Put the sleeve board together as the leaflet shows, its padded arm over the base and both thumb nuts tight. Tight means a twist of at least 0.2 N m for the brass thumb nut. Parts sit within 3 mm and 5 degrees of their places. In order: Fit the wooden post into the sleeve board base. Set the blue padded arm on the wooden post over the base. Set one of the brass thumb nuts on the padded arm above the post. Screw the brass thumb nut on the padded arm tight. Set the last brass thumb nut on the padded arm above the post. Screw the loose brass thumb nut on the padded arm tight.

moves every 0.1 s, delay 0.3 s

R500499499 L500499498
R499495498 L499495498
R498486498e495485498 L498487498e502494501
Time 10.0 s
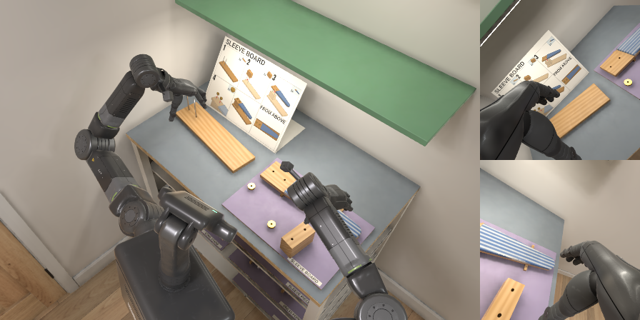C551 R557739397500600500585500553096t515488623i521606624m504606625r487607622l472604602e568706312 L457722480500600500415500447096t515512623i521394624m504394625r487393622l472396602e386730451

R498476498501500499500e492476496 L498477498501500499500e503486502
R499476498e492476496 L499477497e501483500
R499484498e495483499 L499484497e498485499
R500489498e496486500 L500488499e497487498
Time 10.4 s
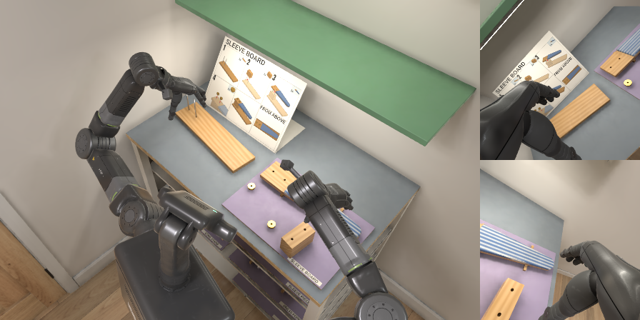C551 R557736397500600500585500553096t515488623i521606624m504606625r487607622l472604602e567705312 L456719480500600500415500447096t515512623i521394624m504394625r487393622l472396602e387729451

R501489499e496486500 L501488500e497486498
R501487499e496485499 L501487499e498485498
R500488499e496485500 L501487498e498485498
R500490499e496485500 L501488499500500500500e498485498
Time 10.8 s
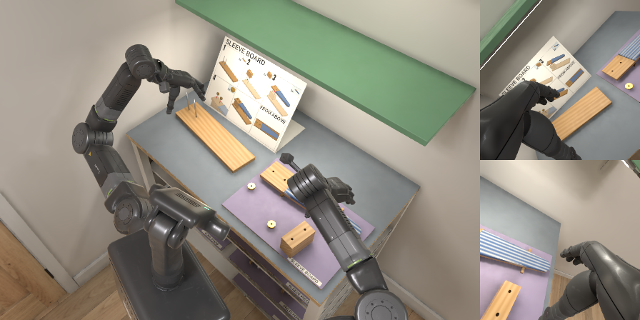C551 R556730396501600500585499553096t515488623i521606624m504606625r487607622l472604602e565697310 L456712480501600500415501447096t515512623i521394624m504394625r487393622l472396602e386723451

R501495499500500501500e497488500 L501493500e496488497
R502499499e499493501 L501498500500500501500e497494498
hold
hold
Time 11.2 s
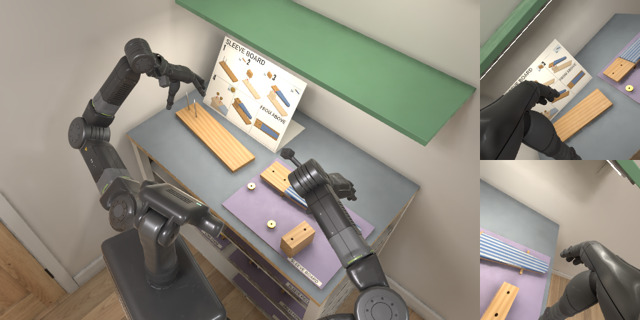C551 R556726396501600500585499553096t515488623i521606624m504606625r487607622l472604602e563691309 L457708480501600500415501447096t515512623i521394624m504394625r487393622l472396602e386717450

R500498499
L500497498
B500504498
B501514494
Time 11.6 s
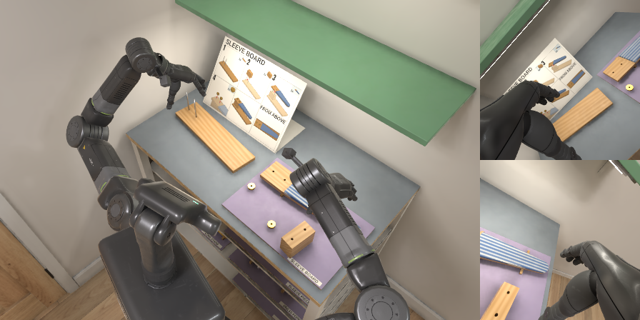C551 R557726397500600500585500553096t515488623i521606624m504606625r487607622l472604602e563689309 L457709480500600500415500447096t515512623i521394624m504394625r487393622l472396602e385715450

B502527487
B503539481
B504546478
B504547479
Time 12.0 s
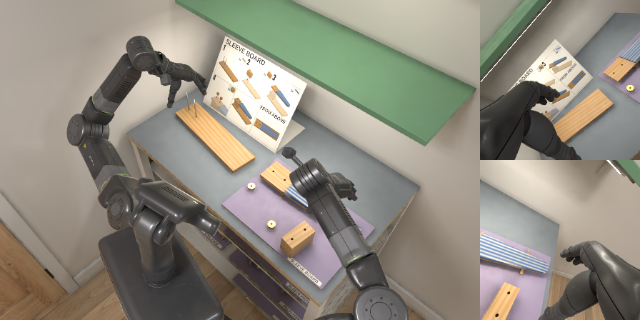C551 R556726397500600501585500552096t515488623i521606624m504606625r487607622l472604602e562689310 L457707481500600501414500448096t515512623i521394624m504394625r487393622l472396602e385715452

B503539482
R502499496500500500500 B502527487
hold
hold
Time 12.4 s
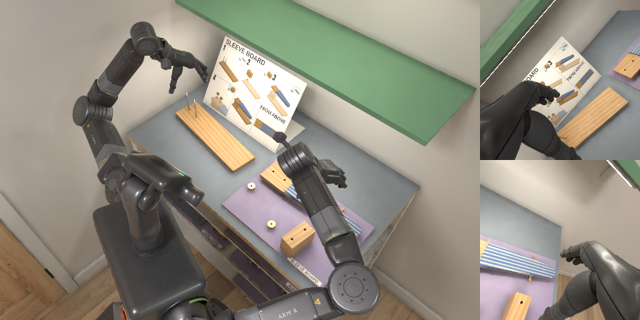C551 R551726409500600500588500547096t515488623i521606624m504606625r487607622l472604602e553689319 L457709500500600500412500453096t515512623i521394624m504394625r487393622l472396602e384715471

hold
R499499498
hold
hold
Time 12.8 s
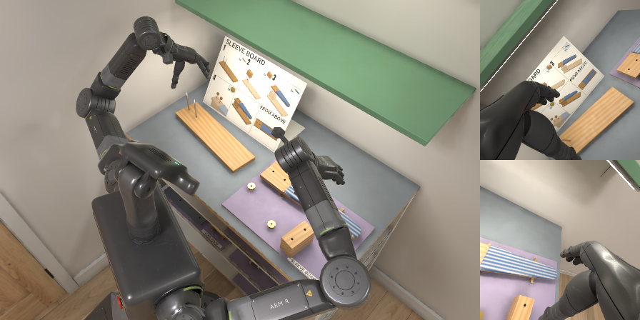C551 R551726410500600500589500545096t515488623i521606624m504606625r487607622l472604602e550689322 L459708502500600500411500455096t515512623i521394624m504394625r487393622l472396602e385715479

hold
hold
hold
hold
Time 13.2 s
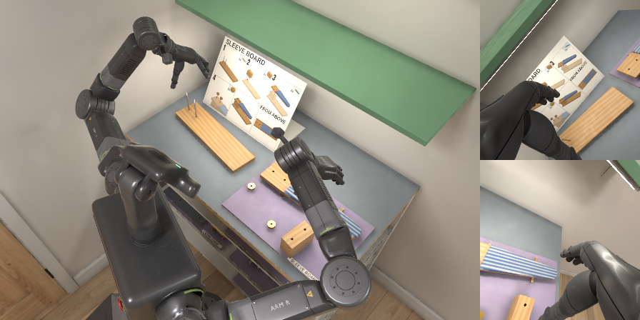C551 R550726411500600500589500545096t515488623i521606624m504606625r487607622l472604602e549689323 L458709503500600500411500455096t515512623i521394624m504394625r487393622l472396602e384715479

hold
R500500485 L501501500501501498500t500498501i500502501m500503500r500503500l500502501
R501500468 L504504500502502497500t500492501i500508501m500508500r500509500l500506503
R502501450 L509508499504504493500t500489501i500511501m500512500r500512500l500508504
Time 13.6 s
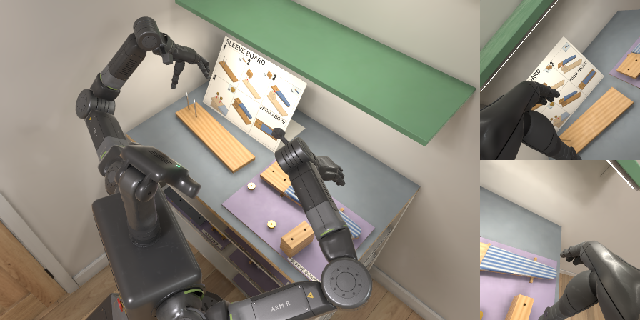C551 R551726410500600500589500545096t515488623i521606624m504606625r487607622l472604602e550689323 L458708502500600500411500455096t515512623i521394624m504394625r487393622l472396602e384715479

R502501443 L514512498505506490500t500493500i500506500m500505500r500505500
R501502439 L517517498506509487500t500495500i500504500m500505500r500505500l501504502
R501502440 L520518498507510485500t500495501i500502500m500502500
R501503440 L521519496507511484500t500488501i500506501m500504500
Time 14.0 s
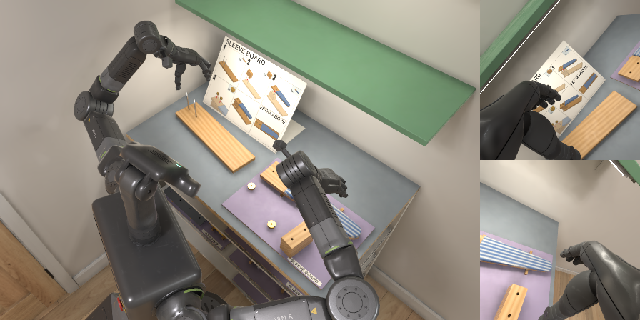C551 R551726398500600500589500545096t515488623i521606624m504606625r487607622l472604602e551690313 L461711503506600504409507458085t515503624i521404626m504403625r488403622l472402606e383717478

R502503440 L522518493506511484500t500498500i500501500m500501500
R502503440 L523517489505511484500t500502500m500501500
R502504440 L523515487504512484500t500506499
R502504439 L524515483504513484500
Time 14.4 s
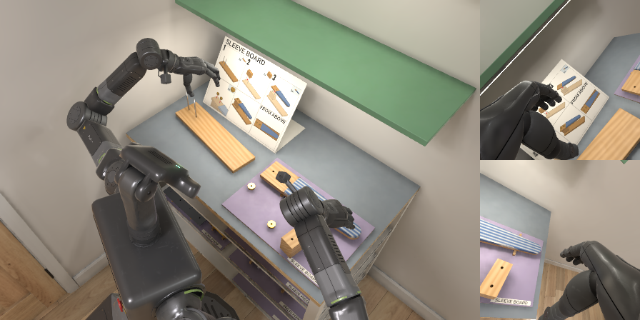C551 R552728374500600501589499545096t515488623i521606624m504606625r487607622l472604602e551694290 L470718502526596510408528473073t515495625i521408626m504406625r488406622l473405607e376724473

R502505440 L525513481503513484500e491511491
R502504441 L526512477502513484500e495508494
R502505442 L526512474501513485500
R502504450 L527511470501514486500
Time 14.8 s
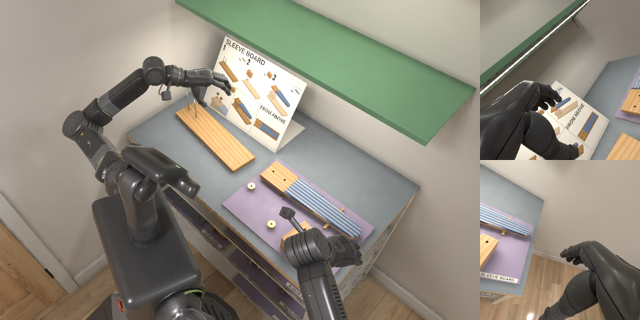C551 R552729351500600500589500545096t515488623i521606624m504606625r487607622l472604602e543700266 L480724497547588509413548490078t515499624i521407625m504407625r488406622l473405607e372730469

R502503461 L528509467500515486500
R502502478 L529508463499516487500
R502501492 L530507460499516488500e515504510
L530506457499516490500e519501513
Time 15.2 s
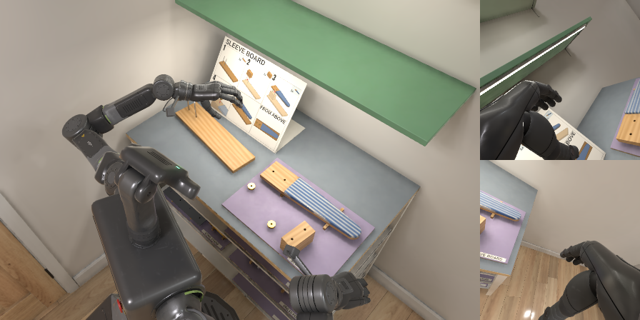C551 R553731330500600500589500545096t515488623i521606624m504606625r487607622l472604602e527708245 L490728486565576500424565506078t515500624i521407625m504407625r488406622l473405607e372733468

L529505455498516491500e523499515
L527504455498515493500
L525503456498514494500
L522502459498513496500
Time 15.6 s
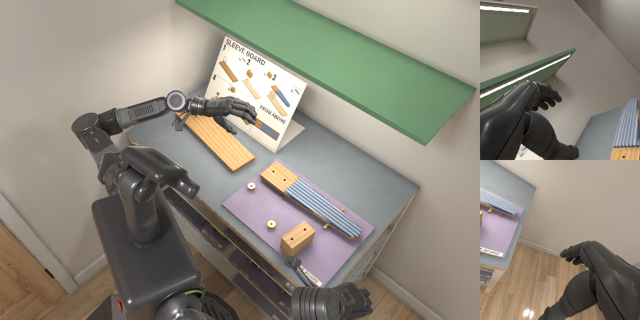C551 R553732326500600500589500546096t515488623i521606624m504606625r487607622l472604602e522710241 L502731469574565484438576520078t515500624i521407625m504407625r488406622l473405607e377735471

L519502462499511497500
L518502464499511498500e529513509
L521502459499512499500e537524507
L524502453499513500500e545525507
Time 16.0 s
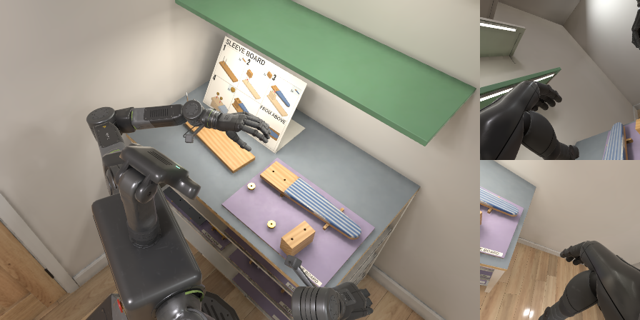C551 R553732326500600500589500545096t515488623i521606624m504606625r487607622l472604602e522710241 L511731452574559469448580528078t515500624i521407625m504407625r488406622l473405607e387734478

L525502449501513501500
L524503449502513502500
L523503449503513503500
L523505449503513505500
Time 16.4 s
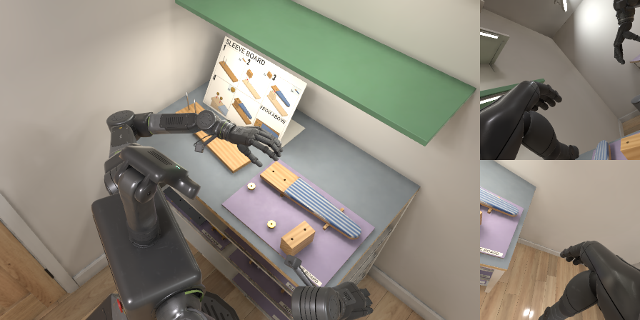C551 R553732326500600500589500545096t515488623i521606624m504606625r487607622l472604602e522710241 L519732435569558457454581535078t515500624i521407625m504407625r488406622l473405607e401741481

L523507450505512507500
L524510450508512508500e560492498
L523513453511511510500
L521517458512510511500
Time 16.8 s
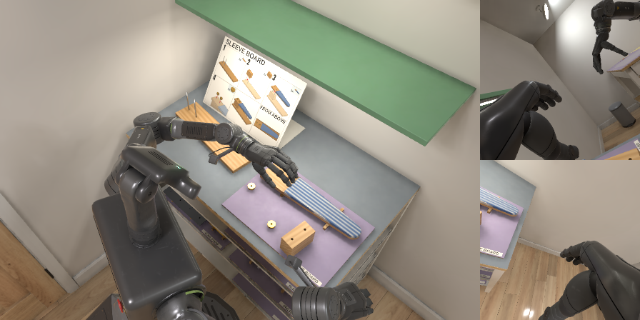C551 R553732326500600500589500545096t515488623i521606624m504606625r487607622l472604602e522710241 L528734415558563448457577546078t515500624i521407625m504407625r488406622l473405607e422745483

L518520466514508512500
L516522474515506512500
L513524482516504512500
L511526489515503512500
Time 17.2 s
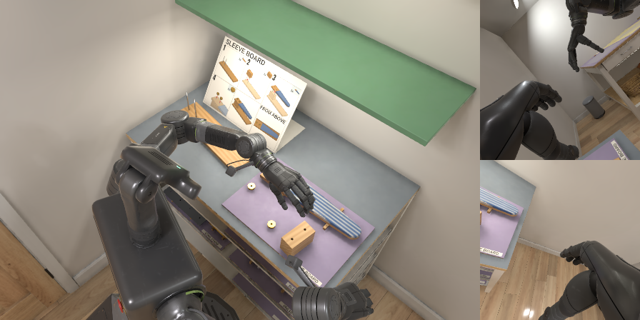C551 R553732326500600500589500545096t515488623i521606624m504606625r487607622l472604602e522709241 L536741397540577451455564563078t515500624i521407625m504407625r488406622l473405607e445741481

L509527496516502511500
L507528501516501511500
L506530506517500511500
L505532510516499511500e518487491
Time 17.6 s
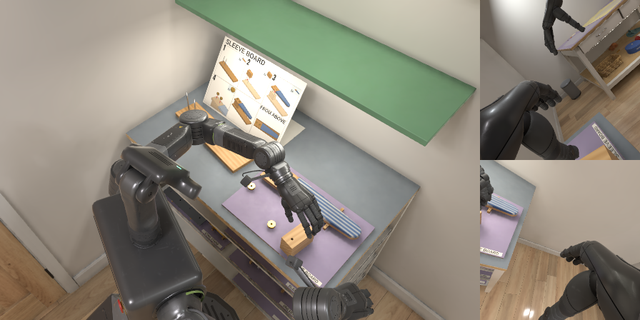C551 R553732326500600500589500545096t515488623i521606624m504606625r487607622l472604602e522710241 L541752391523591467451541577078t515500624i521407625m504407625r488406622l473405607e461736476

L504530512515499510500
L502527513513499509500
L501519511510499507500
L500512508506499504500
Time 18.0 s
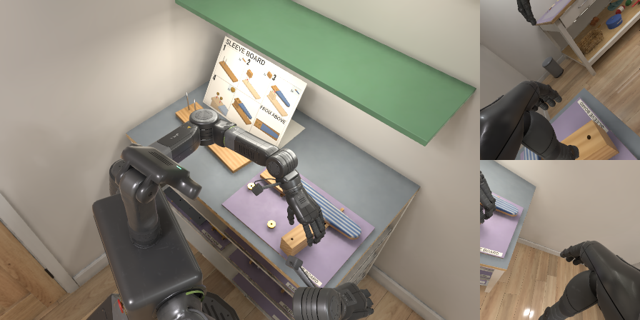C551 R553732326500600500589500545096t515488623i521606624m504606625r487607622l472604602e522710241 L544764394509599488447515583078t515500624i521407625m504407625r488406622l473405607e469731471

L499505504
hold
L499499500500500500500
hold
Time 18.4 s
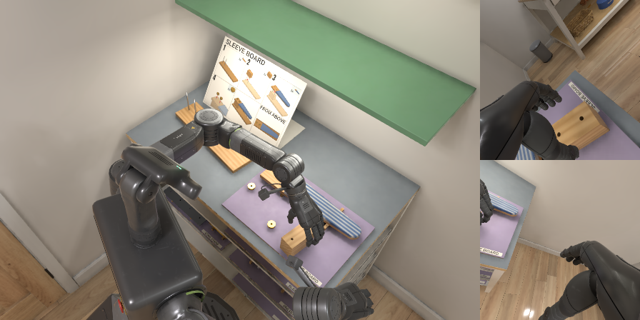C551 R554732326500600500589500545096t515488623i521606624m504606625r487607622l472604602e522710241 L544772398500600500445500583078t515500624i521407625m504407625r488406622l473405607e473729469

hold
hold
hold
R498498501 L498498500
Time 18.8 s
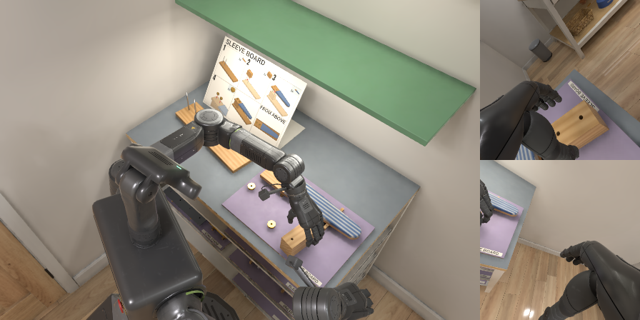C551 R553732326500600500589500545096t515488623i521606624m504606625r487607622l472604602e522710241 L544772398500600500445500583078t515500624i521407625m504407625r488406622l473405607e473729469

hold
L498498501
R498498500
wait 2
L498509501t500493500i500505500m500506500r500506500l500503501
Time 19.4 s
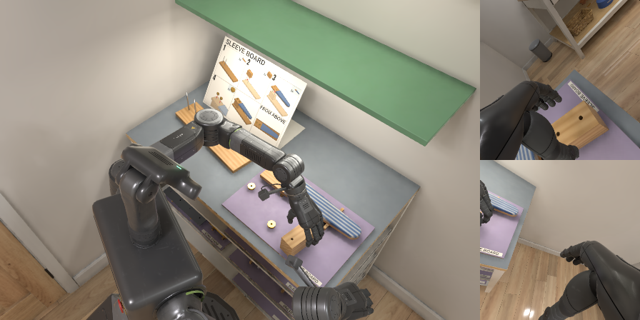C551 R553732326500600500589500545096t515488623i521606624m504606625r487607622l472604602e522709241 L544772398500600500445500583078t515500624i521407625m504407625r488406622l473405607e473729469

L498521502500499500500t500487500i500511500m500511500r500511500l500508502
L497530503t500487500i500512500m500512500r500512500l500508502
L498529503t500488500i500511500m500512500r500512500l500511501
L498522502t500489500i500512500m500512500r500512500l500513500
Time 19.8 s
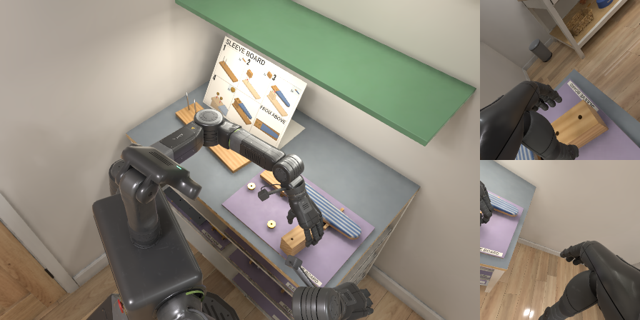C551 R553731326500600500589500545096t515488623i521606624m504606625r487607622l472604602e522709241 L544774398500600500445500583073t515497624i521409625m504410625r488409622l473407608e473729469

L499512501t500490500i500511500m500511500r500511500l500512500
L499504500t500497500i500503500m500501500r500504500l500506500
Lt501480496i500508498m500502498l500501500
Lt502465490i499514496m500505497r500503499
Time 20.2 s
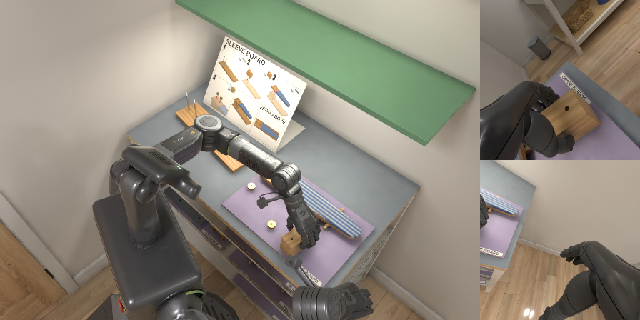C551 R553731326500600500589500545096t515488623i521606624m504606625r487607622l472604602e522709241 L543784399500600500444500583047t515484624i521422626m504423626r488424622l473422609e471735469

Lt503461488i499518496m500508497r500504499
Lt503462487i499522495m500512497l500501500
Lt502463488l500503500
Lr501505499
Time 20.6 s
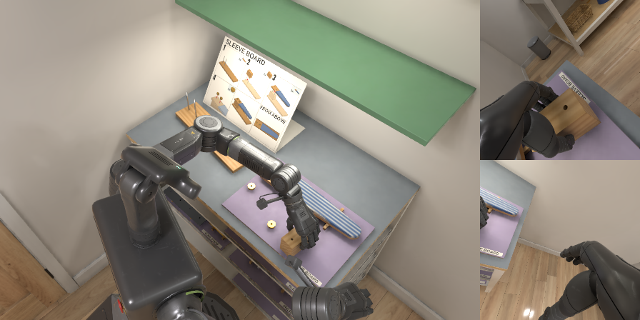C551 R553731326500600500589500545096t515488623i521606624m504606625r487607622l472604602e522709241 L543785399500600500444500583045t516482624i521423625m504423625r487425622l473425609e471736469

hold
hold
L499487501
L497474504500499500500e500484505
L491462514500496499500
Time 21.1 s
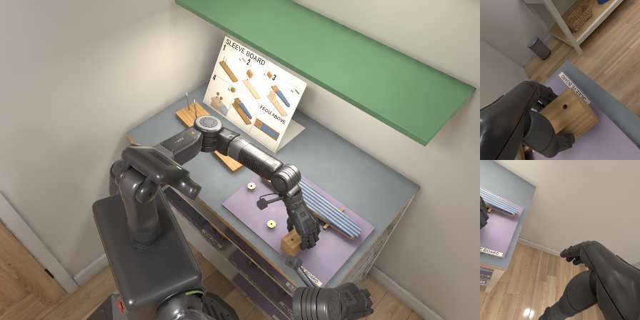C551 R553731326500600500589500545096t515488623i521606624m504606625r487607622l472604602e522709241 L543785399500600500444500583044t516482624i520422625m503424625r487425622l472426609e471736469

L482462527500492500500
L474471540500488500500
L470482548500486500500t500463487l500502500
L467489551500485500500
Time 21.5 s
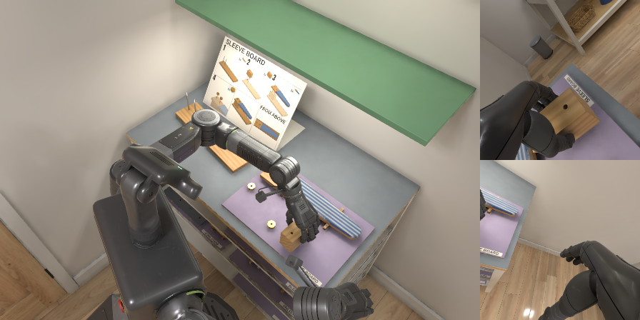C551 R553732326500600500589500545096t515488623i521606624m504606625r487607622l472604602e522709241 L541775402500600500442500581044t516482624i520423625m503424625r488425622l472427609e470731471

L467490551499485500500e444490523
L468490550500485500500e445488518
L468490551500485501500
L468489551500484501500
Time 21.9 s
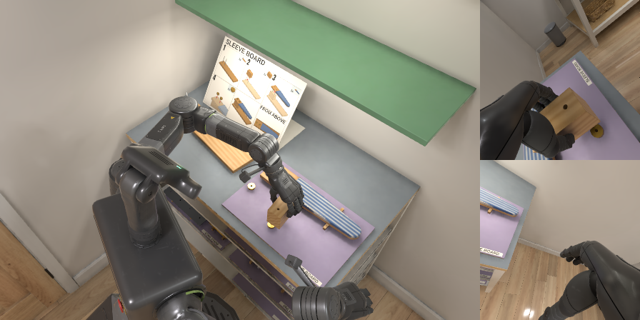C551 R553731326500600500589500546096t515488623i521606624m504606625r487607622l472604602e522709241 L530769420501600500427500569044t516482624i520423625m503424625r488425622l472427609e453727481

L467490551500485500500
L468490550500485500500
L468490550500485500500t499463487i501523495
L468489551500484501500
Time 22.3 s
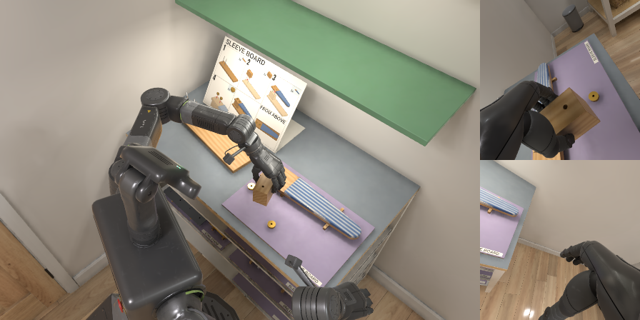C551 R553731326500600500589500545096t515488623i521606624m504606625r487607622l472604602e522709241 L518765440500600500414500552044t516482624i520423625m503424625r488425622l472427609e431723487

L468490550500485501500
L468490550500485500500
L469490551500485500500
L469490551501485500500t500462488i499521496m501511498
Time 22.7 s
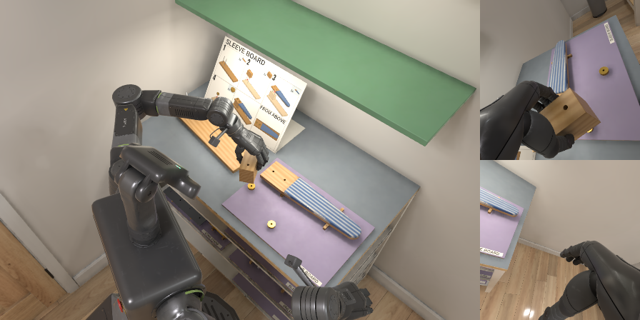C551 R553731326500600500589500545096t515488623i521606624m504606625r487607622l472604602e522709241 L505761460500600500406500533044t515482624i521423625m504424625r488425622l473427609e410719487

R500500500 L469490551501485501500
L468490551500484501500
L468490550500484500500
L469490550500485500500t500465489i500520495e478496490
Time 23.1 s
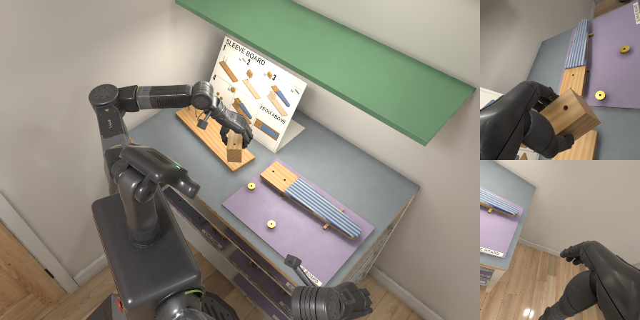C551 R553731326500600500589500545096t515488623i521606624m504606625r487607622l472604602e522709241 L493758480501600500401501513044t515483624i521423625m504424625r488425622l473427609e393715483

L469490550500485500500e483499491
L469491551500484500500t500466490i500518496m500510498r500504499
L468493551501484501500t500467490m500509498
L469494551501485501500
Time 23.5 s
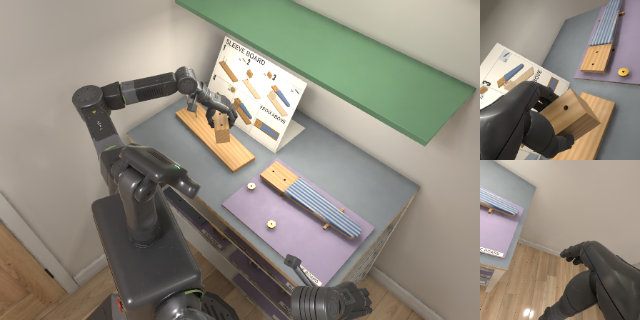C551 R553731326500600500589500545096t515488623i521606624m504606625r487607622l472604602e522709241 L480755500500600499400500492044t515483624i521424626m504424625r488425622l473427609e383712478

L469495551500485500500
L469496551500485500500
L469498551500484500500
L469498550501485501500
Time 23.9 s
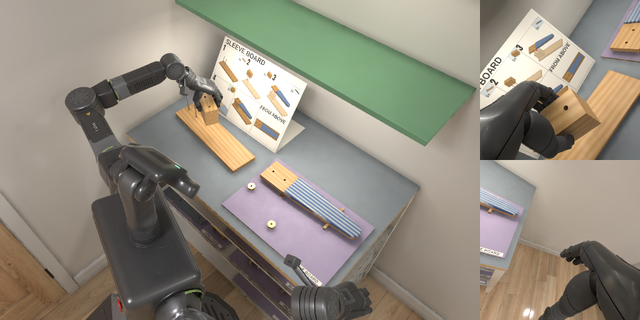C551 R553731326500600500589500545096t515488623i521606624m504606625r487607622l472604602e522709241 L467752520500600500404500471044t515483624i521424626m504424626r487425621l473427609e378712475

L470499548501485501500
L475501540501488501500
L482504529501491500500
L491503515501495500500
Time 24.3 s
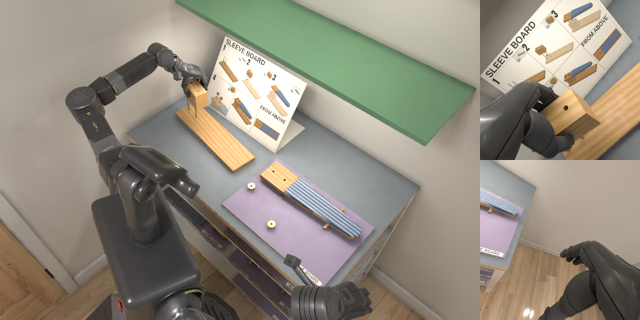C551 R553731326500600500589500545096t515488623i521606624m504606625r487607622l472604602e522709241 L455752540500600499412500452044t515483624i521424626m504424626r487425621l473427609e379712475

hold
L501498500
hold
hold
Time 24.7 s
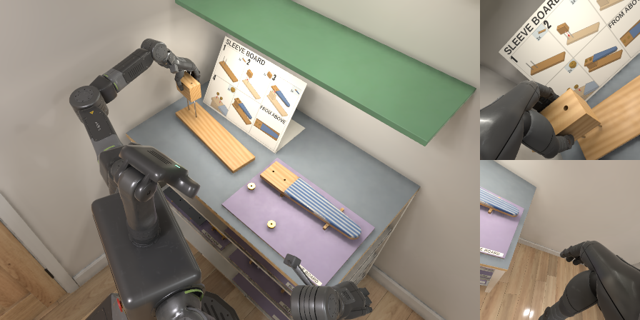C551 R553731327500600500589500545096t515488623i521606624m504606625r487607622l472604602e522709241 L448754551500600500418500443044t515483624i521424626m504424626r487425621l473427609e381712477

L502499498
L503500498499501500500
L503501497499502499500
L503501498
L502503498
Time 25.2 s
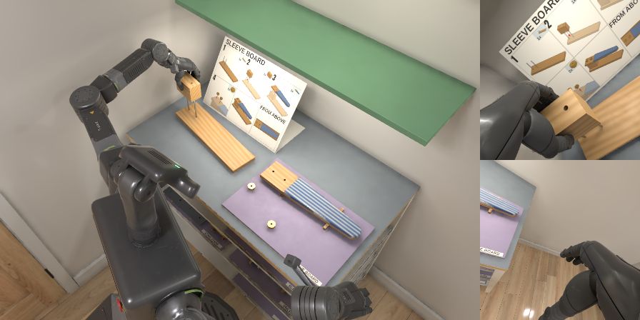C551 R553731326500600500589500545096t515488623i521606624m504606625r487607622l472604602e522709241 L448754551500600500418500443044t515483624i521424626m504424626r487425621l473427609e381712477

L501505499
L501507499
L500508499
L501509499
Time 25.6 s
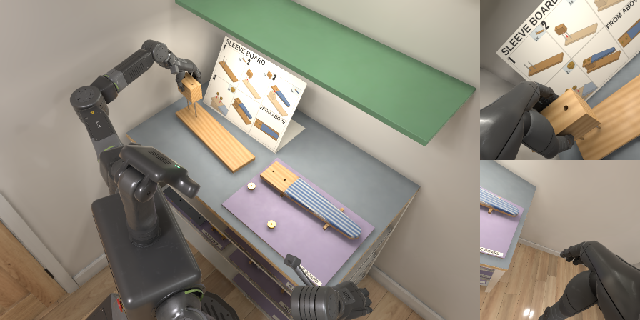C551 R553731326500600500589500545096t515488623i521606624m504606625r487607622l472604602e522709241 L449755550501600499417500444044t515483624i521424626m504424626r487425621l473427609e381712477

L500509499
L501508499
L501507499
L501504499
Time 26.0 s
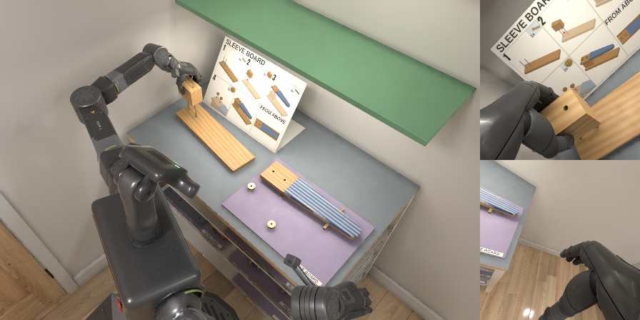C551 R553731326500600500589500545096t515488623i521606624m504606625r487607622l472604602e522709241 L449759550501600499417500444044t515483624i521424626m504424626r487425621l473427609e381712477

hold
hold
hold
hold
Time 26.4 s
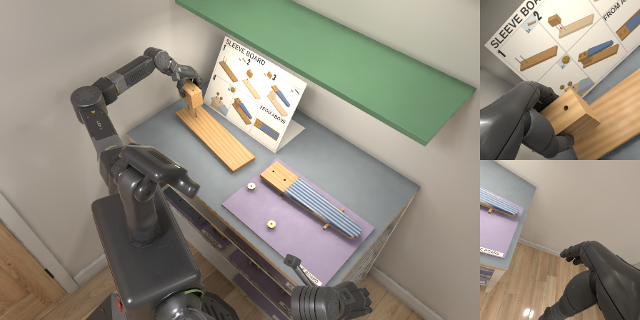C551 R553731326500600500589500545096t515488623i521606624m504606625r487607622l472604602e522709241 L449763550501600499417500444044t515483624i521424626m504424626r487425621l473427609e381712477

L501498499
L502498499
hold
L502498499
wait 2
L501508499
L501518499
L501526499t501466490l499502500
L501526499
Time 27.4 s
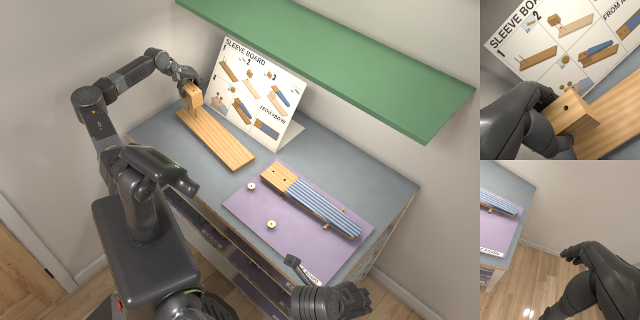C551 R553731326500600500589500545096t515488623i521606624m504606625r487607622l472604602e522709241 L449763550501600499417500444044t515483624i521424626m504424626r487425621l473427609e381712477

L501526499
L501525499
L501521499
L501515499
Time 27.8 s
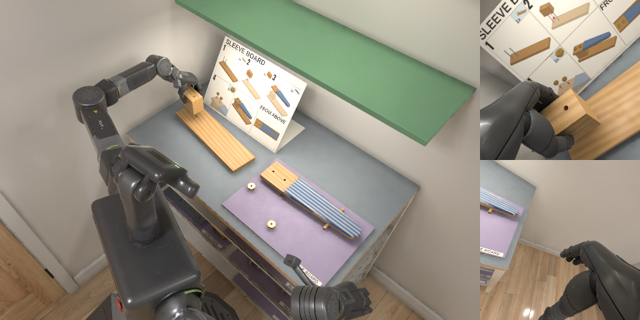C551 R553731326500600500589500545096t515488623i521606624m504606625r487607622l472604602e522709241 L449771550501600499417500444044t515483624i521424626m504424626r487425621l472427609e382713477

L501507499
hold
hold
L501499499t501474494i499514497m501507498r500503500l500502500
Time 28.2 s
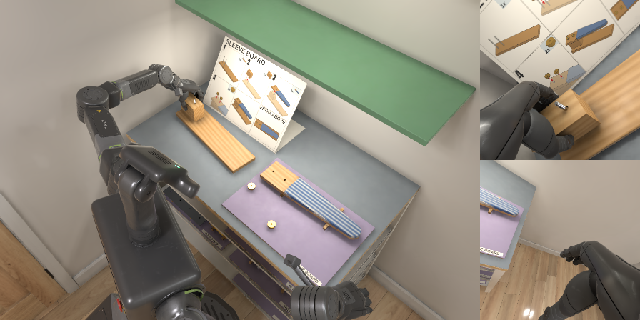C551 R553731326500600500589500545096t515488623i521606624m504606625r487607622l472604602e522709241 L450781550501600499417500444044t515483624i521424626m504424626r487425621l472427609e383713478

Lt500491499i500505500m500503500r500501500l500501500
Lt500501500i500499500m500499500r500499500l500499500
Lt500501500l500498500
Lt500501500i500498500m500498500r500498500l500497500
Lt500501500i500498500m500497500r500497500l500497500
Lt500506500i500494500m500494500r500494500l500493500
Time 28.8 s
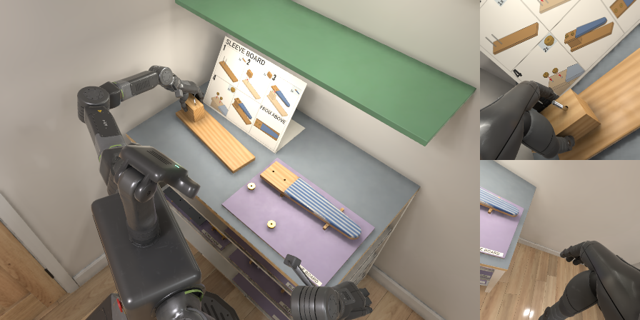C551 R553731326500600500589500545096t515488623i521606624m504606625r487607622l472604602e522709241 L450781550501600499417500444048t515485624i521422626m504423626r487424622l472426609e384713478

Lt501511500i500490500m500490500r500489500l500487500
Lt500513500i500486500m500486500r500485500l501487499
Lt500514500i500484500m500484500r500484500l501487497
Lt500515499i500487499m500483499r500483500l500488495
Lt500513498i500491499m500486499r500486500l499488495
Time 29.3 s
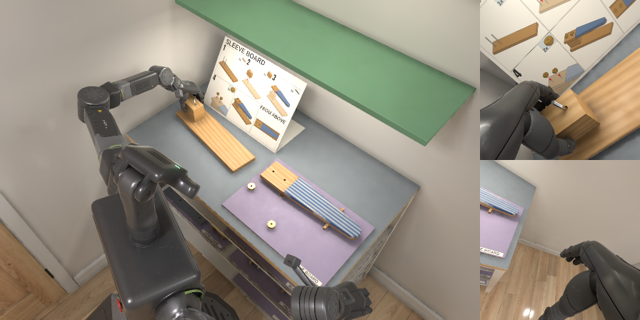C551 R553731326500600500589500545096t515488623i521606624m504606625r487607622l472604602e522709241 L450781550501600499417500444059t515491624i521416626m504417626r487418622l472417610e384713478

Li500493498l499491495
Li500495499
hold
Ll500500501
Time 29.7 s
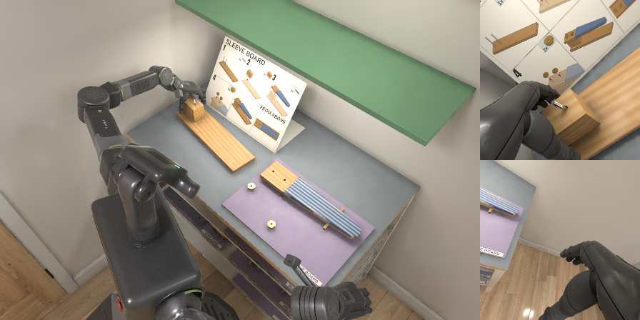C551 R553731326500600500589500545096t515488623i521606624m504606625r487607622l472604602e522709241 L450781550501600499417500444096t515509624i521399625m504397625r487397622l472401605e384713478

hold
hold
Ll500499500
hold
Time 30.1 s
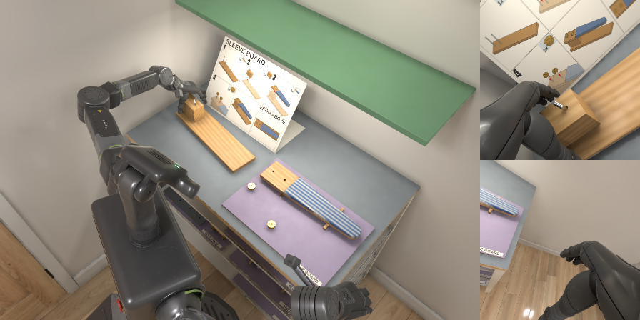C551 R553731326500600500589500545096t515488623i521606624m504606625r487607622l472604602e522709241 L450781550501600499417500444096t515512623i521394624m504394625r487394622l472396602e384713478

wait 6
L501498500
L501493500
L501486500
L501474499
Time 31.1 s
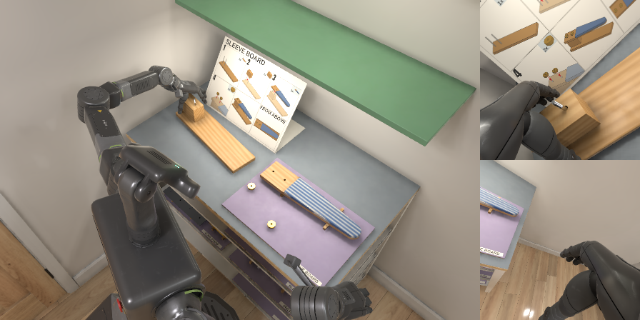C551 R553731326500600500589500545096t515488623i521606624m504606625r487607622l472604602e522709241 L450781550501600499417500444096t515512623i521394624m504394625r487394622l472397603e384713478

L502462498500498499500
L505452494501495496500e487498493
L509447491502492492500
L513452486503490488500
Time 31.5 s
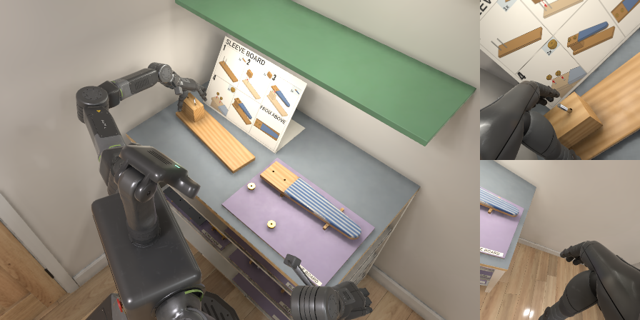C551 R553731326500600500589500545096t515488623i521606624m504606625r487607622l472604602e522709241 L450777550501600499417500444096t515512623i521394624m504394625r487394622l472397603e383713478

L516459483504489485500
L518468479505489483500
L520473477505490483500
L522478473506491482500
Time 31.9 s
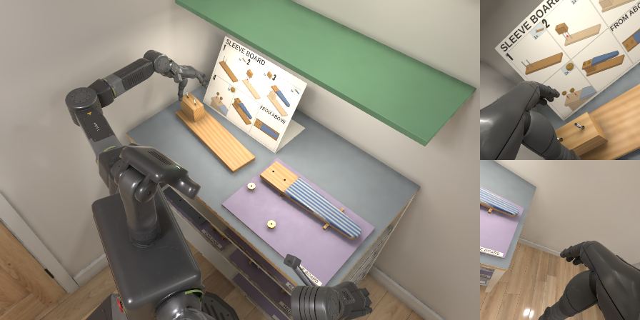C551 R553731326500600500589500545096t515488623i521606624m504606625r487607622l472604602e522710241 L453758547510599502423509437096t515512623i521394624m504394625r487394622l472397603e377712474

L524480470507494482500
L528484464507497481500e484503486
L532487459507500482500e489513491
L534491456506504483500e492521494
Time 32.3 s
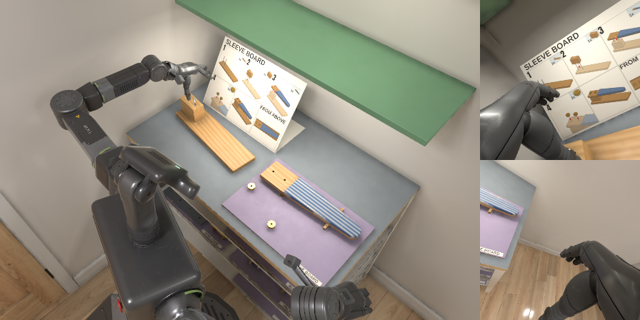C551 R553731326500600500589500545096t515488623i521606624m504606625r487607622l472604602e522710241 L461747539532594512437531428096t515512623i521394624m504393625r487394622l472397603e369708468

L535496456505507487500
L536501456503509490500
L537504456502510494500
L536508457501511497500
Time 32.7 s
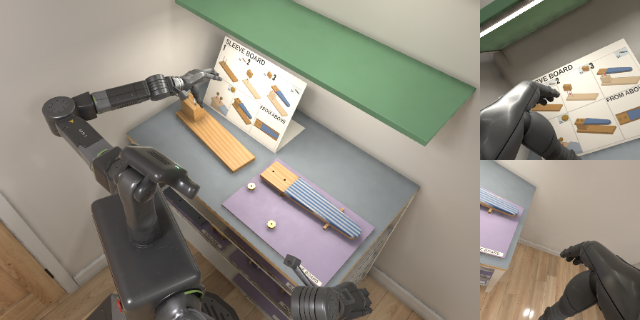C551 R553731326500600500589500545096t515488623i521606624m504606625r487607622l472604602e522710241 L473741524553582521448551432096t515512623i521394624m504393625r487394622l472397603e364712464

L536511458500511500500
L538513459499510503500
L539515459499509506500
L539516460499508508500
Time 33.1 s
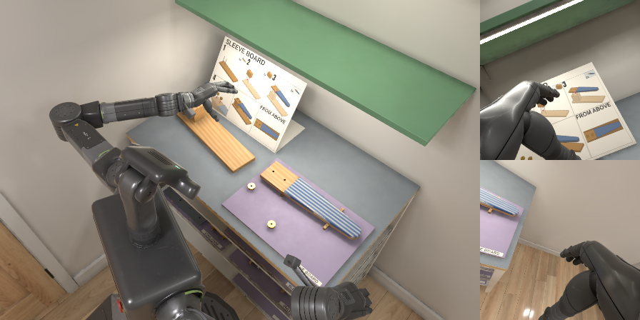C551 R553731326500600500589500545096t515488623i521606624m504606625r487607622l472604602e522710241 L487742506563576516445559441096t515512623i521394624m504393625r487394622l472397603e367719466

L539518460499506509500
L540518461499504510500
L540519462499503512500
L541519462499502513500e567487523
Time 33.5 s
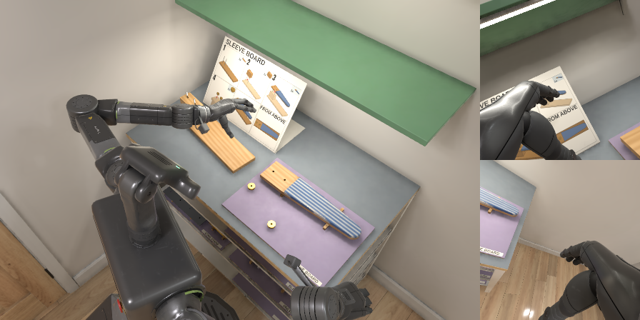C551 R553731326500600500589500545096t515488623i521606624m504606625r487607622l472604602e522710241 L502748490560580508434554448096t515512623i521394624m504393625r487394622l472397603e378718475

L541520463499500514500e574484518
L542519464499498514500
L542521464499496515500
L542521465498495515500
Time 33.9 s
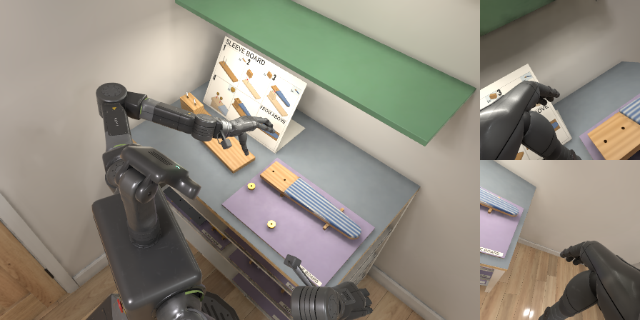C551 R553731326500600500589500545096t515488623i521606624m504606625r487607622l472604602e522710241 L517756475547588504424543450096t515512623i521394624m504393625r487394622l472397603e401714485

L543522465498493516500e584491487
L543523467497491516500e584494477
L542523468497490515500e579496470
L538524472497489514500
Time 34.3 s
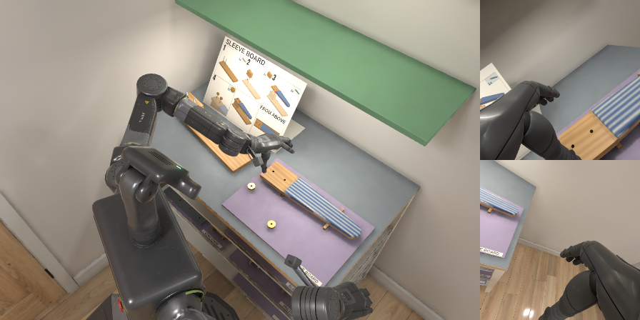C551 R553731326500600500589500545096t515488623i521606624m504606625r487607622l472604602e522710241 L533765461529596504420526446096t515512623i521394624m504393625r487394622l472397603e433709487

L531521477497490511500
L521517484498492507500
L511512491499496504500
L503506497500498501500
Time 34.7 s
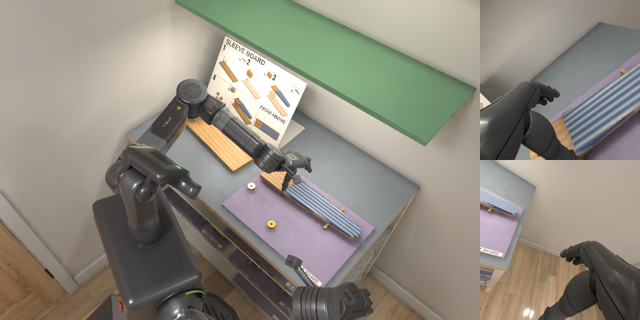C551 R553732326500600500589500545096t515488623i521606624m504606625r487607622l472604602e522709241 L548775449507600502424507435096t515512623i521394624m504393625r487394622l472397603e463708477

hold
hold
hold
hold
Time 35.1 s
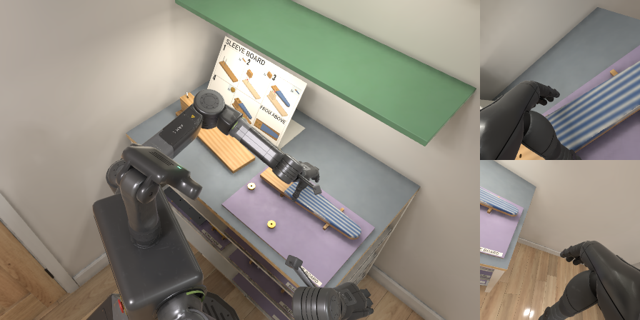C551 R553732326500600500589500545096t515488623i521606624m504606625r487607622l472604602e522709241 L554780444499600500429500430096t515512623i521394624m504393625r487394622l472397603e473711470

hold
hold
L498499502
L497499502
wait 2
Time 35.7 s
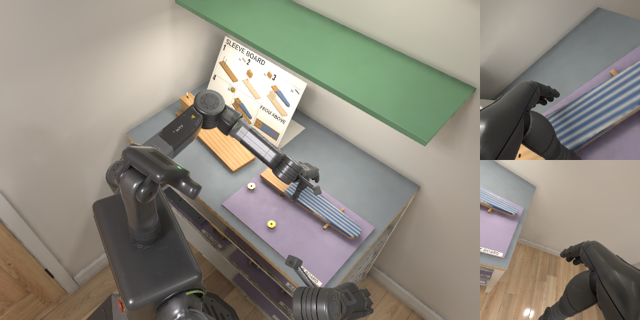C551 R553732326500600500589500545096t515488623i521606624m504606625r487607622l472604602e522709241 L554781444500600500429500429096t515512623i521394624m504393625r487394622l472397603e473711470

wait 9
L499499501
hold
hold
L498509501t500488502i500505501m500506500r500505500l500505502
L498518501t500483502i500511501m500512500r500511500l500509504
L498524501t500483502i500512501m500513501r500511500l500510505
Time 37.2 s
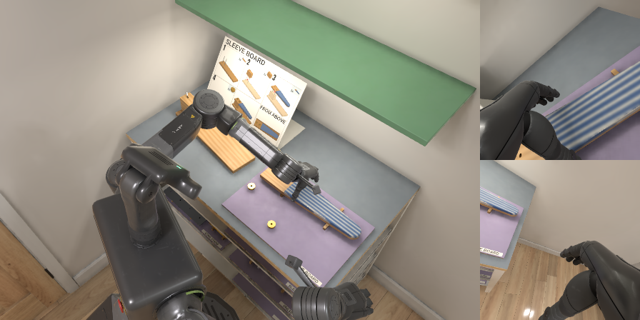C551 R553732326500600500589500545096t515488623i521606624m504606625r487607622l472604602e522709241 L554781444500600500429500429096t515512623i521394624m504393625r487394622l472397603e473711471

L499520501t500495500i500512500m500513500r500511500e503508498
L499513502t500494500i500501500m500501500r500501500l500499500
L498505501499500500500t501477500i500507501m500503500r500502500
Lt502460497i499512502m500505500r500503500l500502501
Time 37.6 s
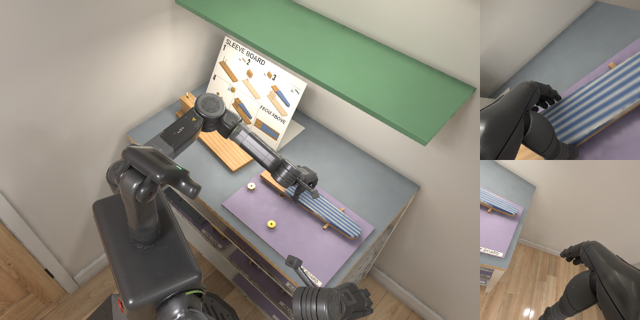C551 R553732326500600500589500545096t515488623i521606624m504606625r487607622l472604602e522709241 L554787444500600500429500429080t515500624i521405625m504404625r487403622l473408608e473714471

Lt502457495i499517501m500508500l500504502
Lt502457493i499520500m500512499r501505501
L499502501t501458494r501506501
Ll500504502
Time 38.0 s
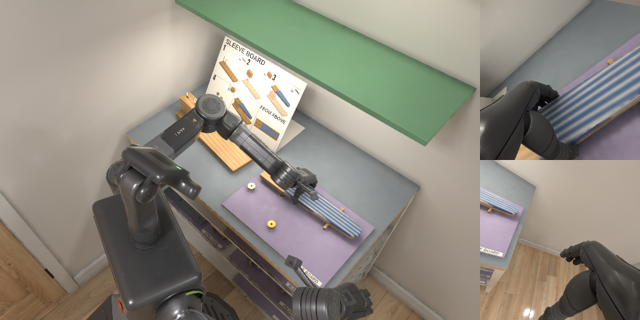C551 R553732326500600500589500545096t515488623i521606624m504606625r487607622l472604602e522710241 L553789444500600500429500430078t516498624i521406626m504405625r487404621l473404607e474715470

Li500520500r500505500
Ll500505502
hold
Lt499458493m501511500r501505500l500506502
L498495501
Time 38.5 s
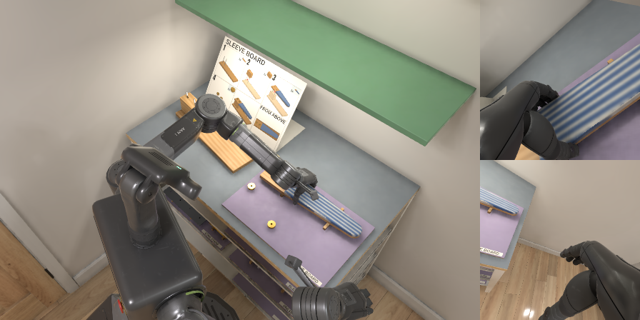C551 R553732326500600500589500545096t515488623i521606624m504606625r487607622l472604602e522710241 L554789445500600500429500430077t516498625i520407626m503405625r487404622l472405607e474715470

L498482501
L493468507r500506501l501504501
L483459516500501499500t498458493l501506502
L469465528e461479524
L461474537500502500500e451484527
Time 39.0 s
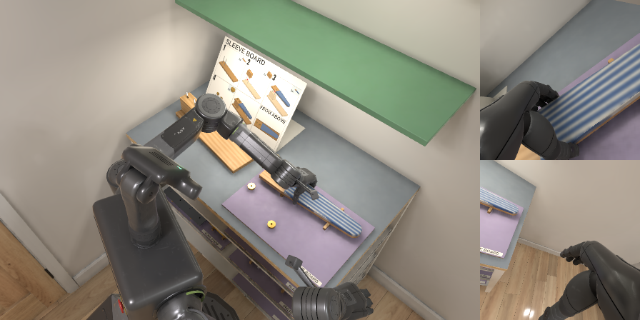C551 R553732326500600500589500545096t515488623i521606624m504606625r487607622l472604602e522710241 L553788445499600499429499429077t517498625i520407626m503405625r488405621l472405607e473714471

L457483541500502500500e446491526
L456487542500502500500t497458493r501505500e443497523
L456487542e441498519
L456486542499502500500e438498515
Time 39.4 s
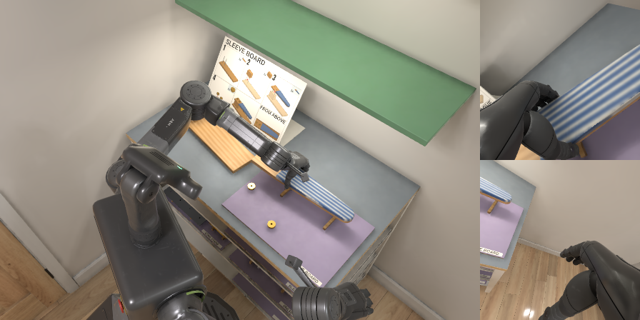C551 R553731326500600500589500545096t515488623i521606624m504606625r487607622l472604602e522709241 L544775454500600500428500430077t516498625i521407626m503405625r487405622l472405607e460707478

L456487541499502500500e439500510
L456487541500502500500
L456487541500502500500
L455488541
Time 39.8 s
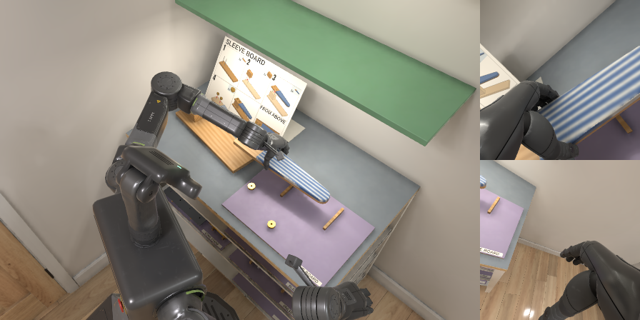C551 R553732326500600500589500545096t515488623i521606624m504606625r487607622l472604602e522710241 L527770471500600500427500432077t516498625i521407626m503405625r488404621l472405607e438706486

L456487542500502500500
L457487541
L457487541500502499500t497458493m501511499l501508503
L456488542
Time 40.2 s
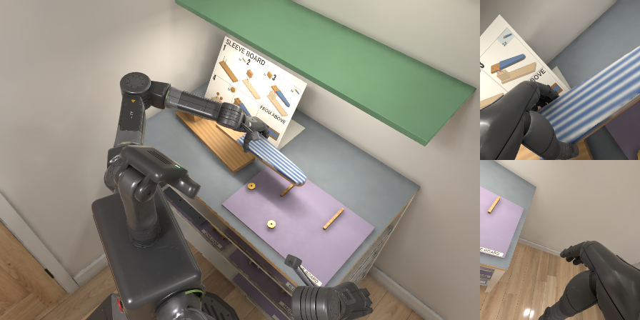C551 R553732326500600500589500545096t515488623i521606624m504606625r487607622l472604602e522709241 L510766487500600500425500434077t516498624i521407626m503405625r488404621l472405607e414708487

L456489542499502500500i501519500r500506501l501504502
L457491541l501507502
L457493541500502500500e472512485
L457496541r500505500l500508503e475513486
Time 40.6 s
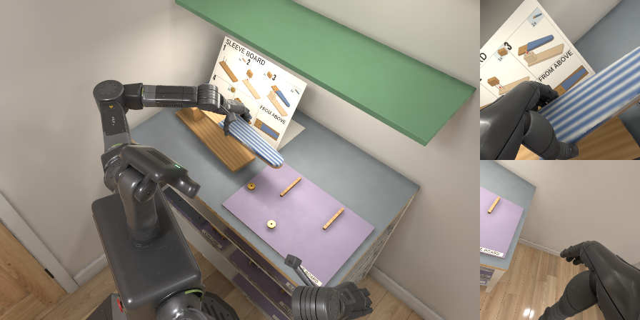C551 R553731326500600500589500545096t515488623i521606624m504606625r487607622l472604602e522709241 L493762503500600500423500436077t515498624i521407626m504405625r488404621l473405607e395713483

L461499537500502500500e481511488
L469502530l498500500e488507492
L481504518
L491503508t502458493m500512499r500507501
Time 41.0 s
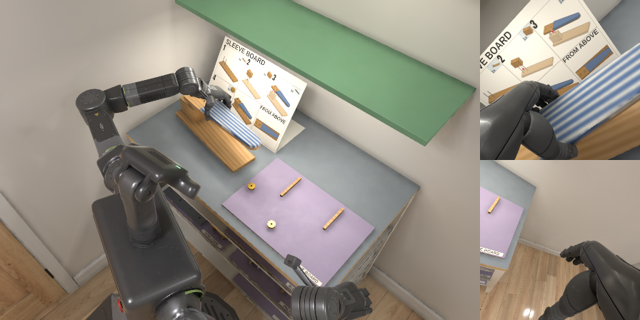C551 R553732326500600500589500545096t515488623i521606624m504606625r487607622l472604602e522710241 L475760519500600500422500438077t513498624i522407626m504405625r488403622l474411609e383717478

hold
hold
Lt503458493r500506501
hold
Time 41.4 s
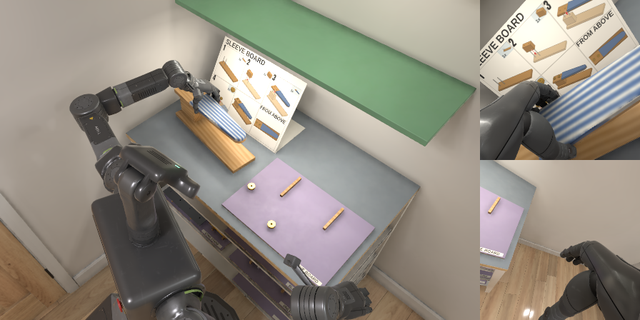C551 R553731327500600500589500545096t515488623i521606624m504606625r487607622l472604602e522710241 L466761528500600499421499439077t512498624i522407626m504405625r488403621l474411609e379719476

Lt503459494i499519500l498500500
L502498499
L503498498t502461494
L503498498
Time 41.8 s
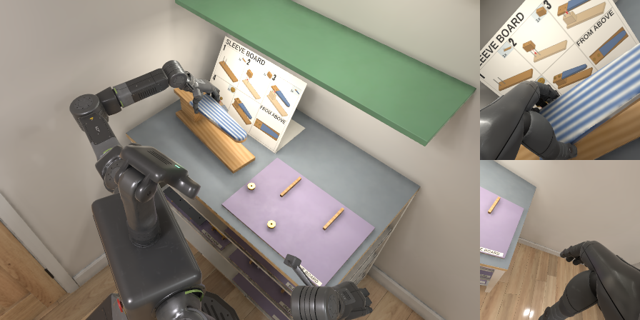C551 R553731326500600500589500545096t515488623i521606624m504606625r487607622l472604602e522710241 L466761528500600500421500439077t514497624i522406625m504405625r487403622l474411609e379719476

L502498498
hold
hold
hold
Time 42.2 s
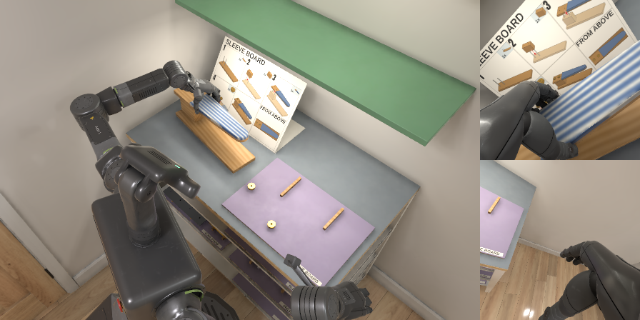C551 R553731326500600500589500545096t515488623i521606624m504606625r487607622l472604602e522710241 L467761528500600500421499439077t515497624i521406625m504405625r487403622l473411609e380719476

L499498498503502501500
L498497497505502502500t501462495i500519501r500505500l498498500
L499497497504502502500
L500497498502501501500
hold
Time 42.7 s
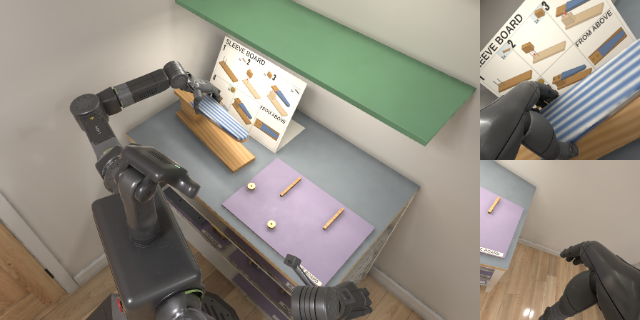C551 R553731326500600500589500545096t515488623i521606624m504606625r487607622l472604602e522710241 L467762528499600502420500440077t515497624i521406625m504405625r487404622l473412609e379719476

Lt501460494i500521500r501506501
hold
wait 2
L500499499
hold
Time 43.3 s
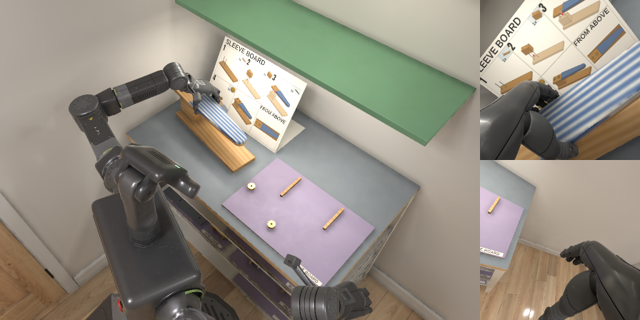C551 R553731326500600500589500545096t515488623i521606624m504606625r487607622l472604602e522710241 L466761527497600505419501441077t515497624i522406626m504405625r488403622l472409609e379719475

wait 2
L501499499499499499500
L502501498
L501504499499499499500
L501505499
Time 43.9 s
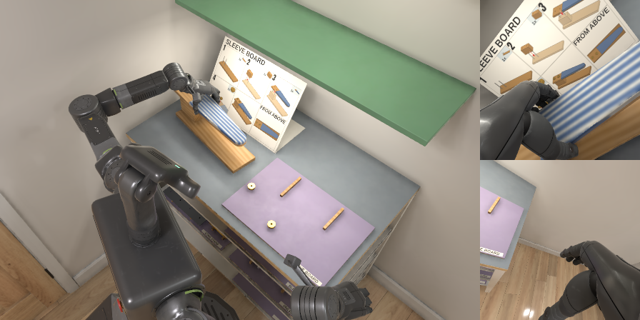C551 R553731326500600500589500545096t515488623i521606624m504606625r487607622l472604602e522710241 L466762527497600505419501441077t515497624i522406626m504405625r488403622l472409609e379719475

L500505499
L501504499
L501502499
L501500499i499520500r500505500l501500500
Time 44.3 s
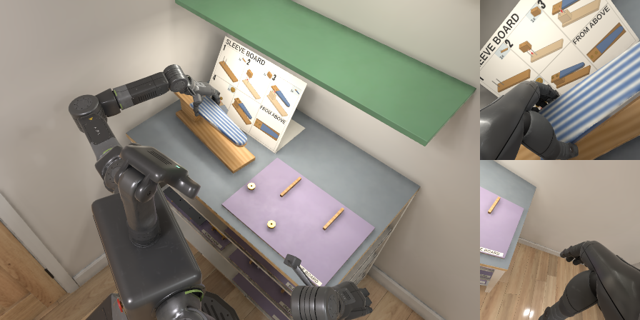C551 R553731326500600500589500545096t515488623i521606624m504606625r487607622l472604602e522710241 L466764527498600504420501440077t515497624i522406626m504405625r488403622l472409609e378720475

hold
hold
L500502499r500506501l499501500
L500506499
L501510499
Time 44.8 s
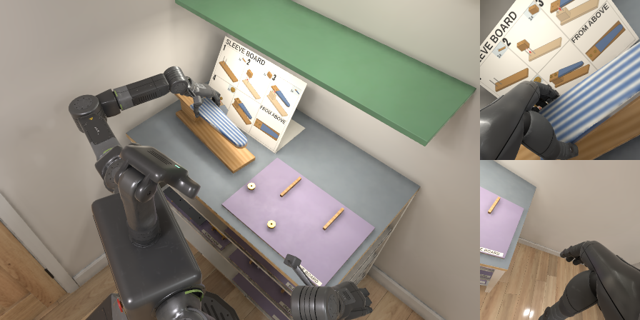C551 R553731326500600500589500545096t515488623i521606624m504606625r487607622l472604602e522710241 L466765527498600504420501440077t515497624i521406626m504405625r488403622l473409609e378719475

L501510500
L501509500
L501508499
L501506499
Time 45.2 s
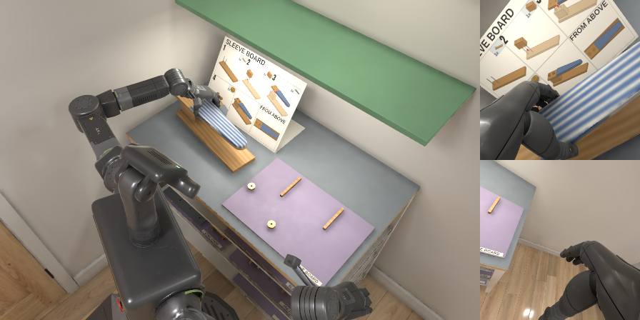C551 R553731326500600500589500545096t515488623i521606624m504606625r487607622l472604602e522710241 L466768527498600504420501440077t515497624i521406625m504405625r487403622l472409608e378719475

L501503499
L500501499
hold
hold
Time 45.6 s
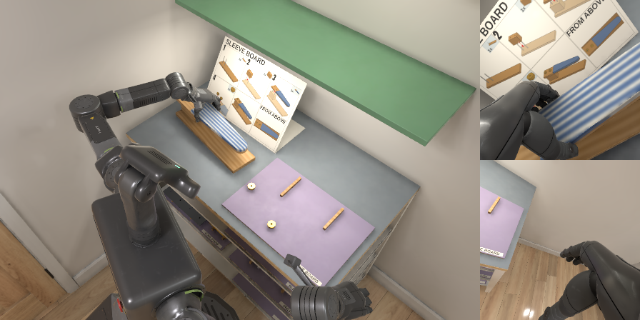C551 R553731326500600500589500545096t515488623i521606624m504606625r487607622l472604602e522710241 L466772527498600504420501440077t515497624i521406626m504405625r487403622l472409608e378719475

hold
L501501500t501480500i500510501m500506500r500503500l500501500
Lt501500500i500500501m500501500r500501500l500501500
Lt500501500i500499500m500499500r500499500l500499500
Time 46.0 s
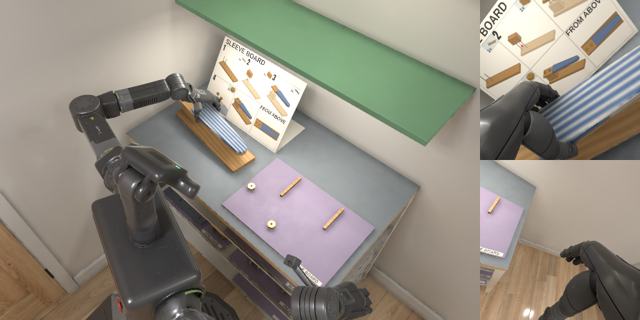C551 R553731326500600500589500545096t515488623i521606624m504606625r487607622l472604602e522710241 L466772527498600505420501440077t515497624i521406626m504405625r487403622l473408608e378719475

Lt500501500i500498500m500498500r500498500l500500501
Lt500501500i500498500m500497500r500497500l500498500
L500500500t500502500i500497500m500497500r500497500l500498499
Lt500510499i500493499m500492500r500494500l500493497
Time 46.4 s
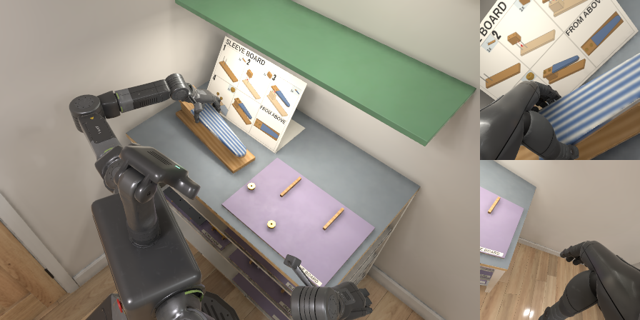C551 R553731326500600500589500545096t515488623i521606624m504606625r487607622l472604602e522710241 L467772527498600505420502440081t515500624i521405626m504403625r487402622l473408608e378719475

Lt500512498i500492498m500492500r500494500l499487494
Lr500495500l499488494
Lt500504499l499493496
Ll499498499
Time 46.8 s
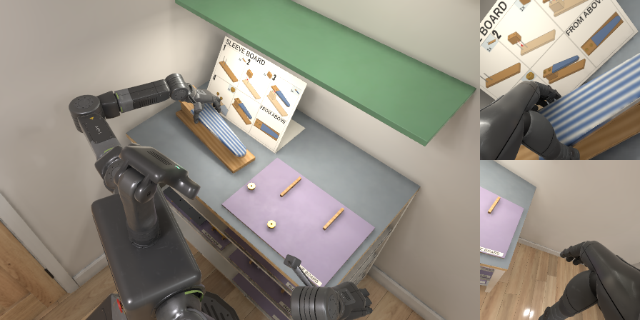C551 R553731326500600500589500545096t515488623i521606624m504606625r487607622l472604602e522710241 L466772527498600504420501440093t515506624i521399625m504397625r487397622l473403606e378719475

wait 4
Ll500501500
hold
hold
hold
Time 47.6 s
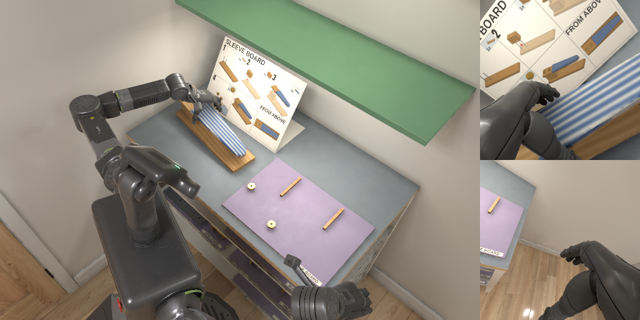C551 R553731326500600500589500545096t515488623i521606624m504606625r487607622l472604602e522710241 L466772527498600504420501440096t515512622i521395624m504394625r487394622l472395602e378719475

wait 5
L501493499
L501482499
L502472497
L505466491
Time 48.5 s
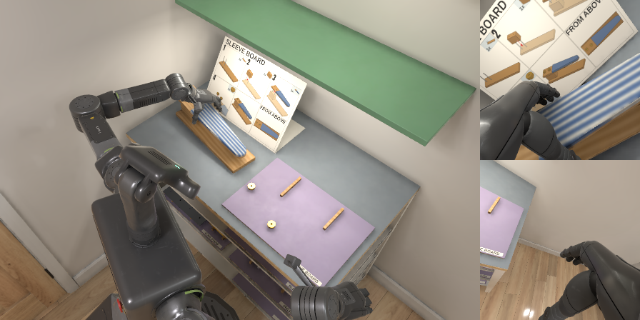C551 R553731326500600500589500545096t515488623i521606624m504606625r487607622l472604602e522710241 L466772527498600504420501440096t515512622i521395624m504394625r487394622l472396602e378719475

L509469486
L511477483
L509488485
L505494492
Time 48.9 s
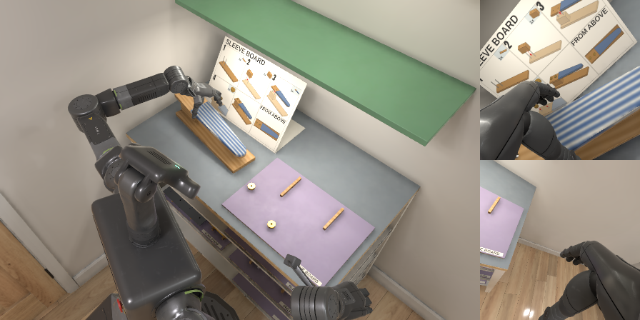C551 R553731326500600500589500545096t515488623i521606624m504606625r487607622l472604602e522710241 L467762525499600504420501440096t515512622i521395624m504393625r487394622l472396602e378719475

hold
hold
hold
hold
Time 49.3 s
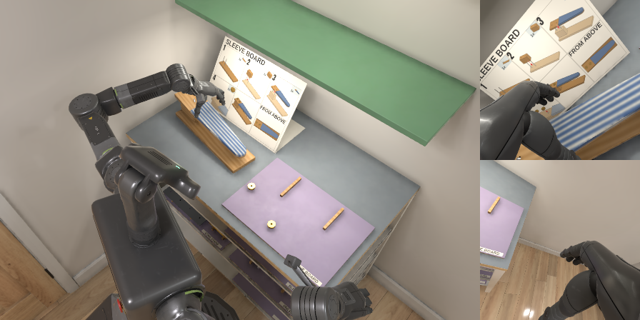C551 R553731326500600500589500545096t515488623i521606624m504606625r487607622l472604602e522710241 L470757520498600504420501440096t515512622i521395624m504393625r487394622l472396602e379718476

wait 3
Ll501503502
hold
Li501500500m501500500r500515501l500505503
Lr501545492l502529506
Li502500500m502500500r502563464l506557489
Lr503549447l507558461
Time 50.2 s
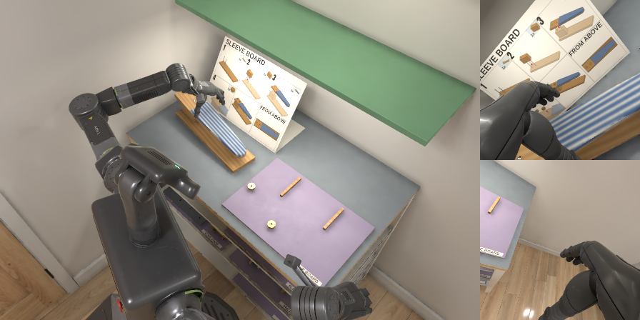C551 R553731326500600500589500545096t515488623i521606624m504606625r487607622l472604602e522710241 L470757521498600504420501440096t515512622i522395624m504393625r487394622l473398603e379718476

Lr502522453l504534454
Lr501503477l500507468
Ll500500490
Lr500500498l501500498
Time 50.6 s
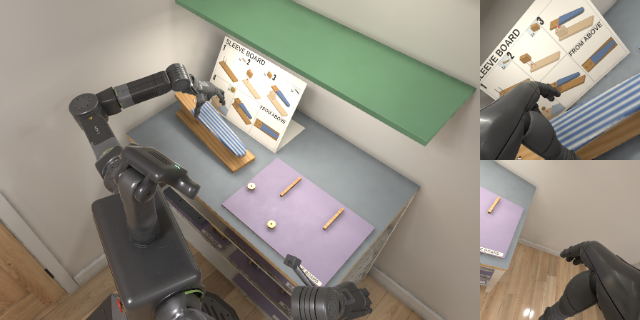C551 R553731326500600500589500545096t515488623i521606624m504606625r487607622l472604602e522710241 L470757520498600504420501440096t515512623i523395624m506394625r490460580l479461582e379718476

Ll501500498
Ll501500498
Ll500500498
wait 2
Ll500499499
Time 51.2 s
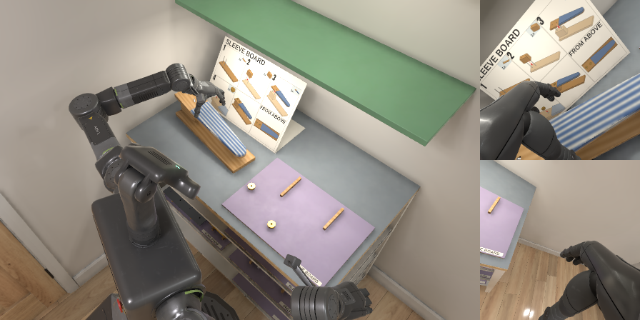C551 R553731326500600500589500545096t515488623i521606624m504606625r487607622l472604602e522710241 L470757520498600504420501440096t515512623i524395624m506394625r490460566l479462561e379718476

L503498496t500489502i500509502m500505500
L508494488t500484502i500515502m500510500
L515492476t500483501i500516501m500512500
L522494462t500487500i500511500m500512500
L527498452499500500500t500489500i500510500m500512500
L530499449t500492500i500511500m500512500
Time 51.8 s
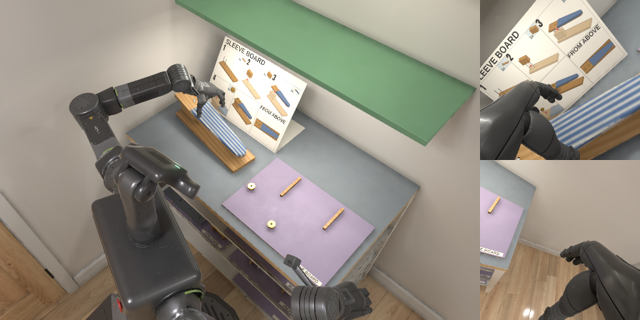C551 R553731326500600500589500545096t515488623i521606624m504606625r487607622l472604602e522710241 L472756518498600504420501440083t515501624i523406626m506400625r490460566l479461560e379718476

L531499449t500492500i500504500m500512500
L531499449499500499500i500504500m500505500
L530501448i500502500m500505500
Re500501500 L529503448t501496500i500505500m500502500e536486513
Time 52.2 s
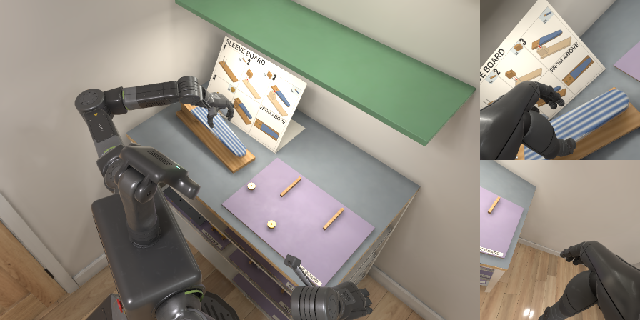C551 R553731326500600500589500545096t515488623i521606624m504606625r487607622l472604602e522710241 L482755500499600503420501440056t515488624i523419626m506415625r490460566l479461560e384716478

L530506448498500500500t500501500i500501500m500501500e542484514
L530510450t500501500m501501500e547484513
Re498499500 L528519453i500499500e550488510
L525529458499500499500e550493506
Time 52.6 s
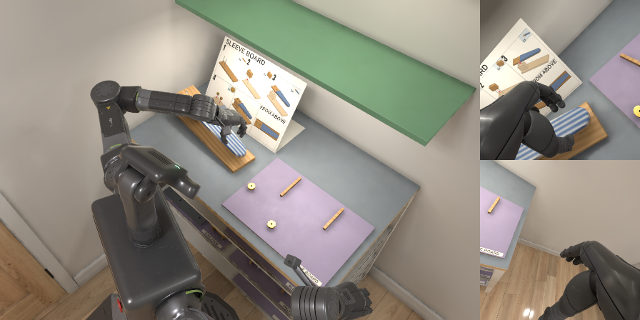C551 R553731326500600500589500545096t515488623i521606624m504606625r487607622l472604602e522710241 L494756480499600503420501440046t515483624i523423626m506421625r490460566l479461560e396712484

L520539464m500501500
L514548474
L510548482
L506545491499500500500
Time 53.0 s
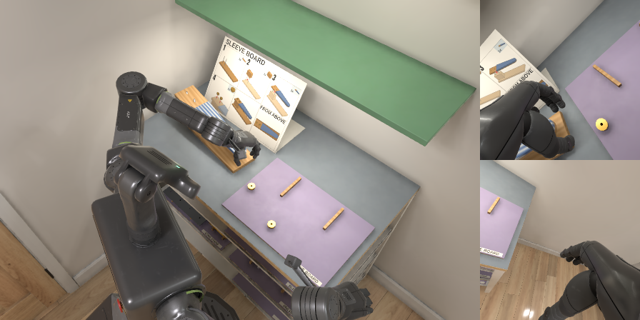C551 R553731326500600500589500545096t515488623i521606624m504606625r487607622l472604602e522709241 L504765462500600501420500440048t515484624i523422626m507422625r490460566l479461560e415707487

L502534496
L500517499e505505500
hold
hold
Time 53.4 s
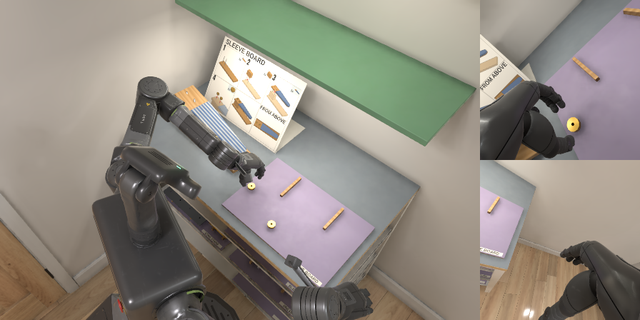C551 R553731326500600500589500545096t515488623i521606624m504606625r487607622l472604602e522710241 L508783455499600500420500440048t515484624i523422626m507422625r490460566l479461560e428712488

hold
hold
hold
hold
L500499502
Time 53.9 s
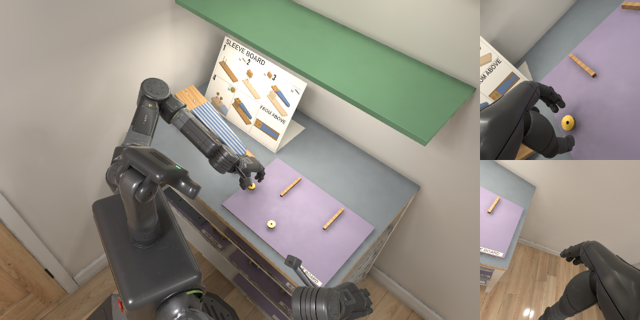C551 R553731326500600500589500545096t515488623i521606624m504606625r487607622l472604602e522710241 L508786455500600500420500440048t515484624i523422626m507422625r490460566l479461560e429714488

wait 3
L499507500t500496500i500505500m500504500
L499514499t500490500i500511500m500510500
L499516499t500488500i500513500m500512500
L500512500500500499500t500489500i500511500m500512500
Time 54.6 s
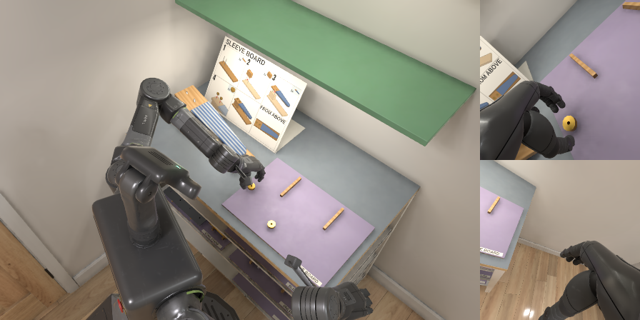C551 R553731326500600500589500545096t515488623i521606624m504606625r487607622l472604602e522710241 L508786455500600500420500440048t515484624i523422626m507422625r490460566l479461560e429714488

Lt500495500m500505500
L499503500t500501500i500502500m500501500
Lt501488496i499507497m499505497r500500499l500500499
Lt503474491i498513495m499512495r500500497l501500497
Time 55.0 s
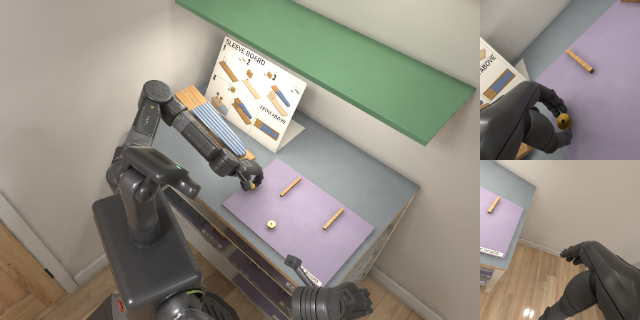C551 R553732326500600500589500545096t515488623i521606624m504606625r487607622l472604602e522710241 L508791455500600500420500440025t515474624i524434626m507434625r490460566l479461560e430716488

Lt504468487i498515494m499514493
Lt504468487i498516494m500515494r500500497
Lr500500497l501500497
L500492500t503470488
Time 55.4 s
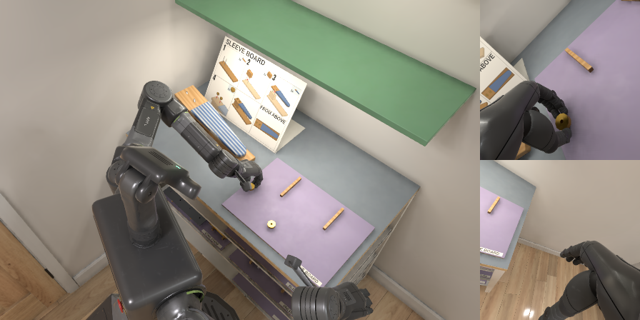C551 R553731326500600500589500545096t515488623i521606624m504606625r487607622l472604602e522710241 L508792455500600500420500440021t515472624i524437625m506436625r490460565l479461559e430717488

L500479500t503472489i497515495m499513494r500500497
L499463502500499500500t503475491i497513496m499512495r500500497l500500498e492483500
L497449505500498500500t503478492i497512496m499511495l500500498e486478500
L492445512500494500500t502479493i497511496m499510496r500499497l500500498e479478500
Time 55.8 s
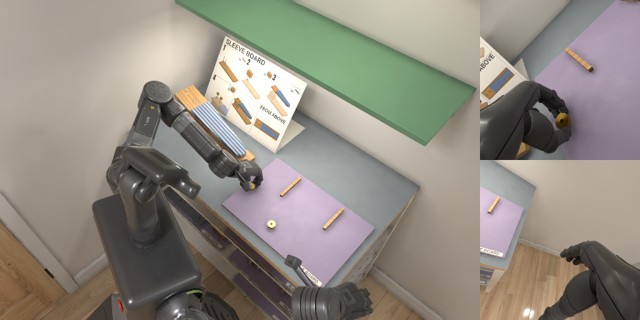C551 R553732326500600500589500545096t515488623i521606624m504606625r487607622l472604602e522710241 L508791455500600500420500440020t515471624i525437625m507436625r490460561l479461555e430717488

L486447521500489500500t502481493m499509496l500499498
L480454532500484500500t501481494i498511497
L475462539500481500500r499499499
L473472543500480501500t502480493i499511496l500499499
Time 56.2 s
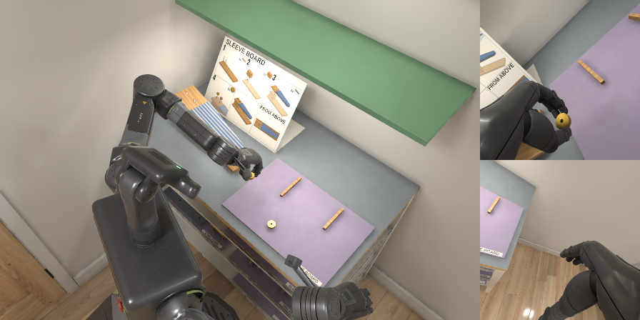C551 R553731326500600500589500545096t515488623i521606624m504606625r487607622l472604602e522710241 L507774457501600500422500437020t515471624i524437625m507436625r490460558l479461553e424709488

L472479545500479501500t502479493i499512496r499498499
L471485547500479500500i499511496
L470490548500479500500t502477492i498512496m500510496l500499500
L469494550500479500500
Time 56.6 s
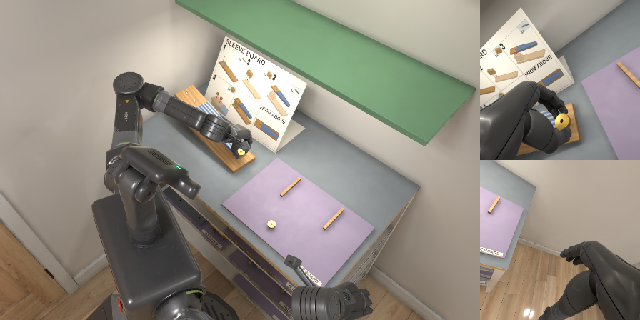C551 R553731326500600500589500545096t515488623i521606624m504606625r487607622l472604602e522710241 L498759471501600500439500420020t515472624i523437625m506436625r490459557l479459551e411707487

L469496551500479501500
L468498551500479501500
L468499551501479500500
L468500550501479500500
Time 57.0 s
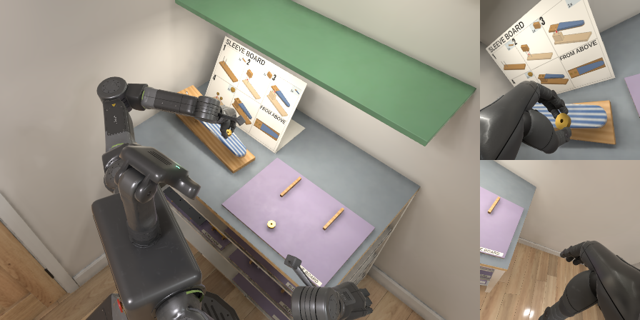C551 R553731326500600500589500545096t515488623i521606624m504606625r487607622l472604602e522710241 L486754490501600499464500407020t515471624i524437625m506436625r490458556l478458551e400711485

L468500551501479500500
L469499551500479500500
L469499550500479500500
L469499550500479501500
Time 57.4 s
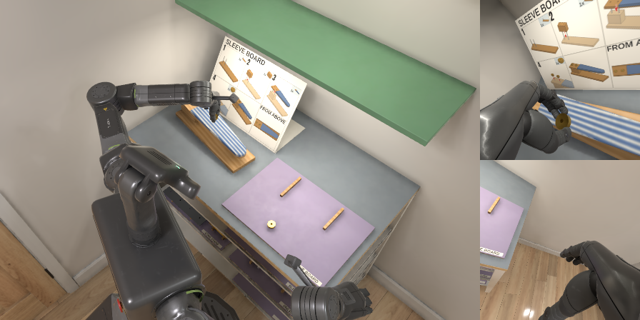C551 R553731326500600500589500545096t515488623i521606624m504606625r487607622l472604602e522710241 L473754510501600499492500400020t515471624i524437625m507436625r490458556l478458551e392713482

L469499551501479501500
L470499550501479501500
L469499550501479500500
L472501544501481500500
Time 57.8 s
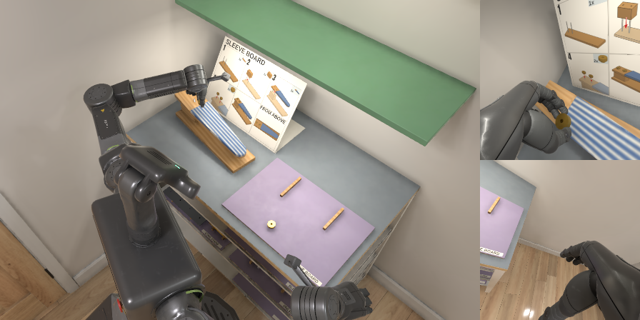C551 R553731326500600500589500545096t515488623i521606624m504606625r487607622l472604602e522710241 L461754530501600499521499402020t515471624i524437625m507436625r490458556l478458551e390714482

Re500501500 L478504536501485500500e512494504
L487504523501491500500
hold
L499500502
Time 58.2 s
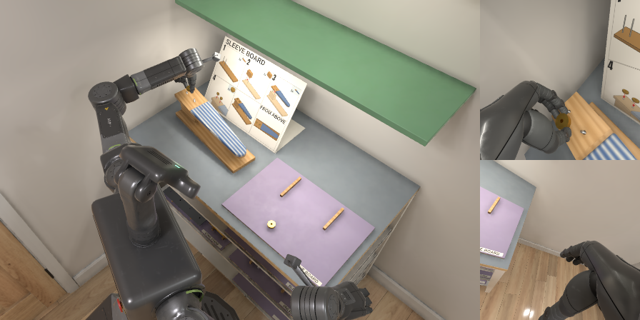C551 R553731326500600500589500545096t515488623i521606624m504606625r487607622l472604602e522710241 L448755549501600499547499412020t515471624i524437625m507436625r490458556l478458551e394713483

hold
L501499499
hold
hold
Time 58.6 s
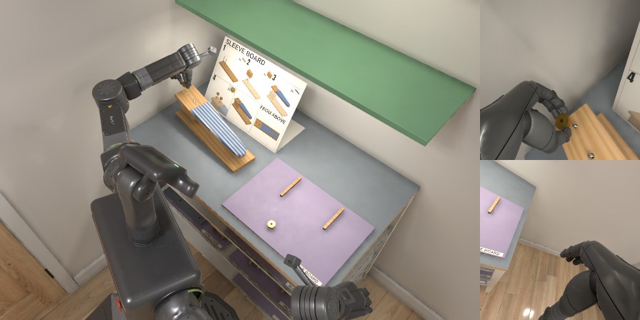C551 R553731326500600500589500545096t515488623i521606624m504606625r487607622l472604602e522710241 L445756555501600500554499416020t515471624i524437625m507436625r490458556l478458551e397712484

L501499498
L502499498
hold
L501498499
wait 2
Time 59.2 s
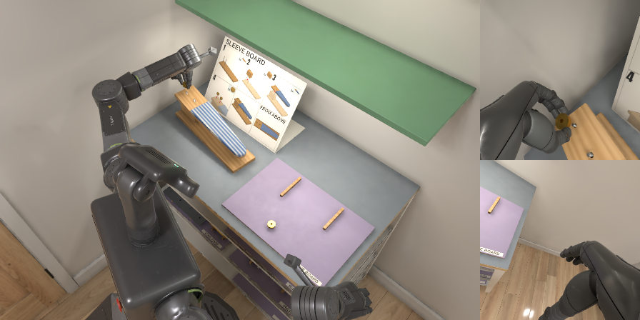C551 R553731326500600500589500545096t515488623i521606624m504606625r487607622l472604602e522710241 L445756555501600500554500416020t515471624i524437625m507436625r490458556l478458551e397712484

L500503500
L499509500
L499513500
L500513499
L501510499
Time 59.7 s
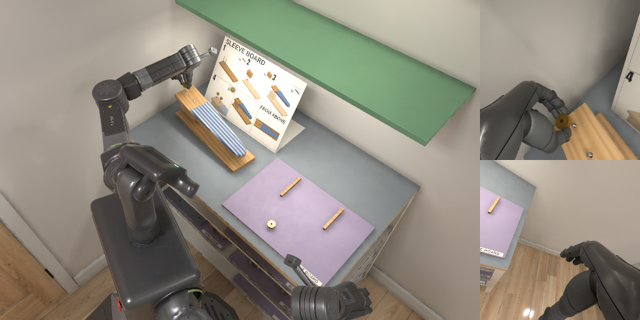C551 R553731326500600500589500545096t515488623i521606624m504606625r487607622l472604602e522710241 L445757555501600500554500416020t515471624i524437625m507436625r490458556l478458551e397712484

L501507499
L501504499
L501504499
L500503499
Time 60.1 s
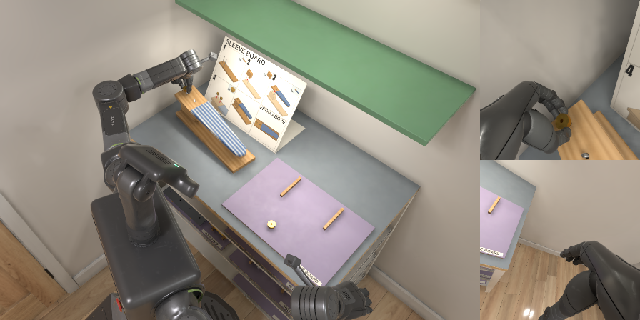C551 R553731326500600500589500545096t515488623i521606624m504606625r487607622l472604602e522710241 L445762555501600500554500416020t515471624i524437625m507436625r490458556l478458551e396713484

hold
hold
hold
Lt501478493
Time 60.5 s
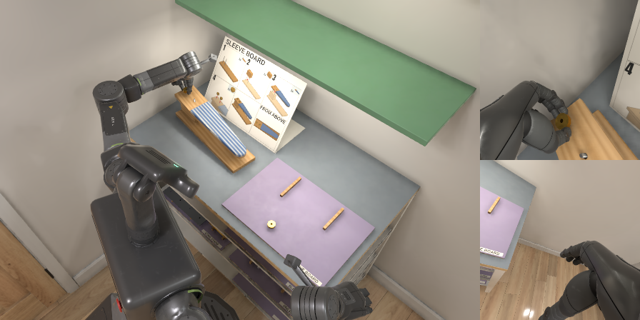C551 R553731326500600500589500545096t515488623i521606624m504606625r487607622l472604602e522710241 L445764555501600500554500416020t515471624i524437625m507436625r490458556l478458551e396713484

hold
hold
L500497499
hold
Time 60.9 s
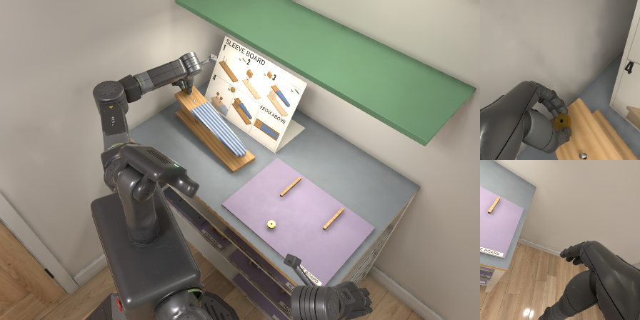C551 R553731326500600500589500545096t515488623i521606624m504606625r487607622l472604602e522710241 L445764555501600500554500416020t515471624i524437625m507436625r490458556l478458551e396713484

Lt502479493m499509496
hold
hold
L500501499
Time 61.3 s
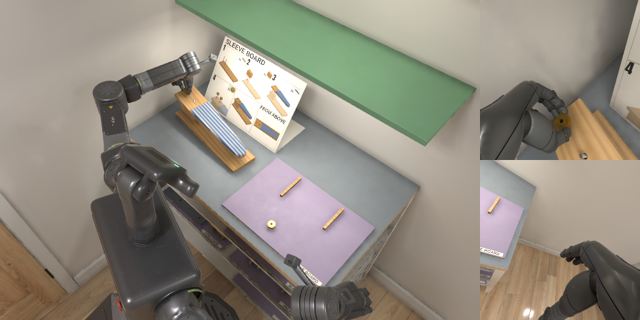C551 R553731326500600500589500545096t515488623i521606624m504606625r487607622l472604602e522710241 L445764555501600500554500416020t515471624i524437625m506436625r490458556l478458551e396713484

L500504499
L500505499
L500504499
L500504499500501500500
L500504499500505501500
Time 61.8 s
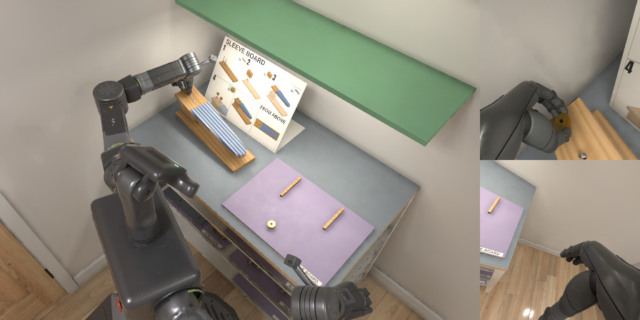C551 R553731326500600500589500545096t515488623i521606624m504606625r487607622l472604602e522710241 L445765555501600500554500416020t515471624i524437625m506436624r490458556l478458551e396713484

L500502499500515501500t502478493i498513496m500510497
L500501499499525500500
L499500499499537500500
L499500498500545500500
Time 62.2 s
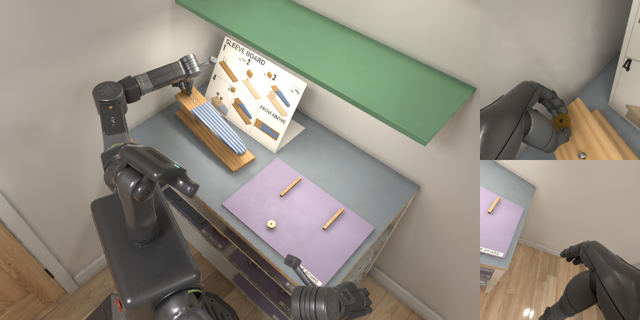C551 R553731326500600500589500545096t515488623i521606624m504606625r487607622l472604602e522710241 L445766555500600501550500414020t515471624i524437625m506436624r490458556l478458551e396713484

L499500498500550500500
L499500499500550499500t500480494i497512496m500508497
L499500499500549500500t500482494
L499500499500546500500t500483495i498512496e491504495
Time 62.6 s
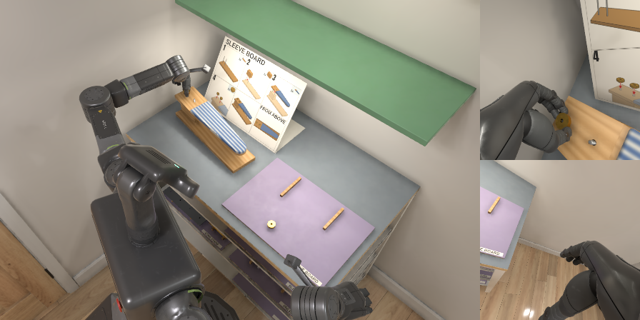C551 R553731326500600500589500545096t515488623i521606624m504606625r487607622l472604602e522710241 L445766555500600500503500400020t516471624i524437625m506436625r490458556l478458551e386715480

L499500499500542500500m500508497
L499500499500537499500t499482494
L499500499501527499500
hold
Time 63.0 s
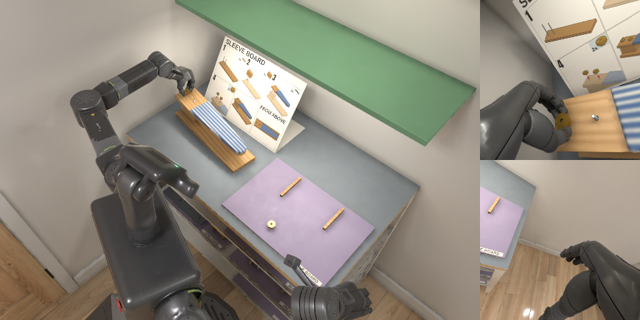C551 R553731326500600500589500545096t515488623i521606624m504606625r487607622l472604602e522710241 L445766555500600500443500418020t516471624i524436625m506436625r490458556l478458551e380715476

Lt500481494
Lt500480493i498513495m500509496
hold
L499500499499499501500t500487496i498508497m500506497
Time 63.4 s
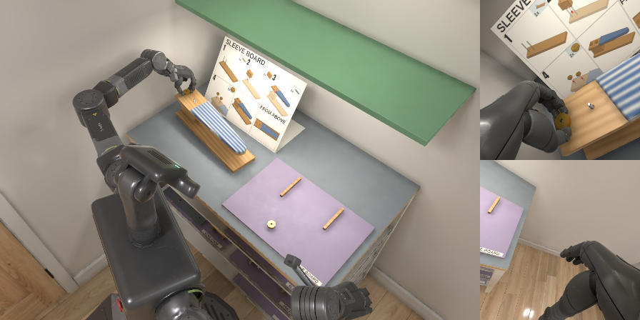C551 R553731326500600500589500545096t515488623i521606624m504606625r487607622l472604602e522711241 L445766555501600500421501438020t516471624i524436625m506436625r490458556l478458551e382716477

L499500499499496501500t500497500i499502500m500501500
L499500499499489501500t500501500i500499500m500499500
L499501499500476501500t500502500i500499500m500499500
L500501499500465501500t500502500i500498500m500499500
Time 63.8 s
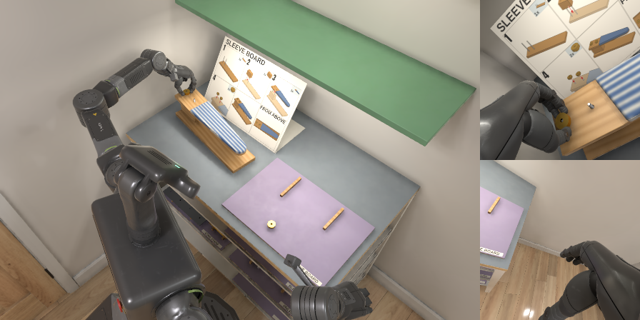C551 R553731326500600500589500545096t515488623i521606624m504606625r487607622l472604602e522711241 L444766555501600500422501438021t516471624i524436625m506435625r490458556l478458551e382716477

L501499499500458500500t500503500i500499500m500499500
L501499499500456500500t500503500i500497500m500497500
L501500500500452500500i500497500m499497500
L502500500500447500500m499497500
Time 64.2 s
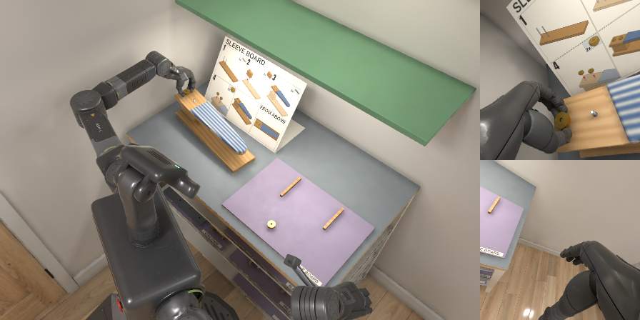C551 R553731326500600500589500545096t515488623i521606624m504606625r487607622l472604602e522711241 L444767555500600500447500415026t515473624i524433626m507433625r490458556l478458551e380716476

L502499500500443500500
L502500500500442501500e544495520
Re499496499 L502500501500442501500e552491519
L501499501499442501500m500501500
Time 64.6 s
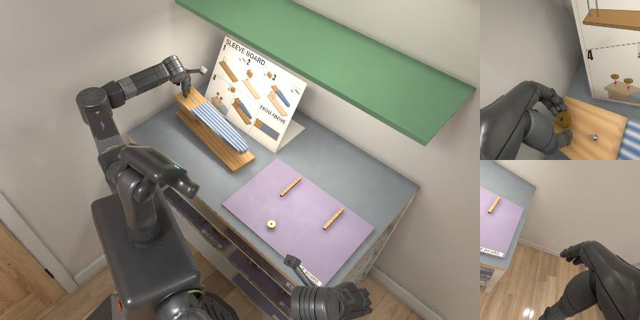C551 R553731326500600500589500545096t515488623i521606624m504606625r487607622l472604602e522711241 L444766555501600500511500401031t515476624i524431625m506430625r490458556l478458551e384715479

L501500500499442500500
L502500500499443500500e566498510
L502499499500449501500i500499500m501500500r500502503l500501501
L502498499500458501500
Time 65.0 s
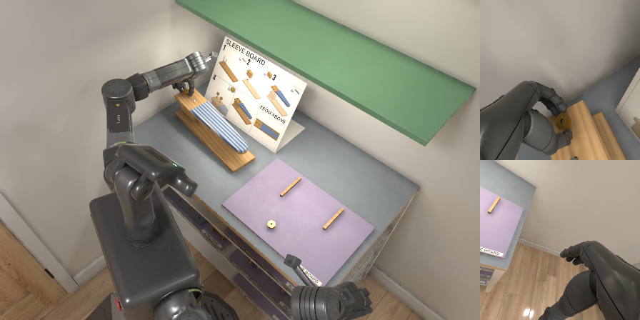C551 R553731326500600500589500545096t515488623i521606624m504606625r487607622l472604602e522710241 L444766556500600500578500437031t515476624i524430626m506429625r490458556l478458551e402712486

L501499498500471500500
L500499498500484499500i498503499r500500501l501500501
L500499498r500499501l501500501
Li497505499l501500502
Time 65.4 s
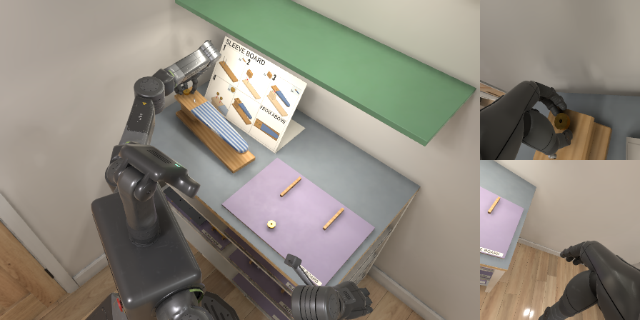C551 R553731327500600500589500545096t515488623i521606624m504606625r487607622l472604602e522710241 L445767556500600500600500496033t515476624i525426626m506430625r490459559l478459552e426713488

Li497505499
Li498503499m500501500r500501507l501502506
L503496497t500497501i498502500m500504501r500501506
L503494497499502500500i499502500
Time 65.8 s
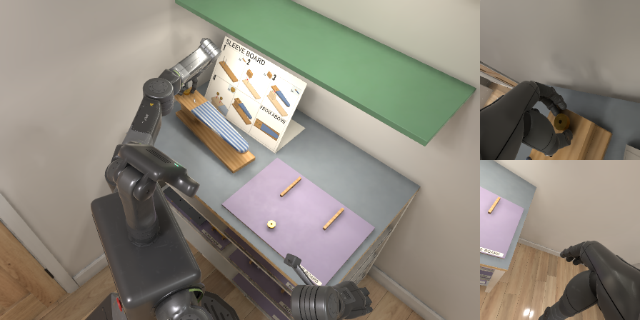C551 R553731327500600500589500545096t515488623i521606624m504606625r487607622l472604602e522710241 L445767556500600500600500505033t515476624i525426626m507430625r490459560l478459554e433713487

L503494497499505500500t500496500i499502499m500505500l500500502
L501497498500510500500t500495500m500501500
L500499499500521499500t500497500i500502500m500503499
L500499500500533499500t501487496i499507499m499508496r500500499l500500499
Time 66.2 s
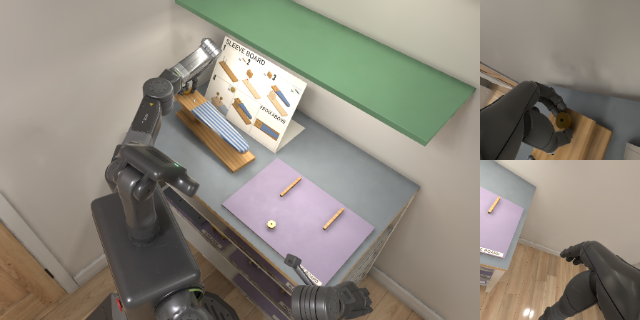C551 R553731326500600500589500545096t515488623i521606624m504606625r487607622l472604602e522710241 L445766555500600500600500504029t515474625i524427626m507432626r490460566l479461559e433713487

L500499500500545499500t502477491i498514497m499514494r500500497l501500497
L500499499501552499500
L500498499501556499500i499509498r500500497
L500498499500558500500t501476491i499510498m500514495r500500497l501500497
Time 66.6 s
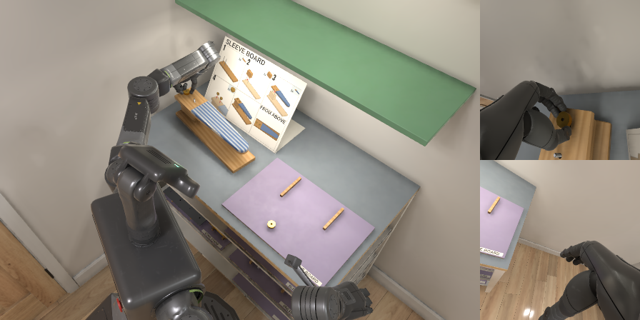C551 R553731326500600500589500545096t515488623i521606624m504606625r487607622l472604602e522710241 L445765555500600499596500472022t516469624i523431625m506433625r490460565l479461559e422712488

L500498500500558500500t501473489i499512497m500516494
L500498500500558499500t502470486i499514496m500517493r500500497
L501498500500557499500t501475490i499510497m500514494r500499497l500500498
Re500499500 L501498500501556499500t500478491i499508498m501512495l500500498e469507484
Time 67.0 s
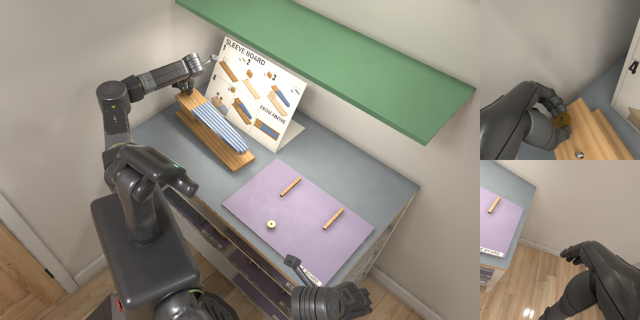C551 R553731326500600500589500545096t515488623i521606624m504606625r487607622l472604602e522710241 L445766555500600499551500414020t516468624i523432625m505434625r490460562l479461556e399713485

L501498500501552500500r500499497
L502498500501548499500l500499498
L502498500500545500500
L502498499500540500500r500499499
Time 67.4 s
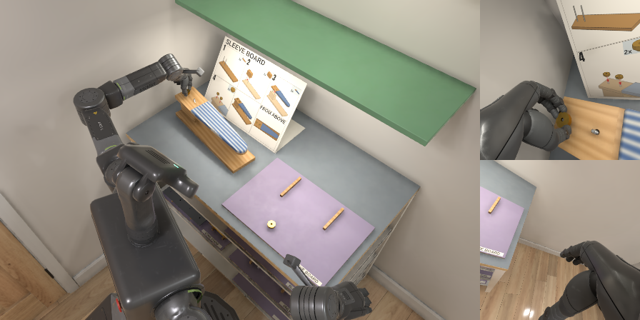C551 R552731326500600500589500545096t515488623i521606624m504606625r487607622l472604602e522710241 L444766555500600499479499402020t516468624i524433625m506435625r490459559l479461553e383715478

L502498499501533500500t500478492l500499499
L503498499501520499500r500499499
Lt500476490i498509497r499499499l500499500
Lt501472489i498511497m499515494l500499500
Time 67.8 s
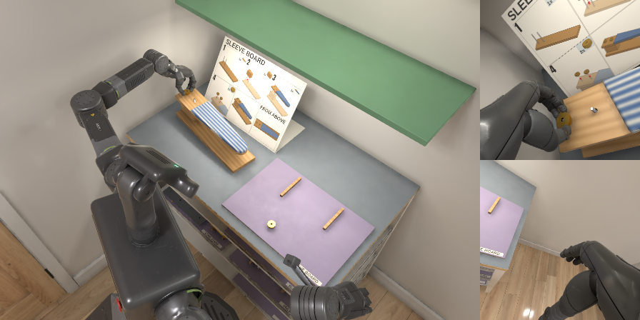C551 R553731326500600500589500545096t515488623i521606624m504606625r487607622l472604602e522710241 L444766555500600500429500429020t516469624i524433625m506435625r490458557l479460551e380716477

Lt501469486i498512496m499516493
Lt502471487m499515493r500499500
L502498498499497501500t501486496i499505499m500507498
L502498498499493501500t500501500i500499500m501500500r500501500
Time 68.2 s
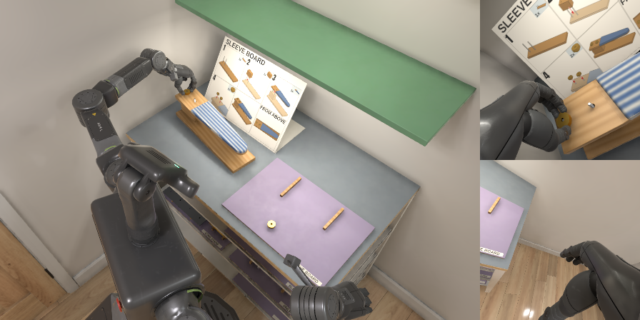C551 R553731326500600500589500545096t515488623i521606624m504606625r487607622l472604602e522710241 L444766555501600500421501438020t516469624i523433625m506435625r490458556l478458551e382716477

L501498498499482501500t500502500m501499500r500501500
L501499498500470501500t501502500i500498500m501498500
L501499498500460501500t501501500i500497500m500498499
L501499499500456500500t501502500i500497500m500498499
L501499499500453500500i500499500
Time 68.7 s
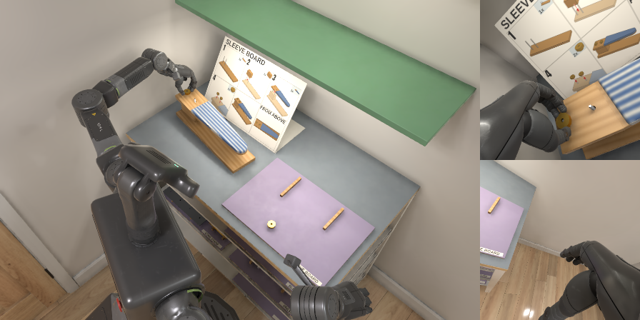C551 R553731326500600500589500545096t515488623i521606624m504606625r487607622l472604602e522710241 L445765555500600500428500431024t515471624i523432625m506433626r490458556l478458551e381716477

L501500500500448500500i500501500
L502500500500444501500i500503500
L502499500500442501500e541496519
Re499497499 L502499500500441501500e549492519
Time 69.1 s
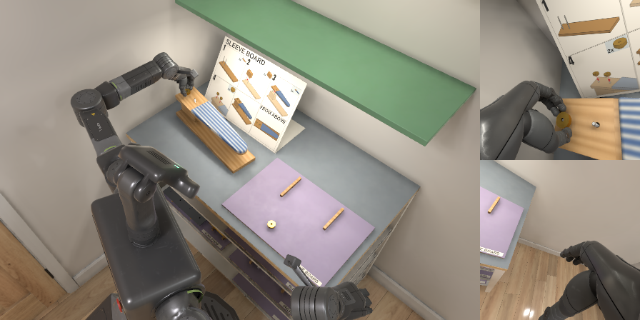C551 R553731326500600500589500545096t515488623i521606624m504606625r487607622l472604602e522710241 L445765555501600499476499403028t516473624i523429625m506430625r490458556l478458551e381715477

L501499500500442501500
L501499499500442501500e559493515
L501500499499443501500t500503500r500501502l500501502
L501497500499446500500i500499500l501502502
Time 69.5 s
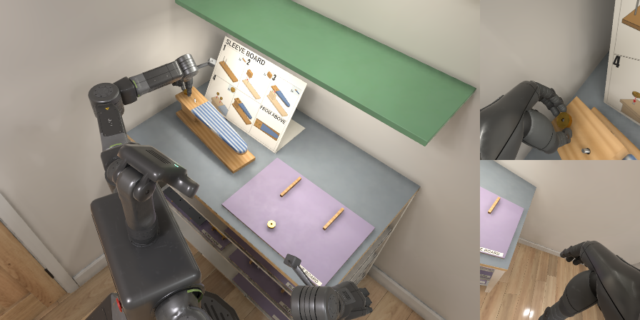C551 R553731326500600500589500545096t515488623i521606624m504606625r487607622l472604602e522709241 L445765555501600500550499413028t516473624i523432625m506430625r490458556l478458551e395713483

L501498499499454500500r500502503l501502503
L500499499500464501500r500502503l501501504
L500499498500479501500i500499500r500502503
Lt499501500r500499504l500500503
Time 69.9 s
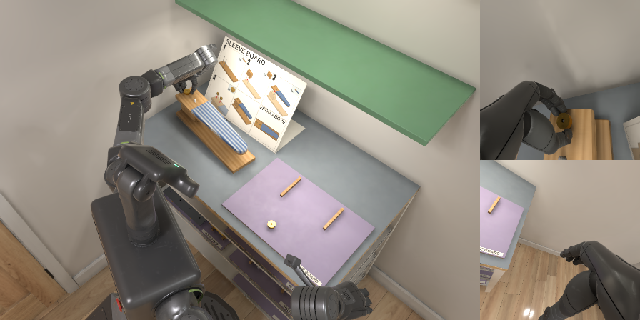C551 R553731326500600500589500545096t515488623i521606624m504606625r487607622l472604602e522710241 L445765555501600500596499471029t516475624i523432625m506430625r490459558l478459552e418712488

Lr500499504l500500503
Ll500500502
Lr500500502
Li500499500r500500502l501500501
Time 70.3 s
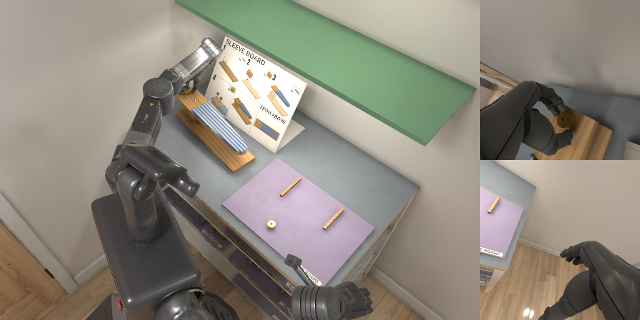C551 R553731327500600500589500545096t515488623i521606624m504606625r487607622l472604602e522710241 L446766555500600500600500505031t516476624i523431625m506430625r490461562l478460556e433713487

hold
L500499500
hold
Ll500500501
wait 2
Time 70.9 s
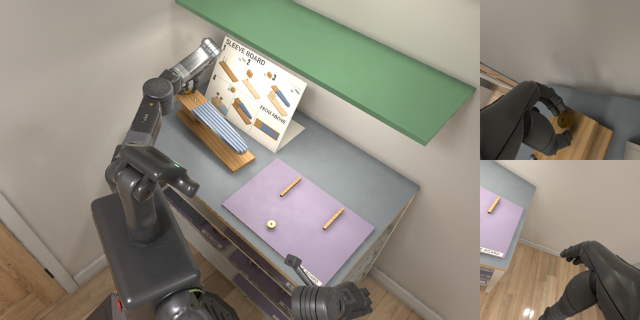C551 R553731326500600500589500545096t515488623i521606624m504606625r487607622l472604602e522710241 L446765555500600500600500504032t515477624i523430625m506430625r490460566l479460559e433713487

L499499500t500498500i500502500m500503500
L499499501500501500500t500493500i500507500m500504500
L499499501500504500500t500491501i500509501m500504501
L500499500500510500500t500497500i500503500m500505500
L500498500500522500500t500503500i500498500m500502500
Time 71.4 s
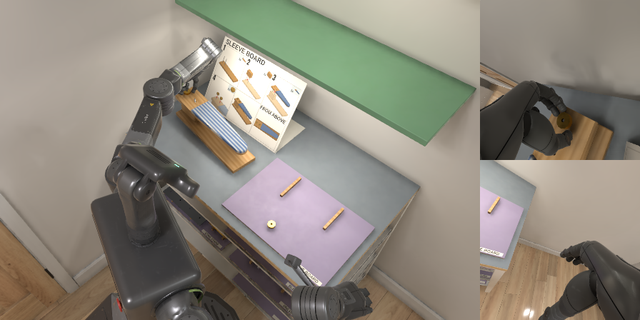C551 R553731326500600500589500545096t515488623i521606624m504606625r487607622l472604602e522710241 L445766555500600500600500504030t515476624i523430625m506431625r490460566l479461560e434713487

L500499499500534499500t501488496i499506498m500506497r500500499l500500499e448493501
L499499499500546499500t502475491i498513496m500511495r500500497l500500497
L499499498500553499500t502477493i499512497l501500497
L499499498501558500500t501477492r500500497
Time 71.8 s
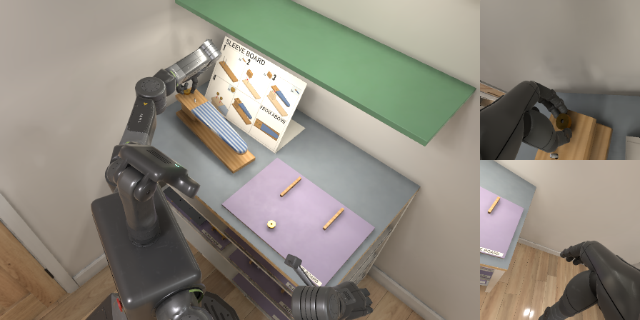C551 R553732326500600500589500545096t515488623i521606624m504606625r487607622l472604602e522710241 L445765556500600500599500484025t515473624i524434625m506434626r490460566l479461560e427713488

L499499498501559500500t501474490i499512496m499512495r500500497l501499498
L499499499500559500500t501470488i498514495m499514494l500500498
L499499499500559500500t501468486i497516494m499516493r500500497l500500498
L498499499500557500500t500467486r500500497l500500498
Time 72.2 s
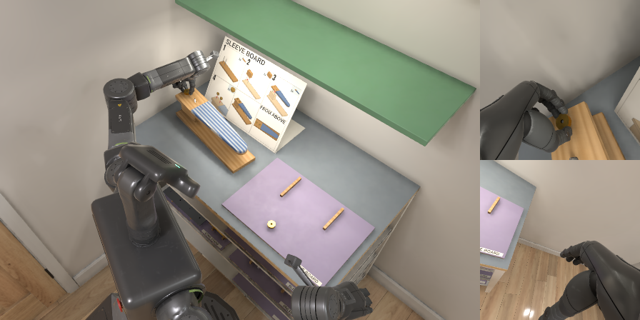C551 R553731326500600500589500545096t515488623i521606624m504606625r487607622l472604602e522710241 L445766556500600500564500424020t517471624i524437625m507435625r490460563l479460557e404712486

L498499499500555500500t500470487i497515494m500515493l500499498
L498499500500551499500t499471488i498515495m500515494r500499497l500499498
L498499501500547499500t499472489i498515495m499514494l500499498
L498498501501544499500t499473489i498514495l500499498
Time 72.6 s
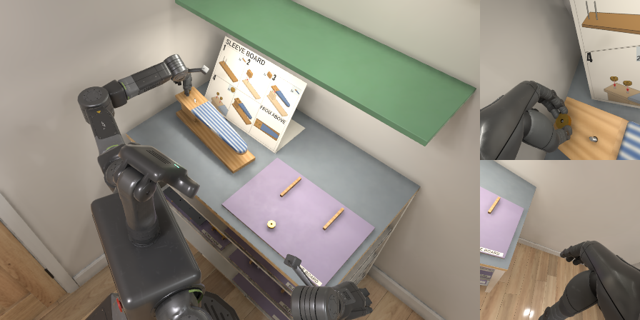C551 R553731326500600500589500545096t515488623i521606624m504606625r487607622l472604602e522710241 L445766555500600499492499400019t517470624i524436625m506435625r490460559l479460554e385715479

L499499501501540500500m499514494r500499499
L499498501501533500500t498475490
L499498501500520500500i497513496m500513495r499499499
hold
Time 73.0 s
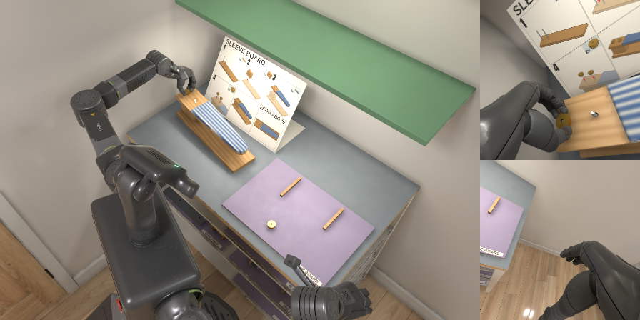C551 R553731326500600500589500545096t515488623i521606624m504606625r487607622l472604602e522710241 L445766555500600500435500424019t517470624i524436625m505435625r490459557l478459552e380715477

hold
Lt498477492m500512495r500499500
L499499502500496500500t499489497i499506498m500506498
L499499502500490500500t501500500i501500500m500501500r500501500
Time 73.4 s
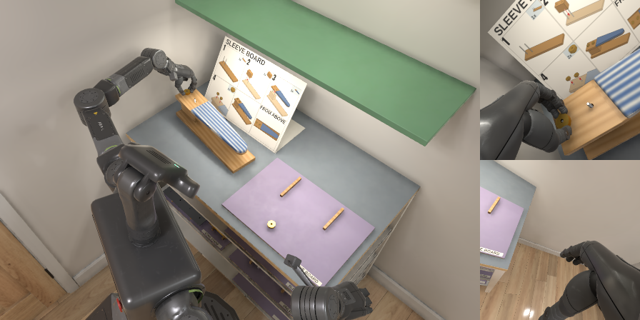C551 R553731326500600500589500545096t515488623i521606624m504606625r487607622l472604602e522710241 L445766555500600500419500441020t517469624i523436625m505435625r490458556l478458551e383715478

L499499501500478501500t500501500i500499500m500499500r500501500
L499499501499466501500t500501500i500498500m500498500
L500499500500459500500t500502500i499498500m500498500
L501499500500457500500t500503500i499498500m500497500
L502499499500454500500t500503500i500497500
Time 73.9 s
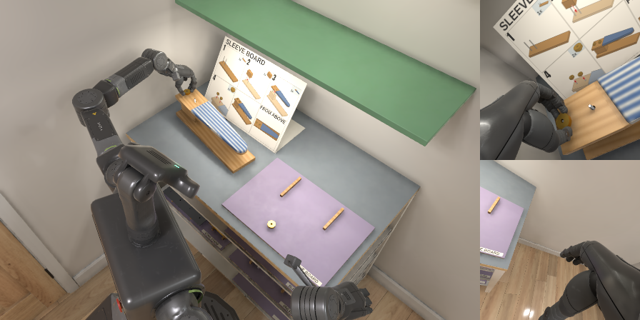C551 R553731326500600500589500545096t515488623i521606624m504606625r487607622l472604602e522710241 L445766555500600500427500431023t517471624i524434625m505434626r490459556l478458551e381715477

L502499500500448500500
L502498500500443500500t500502500i500499500r500500501l500500501
L503498501500441500500t499502500r500501504l501502503
L503499501500440501500m501500500r500501503l501502505
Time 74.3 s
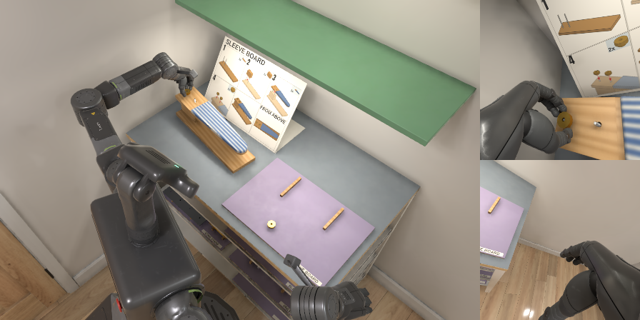C551 R553731326500600500589500545096t515488623i521606624m504606625r487607622l472604602e522710241 L444766555500600499475499403029t516474624i523431626m505431625r490459556l478458551e382714477

L502500500500440501500r500501506l500501503e557498519
L501499499499441501500r500500505l500500502
L501497500500443501500m500499500r500500504l500500502
L501499499499447501500r500500502
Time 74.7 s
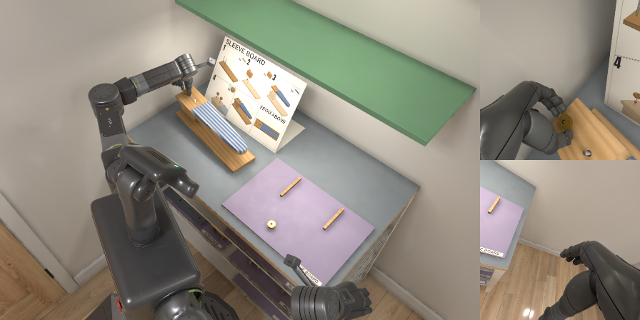C551 R553731326500600500589500545096t515488623i521606624m504606625r487607622l472604602e522710241 L445765556501600500550499413031t516476624i523430626m506430625r490460559l479460554e395714484

L502499499499455500500r500500502l500500502
L501499499499464500500l500500502
L500499499500479500500
hold
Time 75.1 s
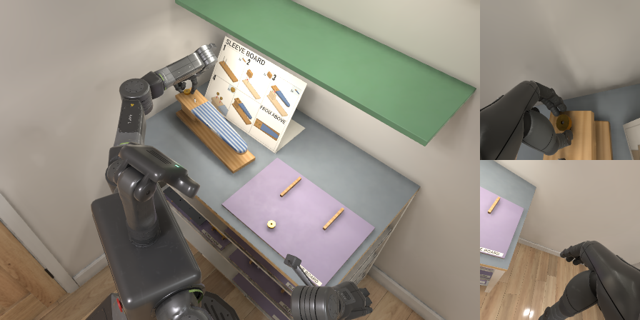C551 R553731326500600500589500545096t515488623i521606624m504606625r487607622l472604602e522711241 L445765556500600500596500471032t516476624i523430626m506429626r490460564l478460557e419714488

hold
hold
Ll501501501
Lt499496501i500506500m500505500
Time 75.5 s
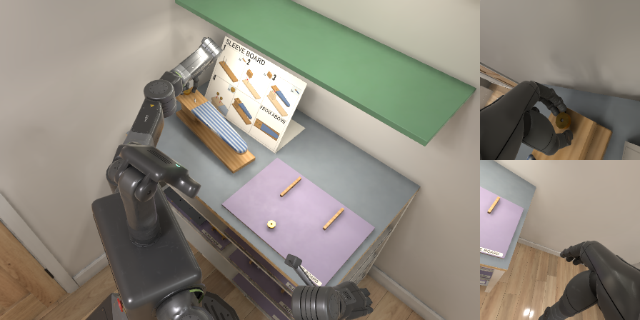C551 R553732326500600500589500545096t515488623i521606624m504606625r487607622l472604602e522711241 L446766556501600500600499505032t516476624i523430626m506429626r490460566l478460559e434715487

hold
L500499499500502500500i500506500m500505500
L500499499500506500500t500494500i500502500m500506500
L500499499500516500500t501492498i500504499m500504499
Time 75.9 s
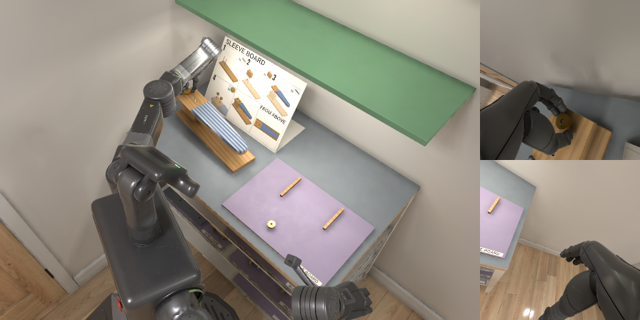C551 R553731326500600500589500545096t515488623i521606624m504606625r487607622l472604602e522711241 L445766556500600500600500504028t515475624i523432626m506431626r490460566l479461560e434715487

L500498499500528500500t502479493i499511496m500509496r500500498l500500498e454495501
L500499498500539500500t503470487i498516494m499515492r500500497l501500497
L499499498500547500500t501474490i498514496m500513494
L499498498500552499500t500474490i498514496m500514494r500500497l501499497
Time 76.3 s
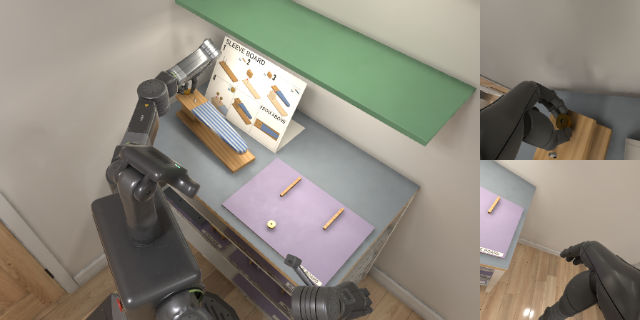C551 R553731326500600500589500545096t515488623i521606624m504606625r487607622l472604602e522711241 L445766556500600500600500491022t516471625i524435626m506434626r490460566l479461560e429715488

L499498498500553499500t499473489r500500497
L499498498500554499500t499473490l500500498
L499498499501554500500t498475490i497513495m499512495r500500497l500500498
L499498499500554500500t498477492i497512496l500500498
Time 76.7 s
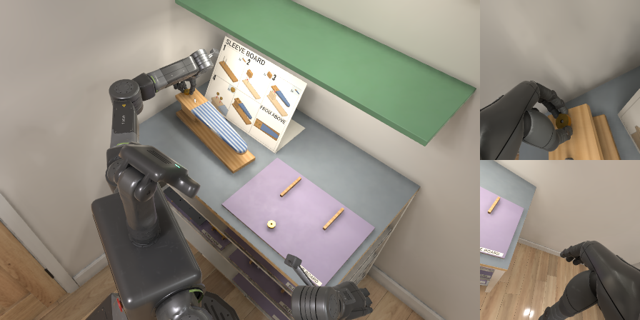C551 R553731326500600500589500545096t515488623i521606624m504606625r487607622l472604602e522711241 L445766556500600499575499433019t518470624i524437625m506435625r490460562l479461556e408714487

L498498499500553500500t498478492i498511496m499511496r500499497l500499498
L498498499500552500500t497479493l500499498
L498498499501550499500t497480493
L498498500501546499500i498511497m500511496r500499499l500499499e487504494
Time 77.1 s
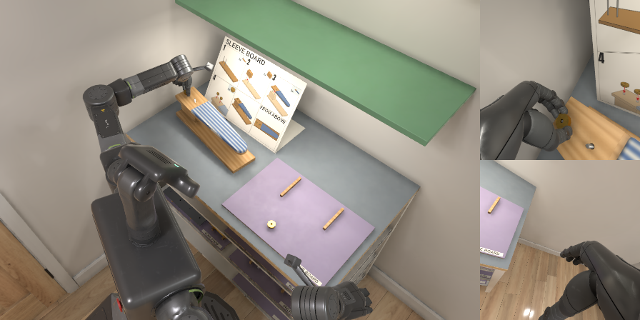C551 R553731326500600500589500545096t515488623i521606624m504606625r487607622l472604602e522711241 L445766555500600499512499401020t517470624i524437625m506435625r490460559l479460553e389714481

L498498501500540499500l500499499
L498498501500533500500
L499498501501520500500r499499499
hold
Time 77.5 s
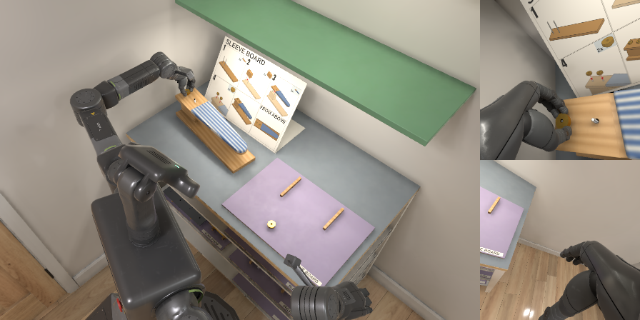C551 R553731326500600500589500545096t515488623i521606624m504606625r487607622l472604602e522711241 L445766555500600500450500414020t516470624i524437625m506435626r490459557l478459552e380714476

hold
hold
L499498501499495500500t498487496i499507498m500507497
L499498501499490500500t499497499i500502499m500502499
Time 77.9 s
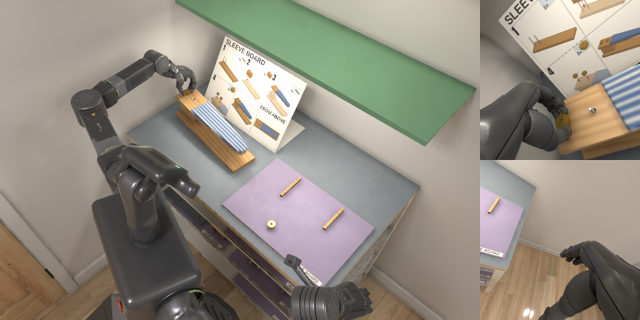C551 R553731326500600500589500545096t515488623i521606624m504606625r487607622l472604602e523711241 L445766555500600501430501428020t516470624i524437626m506435626r490458556l478458551e381715477

L499499501499478500500t500501500i500499500m500499500
L499499501500466500500t500501500i500498500m500499500
L499498500500456501500t501502500i499498500m500498500
L501498500500453500500t501502500i499498500m500498500
L502498500500450500500t500505500i499496500m500496500r500500502l500501501
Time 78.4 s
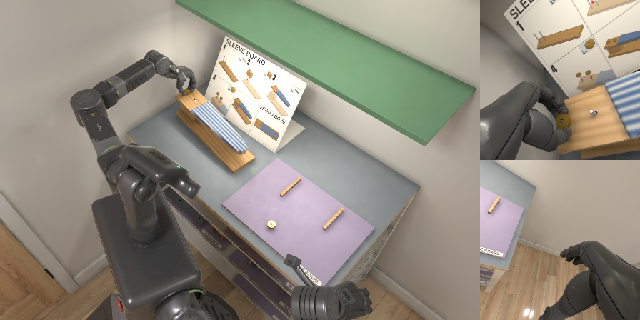C551 R553731326500600500589500545096t515488623i521606624m504606625r487607622l472604602e523711241 L445766555500600500440500420022t516471624i525436626m506433626r490458556l478458551e380715476

L502499500500447500500i499496499r501503503l500501504
L503499500500446500500t499503500i500497499r500501506l500501503e539499519
L503499500500446501500i500499500r500501504l501501505
L502498501500446501500i500501500m500500499r500500503l500500503e551496517
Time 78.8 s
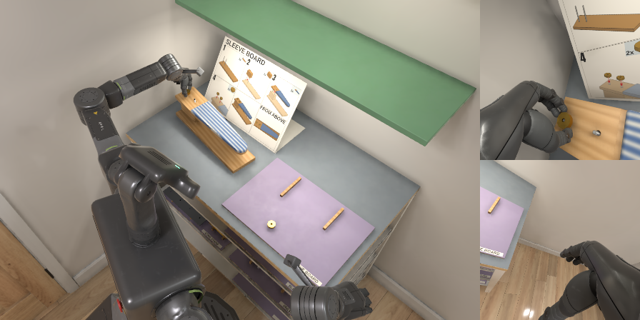C551 R553731326500600500589500545096t515488623i521606624m504606625r487607622l472604602e523711241 L444766555501600500497500400028t516474624i524432626m506431626r490458557l478459551e384714478

L501500500499446501500r500500502l500500503
L501498500500446500500i500501500r500500502l500500502
L502499499499447500500r500500502
L502499499500453500500r500500502
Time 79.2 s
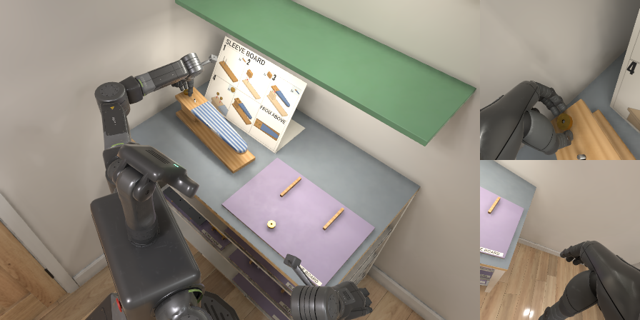C551 R553731326500600500589500545096t515488623i521606624m504606625r487607622l472604602e522710241 L445766555500600500564500423033t516477624i524429625m506429626r490460562l478460556e400714485

L501499499500461500500r500500502l501500501
L500499499500475501500
Ll500501501
L499498500500498500500l500501501
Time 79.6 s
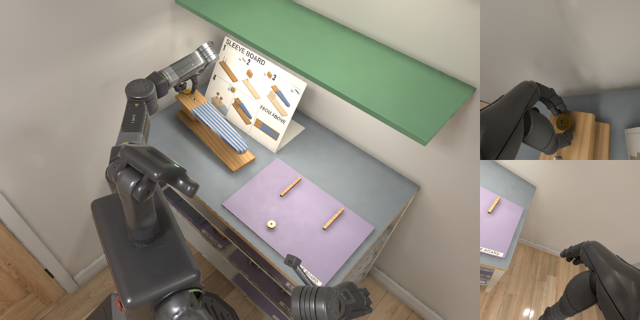C551 R553731326500600500589500545096t515488623i521606624m504606625r487607622l472604602e522710241 L445766556501600500598499482033t515477624i524430625m506429625r490460564l478460558e423715488

hold
L499499500500500500500
L500499499
hold
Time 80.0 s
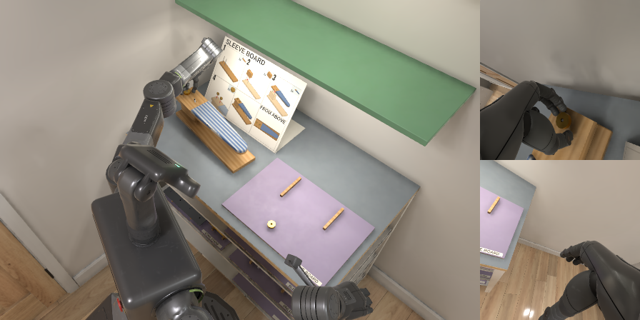C551 R553731326500600500589500545096t515488623i521606624m504606625r487607622l472604602e522710241 L445766556500600500600500504033t515477624i524430625m506429625r490460566l478461560e434715487

hold
Lt500496500i500504500m500503500
L500499499500501500500t500495500i500505500m500508500
L500499499500504500500i500505500m500506501
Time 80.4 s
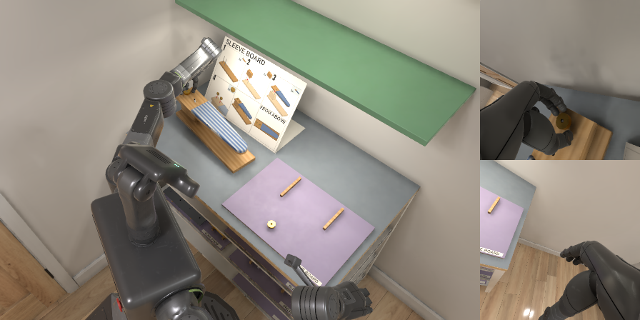C551 R553731326500600500589500545096t515488623i521606624m504606625r487607622l472604602e522710241 L445766556500600500600500504033t515477624i524430625m506429625r490460566l478461560e434715487

L500499499500510500500t499496500i500505500
L500499499500522500500t499496500i500502500m500498500e463495503
L500499499500534499500t501488497i499506498m500507497r500500499l500500499
L500499498500544499500t502475491i498513496m500514494r500500497l501500497
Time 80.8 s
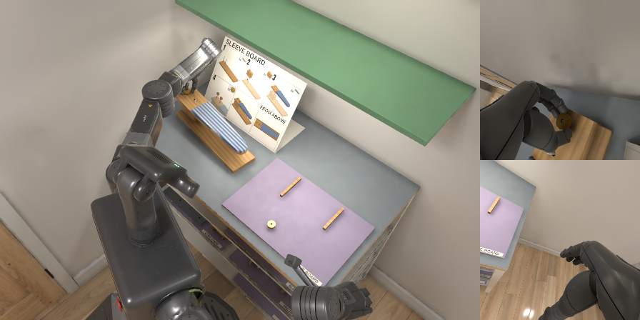C551 R553731326500600500589500545096t515488623i521606624m504606625r487607622l472604602e522710241 L445766556500600500600500501024t516473624i524434626m506434626r490460566l478461560e433715487

L499498498500549499500t502475490i498513495m500515494
L499498498501551500500t500477492i498512496m500513495r500500497
L499498499501551500500t500475491i498513496m499514495r500500497l501499497
L500498499500552500500t500472489i498514496m499515494
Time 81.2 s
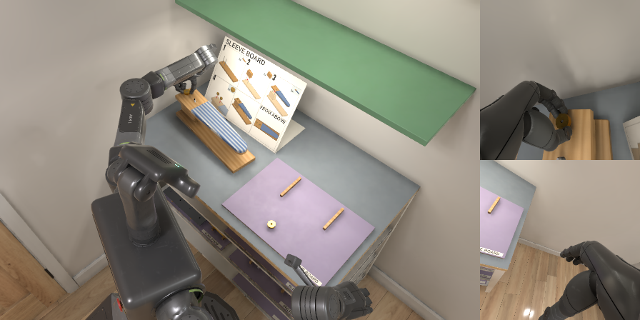C551 R553731326500600500589500545096t515488623i521606624m504606625r487607622l472604602e522710241 L445766556500600500589500455020t517470624i524436625m506435625r490460564l479461558e416714488

L500498499500553500500t500470487i498515495r500500497
L499498499500553500500t500472489i498514495r500500497l500500498
L499498499500552499500t499474490i498513496m500513495l500500498
L499498499500550499500t499476491i497512496r500499497l500500498
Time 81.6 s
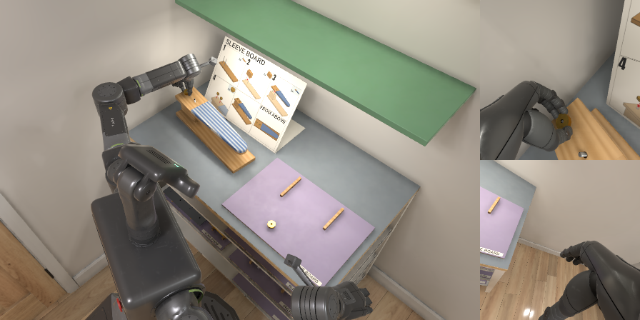C551 R553731326500600500589500545096t515488623i521606624m504606625r487607622l472604602e522710241 L445766555500600499540500408019t517470624i524437625m505436625r490460561l479460555e395714484

L499498500500548499500t498479492i497511496m500512495l500499498e483502491
L499498500501544499500t498481493i498510496m500511495
L499498500501537499500t497482494i498510497m501511496r499499499
L499498500500525499500t497481494r499499499l500499499
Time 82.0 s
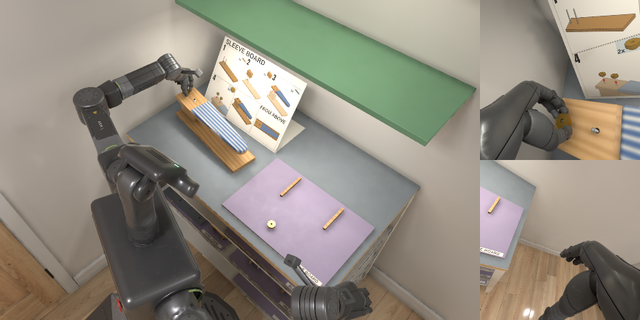C551 R553731327500600500589500545096t515488623i521606624m504606625r487607622l472604602e522710241 L445766555500600499472499404019t517470624i524436625m505435625r490460558l479460553e382714478

L500498501500511500500t498479492i498511496m500512495
L500498501500503500500
Lt498479493i498511497r500498499
Lt498477492i498511497
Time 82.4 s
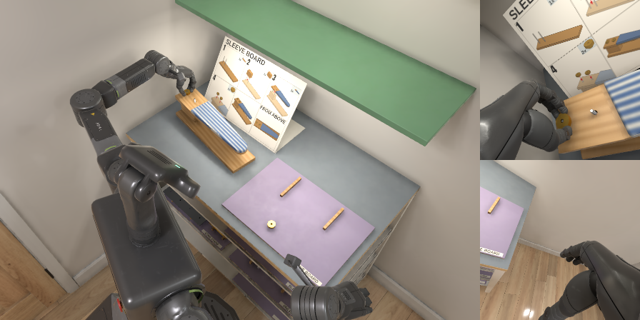C551 R553731326500600500589500545096t515488623i521606624m504606625r487607622l472604602e522711241 L445766555501600500434500425020t517470624i524436625m506435626r490459556l478459551e380715476

L499498500499498500500t498486496i499507498m500508497r500499500
L499498500499494500500t500498499i500501499m500501499r500501500
L499498500499486500500t500501500i500499500m500499500
L500498500500474500500t500502500i500499500m500499500r500501500
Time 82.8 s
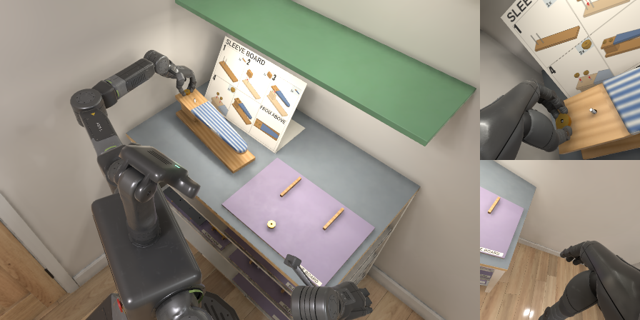C551 R553731326500600500589500545096t515488623i521606624m504606625r487607622l472604602e522711241 L445766555500600500433501426020t517470624i524436625m505435625r490457555l478458551e380715476

L500499500500463500500t500502500i500499500m500499500
L501499500500456501500t500502500i500498500m500498500
L502499500500452501500t500504500i499496499m500496500r500501502l500501502
L503499500500448500500t499504500i499496499r500501506l500501503
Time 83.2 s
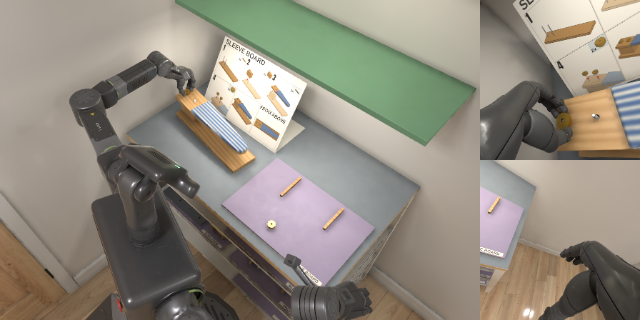C551 R553731326500600500589500545096t515488623i521606624m504606625r487607622l472604602e522711241 L445766555501600500453500412024t517472624i525434626m506433626r490458556l478458551e380714476

L502499500500447500500i499498500m501498500r500501505l501502506
L502499500500447500500t499501500l500501504e541500518
L502499500500447500500r500500502
L502498500500447500500t499500500r500500502l500500502e551496516
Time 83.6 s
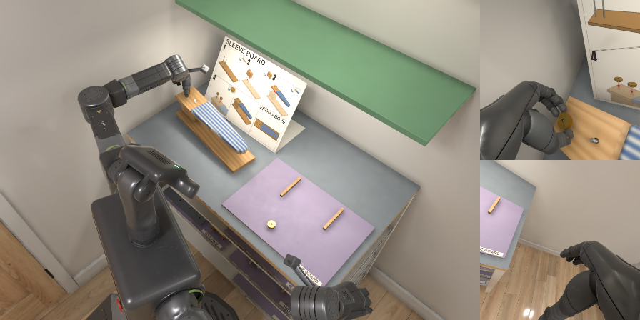C551 R553731326500600500589500545096t515488623i521606624m504606625r487607622l472604602e522711241 L445766555501600500516500401032t516476624i524429625m506430626r490460559l478459553e386714479

L502500499499447501500
L502497500499447501500r500500502
L502499499499450500500r500500502l501500502
L501499499499456500500r500500502
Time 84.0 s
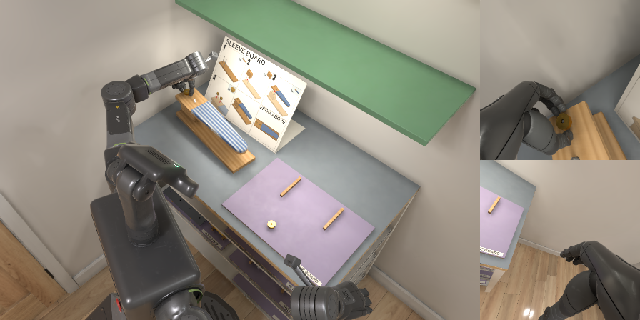C551 R553732326500600500589500545096t515488623i521606624m504606625r487607622l472604602e522710241 L445766556501600500576500435032t516477624i523430625m506430626r490460563l478460557e402714485

L500499499500466500500r500500502
L500499499500481501500
hold
L500498499
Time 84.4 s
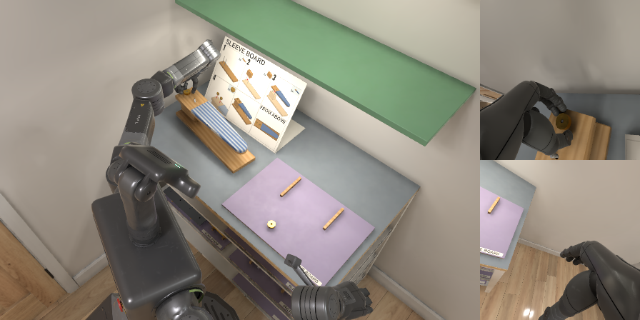C551 R553731327500600500589500545096t515488623i521606624m504606625r487607622l472604602e522711241 L445766556501600500600499494032t515477624i523430625m507430626r490460565l479461559e425715488

hold
Li500501500m500502500
L499499500t500496500i500505500m500506500
hold
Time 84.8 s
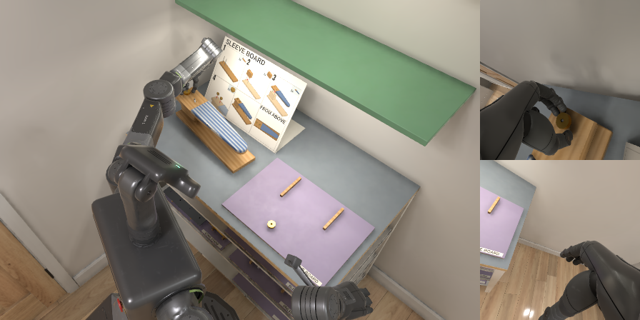C551 R553731326500600500589500545096t515488623i521606624m504606625r487607622l472604602e522711241 L445766556500600500600500505032t515477624i523430625m507430626r490460566l479460559e434715487

L499499500500503500500i500505500m500506500
L500499499500507499500t500497500i500505500m500500499
L500499499500518499500t500497500
L500499499500530500500t500491498i500504499m500506498
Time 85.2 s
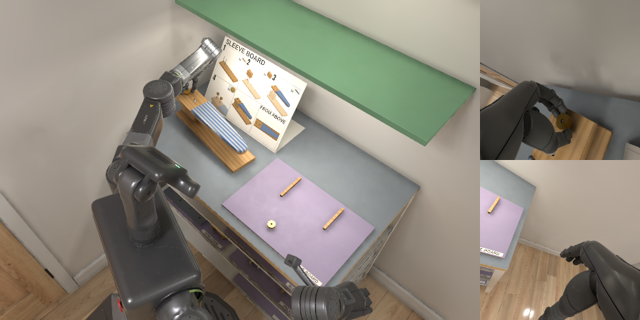C551 R553731326500600500589500545096t515488623i521606624m504606625r487607622l472604602e522711241 L445766556500600500600500504025t515474624i523434625m507434626r490460566l479460559e434715487

L500499499500542500500t501479493i498510496m499514495r500500497l500500497e445495499
L500499498500549500500t502476491i498513495m499515494
L500498498500552499500t501476491m499514495r500500497
L499498498500553499500t500475491r500500497l501499498
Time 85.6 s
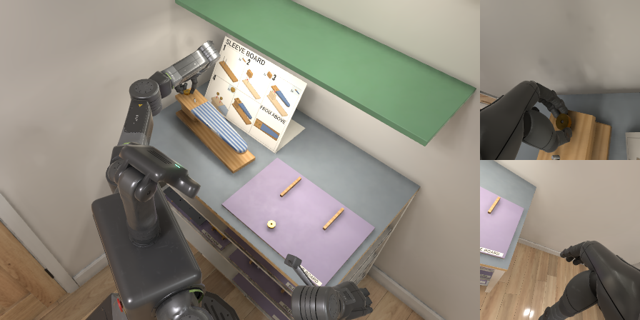C551 R553731327500600500589500545096t515488623i521606624m504606625r487607622l472604602e522711241 L445766556500600500597500475022t516472624i524436626m506435625r490460566l479460559e423715488

L499498498500553499500t500472489i498514495m500515494l501499498
L499498498501553500500t499470487m500515493r500500497l501499498
L499498498501554500500t499472489m500514494r500500497l500500498
L499498499500553500500t498474490i498513495m500513494l500500498
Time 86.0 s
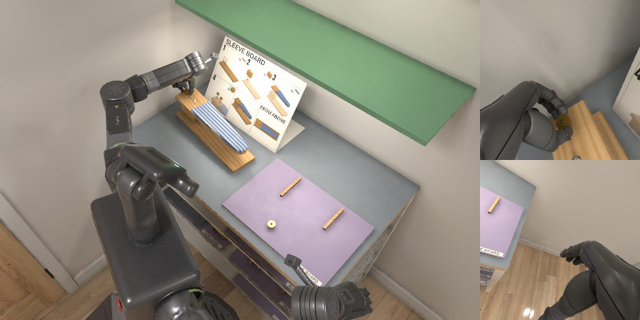C551 R553731326500600500589500545096t515488623i521606624m504606625r487607622l472604602e522710241 L445766556500600499559499419019t518471624i524437625m505437625r490460562l479460556e401714485

L499498499500551499500t497477491i498512496m500513495r500499497l500500498e473502487
L499498499500548499500m501512495l500500498
L499498500500545499500t496478492i498511496l500499498
L498498500500540500500t497479492r499499499
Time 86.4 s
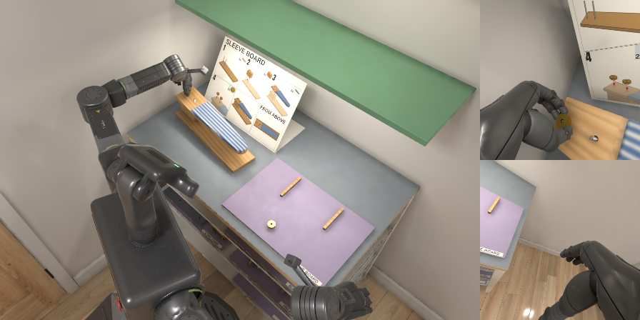C551 R553731326500600500589500545096t515488623i521606624m504606625r487607622l472604602e522710241 L445766555500600500491499400019t518470624i524437625m505436625r490460559l479459553e385714479

L499498500500530499500t497479493l500499499
L499498501500516499500
Lm499512495r500498499
L499498500500501500500
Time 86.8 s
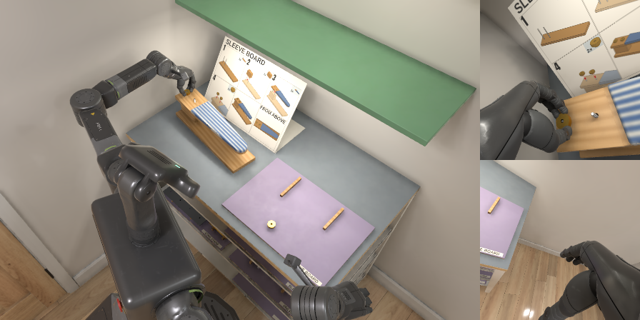C551 R553731326500600500589500545096t515488623i521606624m504606625r487607622l472604602e522711241 L445766555500600500438500421020t517470624i524437625m507435625r490459557l478459551e380714476

hold
hold
L499498501500495500500t497483494i498509497m500510496
L499498500499489500500t499493498i499503499m500504499
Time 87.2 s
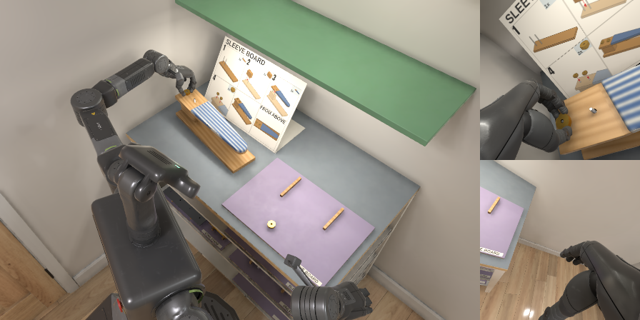C551 R553731326500600500589500545096t515488623i521606624m504606625r487607622l472604602e522711241 L445766555500600500431501428020t517470624i524437625m506435625r490457556l478458551e381714477

L499499500499477500500t500501500i500499500m500499500
L499499500499466500500i500499500m500499500
L499499500500457501500t501502500i500499500m500499500
L501498500500453501500t501502500i500499500m500499500
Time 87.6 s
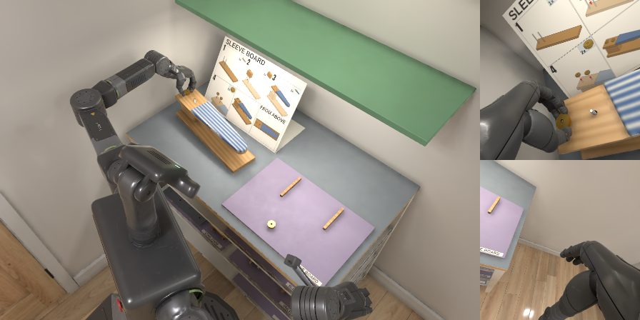C551 R553731326500600500589500545096t515488623i521606624m504606625r487607622l472604602e522711241 L445766555501600500437500422021t516471624i524436625m506434626r490457556l478458551e380714476

L502499500500450500500t500504500i500497500m500496500r500501501l500500501
L502499500500448500500t499504500i499496499m500496499r500502504l500502504
L502499500500446500500i499496500r500501503l500501503
L502498500500446501500i499499500r500502506l501502505e545499518
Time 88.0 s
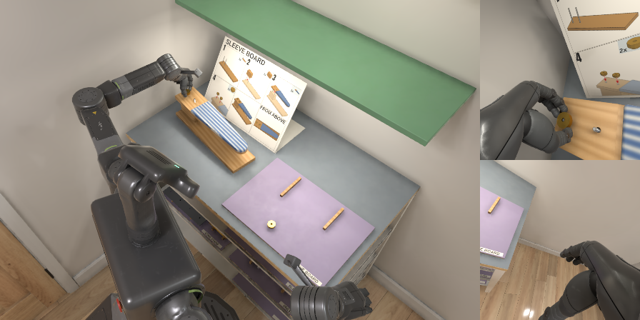C551 R553731326500600500589500545096t515488623i521606624m504606625r487607622l472604602e522711241 L444766555500600500489500401026t517473624i525433625m506433626r490457556l478458551e382714477

L502499500500447501500t499501500r500501504l500500503
L502498500500447500500r500500504l500500503e554496515
L502501500499447500500r500500503l500500502
L502498501500447500500
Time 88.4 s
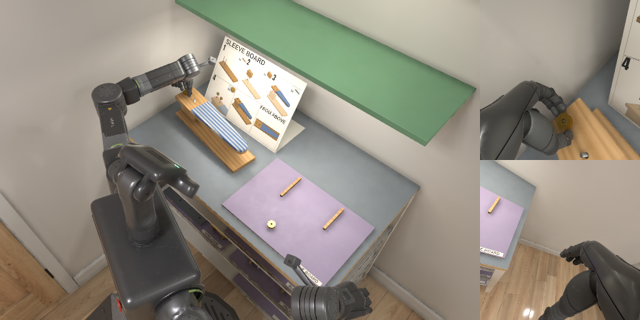C551 R553731326500600500589500545096t515488623i521606624m504606625r487607622l472604602e522710241 L445766555500600500557500418033t516477624i524429625m506429625r490459561l478460555e395715483

L502498499499452501500r500500502l501500501
L501499499499460501500r500500502l501500501
L500499499500475500500
hold
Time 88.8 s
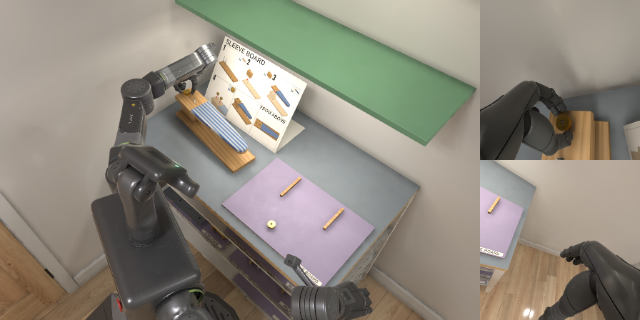C551 R553731326500600500589500545096t515488623i521606624m504606625r487607622l472604602e522711241 L445766556501600500597499475033t515477624i524430625m506429625r490459565l478460558e417714488

Ll500501501
L499499499500500500500
hold
hold
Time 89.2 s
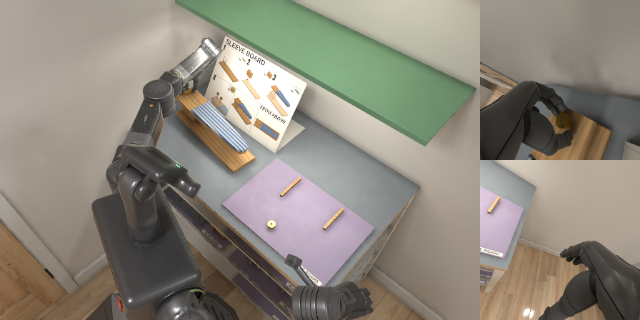C551 R553732326500600500589500545096t515488623i521606624m504606625r487607622l472604602e522711241 L445766556501600500600499505033t515477624i524430625m506429625r490459566l479460559e433715487

Lt500497500i500504500m500504500
L500498499500501500500t500491500
L500498499500505500500i500504500m500504500
L499499500500510500500t500497500i500499500m500505500
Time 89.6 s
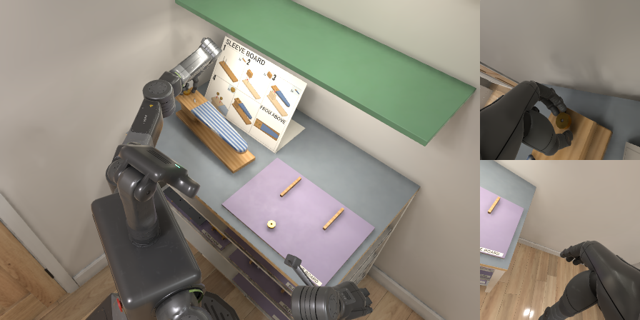C551 R553731326500600500589500545096t515488623i521606624m504606625r487607622l472604602e522711241 L445766556501600500600499505033t515477624i524430625m506429625r490459566l479461560e434715487

L499499500500522500500t500497499i500503499m500503499
L499499499500533500500t501483494i499510497m500509496r500500497l500499498
L500499498500544500500t503470487i498516495m499514493l501500497
L499499498501550500500t502476491i498511497m499511495r500500497l501499497
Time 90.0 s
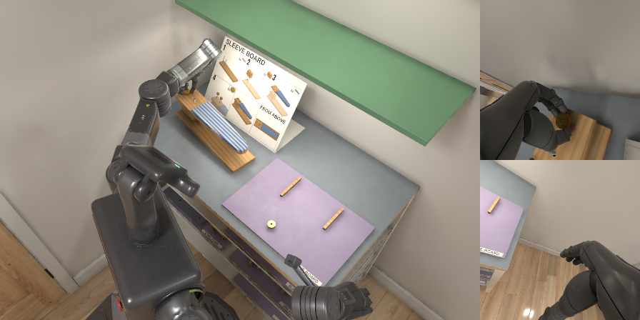C551 R553731326500600500589500545096t515488623i521606624m504606625r487607622l472604602e522711241 L445766556500600500600500496024t515472624i524433625m506433626r490459566l479461560e430715488

L499498499501554499500t501474489i498512496m500512495r500500497l501499497
L499498499500555499500t501471488i498514496m500514495r500500497
L499498499500555500500t500468486i498516495m500515494r500500497l500500498
L499498500500554500500r500500497l500500498
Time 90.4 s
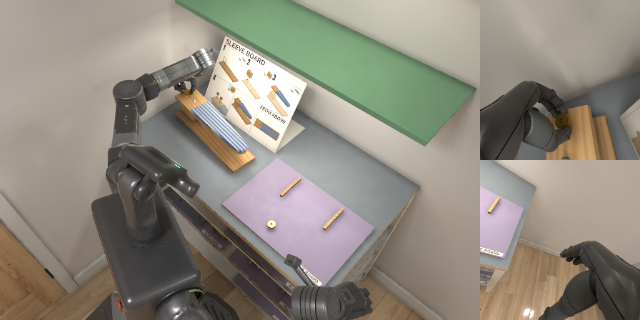C551 R553731326500600500589500545096t515488623i521606624m504606625r487607622l472604602e522711241 L445766555500600500580500440019t518469623i523435625m505435624r490459563l479461557e410715487

L498498500500554500500l500500498
L498498500500554499500t499469486r500499497l500499498e467500485
L498498500501551499500t499470487i498515495m501514494l500499498
L499498501501548499500t498471487i498514495m501513494r500499498
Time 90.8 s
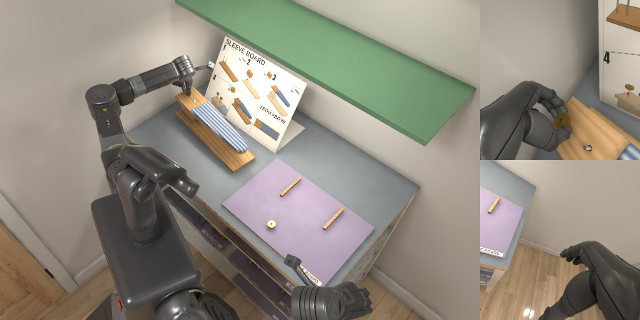C551 R553731326500600500589500545096t515488623i521606624m504606625r487607622l472604602e522711241 L445766555500600499520499402019t518469624i524436625m505435624r490459560l479460554e391714482

L499498501500543499500t498472488
L499498502500538499500t498473489m500513495r499499499l500499499
L500498502501527499500t499474489i497513496r499499499
L500498502501514500500
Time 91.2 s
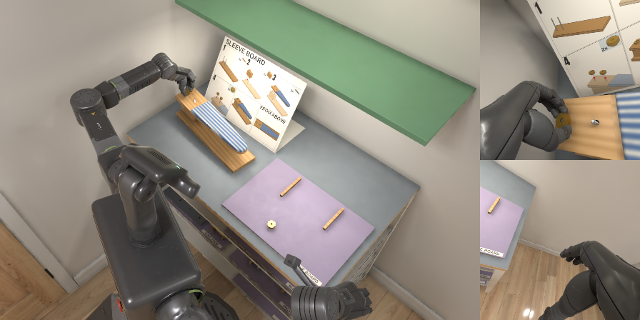C551 R553731326500600500589500545096t515488623i521606624m504606625r487607622l472604602e523711241 L445766555500600500455500411019t517469623i524436625m506434625r490458557l478459552e380714476

Lr500499499
Lm500513495
Lt499475490i498513496
L500498502500498499500t499482493i499509497m500509496
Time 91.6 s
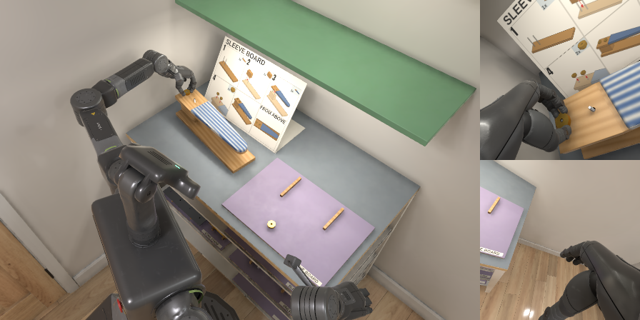C551 R553731326500600500589500545096t515488623i521606624m504606625r487607622l472604602e523711241 L445766555500600500429500430019t516469623i524435625m506434625r490458556l478458551e381714477

L500498502500495500500t499495498i500503499m500503499
L500499501500489500500t500501500i500499500m500499500
L500499501499477500500t500501500i499498500m500499500
L500499501499465500500t500501500i499498500m500498500
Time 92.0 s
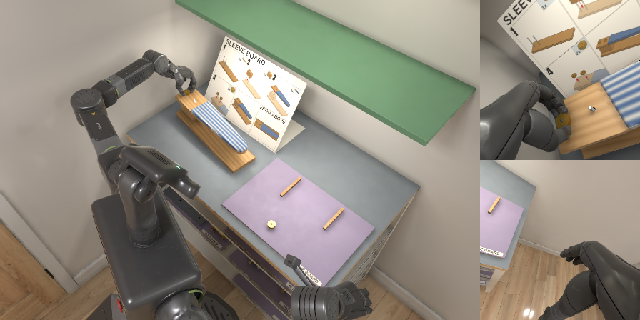C551 R553731326500600500589500545096t515488623i521606624m504606625r487607622l472604602e523711241 L445766555501600500430501429020t516469623i524435625m506434625r490457556l478458551e381714477

L501498500500457500500t500501500i499498500m500498500
L502498500500453500500t500503500i500497500m500496500
L503498500500450500500i500497500m500498500
L502499500500448501500i500498500m499500500
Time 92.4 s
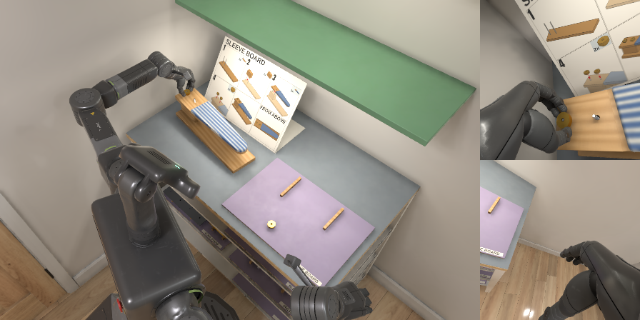C551 R553731326500600500589500545096t515488623i521606624m504606625r487607622l472604602e523711241 L444766555500600499457499410025t516472624i524432625m506432625r490457556l478458551e380714476

L502499500500446501500t500502500i500501500m500501500r500502502l500501502
L502499500500445500500t500502500i500501500r500501504l500501503
L502500500500445500500t499502500r500503505l501502506
L502500500499445501500i500499500r500501506l500501503e555502514
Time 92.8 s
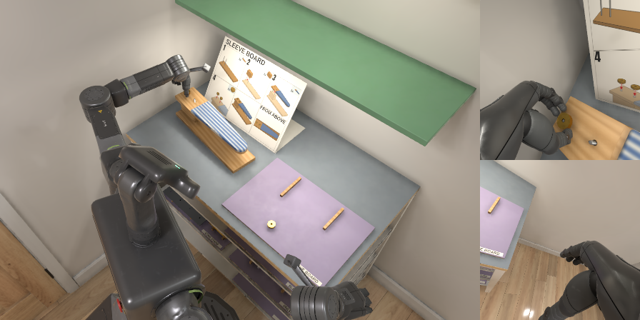C551 R553731326500600500589500545096t515488623i521606624m504606625r487607622l472604602e523711241 L445766555500600500522500402030t516474624i524429625m506430625r490457556l478458551e387714480

L501500500499445501500t499501501m500499500r500500504
L501497500500446501500r500500504l500500502
L501499499499452501500r500500502
L501499499499460500500r500500502
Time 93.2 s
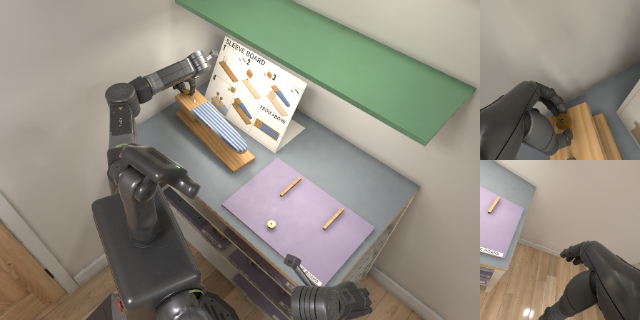C551 R553731326500600500589500545096t515488623i521606624m504606625r487607622l472604602e523711241 L445766556501600500582499442031t515476624i524430625m506430625r490460562l478460556e405717486

L501499499500475500500l500500502
L500498498500489500500r500500501
L499498499
Ll501501501
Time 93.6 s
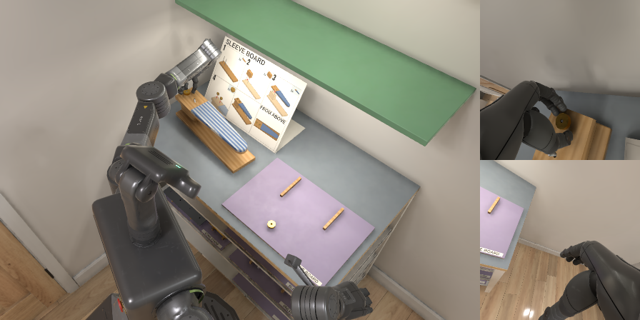C551 R553731327500600500589500545096t515488623i521606624m504606625r487607622l472604602e523711241 L445766556501600500600499500033t515477625i524429625m506429625r490460565l478460558e429717488

hold
Lt500495500i500504500m500504500
L499499499t500494500
L499499500501502500500t500494500i500504500m500505500
L499499500501505500500t500495500i500505500m500505500
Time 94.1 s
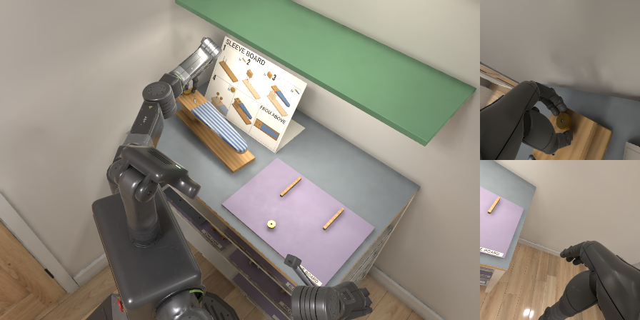C551 R553731326500600500589500545096t515488623i521606624m504606625r487607622l472604602e523711241 L445766556501600499600499505033t515477625i524429625m506429625r490460566l479461560e434717487

L499499500500513500500t500500499m500500501
L499499499500525500500t500499499i500502500m500501500
L500499499500537500500t501487496i499504498m500506497r500500499l500500499
L499499498500547500500t502476492i498508497m499512495r500500497l500500497
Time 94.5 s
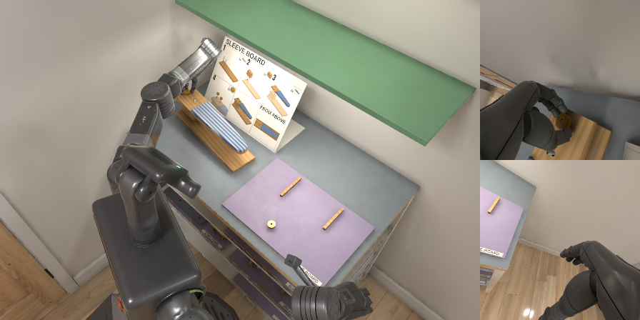C551 R553731326500600500589500545096t515488623i521606624m504606625r487607622l472604602e523711241 L445766556500600500600500502024t515472625i524434625m506433625r490460566l479461560e432717488

L499499498500552500500t502471489i498511496m499513494l501500497
L498498498500554500500t502468488i498513496m499515494r500500497
L498498498500554500500t501466485i498515495m500516493r500500497l501499498
L497498499500554500500t500465484i498516494m500517492l500500498
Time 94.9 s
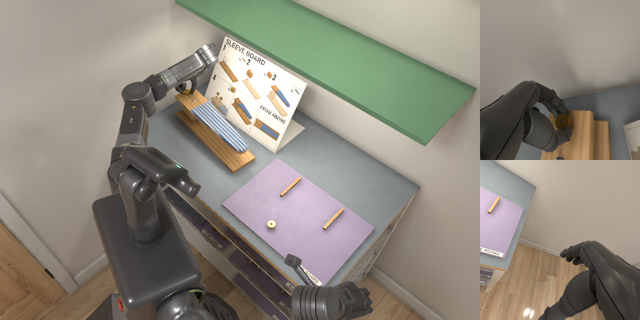C551 R553731327500600500589500545096t515488623i521606624m504606625r487607622l472604602e523711241 L445766556500600500591500459021t516471624i524436625m506434625r490460565l479461559e414718488

L497498499500553499500t499468486i498515495m500517493r500500497l500500498
L498498500500554499500t498470487i498514495m500516493r500500497l500500498
L498498500500553499500t497472488i498512496m501515494l500499498
L497498501501549500500t496474489i498511496m501514494r500499497l500499498e478499489
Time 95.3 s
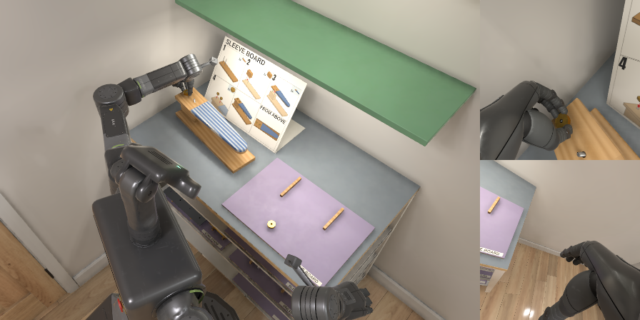C551 R553731326500600500589500545096t515488623i521606624m504606625r487607622l472604602e523711241 L445766555500600500541500409018t519468624i524437625m505435625r490460561l479460555e393716483

L497498501501546499500t496476491i498510497m501513495l500499498
L498498502501541499500t496477491i498509497
L498498503501535499500t496478492m500513495r499499499l500499499
L498498503501523500500t496478492i498508497l500499499
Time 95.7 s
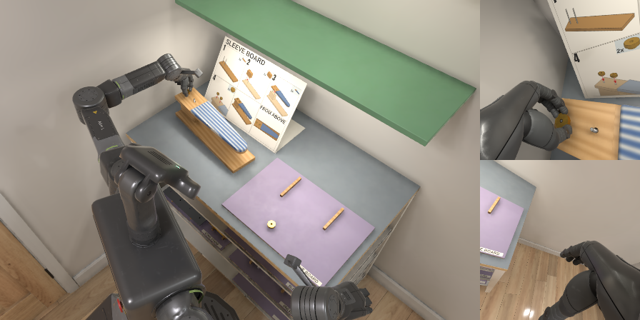C551 R553731326500600500589500545096t515488623i521606624m504606625r487607622l472604602e523711241 L445766555500600499472499404018t518469624i524437625m506434625r490460558l479460553e381713477

Lt496479492m500512495r500499499
L499498503500502500500i498508498r500498499
Lt497478492
Lt497476491i498509497m499514494
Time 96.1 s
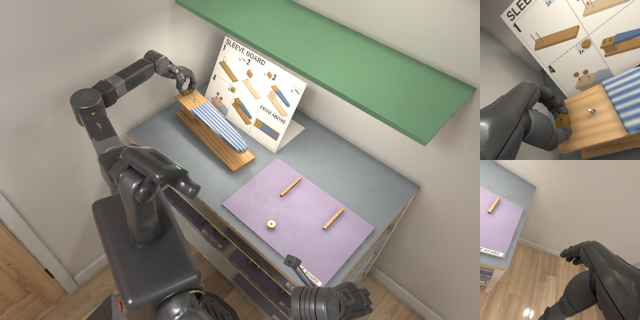C551 R553731326500600500589500545096t515488623i521606624m504606625r487607622l472604602e523711241 L445766555500600500432500427019t516469624i524437625m506434625r490459557l478459551e380714477

L499498502500498500500t498486496i499505498m499508497
L499499502500494500500t500499500i500501500m500501500r500501500
L499499502500485500500t500501500i500499500m501499500
L499499502500473500500t500501500i500498500m501498500
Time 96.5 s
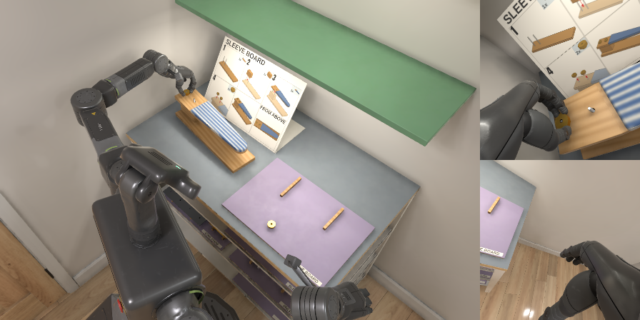C551 R553731326500600500589500545096t515488623i521606624m504606625r487607622l472604602e523711241 L445766555500600500430500429019t516469624i524437625m507434625r490457556l478458551e381714477

L500499501500462500500t500501500i500498500m500498500
L501499500500456500500t500502500i500498500m500498500
L502499500500453500500t500504500i500497500m500497500
L502499500500450500500m500498500
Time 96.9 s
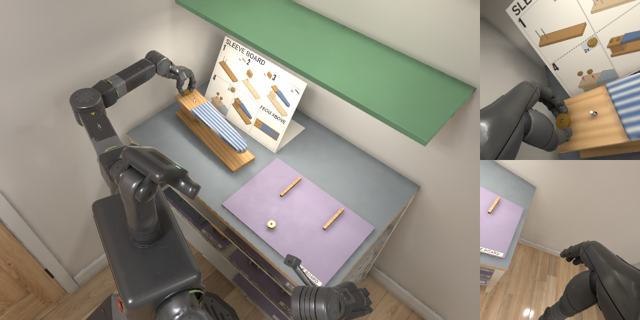C551 R553731326500600500589500545096t515488623i521606624m504606625r487607622l472604602e523711241 L444766555500600499444500417024t516472625i525435625m507432626r490458556l478458551e380714476

L502499501500447500500r500500501l500500501
L502499500500446501500t500502500i499499500r500502503l500501501
L502498500500446501500r500501506l501502505e546505518
L502499500500446501500r500501504l500501503
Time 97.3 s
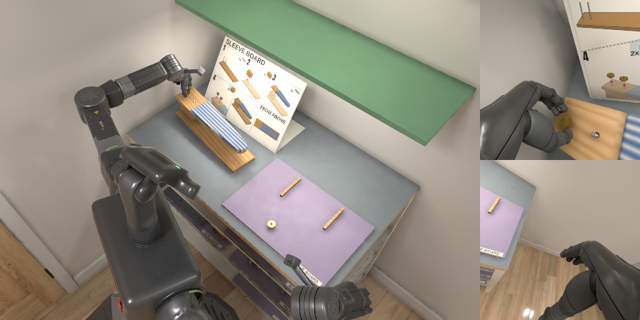C551 R553731326500600500589500545096t515488623i521606624m504606625r487607622l472604602e523711242 L444766555501600499502499400030t516475625i525431625m507429626r490458556l478458551e384714479

L502498500500446500500t499500500r500500503l501501506
L501500499499446500500m499501500r500500502
L501499499499448500500l501501504
L501499500499454501500r500500502l500500502
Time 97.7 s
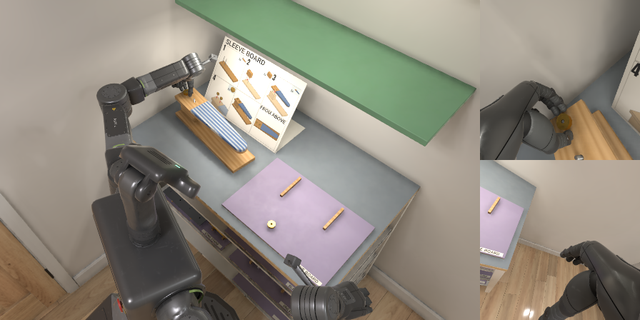C551 R553731327500600500589500545096t515488623i521606624m504606625r487607622l472604602e523711241 L445766556501600500567500426032t516477625i524430625m507429626r490459561l478460554e401716485

L501499499499464501500r500500502l500500501
L501499499500480501500r500500502l500500501
L500499499501492500500r500500502
hold
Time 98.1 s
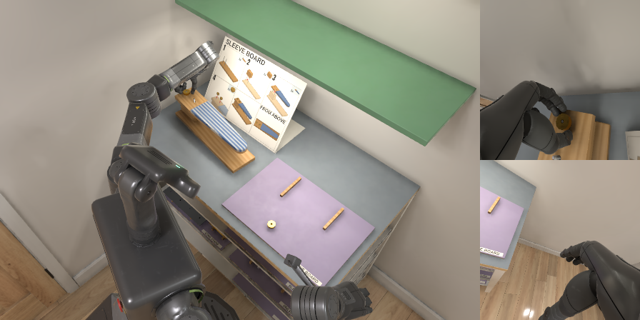C551 R553731326500600500589500545096t515488623i521606624m504606625r487607622l472604602e522711241 L445766556501600500599499487032t515477625i524430625m506430626r490459563l479461559e424718488

L498499499500500500500
hold
hold
Lt500499500m500501500
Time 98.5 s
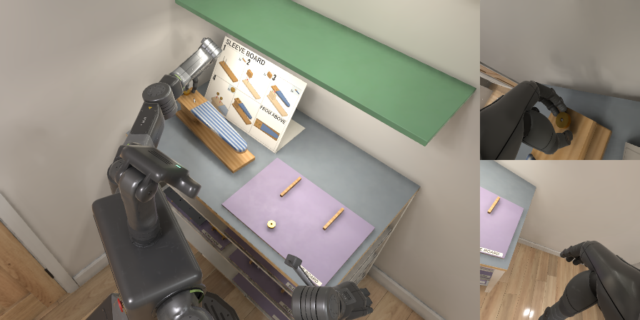C551 R553731326500600500589500545096t515488623i521606624m504606625r487607622l472604602e522711241 L445766556500600500600500505032t515477625i524430625m506430626r490459565l479461560e434718487

Lt500494500i500504500m500506500
L500498500500501500500
L500498500500505500500t500495500i500504500m500506500
L500499500500510500500t500496500i500504500m500500499e480498501
L500499499500522499500t500499500i499500500m500503499
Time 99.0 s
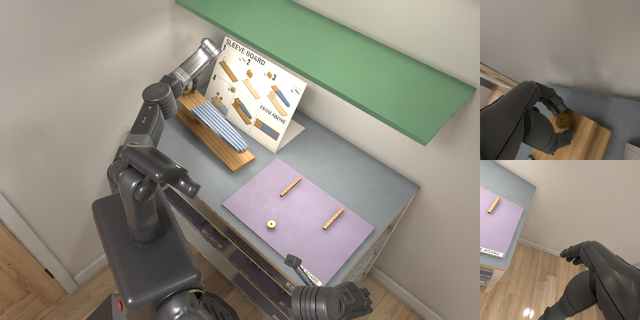C551 R553731326500600500589500545096t515488623i521606624m504606625r487607622l472604602e522711241 L445766556500600500600500505029t515475625i524431625m506431626r490459566l479461560e434718487

L500499499500533499500t501486495i499506498m500509496r500500499l500500499
L500499498500544500500t503474490i498512496m500515494r500500497l501500497
L500499499501550500500t502477492i499511497m500513495
L500498499501554499500t502474490i499512496m500514494r500500497
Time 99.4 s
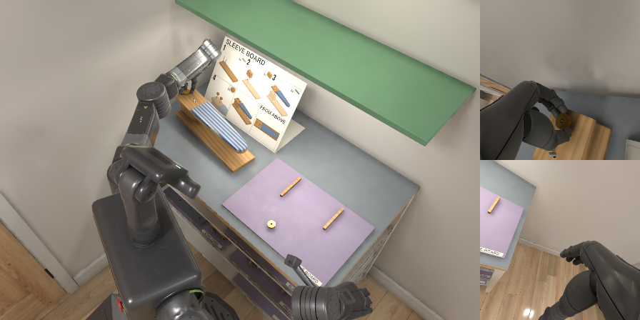C551 R553732326500600500589500545096t515488623i521606624m504606625r487607622l472604602e523711241 L445766556500600500600500491023t515471625i524434626m506433626r490459566l479461560e427718488

L499498499500555499500t502470488i498513496m499516494r500500497l501500497
L499498499500555500500t502468486i498514495m499517493
L499498499500554500500m500516493r500500497
L499498500500554500500t501470488i498513496m501515494r500500497l500500498
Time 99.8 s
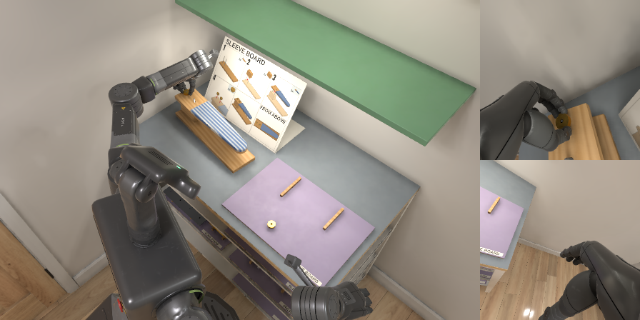C551 R553731326500600500589500545096t515488623i521606624m504606625r487607622l472604602e523711241 L445766556500600500574500433020t516470624i524436625m506435625r490460563l479461557e404717486

L499498500500554499500t500472489i498512496m500514494l500500498
L500498500500551499500t500473489i498511496r500499498l500500498
L499498500500547499500t499475491i498510497m499513495l500499498e485500493
L499498501501543499500t499478492m501512495r499499499
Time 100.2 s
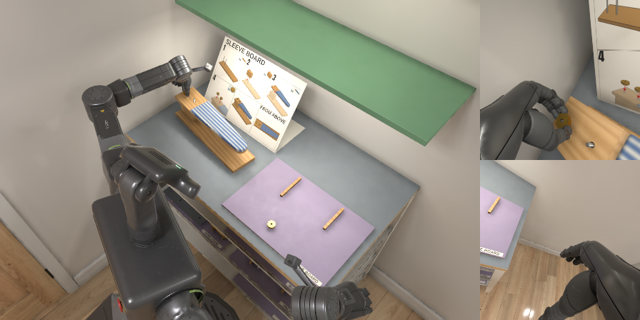C551 R553731326500600500589500545096t515488623i521606624m504606625r487607622l472604602e523711241 L445766555500600499510499401019t517470624i524436625m506435625r490460559l479461554e386714480

L500498501501538499500i498510497r499499499
L500498501501528499500t498479492l500499499
L500498501500515499500i499509497m500511495r500499499
Lm499512495r500499499
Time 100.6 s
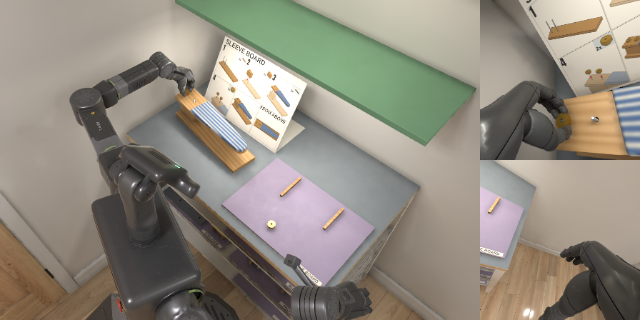C551 R553731326500600500589500545096t515488623i521606624m504606625r487607622l472604602e522711241 L444766555500600499448499415020t517469624i524435625m505435626r490459557l479460552e380714476

Lt498477492i498510497l500499500
Lt499475491i498511497m499514495r500499499
L501498501500499500500t499481494i498508498m500510496
L500498501500496500500t500493498i500503499m500504499
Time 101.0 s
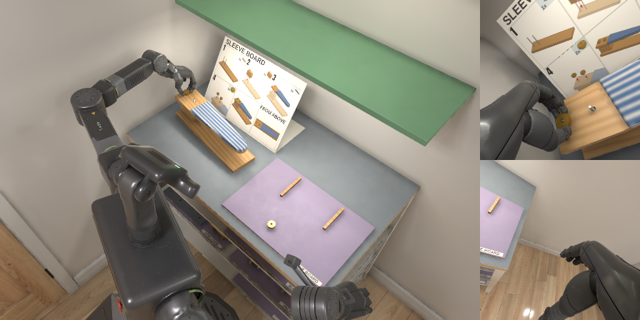C551 R553731326500600500589500545096t515488623i521606624m504606625r487607622l472604602e523711241 L444766555501600500428501431020t516470624i524436625m506435625r490458556l478459551e381714477

L500498501500490501500t500501500i500499500m500499500r500501500l500501500
L500499501499478501500t500501500i500498500
L501499500499466500500t500502500i500498500m500498500
L502499500500458500500t500502500i500498500m500497500
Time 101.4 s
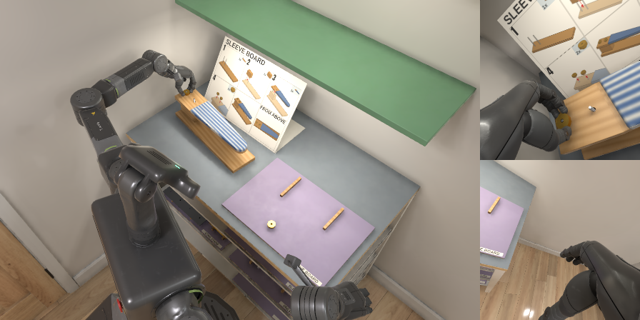C551 R553731326500600500589500545096t515488623i521606624m504606625r487607622l472604602e523711241 L444766555501600500430501429021t516470624i524435625m506434626r490457556l478458551e381714477

L502498499501454500500t500504500i500496500m500496500
L502498500500451500500
L502499500500447500500i500499500r500500502l501500501
L502499500500445500500r500501506l501501503
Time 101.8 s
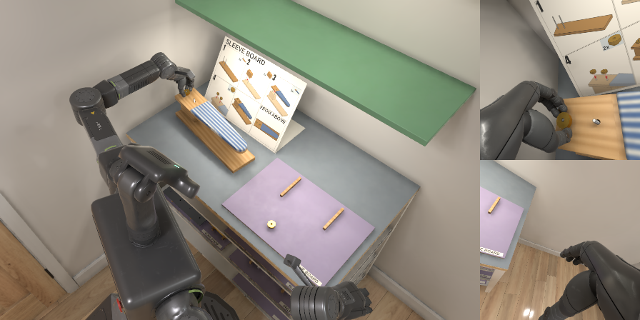C551 R553731326500600500589500545096t515488623i521606624m504606625r487607622l472604602e523711241 L444766555500600499468500405027t516473624i525432625m506432626r490458556l478459551e380713476

L502499500500445501500t500501500r500501505
L502499500499445501500i499500500l501501506
L502500500499445501500r500500502l500501504e555504515
L502500500499445501500r500500502l500500503
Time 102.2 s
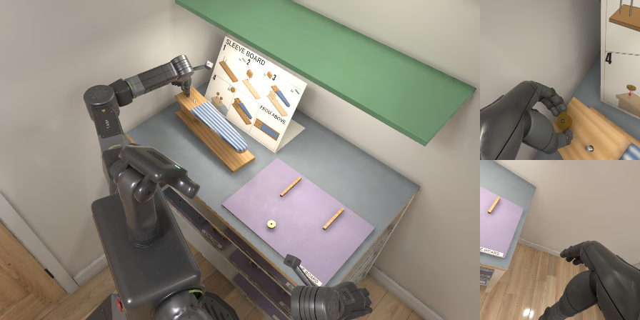C551 R553731326500600500589500545096t515488623i521606624m504606625r487607622l472604602e523711241 L444766555501600500537500407032t516476624i524430625m506429626r490459559l478460553e389715481

L501497500500445501500r500500502l500500502
L501499499499450500500r500500502
L501499499500458500500r500500502
L501499498500473500500r500500502l500500501
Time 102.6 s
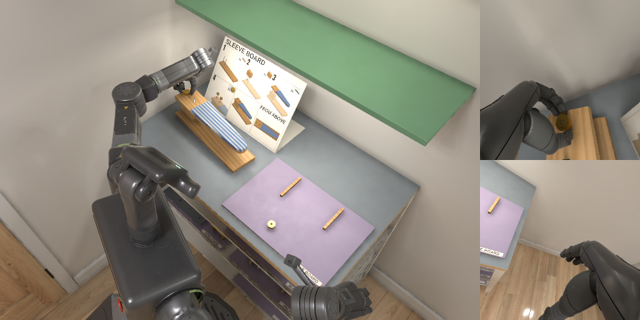C551 R553731326500600500589500545096t515488623i521606624m504606625r487607622l472604602e523711241 L445766556500600500590500456032t515476624i524430625m506429626r490459563l478461557e410717487

hold
Lr500500501
hold
hold
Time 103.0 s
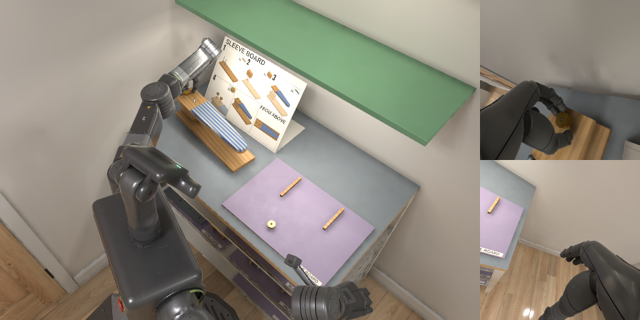C551 R553731327500600500589500545096t515488623i521606624m504606625r487607622l472604602e523711241 L445766556501600500600499504032t515476624i524430625m506429626r490459565l478461559e432718488

L498499500t500496500i500503500m500505499
L498499500500501500500t500495500i500504500m500506499
L498499500500504500500i500504500
L500499499500510500500t499496500i500504500m501505500
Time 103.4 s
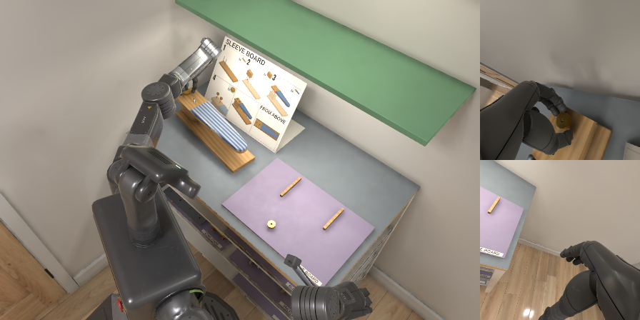C551 R553731326500600500589500545096t515488623i521606624m504606625r487607622l472604602e523711241 L445766556501600500600499504032t515476624i524430625m506429626r490459565l478461559e433718487

L500499499500522500500t499501500i500504500m501500500
L499499499500534500500t499499500i500499500m500501500
L499499499500544500500t501485496i499505498m499507497r500500499l501500499
L499499498500549500500t502473491i498511496m499512495r500500497l501500497
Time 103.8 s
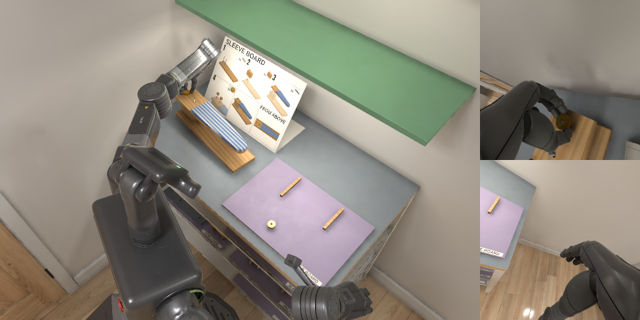C551 R553731326500600500589500545096t515488623i521606624m504606625r487607622l472604602e523711241 L445766556500600500600500496023t516472625i524435625m506434626r490459565l478461559e430718488

L499498498500552500500t502470488i498513496m500514494
L499498499500553499500t501469486i498514495m500515493r500500497
L498498499500553499500t501467485i498516494m500516492r500500497l500500498
L498498499500552499500l500500498
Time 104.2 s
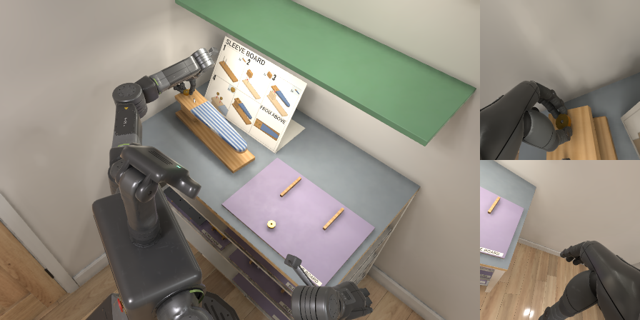C551 R553731326500600500589500545096t515488623i521606624m504606625r487607622l472604602e523711241 L445766556500600500581500441020t517470624i523436625m506435625r490459564l479461558e410718487

L498498499501552500500t500469486i498515495m499516493r500500497l501499498
L498498500501553500500t500470487i498514495m499515493r500500497l501499498
L498498500500550500500t499472488m500514494l500499498e475497488
L497498501500547499500t498474490i498513496r500499497l500500498
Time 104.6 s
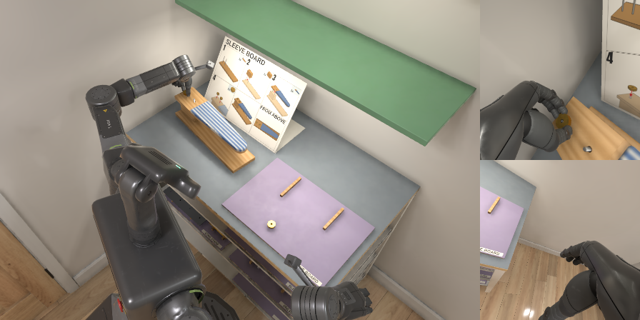C551 R553731326500600500589500545096t515488623i521606624m504606625r487607622l472604602e523711241 L445766555500600499522499403019t518470624i524437625m506436625r490460561l479460555e391715482

L498498501500543499500t498475490m500513495l500500498
L498498501501538499500i498512496l500499498
L499498501501526499500t498476491m499513495r499499499
L499498502500513499500t498477491
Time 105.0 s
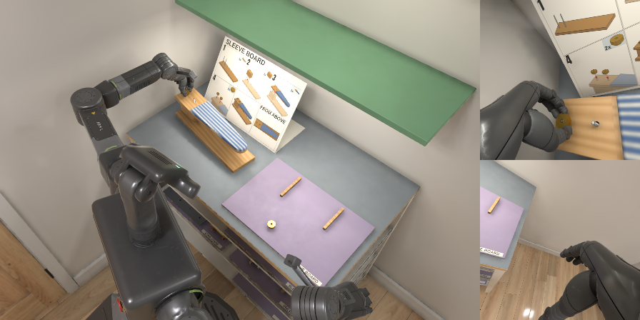C551 R553731326500600500589500545096t515488623i521606624m504606625r487607622l472604602e523711241 L444766555500600499458499409019t518470624i524436625m507435625r491459557l479460552e381713477

L499498502500503500500t497477492m500512495r499498499
hold
hold
L498498501500496500500t498484495i499507498m500508497
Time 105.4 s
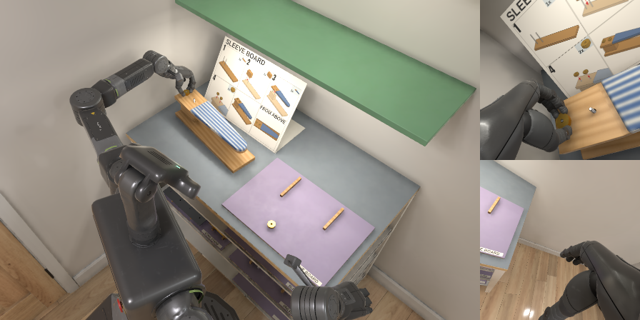C551 R553731326500600500589500545096t515488623i521606624m504606625r487607622l472604602e523711241 L444766555501600500432500427019t517470624i524436625m506435625r490458556l478458551e380714476

L498498501500490500500t500496499i500502500m500502500r500501500
L498499501499477501500t501501500i500499500m500499500
L499499501499466501500t501501500i500498500m500499500
L500499501500457500500t500502500i499498500m500499500
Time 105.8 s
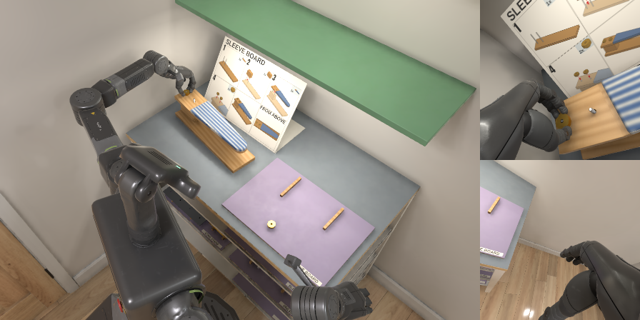C551 R553731326500600500589500545096t515488623i521606624m504606625r487607622l472604602e523711241 L444766555501600500434501425020t516470624i524436625m506435625r490457556l478458551e380713476

L501499501500453500500t500502500i499499500m500498500
L502498500500450500500t500504500i499497500m500497500
L502498500500448500500i500497499
L502499500500447500500i500498500
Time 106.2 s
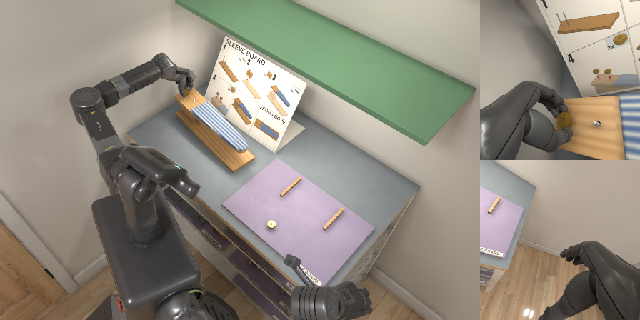C551 R553731326500600500589500545096t515488623i521606624m504606625r487607622l472604602e523711241 L444766555500600500474500403025t517473624i524433625m506433625r490458556l478458551e380713477

L502499500500446501500t499502500r500502503l500501504
L502500500500447501500t499501500r500501506l500501503e551506518
L503499500500447501500m500499500r500501505l501502506
L502498500500447500500t499500500l500500503
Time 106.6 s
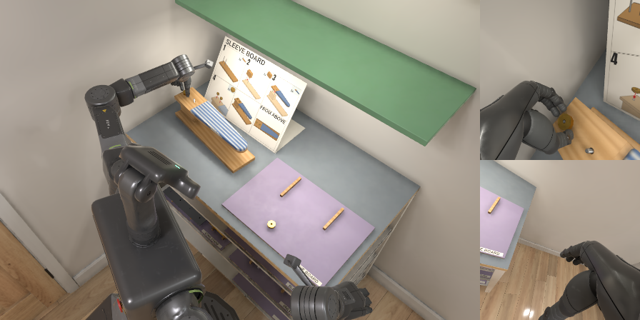C551 R553731326500600500589500545096t515488623i521606624m504606625r487607622l472604602e523711241 L444766556501600500542499409031t517476624i524430625m506430625r490458556l478458551e390715482

L502499499499447500500r500500502l500500503
L501499499499453500500r500500502l500500502
L501499499499461500500i500499500
L500499499500475501500r500500502
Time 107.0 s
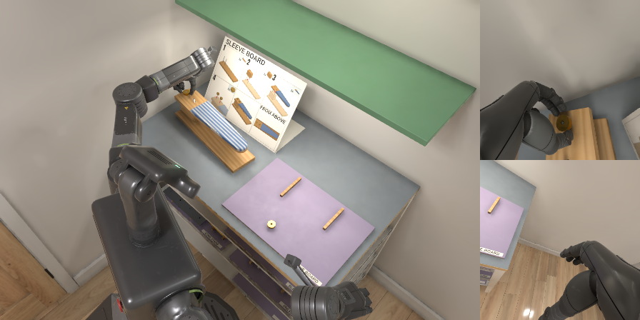C551 R553731326500600500589500545096t515488623i521606624m504606625r487607622l472604602e523711241 L444766556501600501591500459032t516477624i524430625m506430625r490459561l478460556e410717487

Lr500500502l501500501
Lr500500502
L499499499500500500500r500500502
Ll500501501
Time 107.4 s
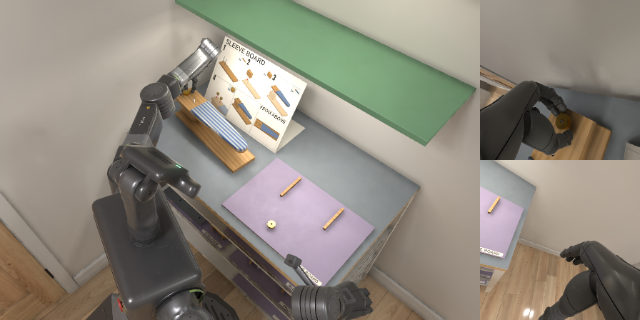C551 R553731327500600500589500545096t515488623i521606624m504606625r487607622l472604602e523711241 L445766556500600500600500504033t515477624i524429625m506429626r490459564l478460558e432718488

hold
Lt500496500i500504500m500505500
Lt500495500i500505500
L500499498500502500500i500505500m500505500
L500499498500506500500t500496500i500505500m500501500
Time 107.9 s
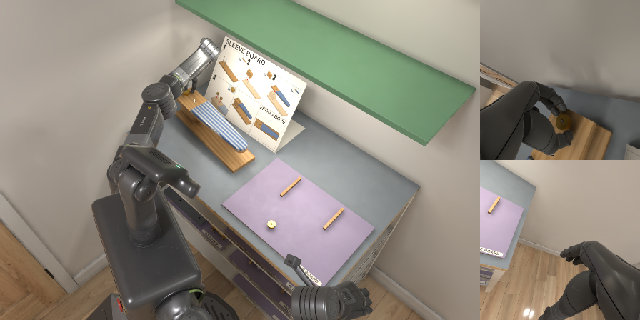C551 R553731326500600500589500545096t515488623i521606624m504606625r487607622l472604602e523711241 L444766556500600500600500505033t515477624i524429625m506429626r490460566l479461559e433718487

L500499499500513500500t499496500i500505500
L500498499500525499500t500490498i499505499m500506498r500500499l500500499e460499502
L500499499500538499500t502477492i498511496m500513495r500500497l501499498
L500499498500549500500t503468486i497516494m500518492l501500497
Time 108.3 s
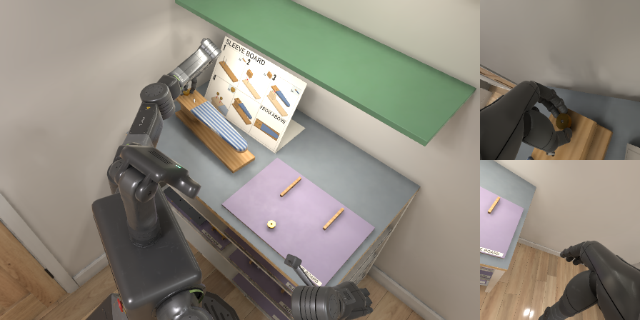C551 R553731326500600500589500545096t515488623i521606624m504606625r487607622l472604602e523711241 L445766556500600500600500502024t516473624i524434625m506433626r490460566l478461560e431718488

L500498498500556500500t502470487i498514495m500516493r500500497l501499497
L499498498500560500500i498515495m499517493r500500497
L499498499500561499500t501472488m499516493l501500498
L499498499500560499500t500473490i497514496m499515494r500500497l500500498
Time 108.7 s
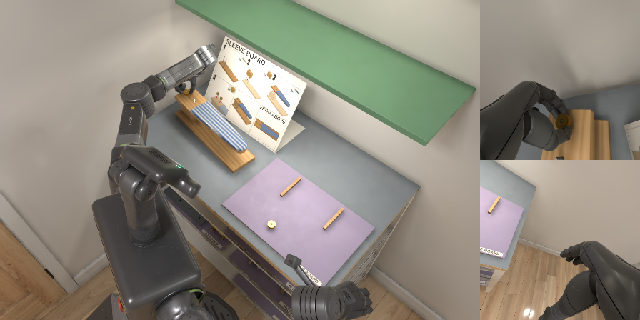C551 R553731326500600500589500545096t515488623i521606624m504606625r487607622l472604602e523711241 L445766556500600500590500457019t517470624i524437625m506435625r490460564l479461558e413718488

L499498499500558499500t499475491i497513496m500514495l500500498
L499498499501556499500t498476491i497512496m500513495r500499497l500500498
L499498500501552499500t498479492i498512496m501512495r500499497l500499498e474497487
L499498500501546499500t497481493i498511496m501511495l500499498
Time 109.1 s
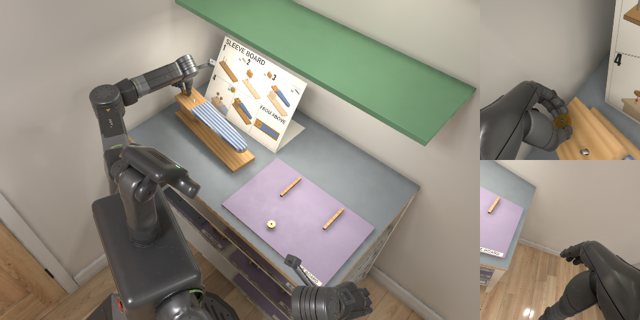C551 R553731326500600500589500545096t515488623i521606624m504606625r487607622l472604602e523711241 L445766555500600499532499405019t518470624i524437625m505436625r490460561l479460555e391715482

L499498501501537499500t497482494m500511496r500499498
L499498501501522500500i499510497l500499499
L499498501500509500500t498479493i499511497m500512496r500499499l500499499
hold
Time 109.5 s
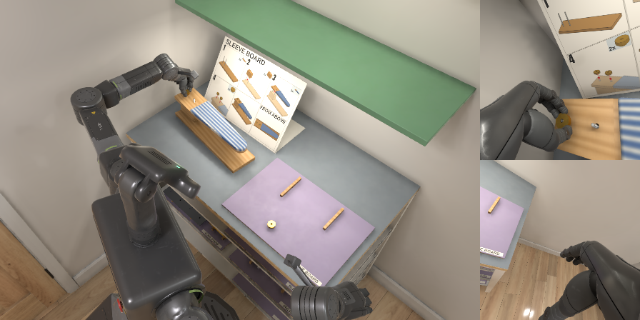C551 R553731326500600500589500545096t515488623i521606624m504606625r487607622l472604602e523711241 L444766555500600500463500407020t517470624i524436625m506435626r490459557l479459552e380713476

Lt498478492m500512495r499499499
hold
L499498500500497500500t499489497i499505499m500506498
L499498500500494500500t501500500i500499500m501500500r501500500
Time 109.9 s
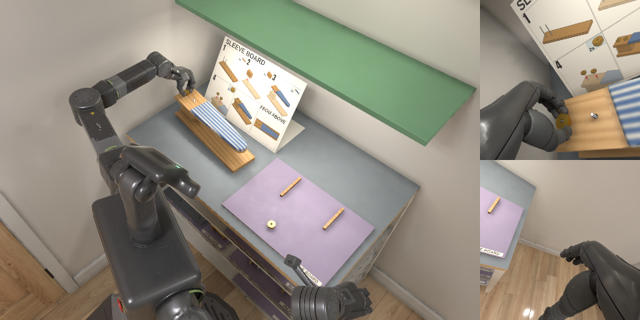C551 R553731326500600500589500545096t515488623i521606624m504606625r487607622l472604602e523711241 L444766555500600500445500416020t517470624i525437625m506435626r490458556l478458551e380713476

L499498500500484500500t500501500m500499500
L500499500499472501500t500502500i500499500m500499500
L501499500499459501500t500502500i500499500m500499500
L502499500500450500500t500503500i499498500m500498500
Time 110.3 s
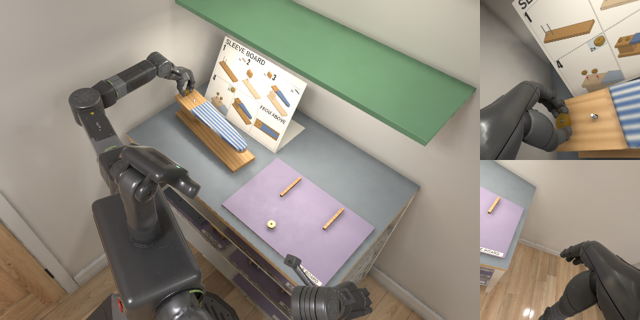C551 R553731326500600500589500545096t515488623i521606624m504606625r487607622l472604602e523711241 L444766555501600500448500415021t516471624i525436626m506434626r490457556l478458551e379713476

L502499500501444500500t499505500i499495499m500496499r500501504l500501503
L502498500501441500500t499504500i499495499m500497499r499501503
L502498500500440500500t499502500i499497499r499502507l501502506
L502499500499440500500i499500500e556507519
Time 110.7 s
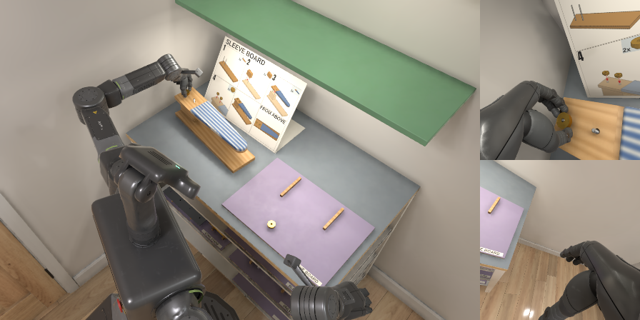C551 R553731326500600500589500545096t515488623i521606624m504606625r487607622l472604602e523711241 L444766555500600499494499400026t517473624i525433626m507432626r491458556l478458551e383714478

L503500500499441501500r500500504l500500503
L503498500500442501500r500500502l500500502
L502499499499446501500r500500502l500500502
L501499499499454500500r500500502
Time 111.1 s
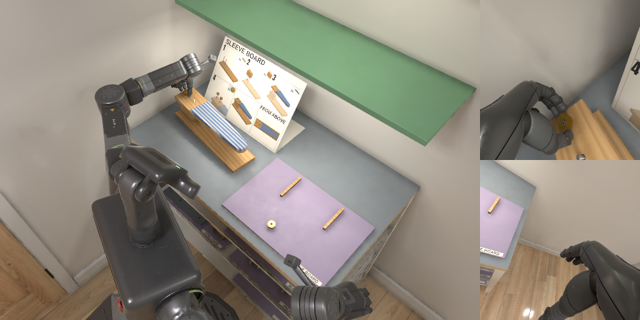C551 R553731326500600500589500545096t515488623i521606624m504606625r487607622l472604602e523711241 L444766555501600500566499425033t516477624i524429625m506429625r490460562l479460556e400717485

L501499499500466500500r500500502
L501499499500481500500l501501501
hold
hold
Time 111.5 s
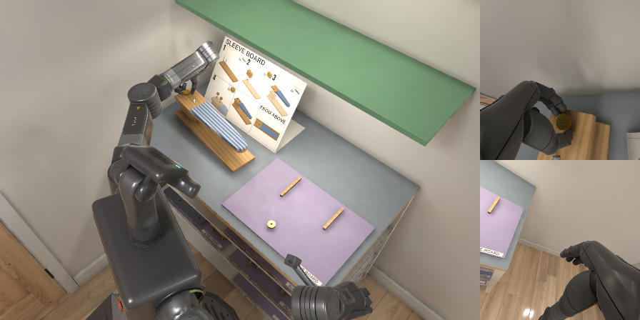C551 R553731327500600500589500545096t515488623i521606624m504606625r487607622l472604602e523711241 L445766556500600500599499488033t516477624i523430625m506429625r490460565l478460559e425719488

hold
L498499499t499497500i500503500m500504500
L498499499500502500500t499495500i500504500m500505500
L498499499500505500500i500504500m500505500
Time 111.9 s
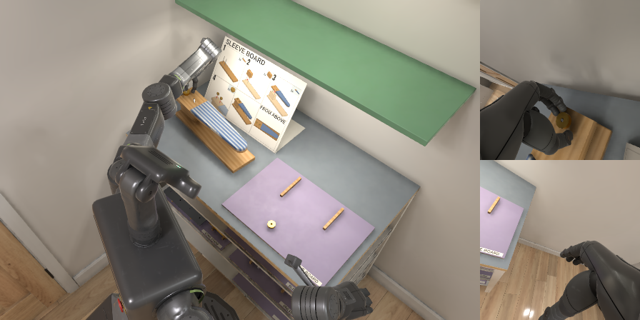C551 R553731326500600500589500545096t515488623i521606624m504606625r487607622l472604602e523711241 L445766556501600500600499505033t516477624i523430625m506429625r490460566l479461560e433718487

L500499499500510500500t500496500i500504500m500505500
L500499499501521500500t500501500i500504500m500501500
L500499499501534500500i500504500e450497500
L499499499500546500500t501487496i499505498m500507497r500500499l500499499
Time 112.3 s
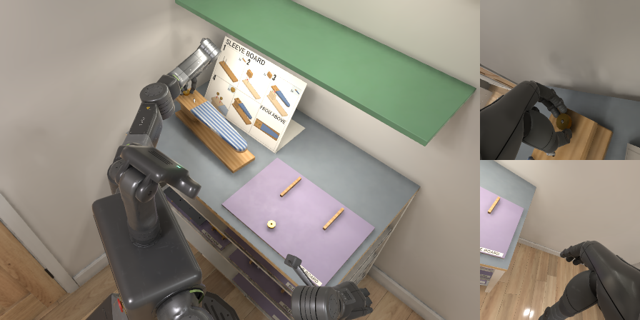C551 R553731326500600500589500545096t515488623i521606624m504606625r487607622l472604602e523711241 L444766556500600500600500502025t515473624i523433625m506433625r490460566l479461560e431718488

L499498498500554500500t503472490i498510496m499513494r500500497l500500497
L500498498500558500500t503465486i498513495m499516493l501500497
L499498498500559499500t503463484i498516494m499516493r500500497l501500497
L499498499500560499500t501465485r500500497l501499497
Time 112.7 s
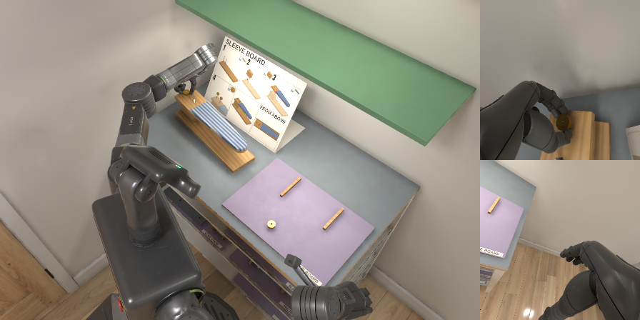C551 R553731327500600500589500545096t515488623i521606624m504606625r487607622l472604602e523711241 L444766556500600500593500462023t515474624i524436625m506435625r490460566l479461560e414718488

L498498499500560499500
L498498499500558500500t500467485r500500497l500500498
L498498499500554500500t499470487i498515495m500515494r500500497l500500498
L499498500501548499500t499472488i498515495m500514494l500500498
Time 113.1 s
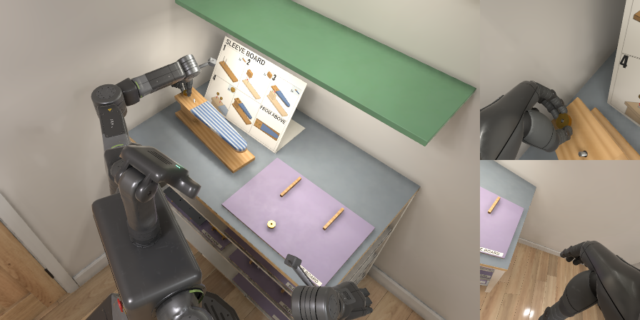C551 R553731326500600500589500545096t515488623i521606624m504606625r487607622l472604602e523711241 L444767555500600499539499408019t518470624i523436625m506436624r490460562l479461556e392715482

L499498500501539499500t498474489i498514495r500499497l500499498e489501494
L499498500501526499500t498475490m499514494
Lt498476491i498513496l500499499
L499498501500503500500m499514494r499499499l500499499
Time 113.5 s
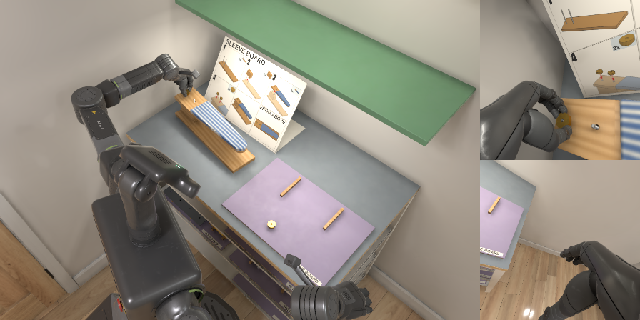C551 R553731327500600500589500545096t515488623i521606624m504606625r487607622l472604602e523711241 L444766555500600499467499406020t517469624i524435625m506435625r490460559l479460553e381712477

hold
Lr500499499l500499499
Lt499484495i499508498m500509497
L499498500500495500500t500496499i500502499m500502499l500501500
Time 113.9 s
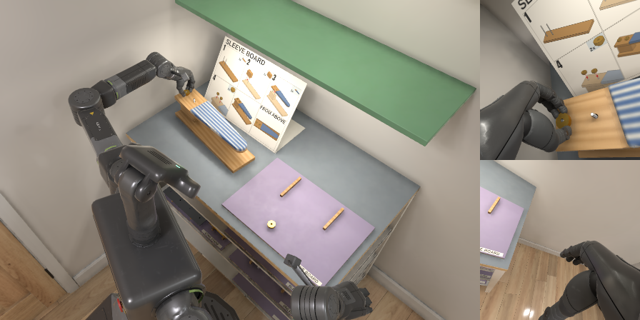C551 R553731326500600500589500545096t515488623i521606624m504606625r487607622l472604602e523711241 L444766555501600500446501416020t516470624i524435625m506435625r490459557l478459552e379713476

L499498500499488500500t500501500i500499500m500499500r500501501l500501501
L499498500499475501500t500501500i500499500m500499500
L500498500500463501500t500502500i500499500m500499500
L501499500500453500500t500502500i499498500m500498500
L502499500500448500500t500504500i499497500m500496500
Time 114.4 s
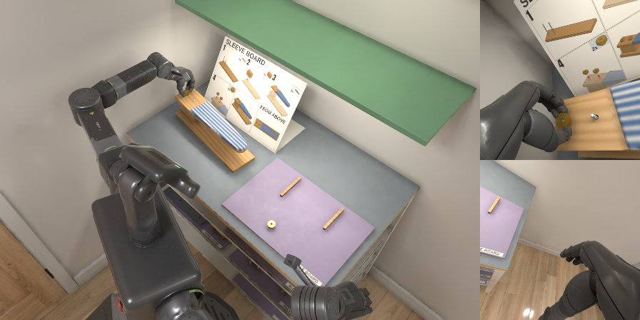C551 R553731326500600500589500545096t515488623i521606624m504606625r487607622l472604602e523711241 L444766555501600500451500413022t517471624i524434625m506433625r490458556l478459551e379713476

L502499500500446500500m500497500
L503498500500446501500t500503500r500500501l501500501
L502499500500446501500t499502500i500501500r500502503l501501504
L502499500500446500500i500501500r500501506l500501503e551506516
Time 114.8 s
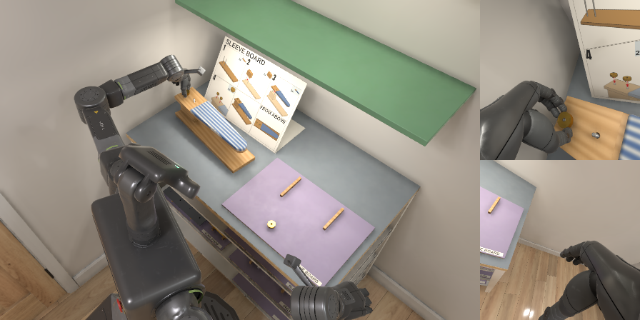C551 R553731326500600500589500545096t515488623i521606624m504606625r487607622l472604602e523711241 L443766555501600499506499400028t516473624i524431625m506431625r490459557l478459552e385714479

L502499500500446500500r500500504l501502503
L502498500500448500500r500500503l501502503
L502499499499455501500r500500502
L501499499499465501500r500500502l500500502
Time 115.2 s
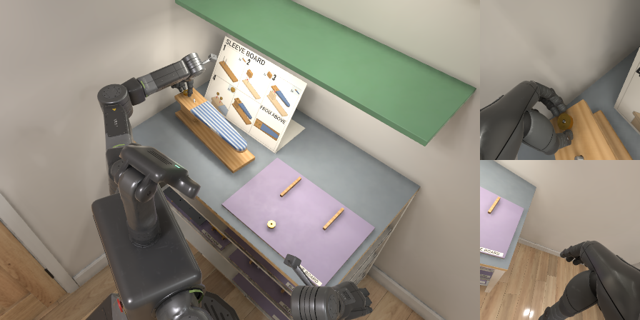C551 R553731326500600500589500545096t515488623i521606624m504606625r487607622l472604602e523711241 L444766555501600500570500429032t516476624i523430625m506430625r490461560l478460555e401717485

L501499498500481500500r500500502
L500499498500493500500i500499500l500500501
Lr500500502l500500501
hold
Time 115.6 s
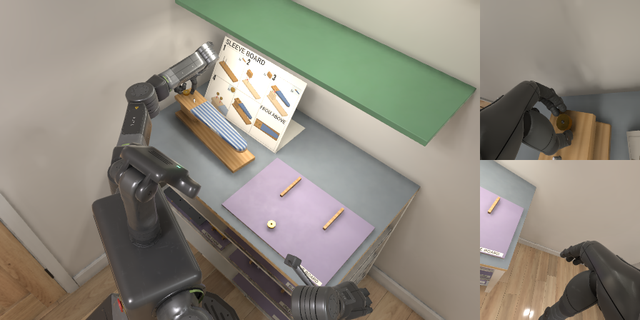C551 R553731327500600500589500545096t515488623i521606624m504606625r487607622l472604602e523711241 L444766556500600500598500483032t516477624i523430625m506430625r490460564l479462558e422718488

Li500501500m500501500l500499501
L501499500t499496500i500505500m500505500
L501499501500501500500
L501499501500504500500i500505500m500505500
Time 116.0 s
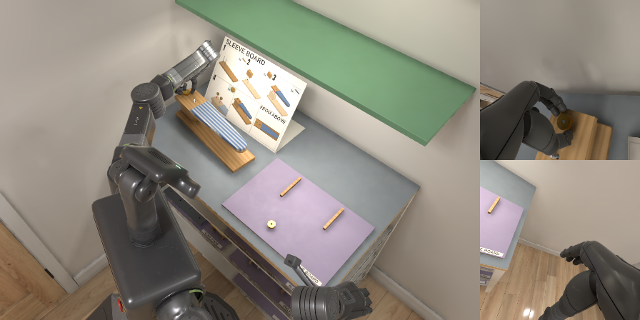C551 R553731326500600500589500545096t515488623i521606624m504606625r487607622l472604602e523711241 L444766555500600500599500489032t516477624i523429625m506430625r490460566l479462559e424718488

L501499500500507500500t500497500i500505500m500505500
L500499499500518500500t500497500m500501499
L500499499500530500500t500499500i500501500m500502499
L500499499501543499500t501487496i499507497m500508496r500499498l500500499
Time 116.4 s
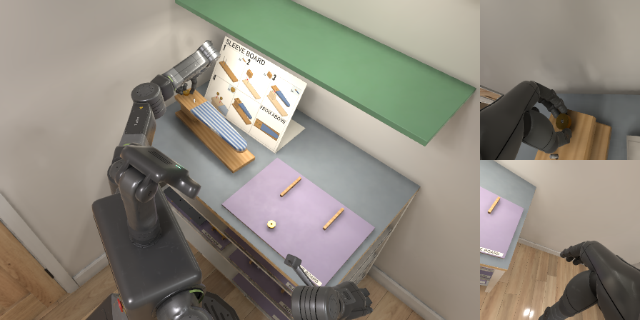C551 R553731326500600500589500545096t515488623i521606624m504606625r487607622l472604602e523711241 L445766556500600500599500486024t515473624i523434626m506434626r490460566l479461559e425718488

L500499499500552499500t502477492i498512496m500513495r500500497l501500497
L499498498500556499500t502477492
L499498498500558500500t501474491i498512496m500514495r500500497
L499498498501558500500t501472489i498513495m500515494r500500497l500500498
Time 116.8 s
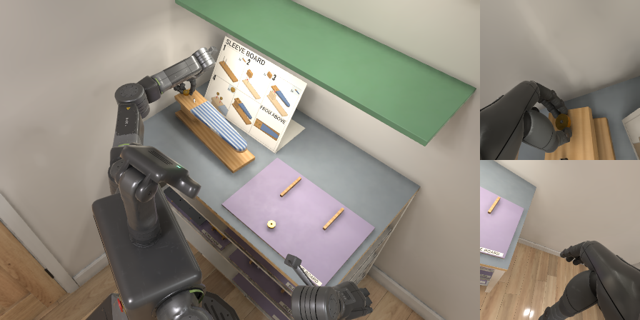C551 R553731327500600500589500545096t515488623i521606624m504606625r487607622l472604602e523711241 L445767556500600500584500445021t516472624i523437625m506435625r490460565l479461559e412718487

L499498498500558500500t500470488i498514495l500500498
L499498499500552499500t500471488r500500497l500500498
L498498500500544499500t499473489i498513495r500500497l501499498
L498498500500535499500t499475490i498512496m499514494l500499498e485500493
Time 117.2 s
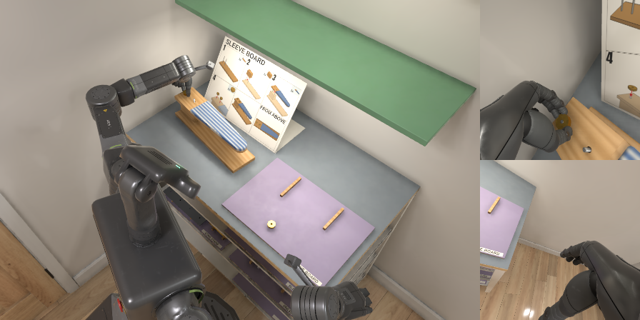C551 R553731326500600500589500545096t515488623i521606624m504606625r487607622l472604602e523711241 L445767555500600500521500402020t517471624i523437625m507436625r491460562l479461556e391715482

L498498500501528499500t498476491r499499497l500499498
L499498501500517499500t498477491m499513494l500499498
L499498501500508500500i499511496
Lt498477492m499513495r500499499l500499499
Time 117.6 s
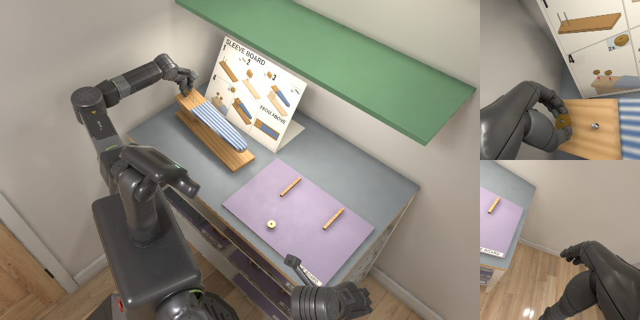C551 R553731326500600500589500545096t515488623i521606624m504606625r487607622l472604602e523711241 L445766555500600500465500406020t517470624i523437625m507435625r491460559l479460553e381713477

hold
hold
Lt498485495i499507498m500508497
L498498501500498500500t500496499i500501500m500502499
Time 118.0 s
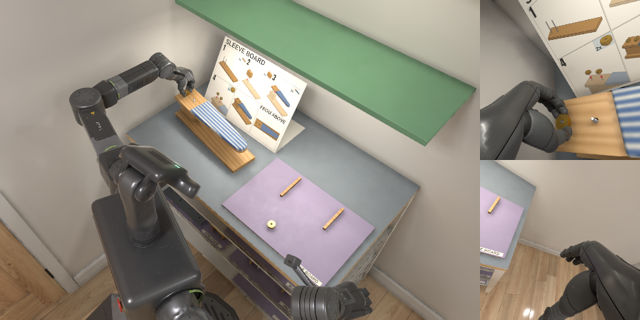C551 R553731326500600500589500545096t515488623i521606624m504606625r487607622l472604602e522711241 L445767555500600500454500411020t517471624i524437625m506436625r490459557l479459551e380713476

L498498501500494500500t500501500i500499500m500499500
L499498500500488500500t500501500i500499500m500499500
L499499500499476500500t500502500i500498500m500498500
L500499500499466500500t500502500i499498500m500498500
L501499500500463500500t499504500i499496500m500496500r500501502l500501501
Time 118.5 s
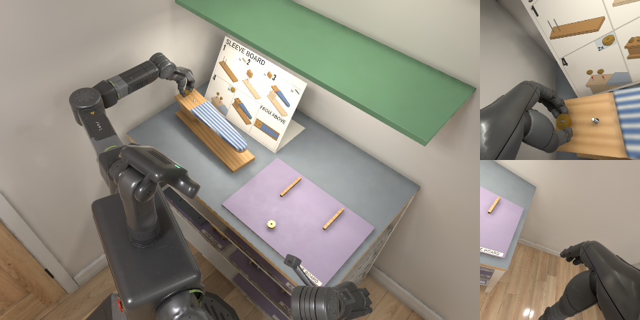C551 R553731326500600500589500545096t515488623i521606624m504606625r487607622l472604602e522711241 L444766555500600500457500410023t517473624i525436625m506434626r490459557l478458551e380713476

L502499500501468500500i499496500l500500503
L502498500500480500500r500501506l500501503
Lt499501500r500500504l501503504
Lr500500503l501502504
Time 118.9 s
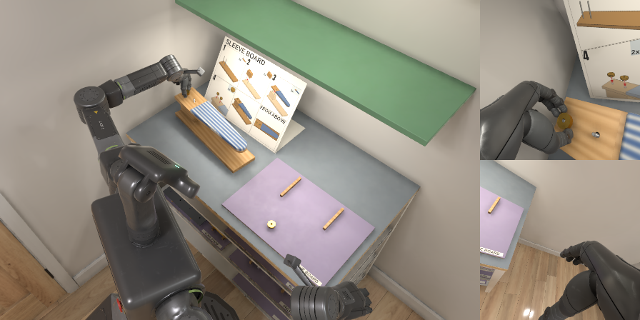C551 R553731326500600500589500545096t515488623i521606624m504606625r487607622l472604602e523711241 L444766555500600500498500400029t517475624i524432625m506431626r490459558l478459552e383713478

Lr500500502
Lr500500502l500500502
Lr500500502l500500502
Lr500500502
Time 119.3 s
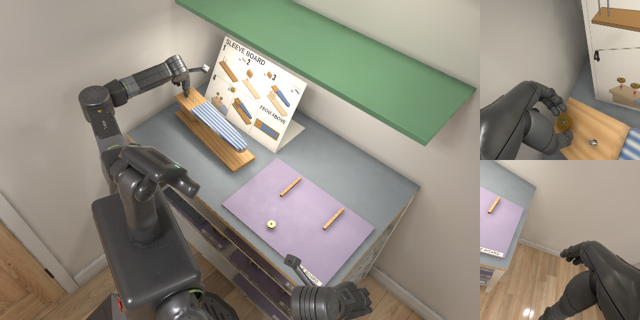C551 R553731326500600500589500545096t515488623i521606624m504606625r487607622l472604602e523711241 L444766556501600500510500401033t516477624i524430625m506429626r490460562l479461557e386714480

L501500499r500500502
Ll500500501
L501500499
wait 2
L501499499t499495501i500506500m500506500
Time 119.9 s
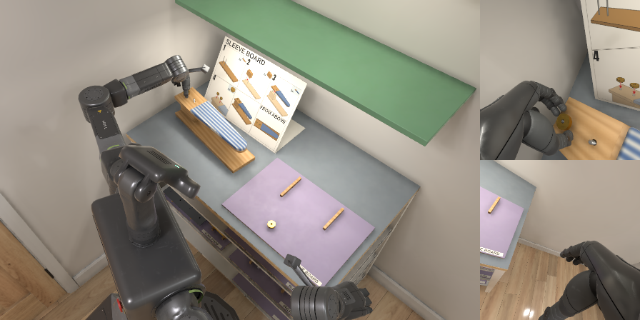C551 R553731326500600500589500545096t515488623i521606624m504606625r487607622l472604602e522711241 L444766555501600500510500401033t516477624i524430625m506429626r490460566l479461559e386714480

L501499498t499490501i500511500m500511500
Lt500496500i500502500m500503499
Lt501486496i499506498m500507497r500500498l501499498
Lt503475490i498511495m499513493r500500497
L501499499500502500500t503469487i498516494m499517493l501500497
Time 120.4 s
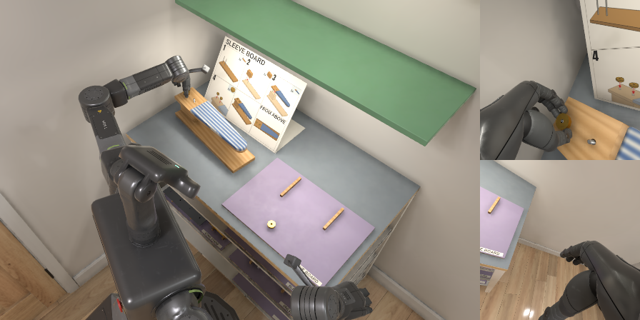C551 R553731326500600500589500545096t515488623i521606624m504606625r487607622l472604602e523711241 L444766555501600500510500400023t515472625i524435626m507434627r490460566l478461560e386714480

L501498499500512500500r500500497l501500497
L500498499500524500500t503470488i497516495m499517493r500500497
L500498499501531500500i497516495l500500498
L500498500501532500500r500500497l500500498
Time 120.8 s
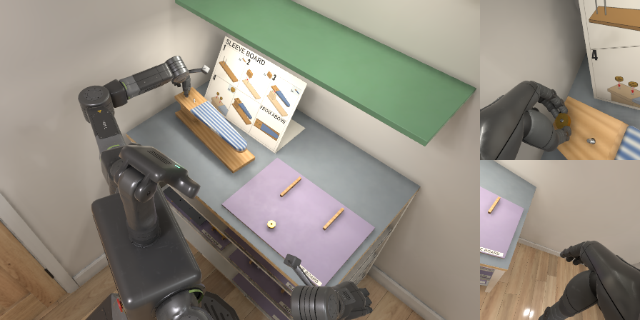C551 R553731326500600500589500545096t515488623i521606624m504606625r487607622l472604602e523711241 L445767555500600500508499400019t516470624i524436625m506435625r490460563l479461557e386714479

L500498499500532500500t501470487l500500498
L500498500500533500500
L500498500500533500500m501516493r500499498l500499498
L500498500501531500500
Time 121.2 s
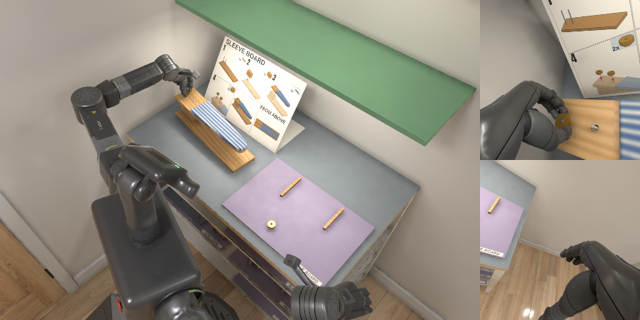C551 R553731326500600500589500545096t515488623i521606624m504606625r487607622l472604602e522711241 L444767555500600500469500405019t517470624i524436625m505436625r491460560l479461554e381713477

L501498500501520500500
L501498499501509500500t500470487r499499499l500499499
hold
hold
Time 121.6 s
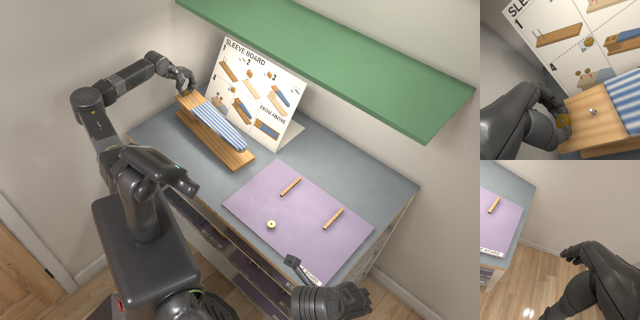C551 R553731326500600500589500545096t515488623i521606624m504606625r487607622l472604602e522711241 L444767555500600500433500426019t517470624i524436625m506436625r491459558l479460552e380713476

Lt499470487r500499499l500499499
hold
hold
L501497499
hold
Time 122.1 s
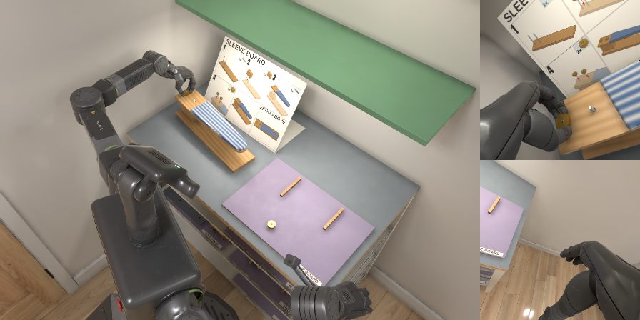C551 R553731326500600500589500545096t515488623i521606624m504606625r487607622l472604602e523711241 L444767555500600500430500428019t517470624i524436625m506436625r490458557l478459551e380713477

hold
Lt499484495i499508498m500508497
L501497499500499500500t501500500i500500501m500501500
L501497499500495500500t500501500i500499500m500499500
L500498499500489500500t500501500i500498500m500499500
L500499499500477500500t500501499i500498499m500498499
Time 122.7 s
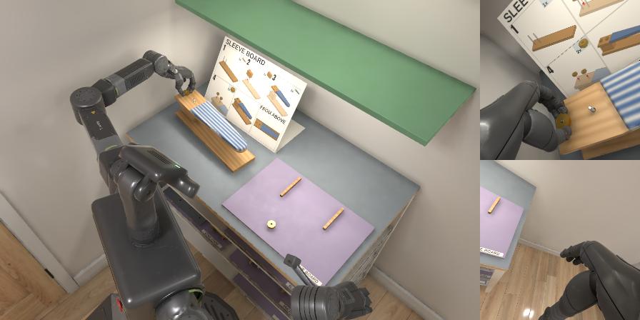C551 R553731327500600500589500545096t515488623i521606624m504606625r487607622l472604602e522711241 L444767555500600500430500428020t516470624i524436625m506435625r490458556l478458551e380713477

L501499499499466500500t500502499i500497499m500498499e499502500
L501499499500461500500t499505500i499495500m500495500r500500503l500501503
L502499500500462500500i499495500m500495500r500501504
L501499500500465500500t499503501i500498501m500498500r500503505l501502506
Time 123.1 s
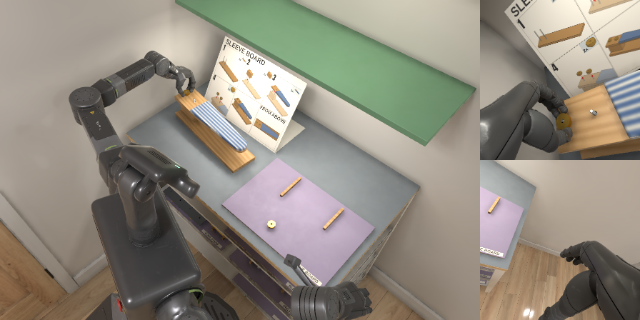C551 R553731326500600500589500545096t515488623i521606624m504606625r487607622l472604602e522711241 L444766555500600500442500419025t516473624i524434626m506433626r490458556l478458551e380712476

L502499500500469500500r500501506l500501503
L501499499500479501500i500501500l500500503
Lm500501500r500499503l500500502
L500499499500498500500r500500502
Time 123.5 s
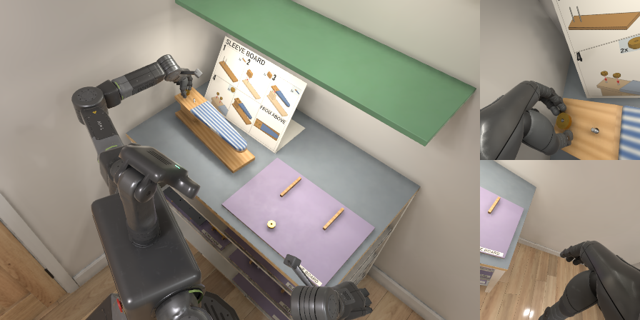C551 R553731326500600500589500545096t515488623i521606624m504606625r487607622l472604602e523711241 L444766555501600500488500401034t515477624i524429625m506428625r490459560l478459554e382713478

Lr500500502
Ll500500501
L501499500t500494500i500505500m500505500r500500501l501501502
Lt500489500i500511500m500511500
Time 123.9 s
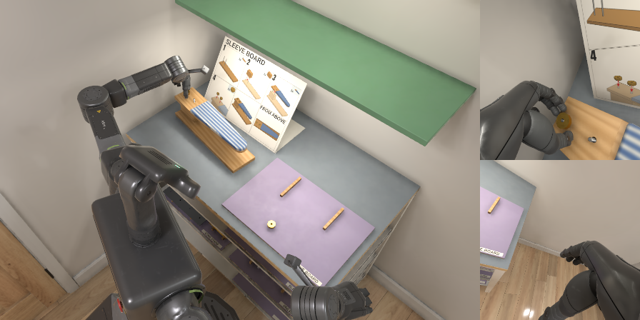C551 R553731326500600500589500545096t515488623i521606624m504606625r487607622l472604602e523711241 L444766555500600500507500400033t515477625i524430625m506429625r490459565l478460558e385714479

Lt500492498i500503499m500503499l501501501
Lt501483495i499508498m500507497r500500497l500500498
Lt503472489i498512495m499512494
Lt503469487i498515495m499515494l501500497
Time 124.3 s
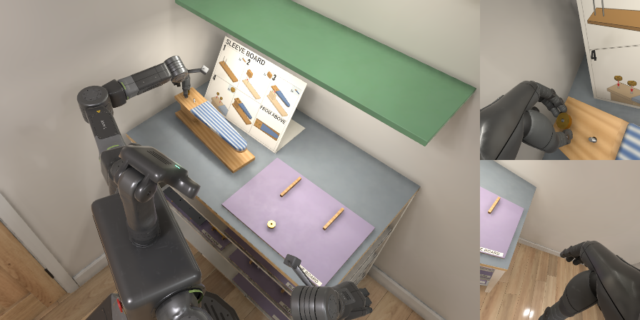C551 R553731326500600500589500545096t515488623i521606624m504606625r487607622l472604602e523711241 L444766555500600500506500400025t515473625i524433626m506433626r490460566l479461559e385714479

L501498500500506500500t503469487i498516495m499516494r500500497l501499497
L500498500500517500500r500500497
L500498500500527500500l500500498
L500498500500532500500r500500497l500500498
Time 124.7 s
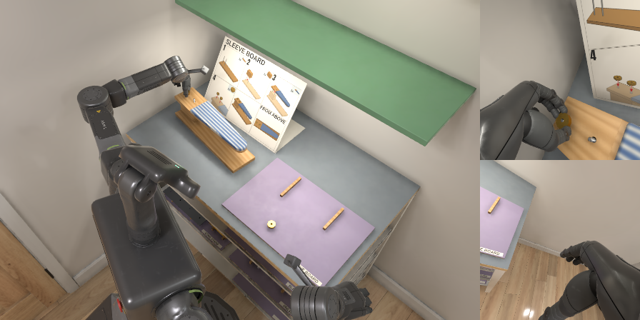C551 R553731326500600500589500545096t515488623i521606624m504606625r487607622l472604602e523711241 L444767555500600500506500400020t515469624i524435625m506435625r490460564l479461557e385714479

L500498500500533500500
L500498500500533500500
L501498499501532500500t499469487m501513494r500499498l500499498
L501498499501533500500
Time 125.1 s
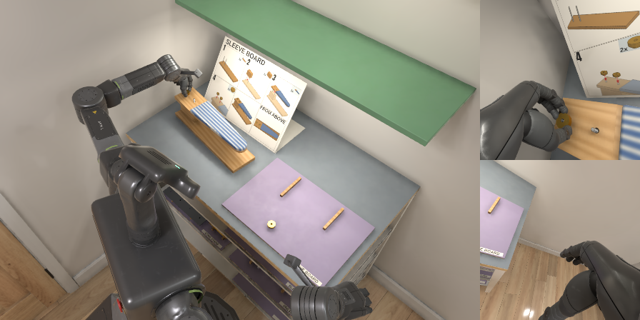C551 R553731326500600500589500545096t515488623i521606624m504606625r487607622l472604602e523711241 L444766555500600499476499403019t517469624i524436625m505436625r490460560l479460554e381713477

L501498499501528500500
L502498499500517500500t497469487i497516494r499499498l500499499
hold
hold
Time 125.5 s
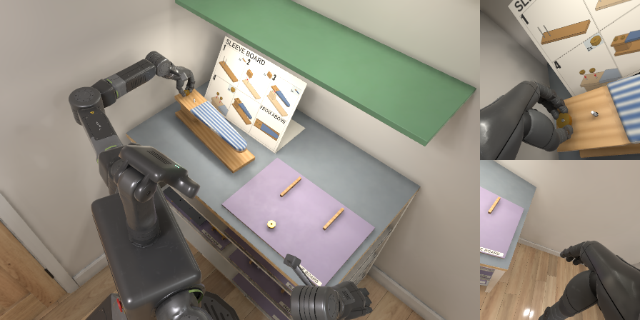C551 R553731327500600500589500545096t515488623i521606624m504606625r487607622l472604602e523711241 L444766555500600500438500422019t519470624i525435625m506436625r491459558l479459552e380712476

hold
L502498498500500500500t498482494i498510497m500507497r500499500
L502498498500499500500t500498500i500501500m500501500r501500500
L503498498500495500500t500501500i500499500m500499500r500501500
L503499498500489500500t500501500i500498500m500499500r500501500
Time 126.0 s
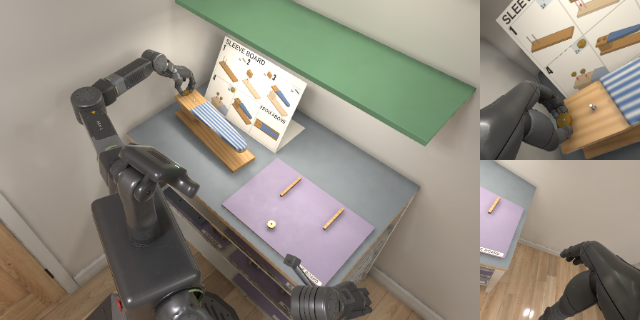C551 R553731326500600500589500545096t515488623i521606624m504606625r487607622l472604602e522711241 L444766556500600500427500431019t519469624i524435625m506437625r490458556l478458551e381713477

L502499498500477500500t500501500i500498500m500498500
L501499498500467501500t501501499i500497500m500498499e497501499
L501499499500462501500t499505500i500496500m500496500r500500503l500501501
L501499500500462500500t498504500i500498500m500496500r500501504l500501503
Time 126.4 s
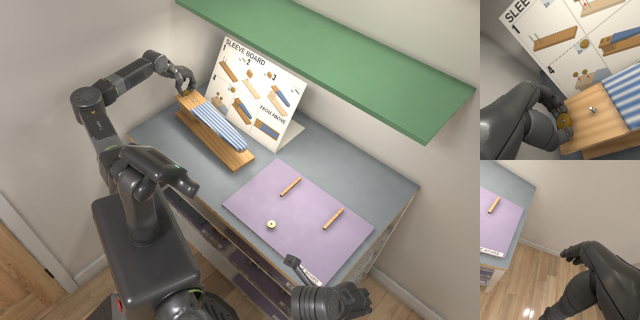C551 R553731326500600500589500545096t515488623i521606624m504606625r487607622l472604602e522711241 L444766555501600500432500426024t518473625i524434625m506434625r490459556l478458551e380713477

L501499500500464500500t497503500r500499505l500501503
L502499499500468500500m500499500r500501505l501502506
L501499499500479500500r500500504
Lr500501503
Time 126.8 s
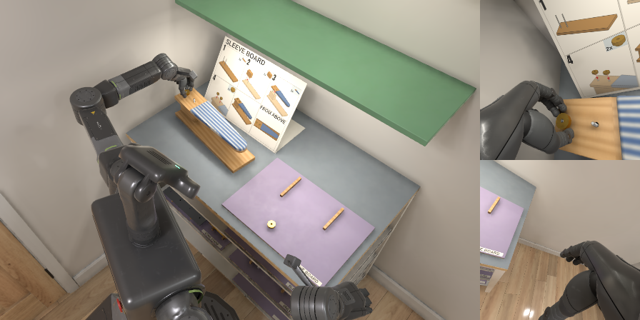C551 R553731326500600500589500545096t515488623i521606624m504606625r487607622l472604602e522711241 L444766555500600500472500404031t518476624i524430625m506430625r490459559l478459552e381713477

L500499500500498500500t499500500r500500502l500500502
Lr500500502
hold
Lt500496500i500505500m500505500
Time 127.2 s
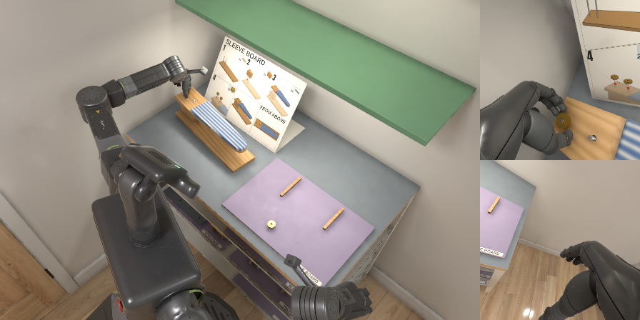C551 R553731326500600500589500545096t515488623i521606624m504606625r487607622l472604602e523711241 L445766555501600500502500400032t516476624i524430625m506429625r490460564l479461558e384713479

L500498500t500490500i500511500m500510500
Lt500497500i500502500m500501500
Lt501488497i499505498m500505498r500500498l500500499
Lt502477492i498510496m500509495r500500497l501500497
Lt503469487i498515494m500514493
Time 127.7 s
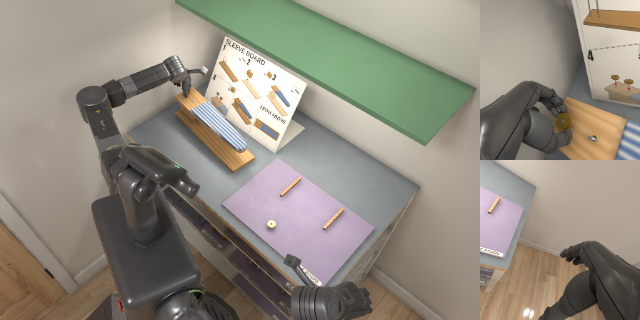C551 R553731326500600500589500545096t515488623i521606624m504606625r487607622l472604602e523711241 L444766555500600500502500400025t515473624i524434626m506433625r490460566l479461559e384714479

L501498500500505500500t503471488m500513494r500500497
L500498500500516500500t503470488i497516495m499515495r500500497l501499498
L500497500500525500500l501499498
L500498500501528500500t502470487r500500497l500500498
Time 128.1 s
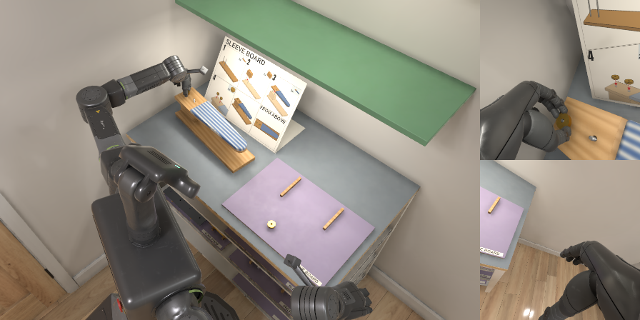C551 R553731326500600500589500545096t515488623i521606624m504606625r487607622l472604602e522711241 L444766555501600500502500400020t515470624i524435625m506434624r490460563l479461557e384714479

L501498500501529500500t500470487m500513494l500500498
L501498499500529500500t498470487i498517494r500499497l500500498
L502498499500530500500t495471487l500499498
L502498499500530500500
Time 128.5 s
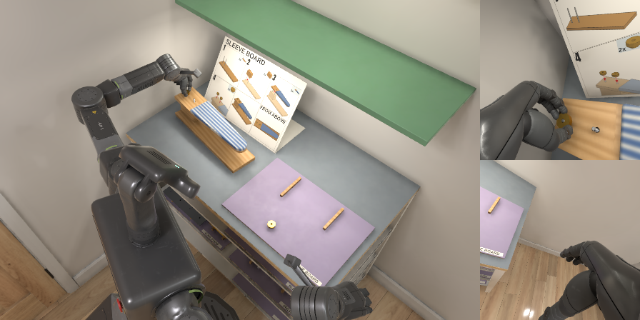C551 R553731326500600500589500545096t515488623i521606624m504606625r487607622l472604602e523711241 L444766555500600500475500403019t520469624i523435625m505437625r490460560l479460555e381713477

L502498499501525500500t493471488r499499498l500499499
L502498499500515500500
L502498499500506500500t491471488l500499499
L502498499
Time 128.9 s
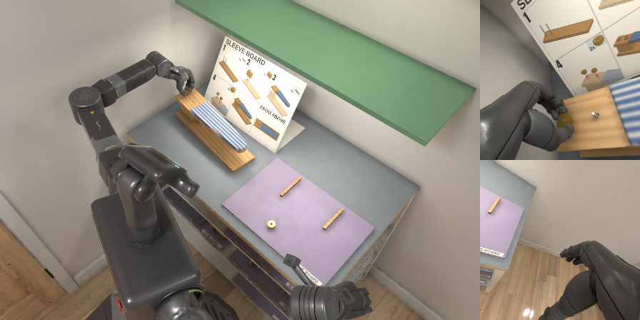C551 R553731327500600500589500546096t515488623i521606624m504606625r487607622l472604602e522711241 L444766555500600500441500419018t522469623i524435625m504437624r490459558l479460552e380712476

Lt490471487r500498499
Lt495476491i498513496m501509496r500499500
Lt496491498i499505499m501504499
L502498499500500500500t500501500i500499500m500499500r500501500
L502498499500496500500t500501500i500499500r500501500
L501499499500489500500t500501500i500498500m500498500
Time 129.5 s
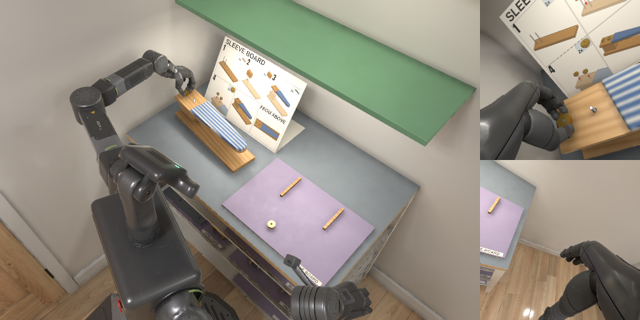C551 R553731326500600500589500545096t515488623i521606624m504606625r487607622l472604602e522711241 L444766555500600500431500427018t522469624i524435625m504437624r490457556l478458551e380713477

L500500499499477501500t500501500i500497500m500498500
L500500498499466501500t499505500i500495500m500496500r500500501l500501501
L501499499500461500500t496505500i500497500m501495500r500501504l500502504
L501498500501462500500t495504500l500501503
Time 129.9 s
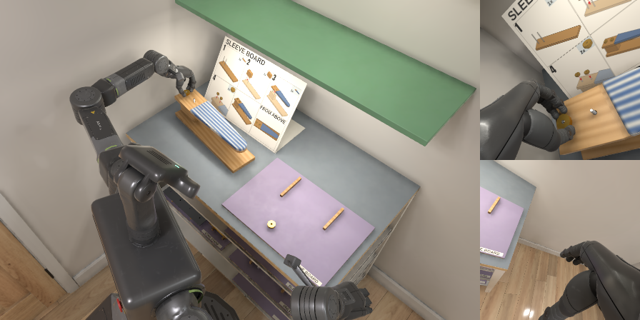C551 R553731326500600500589500545096t515488623i521606624m504606625r487607622l472604602e522711241 L444766555501600500436500424023t522472624i524434625m504435625r490458556l478458551e380712476

L502498500501471500500t495502500r500501507l501501506
L502499500500484500500m501500500
Lt498500500r500500504l501501504
Lr500500502l500500502
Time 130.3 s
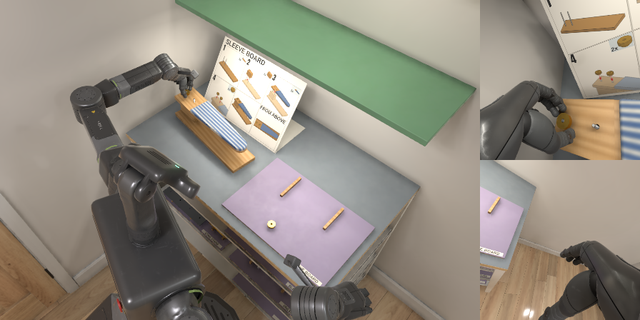C551 R553731326500600500589500545096t515488623i521606624m504606625r487607622l472604602e523711241 L444766555500600500477500403032t519476624i524430625m505430625r490459559l478460554e381712477

L500499499t499500500r500500502
Ll500500501
hold
hold
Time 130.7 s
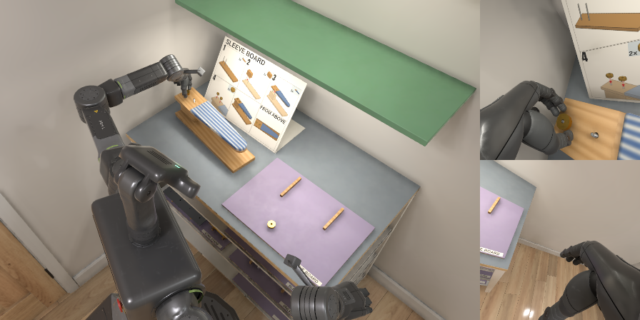C551 R553731326500600500589500545096t515488623i521606624m504606625r487607622l472604602e523711241 L444766555501600500491500400032t516477624i524430625m506430625r490460566l478461559e383713478

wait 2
Lt500495500i500506500m500505500
Lt500489500i500511500m500511500
Lt500492498i500504499m500503499r500500499l500500499
Lt501482495i499508497m500507497r500500497l501500498
Lt503471489i498513495m499512494l501500497
L501498499500502500500t503470488i498515495m499514494r500500497
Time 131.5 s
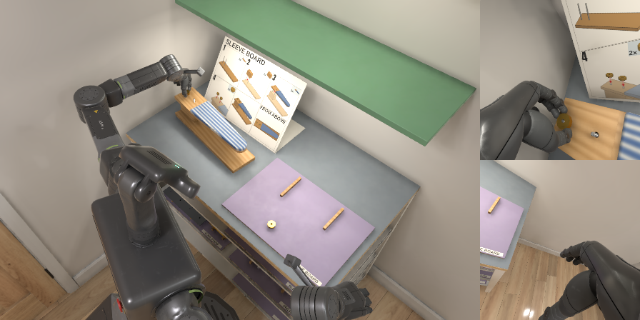C551 R553731326500600500589500545096t515488623i521606624m504606625r487607622l472604602e522711241 L444766555501600500491500400023t515472625i524435626m506435626r490460566l478461560e383712478

L500498500501510500500t502476492i498512497m500512496r500500497l501500497
L500498500501519500500t501479493i498511497m500510496r500500497e492502497
L500498500500525500500t501477492i498512497m501511496r500500497l501500498
L501498500500527500500t500474490i498514495m500512495r500500497l500500498
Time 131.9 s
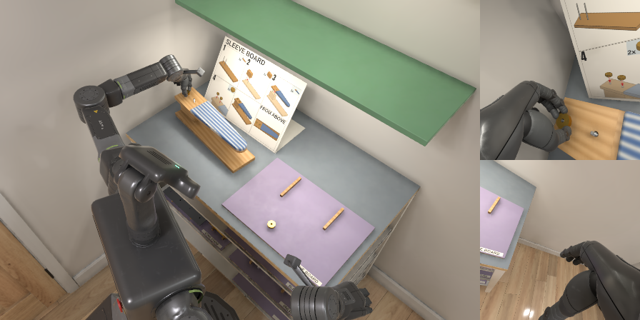C551 R553731326500600500589500545096t515488623i521606624m504606625r487607622l472604602e522711241 L444766555500600499489500401020t516469624i524435625m505435624r490460563l479461557e383712478

L501498500500527500500t499471488i498516495m500513495l500500498
L501498499501527500500t498469487i498517494r500499497l500499498
L502498499500527500500t496469487
L502498499500526500500t494470487l500499499
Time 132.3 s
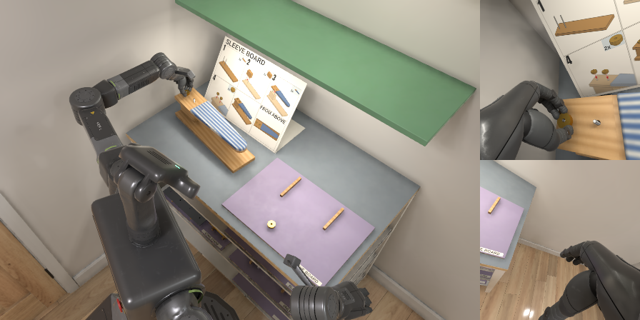C551 R553731327500600500589500545096t515488623i521606624m504606625r487607622l472604602e523711241 L444766555500600500458500409019t520470624i524435625m506437624r490460559l479461554e380713476

L502498499500518500500
Lt491472487m501511494r499499499l500499499
Lt490472487
Lt489472487l500499499
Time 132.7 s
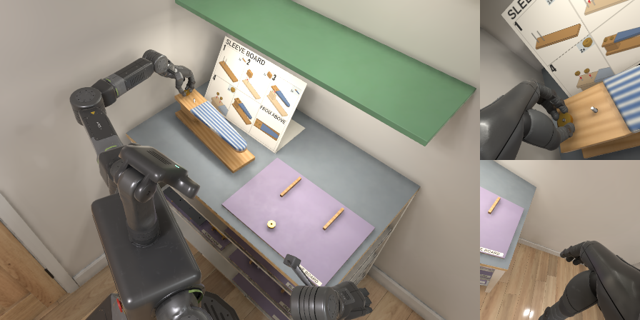C551 R553731326500600500589500545096t515488623i521606624m504606625r487607622l472604602e523711241 L444766556500600500431500428017t524468624i525435625m504438624r490459557l479460552e380713477

Lt488473488r500498499
Lt495486495i498509497m501506497r500499500
Lt501500500i500501500m500501500r500501500
L503499498500498500500t500501500i500499500m500499500
L503499498500493500500t500501500i500499500m500498500r500501500
L503499498500483500500t499501500i500498500m500498500
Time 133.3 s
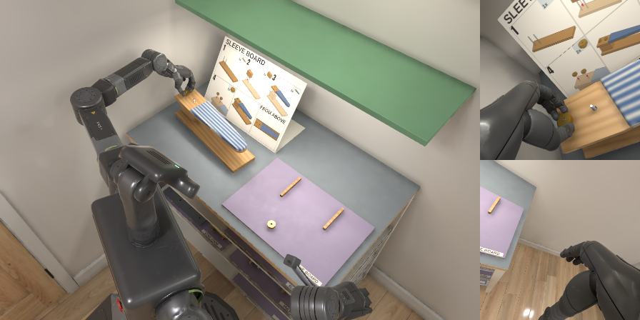C551 R553731326500600500589500545096t515488623i521606624m504606625r487607622l472604602e522711241 L444766555500600500428500430018t523468623i524434625m504437625r490457556l478458551e381713477

L502499498500471500500t500502500i500497500m500498500
L501500499500465500500t496506500i500497500m501495500r500501502l500501501
L501499499500467501500t494506501m501494500r500501506l501502505
L501499500500470500500t493504501i499499500m502495500r500501505l500501504
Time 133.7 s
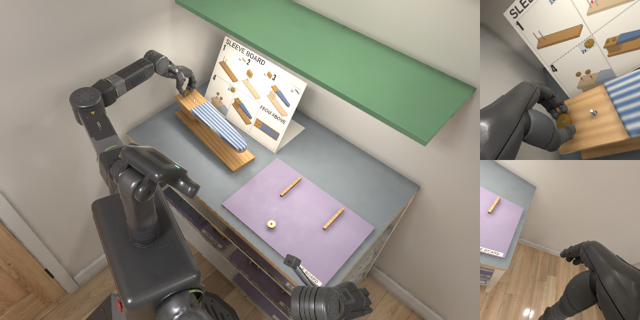C551 R553731326500600500589500545096t515488623i521606624m504606625r487607622l472604602e522711241 L445766555501600500439500421023t524471624i525432626m504434625r490459556l478458551e380713476

L501499500500471500500m501499500l500501503
L501499500500475500500t497500500m501501500r500500502l501502503
L501499499500485501500r500500502
Lr500500502l501501503
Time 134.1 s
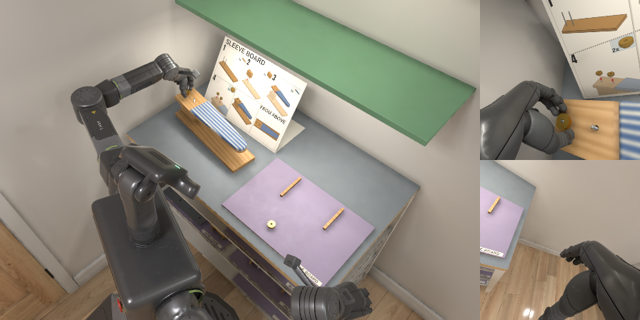C551 R553731326500600500589500545096t515488623i521606624m504606625r487607622l472604602e523711241 L445766555501600500478500402033t517477624i524430626m505428625r490460561l478460555e381712477

Lr500500502
Lr500500502
Lt499498500i500503500m500502500r500500502l500499501
L501498500t499492500i500508500m500507500l500499501
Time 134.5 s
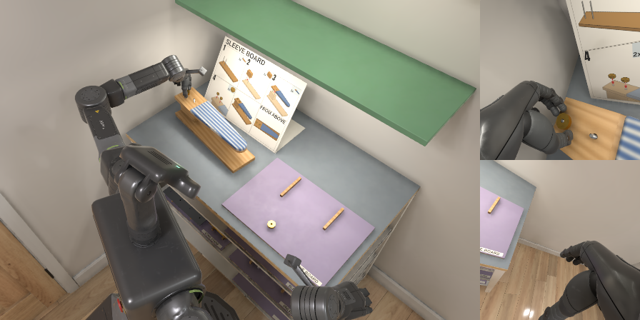C551 R553731326500600500589500545096t515488623i521606624m504606625r487607622l472604602e523711241 L445766555500600500497500400032t516476624i524430626m506430625r490460564l479462558e384713478

Lt500496500i500504500m500503500
L500498500500501500500t501488497i499506498m500505498r500499499l500500499
Lt502478492i498510496m500509496r500500497l500500497
Lt504468487i498516495m499515494l501500497
L500498499500501500500t503470488i498515495r500500497
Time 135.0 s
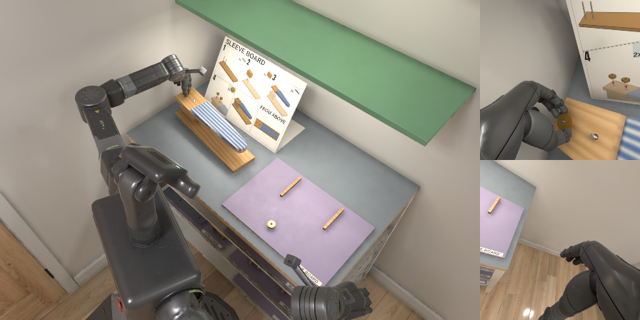C551 R553731326500600500589500545096t515488623i521606624m504606625r487607622l472604602e523711241 L444766555500600500496500400024t515472625i524434626m506433625r490460566l479461559e384713478

L500498500500509500500t503470487i498516494m500515494r500500497l501499498
L500499500500518500500m500515494l501499498
L500499500501525500500t503471488i498516495r500500497l500500498
L500502499500527500500i498512496r500500497l500500498
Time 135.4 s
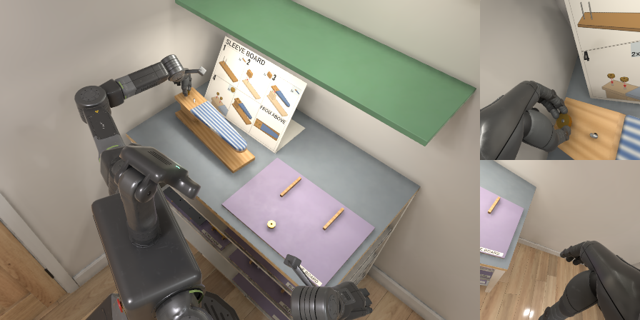C551 R553731326500600500589500545096t515488623i521606624m504606625r487607622l472604602e523711241 L445766555500600499494499400019t515469623i524435625m505435625r490460562l479461556e384713478

L501502499500527500500
L501503499500527500500r500499498l500499498
L501503499500527500500
L502503499500527501500
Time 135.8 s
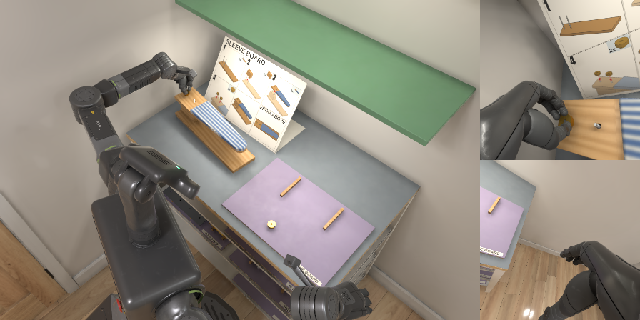C551 R553731326500600500589500545096t515488623i521606624m504606625r487607622l472604602e523711241 L444765555501600500464500407011t520464623i523439624m505437624r490460559l479460554e381712477

L503503498500520501500t496475489r499499498l500499499
hold
L503503497t493477489i499512496m501509495l500499499
Lt492478490i499511496r500498499
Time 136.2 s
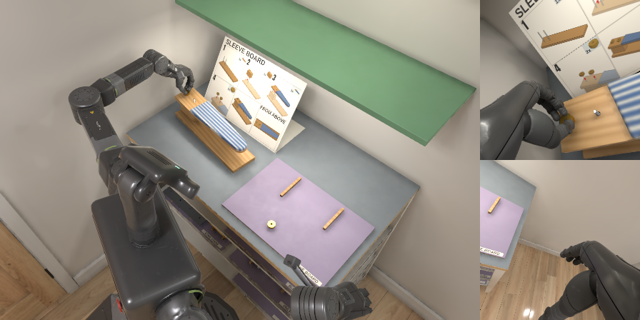C551 R552731326500600500589500545096t515488623i521606624m504606625r487607622l472604602e523711241 L444765556501600500435501424010t526464623i522439624m505439624r490459558l479459552e380712476

Lt492479490m501508495
Lt494482492i500510497m501507496r500499500
Lt493493497i500503499m501501498r500502502l500500502
L503503497499498501500t492507501i501495501m501494501r500502506l501503505
L503503497499493501500t491513502i501491501m501490501l501502508
L503503497499484501500t490515502i502490502m501490502r500501504e498503500
L502503498499472501500t491513501i502490501m500495501r500500502l500500504
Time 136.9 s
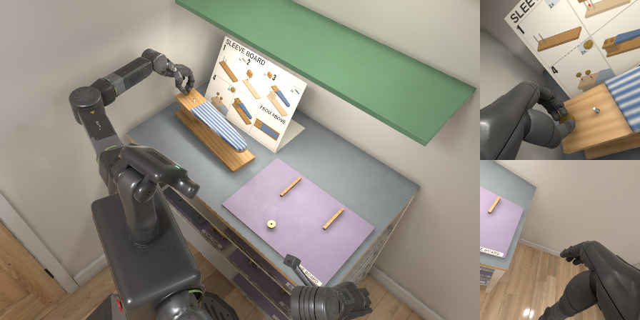C551 R552731326500600500589500545096t515488623i521606624m504606625r487607622l472604602e523711241 L443765556501600501432501427010t527464622i523439624m505439624r490458556l478458551e380712476

L502500499500463500500t495505500i501497500r500500502
L501499499500462500500t498500500i500501500r500500502
L502498500500465500500t501498500r500500502
L502498500500477500500r500500502
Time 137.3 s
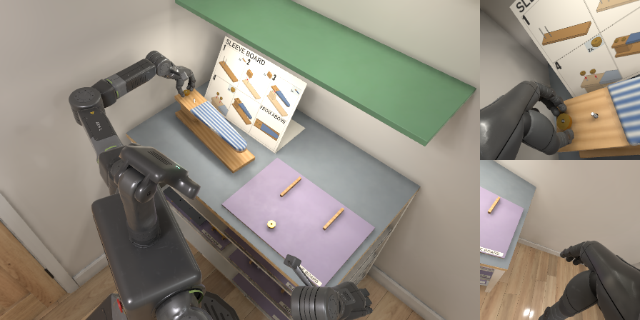C551 R553731326500600500589500545096t515488623i521606624m504606625r487607622l472604602e523711241 L444766555500600500448500414034t516478624i524429625m506429625r490460562l479461559e380713476

Lr500500502
hold
hold
Lt500498500i500503500m500503500
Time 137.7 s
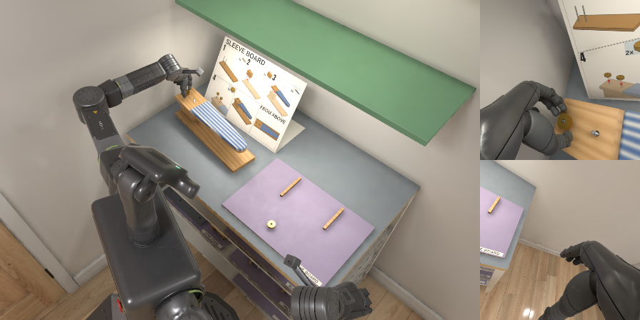C551 R553731326500600500589500545096t515488623i521606624m504606625r487607622l472604602e523711241 L444766555501600500490500400033t514478624i524430625m506429625r490460565l478461560e383713478

L501498499t500493500i500509500m500508500
Lt500489500i500506500m500511500
Li500506500m500505500
Lt501499500i499503499m500501499
L501499499500502500500t502487496i498509497m500507496r500500498l500500498
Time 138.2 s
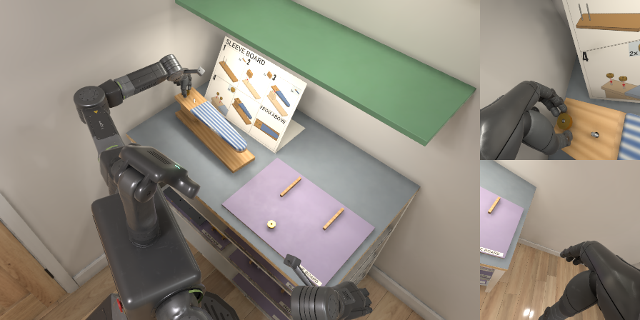C551 R553731326500600500589500545096t515488623i521606624m504606625r487607622l472604602e523711241 L444766555501600500492500400028t515476624i524433626m506432625r490460566l478461560e383713478

L501499499500510500500t503475490i497515494m500513493r500500497
L500499499500519500500t503470487i497517494m499516493l501500497
L500499499500525500500t502479492i498512496m500511495r500500497
L500502499500527500500i499510497m500512496r500500497l501499498
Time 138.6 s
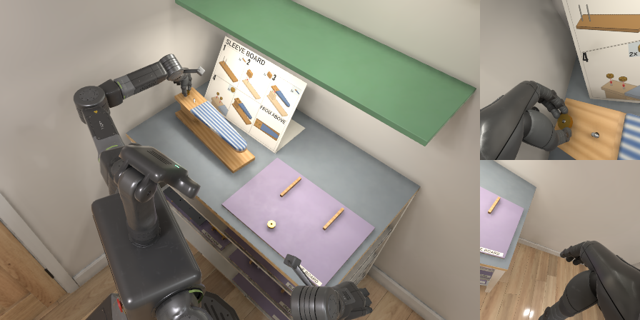C551 R553731326500600500589500545096t515488623i521606624m504606625r487607622l472604602e523711241 L444765555501600500491500400021t515471624i524435626m506435626r490460566l478461559e383713478

L500502499500527501500t500482493i499511497l501499498
L501502498500527501500m500512495r500500497l500500498
L502502498500527501500t497480492i498512496l500500498
L502502497500526500500t496479491m500512494r500499497l500500498
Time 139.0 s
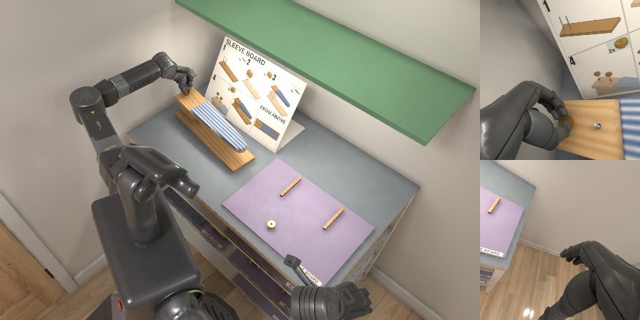C551 R553731326500600500589500545096t515488623i521606624m504606625r487607622l472604602e523711241 L444765555501600500463500407012t519465623i523440624m506437625r490460562l479460556e380712476

L502502497500519500500t495478490i498513495l500499498
Ll500499498
Lt493479491r499499498
Li499513496m500510495l500499499
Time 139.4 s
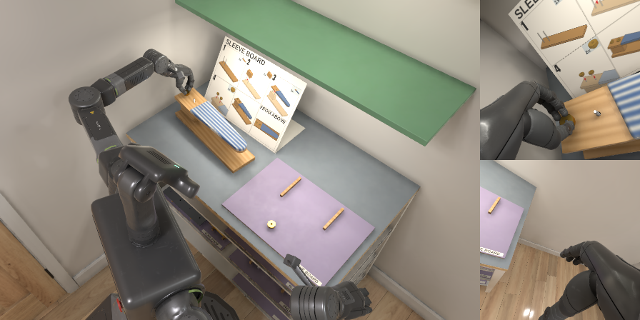C551 R553731327500600500589500545096t515488623i521606624m504606625r487607622l472604602e523711241 L444765556501600501434501425011t525465623i523440625m506439625r490460559l479460554e380712476

Lt492480492i499512496r500499499l500499499
Lt493484494i499510497m500508496
L503503496t492494498i500502499m500501498r500501502l500500501
L503503495498498501500t492507501i501493500m501493500r500501507l501502506
L503503495498493501500t491512502i502490501m501490501r500501505l501503507
L503503495498483502500t489514502i502489501m501490501r500501504
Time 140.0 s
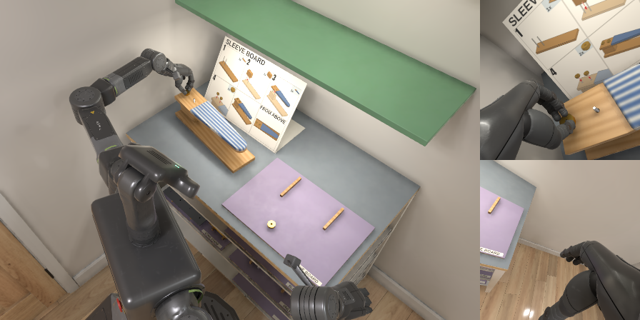C551 R553731326500600500589500545096t515488623i521606624m504606625r487607622l472604602e522711241 L444765556502600501429502430010t526465623i522440625m505440625r490458556l478458551e380712476

L501501498499470501500t492512501i501492501m501493501r500500502l500501504
L502499499500462501500t497504500i500498500m500497500r500500502l500500502
L501498500501461500500t501499500m500501500r500500502
L502498500501466500500r500500502
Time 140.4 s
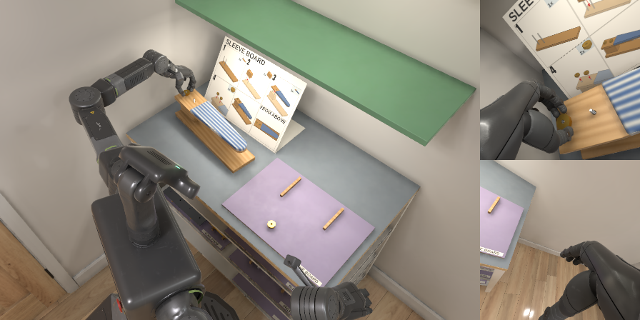C551 R553731326500600500589500545096t515488623i521606624m504606625r487607622l472604602e522711241 L444765555500600499437500423029t517474624i524431625m506431625r490459562l479461558e380712476

L501498500501478500500i500501500r500500502
L502499500500491500500
hold
hold
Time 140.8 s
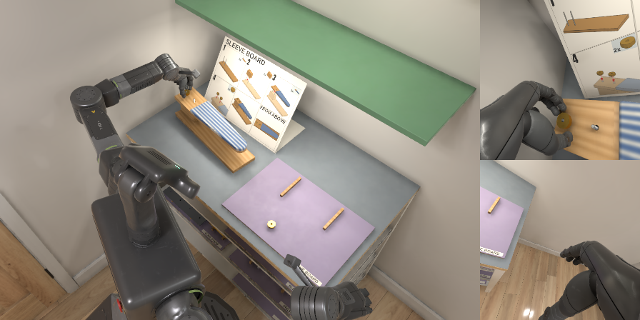C551 R553731326500600500589500545096t515488623i521606624m504606625r487607622l472604602e523711241 L444765555500600500480500402034t515478624i524429625m506429625r490460565l478461560e381712477

hold
Lt500494500i500506500m500506500
L500498500t500489500i500511500m500511500
Lt500492498i499504499m500504499r500500499l500500499
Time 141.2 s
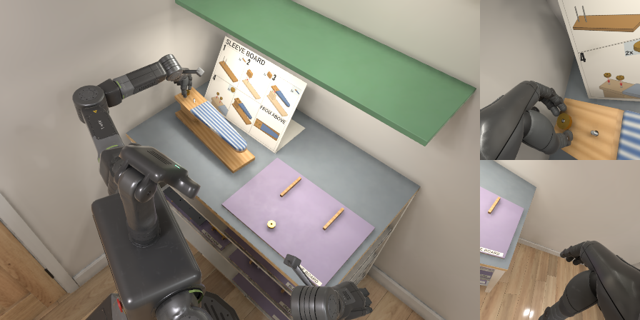C551 R553731326500600500589500545096t515488623i521606624m504606625r487607622l472604602e523711241 L444765555500600500488500401033t515477624i524429625m506430625r490460566l479461560e382712478

Lt502484494i499506497m499507496r500500497l500500497
Lt503473488i498511495m499512493l501500497
L500499499500502500500t502477491i499510496m499510495r500500497
L500500500500511500500t502484494i499506498m500509496r500500497l501499498
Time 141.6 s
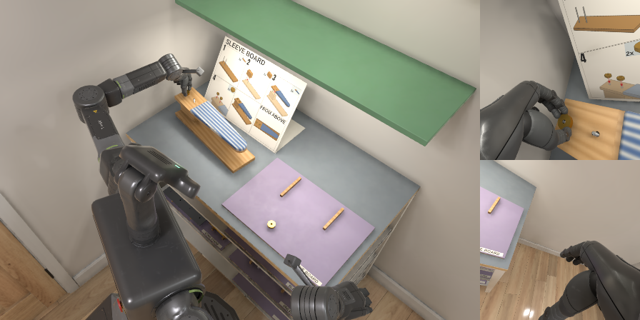C551 R553731326500600500589500545096t515488623i521606624m504606625r487607622l472604602e523711241 L444765555500600500488500401021t515471624i524435625m506434626r490460565l478461559e382712478

L500500500500520500500t502483493l501499498e492501496
L500500500500525500500t501482493i499507498m500510496r500500497l500500498
L501501499500526500500t500481492i499508498r500500497l500500498
L502501499500527500500
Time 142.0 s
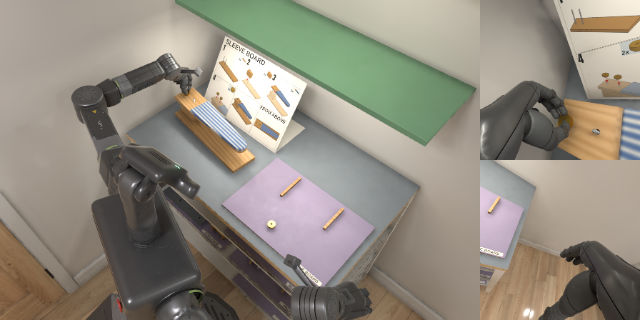C551 R553731326500600500589500545096t515488623i521606624m504606625r487607622l472604602e523711241 L444765555501600500480500402012t518464622i523438623m506436624r490460562l479460556e382712477

L502501499500528500500t498479490i499509497m500510495r500499498l500499498
L502501499500528501500
L503501498500526501500
L503501498500518500500i499510497r499499498l500499499
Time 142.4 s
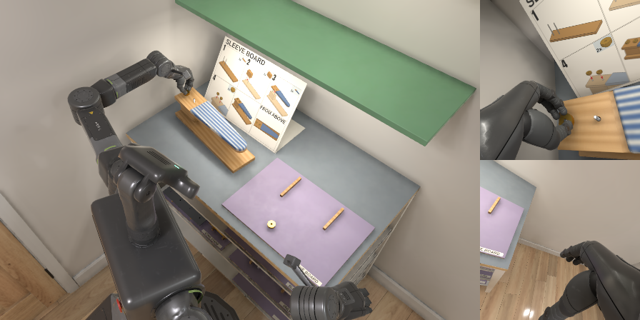C551 R552731326500600500589500545096t515488623i521606624m504606625r487607622l472604602e523711241 L444765555501600500448501415012t523464622i523438624m505437624r490460559l479460553e379712476

hold
hold
hold
L504501497499501501500t493483493i500509498m501507497r500499500
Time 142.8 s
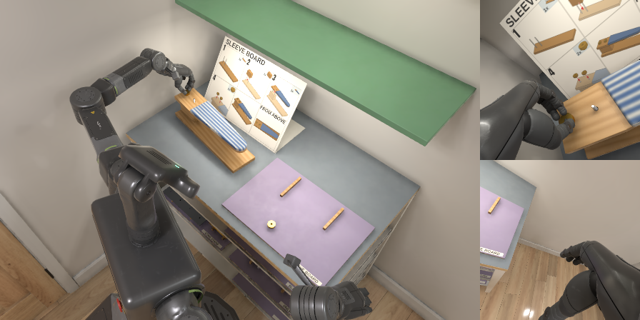C551 R552731327500600500589500545096t515488623i521606624m504606625r487607622l472604602e523711241 L443765556501600501426501432011t527463621i522437623m505438623r490458557l478459552e381713477

L504501497499500501500t492495499i501502500m501501500r500500502l500500501
L504501496499496501500t492509502i501495501m501494501r500501505l501502506
L504501496499490501500t491514503i502492502m501491502r500502509l500502504
L504502497499478501500t489515502i501491502m501491502l500501503
L502500499500467501500t492512501i501494501m501495501l500500502
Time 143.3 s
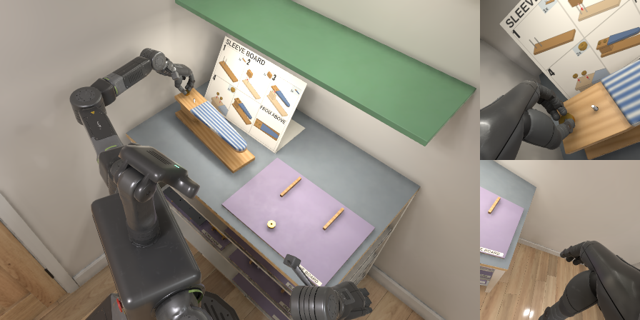C551 R553731326500600500589500545096t515488623i521606624m504606625r487607622l472604602e522711241 L443765556501600501427501432011t526463622i522438624m505438623r490458557l478459552e381713477

L502499499500465500500t496503500i500498500m501499500
L501498499500469500500t500499500i500501500
L501499499500471500500i500501500m500501500l500500502
L502498500500472500500
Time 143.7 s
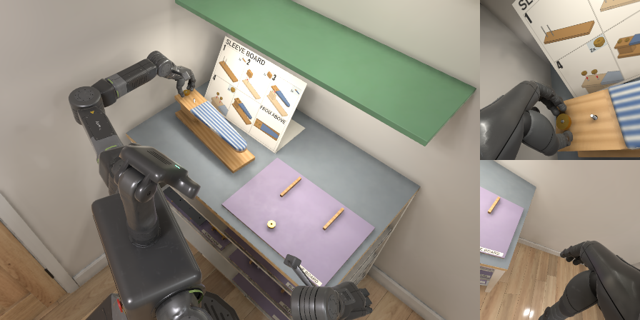C551 R553731326500600500589500545096t515488623i521606624m504606625r487607622l472604602e523711241 L445765555500600500452500412035t514479624i524429626m506429625r490460566l478460557e380712476

L502499500500480500500
Ll501500501
hold
hold
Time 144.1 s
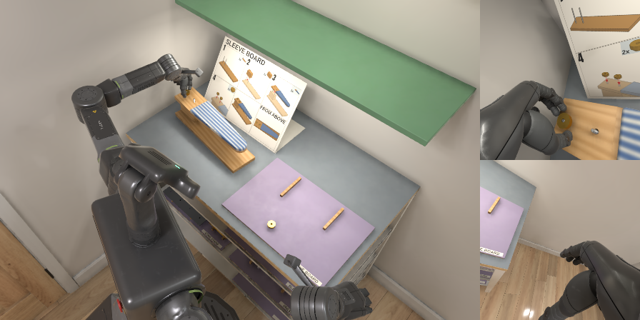C551 R553731326500600500589500545096t515488623i521606624m504606625r487607622l472604602e523711241 L445765555501600500489500401033t514477624i524429626m506430625r490460566l478460559e382712477

L500498500t501496500i500506500m500505500
Lt501490500i500511500m500511500
L500498500t501496499i500502499m500502499
Lt501487497i499506498m500505498r500500498l500500498
Lt500496498i499501498m500501498r500500497
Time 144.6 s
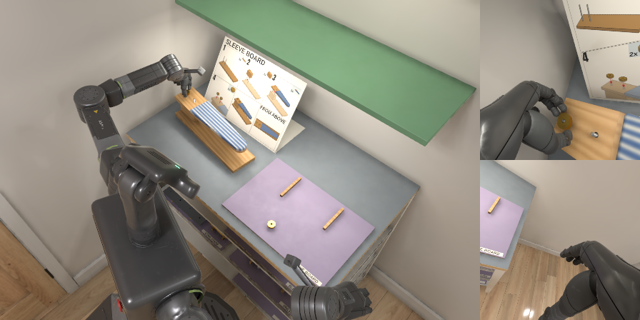C551 R553731326500600500589500545096t515488623i521606624m504606625r487607622l472604602e523711241 L444765555500600500493500400028t515475624i524432626m506432625r490460566l479460560e383712478

L500499499500502500500t500496499i499503499m500503499l500500498
L500500499500510500500t500499500
L500500500500520500500t500498500i500502500r500499499l500500499
L500500500500525500500t500497499i500502500m500503499r500499499
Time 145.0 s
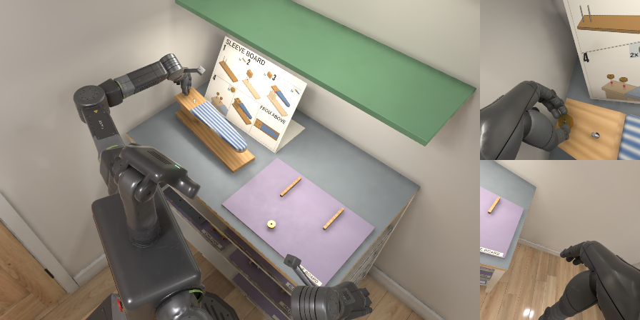C551 R553731326500600500589500545096t515488623i521606624m504606625r487607622l472604602e523711241 L444765555500600500493500400016t516466622i523436624m507435625r490460564l479460558e383712478

L500500499500526500500t500497499i500502500l500500499e492502496
L501500499500527500500t500496499i500502500m500504499r500500499
L501500499500528500500t500496499i500503499l501500499
L501500499500527500500t500495499r500500499
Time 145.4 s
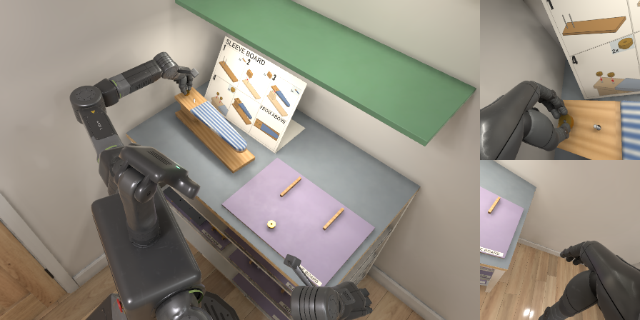C551 R553731326500600500589500545096t515488623i521606624m504606625r487607622l472604602e523711241 L444765555501600500468500405013t516465622i523438624m506436624r490459562l478460557e381712477

L502500498500525500500t500494498i499504499m500505498r500499499l501500499
L502500498500517500500t500493498r500499499
Lt500492497i499504499r500499499l500499499
L502501498500502500500t499490497i500505499m500506498r500500499
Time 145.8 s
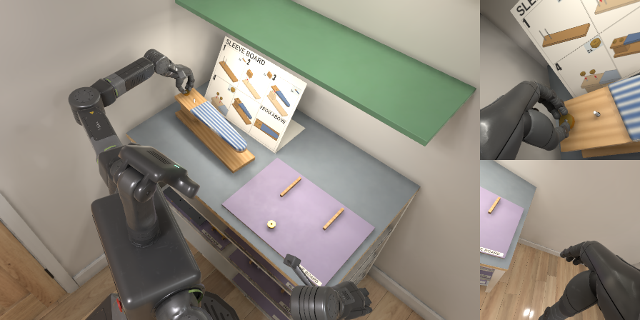C551 R553731326500600500589500545096t515488623i521606624m504606625r487607622l472604602e523711241 L444765556501600500437500422012t517464622i523438624m506436624r490459562l479460556e380712476

Lr500500499l500499499
Lt500488496i500506498m500507497r500500499l500500499
Lt499490496i500504498m500506497
Lt499499499i500499500m500501499r500500502l500500501
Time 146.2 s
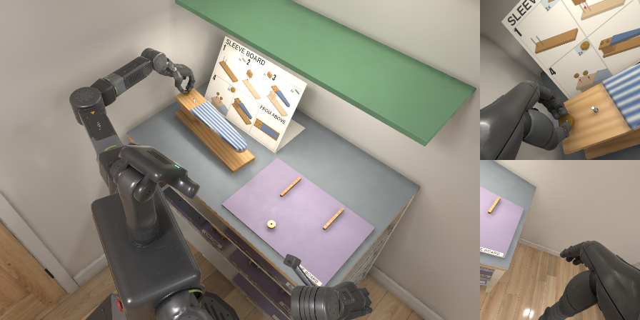C551 R553731326500600500589500545096t515488623i521606624m504606625r487607622l472604602e522711241 L444764556501600500429501429012t517464623i523438624m506437625r490459560l479459555e380713477

L503501498499497501500t498509501i500493501m500495500r500502504l500500502
L503501497499492501500t498513502i500491501m500493501l501502504
L502501498500482501500t498513502i501490501m500493501r500501503
L501500499500470500500t499509502i501495501r500500502l501501503
L501498499500462500500t500503500i500499500m500499500l500500502
L502498499500461500500t501500500i500501500r500499502
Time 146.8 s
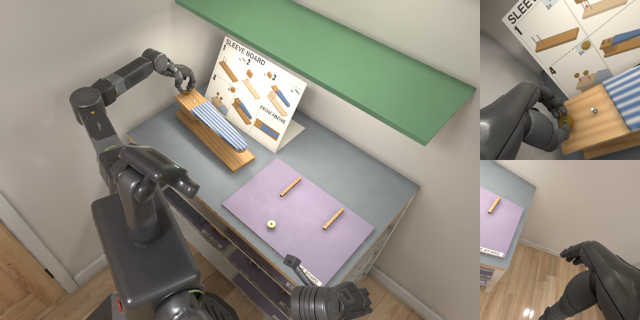C551 R553731326500600500589500545096t515488623i521606624m504606625r487607622l472604602e522711241 L444765555500600500432500426022t516470623i523433625m506433625r490460563l478460556e380713477

L502498500501466500500t500499500
L502499500501479500500t500499500r500500501
L501499500500491500500
hold
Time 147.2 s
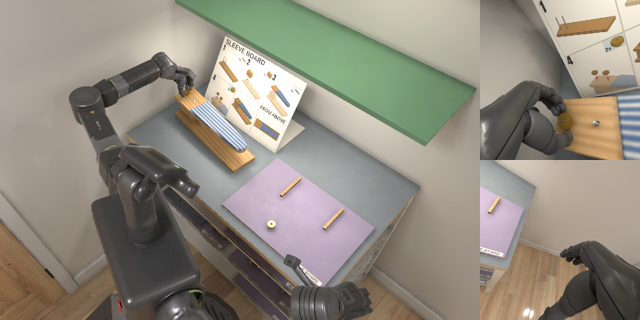C551 R553731326500600500589500545096t515488623i521606624m504606625r487607622l472604602e523711241 L444765555500600500470500404034t515478624i524429625m506429625r490460565l479461559e381712477

hold
Lt500499500
L501498499t500494500i500505500m500506500
Lt500489500i500511500m500511500
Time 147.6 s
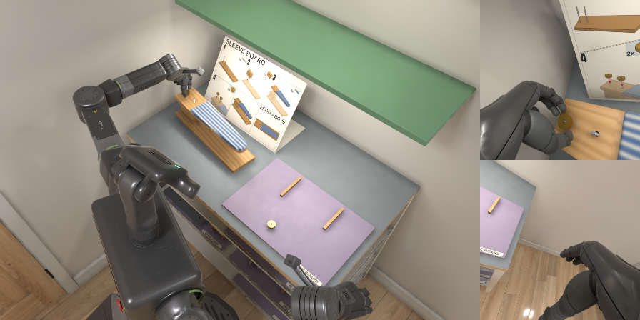C551 R553731326500600500589500545096t515488623i521606624m504606625r487607622l472604602e523711241 L444765555500600500489500401033t515477624i524430625m506429625r490460566l479461560e383712478

L501498500500501500500t500492498i500503499m500503499r500500499
Lt501487496i499505498m500505497r500500497l500500498
Lt500496498i499500499m500501498
L500499499500502500500t500496499i500502500m500503500l500500498
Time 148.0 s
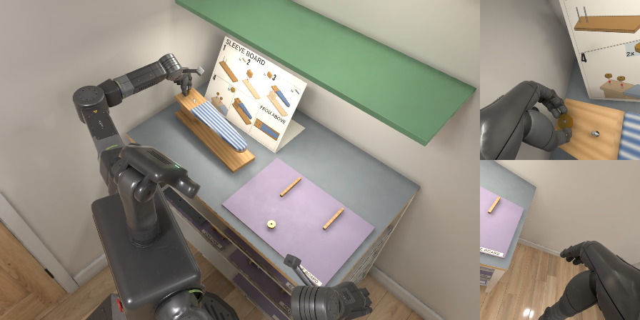C551 R553731326500600500589500545096t515488623i521606624m504606625r487607622l472604602e523711241 L444765555500600500489500401020t515470625i524436625m506435626r490460566l479461560e383712478

L500499499500510500500t500497500i500502501m500504500r500499498l500499498
L500500499500519500500t500496499i500503500
L501500499500525500500t500495499m500505499
L501500499500526500500t500494498i500503499m500505498r500500499l501500499
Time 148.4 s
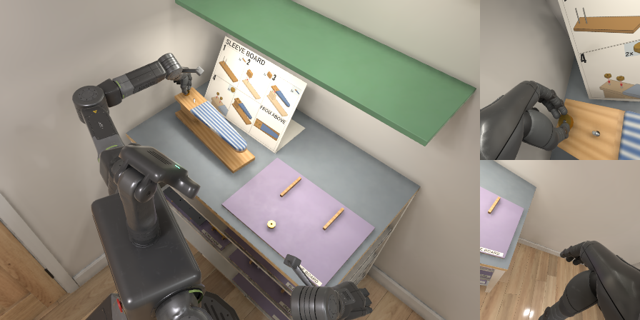C551 R553731326500600500589500545096t515488623i521606624m504606625r487607622l472604602e522711241 L444765555501600500487500401013t516464622i523437624m506435625r490460564l478461557e382712478

L502500499500527500500t500493498
L502500499500527500500t500492498i499503499m500506498r499500498
L502500499500527500500t500491497i499504499l500500499
L502500498500526500500t500490497m500506498
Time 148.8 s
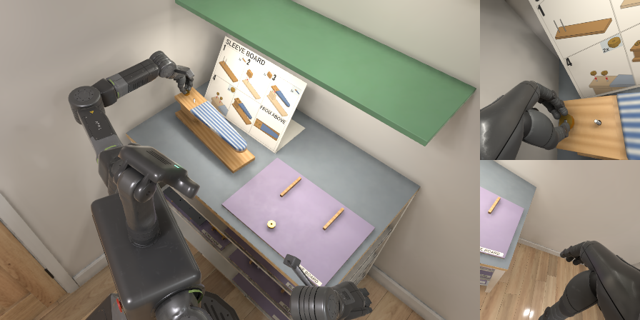C551 R552731326500600500589500545096t515488623i521606624m504606625r487607622l472604602e523711241 L444764555500600500456500410012t516464623i523439624m506436625r490459562l479460556e380712476

L503500498500518500500t500489496i500505498m500506497r500499499
Lt500488496i500506498m500506497
Lt500487495i500507498m500507497r500499499l500499499
Lt500486495
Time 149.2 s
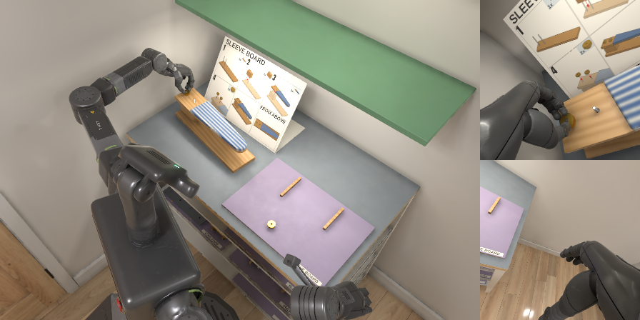C551 R552731327500600500589500545096t515488623i521606624m504606625r487607622l472604602e522711241 L443764556500600500428501430011t517463623i523438625m506438625r490459560l478460555e380712476

Lt500485494i499508498m500508496r500500499
Lt500488495i499506498m500506497
L504501496t499498498i500501499m500500498r500500502l501501502
L505501496499498500500t498509501i500494500m500494500l501502503
L505500496499493500500t498514502i501492501m501492501r500501507l500501503
L504500496499483500500t499514502i501491501m501492501
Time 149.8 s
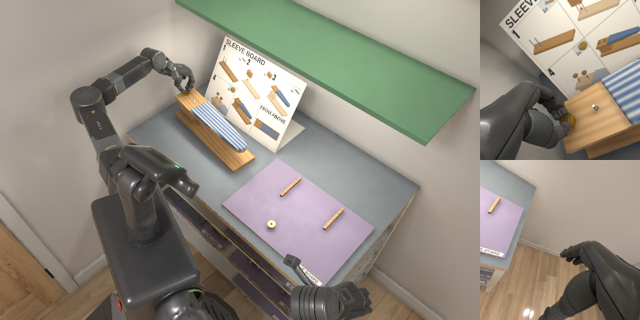C551 R553731326500600500589500545096t515488623i521606624m504606625r487607622l472604602e522711241 L443764556500600501426501432011t517463623i523438625m506438625r490459559l478459554e381712477

L501500498500471501500t500512502m500496501r500501503l500500502e496502499
L501499499500465500500t500504500i500499500r500500501
L501498500501466500500t501500500l501500502
L501499500500470500500t500498500
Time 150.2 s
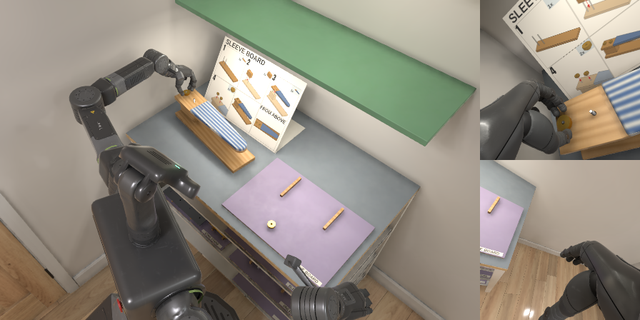C551 R553731326500600500589500545096t515488623i521606624m504606625r487607622l472604602e522711241 L445765555501600500437500422031t515476624i524430625m507430625r490460566l478460557e380712476

L502499500500471500500
L502499500500475500500
L502499499500485500500
hold
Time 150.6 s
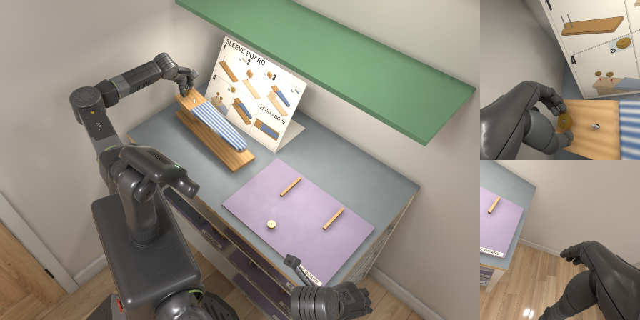C551 R553731326500600500589500545096t515488623i521606624m504606625r487607622l472604602e523711241 L444765555500600500476500403033t515477625i524430625m506429626r490460566l479461559e380712476

hold
hold
L499498500t500494500i500504501m500506500
L499498501i500510501m500511500
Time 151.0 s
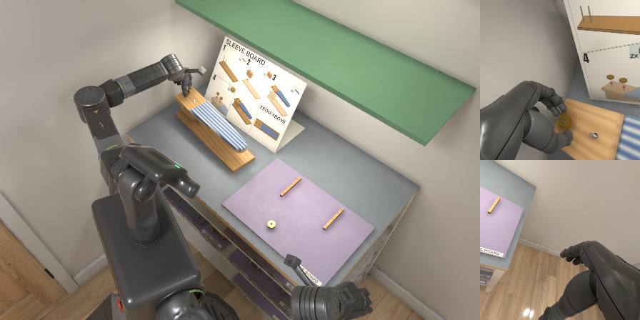C551 R553731326500600500589500545096t515488623i521606624m504606625r487607622l472604602e523711241 L445765555501600500494500400033t515477625i524430625m506429626r490460566l479461559e383713478

L499498501500501500500t500494500i500510500m500506500
Lt500494499m500506499
Li500502499m500500499
L501499499500502500500t500498499i499503499m500503499
L501499499500510500500t500494498i499506498m500505498r500500499l500500499
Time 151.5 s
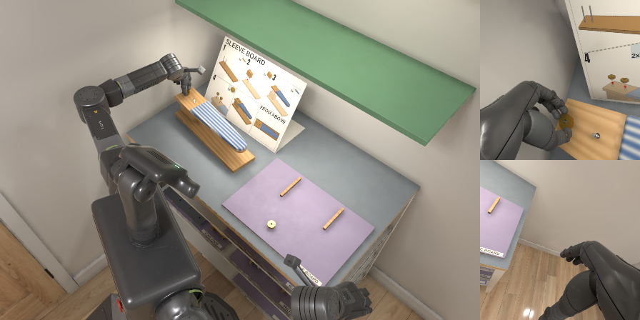C551 R553731326500600500589500545096t515488623i521606624m504606625r487607622l472604602e523711241 L444764555501600500493500400020t515472625i524437626m506436626r490460566l479461559e383713478

L500499499500519500500t501493498m500506498r500500497l500500498
L500500498500525500500t501493498i499505499m500506498
L501500498500527500500t501494499i499505499m500506498r500500497l500500498
L502500498500527500500t500493498i499506498r500499497l500500498
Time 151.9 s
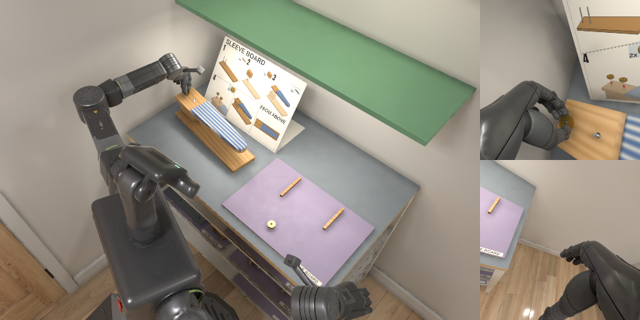C551 R553731326500600500589500545096t515488623i521606624m504606625r487607622l472604602e522711241 L444764555501600500488500401014t515467624i524440625m506437626r490460566l479461559e382713478

L502500498500527500500t500492498i499507498m500506497l500499498
L503500497500528500500t500491497m500506497r500499498l500499498
L503500497500526500500i499509498m500506497r500499498
L504500496500518500500t500491497i499509497m500506497r500499498l501500498
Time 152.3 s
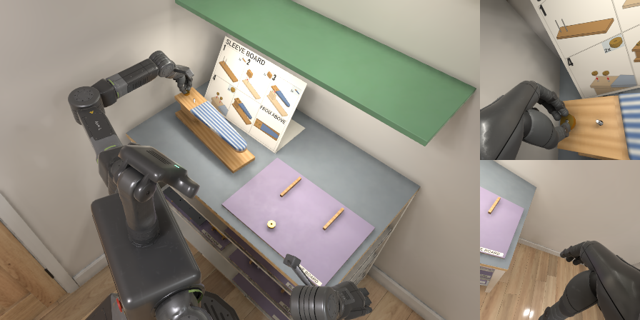C551 R552731326500600500589500545096t515488623i521606624m504606625r487607622l472604602e522711241 L443764556501600500457500410010t517464623i523440625m506439625r490459562l478460556e380712476

Lt500496498i499508497r500499497l500499498
Lt498510504i501498500m500496503r500501503l500501502
Ll500501503
hold
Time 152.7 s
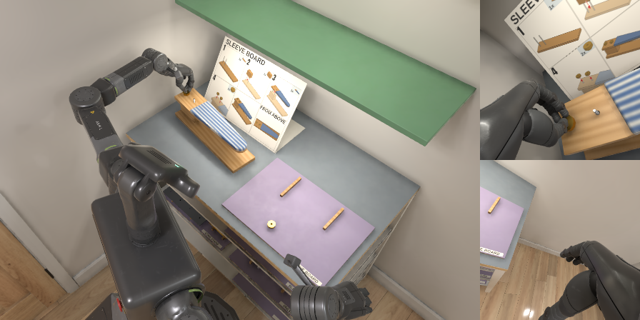C551 R553731326500600500589500545096t515488623i521606624m504606625r487607622l472604602e522711241 L444764556501600501430501428000t517456621i523442625m506445623r490458560l478459554e380712476

L500499500t499507502m501497501r500500502l500500502
L500498500499500501500t499506501r500500502l500500502
L501496500
L501496500t501500500r500500502l500500502
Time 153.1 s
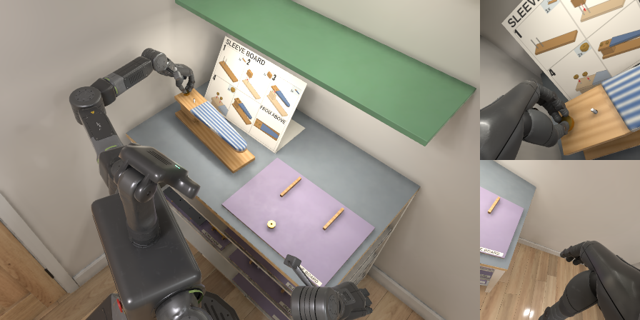C551 R553731326500600500589500545096t515488623i521606624m504606625r487607622l472604602e522711241 L444764555501600500429501429006t515462623i524441625m506442625r490459562l478460556e380712476

Lt501499500l501500501
L501498499
L501498499t500499500r500501501l501501501
hold
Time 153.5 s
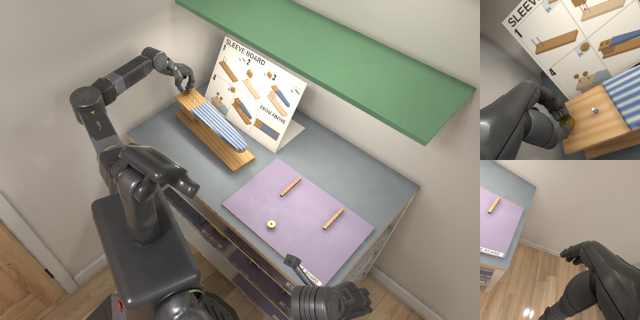C551 R553731326500600500589500545096t515488623i521606624m504606625r487607622l472604602e523711241 L444763555500600499429500429013t515467624i524440625m507440625r490459564l478460558e381712477

L502494500501500500500
L503488499501500499500
L503484499
L502484499
L501489499
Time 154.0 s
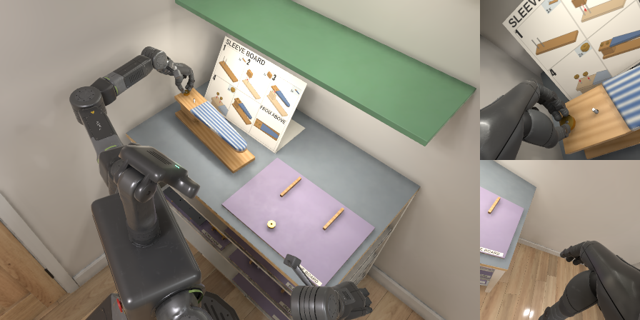C551 R553731326500600500589500545096t515488623i521606624m504606625r487607622l472604602e523711241 L444763555500600500429500429011t515466624i524440625m507440625r490460566l479461560e381712477

hold
hold
L501499500t500501500
Lt500507500i500494500m500494500
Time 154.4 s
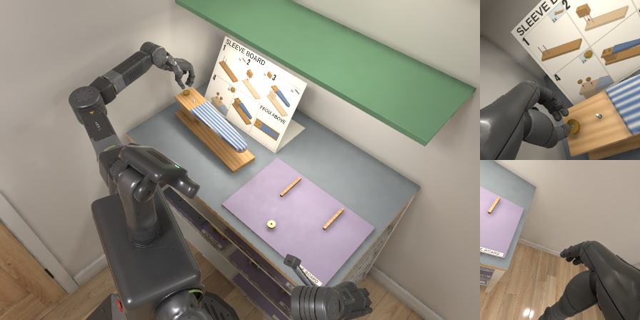C551 R553731326500600500589500545096t515488623i521606624m504606625r487607622l472604602e522711241 L445757555501600500429501429011t515466624i524440625m507440625r490460566l479461560e381712477

Lt500512500i500488500m500488500
Lt500513500i499487500m500487500
hold
hold
Lt500502500
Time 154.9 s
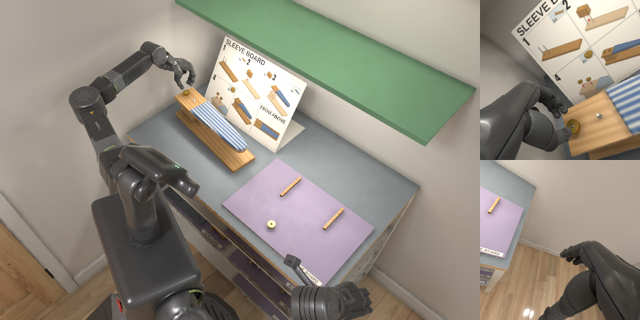C551 R553731326500600500589500545096t515488623i521606624m504606625r487607622l472604602e522711241 L445757555501600500429501429027t515474624i524432625m507432625r490460566l479461560e381712477

hold
hold
L501500499500496500500
L501501499500489500500
L501502499500483500500
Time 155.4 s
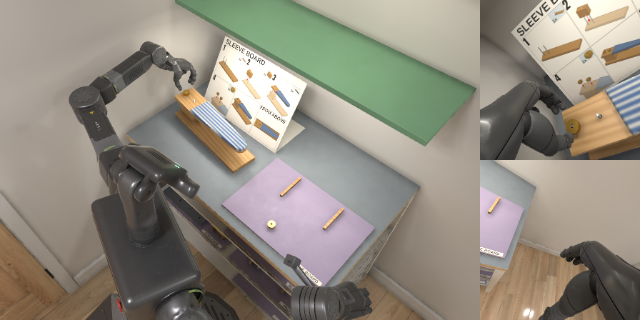C551 R553731326500600500589500545096t515488623i521606624m504606625r487607622l472604602e523711241 L445757555501600500429501429039t515480624i523426625m507426625r490460566l479461560e381712477

L500502499500481501500
L500502499500481501500
L500502499500481500500
L500503499500481500500
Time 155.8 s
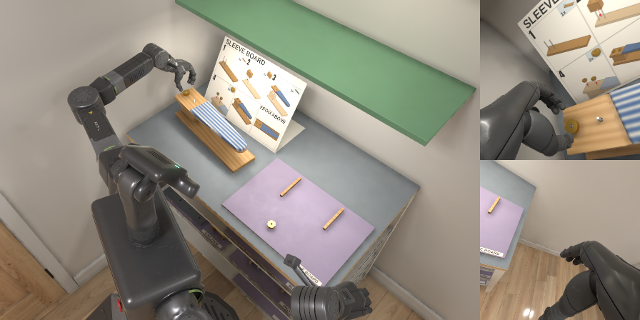C551 R553731326500600500589500545096t515488623i521606624m504606625r487607622l472604602e523711241 L445758555501600500441501419039t515480624i523426625m507426625r490460566l479461560e380712476

L500503499500481501500
L501505499500482501500
L502509499500484500500
L501509499499489500500
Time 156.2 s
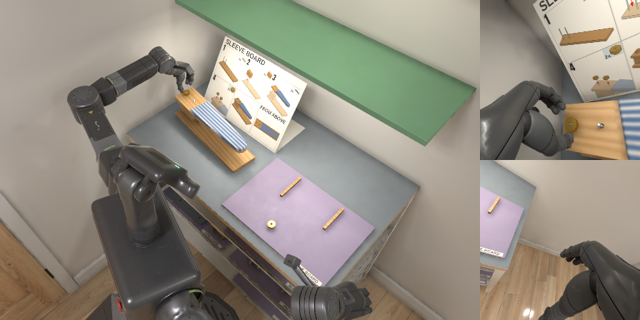C551 R553731326500600500589500545096t515488623i521606624m504606625r487607622l472604602e523711241 L444760555501600500464501407039t515480624i523426625m507426625r490460566l479461560e380711476

hold
hold
hold
L501501500t500497500i500503500m499503500
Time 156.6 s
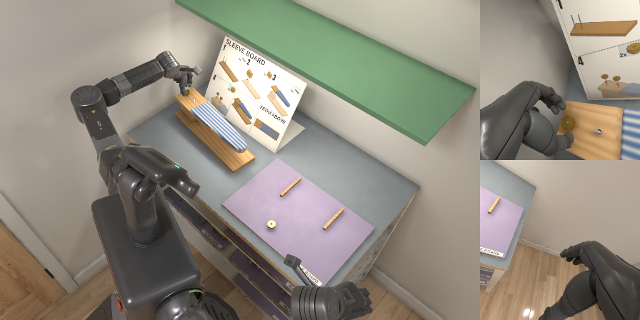C551 R553731326500600500589500545096t515488623i521606624m504606625r487607622l472604602e523711241 L444763555500600500482500402039t515480624i523426625m507426625r490460566l479461560e381712477

L501503500t500495500i500502500m499502500
L501505500t501486497i500506499m499507498r500500498l500499498
L500504500t500498500i500501500m500501500r499500500l500499500
Lt501491498i500505499m500505499r500500499l500499499
Lt499506501i500499501m501498501r500500501l500500501
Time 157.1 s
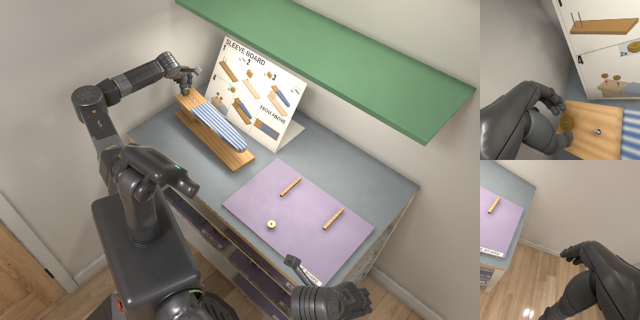C551 R553731326500600500589500545096t515488623i521606624m504606625r487607622l472604602e522711241 L444764555500600500482500402034t515477624i523428625m506428625r490460566l479461560e382712477

L501499499
hold
Lm500499500
L501499499500499500500
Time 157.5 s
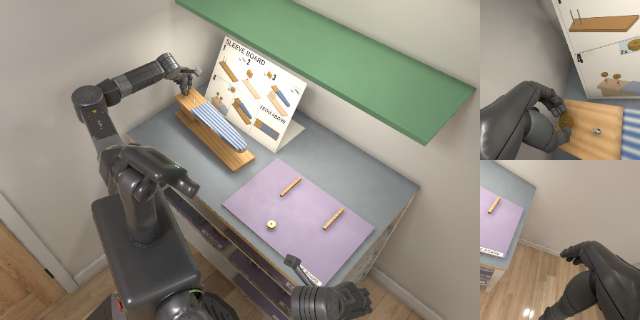C551 R553731326500600500589500545096t515488623i521606624m504606625r487607622l472604602e522711241 L444765555500600500482500402026t515472623i523431625m506431625r490460565l479461559e382712477

hold
hold
L501499500500499500500
L501499500500498500500
hold
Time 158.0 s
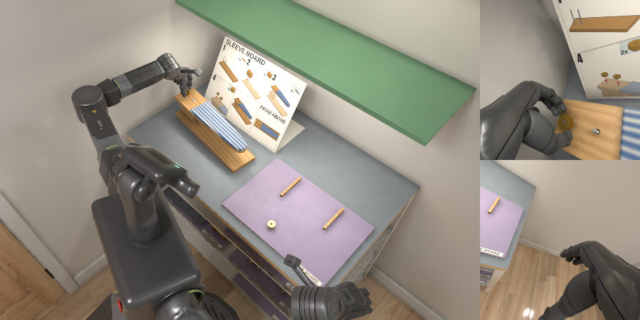C551 R553731326500600500589500545096t515488623i521606624m504606625r487607622l472604602e522711241 L444765555500600500483500402032t515477624i523430626m507429625r490460566l479461560e382712477

hold
L500499499t500503500i500497499m500497500
Lt500507500i500492499m500493500
Li500493500
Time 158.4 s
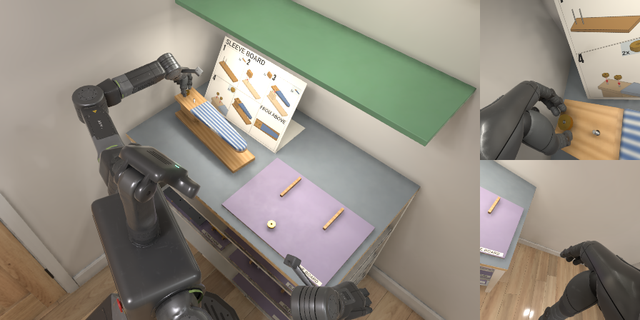C551 R553731326500600500589500545096t515488623i521606624m504606625r487607622l472604602e522711241 L444765555501600500484500401032t515477624i523430626m507429625r490460566l479461560e382712478

hold
hold
hold
hold
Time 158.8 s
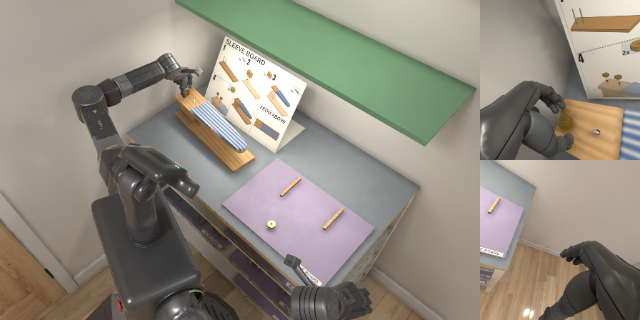C551 R553731326500600500589500545096t515488623i521606624m504606625r487607622l472604602e522711241 L444765555500600500484500401045t515483624i523423625m507423625r490460566l479461560e382712477

hold
hold
Le499504500
hold
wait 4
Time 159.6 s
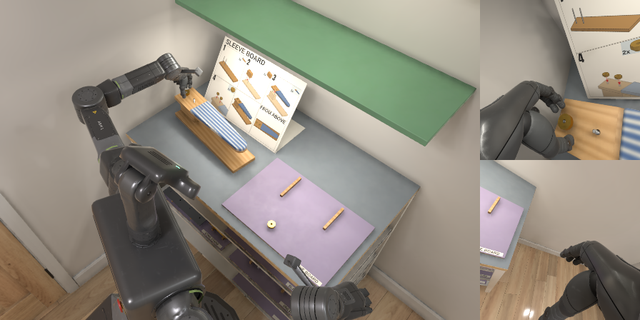C551 R553732326500600500589500545096t515488623i521606624m504606625r487607622l472604602e523712241 L444765555500600500484500401046t515484624i523422625m507423625r490460566l479461560e382713477

Le499504501
hold
hold
hold
hold
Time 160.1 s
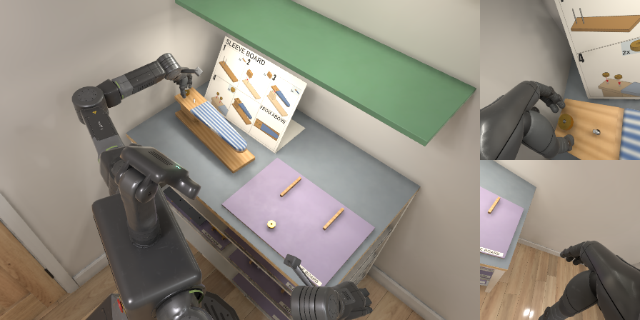C551 R553731326500600500589500545096t515488623i521606624m504606625r487607622l472604602e523712241 L444765555500600500484500401046t515484624i523422625m507423625r490460566l479461560e382713477

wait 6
L501498500
L501497500
L501493499
L501487497
L503478491501500500500
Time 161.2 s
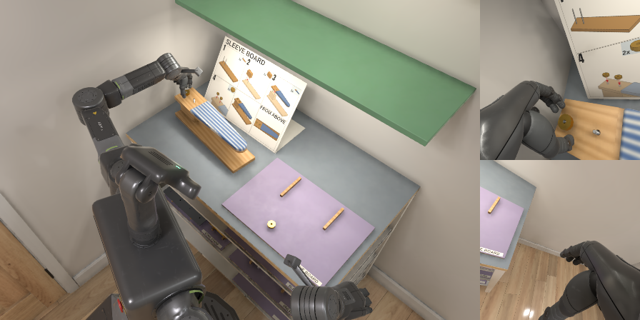C551 R553731326500600500589500545096t515488623i521606624m504606625r487607622l472604602e523712242 L444765555500600500484500401046t515484624i523422625m507423625r490460566l479461560e382714477

L507471482
L513473468501499501500
L519478456501498501500
L522486449501496500500
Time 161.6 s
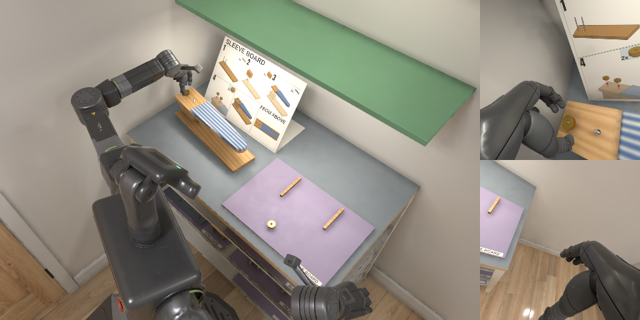C551 R553731326500600500589500545096t515488623i521606624m504606625r487607622l472604602e523712242 L445759553500600500484500401046t515484624i523422625m507423625r490460566l479461560e381714477

L522490447501494500500
L522494447501493500500
L523496446500493501500
L523498447500493501500
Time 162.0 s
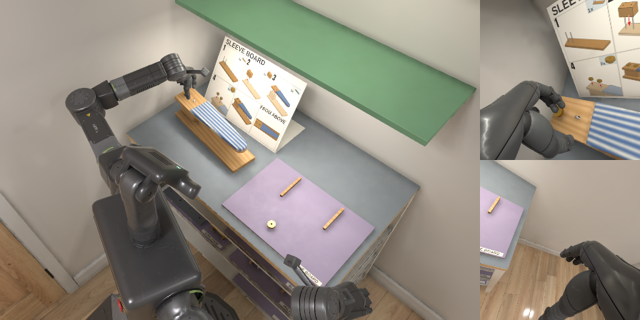C551 R553731326500600500589500545096t515488623i521606624m504606625r487607622l472604602e523712242 L452751536500600502488502401046t515484624i523422625m507423625r490460566l479461560e379713475

L524500447500492500500
L525501447500492500500
L525502447500492500500
L526503447499492501500
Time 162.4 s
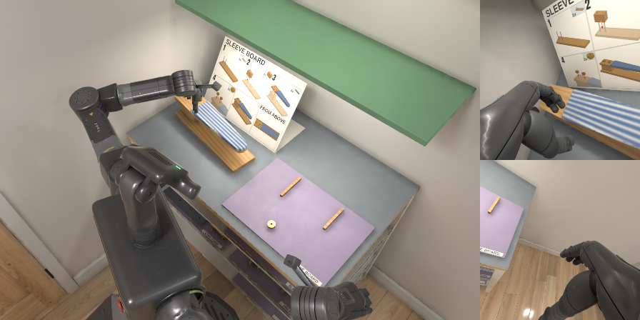C551 R553731326500600500589500545096t515488623i521606624m504606625r487607622l472604602e523712242 L460750516500600504498504400046t515484624i523422625m507423625r490460566l479461560e381713477

L525505450499493501500e547506517
L521505461499495500500e538495513
L515503472500496500500e528486508
L510501480500497500500e520483505
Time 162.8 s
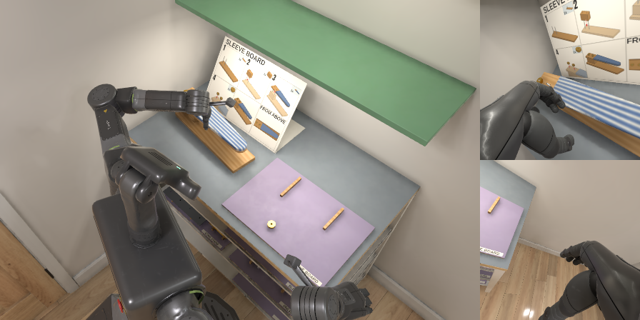C551 R553731326500600500589500545096t515488623i521606624m504606625r487607622l472604602e523712242 L469751496499600504509504400046t515484624i523422625m507423625r490460566l479461560e393715483

L509501481499498500500e520482504
L509502482499498500500e520484503
Re501499500 L513503476499497500500e529480502
L519506464500496500500e545476501
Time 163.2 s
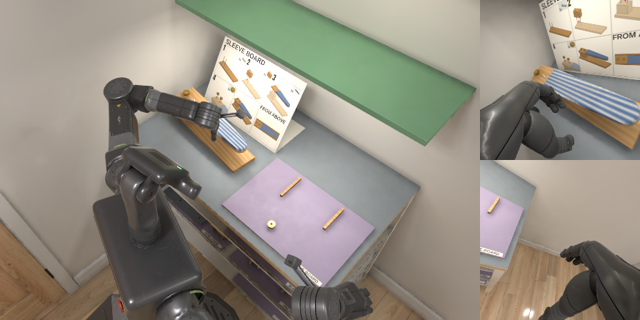C551 R553731326500600500589500545096t515488623i521606624m504606625r487607622l472604602e523712242 L475752485499600504514504401046t515484624i523422625m507423625r490460566l479461560e405712486

L526509454500496500500e560471498
L528510451500496500500e566467492
L529511452499497500500e566462484
L529511453e566459475
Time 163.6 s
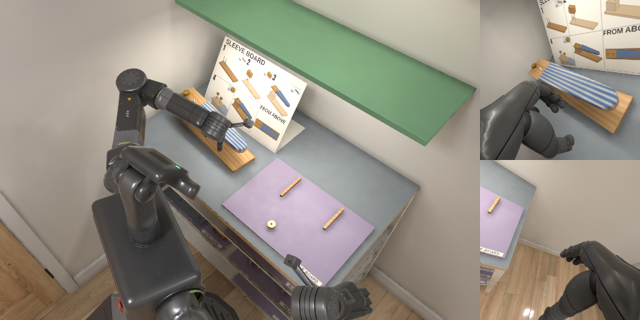C551 R553731326500600500589500545096t515488623i521606624m504606625r487607622l472604602e523711242 L481754473499600504518504402046t515484624i523422625m507423625r490460566l479461560e417704487

L529514454e565470471
L529515454499501500500e562484470
L530517456499503500500
L531518457498505500500
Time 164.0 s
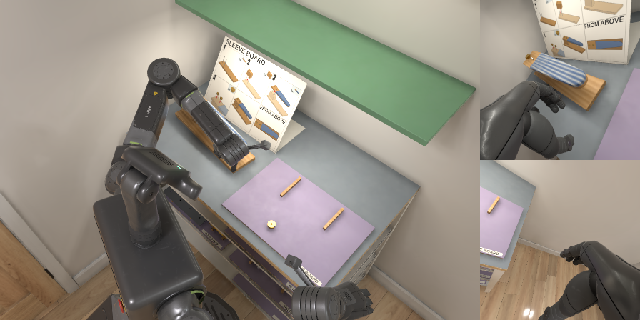C551 R553731326500600500589500545096t515488623i521606624m504606625r487607622l472604602e523712242 L492759455499600504521504402046t515484624i523422625m507423625r490460566l479461560e443690482

L531521459498506500500
L531522460498508499500
L532525463499511499500
L533527465499514499500e535515470
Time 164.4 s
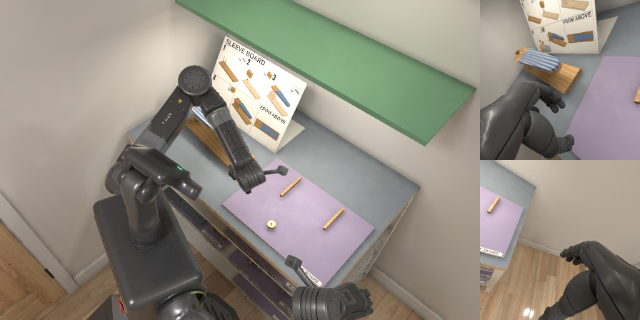C551 R553732326500600500589500545096t515488623i521606624m504606625r487607622l472604602e523712242 L504766437499600503517503402046t515484624i523422625m507423625r490460566l479461560e466687470

L530529469499515499500e530517472
L526528475498515499500e522522480
L519526483498513500500e514524490
L511519492499508500500
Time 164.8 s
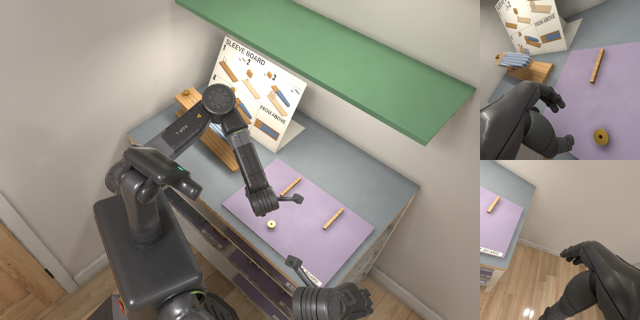C551 R553732326500600500589500545096t515488623i521606624m504606625r487607622l472604602e523712242 L517776422499600502502502400046t515484624i523422625m507423625r490460566l479461560e483694458

L505512497500504499500
hold
L499500500
hold
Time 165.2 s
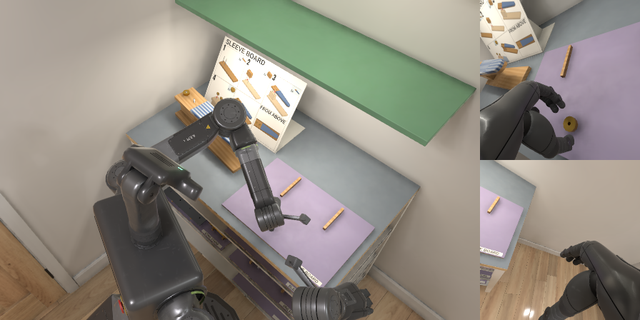C551 R553732326500600500589500545096t515488623i521606624m504606625r487607622l472604602e523712242 L524786416499600501488500401046t515484624i523422625m507423625r490460566l479461560e489702452

hold
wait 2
L498499501
L498499502
hold
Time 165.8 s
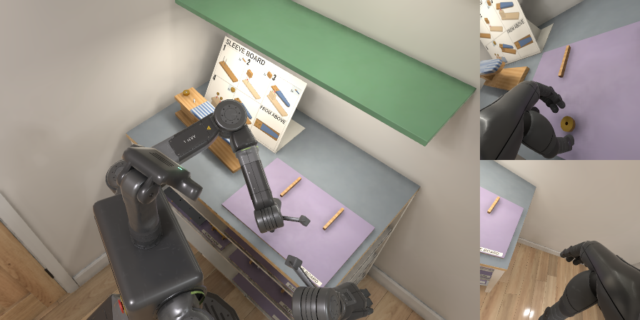C551 R553732326500600500589500545096t515488623i521606624m504606625r487607622l472604602e523712242 L525786416500600501487501401046t515484624i523422625m507423625r490460566l479461560e490703452

hold
hold
Re496495498 L498505500499501500500t500495500i500505500m500505500
L498511499t500489500i500511500m500510500
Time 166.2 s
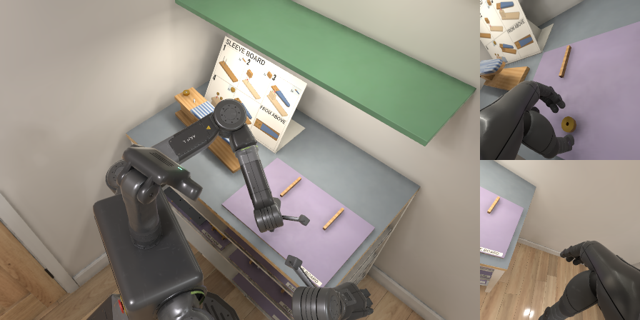C551 R553732326500600500589500545096t515488623i521606624m504606625r487607622l472604602e523712242 L524786416500600501487501401046t515484624i523422625m507423625r490460566l479461560e490703452

L498513499t500488500i500512500m500512500
L498512499t500490500i500511500m500511500
Lt500498500i500506500m500505500
Lt500501500i500501500m499500500
Lt502487496i499506497m499505497r500500499l500500499
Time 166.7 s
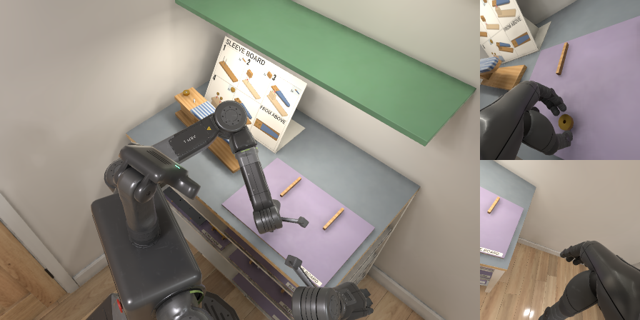C551 R553732326500600500589500545096t515488623i521606624m504606625r487607622l472604602e522710241 L524790416500600500486500401029t515475624i523432626m507431625r490460566l479461560e490704451

Lt503473490i498512495m499511495r500500497l500500497
Lt504466486i498516494m500515493l501500497
Lt504467486i498517494m500515493r500500497
Lt504467486i498518494m500517493r500500497l501499498
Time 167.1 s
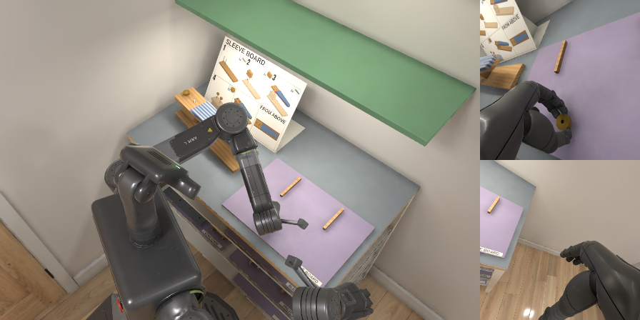C551 R553732326500600500589500545096t515488623i521606624m504606625r487607622l472604602e522710241 L524791416500600500486500401023t515473624i523436626m506435625r490460566l479461560e490705451

L499492501m499517493l501500498
L499480501t504469487i497517494m499516493r500500497l500500498
L497465504t504472489i497515495m498514494r500500497l500500498
L494454510500499500500t504474491i497513496m499513495l500500498e485470512
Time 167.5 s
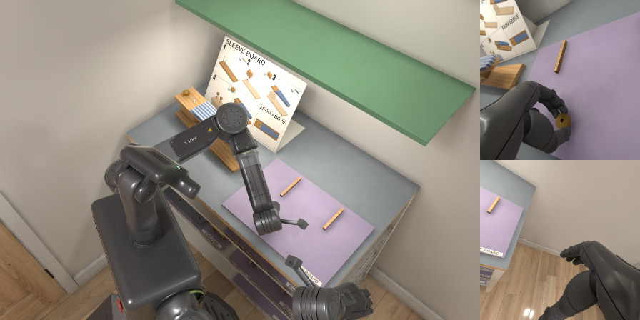C551 R553732326500600500589500545096t515488623i521606624m504606625r487607622l472604602e522710241 L524791416500600500486500401020t515470623i524436625m507436624r490460562l479460556e490705451

L487454522500497500500t504476491i497512496m499512495r500499498l500499498e476467520
L480462535500496500500t503478492m500511495r500499498l500499498
L474473545500495500500t503479493i498511496m500510496
L472481550500494501500t502480493r499499499l500499499
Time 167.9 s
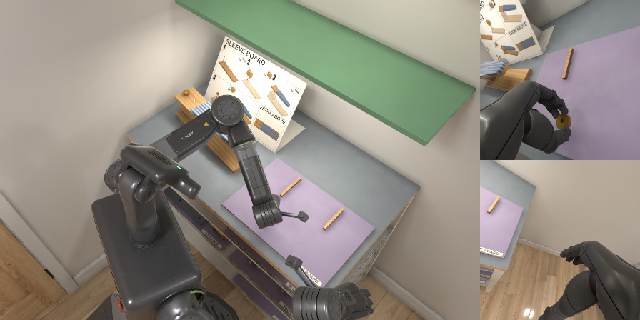C551 R553732326500600500589500545096t515488623i521606624m504606625r487607622l472604602e522710241 L523780417500600500487500401020t515471624i524437625m506436625r490460559l479460554e487698454

L472483551500493501500t502480494l500499499e452489534
L472483550500493500500i498511497r499499499e449491531
L472482550500494500500e446494528
L472482550500494500500e445497524
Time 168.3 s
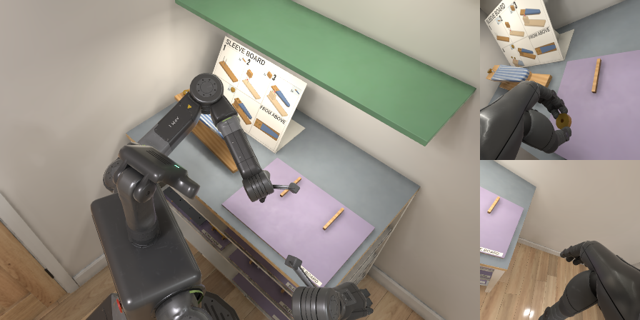C551 R553732326500600500589500545096t515488623i521606624m504606625r487607622l472604602e522710241 L515768433500600500493500400020t515471624i524436625m506436625r490459557l478459552e472690467

L471483551500494500500m499509496r500498499e443501521
L471485551501493500500e443503518
L471486551501493500500
L472488552501493501500
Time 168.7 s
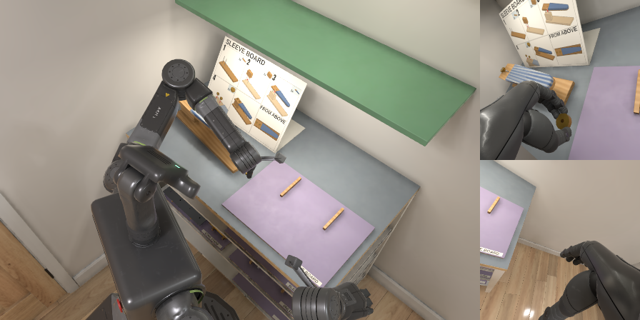C551 R553732326500600500589500545096t515488623i521606624m504606625r487607622l472604602e522710241 L504762453500600499502499400020t515471624i523436625m506436625r490458556l478458551e451687478

L471490552500494501500
L472492551500494500500
L471494552500493500500e453518502
L471496552501493500500e459517499
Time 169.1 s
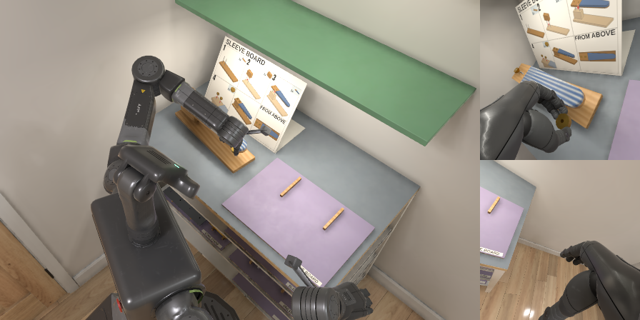C551 R553732326500600500589500545096t515488623i521606624m504606625r487607622l472604602e522710241 L493756473500600499511499401020t515471624i523436625m505436625r490457556l478458551e428690484

L472498552501494500500
L472499552501494500500
L472499552501494500500
L471499552501493500500
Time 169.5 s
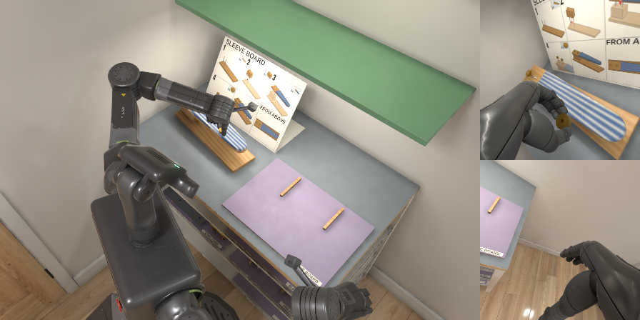C551 R553731326500600500589500545096t515488623i521606624m504606625r487607622l472604602e522710241 L482754493500600499519499402020t515471624i523436625m505436625r490457556l478458551e410698486

L471499552501493500500t501479493
L472499552501494500500
L472499551501494500500
L472499552501494500500
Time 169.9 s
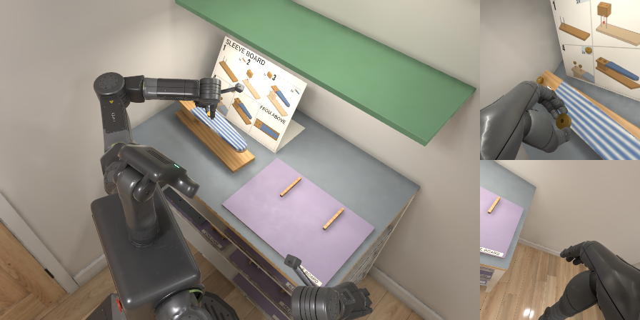C551 R553731326500600500589500545096t515488623i521606624m504606625r487607622l472604602e522710241 L470754514500600499527499404020t515471624i523436625m505436625r490457556l478458551e398706484

L476500546501494500500
L481504536500495501500
L488504522
L495502510501499500500
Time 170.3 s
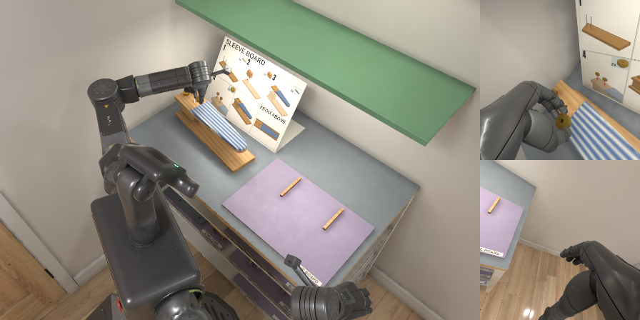C551 R553731326500600500589500545096t515488623i521606624m504606625r487607622l472604602e522710241 L459754534500600499535499407020t514471624i523436625m505436625r490457556l478458551e394710483

hold
hold
hold
L501499499
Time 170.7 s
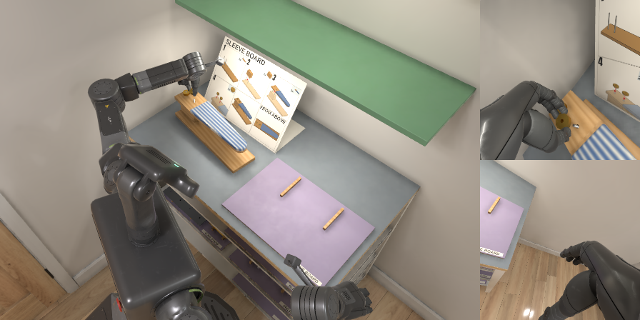C551 R553731326500600500589500545096t515488623i521606624m504606625r487607622l472604602e522710241 L453756545500600499540499408020t514471624i523436625m505436625r490457556l478458551e394710483

L501499499
L502499498
L503499498
hold
hold
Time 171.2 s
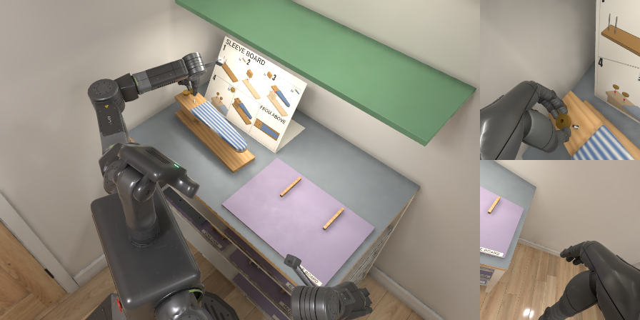C551 R553731326500600500589500545096t515488623i521606624m504606625r487607622l472604602e522710241 L453756545500600500540500408020t514471624i523436625m505436625r490457556l478458551e394710483

hold
L499503499
L499508499
L499513499
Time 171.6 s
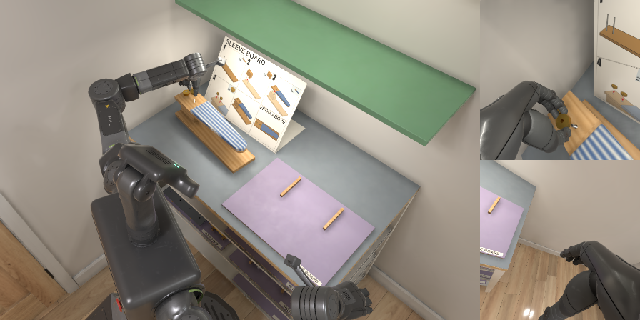C551 R553731326500600500589500545096t515488623i521606624m504606625r487607622l472604602e522710241 L454756544500600500540500408020t514471624i523436625m505436625r490457556l478458551e394710483

L500513499
L500510499
L500506500
L500505500
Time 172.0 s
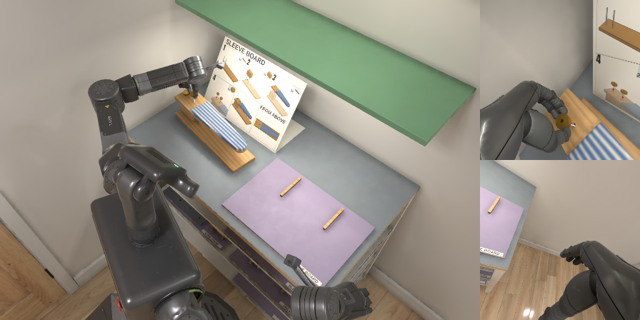C551 R553731326500600500589500545096t515488623i521606624m504606625r487607622l472604602e522710241 L453760544500600500540500408020t514471624i523436625m505436625r490457556l478458551e394711483

L500505500
L501503499
hold
hold
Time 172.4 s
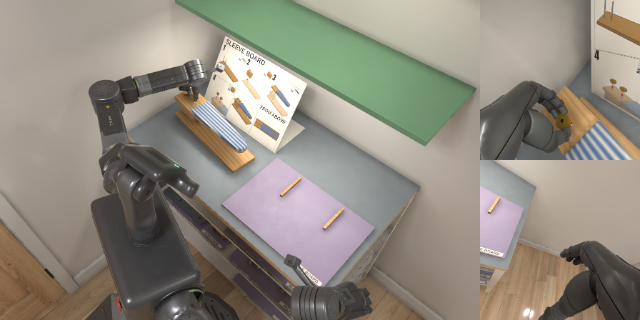C551 R553731326500600500589500545096t515488623i521606624m504606625r487607622l472604602e522710241 L453763544500600500540500408020t514471624i523436625m505436625r490457556l478458551e394711483

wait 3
L500498499
hold
hold
Li498512496m501509497
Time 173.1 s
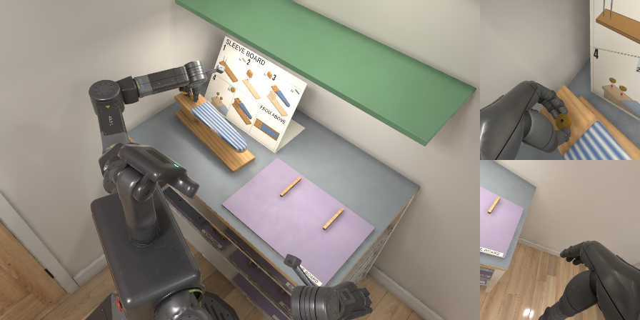C551 R553731326500600500589500545096t515488623i521606624m504606625r487607622l472604602e522710241 L453764544500600500540500408020t514471624i523436625m505436625r490457556l478458551e394711483

hold
hold
L500501499
L500503499
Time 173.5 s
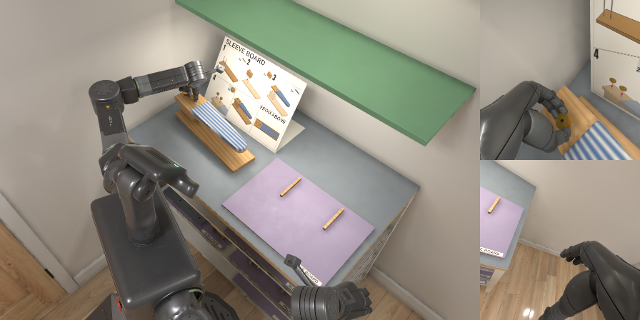C551 R553731326500600500589500545096t515488623i521606624m504606625r487607622l472604602e522710241 L453764544500600500540500408020t514471624i523436625m506436625r490457556l478458551e394711483

L500504499
L501504500
L501502500500502500500
L501501499500505500500
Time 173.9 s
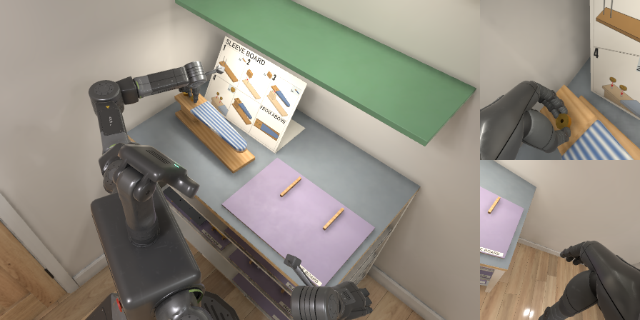C551 R553731326500600500589500545096t515488623i521606624m504606625r487607622l472604602e522710241 L453765544500600500540500408020t514471624i523436625m507436625r490457556l478458551e394711483

L500499499500515500500
L500499499500526500500
L500499499499541500500
L500500499499551499500
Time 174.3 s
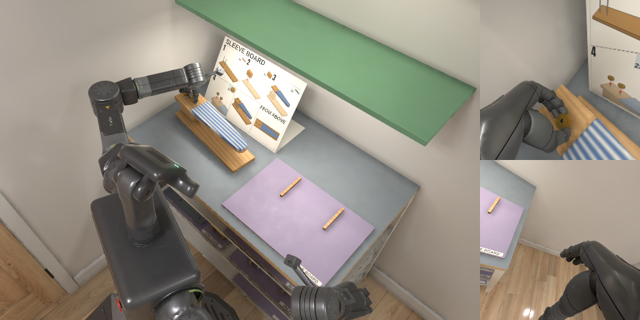C551 R553731326500600500589500545096t515488623i521606624m504606625r487607622l472604602e522710241 L453766544500600500536500407020t514471624i523436625m507435625r490457556l478458551e393712483

L500500499500554499500
L499499499500551499500e481508489
L500499499500549500500
L500499500500548500500
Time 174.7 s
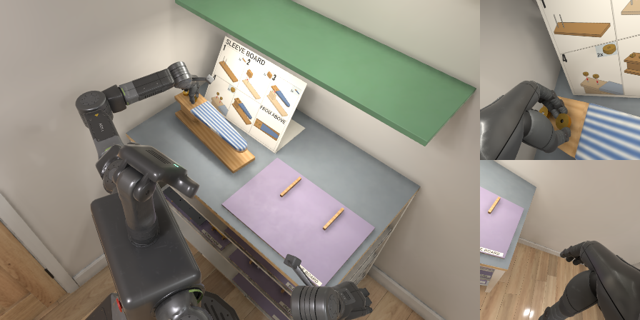C551 R553731326500600500589500545096t515488623i521606624m504606625r487607622l472604602e522710241 L453766544500600499480499402020t514471624i523436625m507436625r490457556l478458551e383718478

L500500500500547500500
L500500500500547500500
L500500500500548500500
L500499500500546499500
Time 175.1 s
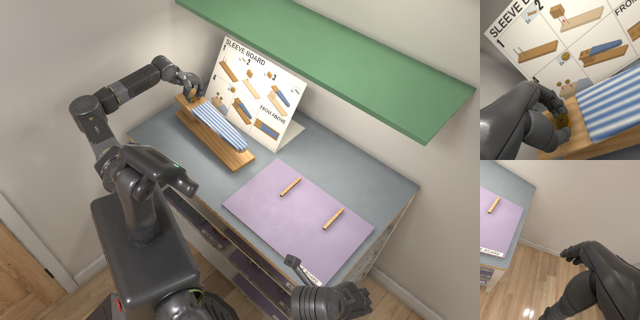C551 R553731326500600500589500545096t515488623i521606624m504606625r487607622l472604602e522710241 L453766544499600499425499434020t514471624i523436625m507436625r490457556l478458551e379720475

L500499500500541499500
L500499500500531500500
L501499500500518501500
hold
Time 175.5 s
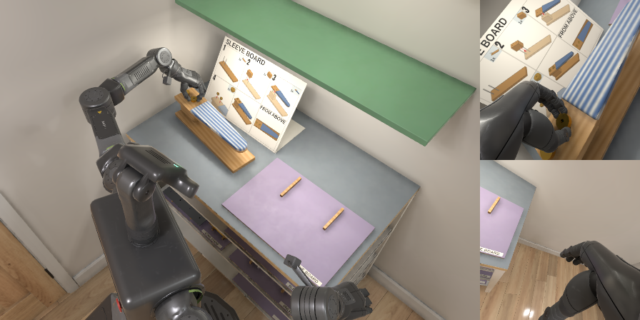C551 R553731326500600500589500545096t515488623i521606624m504606625r487607622l472604602e522710241 L453766544500600500401500490020t515471624i523436625m507436625r490457556l478458551e386716480

hold
hold
L500499500499496501500t501488497i499506498m499505498
L500499500499490501500t500499500i500501500m500501500
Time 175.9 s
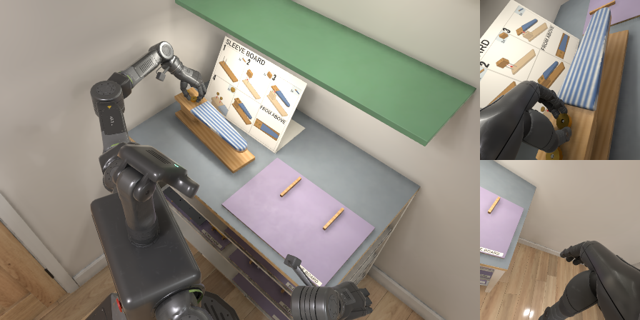C551 R553731326500600500589500545096t515488623i521606624m504606625r487607622l472604602e522710241 L453766545500600500401500512020t515471624i523436625m507436625r490457556l478458551e394712483

L500500499500478501500t500501500i500499500m500499500
L500500499500466501500t500501500i500499500m500498500
L499500499500458501500t500502500i500498500m500498500
L500499499500455500500i500497500m500498500e474517484
L501498498501454500500t500504500i499496500m500496500
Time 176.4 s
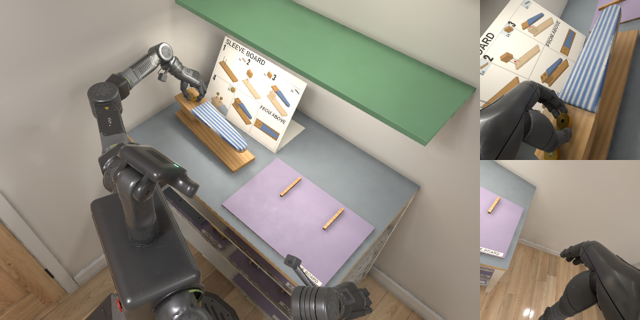C551 R553731326500600500589500545096t515488623i521606624m504606625r487607622l472604602e522710241 L453766545500600500400500498023t515473624i523435626m507435625r490457556l478458551e391713482

L502498498501453500500
L502499499500453500500i500498500r500501502l500501501
L502499500500451500500r500502504l500502504
L502499500500450500500r500503505l501503504
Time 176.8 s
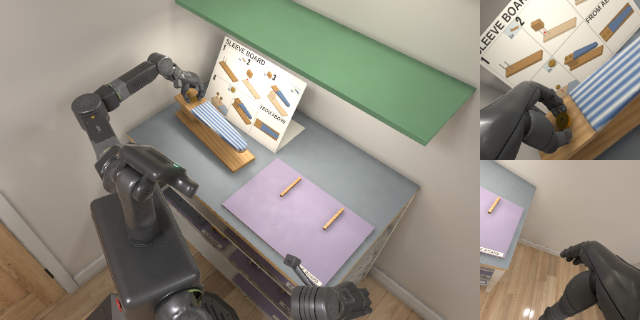C551 R553731326500600500589500545096t515488623i521606624m504606625r487607622l472604602e522710241 L452766544500600499417499444029t515475624i523431626m507432625r490457556l478458551e380720476

L502499500500447501500r500501506l501501505
L502499500500444501500r500501503
L502499501500442501500r500500502l500500503
L501499501501442501500r500500502
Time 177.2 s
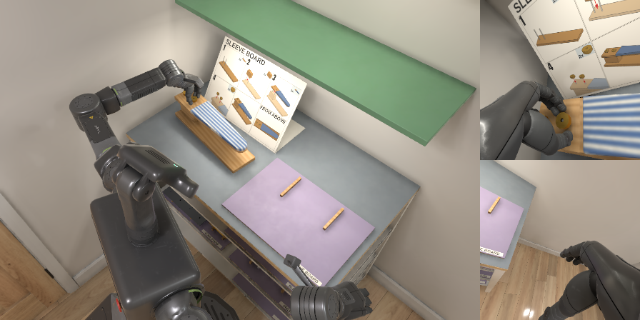C551 R553731326500600500589500545096t515488623i521606624m504606625r487607622l472604602e522710241 L453766544500600499468499405033t515477624i523429626m507429625r490459559l478460554e380718476

L501499500500442501500r500500502l500500502e552482518
L501499500500441501500r500500502
L501498500500441501500r500500502e559485511
L501500500499442501500l501500501
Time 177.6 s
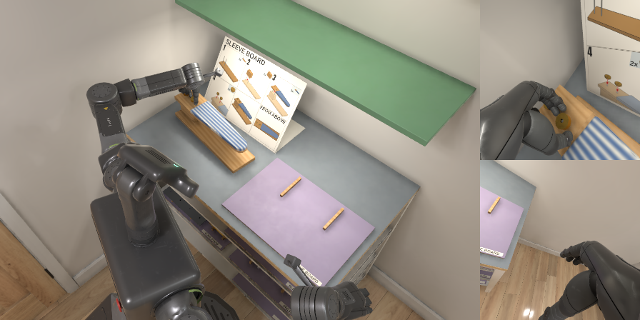C551 R553731326500600500589500545096t515488623i521606624m504606625r487607622l472604602e522710241 L453766544500600500541500409033t515477624i523429626m507429625r490460563l478461558e394712483

L501498500500449500500
L501499499500458500500
L500499499500473500500
L500499499500487500500
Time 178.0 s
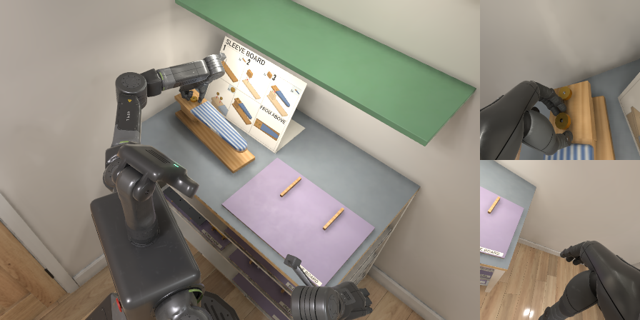C551 R553732326500600500589500545096t515488623i521606624m504606625r487607622l472604602e522710241 L453766545500600500594500465033t515477624i523429626m507429625r490460565l478461559e416707488

hold
L499498499
hold
Lt500497500i500505500m500504500
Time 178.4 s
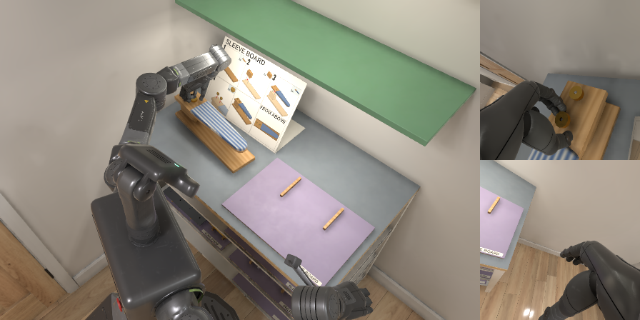C551 R553731326500600500589500545096t515488623i521606624m504606625r487607622l472604602e522710241 L454766545500600500600500506033t515477624i523429626m507429625r490460566l479461560e428709488

L499499500500501500500t500495500i500506500m500505500
L498498500500502500500i500506500m500505500
L498498500500505500500t500496500i500501499m500500499
L500498500500512500500t500496500
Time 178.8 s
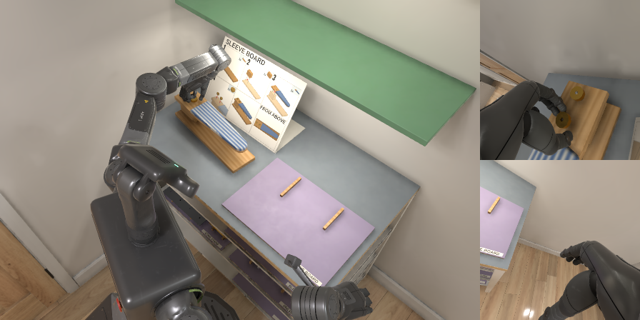C551 R553731326500600500589500545096t515488623i521606624m504606625r487607622l472604602e522710241 L454766545500600500600500506032t515477624i523430626m507430625r490460566l479461560e428709488

L500499499500524500500t500498499i500503499m500502499e477495501
L500499499500537500500t501484495i499511497m499510497r500500498l500500498
L499499498500548500500t503472489i498518495m499517494r500500497
L499499498500554500500t503465485i498519494m499519493l501500497
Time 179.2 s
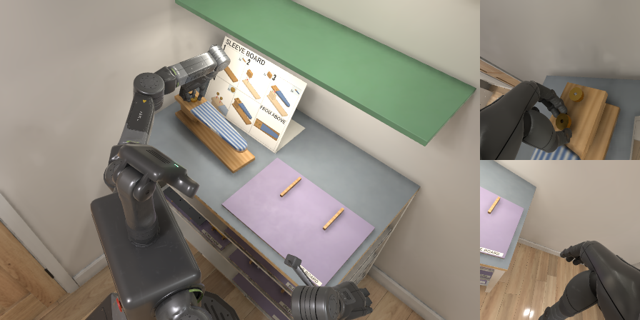C551 R553731326500600500589500545096t515488623i521606624m504606625r487607622l472604602e522710241 L453766545500600500600500499025t515472624i523434625m507432625r490460566l479461560e426708488

L499498498500557500500m500517493r500500497
L499498499500557499500r500500497l501499497
L499499499500558499500t502468486i496515494
L498499499500558499500t501471488i496513495m499514494r500500497l500500498
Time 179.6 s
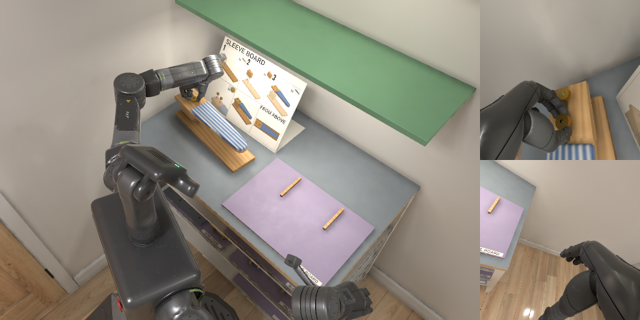C551 R553731326500600500589500545096t515488623i521606624m504606625r487607622l472604602e522710241 L453766545500600499582500443019t517471624i524438625m506436624r490460563l479461558e409708487

L498499499500558500500t501474490i497512496m499512495l500500498e457518479
L498499499500557500500t500477491i498512496m499511495r500499497l500500498
L498499500500554500500t499478492i498511496l500499498e476515484
L498499500500551499500t499479493m499511496r500499498l500499498
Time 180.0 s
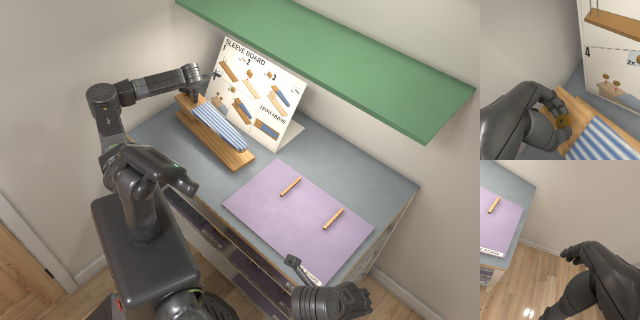C551 R553731326500600500589500545096t515488623i521606624m504606625r487607622l472604602e522710241 L453766544500600499519499402019t517470624i524437625m507436625r490460560l479460555e389714481

L498499501500548499500r500499498
L498499501499547499500t499478492i498512496l500499499
L498499501499546500500
L498499502499547500500t499476491i498514496m500513495r499498499
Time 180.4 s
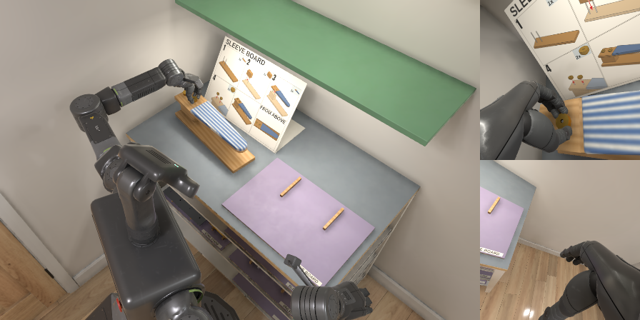C551 R553731326500600500589500545096t515488623i521606624m504606625r487607622l472604602e522710241 L453766544499600500449499414020t517470624i524437625m506435625r490459557l479459552e379720475

L498499502500547500500
L498499502500543499500
L499499502499537499500
L499498502499523500500t498477491
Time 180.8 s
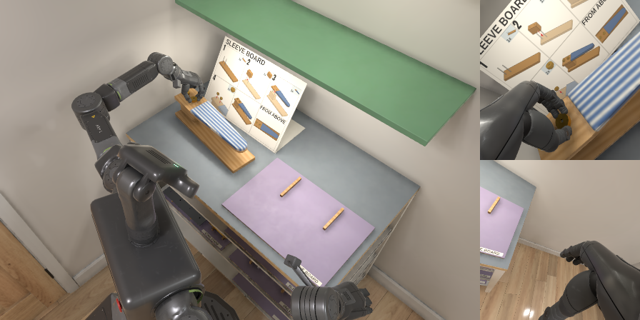C551 R553731326500600500589500545096t515488623i521606624m504606625r487607622l472604602e522710241 L453766544499600500408499461019t517470624i524436625m505435625r490458556l478458551e382718477

L499498502500510500500
Lt498478492i498513495m500512495
hold
Lt498479493i498513496
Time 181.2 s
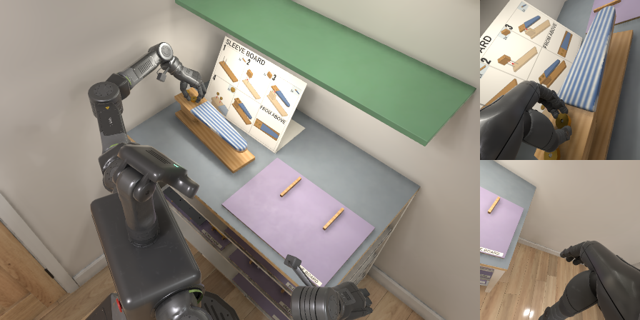C551 R553731326500600500589500545096t515488623i521606624m504606625r487607622l472604602e522710241 L452766544500600500400500510019t517470624i524437626m506435625r490457556l478458551e394712483

L499499502499497501500t499488496i498507498m500507497
L499499502499494501500t500499500i500501500m500501500
L499499501500485500500t500501500i500499500m500499500
L499499501500473500500t500501500i500498500m500499500
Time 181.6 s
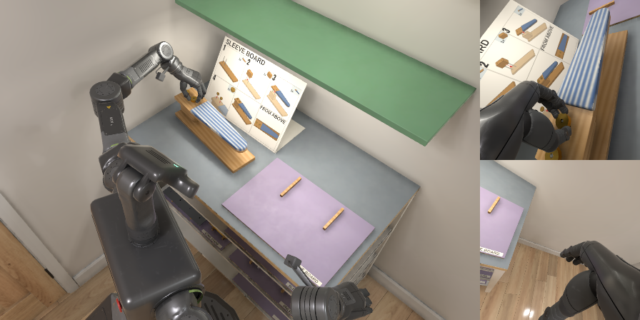C551 R553731326500600500589500545096t515488623i521606624m504606625r487607622l472604602e522710241 L452766544500600500401500512019t516470624i525437625m506435625r490457556l478458551e394712483

L499499501500462500500t500501500i499498500m500498500e468517484
L500499500500455500500t500503500i499498500m500498500
L501498499500453500500t500504500i499496499m500496499r500501502l500501501e476516485
L501498499500453500500t500504500i499496499m500497500r500502506l500500503
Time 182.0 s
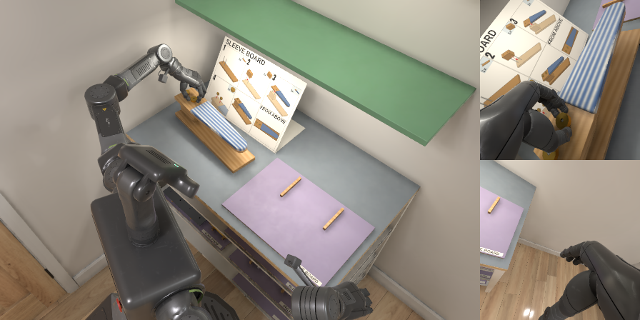C551 R553731326500600500589500545096t515488623i521606624m504606625r487607622l472604602e522710241 L452766544500600500400500494024t516472624i525434626m506433626r490457556l478458551e389714481

L502498500500453500500m500499500r500502504l500501504
L501499500500453501500t499502500i500499500r500503504l501503504
L502499500501451500500i500501500r500502504l501502505
L502499500501449500500
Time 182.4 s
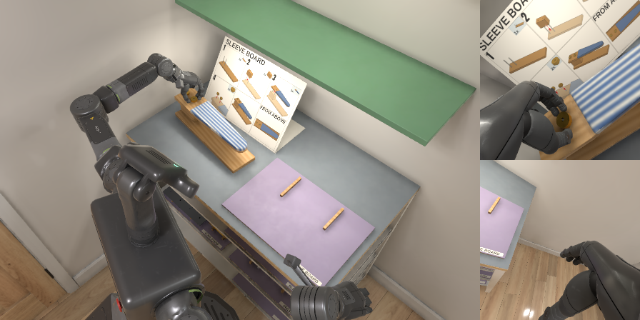C551 R553731326500600500589500545096t515488623i521606624m504606625r487607622l472604602e522711241 L452766544500600499422499438031t516475624i524430625m506429625r490458558l478459552e379720475

L502499500500446500500
L502498500500443501500r500500502l500500502
L501499501500441501500
Re501500500 L501499501500441501500r500499501e551479519
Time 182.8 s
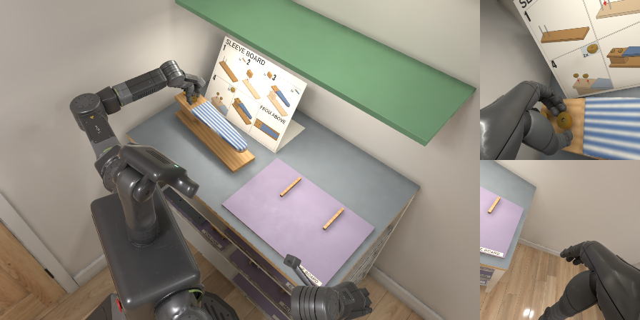C551 R553731326500600500589500545096t515488623i521606624m504606625r487607622l472604602e522711241 L452766544500600499475500403033t515477624i524429625m506430625r490461563l479461558e380718476

L501499500500441501500r500499501
L501498500500441501500
L501500499499441501500e560489510
L501499500500443500500
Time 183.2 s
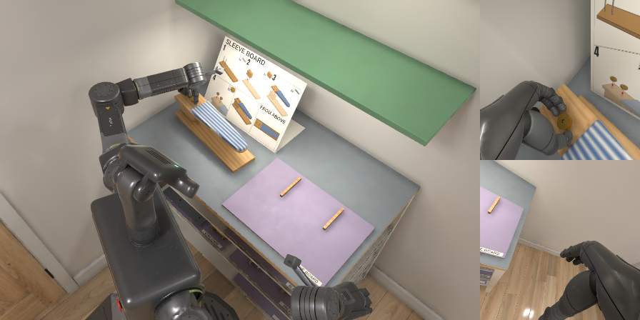C551 R553731326500600500589500545096t515488623i521606624m504606625r487607622l472604602e522711241 L453766544500600499549499413033t515477624i524429625m506430625r490461565l478461560e396712484

L501498500500452501500
L500498500500463500500
L500499499500480500500
L500499499500492500500
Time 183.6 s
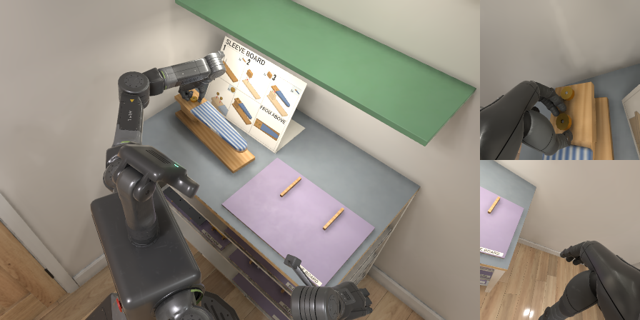C551 R553732326500600500589500545096t515488623i521606624m504606625r487607622l472604602e523711241 L453766545500600500596500472033t515477624i524429625m506430625r490460566l478461560e418707488

hold
hold
hold
hold
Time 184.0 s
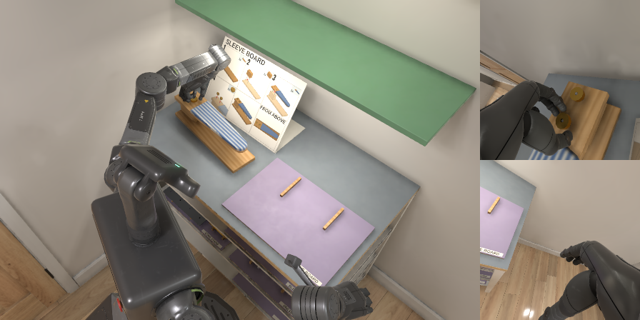C551 R553731326500600500589500545096t515488623i521606624m504606625r487607622l472604602e523711241 L453766545500600500600500506033t515477624i524429625m506430625r490460566l478461560e428708488

L499498500
L498499500
hold
hold
hold
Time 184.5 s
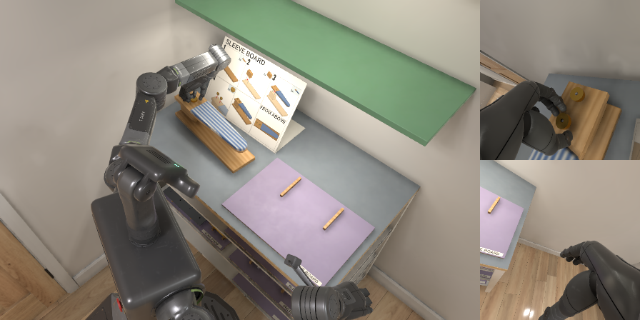C551 R553731326500600500589500545096t515488623i521606624m504606625r487607622l472604602e523711241 L453766545500600499600500506033t515477624i524429625m506430625r490460566l478461560e428708488

L501499499t500498500i500502500m501503500
L502499499500501500500t500492500i500508500m501505500
L502499499500504500500t500496500i500509500
L501499499500510500500t500497500i500504500m500505500
L500498499500522500500t500501500i499500500m500501500
L500498499500534500500t501487497i499506498m499506497r500500499l501500499e466494500
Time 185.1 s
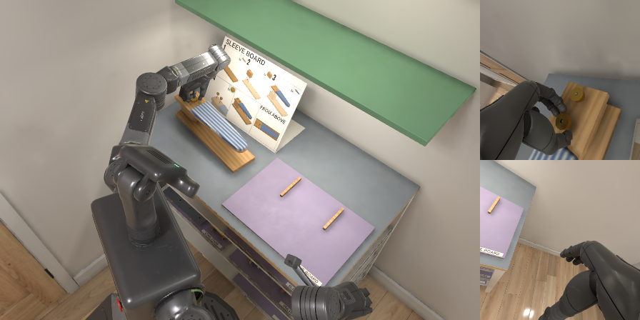C551 R553731326500600500589500545096t515488623i521606624m504606625r487607622l472604602e523711241 L453766545500600499600500506028t515475624i524432625m507432625r490460566l478461560e428708488

L500499499500545499500t503474491i498513496m499512495r500500497l501500497
L500499499500553499500t502474491m499513495
L499499499500557499500i498513496m500513495r500500497
L499499499500558500500t501474490i498514496m500514495r500500497l501499497
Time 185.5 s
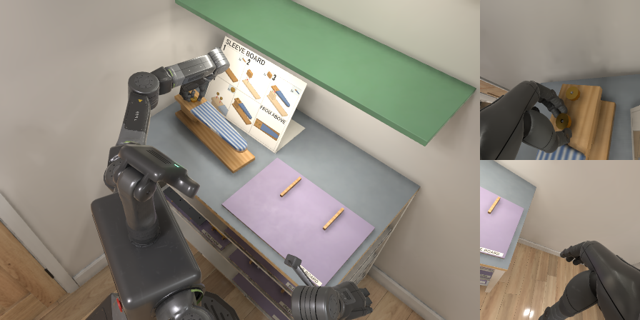C551 R553731326500600500589500545096t515488623i521606624m504606625r487607622l472604602e523711241 L453766545499600499598501480023t515472624i523435625m506434626r490460566l478461560e421707488

L499499499500558500500t502471488i498514495m500515494
L499499499500557499500t502468487i498515495r500500497
L498499499500558499500t501469487m499515493r500499497l500500498
L498499499500557499500t501471488i498514495l500500498e464519480
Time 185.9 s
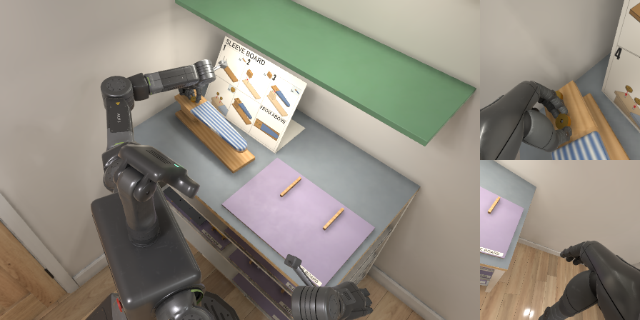C551 R553731326500600500589500545096t515488623i521606624m504606625r487607622l472604602e523711241 L453766544500600499558499419020t516471624i524437625m506435625r490460562l479461556e400710485

Re499498499 L498499500500554500500t500473490i498512496m499513495r500499497l500500498
L498499501500551499500t500475491l500499498e483511489
L498499501500548499500t500476491i498511496m500512495r500499498
L498499501500547499500t499477491m500511495
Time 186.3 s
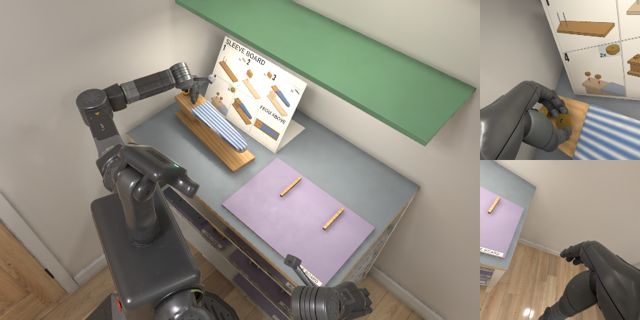C551 R553731326500600500589500545096t515488623i521606624m504606625r487607622l472604602e523711241 L453766544499600499485499401019t516470624i524437625m506435625r490459559l479460553e382717478

L499499501499547500500t499478492r500499499l500499499
L499499501499547500500t499479493r499498499
L499499501499547500500t499476491i497513496m500512495
L500499502499544499500t500475491m500513495
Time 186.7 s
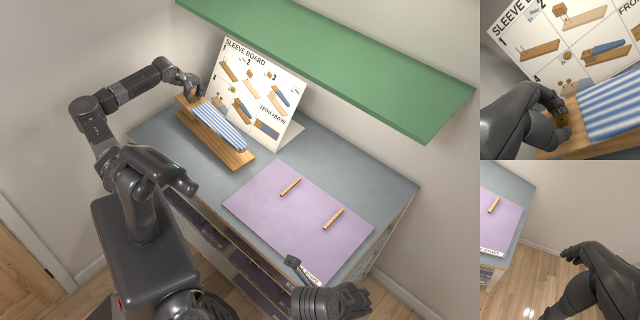C551 R553731326500600500589500545096t515488623i521606624m504606625r487607622l472604602e522711241 L453766544499600500427500432020t516470624i524436625m505435625r490458556l479459552e378720475

L500498502499539499500i497514496
L500498502500526499500t500474490
L501498501500513500500t499475490i498515495
hold
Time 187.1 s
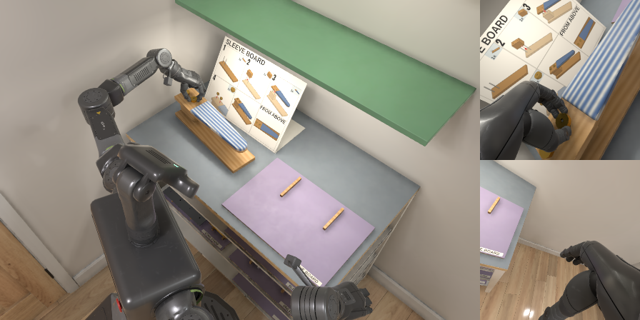C551 R553731326500600500589500545096t515488623i521606624m504606625r487607622l472604602e523711241 L452766544499600500401499487020t516470624i524436625m506435625r490457556l478458551e387715480

Lt498476491
hold
L500498501499498500500t499484495i499509497m500508497
L500499501499494500500t500496499i500502499m500502499
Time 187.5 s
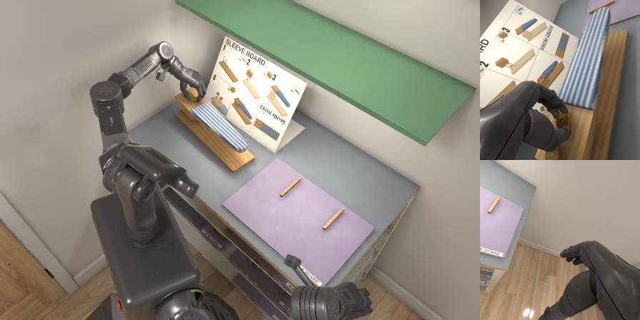C551 R553731326500600500589500545096t515488623i521606624m504606625r487607622l472604602e523711241 L452766544500600500401500512020t516470624i524435625m506435625r490457556l478458551e394712483

L500499501499488500500t500501500i500499500m500499500
L500499501499475501500t500501500i499498500m500499500
L500499500499464501500t500501500i499498500m500498500
L501499499500456500500t500502500i499498500m500498500e468518482
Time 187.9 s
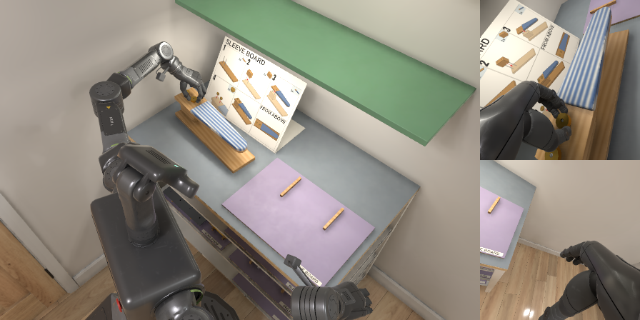C551 R553731326500600500589500545096t515488623i521606624m504606625r487607622l472604602e523711241 L452766544500600500400500509021t516470624i524435625m506434625r490457556l478458551e393713483

L501498499501454500500t500505500i500497500m500496500r500501502l500501501
L501498499501454500500i500497500m500498500r501504504l501503503
L501498499500454500500i500498500r500501505l500501504
L502499499500453500500t499501500r500501503l501501503
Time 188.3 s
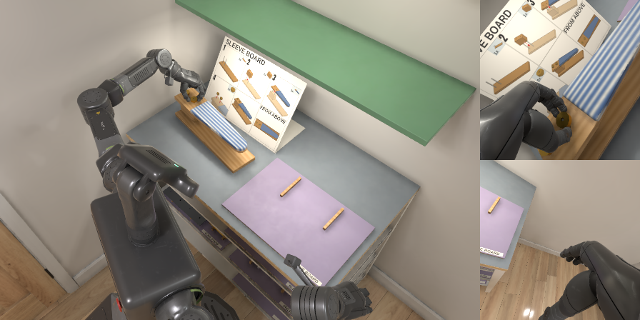C551 R553731326500600500589500545096t515488623i521606624m504606625r487607622l472604602e523711241 L452766545499600499405499468026t516472624i524432626m506432626r490457556l478458551e383717478

L502499500500452500500r500499505l500499504e507498503
L502499500500449500500i500501500l501501504
L502499500500446500500l501501504
L502499500500443501500r500500502
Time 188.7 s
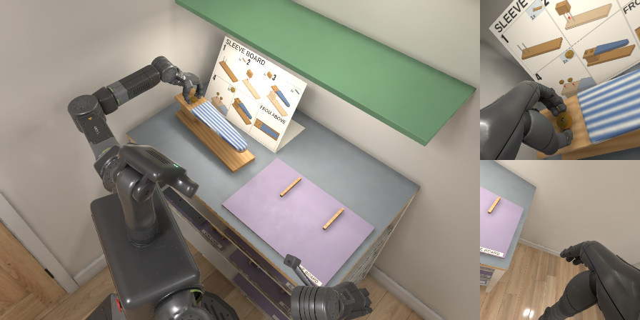C551 R553731326500600500589500545096t515488623i521606624m504606625r487607622l472604602e523711241 L452766544500600499441499419032t516476624i524429626m506430626r490459560l478460555e378719475

L502500500500442501500
L501499501500442501500r500501501
L501499501500442501500r500501501
L501499500500443501500e556483515
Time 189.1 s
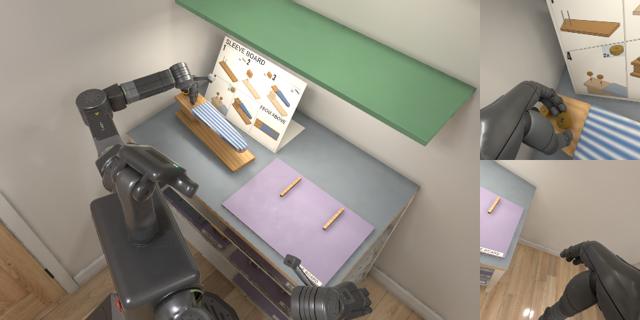C551 R553731326500600500589500545096t515488623i521606624m504606625r487607622l472604602e523711241 L453766544501600499507499400032t515477624i524430626m506430626r490459564l479461559e386715479

L501499499499449501500
L501498499499459501500
L500499499499476501500
L500499499500490501500
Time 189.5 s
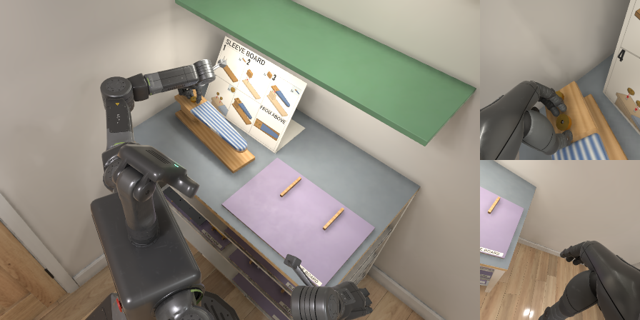C551 R553731326500600500589500545096t515488623i521606624m504606625r487607622l472604602e523711241 L453766545501600500574499433032t515477624i524430626m506430626r490460566l479461559e405709486

hold
hold
hold
Lt500496500i500506500m501505500
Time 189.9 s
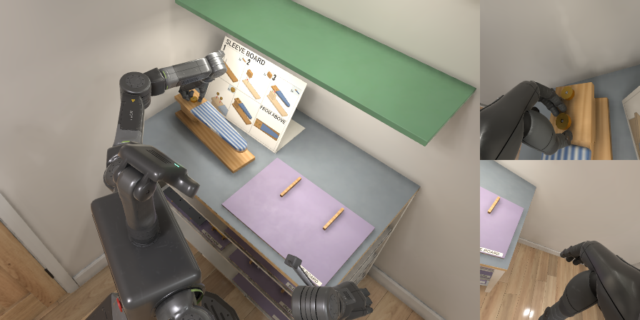C551 R553732326500600500589500545096t515488623i521606624m504606625r487607622l472604602e522711241 L453766545500600499594500466032t515477624i524430626m506430626r490460566l479461559e416707488

L501500500500501500500
L501500500500504500500i500506500m500506500
L500499499500510500500t500496501i500501500m500501500
L500499499500522499500t500496500
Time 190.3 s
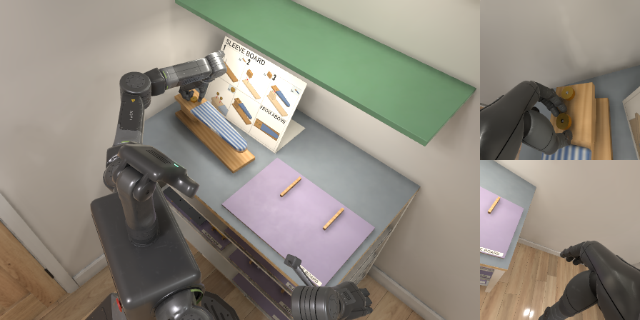C551 R553731326500600500589500545096t515488623i521606624m504606625r487607622l472604602e522711241 L453766545499600500594500466028t515475624i524433626m506432626r490460566l479461559e416707488

L500499499500534499500t501488497i499508498m500507497r500500499l500500499
L499499499500546500500t502476491i498515495m499515494r500500497l500500498
L499499499500553500500t503470487i497519493m499518492l501500497
L499499499500556499500t502472488i498516494m499515493r500500497
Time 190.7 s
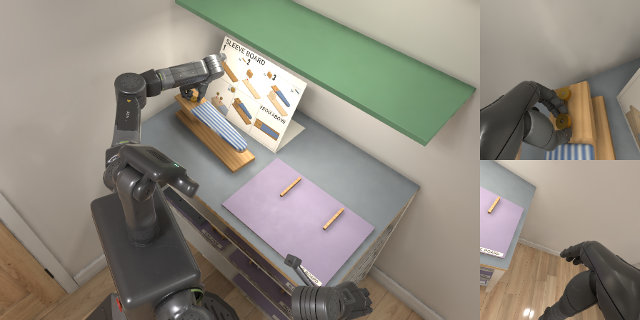C551 R553731326500600500589500545096t515488623i521606624m504606625r487607622l472604602e522711241 L453766545500600500585500448023t515472625i524434626m506433626r490460566l479461559e412708487

L499498499500557499500t501472489i498516495m500515494r500500497l501499497
L499498499500558499500e456518479
Re500499499 L499498499500557500500t500473490i497514495m500514495r500500497l500500498
L499498499500554499500t499475491i497513496m500513495r500500497l500500498e475516484
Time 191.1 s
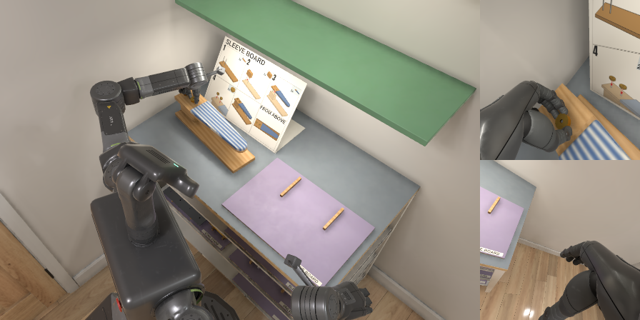C551 R553731326500600500589500545096t515488623i521606624m504606625r487607622l472604602e522711241 L453766544500600499532499405019t517470624i524437625m505436625r490460562l479461556e394712483

L499498500500551499500t499478492i497512496m500512495l500500498
L499499500500548499500t498481494i497511497m500510496r500499497l500499498
L499498500500547499500t498483494i498510497
L499499501500546499500t498484495i498509497m500509497l500499499
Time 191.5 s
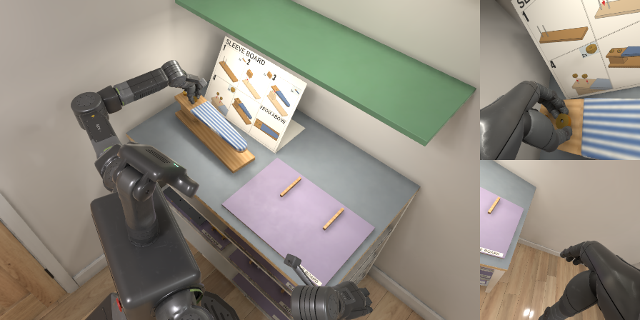C551 R553731326500600500589500545096t515488623i521606624m504606625r487607622l472604602e522711241 L453766544499600499459499409019t517471624i525438626m506436626r490460559l479461553e380718476

L499499501499547500500t498485496r499499499l500499499
L499499501499547500500
L499498501499544500500t497484495r499499499l500499499
L499498501500539499500
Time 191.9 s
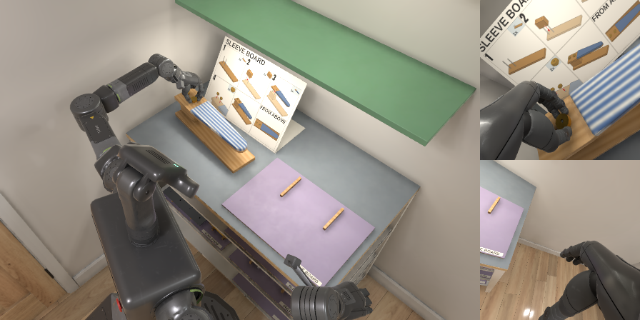C551 R553731326500600500589500545096t515488623i521606624m504606625r487607622l472604602e522711241 L453766544500600500413500451020t516471624i524437626m506436626r491459557l479460552e379719476

L499498501500526499500
L500498501500513500500
hold
hold
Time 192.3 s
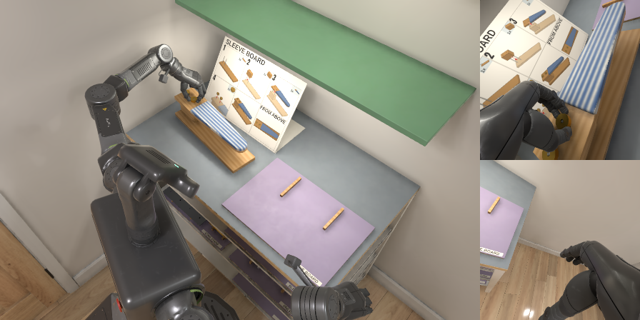C551 R553731326500600500589500545096t515488623i521606624m504606625r487607622l472604602e522711241 L453766544500600500400500505020t516471624i524437626m507435626r490458556l478458551e390714482

hold
L499498501499495500500t498490497i499506498m500506498r500499500
L499499501499490500500t500498500i500501500m500502500r500499500
L499499501499478500500t500501500i500499500m500499500r500501500
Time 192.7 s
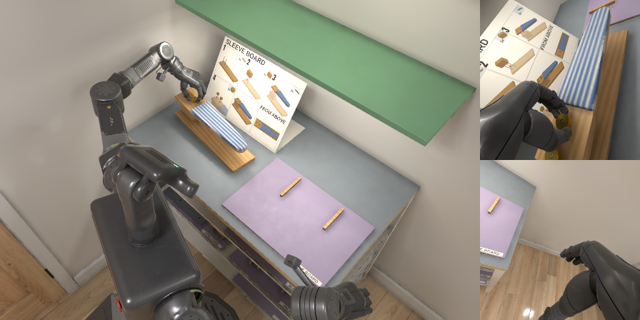C551 R553731326500600500589500545096t515488623i521606624m504606625r487607622l472604602e522711241 L453766544500600500401500512020t516471624i524437626m507435626r490458556l478458551e394712483

L500499501500466501500t500501500i500499500m500499500r500501500
L500499500500457501500t500502500i499498500m500498500e469519483
Re500499499 L500498499500454500500t500502500i499498500m500498500
L501498499500453499500t500505500i499494499m500495499r500501502l500501501e480514487
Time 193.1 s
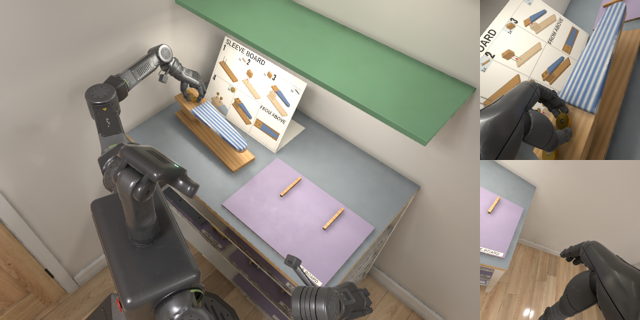C551 R553731326500600500589500545096t515488623i521606624m504606625r487607622l472604602e522711241 L452766544500600500400500493023t516472625i525435626m507434627r490458556l478458551e390714482

L501498499501452500500t500503500i499495499m500497499r500501504l501502505
L501500499500452500500l500501504
L502499500500451500500i499500500r500500506l501502504
L502499500500450500500i500501500l500501505
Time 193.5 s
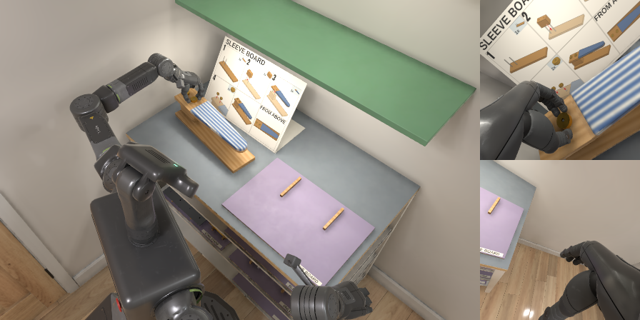C551 R553731326500600500589500545096t515488623i521606624m504606625r487607622l472604602e522711241 L452766544500600499422499437031t516476624i524431626m507430626r490459557l478459551e379719476

L502499501500447501500r500500504
L502499501500444501500
L502499501500442501500r500500502
L501499500500441501500l501500501
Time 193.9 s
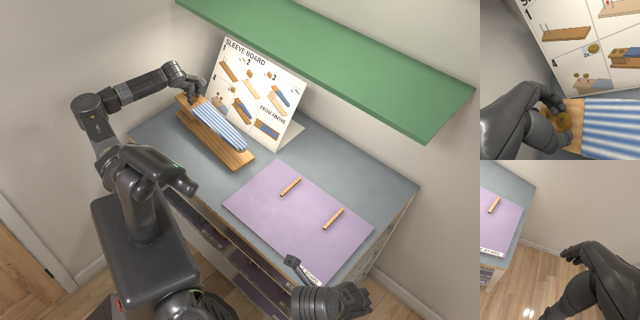C551 R553731326500600500589500545096t515488623i521606624m504606625r487607622l472604602e522711241 L453766544500600499477499403033t515477624i524429625m507429626r490460563l478461557e380718476

L501499500500441501500e554481518
L501499500500441501500r500500501
L501498500500447501500
L501500499499457501500e544492506
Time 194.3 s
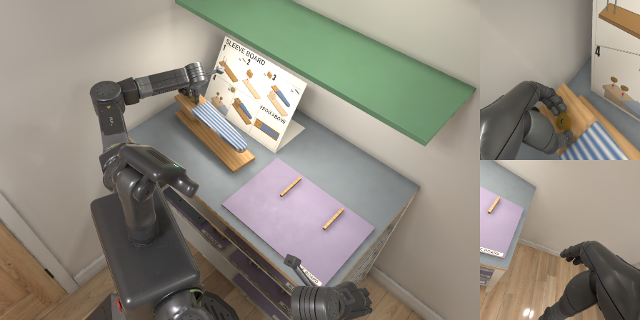C551 R553731326500600500589500545096t515488623i521606624m504606625r487607622l472604602e522711241 L453766544501600500552499414033t515477624i524429625m507429626r490460565l479461560e394712483

L501499499499473501500
hold
L499498499500497500500
hold
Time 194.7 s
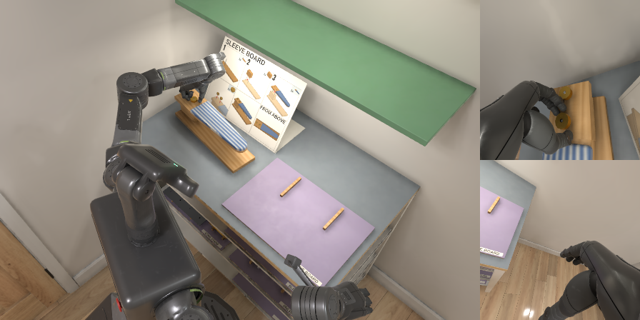C551 R553732326500600500589500545096t515488623i521606624m504606625r487607622l472604602e522710241 L453766545500600500593500464033t515477624i524429625m507429626r490460566l479461560e414708487

hold
Lt500496500i500503500m500505500
L500499499500502500500t500495500i500504500m500506500
L500499499500505500500i500504500m500506500
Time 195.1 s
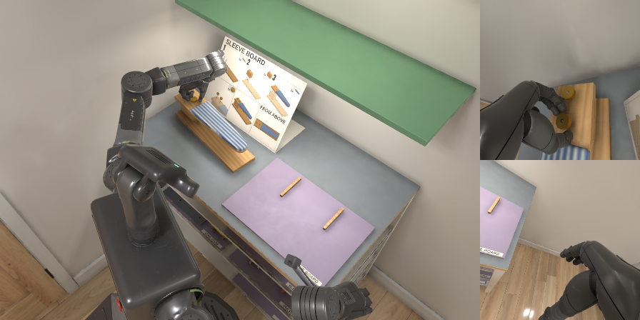C551 R553731326500600500589500545096t515488623i521606624m504606625r487607622l472604602e522711241 L453766545500600499595500470033t515477624i524429625m507429626r490460566l479461560e417707488

L500499499500510500500t499495500i500505500
L500499499500521500500t499500500i500504500m500501499
L500499499500534500500i500505500
L499499499500546499500t501487496i499505498m499508497r500500499l500499499
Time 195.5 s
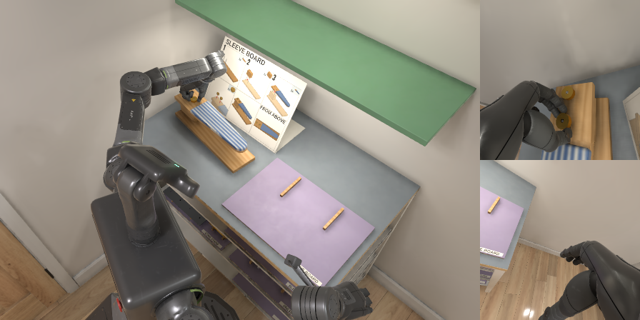C551 R553731326500600500589500545096t515488623i521606624m504606625r487607622l472604602e522711241 L453766544500600499594500466025t516473625i524433625m507434626r490460566l479461560e416707488

L499499499500554499500t502474491i498510496m499514495r500500497l500500497
L499499499500558499500t502474491i498510496l501500497
L499498499500558500500t502472489i498512496m500513495r500500497l501500497
L499498499500558500500t502469488i498514496m499515494r500500497l501499497
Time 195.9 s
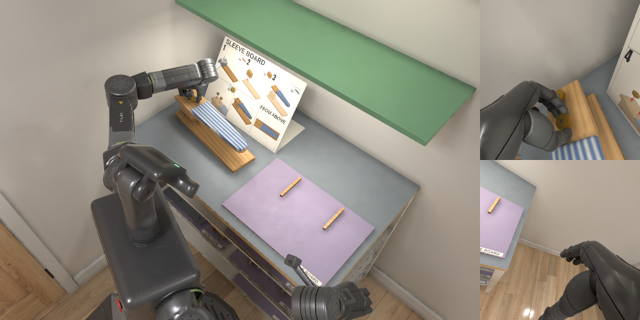C551 R553731326500600500589500545096t515488623i521606624m504606625r487607622l472604602e522711241 L453766544500600499567499426022t516472624i524436625m506435625r490460566l479461559e405709486

L499499499500557499500t501467486i498515495m499516493e464519480
L499499500500555499500t501468486r500500497l500500498
L499499500500551499500t500471488m500515494r500500497l500500498
L499498500500549499500t499473489i498514495m500514494l500500498
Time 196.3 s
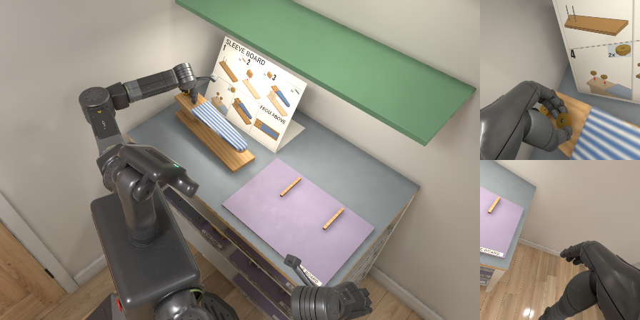C551 R553731326500600500589500545096t515488623i521606624m504606625r487607622l472604602e522711241 L453766544499600499495499400020t518470624i524435625m506436625r490460562l479460555e386715480

L500499500500547499500t498475490m500513494r500499497l500499498
L499499500499547499500t498476491i498513496m500513495l500499498
L499499500499547500500t498478491i498512496m500512495
L499499501499548500500t498478492r500499499l500499499
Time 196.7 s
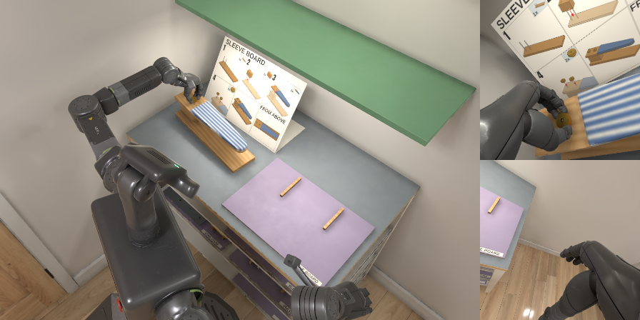C551 R553731326500600500589500545096t515488623i521606624m504606625r487607622l472604602e523711241 L452766544499600500433499426019t518470624i524435625m505436625r490460559l479460553e378719475

L500498501499545499500t498479492
L500498501499539499500t498477492r499499499
L500498500500527499500
L500498500
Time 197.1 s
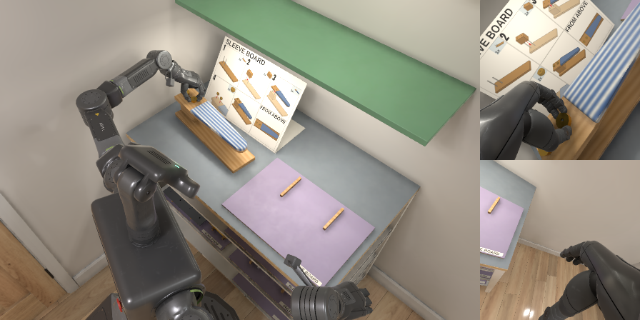C551 R553731326500600500589500545096t515488623i521606624m504606625r487607622l472604602e523711241 L452766544499600500402499480020t517470624i523435625m505436625r490459557l478459551e384717478

hold
hold
L500498500499496501500t498484495i499508498m500508497r500499500
L500498500499490501500t500496499i500502499m500502499r500499500
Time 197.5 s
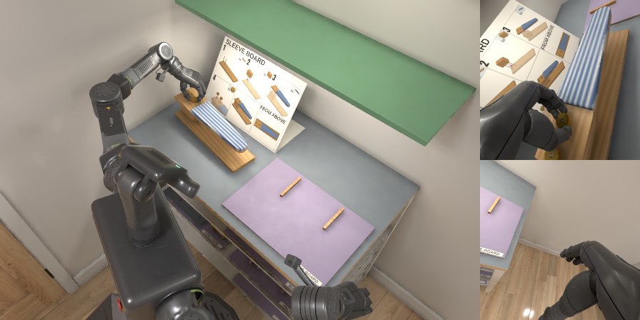C551 R553731326500600500589500545096t515488623i521606624m504606625r487607622l472604602e523711241 L452766544501600500401501511020t516470624i523435625m505436625r490458556l478459551e393713483

L499499500499478501500t500501500i500499500m500499500r500501500
L499499500499466501500t501501500i500498500m500499500r500501500
L500499499500458500500t500502500i500498500m500499500
L501498499500455500500t500503500i499498500m500498500
L501498499501454500500t500505500i499496500m500496500r500500502l500501501
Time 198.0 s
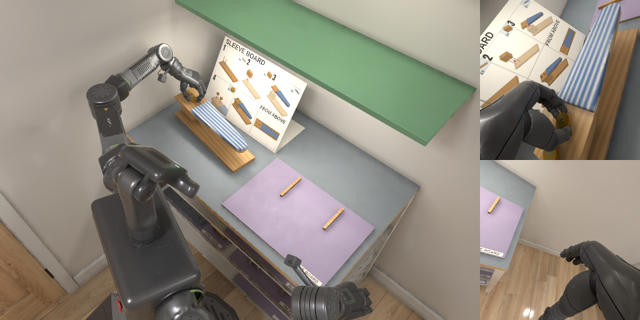C551 R553731326500600500589500545096t515488623i521606624m504606625r487607622l472604602e523711241 L452766545499600500400499498022t516471624i524434625m505434626r490458556l478459551e390714481

L501498499500453500500t499504500i500496500l501503503
L502499499500453500500t499503500m501498500r500501506l501502505e495501496
L502499500500452500500i501501500r500501504l500501503
L502499500501450500500l500500502
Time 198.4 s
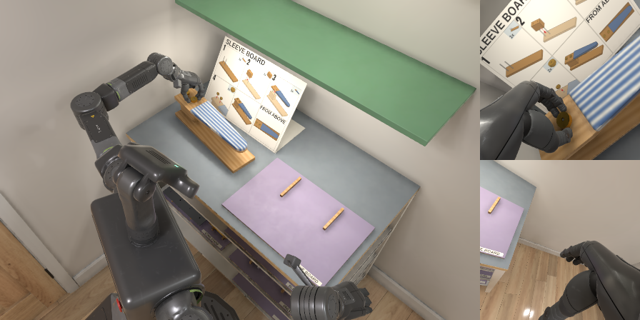C551 R553731326500600500589500545096t515488623i521606624m504606625r487607622l472604602e523711241 L452766544499600499417499444028t516474624i523430625m505431626r490459557l478459551e379718476

L502499500501448500500r500500502l500500502
L502500500500444500500r500500502
L502499501500443501500r500500502
L501499501500442501500r500500502l501500502e548488521
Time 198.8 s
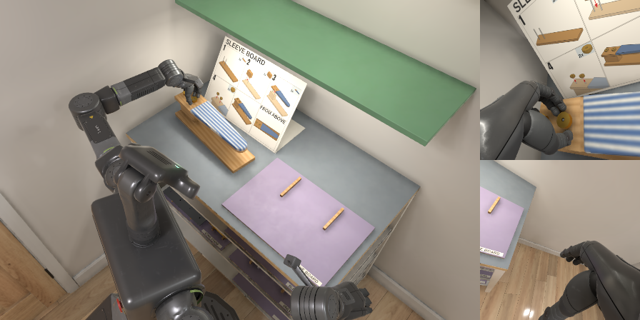C551 R553731326500600500589500545096t515488623i521606624m504606625r487607622l472604602e523712242 L452766544500600499467499406033t515477624i524429625m506429626r490460561l478461555e380717476

L501499500500442501500r500500502
L501499500500441501500r500500502e556487516
L501500499499448501500l500500501
L501498500499457501500r500500501
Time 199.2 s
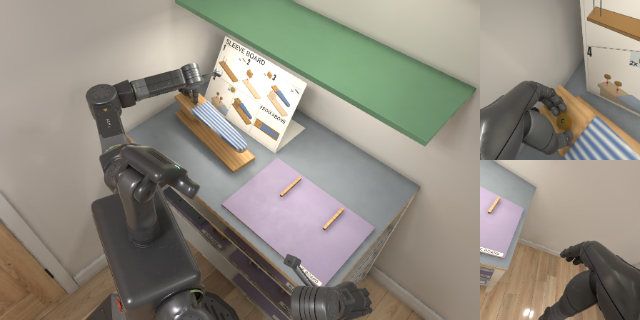C551 R553731326500600500589500545096t515488623i521606624m504606625r487607622l472604602e523711241 L453766544500600500540500408033t515477624i524429625m506429626r490460564l478461558e393714483

L500499499499473501500
L500499499500487500500
hold
hold
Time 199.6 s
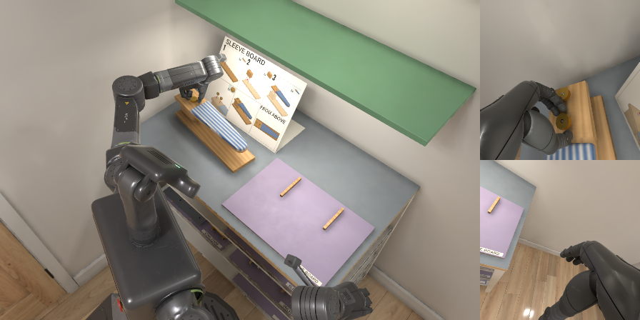C551 R553732326500600500589500545096t515488623i521606624m504606625r487607622l472604602e523711241 L453766545500600500590500456033t515477624i524429625m506429626r490460566l479461559e412710487

hold
Lt500496500i500504500m500505499
L501500499500501500500t500495500i500505500m500506499
L500500499500505500500i500505500
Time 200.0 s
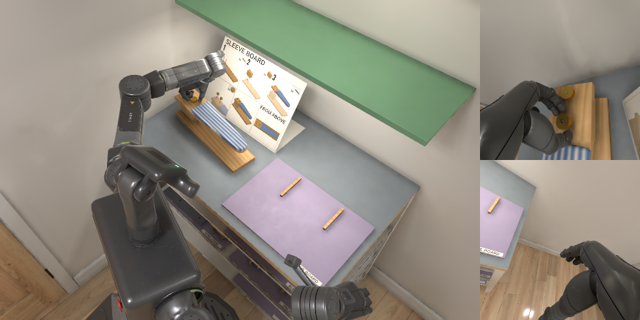C551 R553731326500600500589500545096t515488623i521606624m504606625r487607622l472604602e523711241 L453766544500600500594500466033t515477624i524429625m506429626r490460566l478461559e415710488

L500499499500510500500t500496500i500505500m500500501
L500498499500522500500t500499500i500505500m500499500
L500499499500534500500t501487497i499506499m500506498r500500499l500500499
L500499499500545500500t502474491i498512496m499514494r500500497l501500497
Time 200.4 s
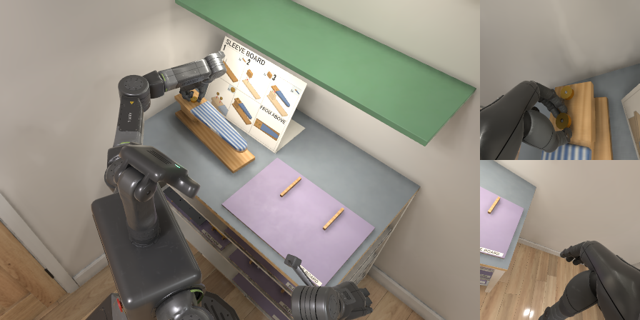C551 R553731326500600500589500545096t515488623i521606624m504606625r487607622l472604602e523711241 L453766544500600500593500462024t515473624i524434625m506434625r490460566l478461559e415711488

L499499499500552500500t502468487i497515494m499516494
L499499499500556499500t502468486i497516494m499515494r500500497l501499497
L499498499500557499500t502468486i497516494m500516494r500500497l501499497
L499498499500556499500t502469487m500515494
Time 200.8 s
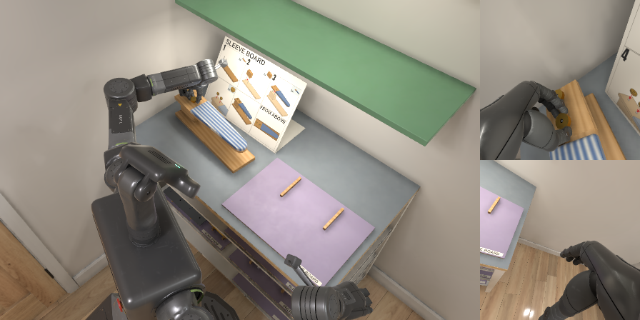C551 R553731326500600500589500545096t515488623i521606624m504606625r487607622l472604602e523711241 L453766544500600499565500424020t516470624i524436625m506435625r490460564l479461558e404712486

Re499500500 L498498499500556500500t501471488i498515495r500500497l500500498e464512481
L498498500500553500500t500473489i498514495m500514494r500499497l500500498
L499499500500549499500t500476491i498513496m500512495l500500498
L499498501500547499500t499478492i498512496r500499497l500499498
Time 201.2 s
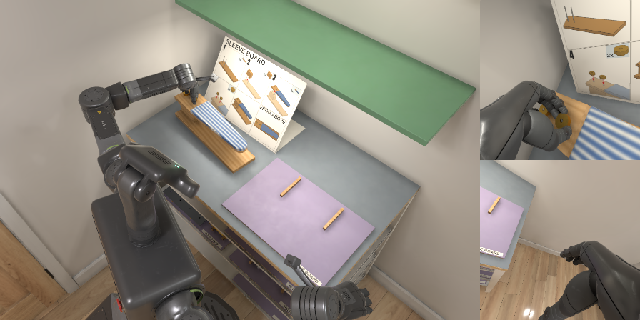C551 R553731326500600500589500545096t515488623i521606624m504606625r487607622l472604602e523711241 L453766544500600499495499400019t517470624i523436625m505435625r490460561l479460554e386715479

L499498501500546499500t499479492m500511496
L499499501500545499500t499480493i498511496r500499498
L499499501499546499500t498480493m501510496l500499499
L499499501499547499500t498479493r499499499
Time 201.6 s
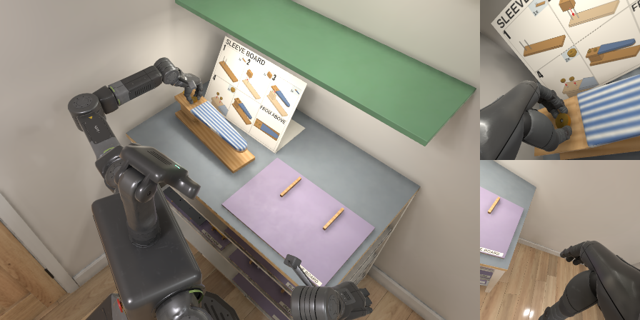C551 R553731326500600500589500545096t515488623i521606624m504606625r487607622l472604602e523711241 L453766544499600500434499425020t517470624i524436625m505435625r490459557l479460552e378718475

L500498501500544499500t498478492i498513496m500512496r499499499
L500498501500538499500t499476491m500513495
L500498501500526500500t500475491e527491512
L500498501500513500500
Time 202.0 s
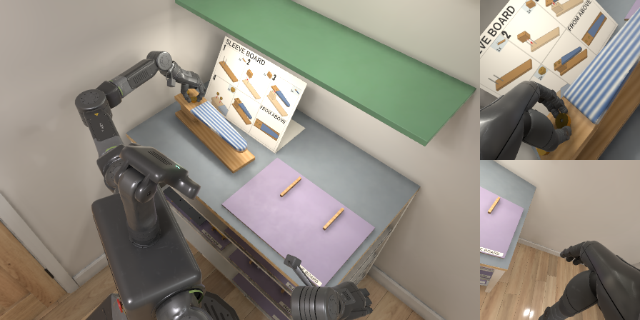C551 R553731326500600500589500545096t515488623i521606624m504606625r487607622l472604602e523711241 L452766544500600500403499477020t516470624i524436625m506434625r490458556l478459551e383717478

Li498513496m499513495
Lt499476491
hold
L501498501499498500500t499485495i499509497m500508497
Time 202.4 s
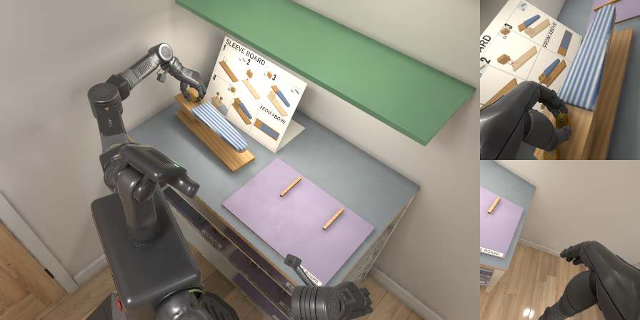C551 R553731326500600500589500545096t515488623i521606624m504606625r487607622l472604602e522710241 L452766544500600500400500507020t516470624i524436625m507434625r490457556l478459551e392714482

L501498501499494500500t500496499i500502499m500502499
L500498501499488501500t500501500i500499500m500499500
L500499500500476501500t500501500i499498500m500498500
L500499500500464500500t500502500i499498500m500498500
L500498499500457500500t500502500i499498500m500498500
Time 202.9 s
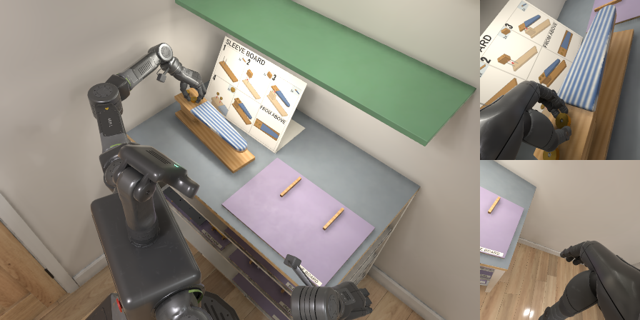C551 R553731326500600500589500545096t515488623i521606624m504606625r487607622l472604602e522710241 L452766544500600500400500505021t516470624i525436625m506434625r490457556l478459551e392714482

L501498499500455500500t500505500i500496500m500496500r500501502l500501501
L502498499500455500500i499497500m500498500r501503503l501503503
L502499499500456500500r500502506l501502505
L501499499500456500500r500501504
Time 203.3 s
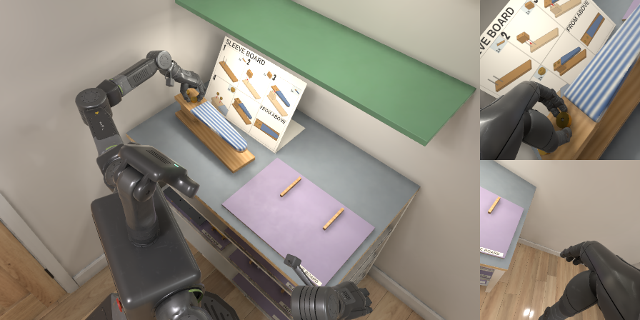C551 R553731326500600500589500545096t515488623i521606624m504606625r487607622l472604602e522710241 L452766545499600499406499465026t515472624i524432626m506432626r490457556l478459551e382716478

L502499500501453500500i500501500r500500503l500500503
L502499500501452500500r500500502l500499503
L502499500500448500500r500500502
L501499500500445501500r500500502l500500502
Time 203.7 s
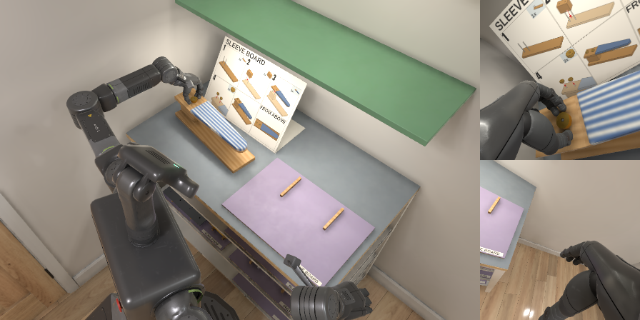C551 R553731326500600500589500545096t515488623i521606624m504606625r487607622l472604602e522710241 L452766544500600499442499418033t515476624i523429626m506429626r490460561l479461555e378715475

L502499501500443501500r500500502
L502500501500442501500r500500502l500500501e548497521
L501500500500443501500r500500502l501500501
L501498500500444501500
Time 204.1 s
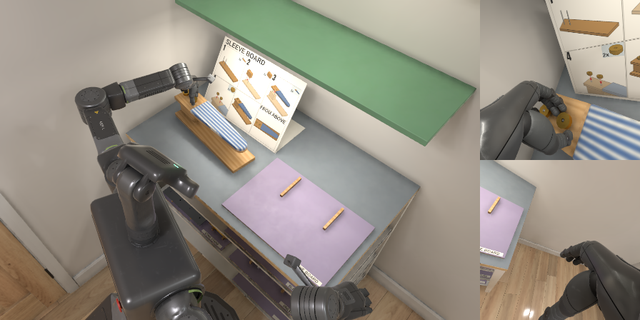C551 R553731326500600500589500545096t515488623i521606624m504606625r487607622l472604602e522710241 L453766544500600499506499400032t515477624i523430626m506429626r490460563l478460558e385714479

L501499499499450501500e548495510
L501499499499459501500
L500498499500474501500
L500499499500488500500
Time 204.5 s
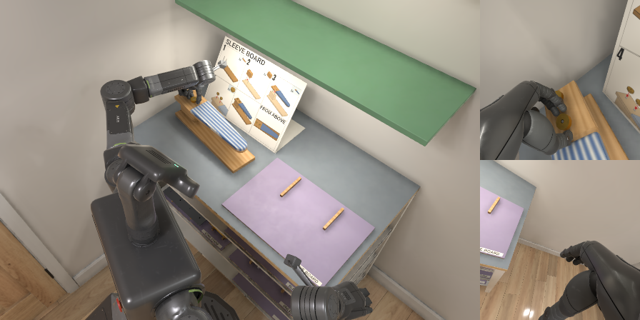C551 R553731326500600500589500545096t515488623i521606624m504606625r487607622l472604602e522710241 L453766545500600500574500432032t515477624i524430626m506429626r490460566l479461559e404713486

hold
hold
hold
Lt500496500i500505500m500505500
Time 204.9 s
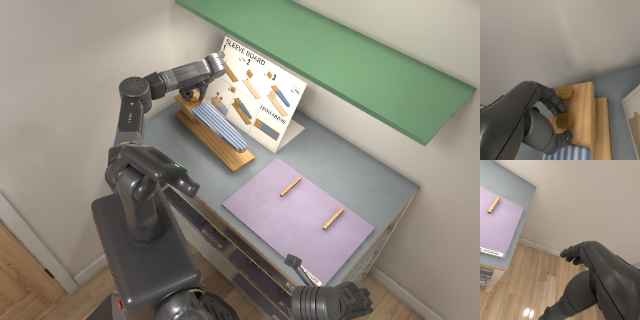C551 R553732326500600500589500545096t515488623i521606624m504606625r487607622l472604602e522710241 L453766545500600500594500466032t515477624i524430626m506429626r490460566l479461559e415712488

L500499499500502500500i500506500m500506500
L500499499500505500500i500506500
L500499499500510500500t500496500i500501499
L501499499500521500500m500500499
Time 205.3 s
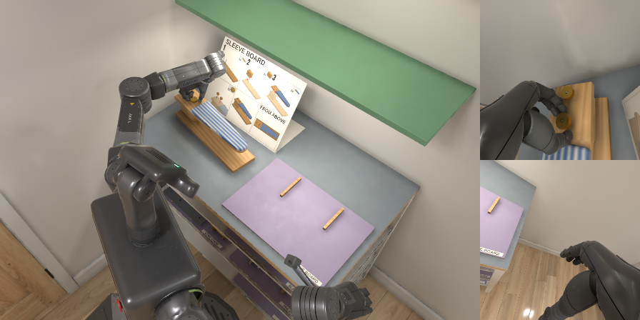C551 R553731326500600500589500545096t515488623i521606624m504606625r487607622l472604602e522710241 L453766545500600500594500466028t515475624i524432626m506432626r490460566l479461559e415712488

L500499499500534500500t500496499i500505499m500504499
L500499499500545500500t501483495i499513497m500511496r500500498l500500498
L499499499500552500500t502475491i498516496m500515494r500500497
L500499499500555499500l501500497
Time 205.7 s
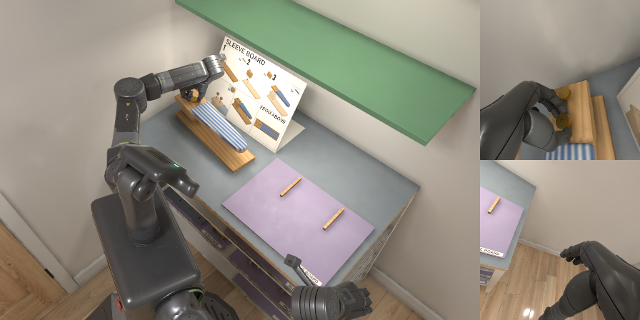C551 R553731326500600500589500545096t515488623i521606624m504606625r487607622l472604602e522710241 L453766544500600500586500448024t516472624i524434625m506434626r490460566l479461559e411713487

L499499498500556499500r500500497
L500498498500556500500t501474490i497514495m499513494r500500497l501499498
L500499499500555500500t501473489i497515495m499514494l500500498e465504483
L500499499500553500500t501472489i497516494m499515494r500500497l500500498
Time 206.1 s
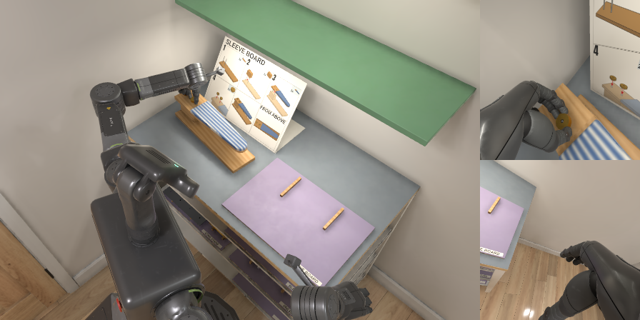C551 R553731326500600500589500545096t515488623i521606624m504606625r487607622l472604602e522710241 L453766544500600499532499405020t516471624i524437625m506436625r490460563l479461557e394714483

L499498499500549499500t501474490i498516495m500514494l500500498
L499498500499547499500t501476491i498515495m500513495r500499497l500499498e490503495
L499499500499545499500t500477492l500499498
L499499500499545499500t500478492i498514495m500512495l500499498
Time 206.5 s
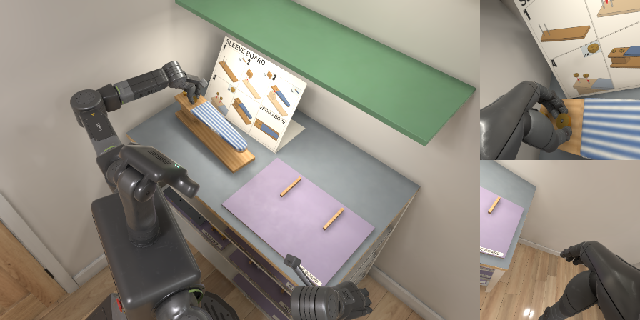C551 R553731326500600500589500545096t515488623i521606624m504606625r487607622l472604602e522711241 L453766544499600500461500408020t516470624i524436626m506436625r490460560l479460554e380715476

L499499500500546500500t500479493i498513496r499499498
L500499500499547500500t500480493m500511495l500499499
L500498500499543500500t500481494m499511496r500499499l500499499
L500498500499539500500i497512496r500498499
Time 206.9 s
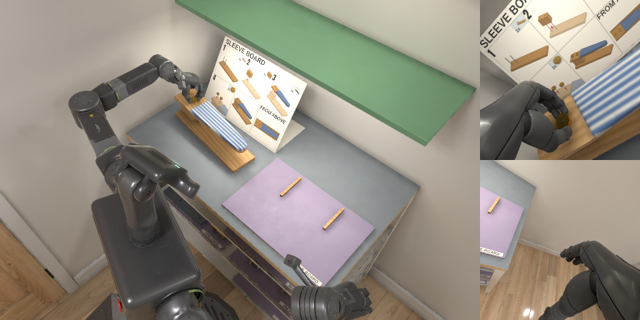C551 R553731326500600500589500545096t515488623i521606624m504606625r487607622l472604602e522711241 L453766544500600500415500447020t516471624i525436626m506436625r490459557l478459552e379716476

L500498500500526500500
L500498500500513500500t499481494m500510496
Lt499481494
L499498500499500500500
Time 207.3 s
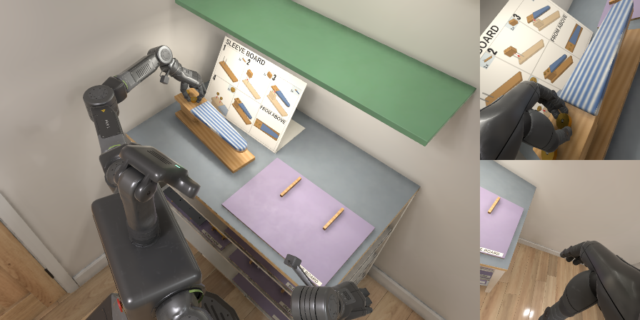C551 R553731326500600500589500545096t515488623i521606624m504606625r487607622l472604602e522711241 L453766545500600500400500500020t517471624i524436626m506436625r490458556l478458551e389715481

hold
hold
L499498500499496500500t499487497i499508498m500507498
L499498499499490500500t500497499i500502499m500502499
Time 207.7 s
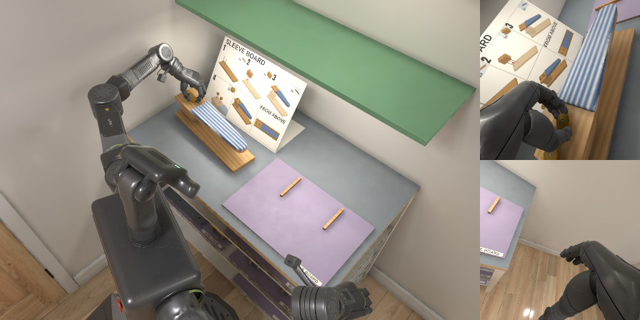C551 R553731326500600500589500545096t515488623i521606624m504606625r487607622l472604602e522711241 L453766545500600500400500506020t517471624i524436626m506436625r490457556l478458551e392714482

L499499499500477501500t500501500i500499500m500499500
L499499499500466501500t500501500i500498500m500499500
L499499499500458500500t500502500i499498500m500499500
L500499499499456500500t500502500i499498500m500499500
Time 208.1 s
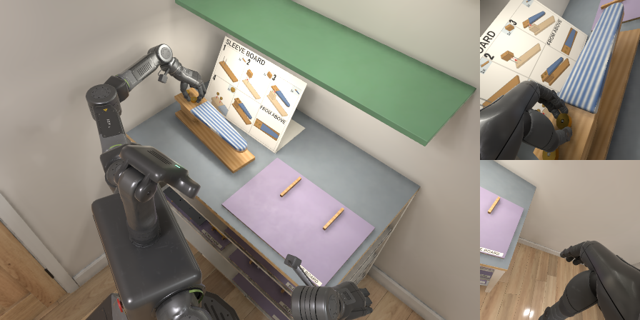C551 R553731326500600500589500545096t515488623i521606624m504606625r487607622l472604602e522711241 L453766544500600500400500498022t516472624i524436626m507435626r490457556l478458551e391715482

L501499499499455500500t500504500i499495500m500496499r500501502l500501501
L501499499500456500500i500496499m500496499r500503503l501503503
L501499499501456500500t499502500r500502506l500501504
L502499499500455500500t499501500i500500499m500499500r500501504l500501503
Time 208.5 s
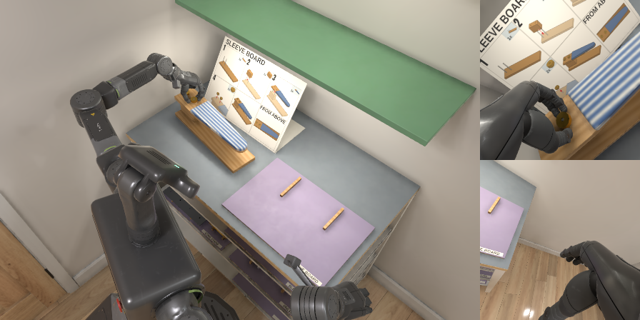C551 R553731326500600500589500545096t515488623i521606624m504606625r487607622l472604602e522711241 L452766544500600499415499447027t516474624i524432626m507432626r490457556l478458551e380715476

L502498500500452500500i500501500r500500503l500499504
L502499500500448500500r500500502l501501505
L502499501500445501500r500500502l501501504
L502499501500443501500r500500502
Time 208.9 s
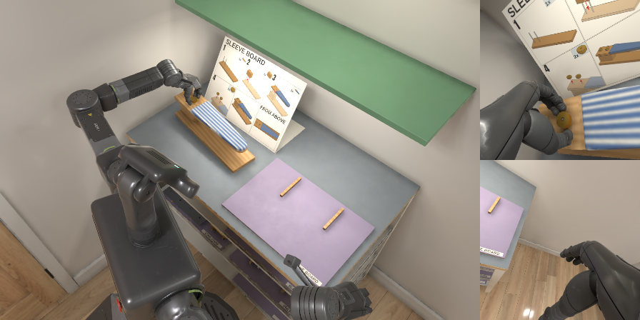C551 R553731326500600500589500545096t515488623i521606624m504606625r487607622l472604602e522711241 L452766544500600499460499408033t515476624i524429625m507429625r490459561l478460555e378714475

L502499500500442501500r500500502
L501500500500442501500r500500502e551500519
L501500500500442501500r500500502
L501498500500445501500
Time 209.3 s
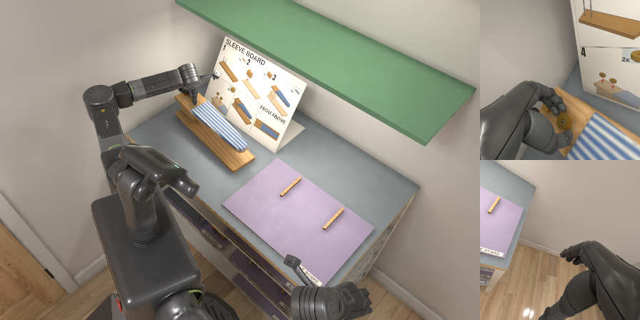C551 R553731326500600500589500545096t515488623i521606624m504606625r487607622l472604602e522711241 L453766544500600500532499405033t515477624i524430625m507429625r490460564l479461559e389715481

L501499499499454501500
L501499499499467501500
L500498499500483501500
hold
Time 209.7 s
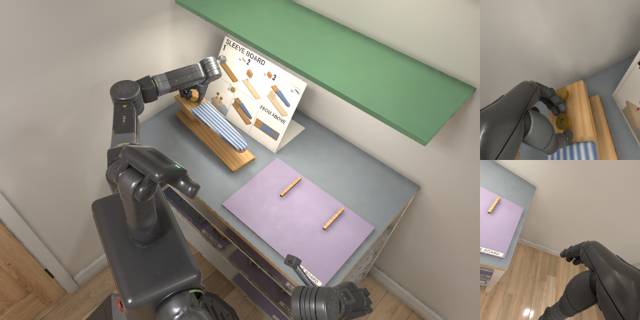C551 R553731326500600500589500545096t515488623i521606624m504606625r487607622l472604602e522711241 L453766545500600500588500452033t515477624i524430625m507429625r490460566l479461559e408715487

L499499499500500500500
L500499499
Lt500498500i500501500m500502500
Lt500496500i500504500m500505500
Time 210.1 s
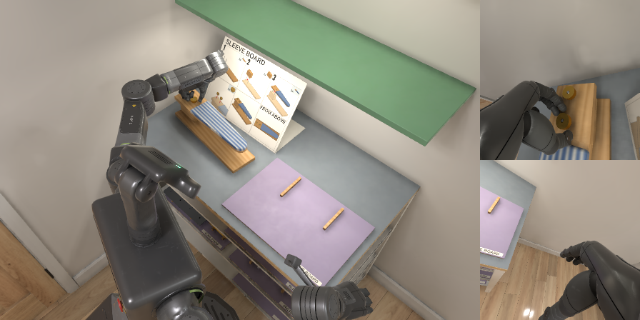C551 R553731326500600500589500545096t515488623i521606624m504606625r487607622l472604602e522711241 L453766544499600500596501472033t515477624i524430625m507429625r490460566l479461559e417715488

L501499500500501500500t500496500m500505500
L501499500500504500500t500496500i500504500m500505500
L500499499500509500500t500496500i500504500m500501500
L500499499500520500500i500504500
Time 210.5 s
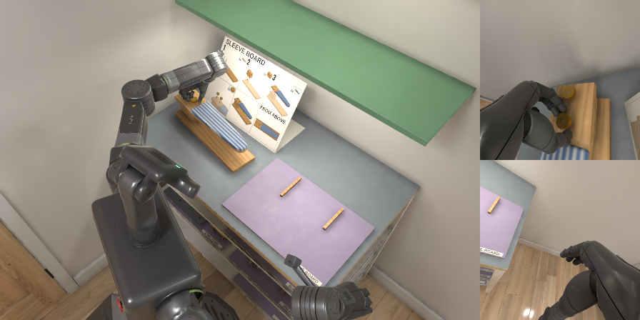C551 R553731326500600500589500545096t515488623i521606624m504606625r487607622l472604602e522711241 L453766544500600500596500472028t515474624i524432625m507432625r490460566l479461559e417715488

L500499499500533499500t500496499i499502500m500504499
L500499499500545499500t501483494i498508497m499511496r500500498l500500498
L499499499500553499500t502475491i498512496m499515494r500500497l501500497
L499499499500557500500t501476491i499511496m499513494
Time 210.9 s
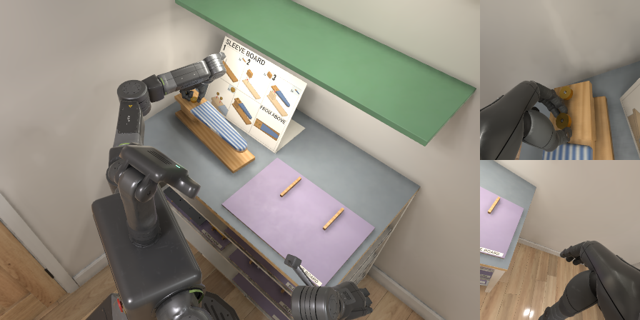C551 R553731326500600500589500545096t515488623i521606624m504606625r487607622l472604602e522711241 L453766545499600499589500455023t516472625i524434626m507433626r490460566l479461559e414715488

L499498499500557500500t501473490i499512496m500515494r500500497l501499497
L499499499500557500500t501470487i498514495m500516493r500500497
L499498499500557499500t502467485i497515494m500517492l500500498
L499498500500555499500t501468486i497514495r500500497l500500498e468501484
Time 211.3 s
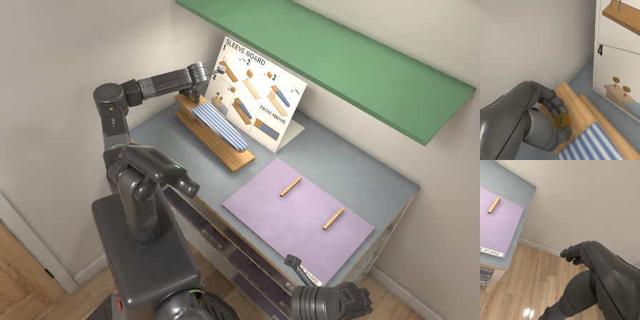C551 R553731326500600500589500545096t515488623i521606624m504606625r487607622l472604602e522711241 L453767544499600499538500408020t517470624i524436625m506435625r490460563l479461557e396715484

L499498500500550499500t501470487m499517493l500500498
L499498500500546499500t500471488i498514495m499516493r500499497l500499498
L499498501500543499500t500472489l500499498
L499498501500542499500t500474490i499512496m499515494
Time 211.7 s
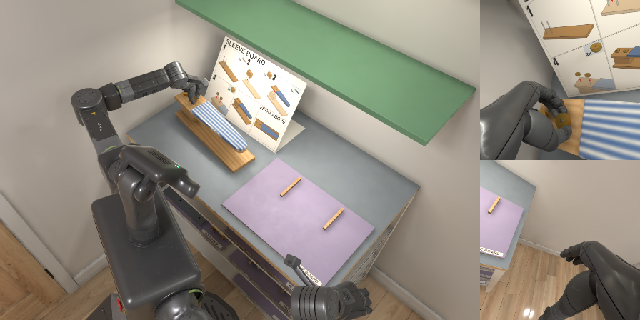C551 R553731326500600500589500545096t515488623i521606624m504606625r487607622l472604602e522711241 L453767544499600499465499406020t517469624i523436625m507435625r490460559l479460554e381714477

L500498501499544499500t499475490r499499499l500499499
L500499501499545499500t499476490m499514494l500499499
L500498501499544499500t499476491i498511497
L500498501500540499500r500499499
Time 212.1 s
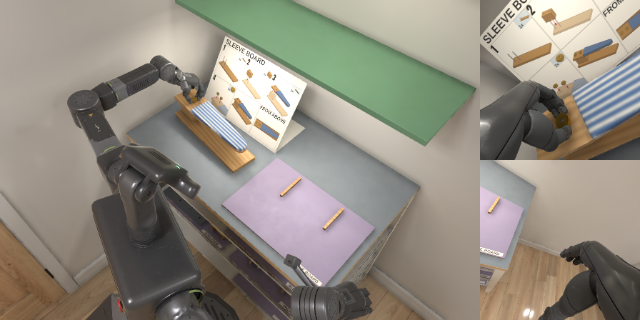C551 R553731326500600500589500545096t515488623i521606624m504606625r487607622l472604602e523711241 L453767544499600500419499441019t517469624i524436625m506435625r490459557l478459552e378715475

L501498501500533500500t499475490i498512496
L501498501500520500500
hold
hold
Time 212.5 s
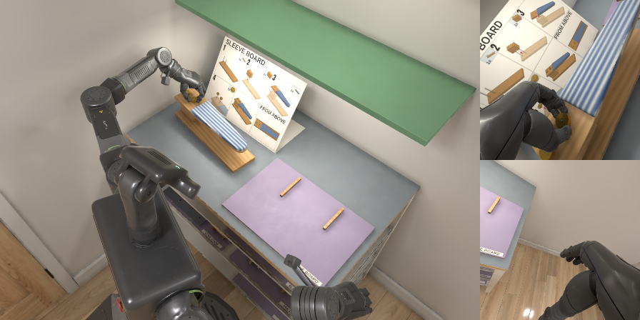C551 R553731326500600500589500545096t515488623i521606624m504606625r487607622l472604602e523711241 L452767544500600500400500494020t517469624i524436625m506435625r490458556l478458551e387715480

L501498501499499500500
hold
Lt498478492i498511497m500513495r500499500
L501498500500497500500t499490497i499505499m500506498
L501498500500493500500t500501500i500499500m499500500r500501500
L501498500499481500500m500499500r500501500
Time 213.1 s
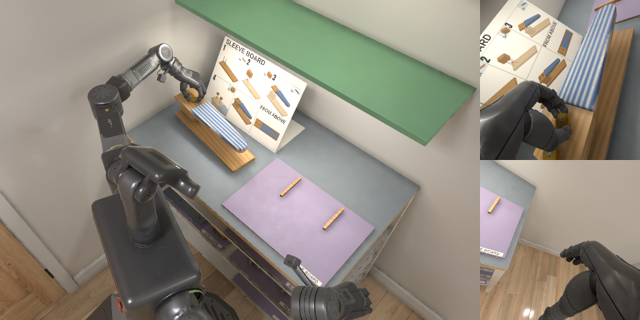C551 R553731326500600500589500545096t515488623i521606624m504606625r487607622l472604602e523711241 L452767544500600500400500506019t517469624i525436625m506435625r490458556l478458551e392715482

L500499500499469500500t500501500i500498500m500498500
L500499499500461500500t500501500i500498500m500497500
L501498499500458500500t500503500i500496500m500496500
L502498499500457500500
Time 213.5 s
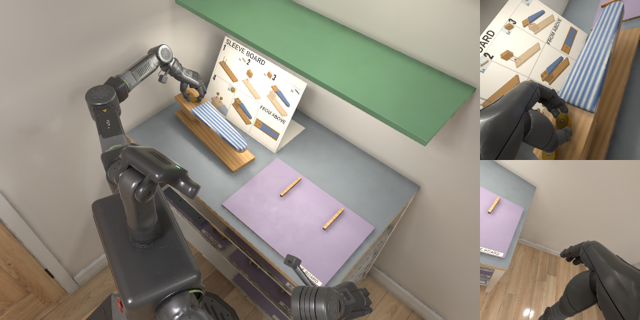C551 R553731326500600500589500545096t515488623i521606624m504606625r487607622l472604602e523711241 L452766545500600500400500496023t516472624i525434625m506434625r490458556l478458551e389715481

L502499499500456500500t500503500
L502499499500456500500t500502500i499500500r500502503l500501501
L501499499500456500500t499502500i499500500r500501506l501502505
L501499500500454500500r500501505l500502504
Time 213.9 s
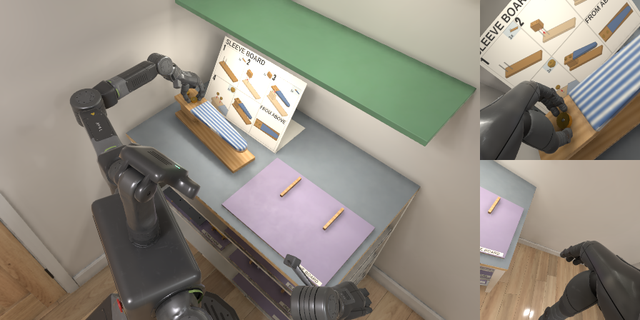C551 R553731326500600500589500545096t515488623i521606624m504606625r487607622l472604602e523711241 L452766545500600500417499445029t516474624i525431625m506430625r490458556l478458551e380714476

L502499500500451500500r500500503l501502504
L502499500500447501500r500500502l501502503
L502499500501446501500r500500502l501501503
L501499500501453501500r500500502
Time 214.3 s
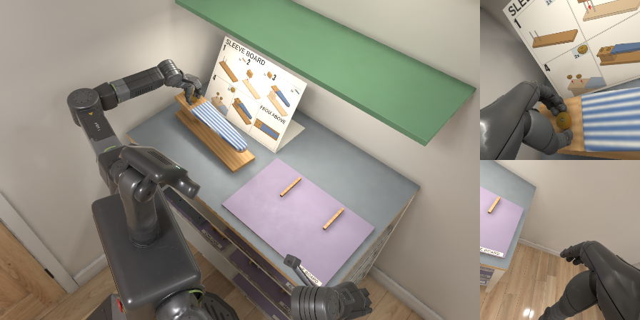C551 R553731326500600500589500545096t515488623i521606624m504606625r487607622l472604602e523711241 L452766544500600499461499408032t516476624i524430625m506429626r490459561l479460555e379713476

L501499500500465501500r500500502
L500499500499480501500r500500502l500500501
Lr500500502
L500499500500499500500l500499501
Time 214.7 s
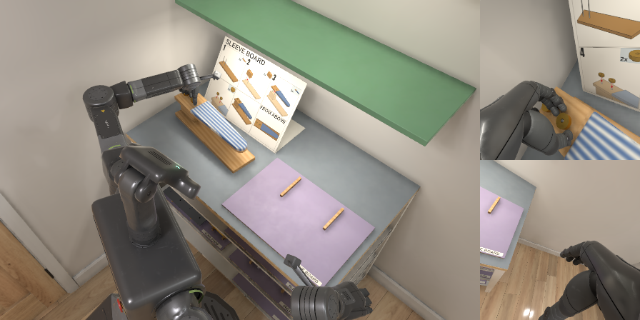C551 R553731326500600500589500545096t515488623i521606624m504606625r487607622l472604602e523711241 L453766544500600500528500404032t515477624i524430625m506429626r490460563l479462558e390715482

hold
Li500501500m500502500l500499501
Lt500496500i500504500m500505500
L501500499m500505500
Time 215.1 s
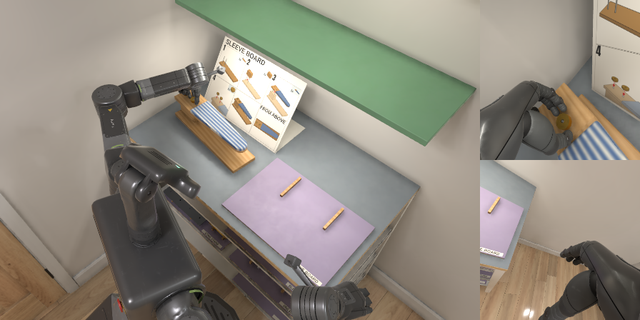C551 R553731326500600500589500545096t515488623i521606624m504606625r487607622l472604602e523711241 L453766544500600500544500410032t515477624i524430625m506429626r490460566l479461559e395716483

L500500498500503500500i500504500m500505499
L500499498500507500500t500497500i500504500m500505499
L500499499500518500500t500497500i499500500m500501499
L501499499500530500500
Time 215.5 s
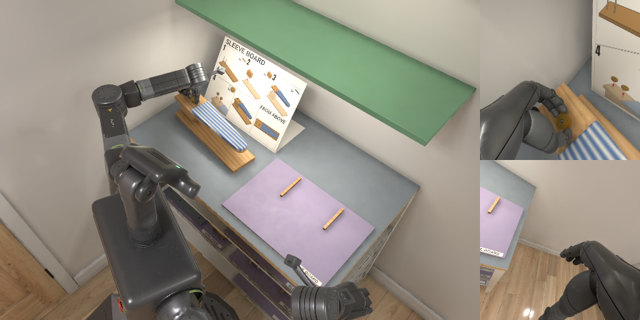C551 R553731326500600500589500545096t515488623i521606624m504606625r487607622l472604602e523711241 L453766544500600500544500410025t515473624i524433625m506433626r490460566l479461560e395716483

L500499499500542500500t500492498i499505498m500505498l500500499
Re500499500 L500498499500549499500t501479493i499513496m500512496r500500497l500500497e468496484
L499498499500551499500t503467486i498519494m500519493l501500497
L500498499500548499500t503467485i497519494m499518492r500500497
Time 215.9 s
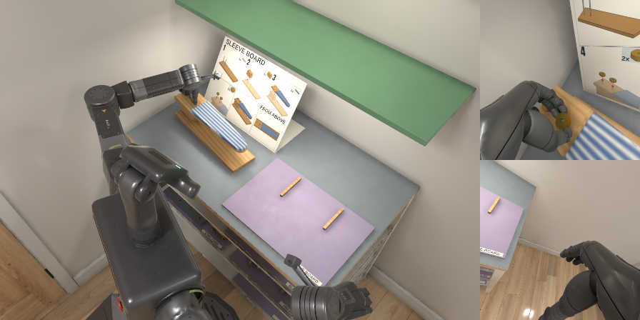C551 R553731326500600500589500545096t515488623i521606624m504606625r487607622l472604602e523711241 L453767544499600500516500401024t516472624i523433625m506433625r490460566l479461560e390715481

L500498499500546499500t503467485m499519492r500500497l501499498
L500498500500545500500m499518492l501500498
L500498500500544500500t502470487i498518494m500517493r500500497l500500498
L500498500500545500500t500472488i498517494m500515493r500500497l500500498
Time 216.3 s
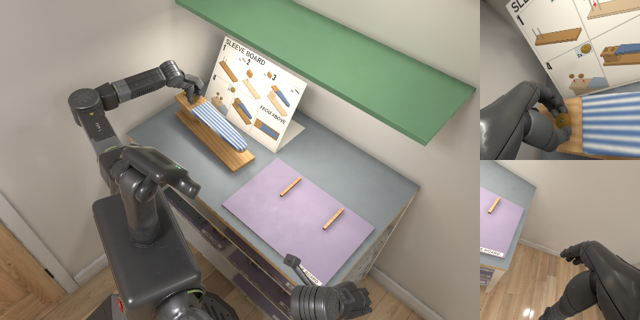C551 R553731327500600500589500545096t515488623i521606624m504606625r487607622l472604602e523711241 L453767544499600499452499412019t516470624i523435625m506436625r490460563l479461557e379713476

L501498500500545499500t500474490i499516495m500514494l500500498
L501498500500544499500t499476491i498514496m500513495r500499497l500499498
L501498500500540500500t499477492i498513496m500512495l500499498
L501498499500530500500t498479492i498512496m500511495
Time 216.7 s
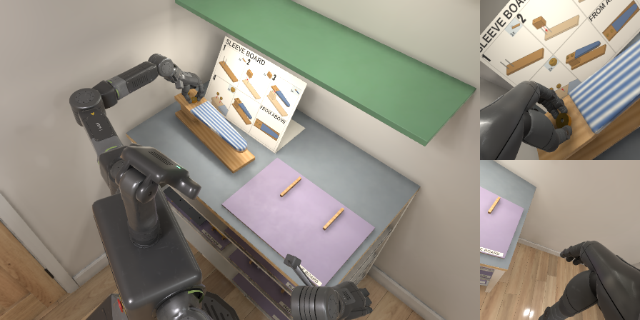C551 R553731326500600500589500545096t515488623i521606624m504606625r487607622l472604602e522711241 L452767544499600499411499454019t517470624i523435625m505436625r491460560l479460554e380714476

L501498499500517500500t498480493i498511496m500510496r499499499l500499499
Lt498481493r499499499l500499499
Lt499479493
Lt499477492i499512496m500511495r500499499
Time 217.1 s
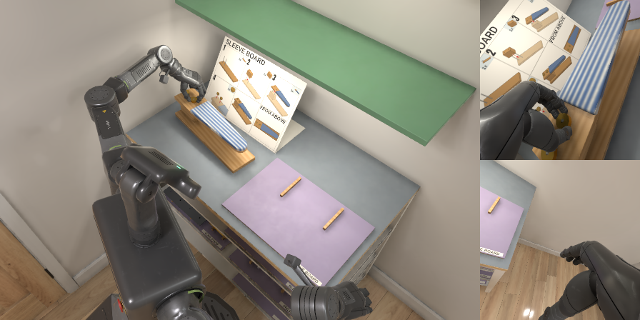C551 R553731327500600500589500545096t515488623i521606624m504606625r487607622l472604602e522711241 L453767544500600499400500499020t517470624i524436625m506436625r491459557l479459552e390716481

Lt499481494i499510497m500509496
L500498499500496500500t500493498i499504499m500504499
L500498499500491500500t500501500i499499500m500499500r500501500
L500498499501480500500t500501500i499498500
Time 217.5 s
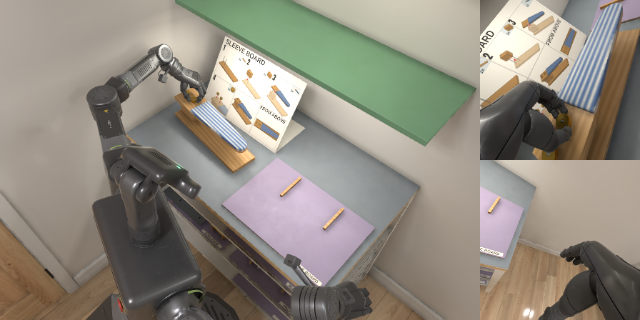C551 R553731326500600500589500545096t515488623i521606624m504606625r487607622l472604602e523711241 L453767544500600499400500502020t516471624i524436625m506436625r490458556l478458551e391716482

L500499499501468501500t500501500i500498500m500498500
L500499499500460501500t501501500i500498500m500498500
L501499499500459500500t501504500i500496500m500496500
L501498499500458500500
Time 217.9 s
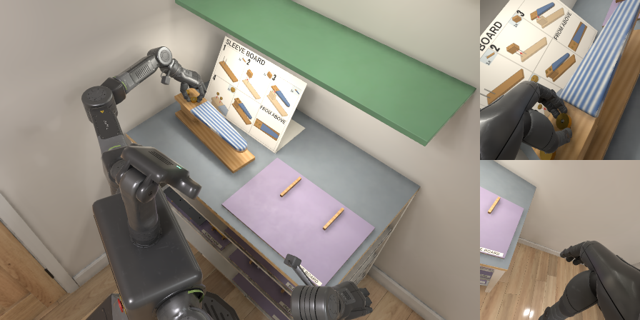C551 R553731326500600500589500545096t515488623i521606624m504606625r487607622l472604602e522711241 L453767545500600500401500484024t515473624i523434625m506434625r490459556l478458551e388715480

L502499498500458500500
L502499499500458500500t499501500r500500503l500502504
L502499499500456500500r500501504l500501503
L501499500500452500500r500501507l501502506
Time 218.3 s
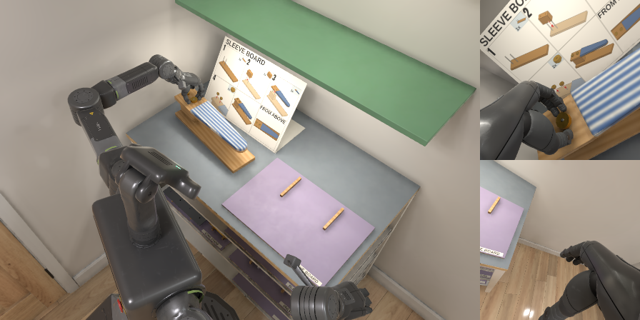C551 R553731326500600500589500545096t515488623i521606624m504606625r487607622l472604602e523711241 L452766544499600500425499434031t516476624i523430625m506430626r490459556l478458551e379713476

L502499500501448500500
L502499500501445500500r500500504l500500503
L502499501501447501500r500500502l500500502
L501499500500455501500r500500502l500500502
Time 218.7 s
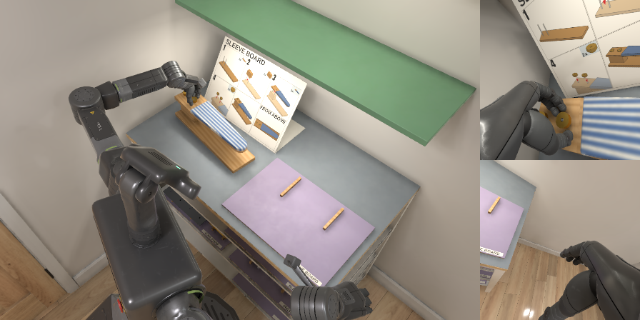C551 R553731326500600500589500545096t515488623i521606624m504606625r487607622l472604602e523711241 L453766544500600499475499403032t515477624i523429625m506430626r490460562l479460556e380712476

L501500500499466501500m501500500r500500502
L500499499499481500500
hold
hold
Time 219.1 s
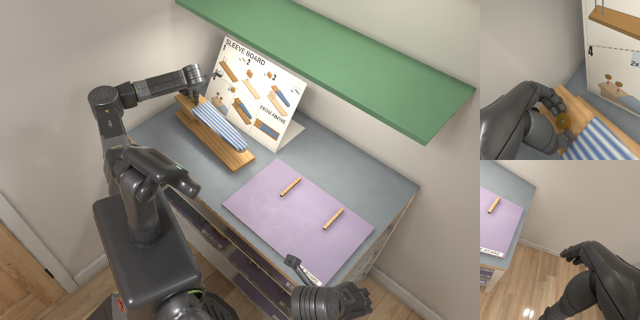C551 R553731326500600500589500545096t515488623i521606624m504606625r487607622l472604602e523711241 L453766544500600500539500408032t515477624i523429625m506430626r490460565l479461559e392716482

hold
hold
hold
L501499500
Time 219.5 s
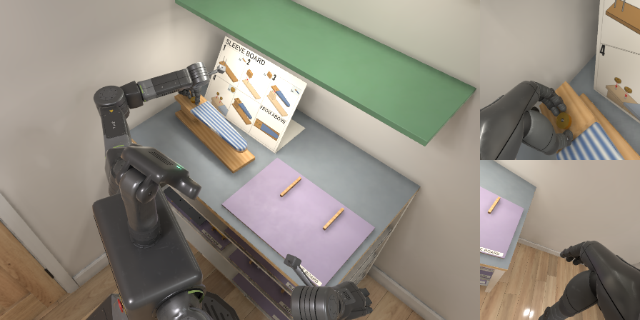C551 R553731326500600500589500545096t515488623i521606624m504606625r487607622l472604602e523711241 L453766544500600499549499413032t515477624i523429625m507430626r490460566l479461559e396718484

L502500500
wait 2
L500499499
hold
Lt500500501i500502500m500502500
Lt500496500i500505500m500506500
L499499500
L499499500500504500500t500495500i500505500m500501500
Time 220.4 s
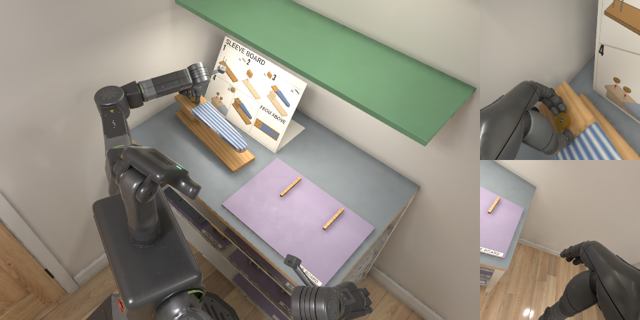C551 R553731326500600500589500545096t515488623i521606624m504606625r487607622l472604602e523711241 L453767544500600499549499413032t515476624i523429625m507430626r490460566l479461559e396718484

L500499499500508500500t500496500i500505500
L500499499500519500500t500498500i500502500m499503499
L500499499500531500500t501484495i499508497m499511496r500500498l500500499
L499499499500544500500t502475490i498513495m499515494r500500497l501500497
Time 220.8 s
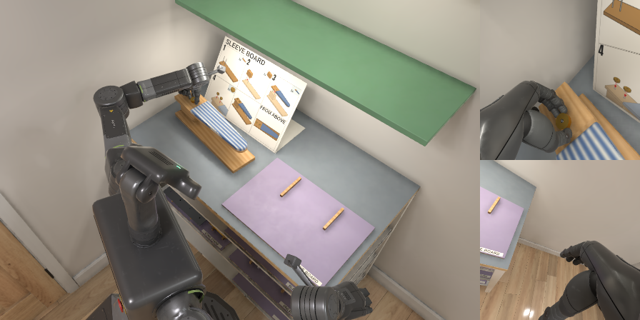C551 R553731326500600500589500545096t515488623i521606624m504606625r487607622l472604602e523711241 L453767544500600499546499411024t515473624i524434626m507433626r490460566l479461559e396718484

L499499499500553500500t502472489i498514495m500514494e464489483
L499499499500554499500t502471488i498515495m500515494r500500497
L499498499500550499500t501469487i497517494m500516493r500500497l501500498
L500498500500547499500t501471487i497516494l500500498
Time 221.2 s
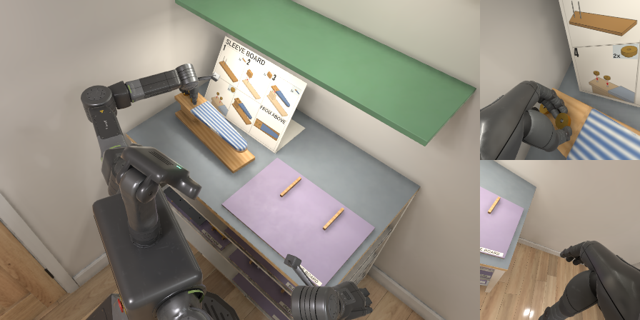C551 R553731326500600500589500545096t515488623i521606624m504606625r487607622l472604602e523711241 L453767544499600499503499400020t517470624i524436625m506435625r490460564l479461557e387715480

L500498500500544499500t500472488m499515493r500500497l500500498
L500498500500543499500t500473489i498515495m499514494l500500498
L500498500500543499500t500474489i498514495r500499497l500499498
L500498500500545499500t500475490l500499498
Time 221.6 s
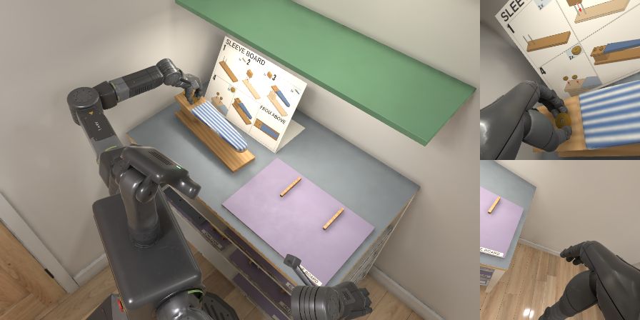C551 R553731326500600500589500545096t515488623i521606624m504606625r487607622l472604602e523711241 L453767544499600499440499420019t517470624i524436625m507435625r490460561l479460555e379712475

L500498500500545499500t499476491i498513496m500513495l500499498
L500498500500543499500r499499498
L501498500500537500500l500499499
L501498500500525500500t499477491
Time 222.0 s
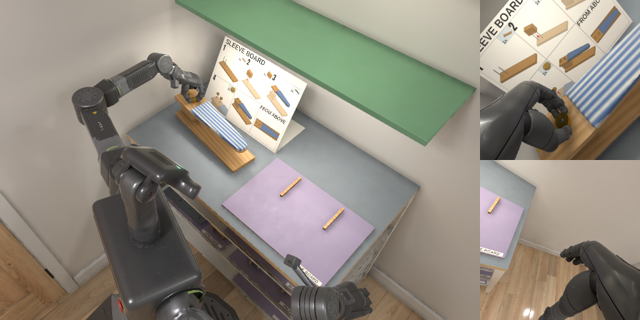C551 R553731326500600500589500545096t515488623i521606624m504606625r487607622l472604602e523711241 L452767544500600499406499466019t517470624i524436625m506435625r490459558l479460552e382713477

Lt499478492m500512495r500498499
L500498499500503500500i497512496
hold
hold
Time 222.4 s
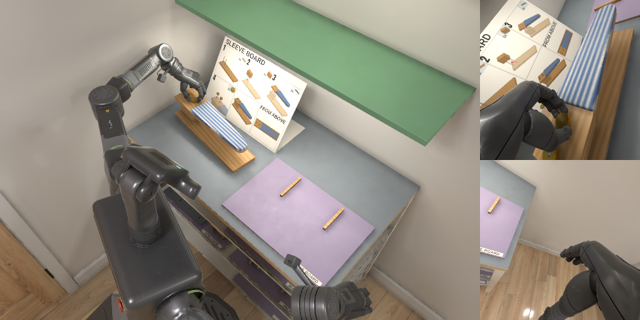C551 R553731326500600500589500545096t515488623i521606624m504606625r487607622l472604602e523711241 L452767544500600500400500508020t517470624i524436625m506435625r490458556l478459551e392716482

L500498500500496500500t499486496i499507498m500507498
L500498500500490500500t500498500i500501500m500501500
L500498500500478500500t500501500i501499500m500499500
L500499499500467501500t500501500i500499500m500499500
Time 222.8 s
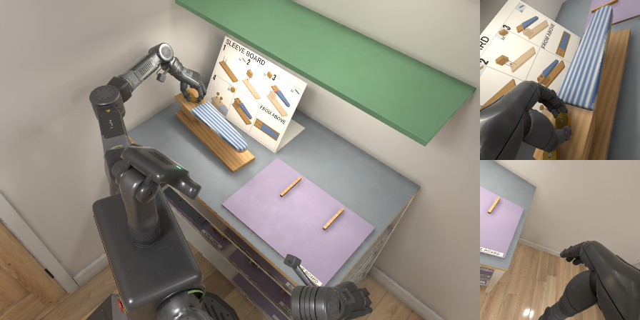C551 R553731326500600500589500545096t515488623i521606624m504606625r487607622l472604602e523711241 L452767544500600500400500509020t516470624i523436625m507435625r490457556l478458551e393716483

L500499499500459501500t501501499i500498499m500498499
L501499498500457500500t501502500i500498500m500498500e473496486
L501498499500457500500t500504500i500496500m500496500r500502502l500501501
L502498499500457499500i499496500r500503504l501503503
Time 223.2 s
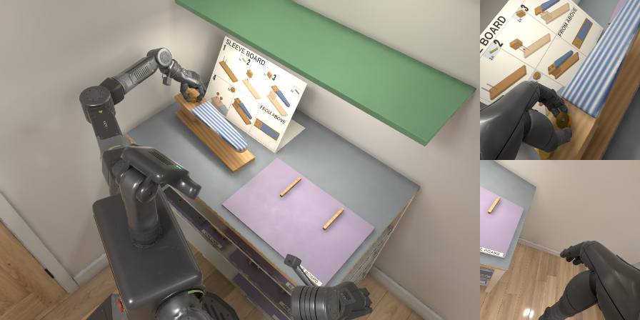C551 R553731326500600500589500545096t515488623i521606624m504606625r487607622l472604602e523711241 L452767545499600499403499477024t516472624i524433625m507433626r490457556l478458551e386715480

L501499499500457500500t499503500i499498500m500498500r500502506l501502505
L502500499501456500500l500501503
L502499499500453501500r500500503l500500502
L502499500500450500500r500500502l500500502
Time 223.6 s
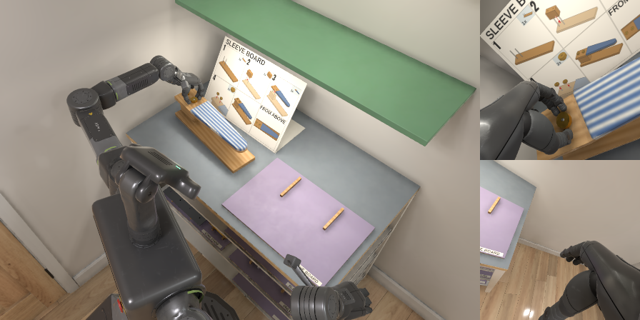C551 R553731326500600500589500545096t515488623i521606624m504606625r487607622l472604602e523711241 L452767544500600499431499427032t516476624i524429625m507429626r490459559l478461553e379713475

L502499501500446500500r500500502
L501499501501445501500r500500502
L502499500500451501500r500500502l501500502
L501499500500462501500r500500502
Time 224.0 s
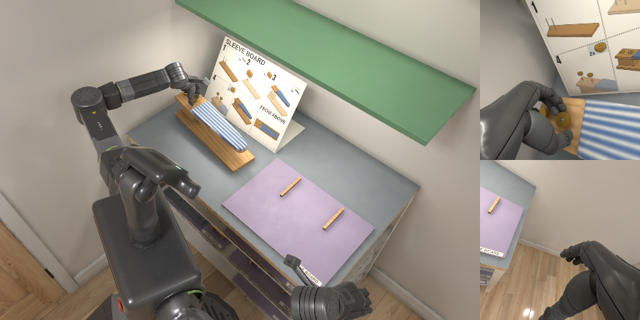C551 R553731326500600500589500545096t515488623i521606624m504606625r487607622l472604602e523711241 L453767544500600499487499401033t516477624i524429625m507429626r490460563l478461557e381713477

L501500499500478501500r500500502
Ll500500501
L500499499
hold
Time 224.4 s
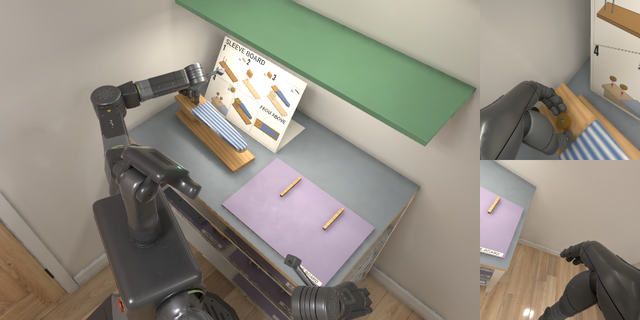C551 R553731326500600500589500545096t515488623i521606624m504606625r487607622l472604602e523711241 L453767544500600500546500411033t516477624i524429625m507429626r490460565l479461559e394717483

Lm499501499
Lt499496500i500505500m499506499
Lm500505500
L500499499500503500500i500505500m500504500
L500499499500507500500t500497500i500505500m500499500
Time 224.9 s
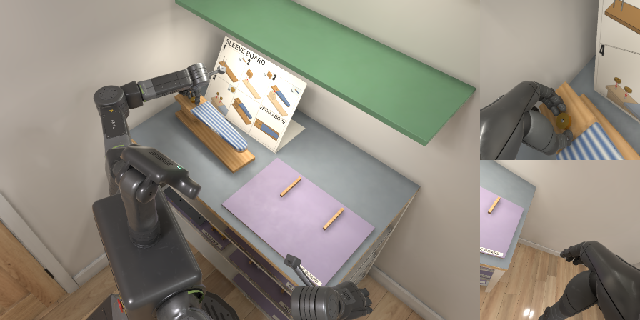C551 R553731326500600500589500545096t515488623i521606624m504606625r487607622l472604602e523711241 L453767544500600500549500413033t516477624i524429625m507429625r490460566l479461559e396717484

L500500499500517500500t500497500i500503500
L500500499499529500500i500500499
L499499499499540500500t501494499i499505499m500504499r500500499
L499498499500546499500t502482494i498511496m500511496r500500497l500499498
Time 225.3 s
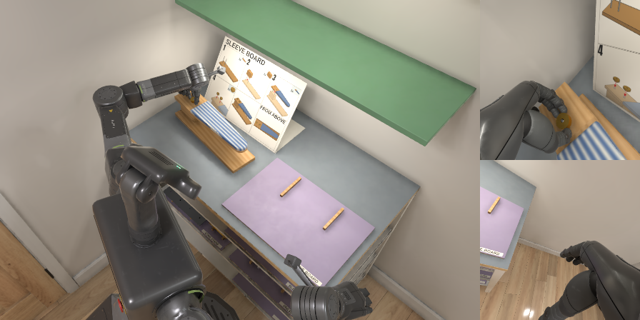C551 R553731326500600500589500545096t515488623i521606624m504606625r487607622l472604602e523711241 L453767544500600500545500411025t515473624i524434626m506433625r490460566l479461559e395717483

L499498499500549499500t503471488i498517495m500516494l501500497
L500499499500550499500t502470487i498518494r500500497e477494487
L500498500500548499500t502470488i498519494m499515494r500500497l501499498
L500498500500545499500r500500497l501499498
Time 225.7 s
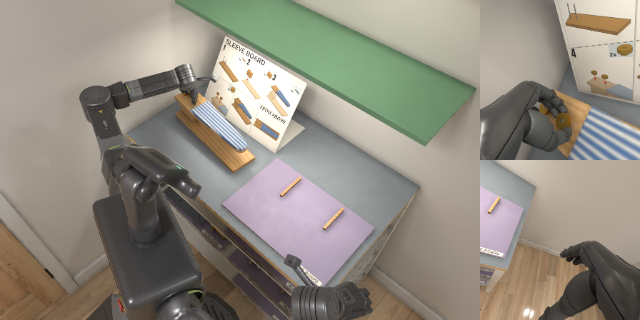C551 R553731326500600500589500545096t515488623i521606624m504606625r487607622l472604602e523711241 L453767544499600499500499400022t516471624i524435625m506434625r490460565l479461559e385714479

L500498500500543499500t502471488i497518494r500500497l500500498
L500498500500542500500t502472489i496516494m500514495r500500497l500500498
L500498500500542500500t502474490i496515495m500512496l500500498
L501498500500540499500t501476491i497515495r500499497l500499498
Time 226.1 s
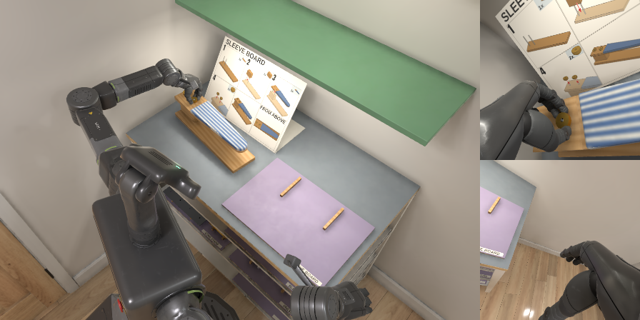C551 R553731326500600500589500545096t515488623i521606624m504606625r487607622l472604602e522711241 L452767544499600499440499420019t516470624i525436625m506435624r490460561l479460556e378712475

L500498500500538499500t501477491i498514495m500511495l500499498
L500498500500533500500t500478492m500510496
L501498499500528500500i498513496r499499499l500499499
L501498499500518500500l500499499
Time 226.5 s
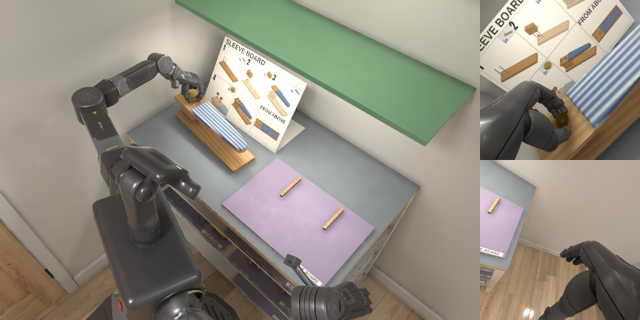C551 R553731326500600500589500545096t515488623i521606624m504606625r487607622l472604602e522711241 L452767544499600500407499464020t516470624i524435626m506436625r490460558l479460553e382714478

Lt500480493i498512496m500509496r499499499
Lt499486495i498510497m500506497r500499499
hold
Lt499484495m500507497
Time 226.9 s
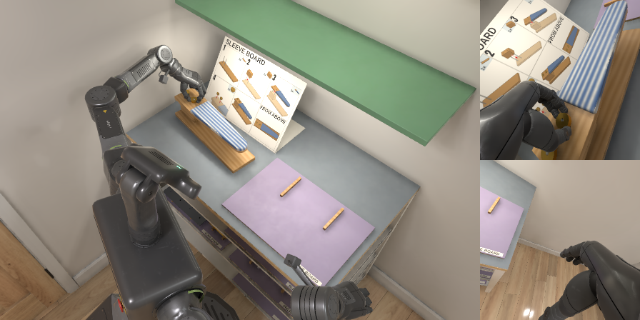C551 R553731327500600500589500545096t515488623i521606624m504606625r487607622l472604602e523711241 L452767545500600499400500500020t516470624i524436625m506435625r490458557l478458552e390716482

L500498499t500482494i498511496m500508497r500499500
Lt501479493i498512496m500509497
L499497499m500510497
Li498512496
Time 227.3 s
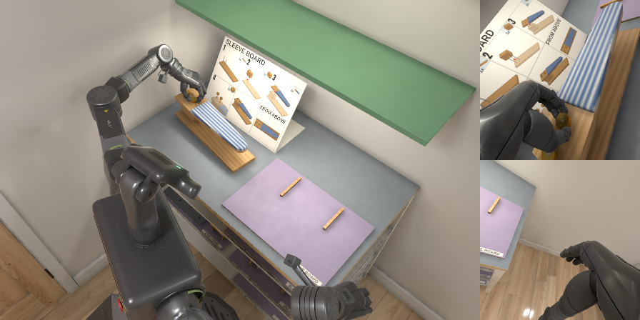C551 R553731326500600500589500545096t515488623i521606624m504606625r487607622l472604602e523711241 L452767545500600499400500501021t515471624i524436625m506435625r490458556l478458551e391716482

Lt501479493m499510496
Lt501476491i498514495m499512495
Lt502473490i498515495m499513495
Lt502471488i498517494m500514494
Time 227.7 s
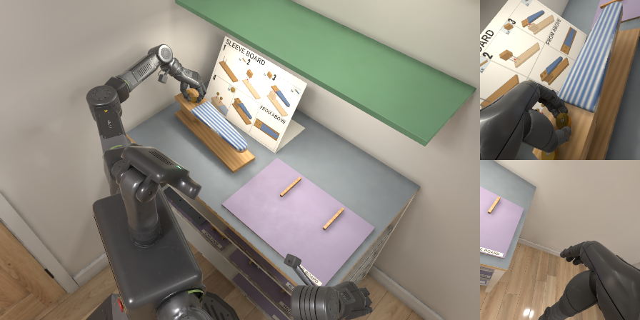C551 R553731327500600500589500545096t515488623i521606624m504606625r487607622l472604602e523711241 L452767545500600499400500501020t515470624i524436625m507435625r490457556l478458551e391716482

L500497499t501482494i498510497m500509497
Lt500497499i499502499m500502499
L500497499500498500500t500501500i499499500m500499500
L500497499500494500500t500502500i500498500m500499500
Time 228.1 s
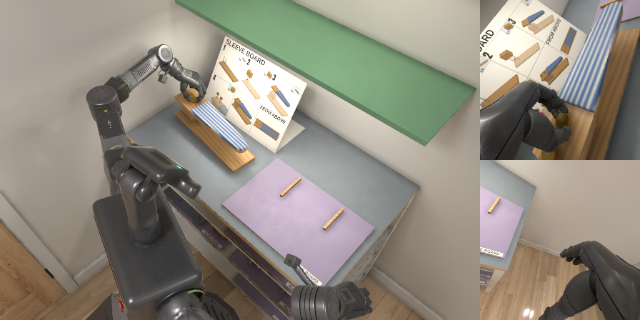C551 R553731327500600500589500545096t515488623i521606624m504606625r487607622l472604602e523711241 L452767545500600499400500501020t515470624i525436625m506435625r490457556l478458551e391716482

L500498499500485500500t500502500i500498500m500498500
L500499499500472501500t500502500i500498500m500498500
L500499498500462501500t500503500i499497500m500497500
L501499498501458500500e475494487
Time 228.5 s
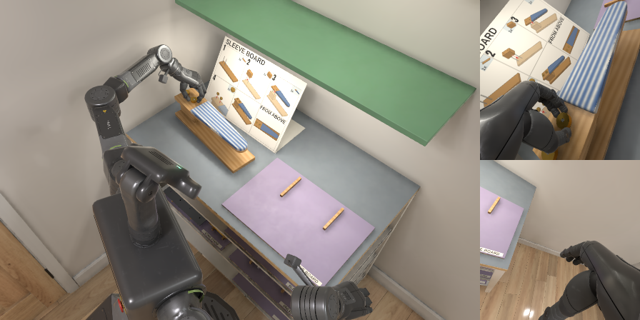C551 R553731326500600500589500545096t515488623i521606624m504606625r487607622l472604602e522711241 L452766545500600499400500496025t515472624i524433626m506433625r490457556l478458551e390716481

L501499498501458500500
L502499499500462499500
L502499499500468500500r500501502l500501502
L502499500500480500500t500501501r500503504l501502503
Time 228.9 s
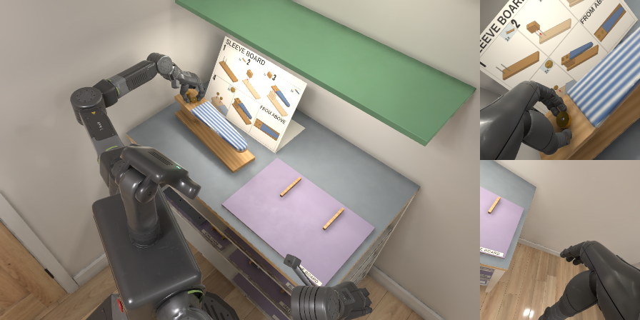C551 R553731326500600500589500545096t515488623i521606624m504606625r487607622l472604602e523711241 L452767544499600500414499449030t515475624i524430626m506430625r490457556l478458551e381713477

L501499500500491500500r500502506l501502506
Lr500500504l500501504
Lr500500503l500500503
Lr500500502l500500502
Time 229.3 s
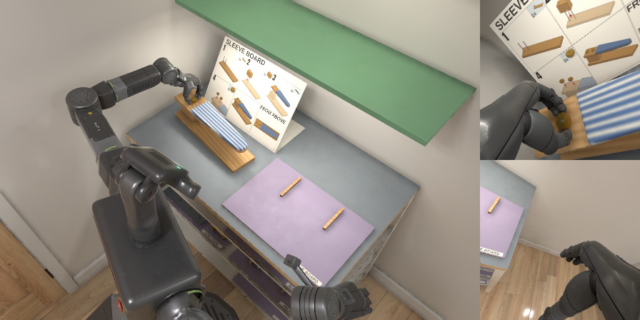C551 R553731326500600500589500545096t515488623i521606624m504606625r487607622l472604602e522711241 L452766544500600500438500421031t514476624i523430626m506430626r490459559l478460553e378712475

Lr500500502
Lr500500502l500500502
Lr500500502
hold
Ll501501501
Lr500501501
hold
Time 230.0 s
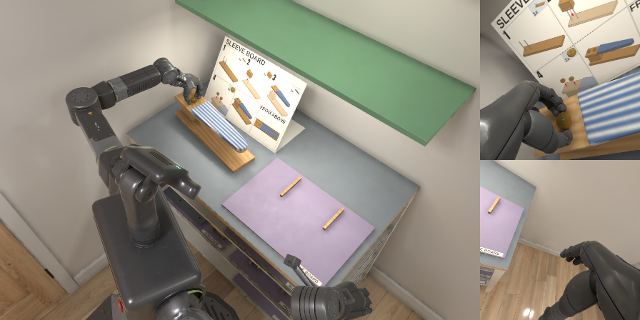C551 R553731326500600500589500545096t515488623i521606624m504606625r487607622l472604602e522711241 L452767544500600500439500421032t514476625i523430626m506430626r490459565l478460559e378712475

hold
L502500500t501494500i500506500m500506500
Li500511500m500511500
L502499500t500494500i500506500m500506500
L501499499t500498499i500502499m500501499
Lt501485496i499505498m500505497r500500499l500499499
L501499499500503500500t503473490i498512495m499512494r500500497l500500497
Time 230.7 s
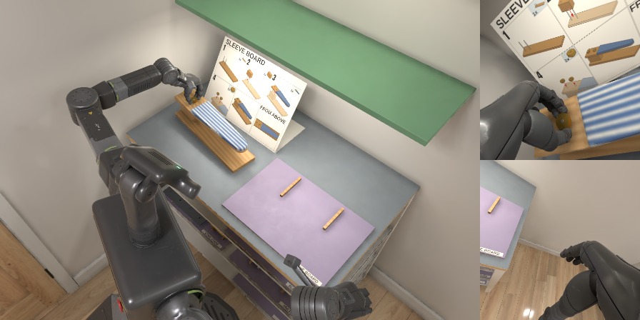C551 R553731326500600500589500545096t515488623i521606624m504606625r487607622l472604602e522711241 L453767544500600500439500421023t515473625i524435626m506435626r490460566l479461560e378712475

L501499499500513500500t504466486i498517494m499517493l501500497
L501498500500524500500r500500497l501500497
L501498500500530500500m500516493r500500497l501499497
L501498500500532500500
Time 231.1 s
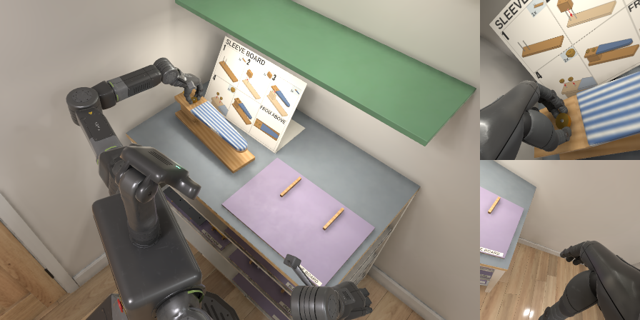C551 R553731326500600500589500545096t515488623i521606624m504606625r487607622l472604602e522711241 L453767544500600499437499423020t515470624i524436625m506435625r490460564l479461558e378712475

L501498500500533500500t502468486r500500497l500500498
L501498500501533499500r500500497l500500498
L501498500501533499500
L502498499500531500500r500499498l500499498
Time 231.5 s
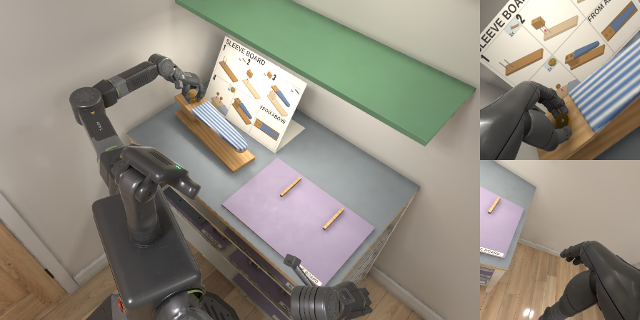C551 R553731326500600500589500545096t515488623i521606624m504606625r487607622l472604602e522711241 L452767544499600499412499453019t516470624i525437625m506436625r490460561l479460555e380713476

L502498499500521500500
hold
Lt499468486r499499499l500499499
hold
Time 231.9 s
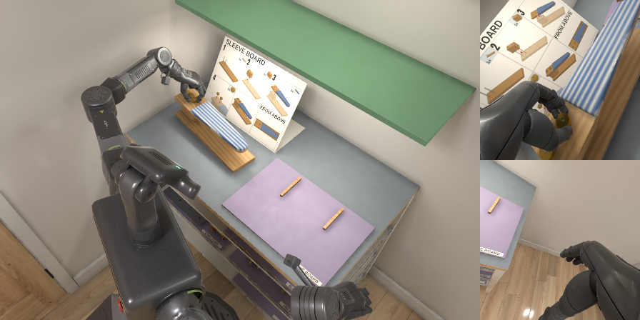C551 R553731326500600500589500545096t515488623i521606624m504606625r487607622l472604602e522711241 L452767545500600499400500493019t518470624i525436625m506436625r490460558l479460553e388715480

hold
Lt499483495i498508498m500508497
L501498499500499501500t501500500i500500501m500501500r501500500l500501500
L501498499500495501500t500501500i500499500m500499500
L501499498500489500500t500501500i500499500m500498500
L500499498500477500500t500501499i500498499m500498499
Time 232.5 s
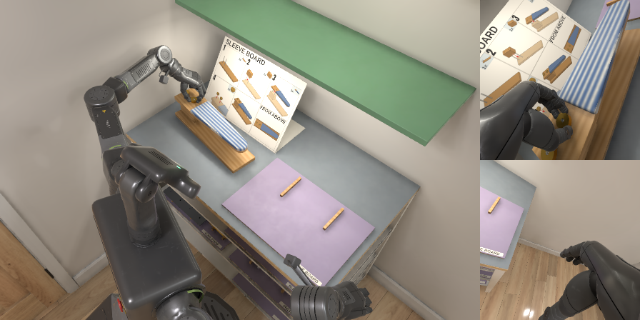C551 R553731326500600500589500545096t515488623i521606624m504606625r487607622l472604602e522711241 L452767545500600500400500496019t518470624i525436625m506436625r490459557l478459552e389715481

L500499498500465500500i500497500m500497500
L501499499500460500500t499505500i500495500m500494500r499501504l501501502
L501499499501462500500t498504500m500495500l501501505e482497490
L501499499500466501500i499497500m500498500
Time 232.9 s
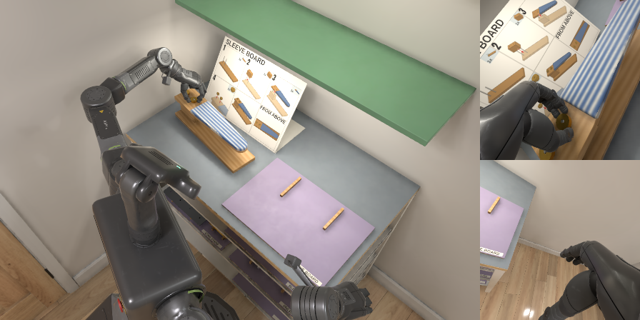C551 R553731326500600500589500545096t515488623i521606624m504606625r487607622l472604602e522711241 L453767544500600499402500482025t518473625i525435625m506434625r491459557l478460552e386714480

L501498499500470500500t498500500i499499500r500500505
L501499500500480500500l500500502
L501499500r500500504l500500502
hold
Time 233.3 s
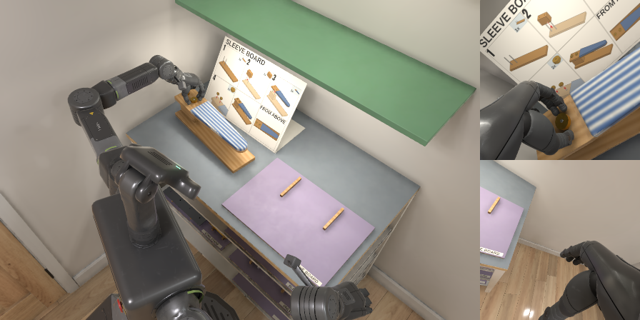C551 R553731326500600500589500545096t515488623i521606624m504606625r487607622l472604602e522711241 L453767544500600500423500436033t517477624i525430625m506429625r490460561l479461556e379713475

Ll500500502
hold
Lt499495500i500506500m500505500
L500499499t499489500i500511500m500511500
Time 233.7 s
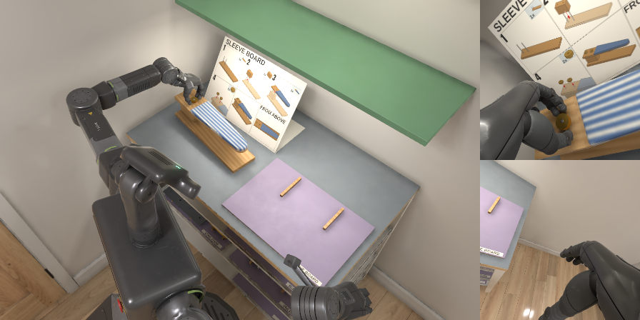C551 R553731326500600500589500545096t515488623i521606624m504606625r487607622l472604602e522711241 L453767544500600500435500424032t516477624i524430625m506430625r490460566l478461559e378712475

Lt500492498i500504499m500503499
Lt502482494i499508497m500508496r500500497l501500498
Lt503471488i498513495m499513493
Lt504470488i498515495m499515494r500500497l501500497
L501498500500507500500t503470488i497516495m499516494r500500497
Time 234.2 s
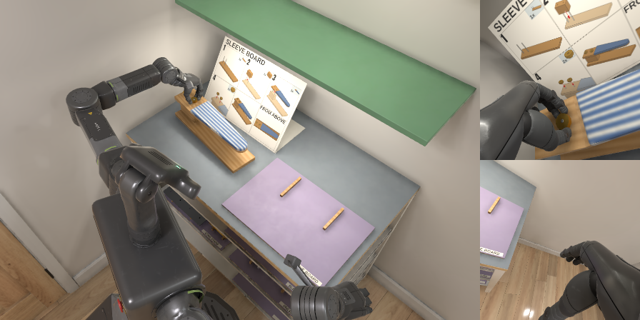C551 R553731326500600500589500545096t515488623i521606624m504606625r487607622l472604602e522711241 L453767544500600500435500424023t515472624i524435626m506434626r490460566l478461559e378712475

L501498500500518500500l501500498
L501498500500528500500r500500497l500500498
L500498500500532500500m501514494r500500497l500500498
L501499500500533500500
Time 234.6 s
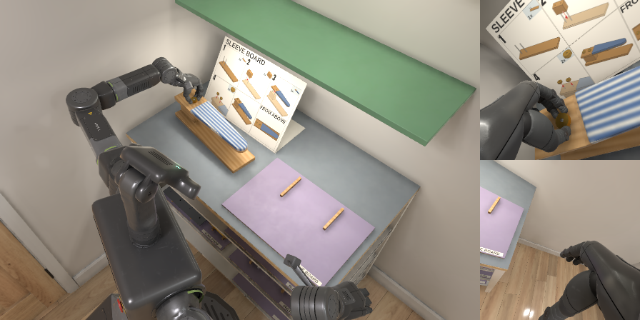C551 R553731326500600500589500545096t515488623i521606624m504606625r487607622l472604602e522711241 L452767544500600499431499427019t515469624i524435625m505435624r490460562l479461556e378712475

L501499499500533500500t498471488i498518494r500499497l500499498
L501498498500533500500
L501498498500533500500t494471488m500512495l500499498
L501498499500527500500
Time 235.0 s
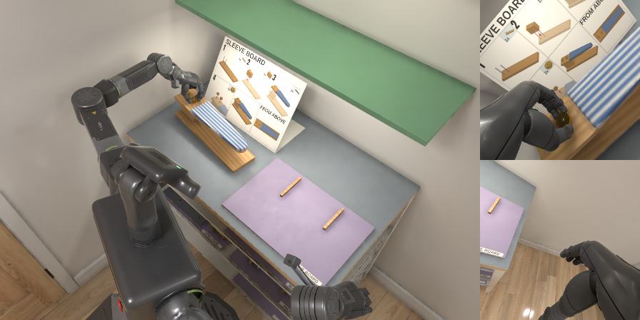C551 R553731327500600500589500545096t515488623i521606624m504606625r487607622l472604602e522711241 L452767545500600499408499461019t521469624i523434625m506437624r490460559l479461554e381713477

Lt492471487i498517494r500499499l500499499
L501498498501505500500
hold
L500499499500501500500t490471487i499516494r499499499l500499499
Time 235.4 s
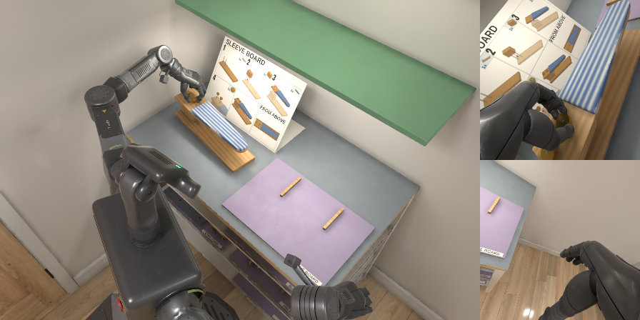C551 R553731327500600500589500545096t515488623i521606624m504606625r487607622l472604602e522711241 L452767545500600499400500499018t522469624i523435625m505437624r490459557l478459552e390715481

hold
hold
Lt496479492i498511496m500510496r500499500
L500499501501499500500t498493498i499502500m500505499r501500500
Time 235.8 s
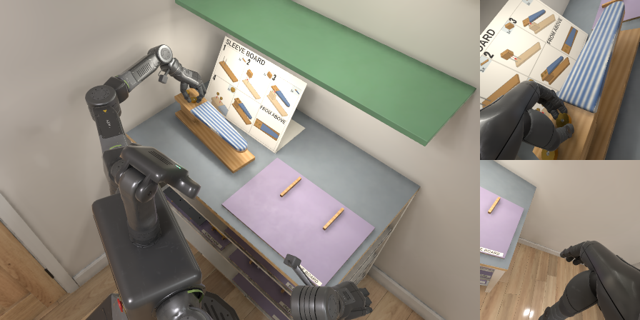C551 R553731326500600500589500545096t515488623i521606624m504606625r487607622l472604602e522711241 L452767544500600499400500500018t521469624i524436625m505437625r490458556l478458551e390716482

L501499501500495500500t502501500i499497501m500501500
L500499501500489500500t502501500i500497501r500501500
L500499500500476501500t501502500i500496500m500499499
L500499499500465501500t501501500i500497500m500498499
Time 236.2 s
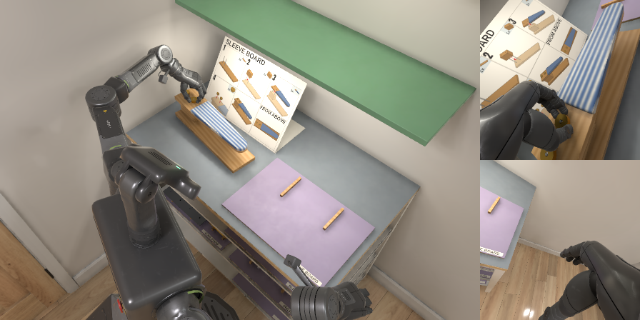C551 R553731326500600500589500545096t515488623i521606624m504606625r487607622l472604602e522711241 L453767544500600500400500500019t520469624i524437625m505435625r490458556l478458551e390716482

L500498498501465500500t499505500i500495500m500496499r500500502l500501501
L500498499501469499500t497505500i500496500m501495500r500500504l500501503
L501499499500471500500t495504500i500498500m501497500r500499505l500501505
L502500499500472500500m501499501r500501506l501501504
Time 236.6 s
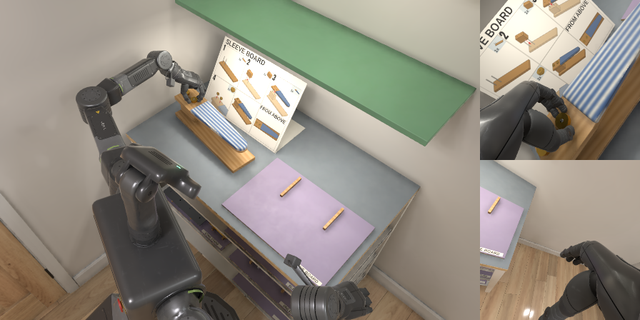C551 R553731326500600500589500545096t515488623i521606624m504606625r487607622l472604602e522711241 L452767544499600499406499466025t521472624i524433625m505433625r490458556l478458551e384714479

L502499499500481500500t497501500r500500504l501503504
Ll501502503
Lr500500502l501501503
Lt499500500
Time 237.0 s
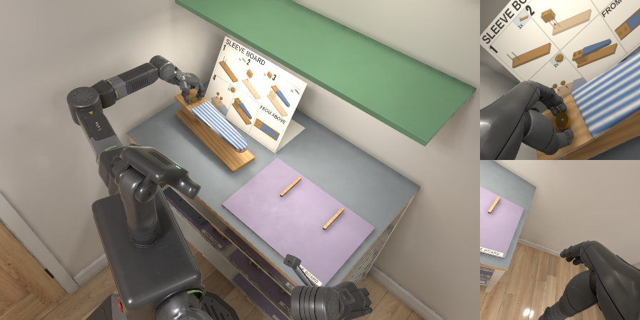C551 R553731326500600500589500545096t515488623i521606624m504606625r487607622l472604602e522711241 L452767544500600500425500434032t517476624i524430625m506429625r490459562l478459555e379712475

hold
L501499500t499496500i500505500m500506500r500501502l500500501
Lt500490500i500511500m500511500
L501499500t500496500i499502500m500502499r500501501
L501499500t501488497i499505498m500505497r500500498l500499498
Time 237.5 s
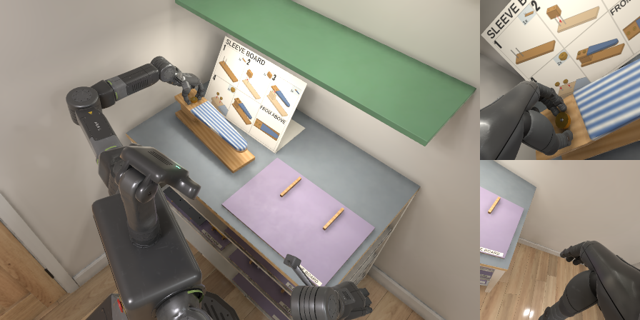C551 R553731326500600500589500545096t515488623i521606624m504606625r487607622l472604602e522711241 L452767544500600500428500431032t515477624i524430625m506429626r490459565l479461559e378711475

Lt502477491i498510496m500510494r500500497l501500497
L500499500500501500500t503470488i498514495m499514494
L501498500500506500500t503472488r500500497l501500498
L501498500500515500500t503471488i498516495m499516494r500500497l500500498
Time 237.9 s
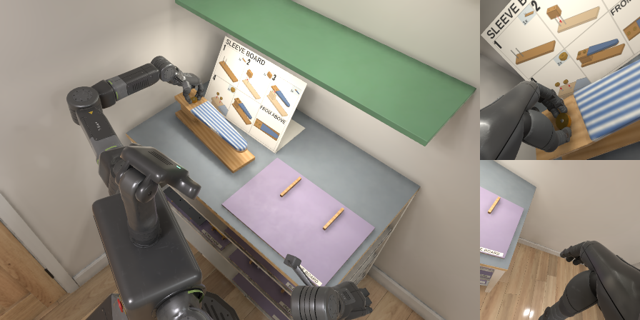C551 R553731326500600500589500545096t515488623i521606624m504606625r487607622l472604602e522711241 L453767544500600500428500431022t515471624i524434625m506434625r490460565l479461558e379711475

L501498500500523500500l500500498
L501498500500526500500r500500497l500500498
L501498500500527500500t500471488l500499498
L501498499500527500500
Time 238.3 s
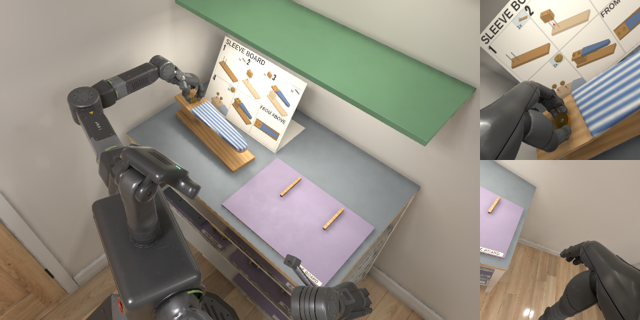C551 R553731326500600500589500545096t515488623i521606624m504606625r487607622l472604602e522711241 L452767544500600499419499441019t517469623i524435625m505435624r490460561l479461555e379712476

L501498499500527500500t495471488m501512495r500499498l500499498
L501498498500527500500
L501498498500523500500t491472487i497517494r499499498l500499498
hold
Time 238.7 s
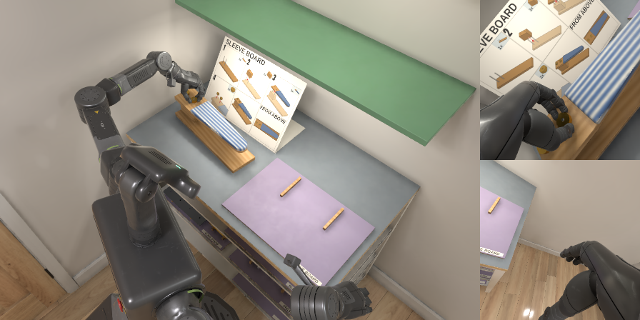C551 R553731327500600500589500545096t515488623i521606624m504606625r487607622l472604602e522711241 L452767545500600499404500472017t523468623i524435625m504438624r491460559l479460553e383713478

Lt489472488i497514495r499499499l500499499
hold
hold
L501499500500504500500t488472487r500498499
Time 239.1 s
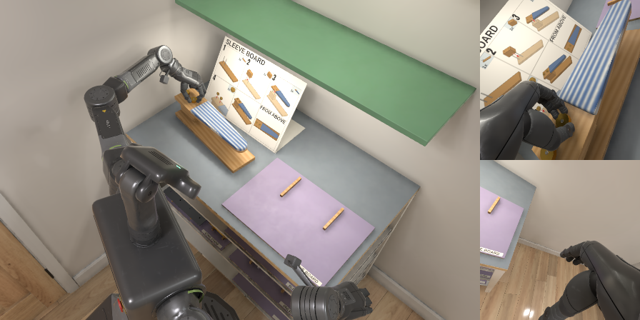C551 R553731326500600500589500545096t515488623i521606624m504606625r487607622l472604602e522711241 L453767545500600499400500496017t523468623i524436625m505436625r490459557l478459551e389715481

L501499500500507500500
L501499500500508500500t486472487
L500499500501508500500
hold
Lt490473487m500516493
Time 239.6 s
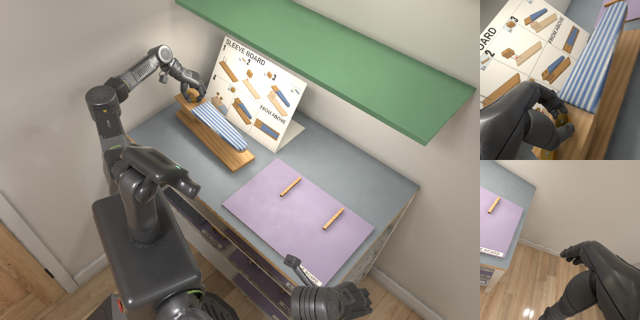C551 R553731326500600500589500545096t515488623i521606624m504606625r487607622l472604602e522711241 L453767544500600499400500499017t523468623i523436625m505436625r490457556l478458551e391716482

Lt490473488i499512496m500517493
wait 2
Lt495486495i499505498m500509497
L501500502500499501500t501500500i499499500m500501500
L501500502500495501500t501501500i499498500m500499500
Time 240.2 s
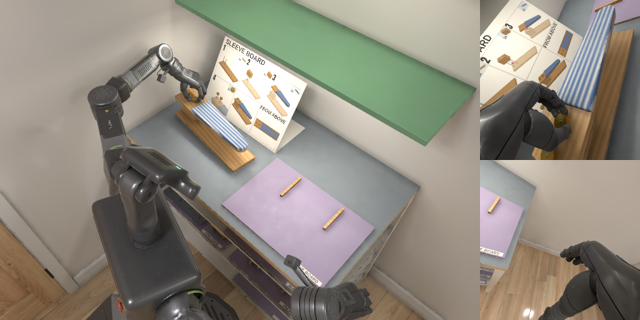C551 R553731326500600500589500545096t515488623i521606624m504606625r487607622l472604602e522711241 L453767544500600500400500506017t516468623i524438624m506433626r490457556l478458551e392716482

L501499502500489500500t500501500i499498500m500498500
L500500501500476500500t498500499i500498500m500497500
L500500500500465501500t498501499i500498500m500497500
L500499499500459501500t497504500i500495500m500497500r500502503l500501503e471493485
L501498499501461500500t498506500i499495500r500501503
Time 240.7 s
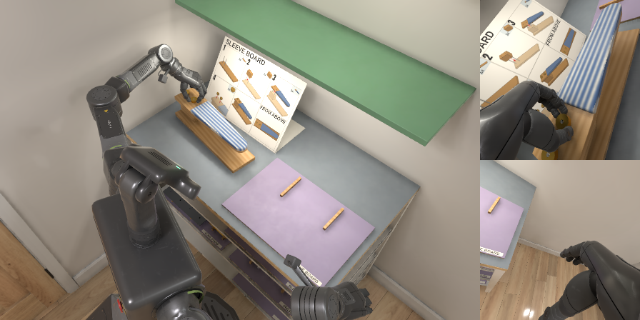C551 R553731326500600500589500545096t515488623i521606624m504606625r487607622l472604602e522711241 L453767544500600500400500500023t519472624i524435625m505433626r490457556l478458551e391716482

L501499499501464500500t498504501i500495501m501500500r500502507l501502506
L501499499500469500500i500499501r500500504
L501499499500480499500l500500503
L502499499500491499500r500500502l500500502
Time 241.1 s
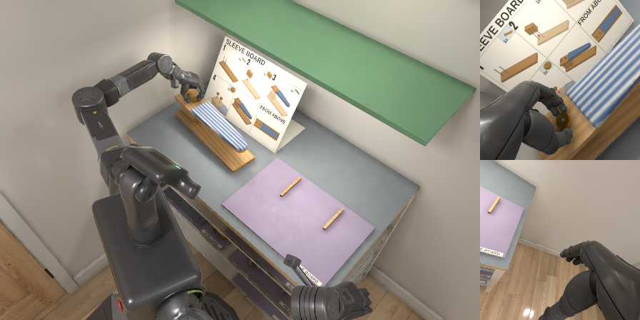C551 R553731326500600500589500545096t515488623i521606624m504606625r487607622l472604602e523711241 L452767545499600500412499452031t516475624i524430625m505429626r490458558l478459553e381713477

Lr500500502l500500502
Ll501501502
L500499500r500500502
Lt500494500i500507500m500506500r500501502
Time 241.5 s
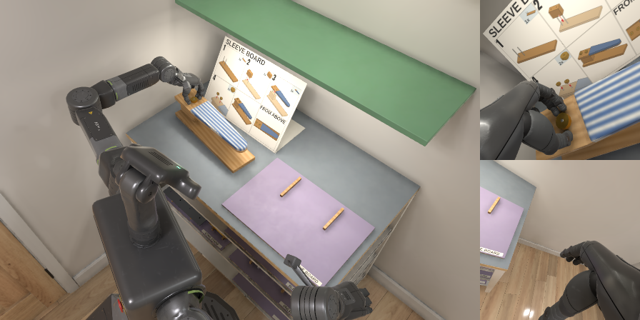C551 R553731326500600500589500545096t515488623i521606624m504606625r487607622l472604602e523711241 L453767544500600500429500429033t515477624i524429626m506430626r490458563l478460557e378711475

Lt500489500i500511500
Li500507500m500506500
Lt500498500i500502499m500501499
Lt501489496i499508497m500507497r500500499l500500499
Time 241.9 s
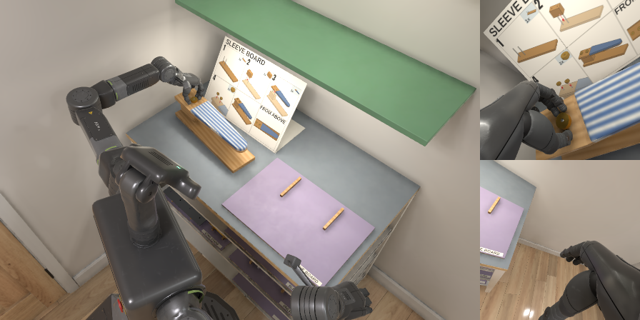C551 R553731326500600500589500545096t515488623i521606624m504606625r487607622l472604602e523711241 L452767544500600500430500429028t515475624i524432626m506432626r490459566l479461559e378711475

L500499499500501500500t503477491i498514495m499513494r500500497l500500498
L501499499500506500500t504468486i497519493m499518492l501500497
L500498499500515500500r500500497
L501498499500523500500t503472489i497517494m499515494r500500497l501499497
L501498499500526500500t501477491i497515495m500512495
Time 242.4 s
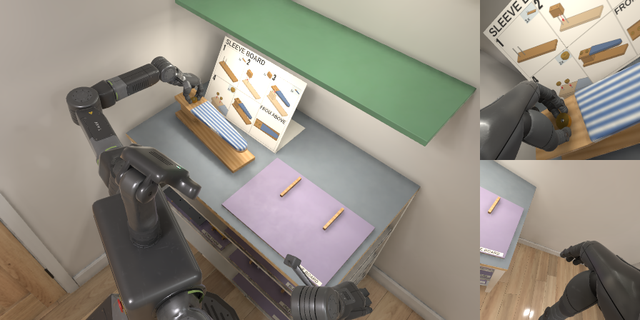C551 R553731326500600500589500545096t515488623i521606624m504606625r487607622l472604602e523711241 L453767544500600500429500429021t515471624i525436626m506435625r490459565l479461558e378711475

L501498499500527500500t500474490i497517495m500513495r500500497l500500498
L501498499500527500500t499470488i497518494m500514494r500500497l500500498
L501498499500527500500t497469487i497520493l500500498
L501498498500527500500r500499497l500499498
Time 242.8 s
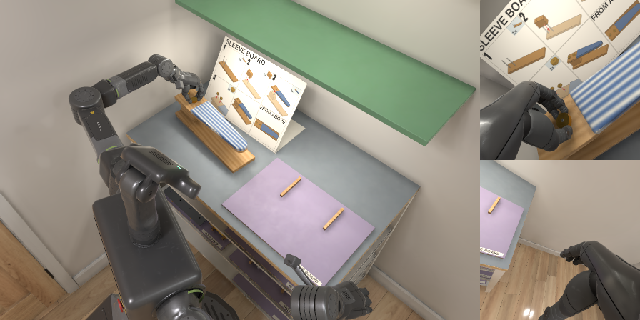C551 R553731327500600500589500545096t515488623i521606624m504606625r487607622l472604602e523711241 L452767545500600500414500449019t518470624i525436625m505437625r490460561l479460555e380712476

L501498498500522500500t493470487m501513494
L501498499500513500500l500499499
Lt490471487i496516494r500499499l500499499
hold
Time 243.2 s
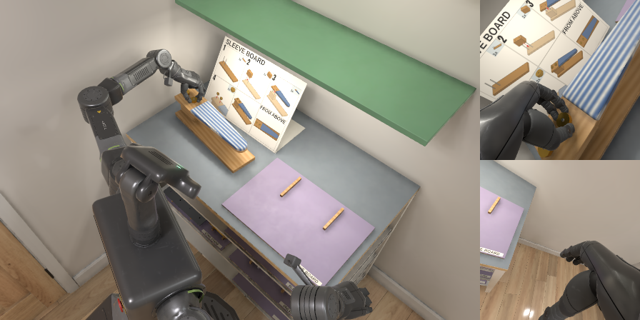C551 R553731327500600500589500545096t515488623i521606624m504606625r487607622l472604602e522711241 L452767545500600499402500482017t523468624i526436626m504438625r490459558l479460553e386715480

Lt488473488i496515495r499499499l500499499
Lt496480493i498511496m501510496
Lt496493498i499504499m500504499r499500500
Lt500501500i501500500m500499500r501501501l500501501
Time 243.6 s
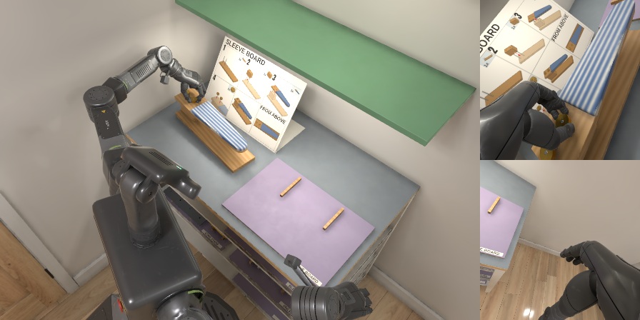C551 R553731326500600500589500545096t515488623i521606624m504606625r487607622l472604602e522711241 L453767544500600499400500493017t523469624i524438625m505437625r490458556l478458551e389715481

Li500499500
Lt499501500i500499500m500498500
Lt499502500i500498500m500498500
L500499499t498506500i500495500m500495500r500500501l501500501
Lt494513500i500488499m501488500r499500503
Lt493512500i499487499m501488500r499501503l501501505
Li499492500m501492500r500501507l500501504
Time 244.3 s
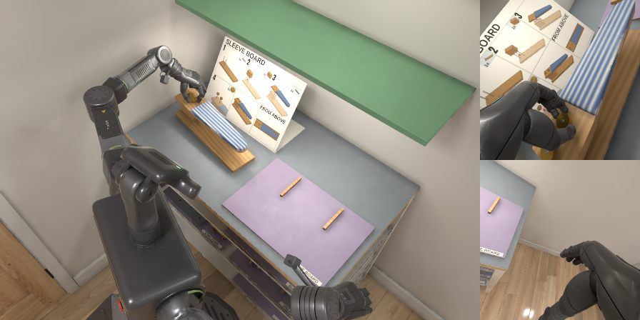C551 R553731326500600500589500545096t515488623i521606624m504606625r487607622l472604602e523711241 L452767545500600499400500493023t524472624i525434626m505434625r491459557l478459552e389715481

Lt497503500m501498500
Lt498501500i499500500r500500504l500500502
Lr500500502
Ll500500502
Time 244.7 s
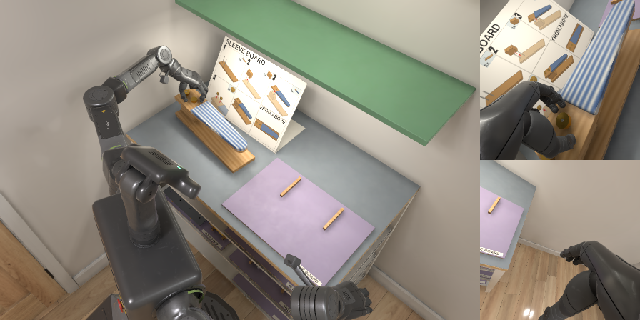C551 R553731326500600500589500545096t515488623i521606624m504606625r487607622l472604602e523711241 L452767545500600499400500493047t517484624i524422625m506422625r490460563l478460556e389715481

L501497499r500500501
L501486499l500500502
L500474498
L497465489
L494462477
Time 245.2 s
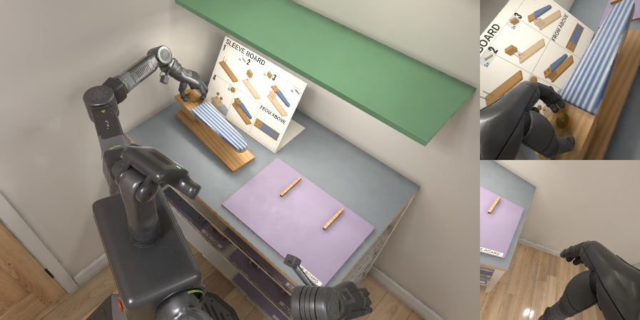C551 R553731326500600500589500545096t515488623i521606624m504606625r487607622l472604602e523711241 L452766545500600499400500493048t515484624i524422625m506422625r490460566l478460558e389715481

L490465463e467495482
L487471454e463496478
L486476449500500500500
L487477452
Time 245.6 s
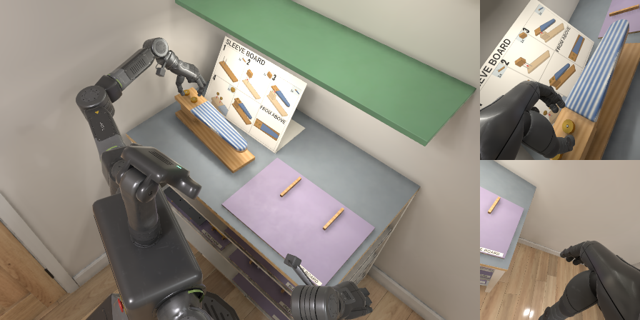C551 R553731327500600500589500545096t515488623i521606624m504606625r487607622l472604602e523711241 L451753539500600500400500493048t515484624i524422625m506422625r490460566l478460559e385714479

L490482461
L493486472
L497493485
L500497494
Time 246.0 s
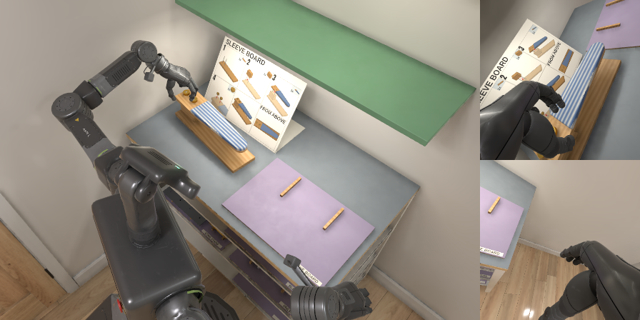C551 R552731326500600500589500545096t515488623i521606624m504606625r487607622l472604602e522711241 L445744521500600501400500493048t515484624i524422625m506422625r490460566l478460559e370712469

hold
hold
L501499500
hold
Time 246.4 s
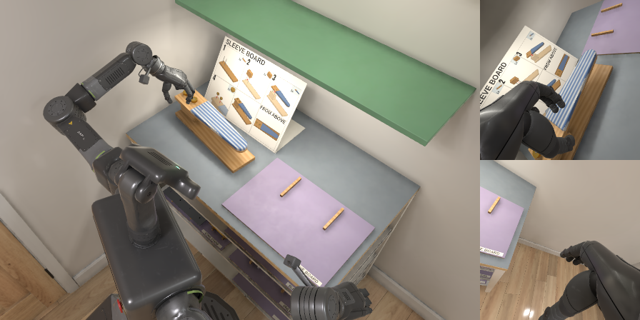C551 R553731326500600500589500545096t515488623i521606624m504606625r487607622l472604602e522711241 L444741515500600500400500493048t515484624i524422625m506422625r490460566l478460559e366712465

hold
hold
hold
hold
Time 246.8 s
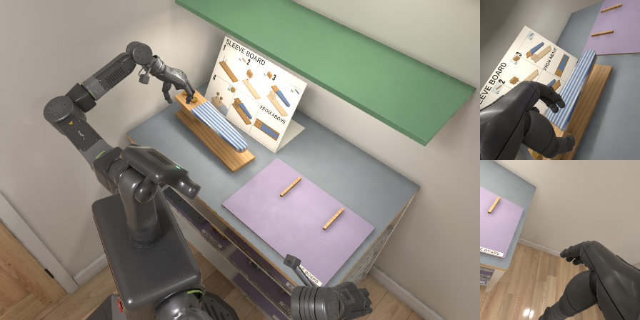C551 R553731326500600500589500545096t515488623i521606624m504606625r487607622l472604602e522711241 L444741515500600500400500493048t515484624i524422625m506422625r490460566l478460559e366712465

hold
hold
hold
hold
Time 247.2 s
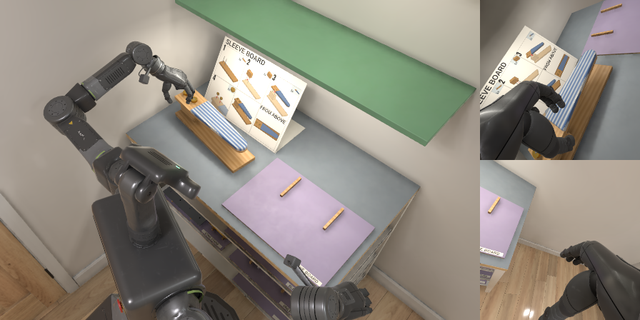C551 R553731326500600500589500545096t515488623i521606624m504606625r487607622l472604602e522711241 L444741515500600500400500493048t515484624i524422625m506422625r490460566l478460559e366712465

done
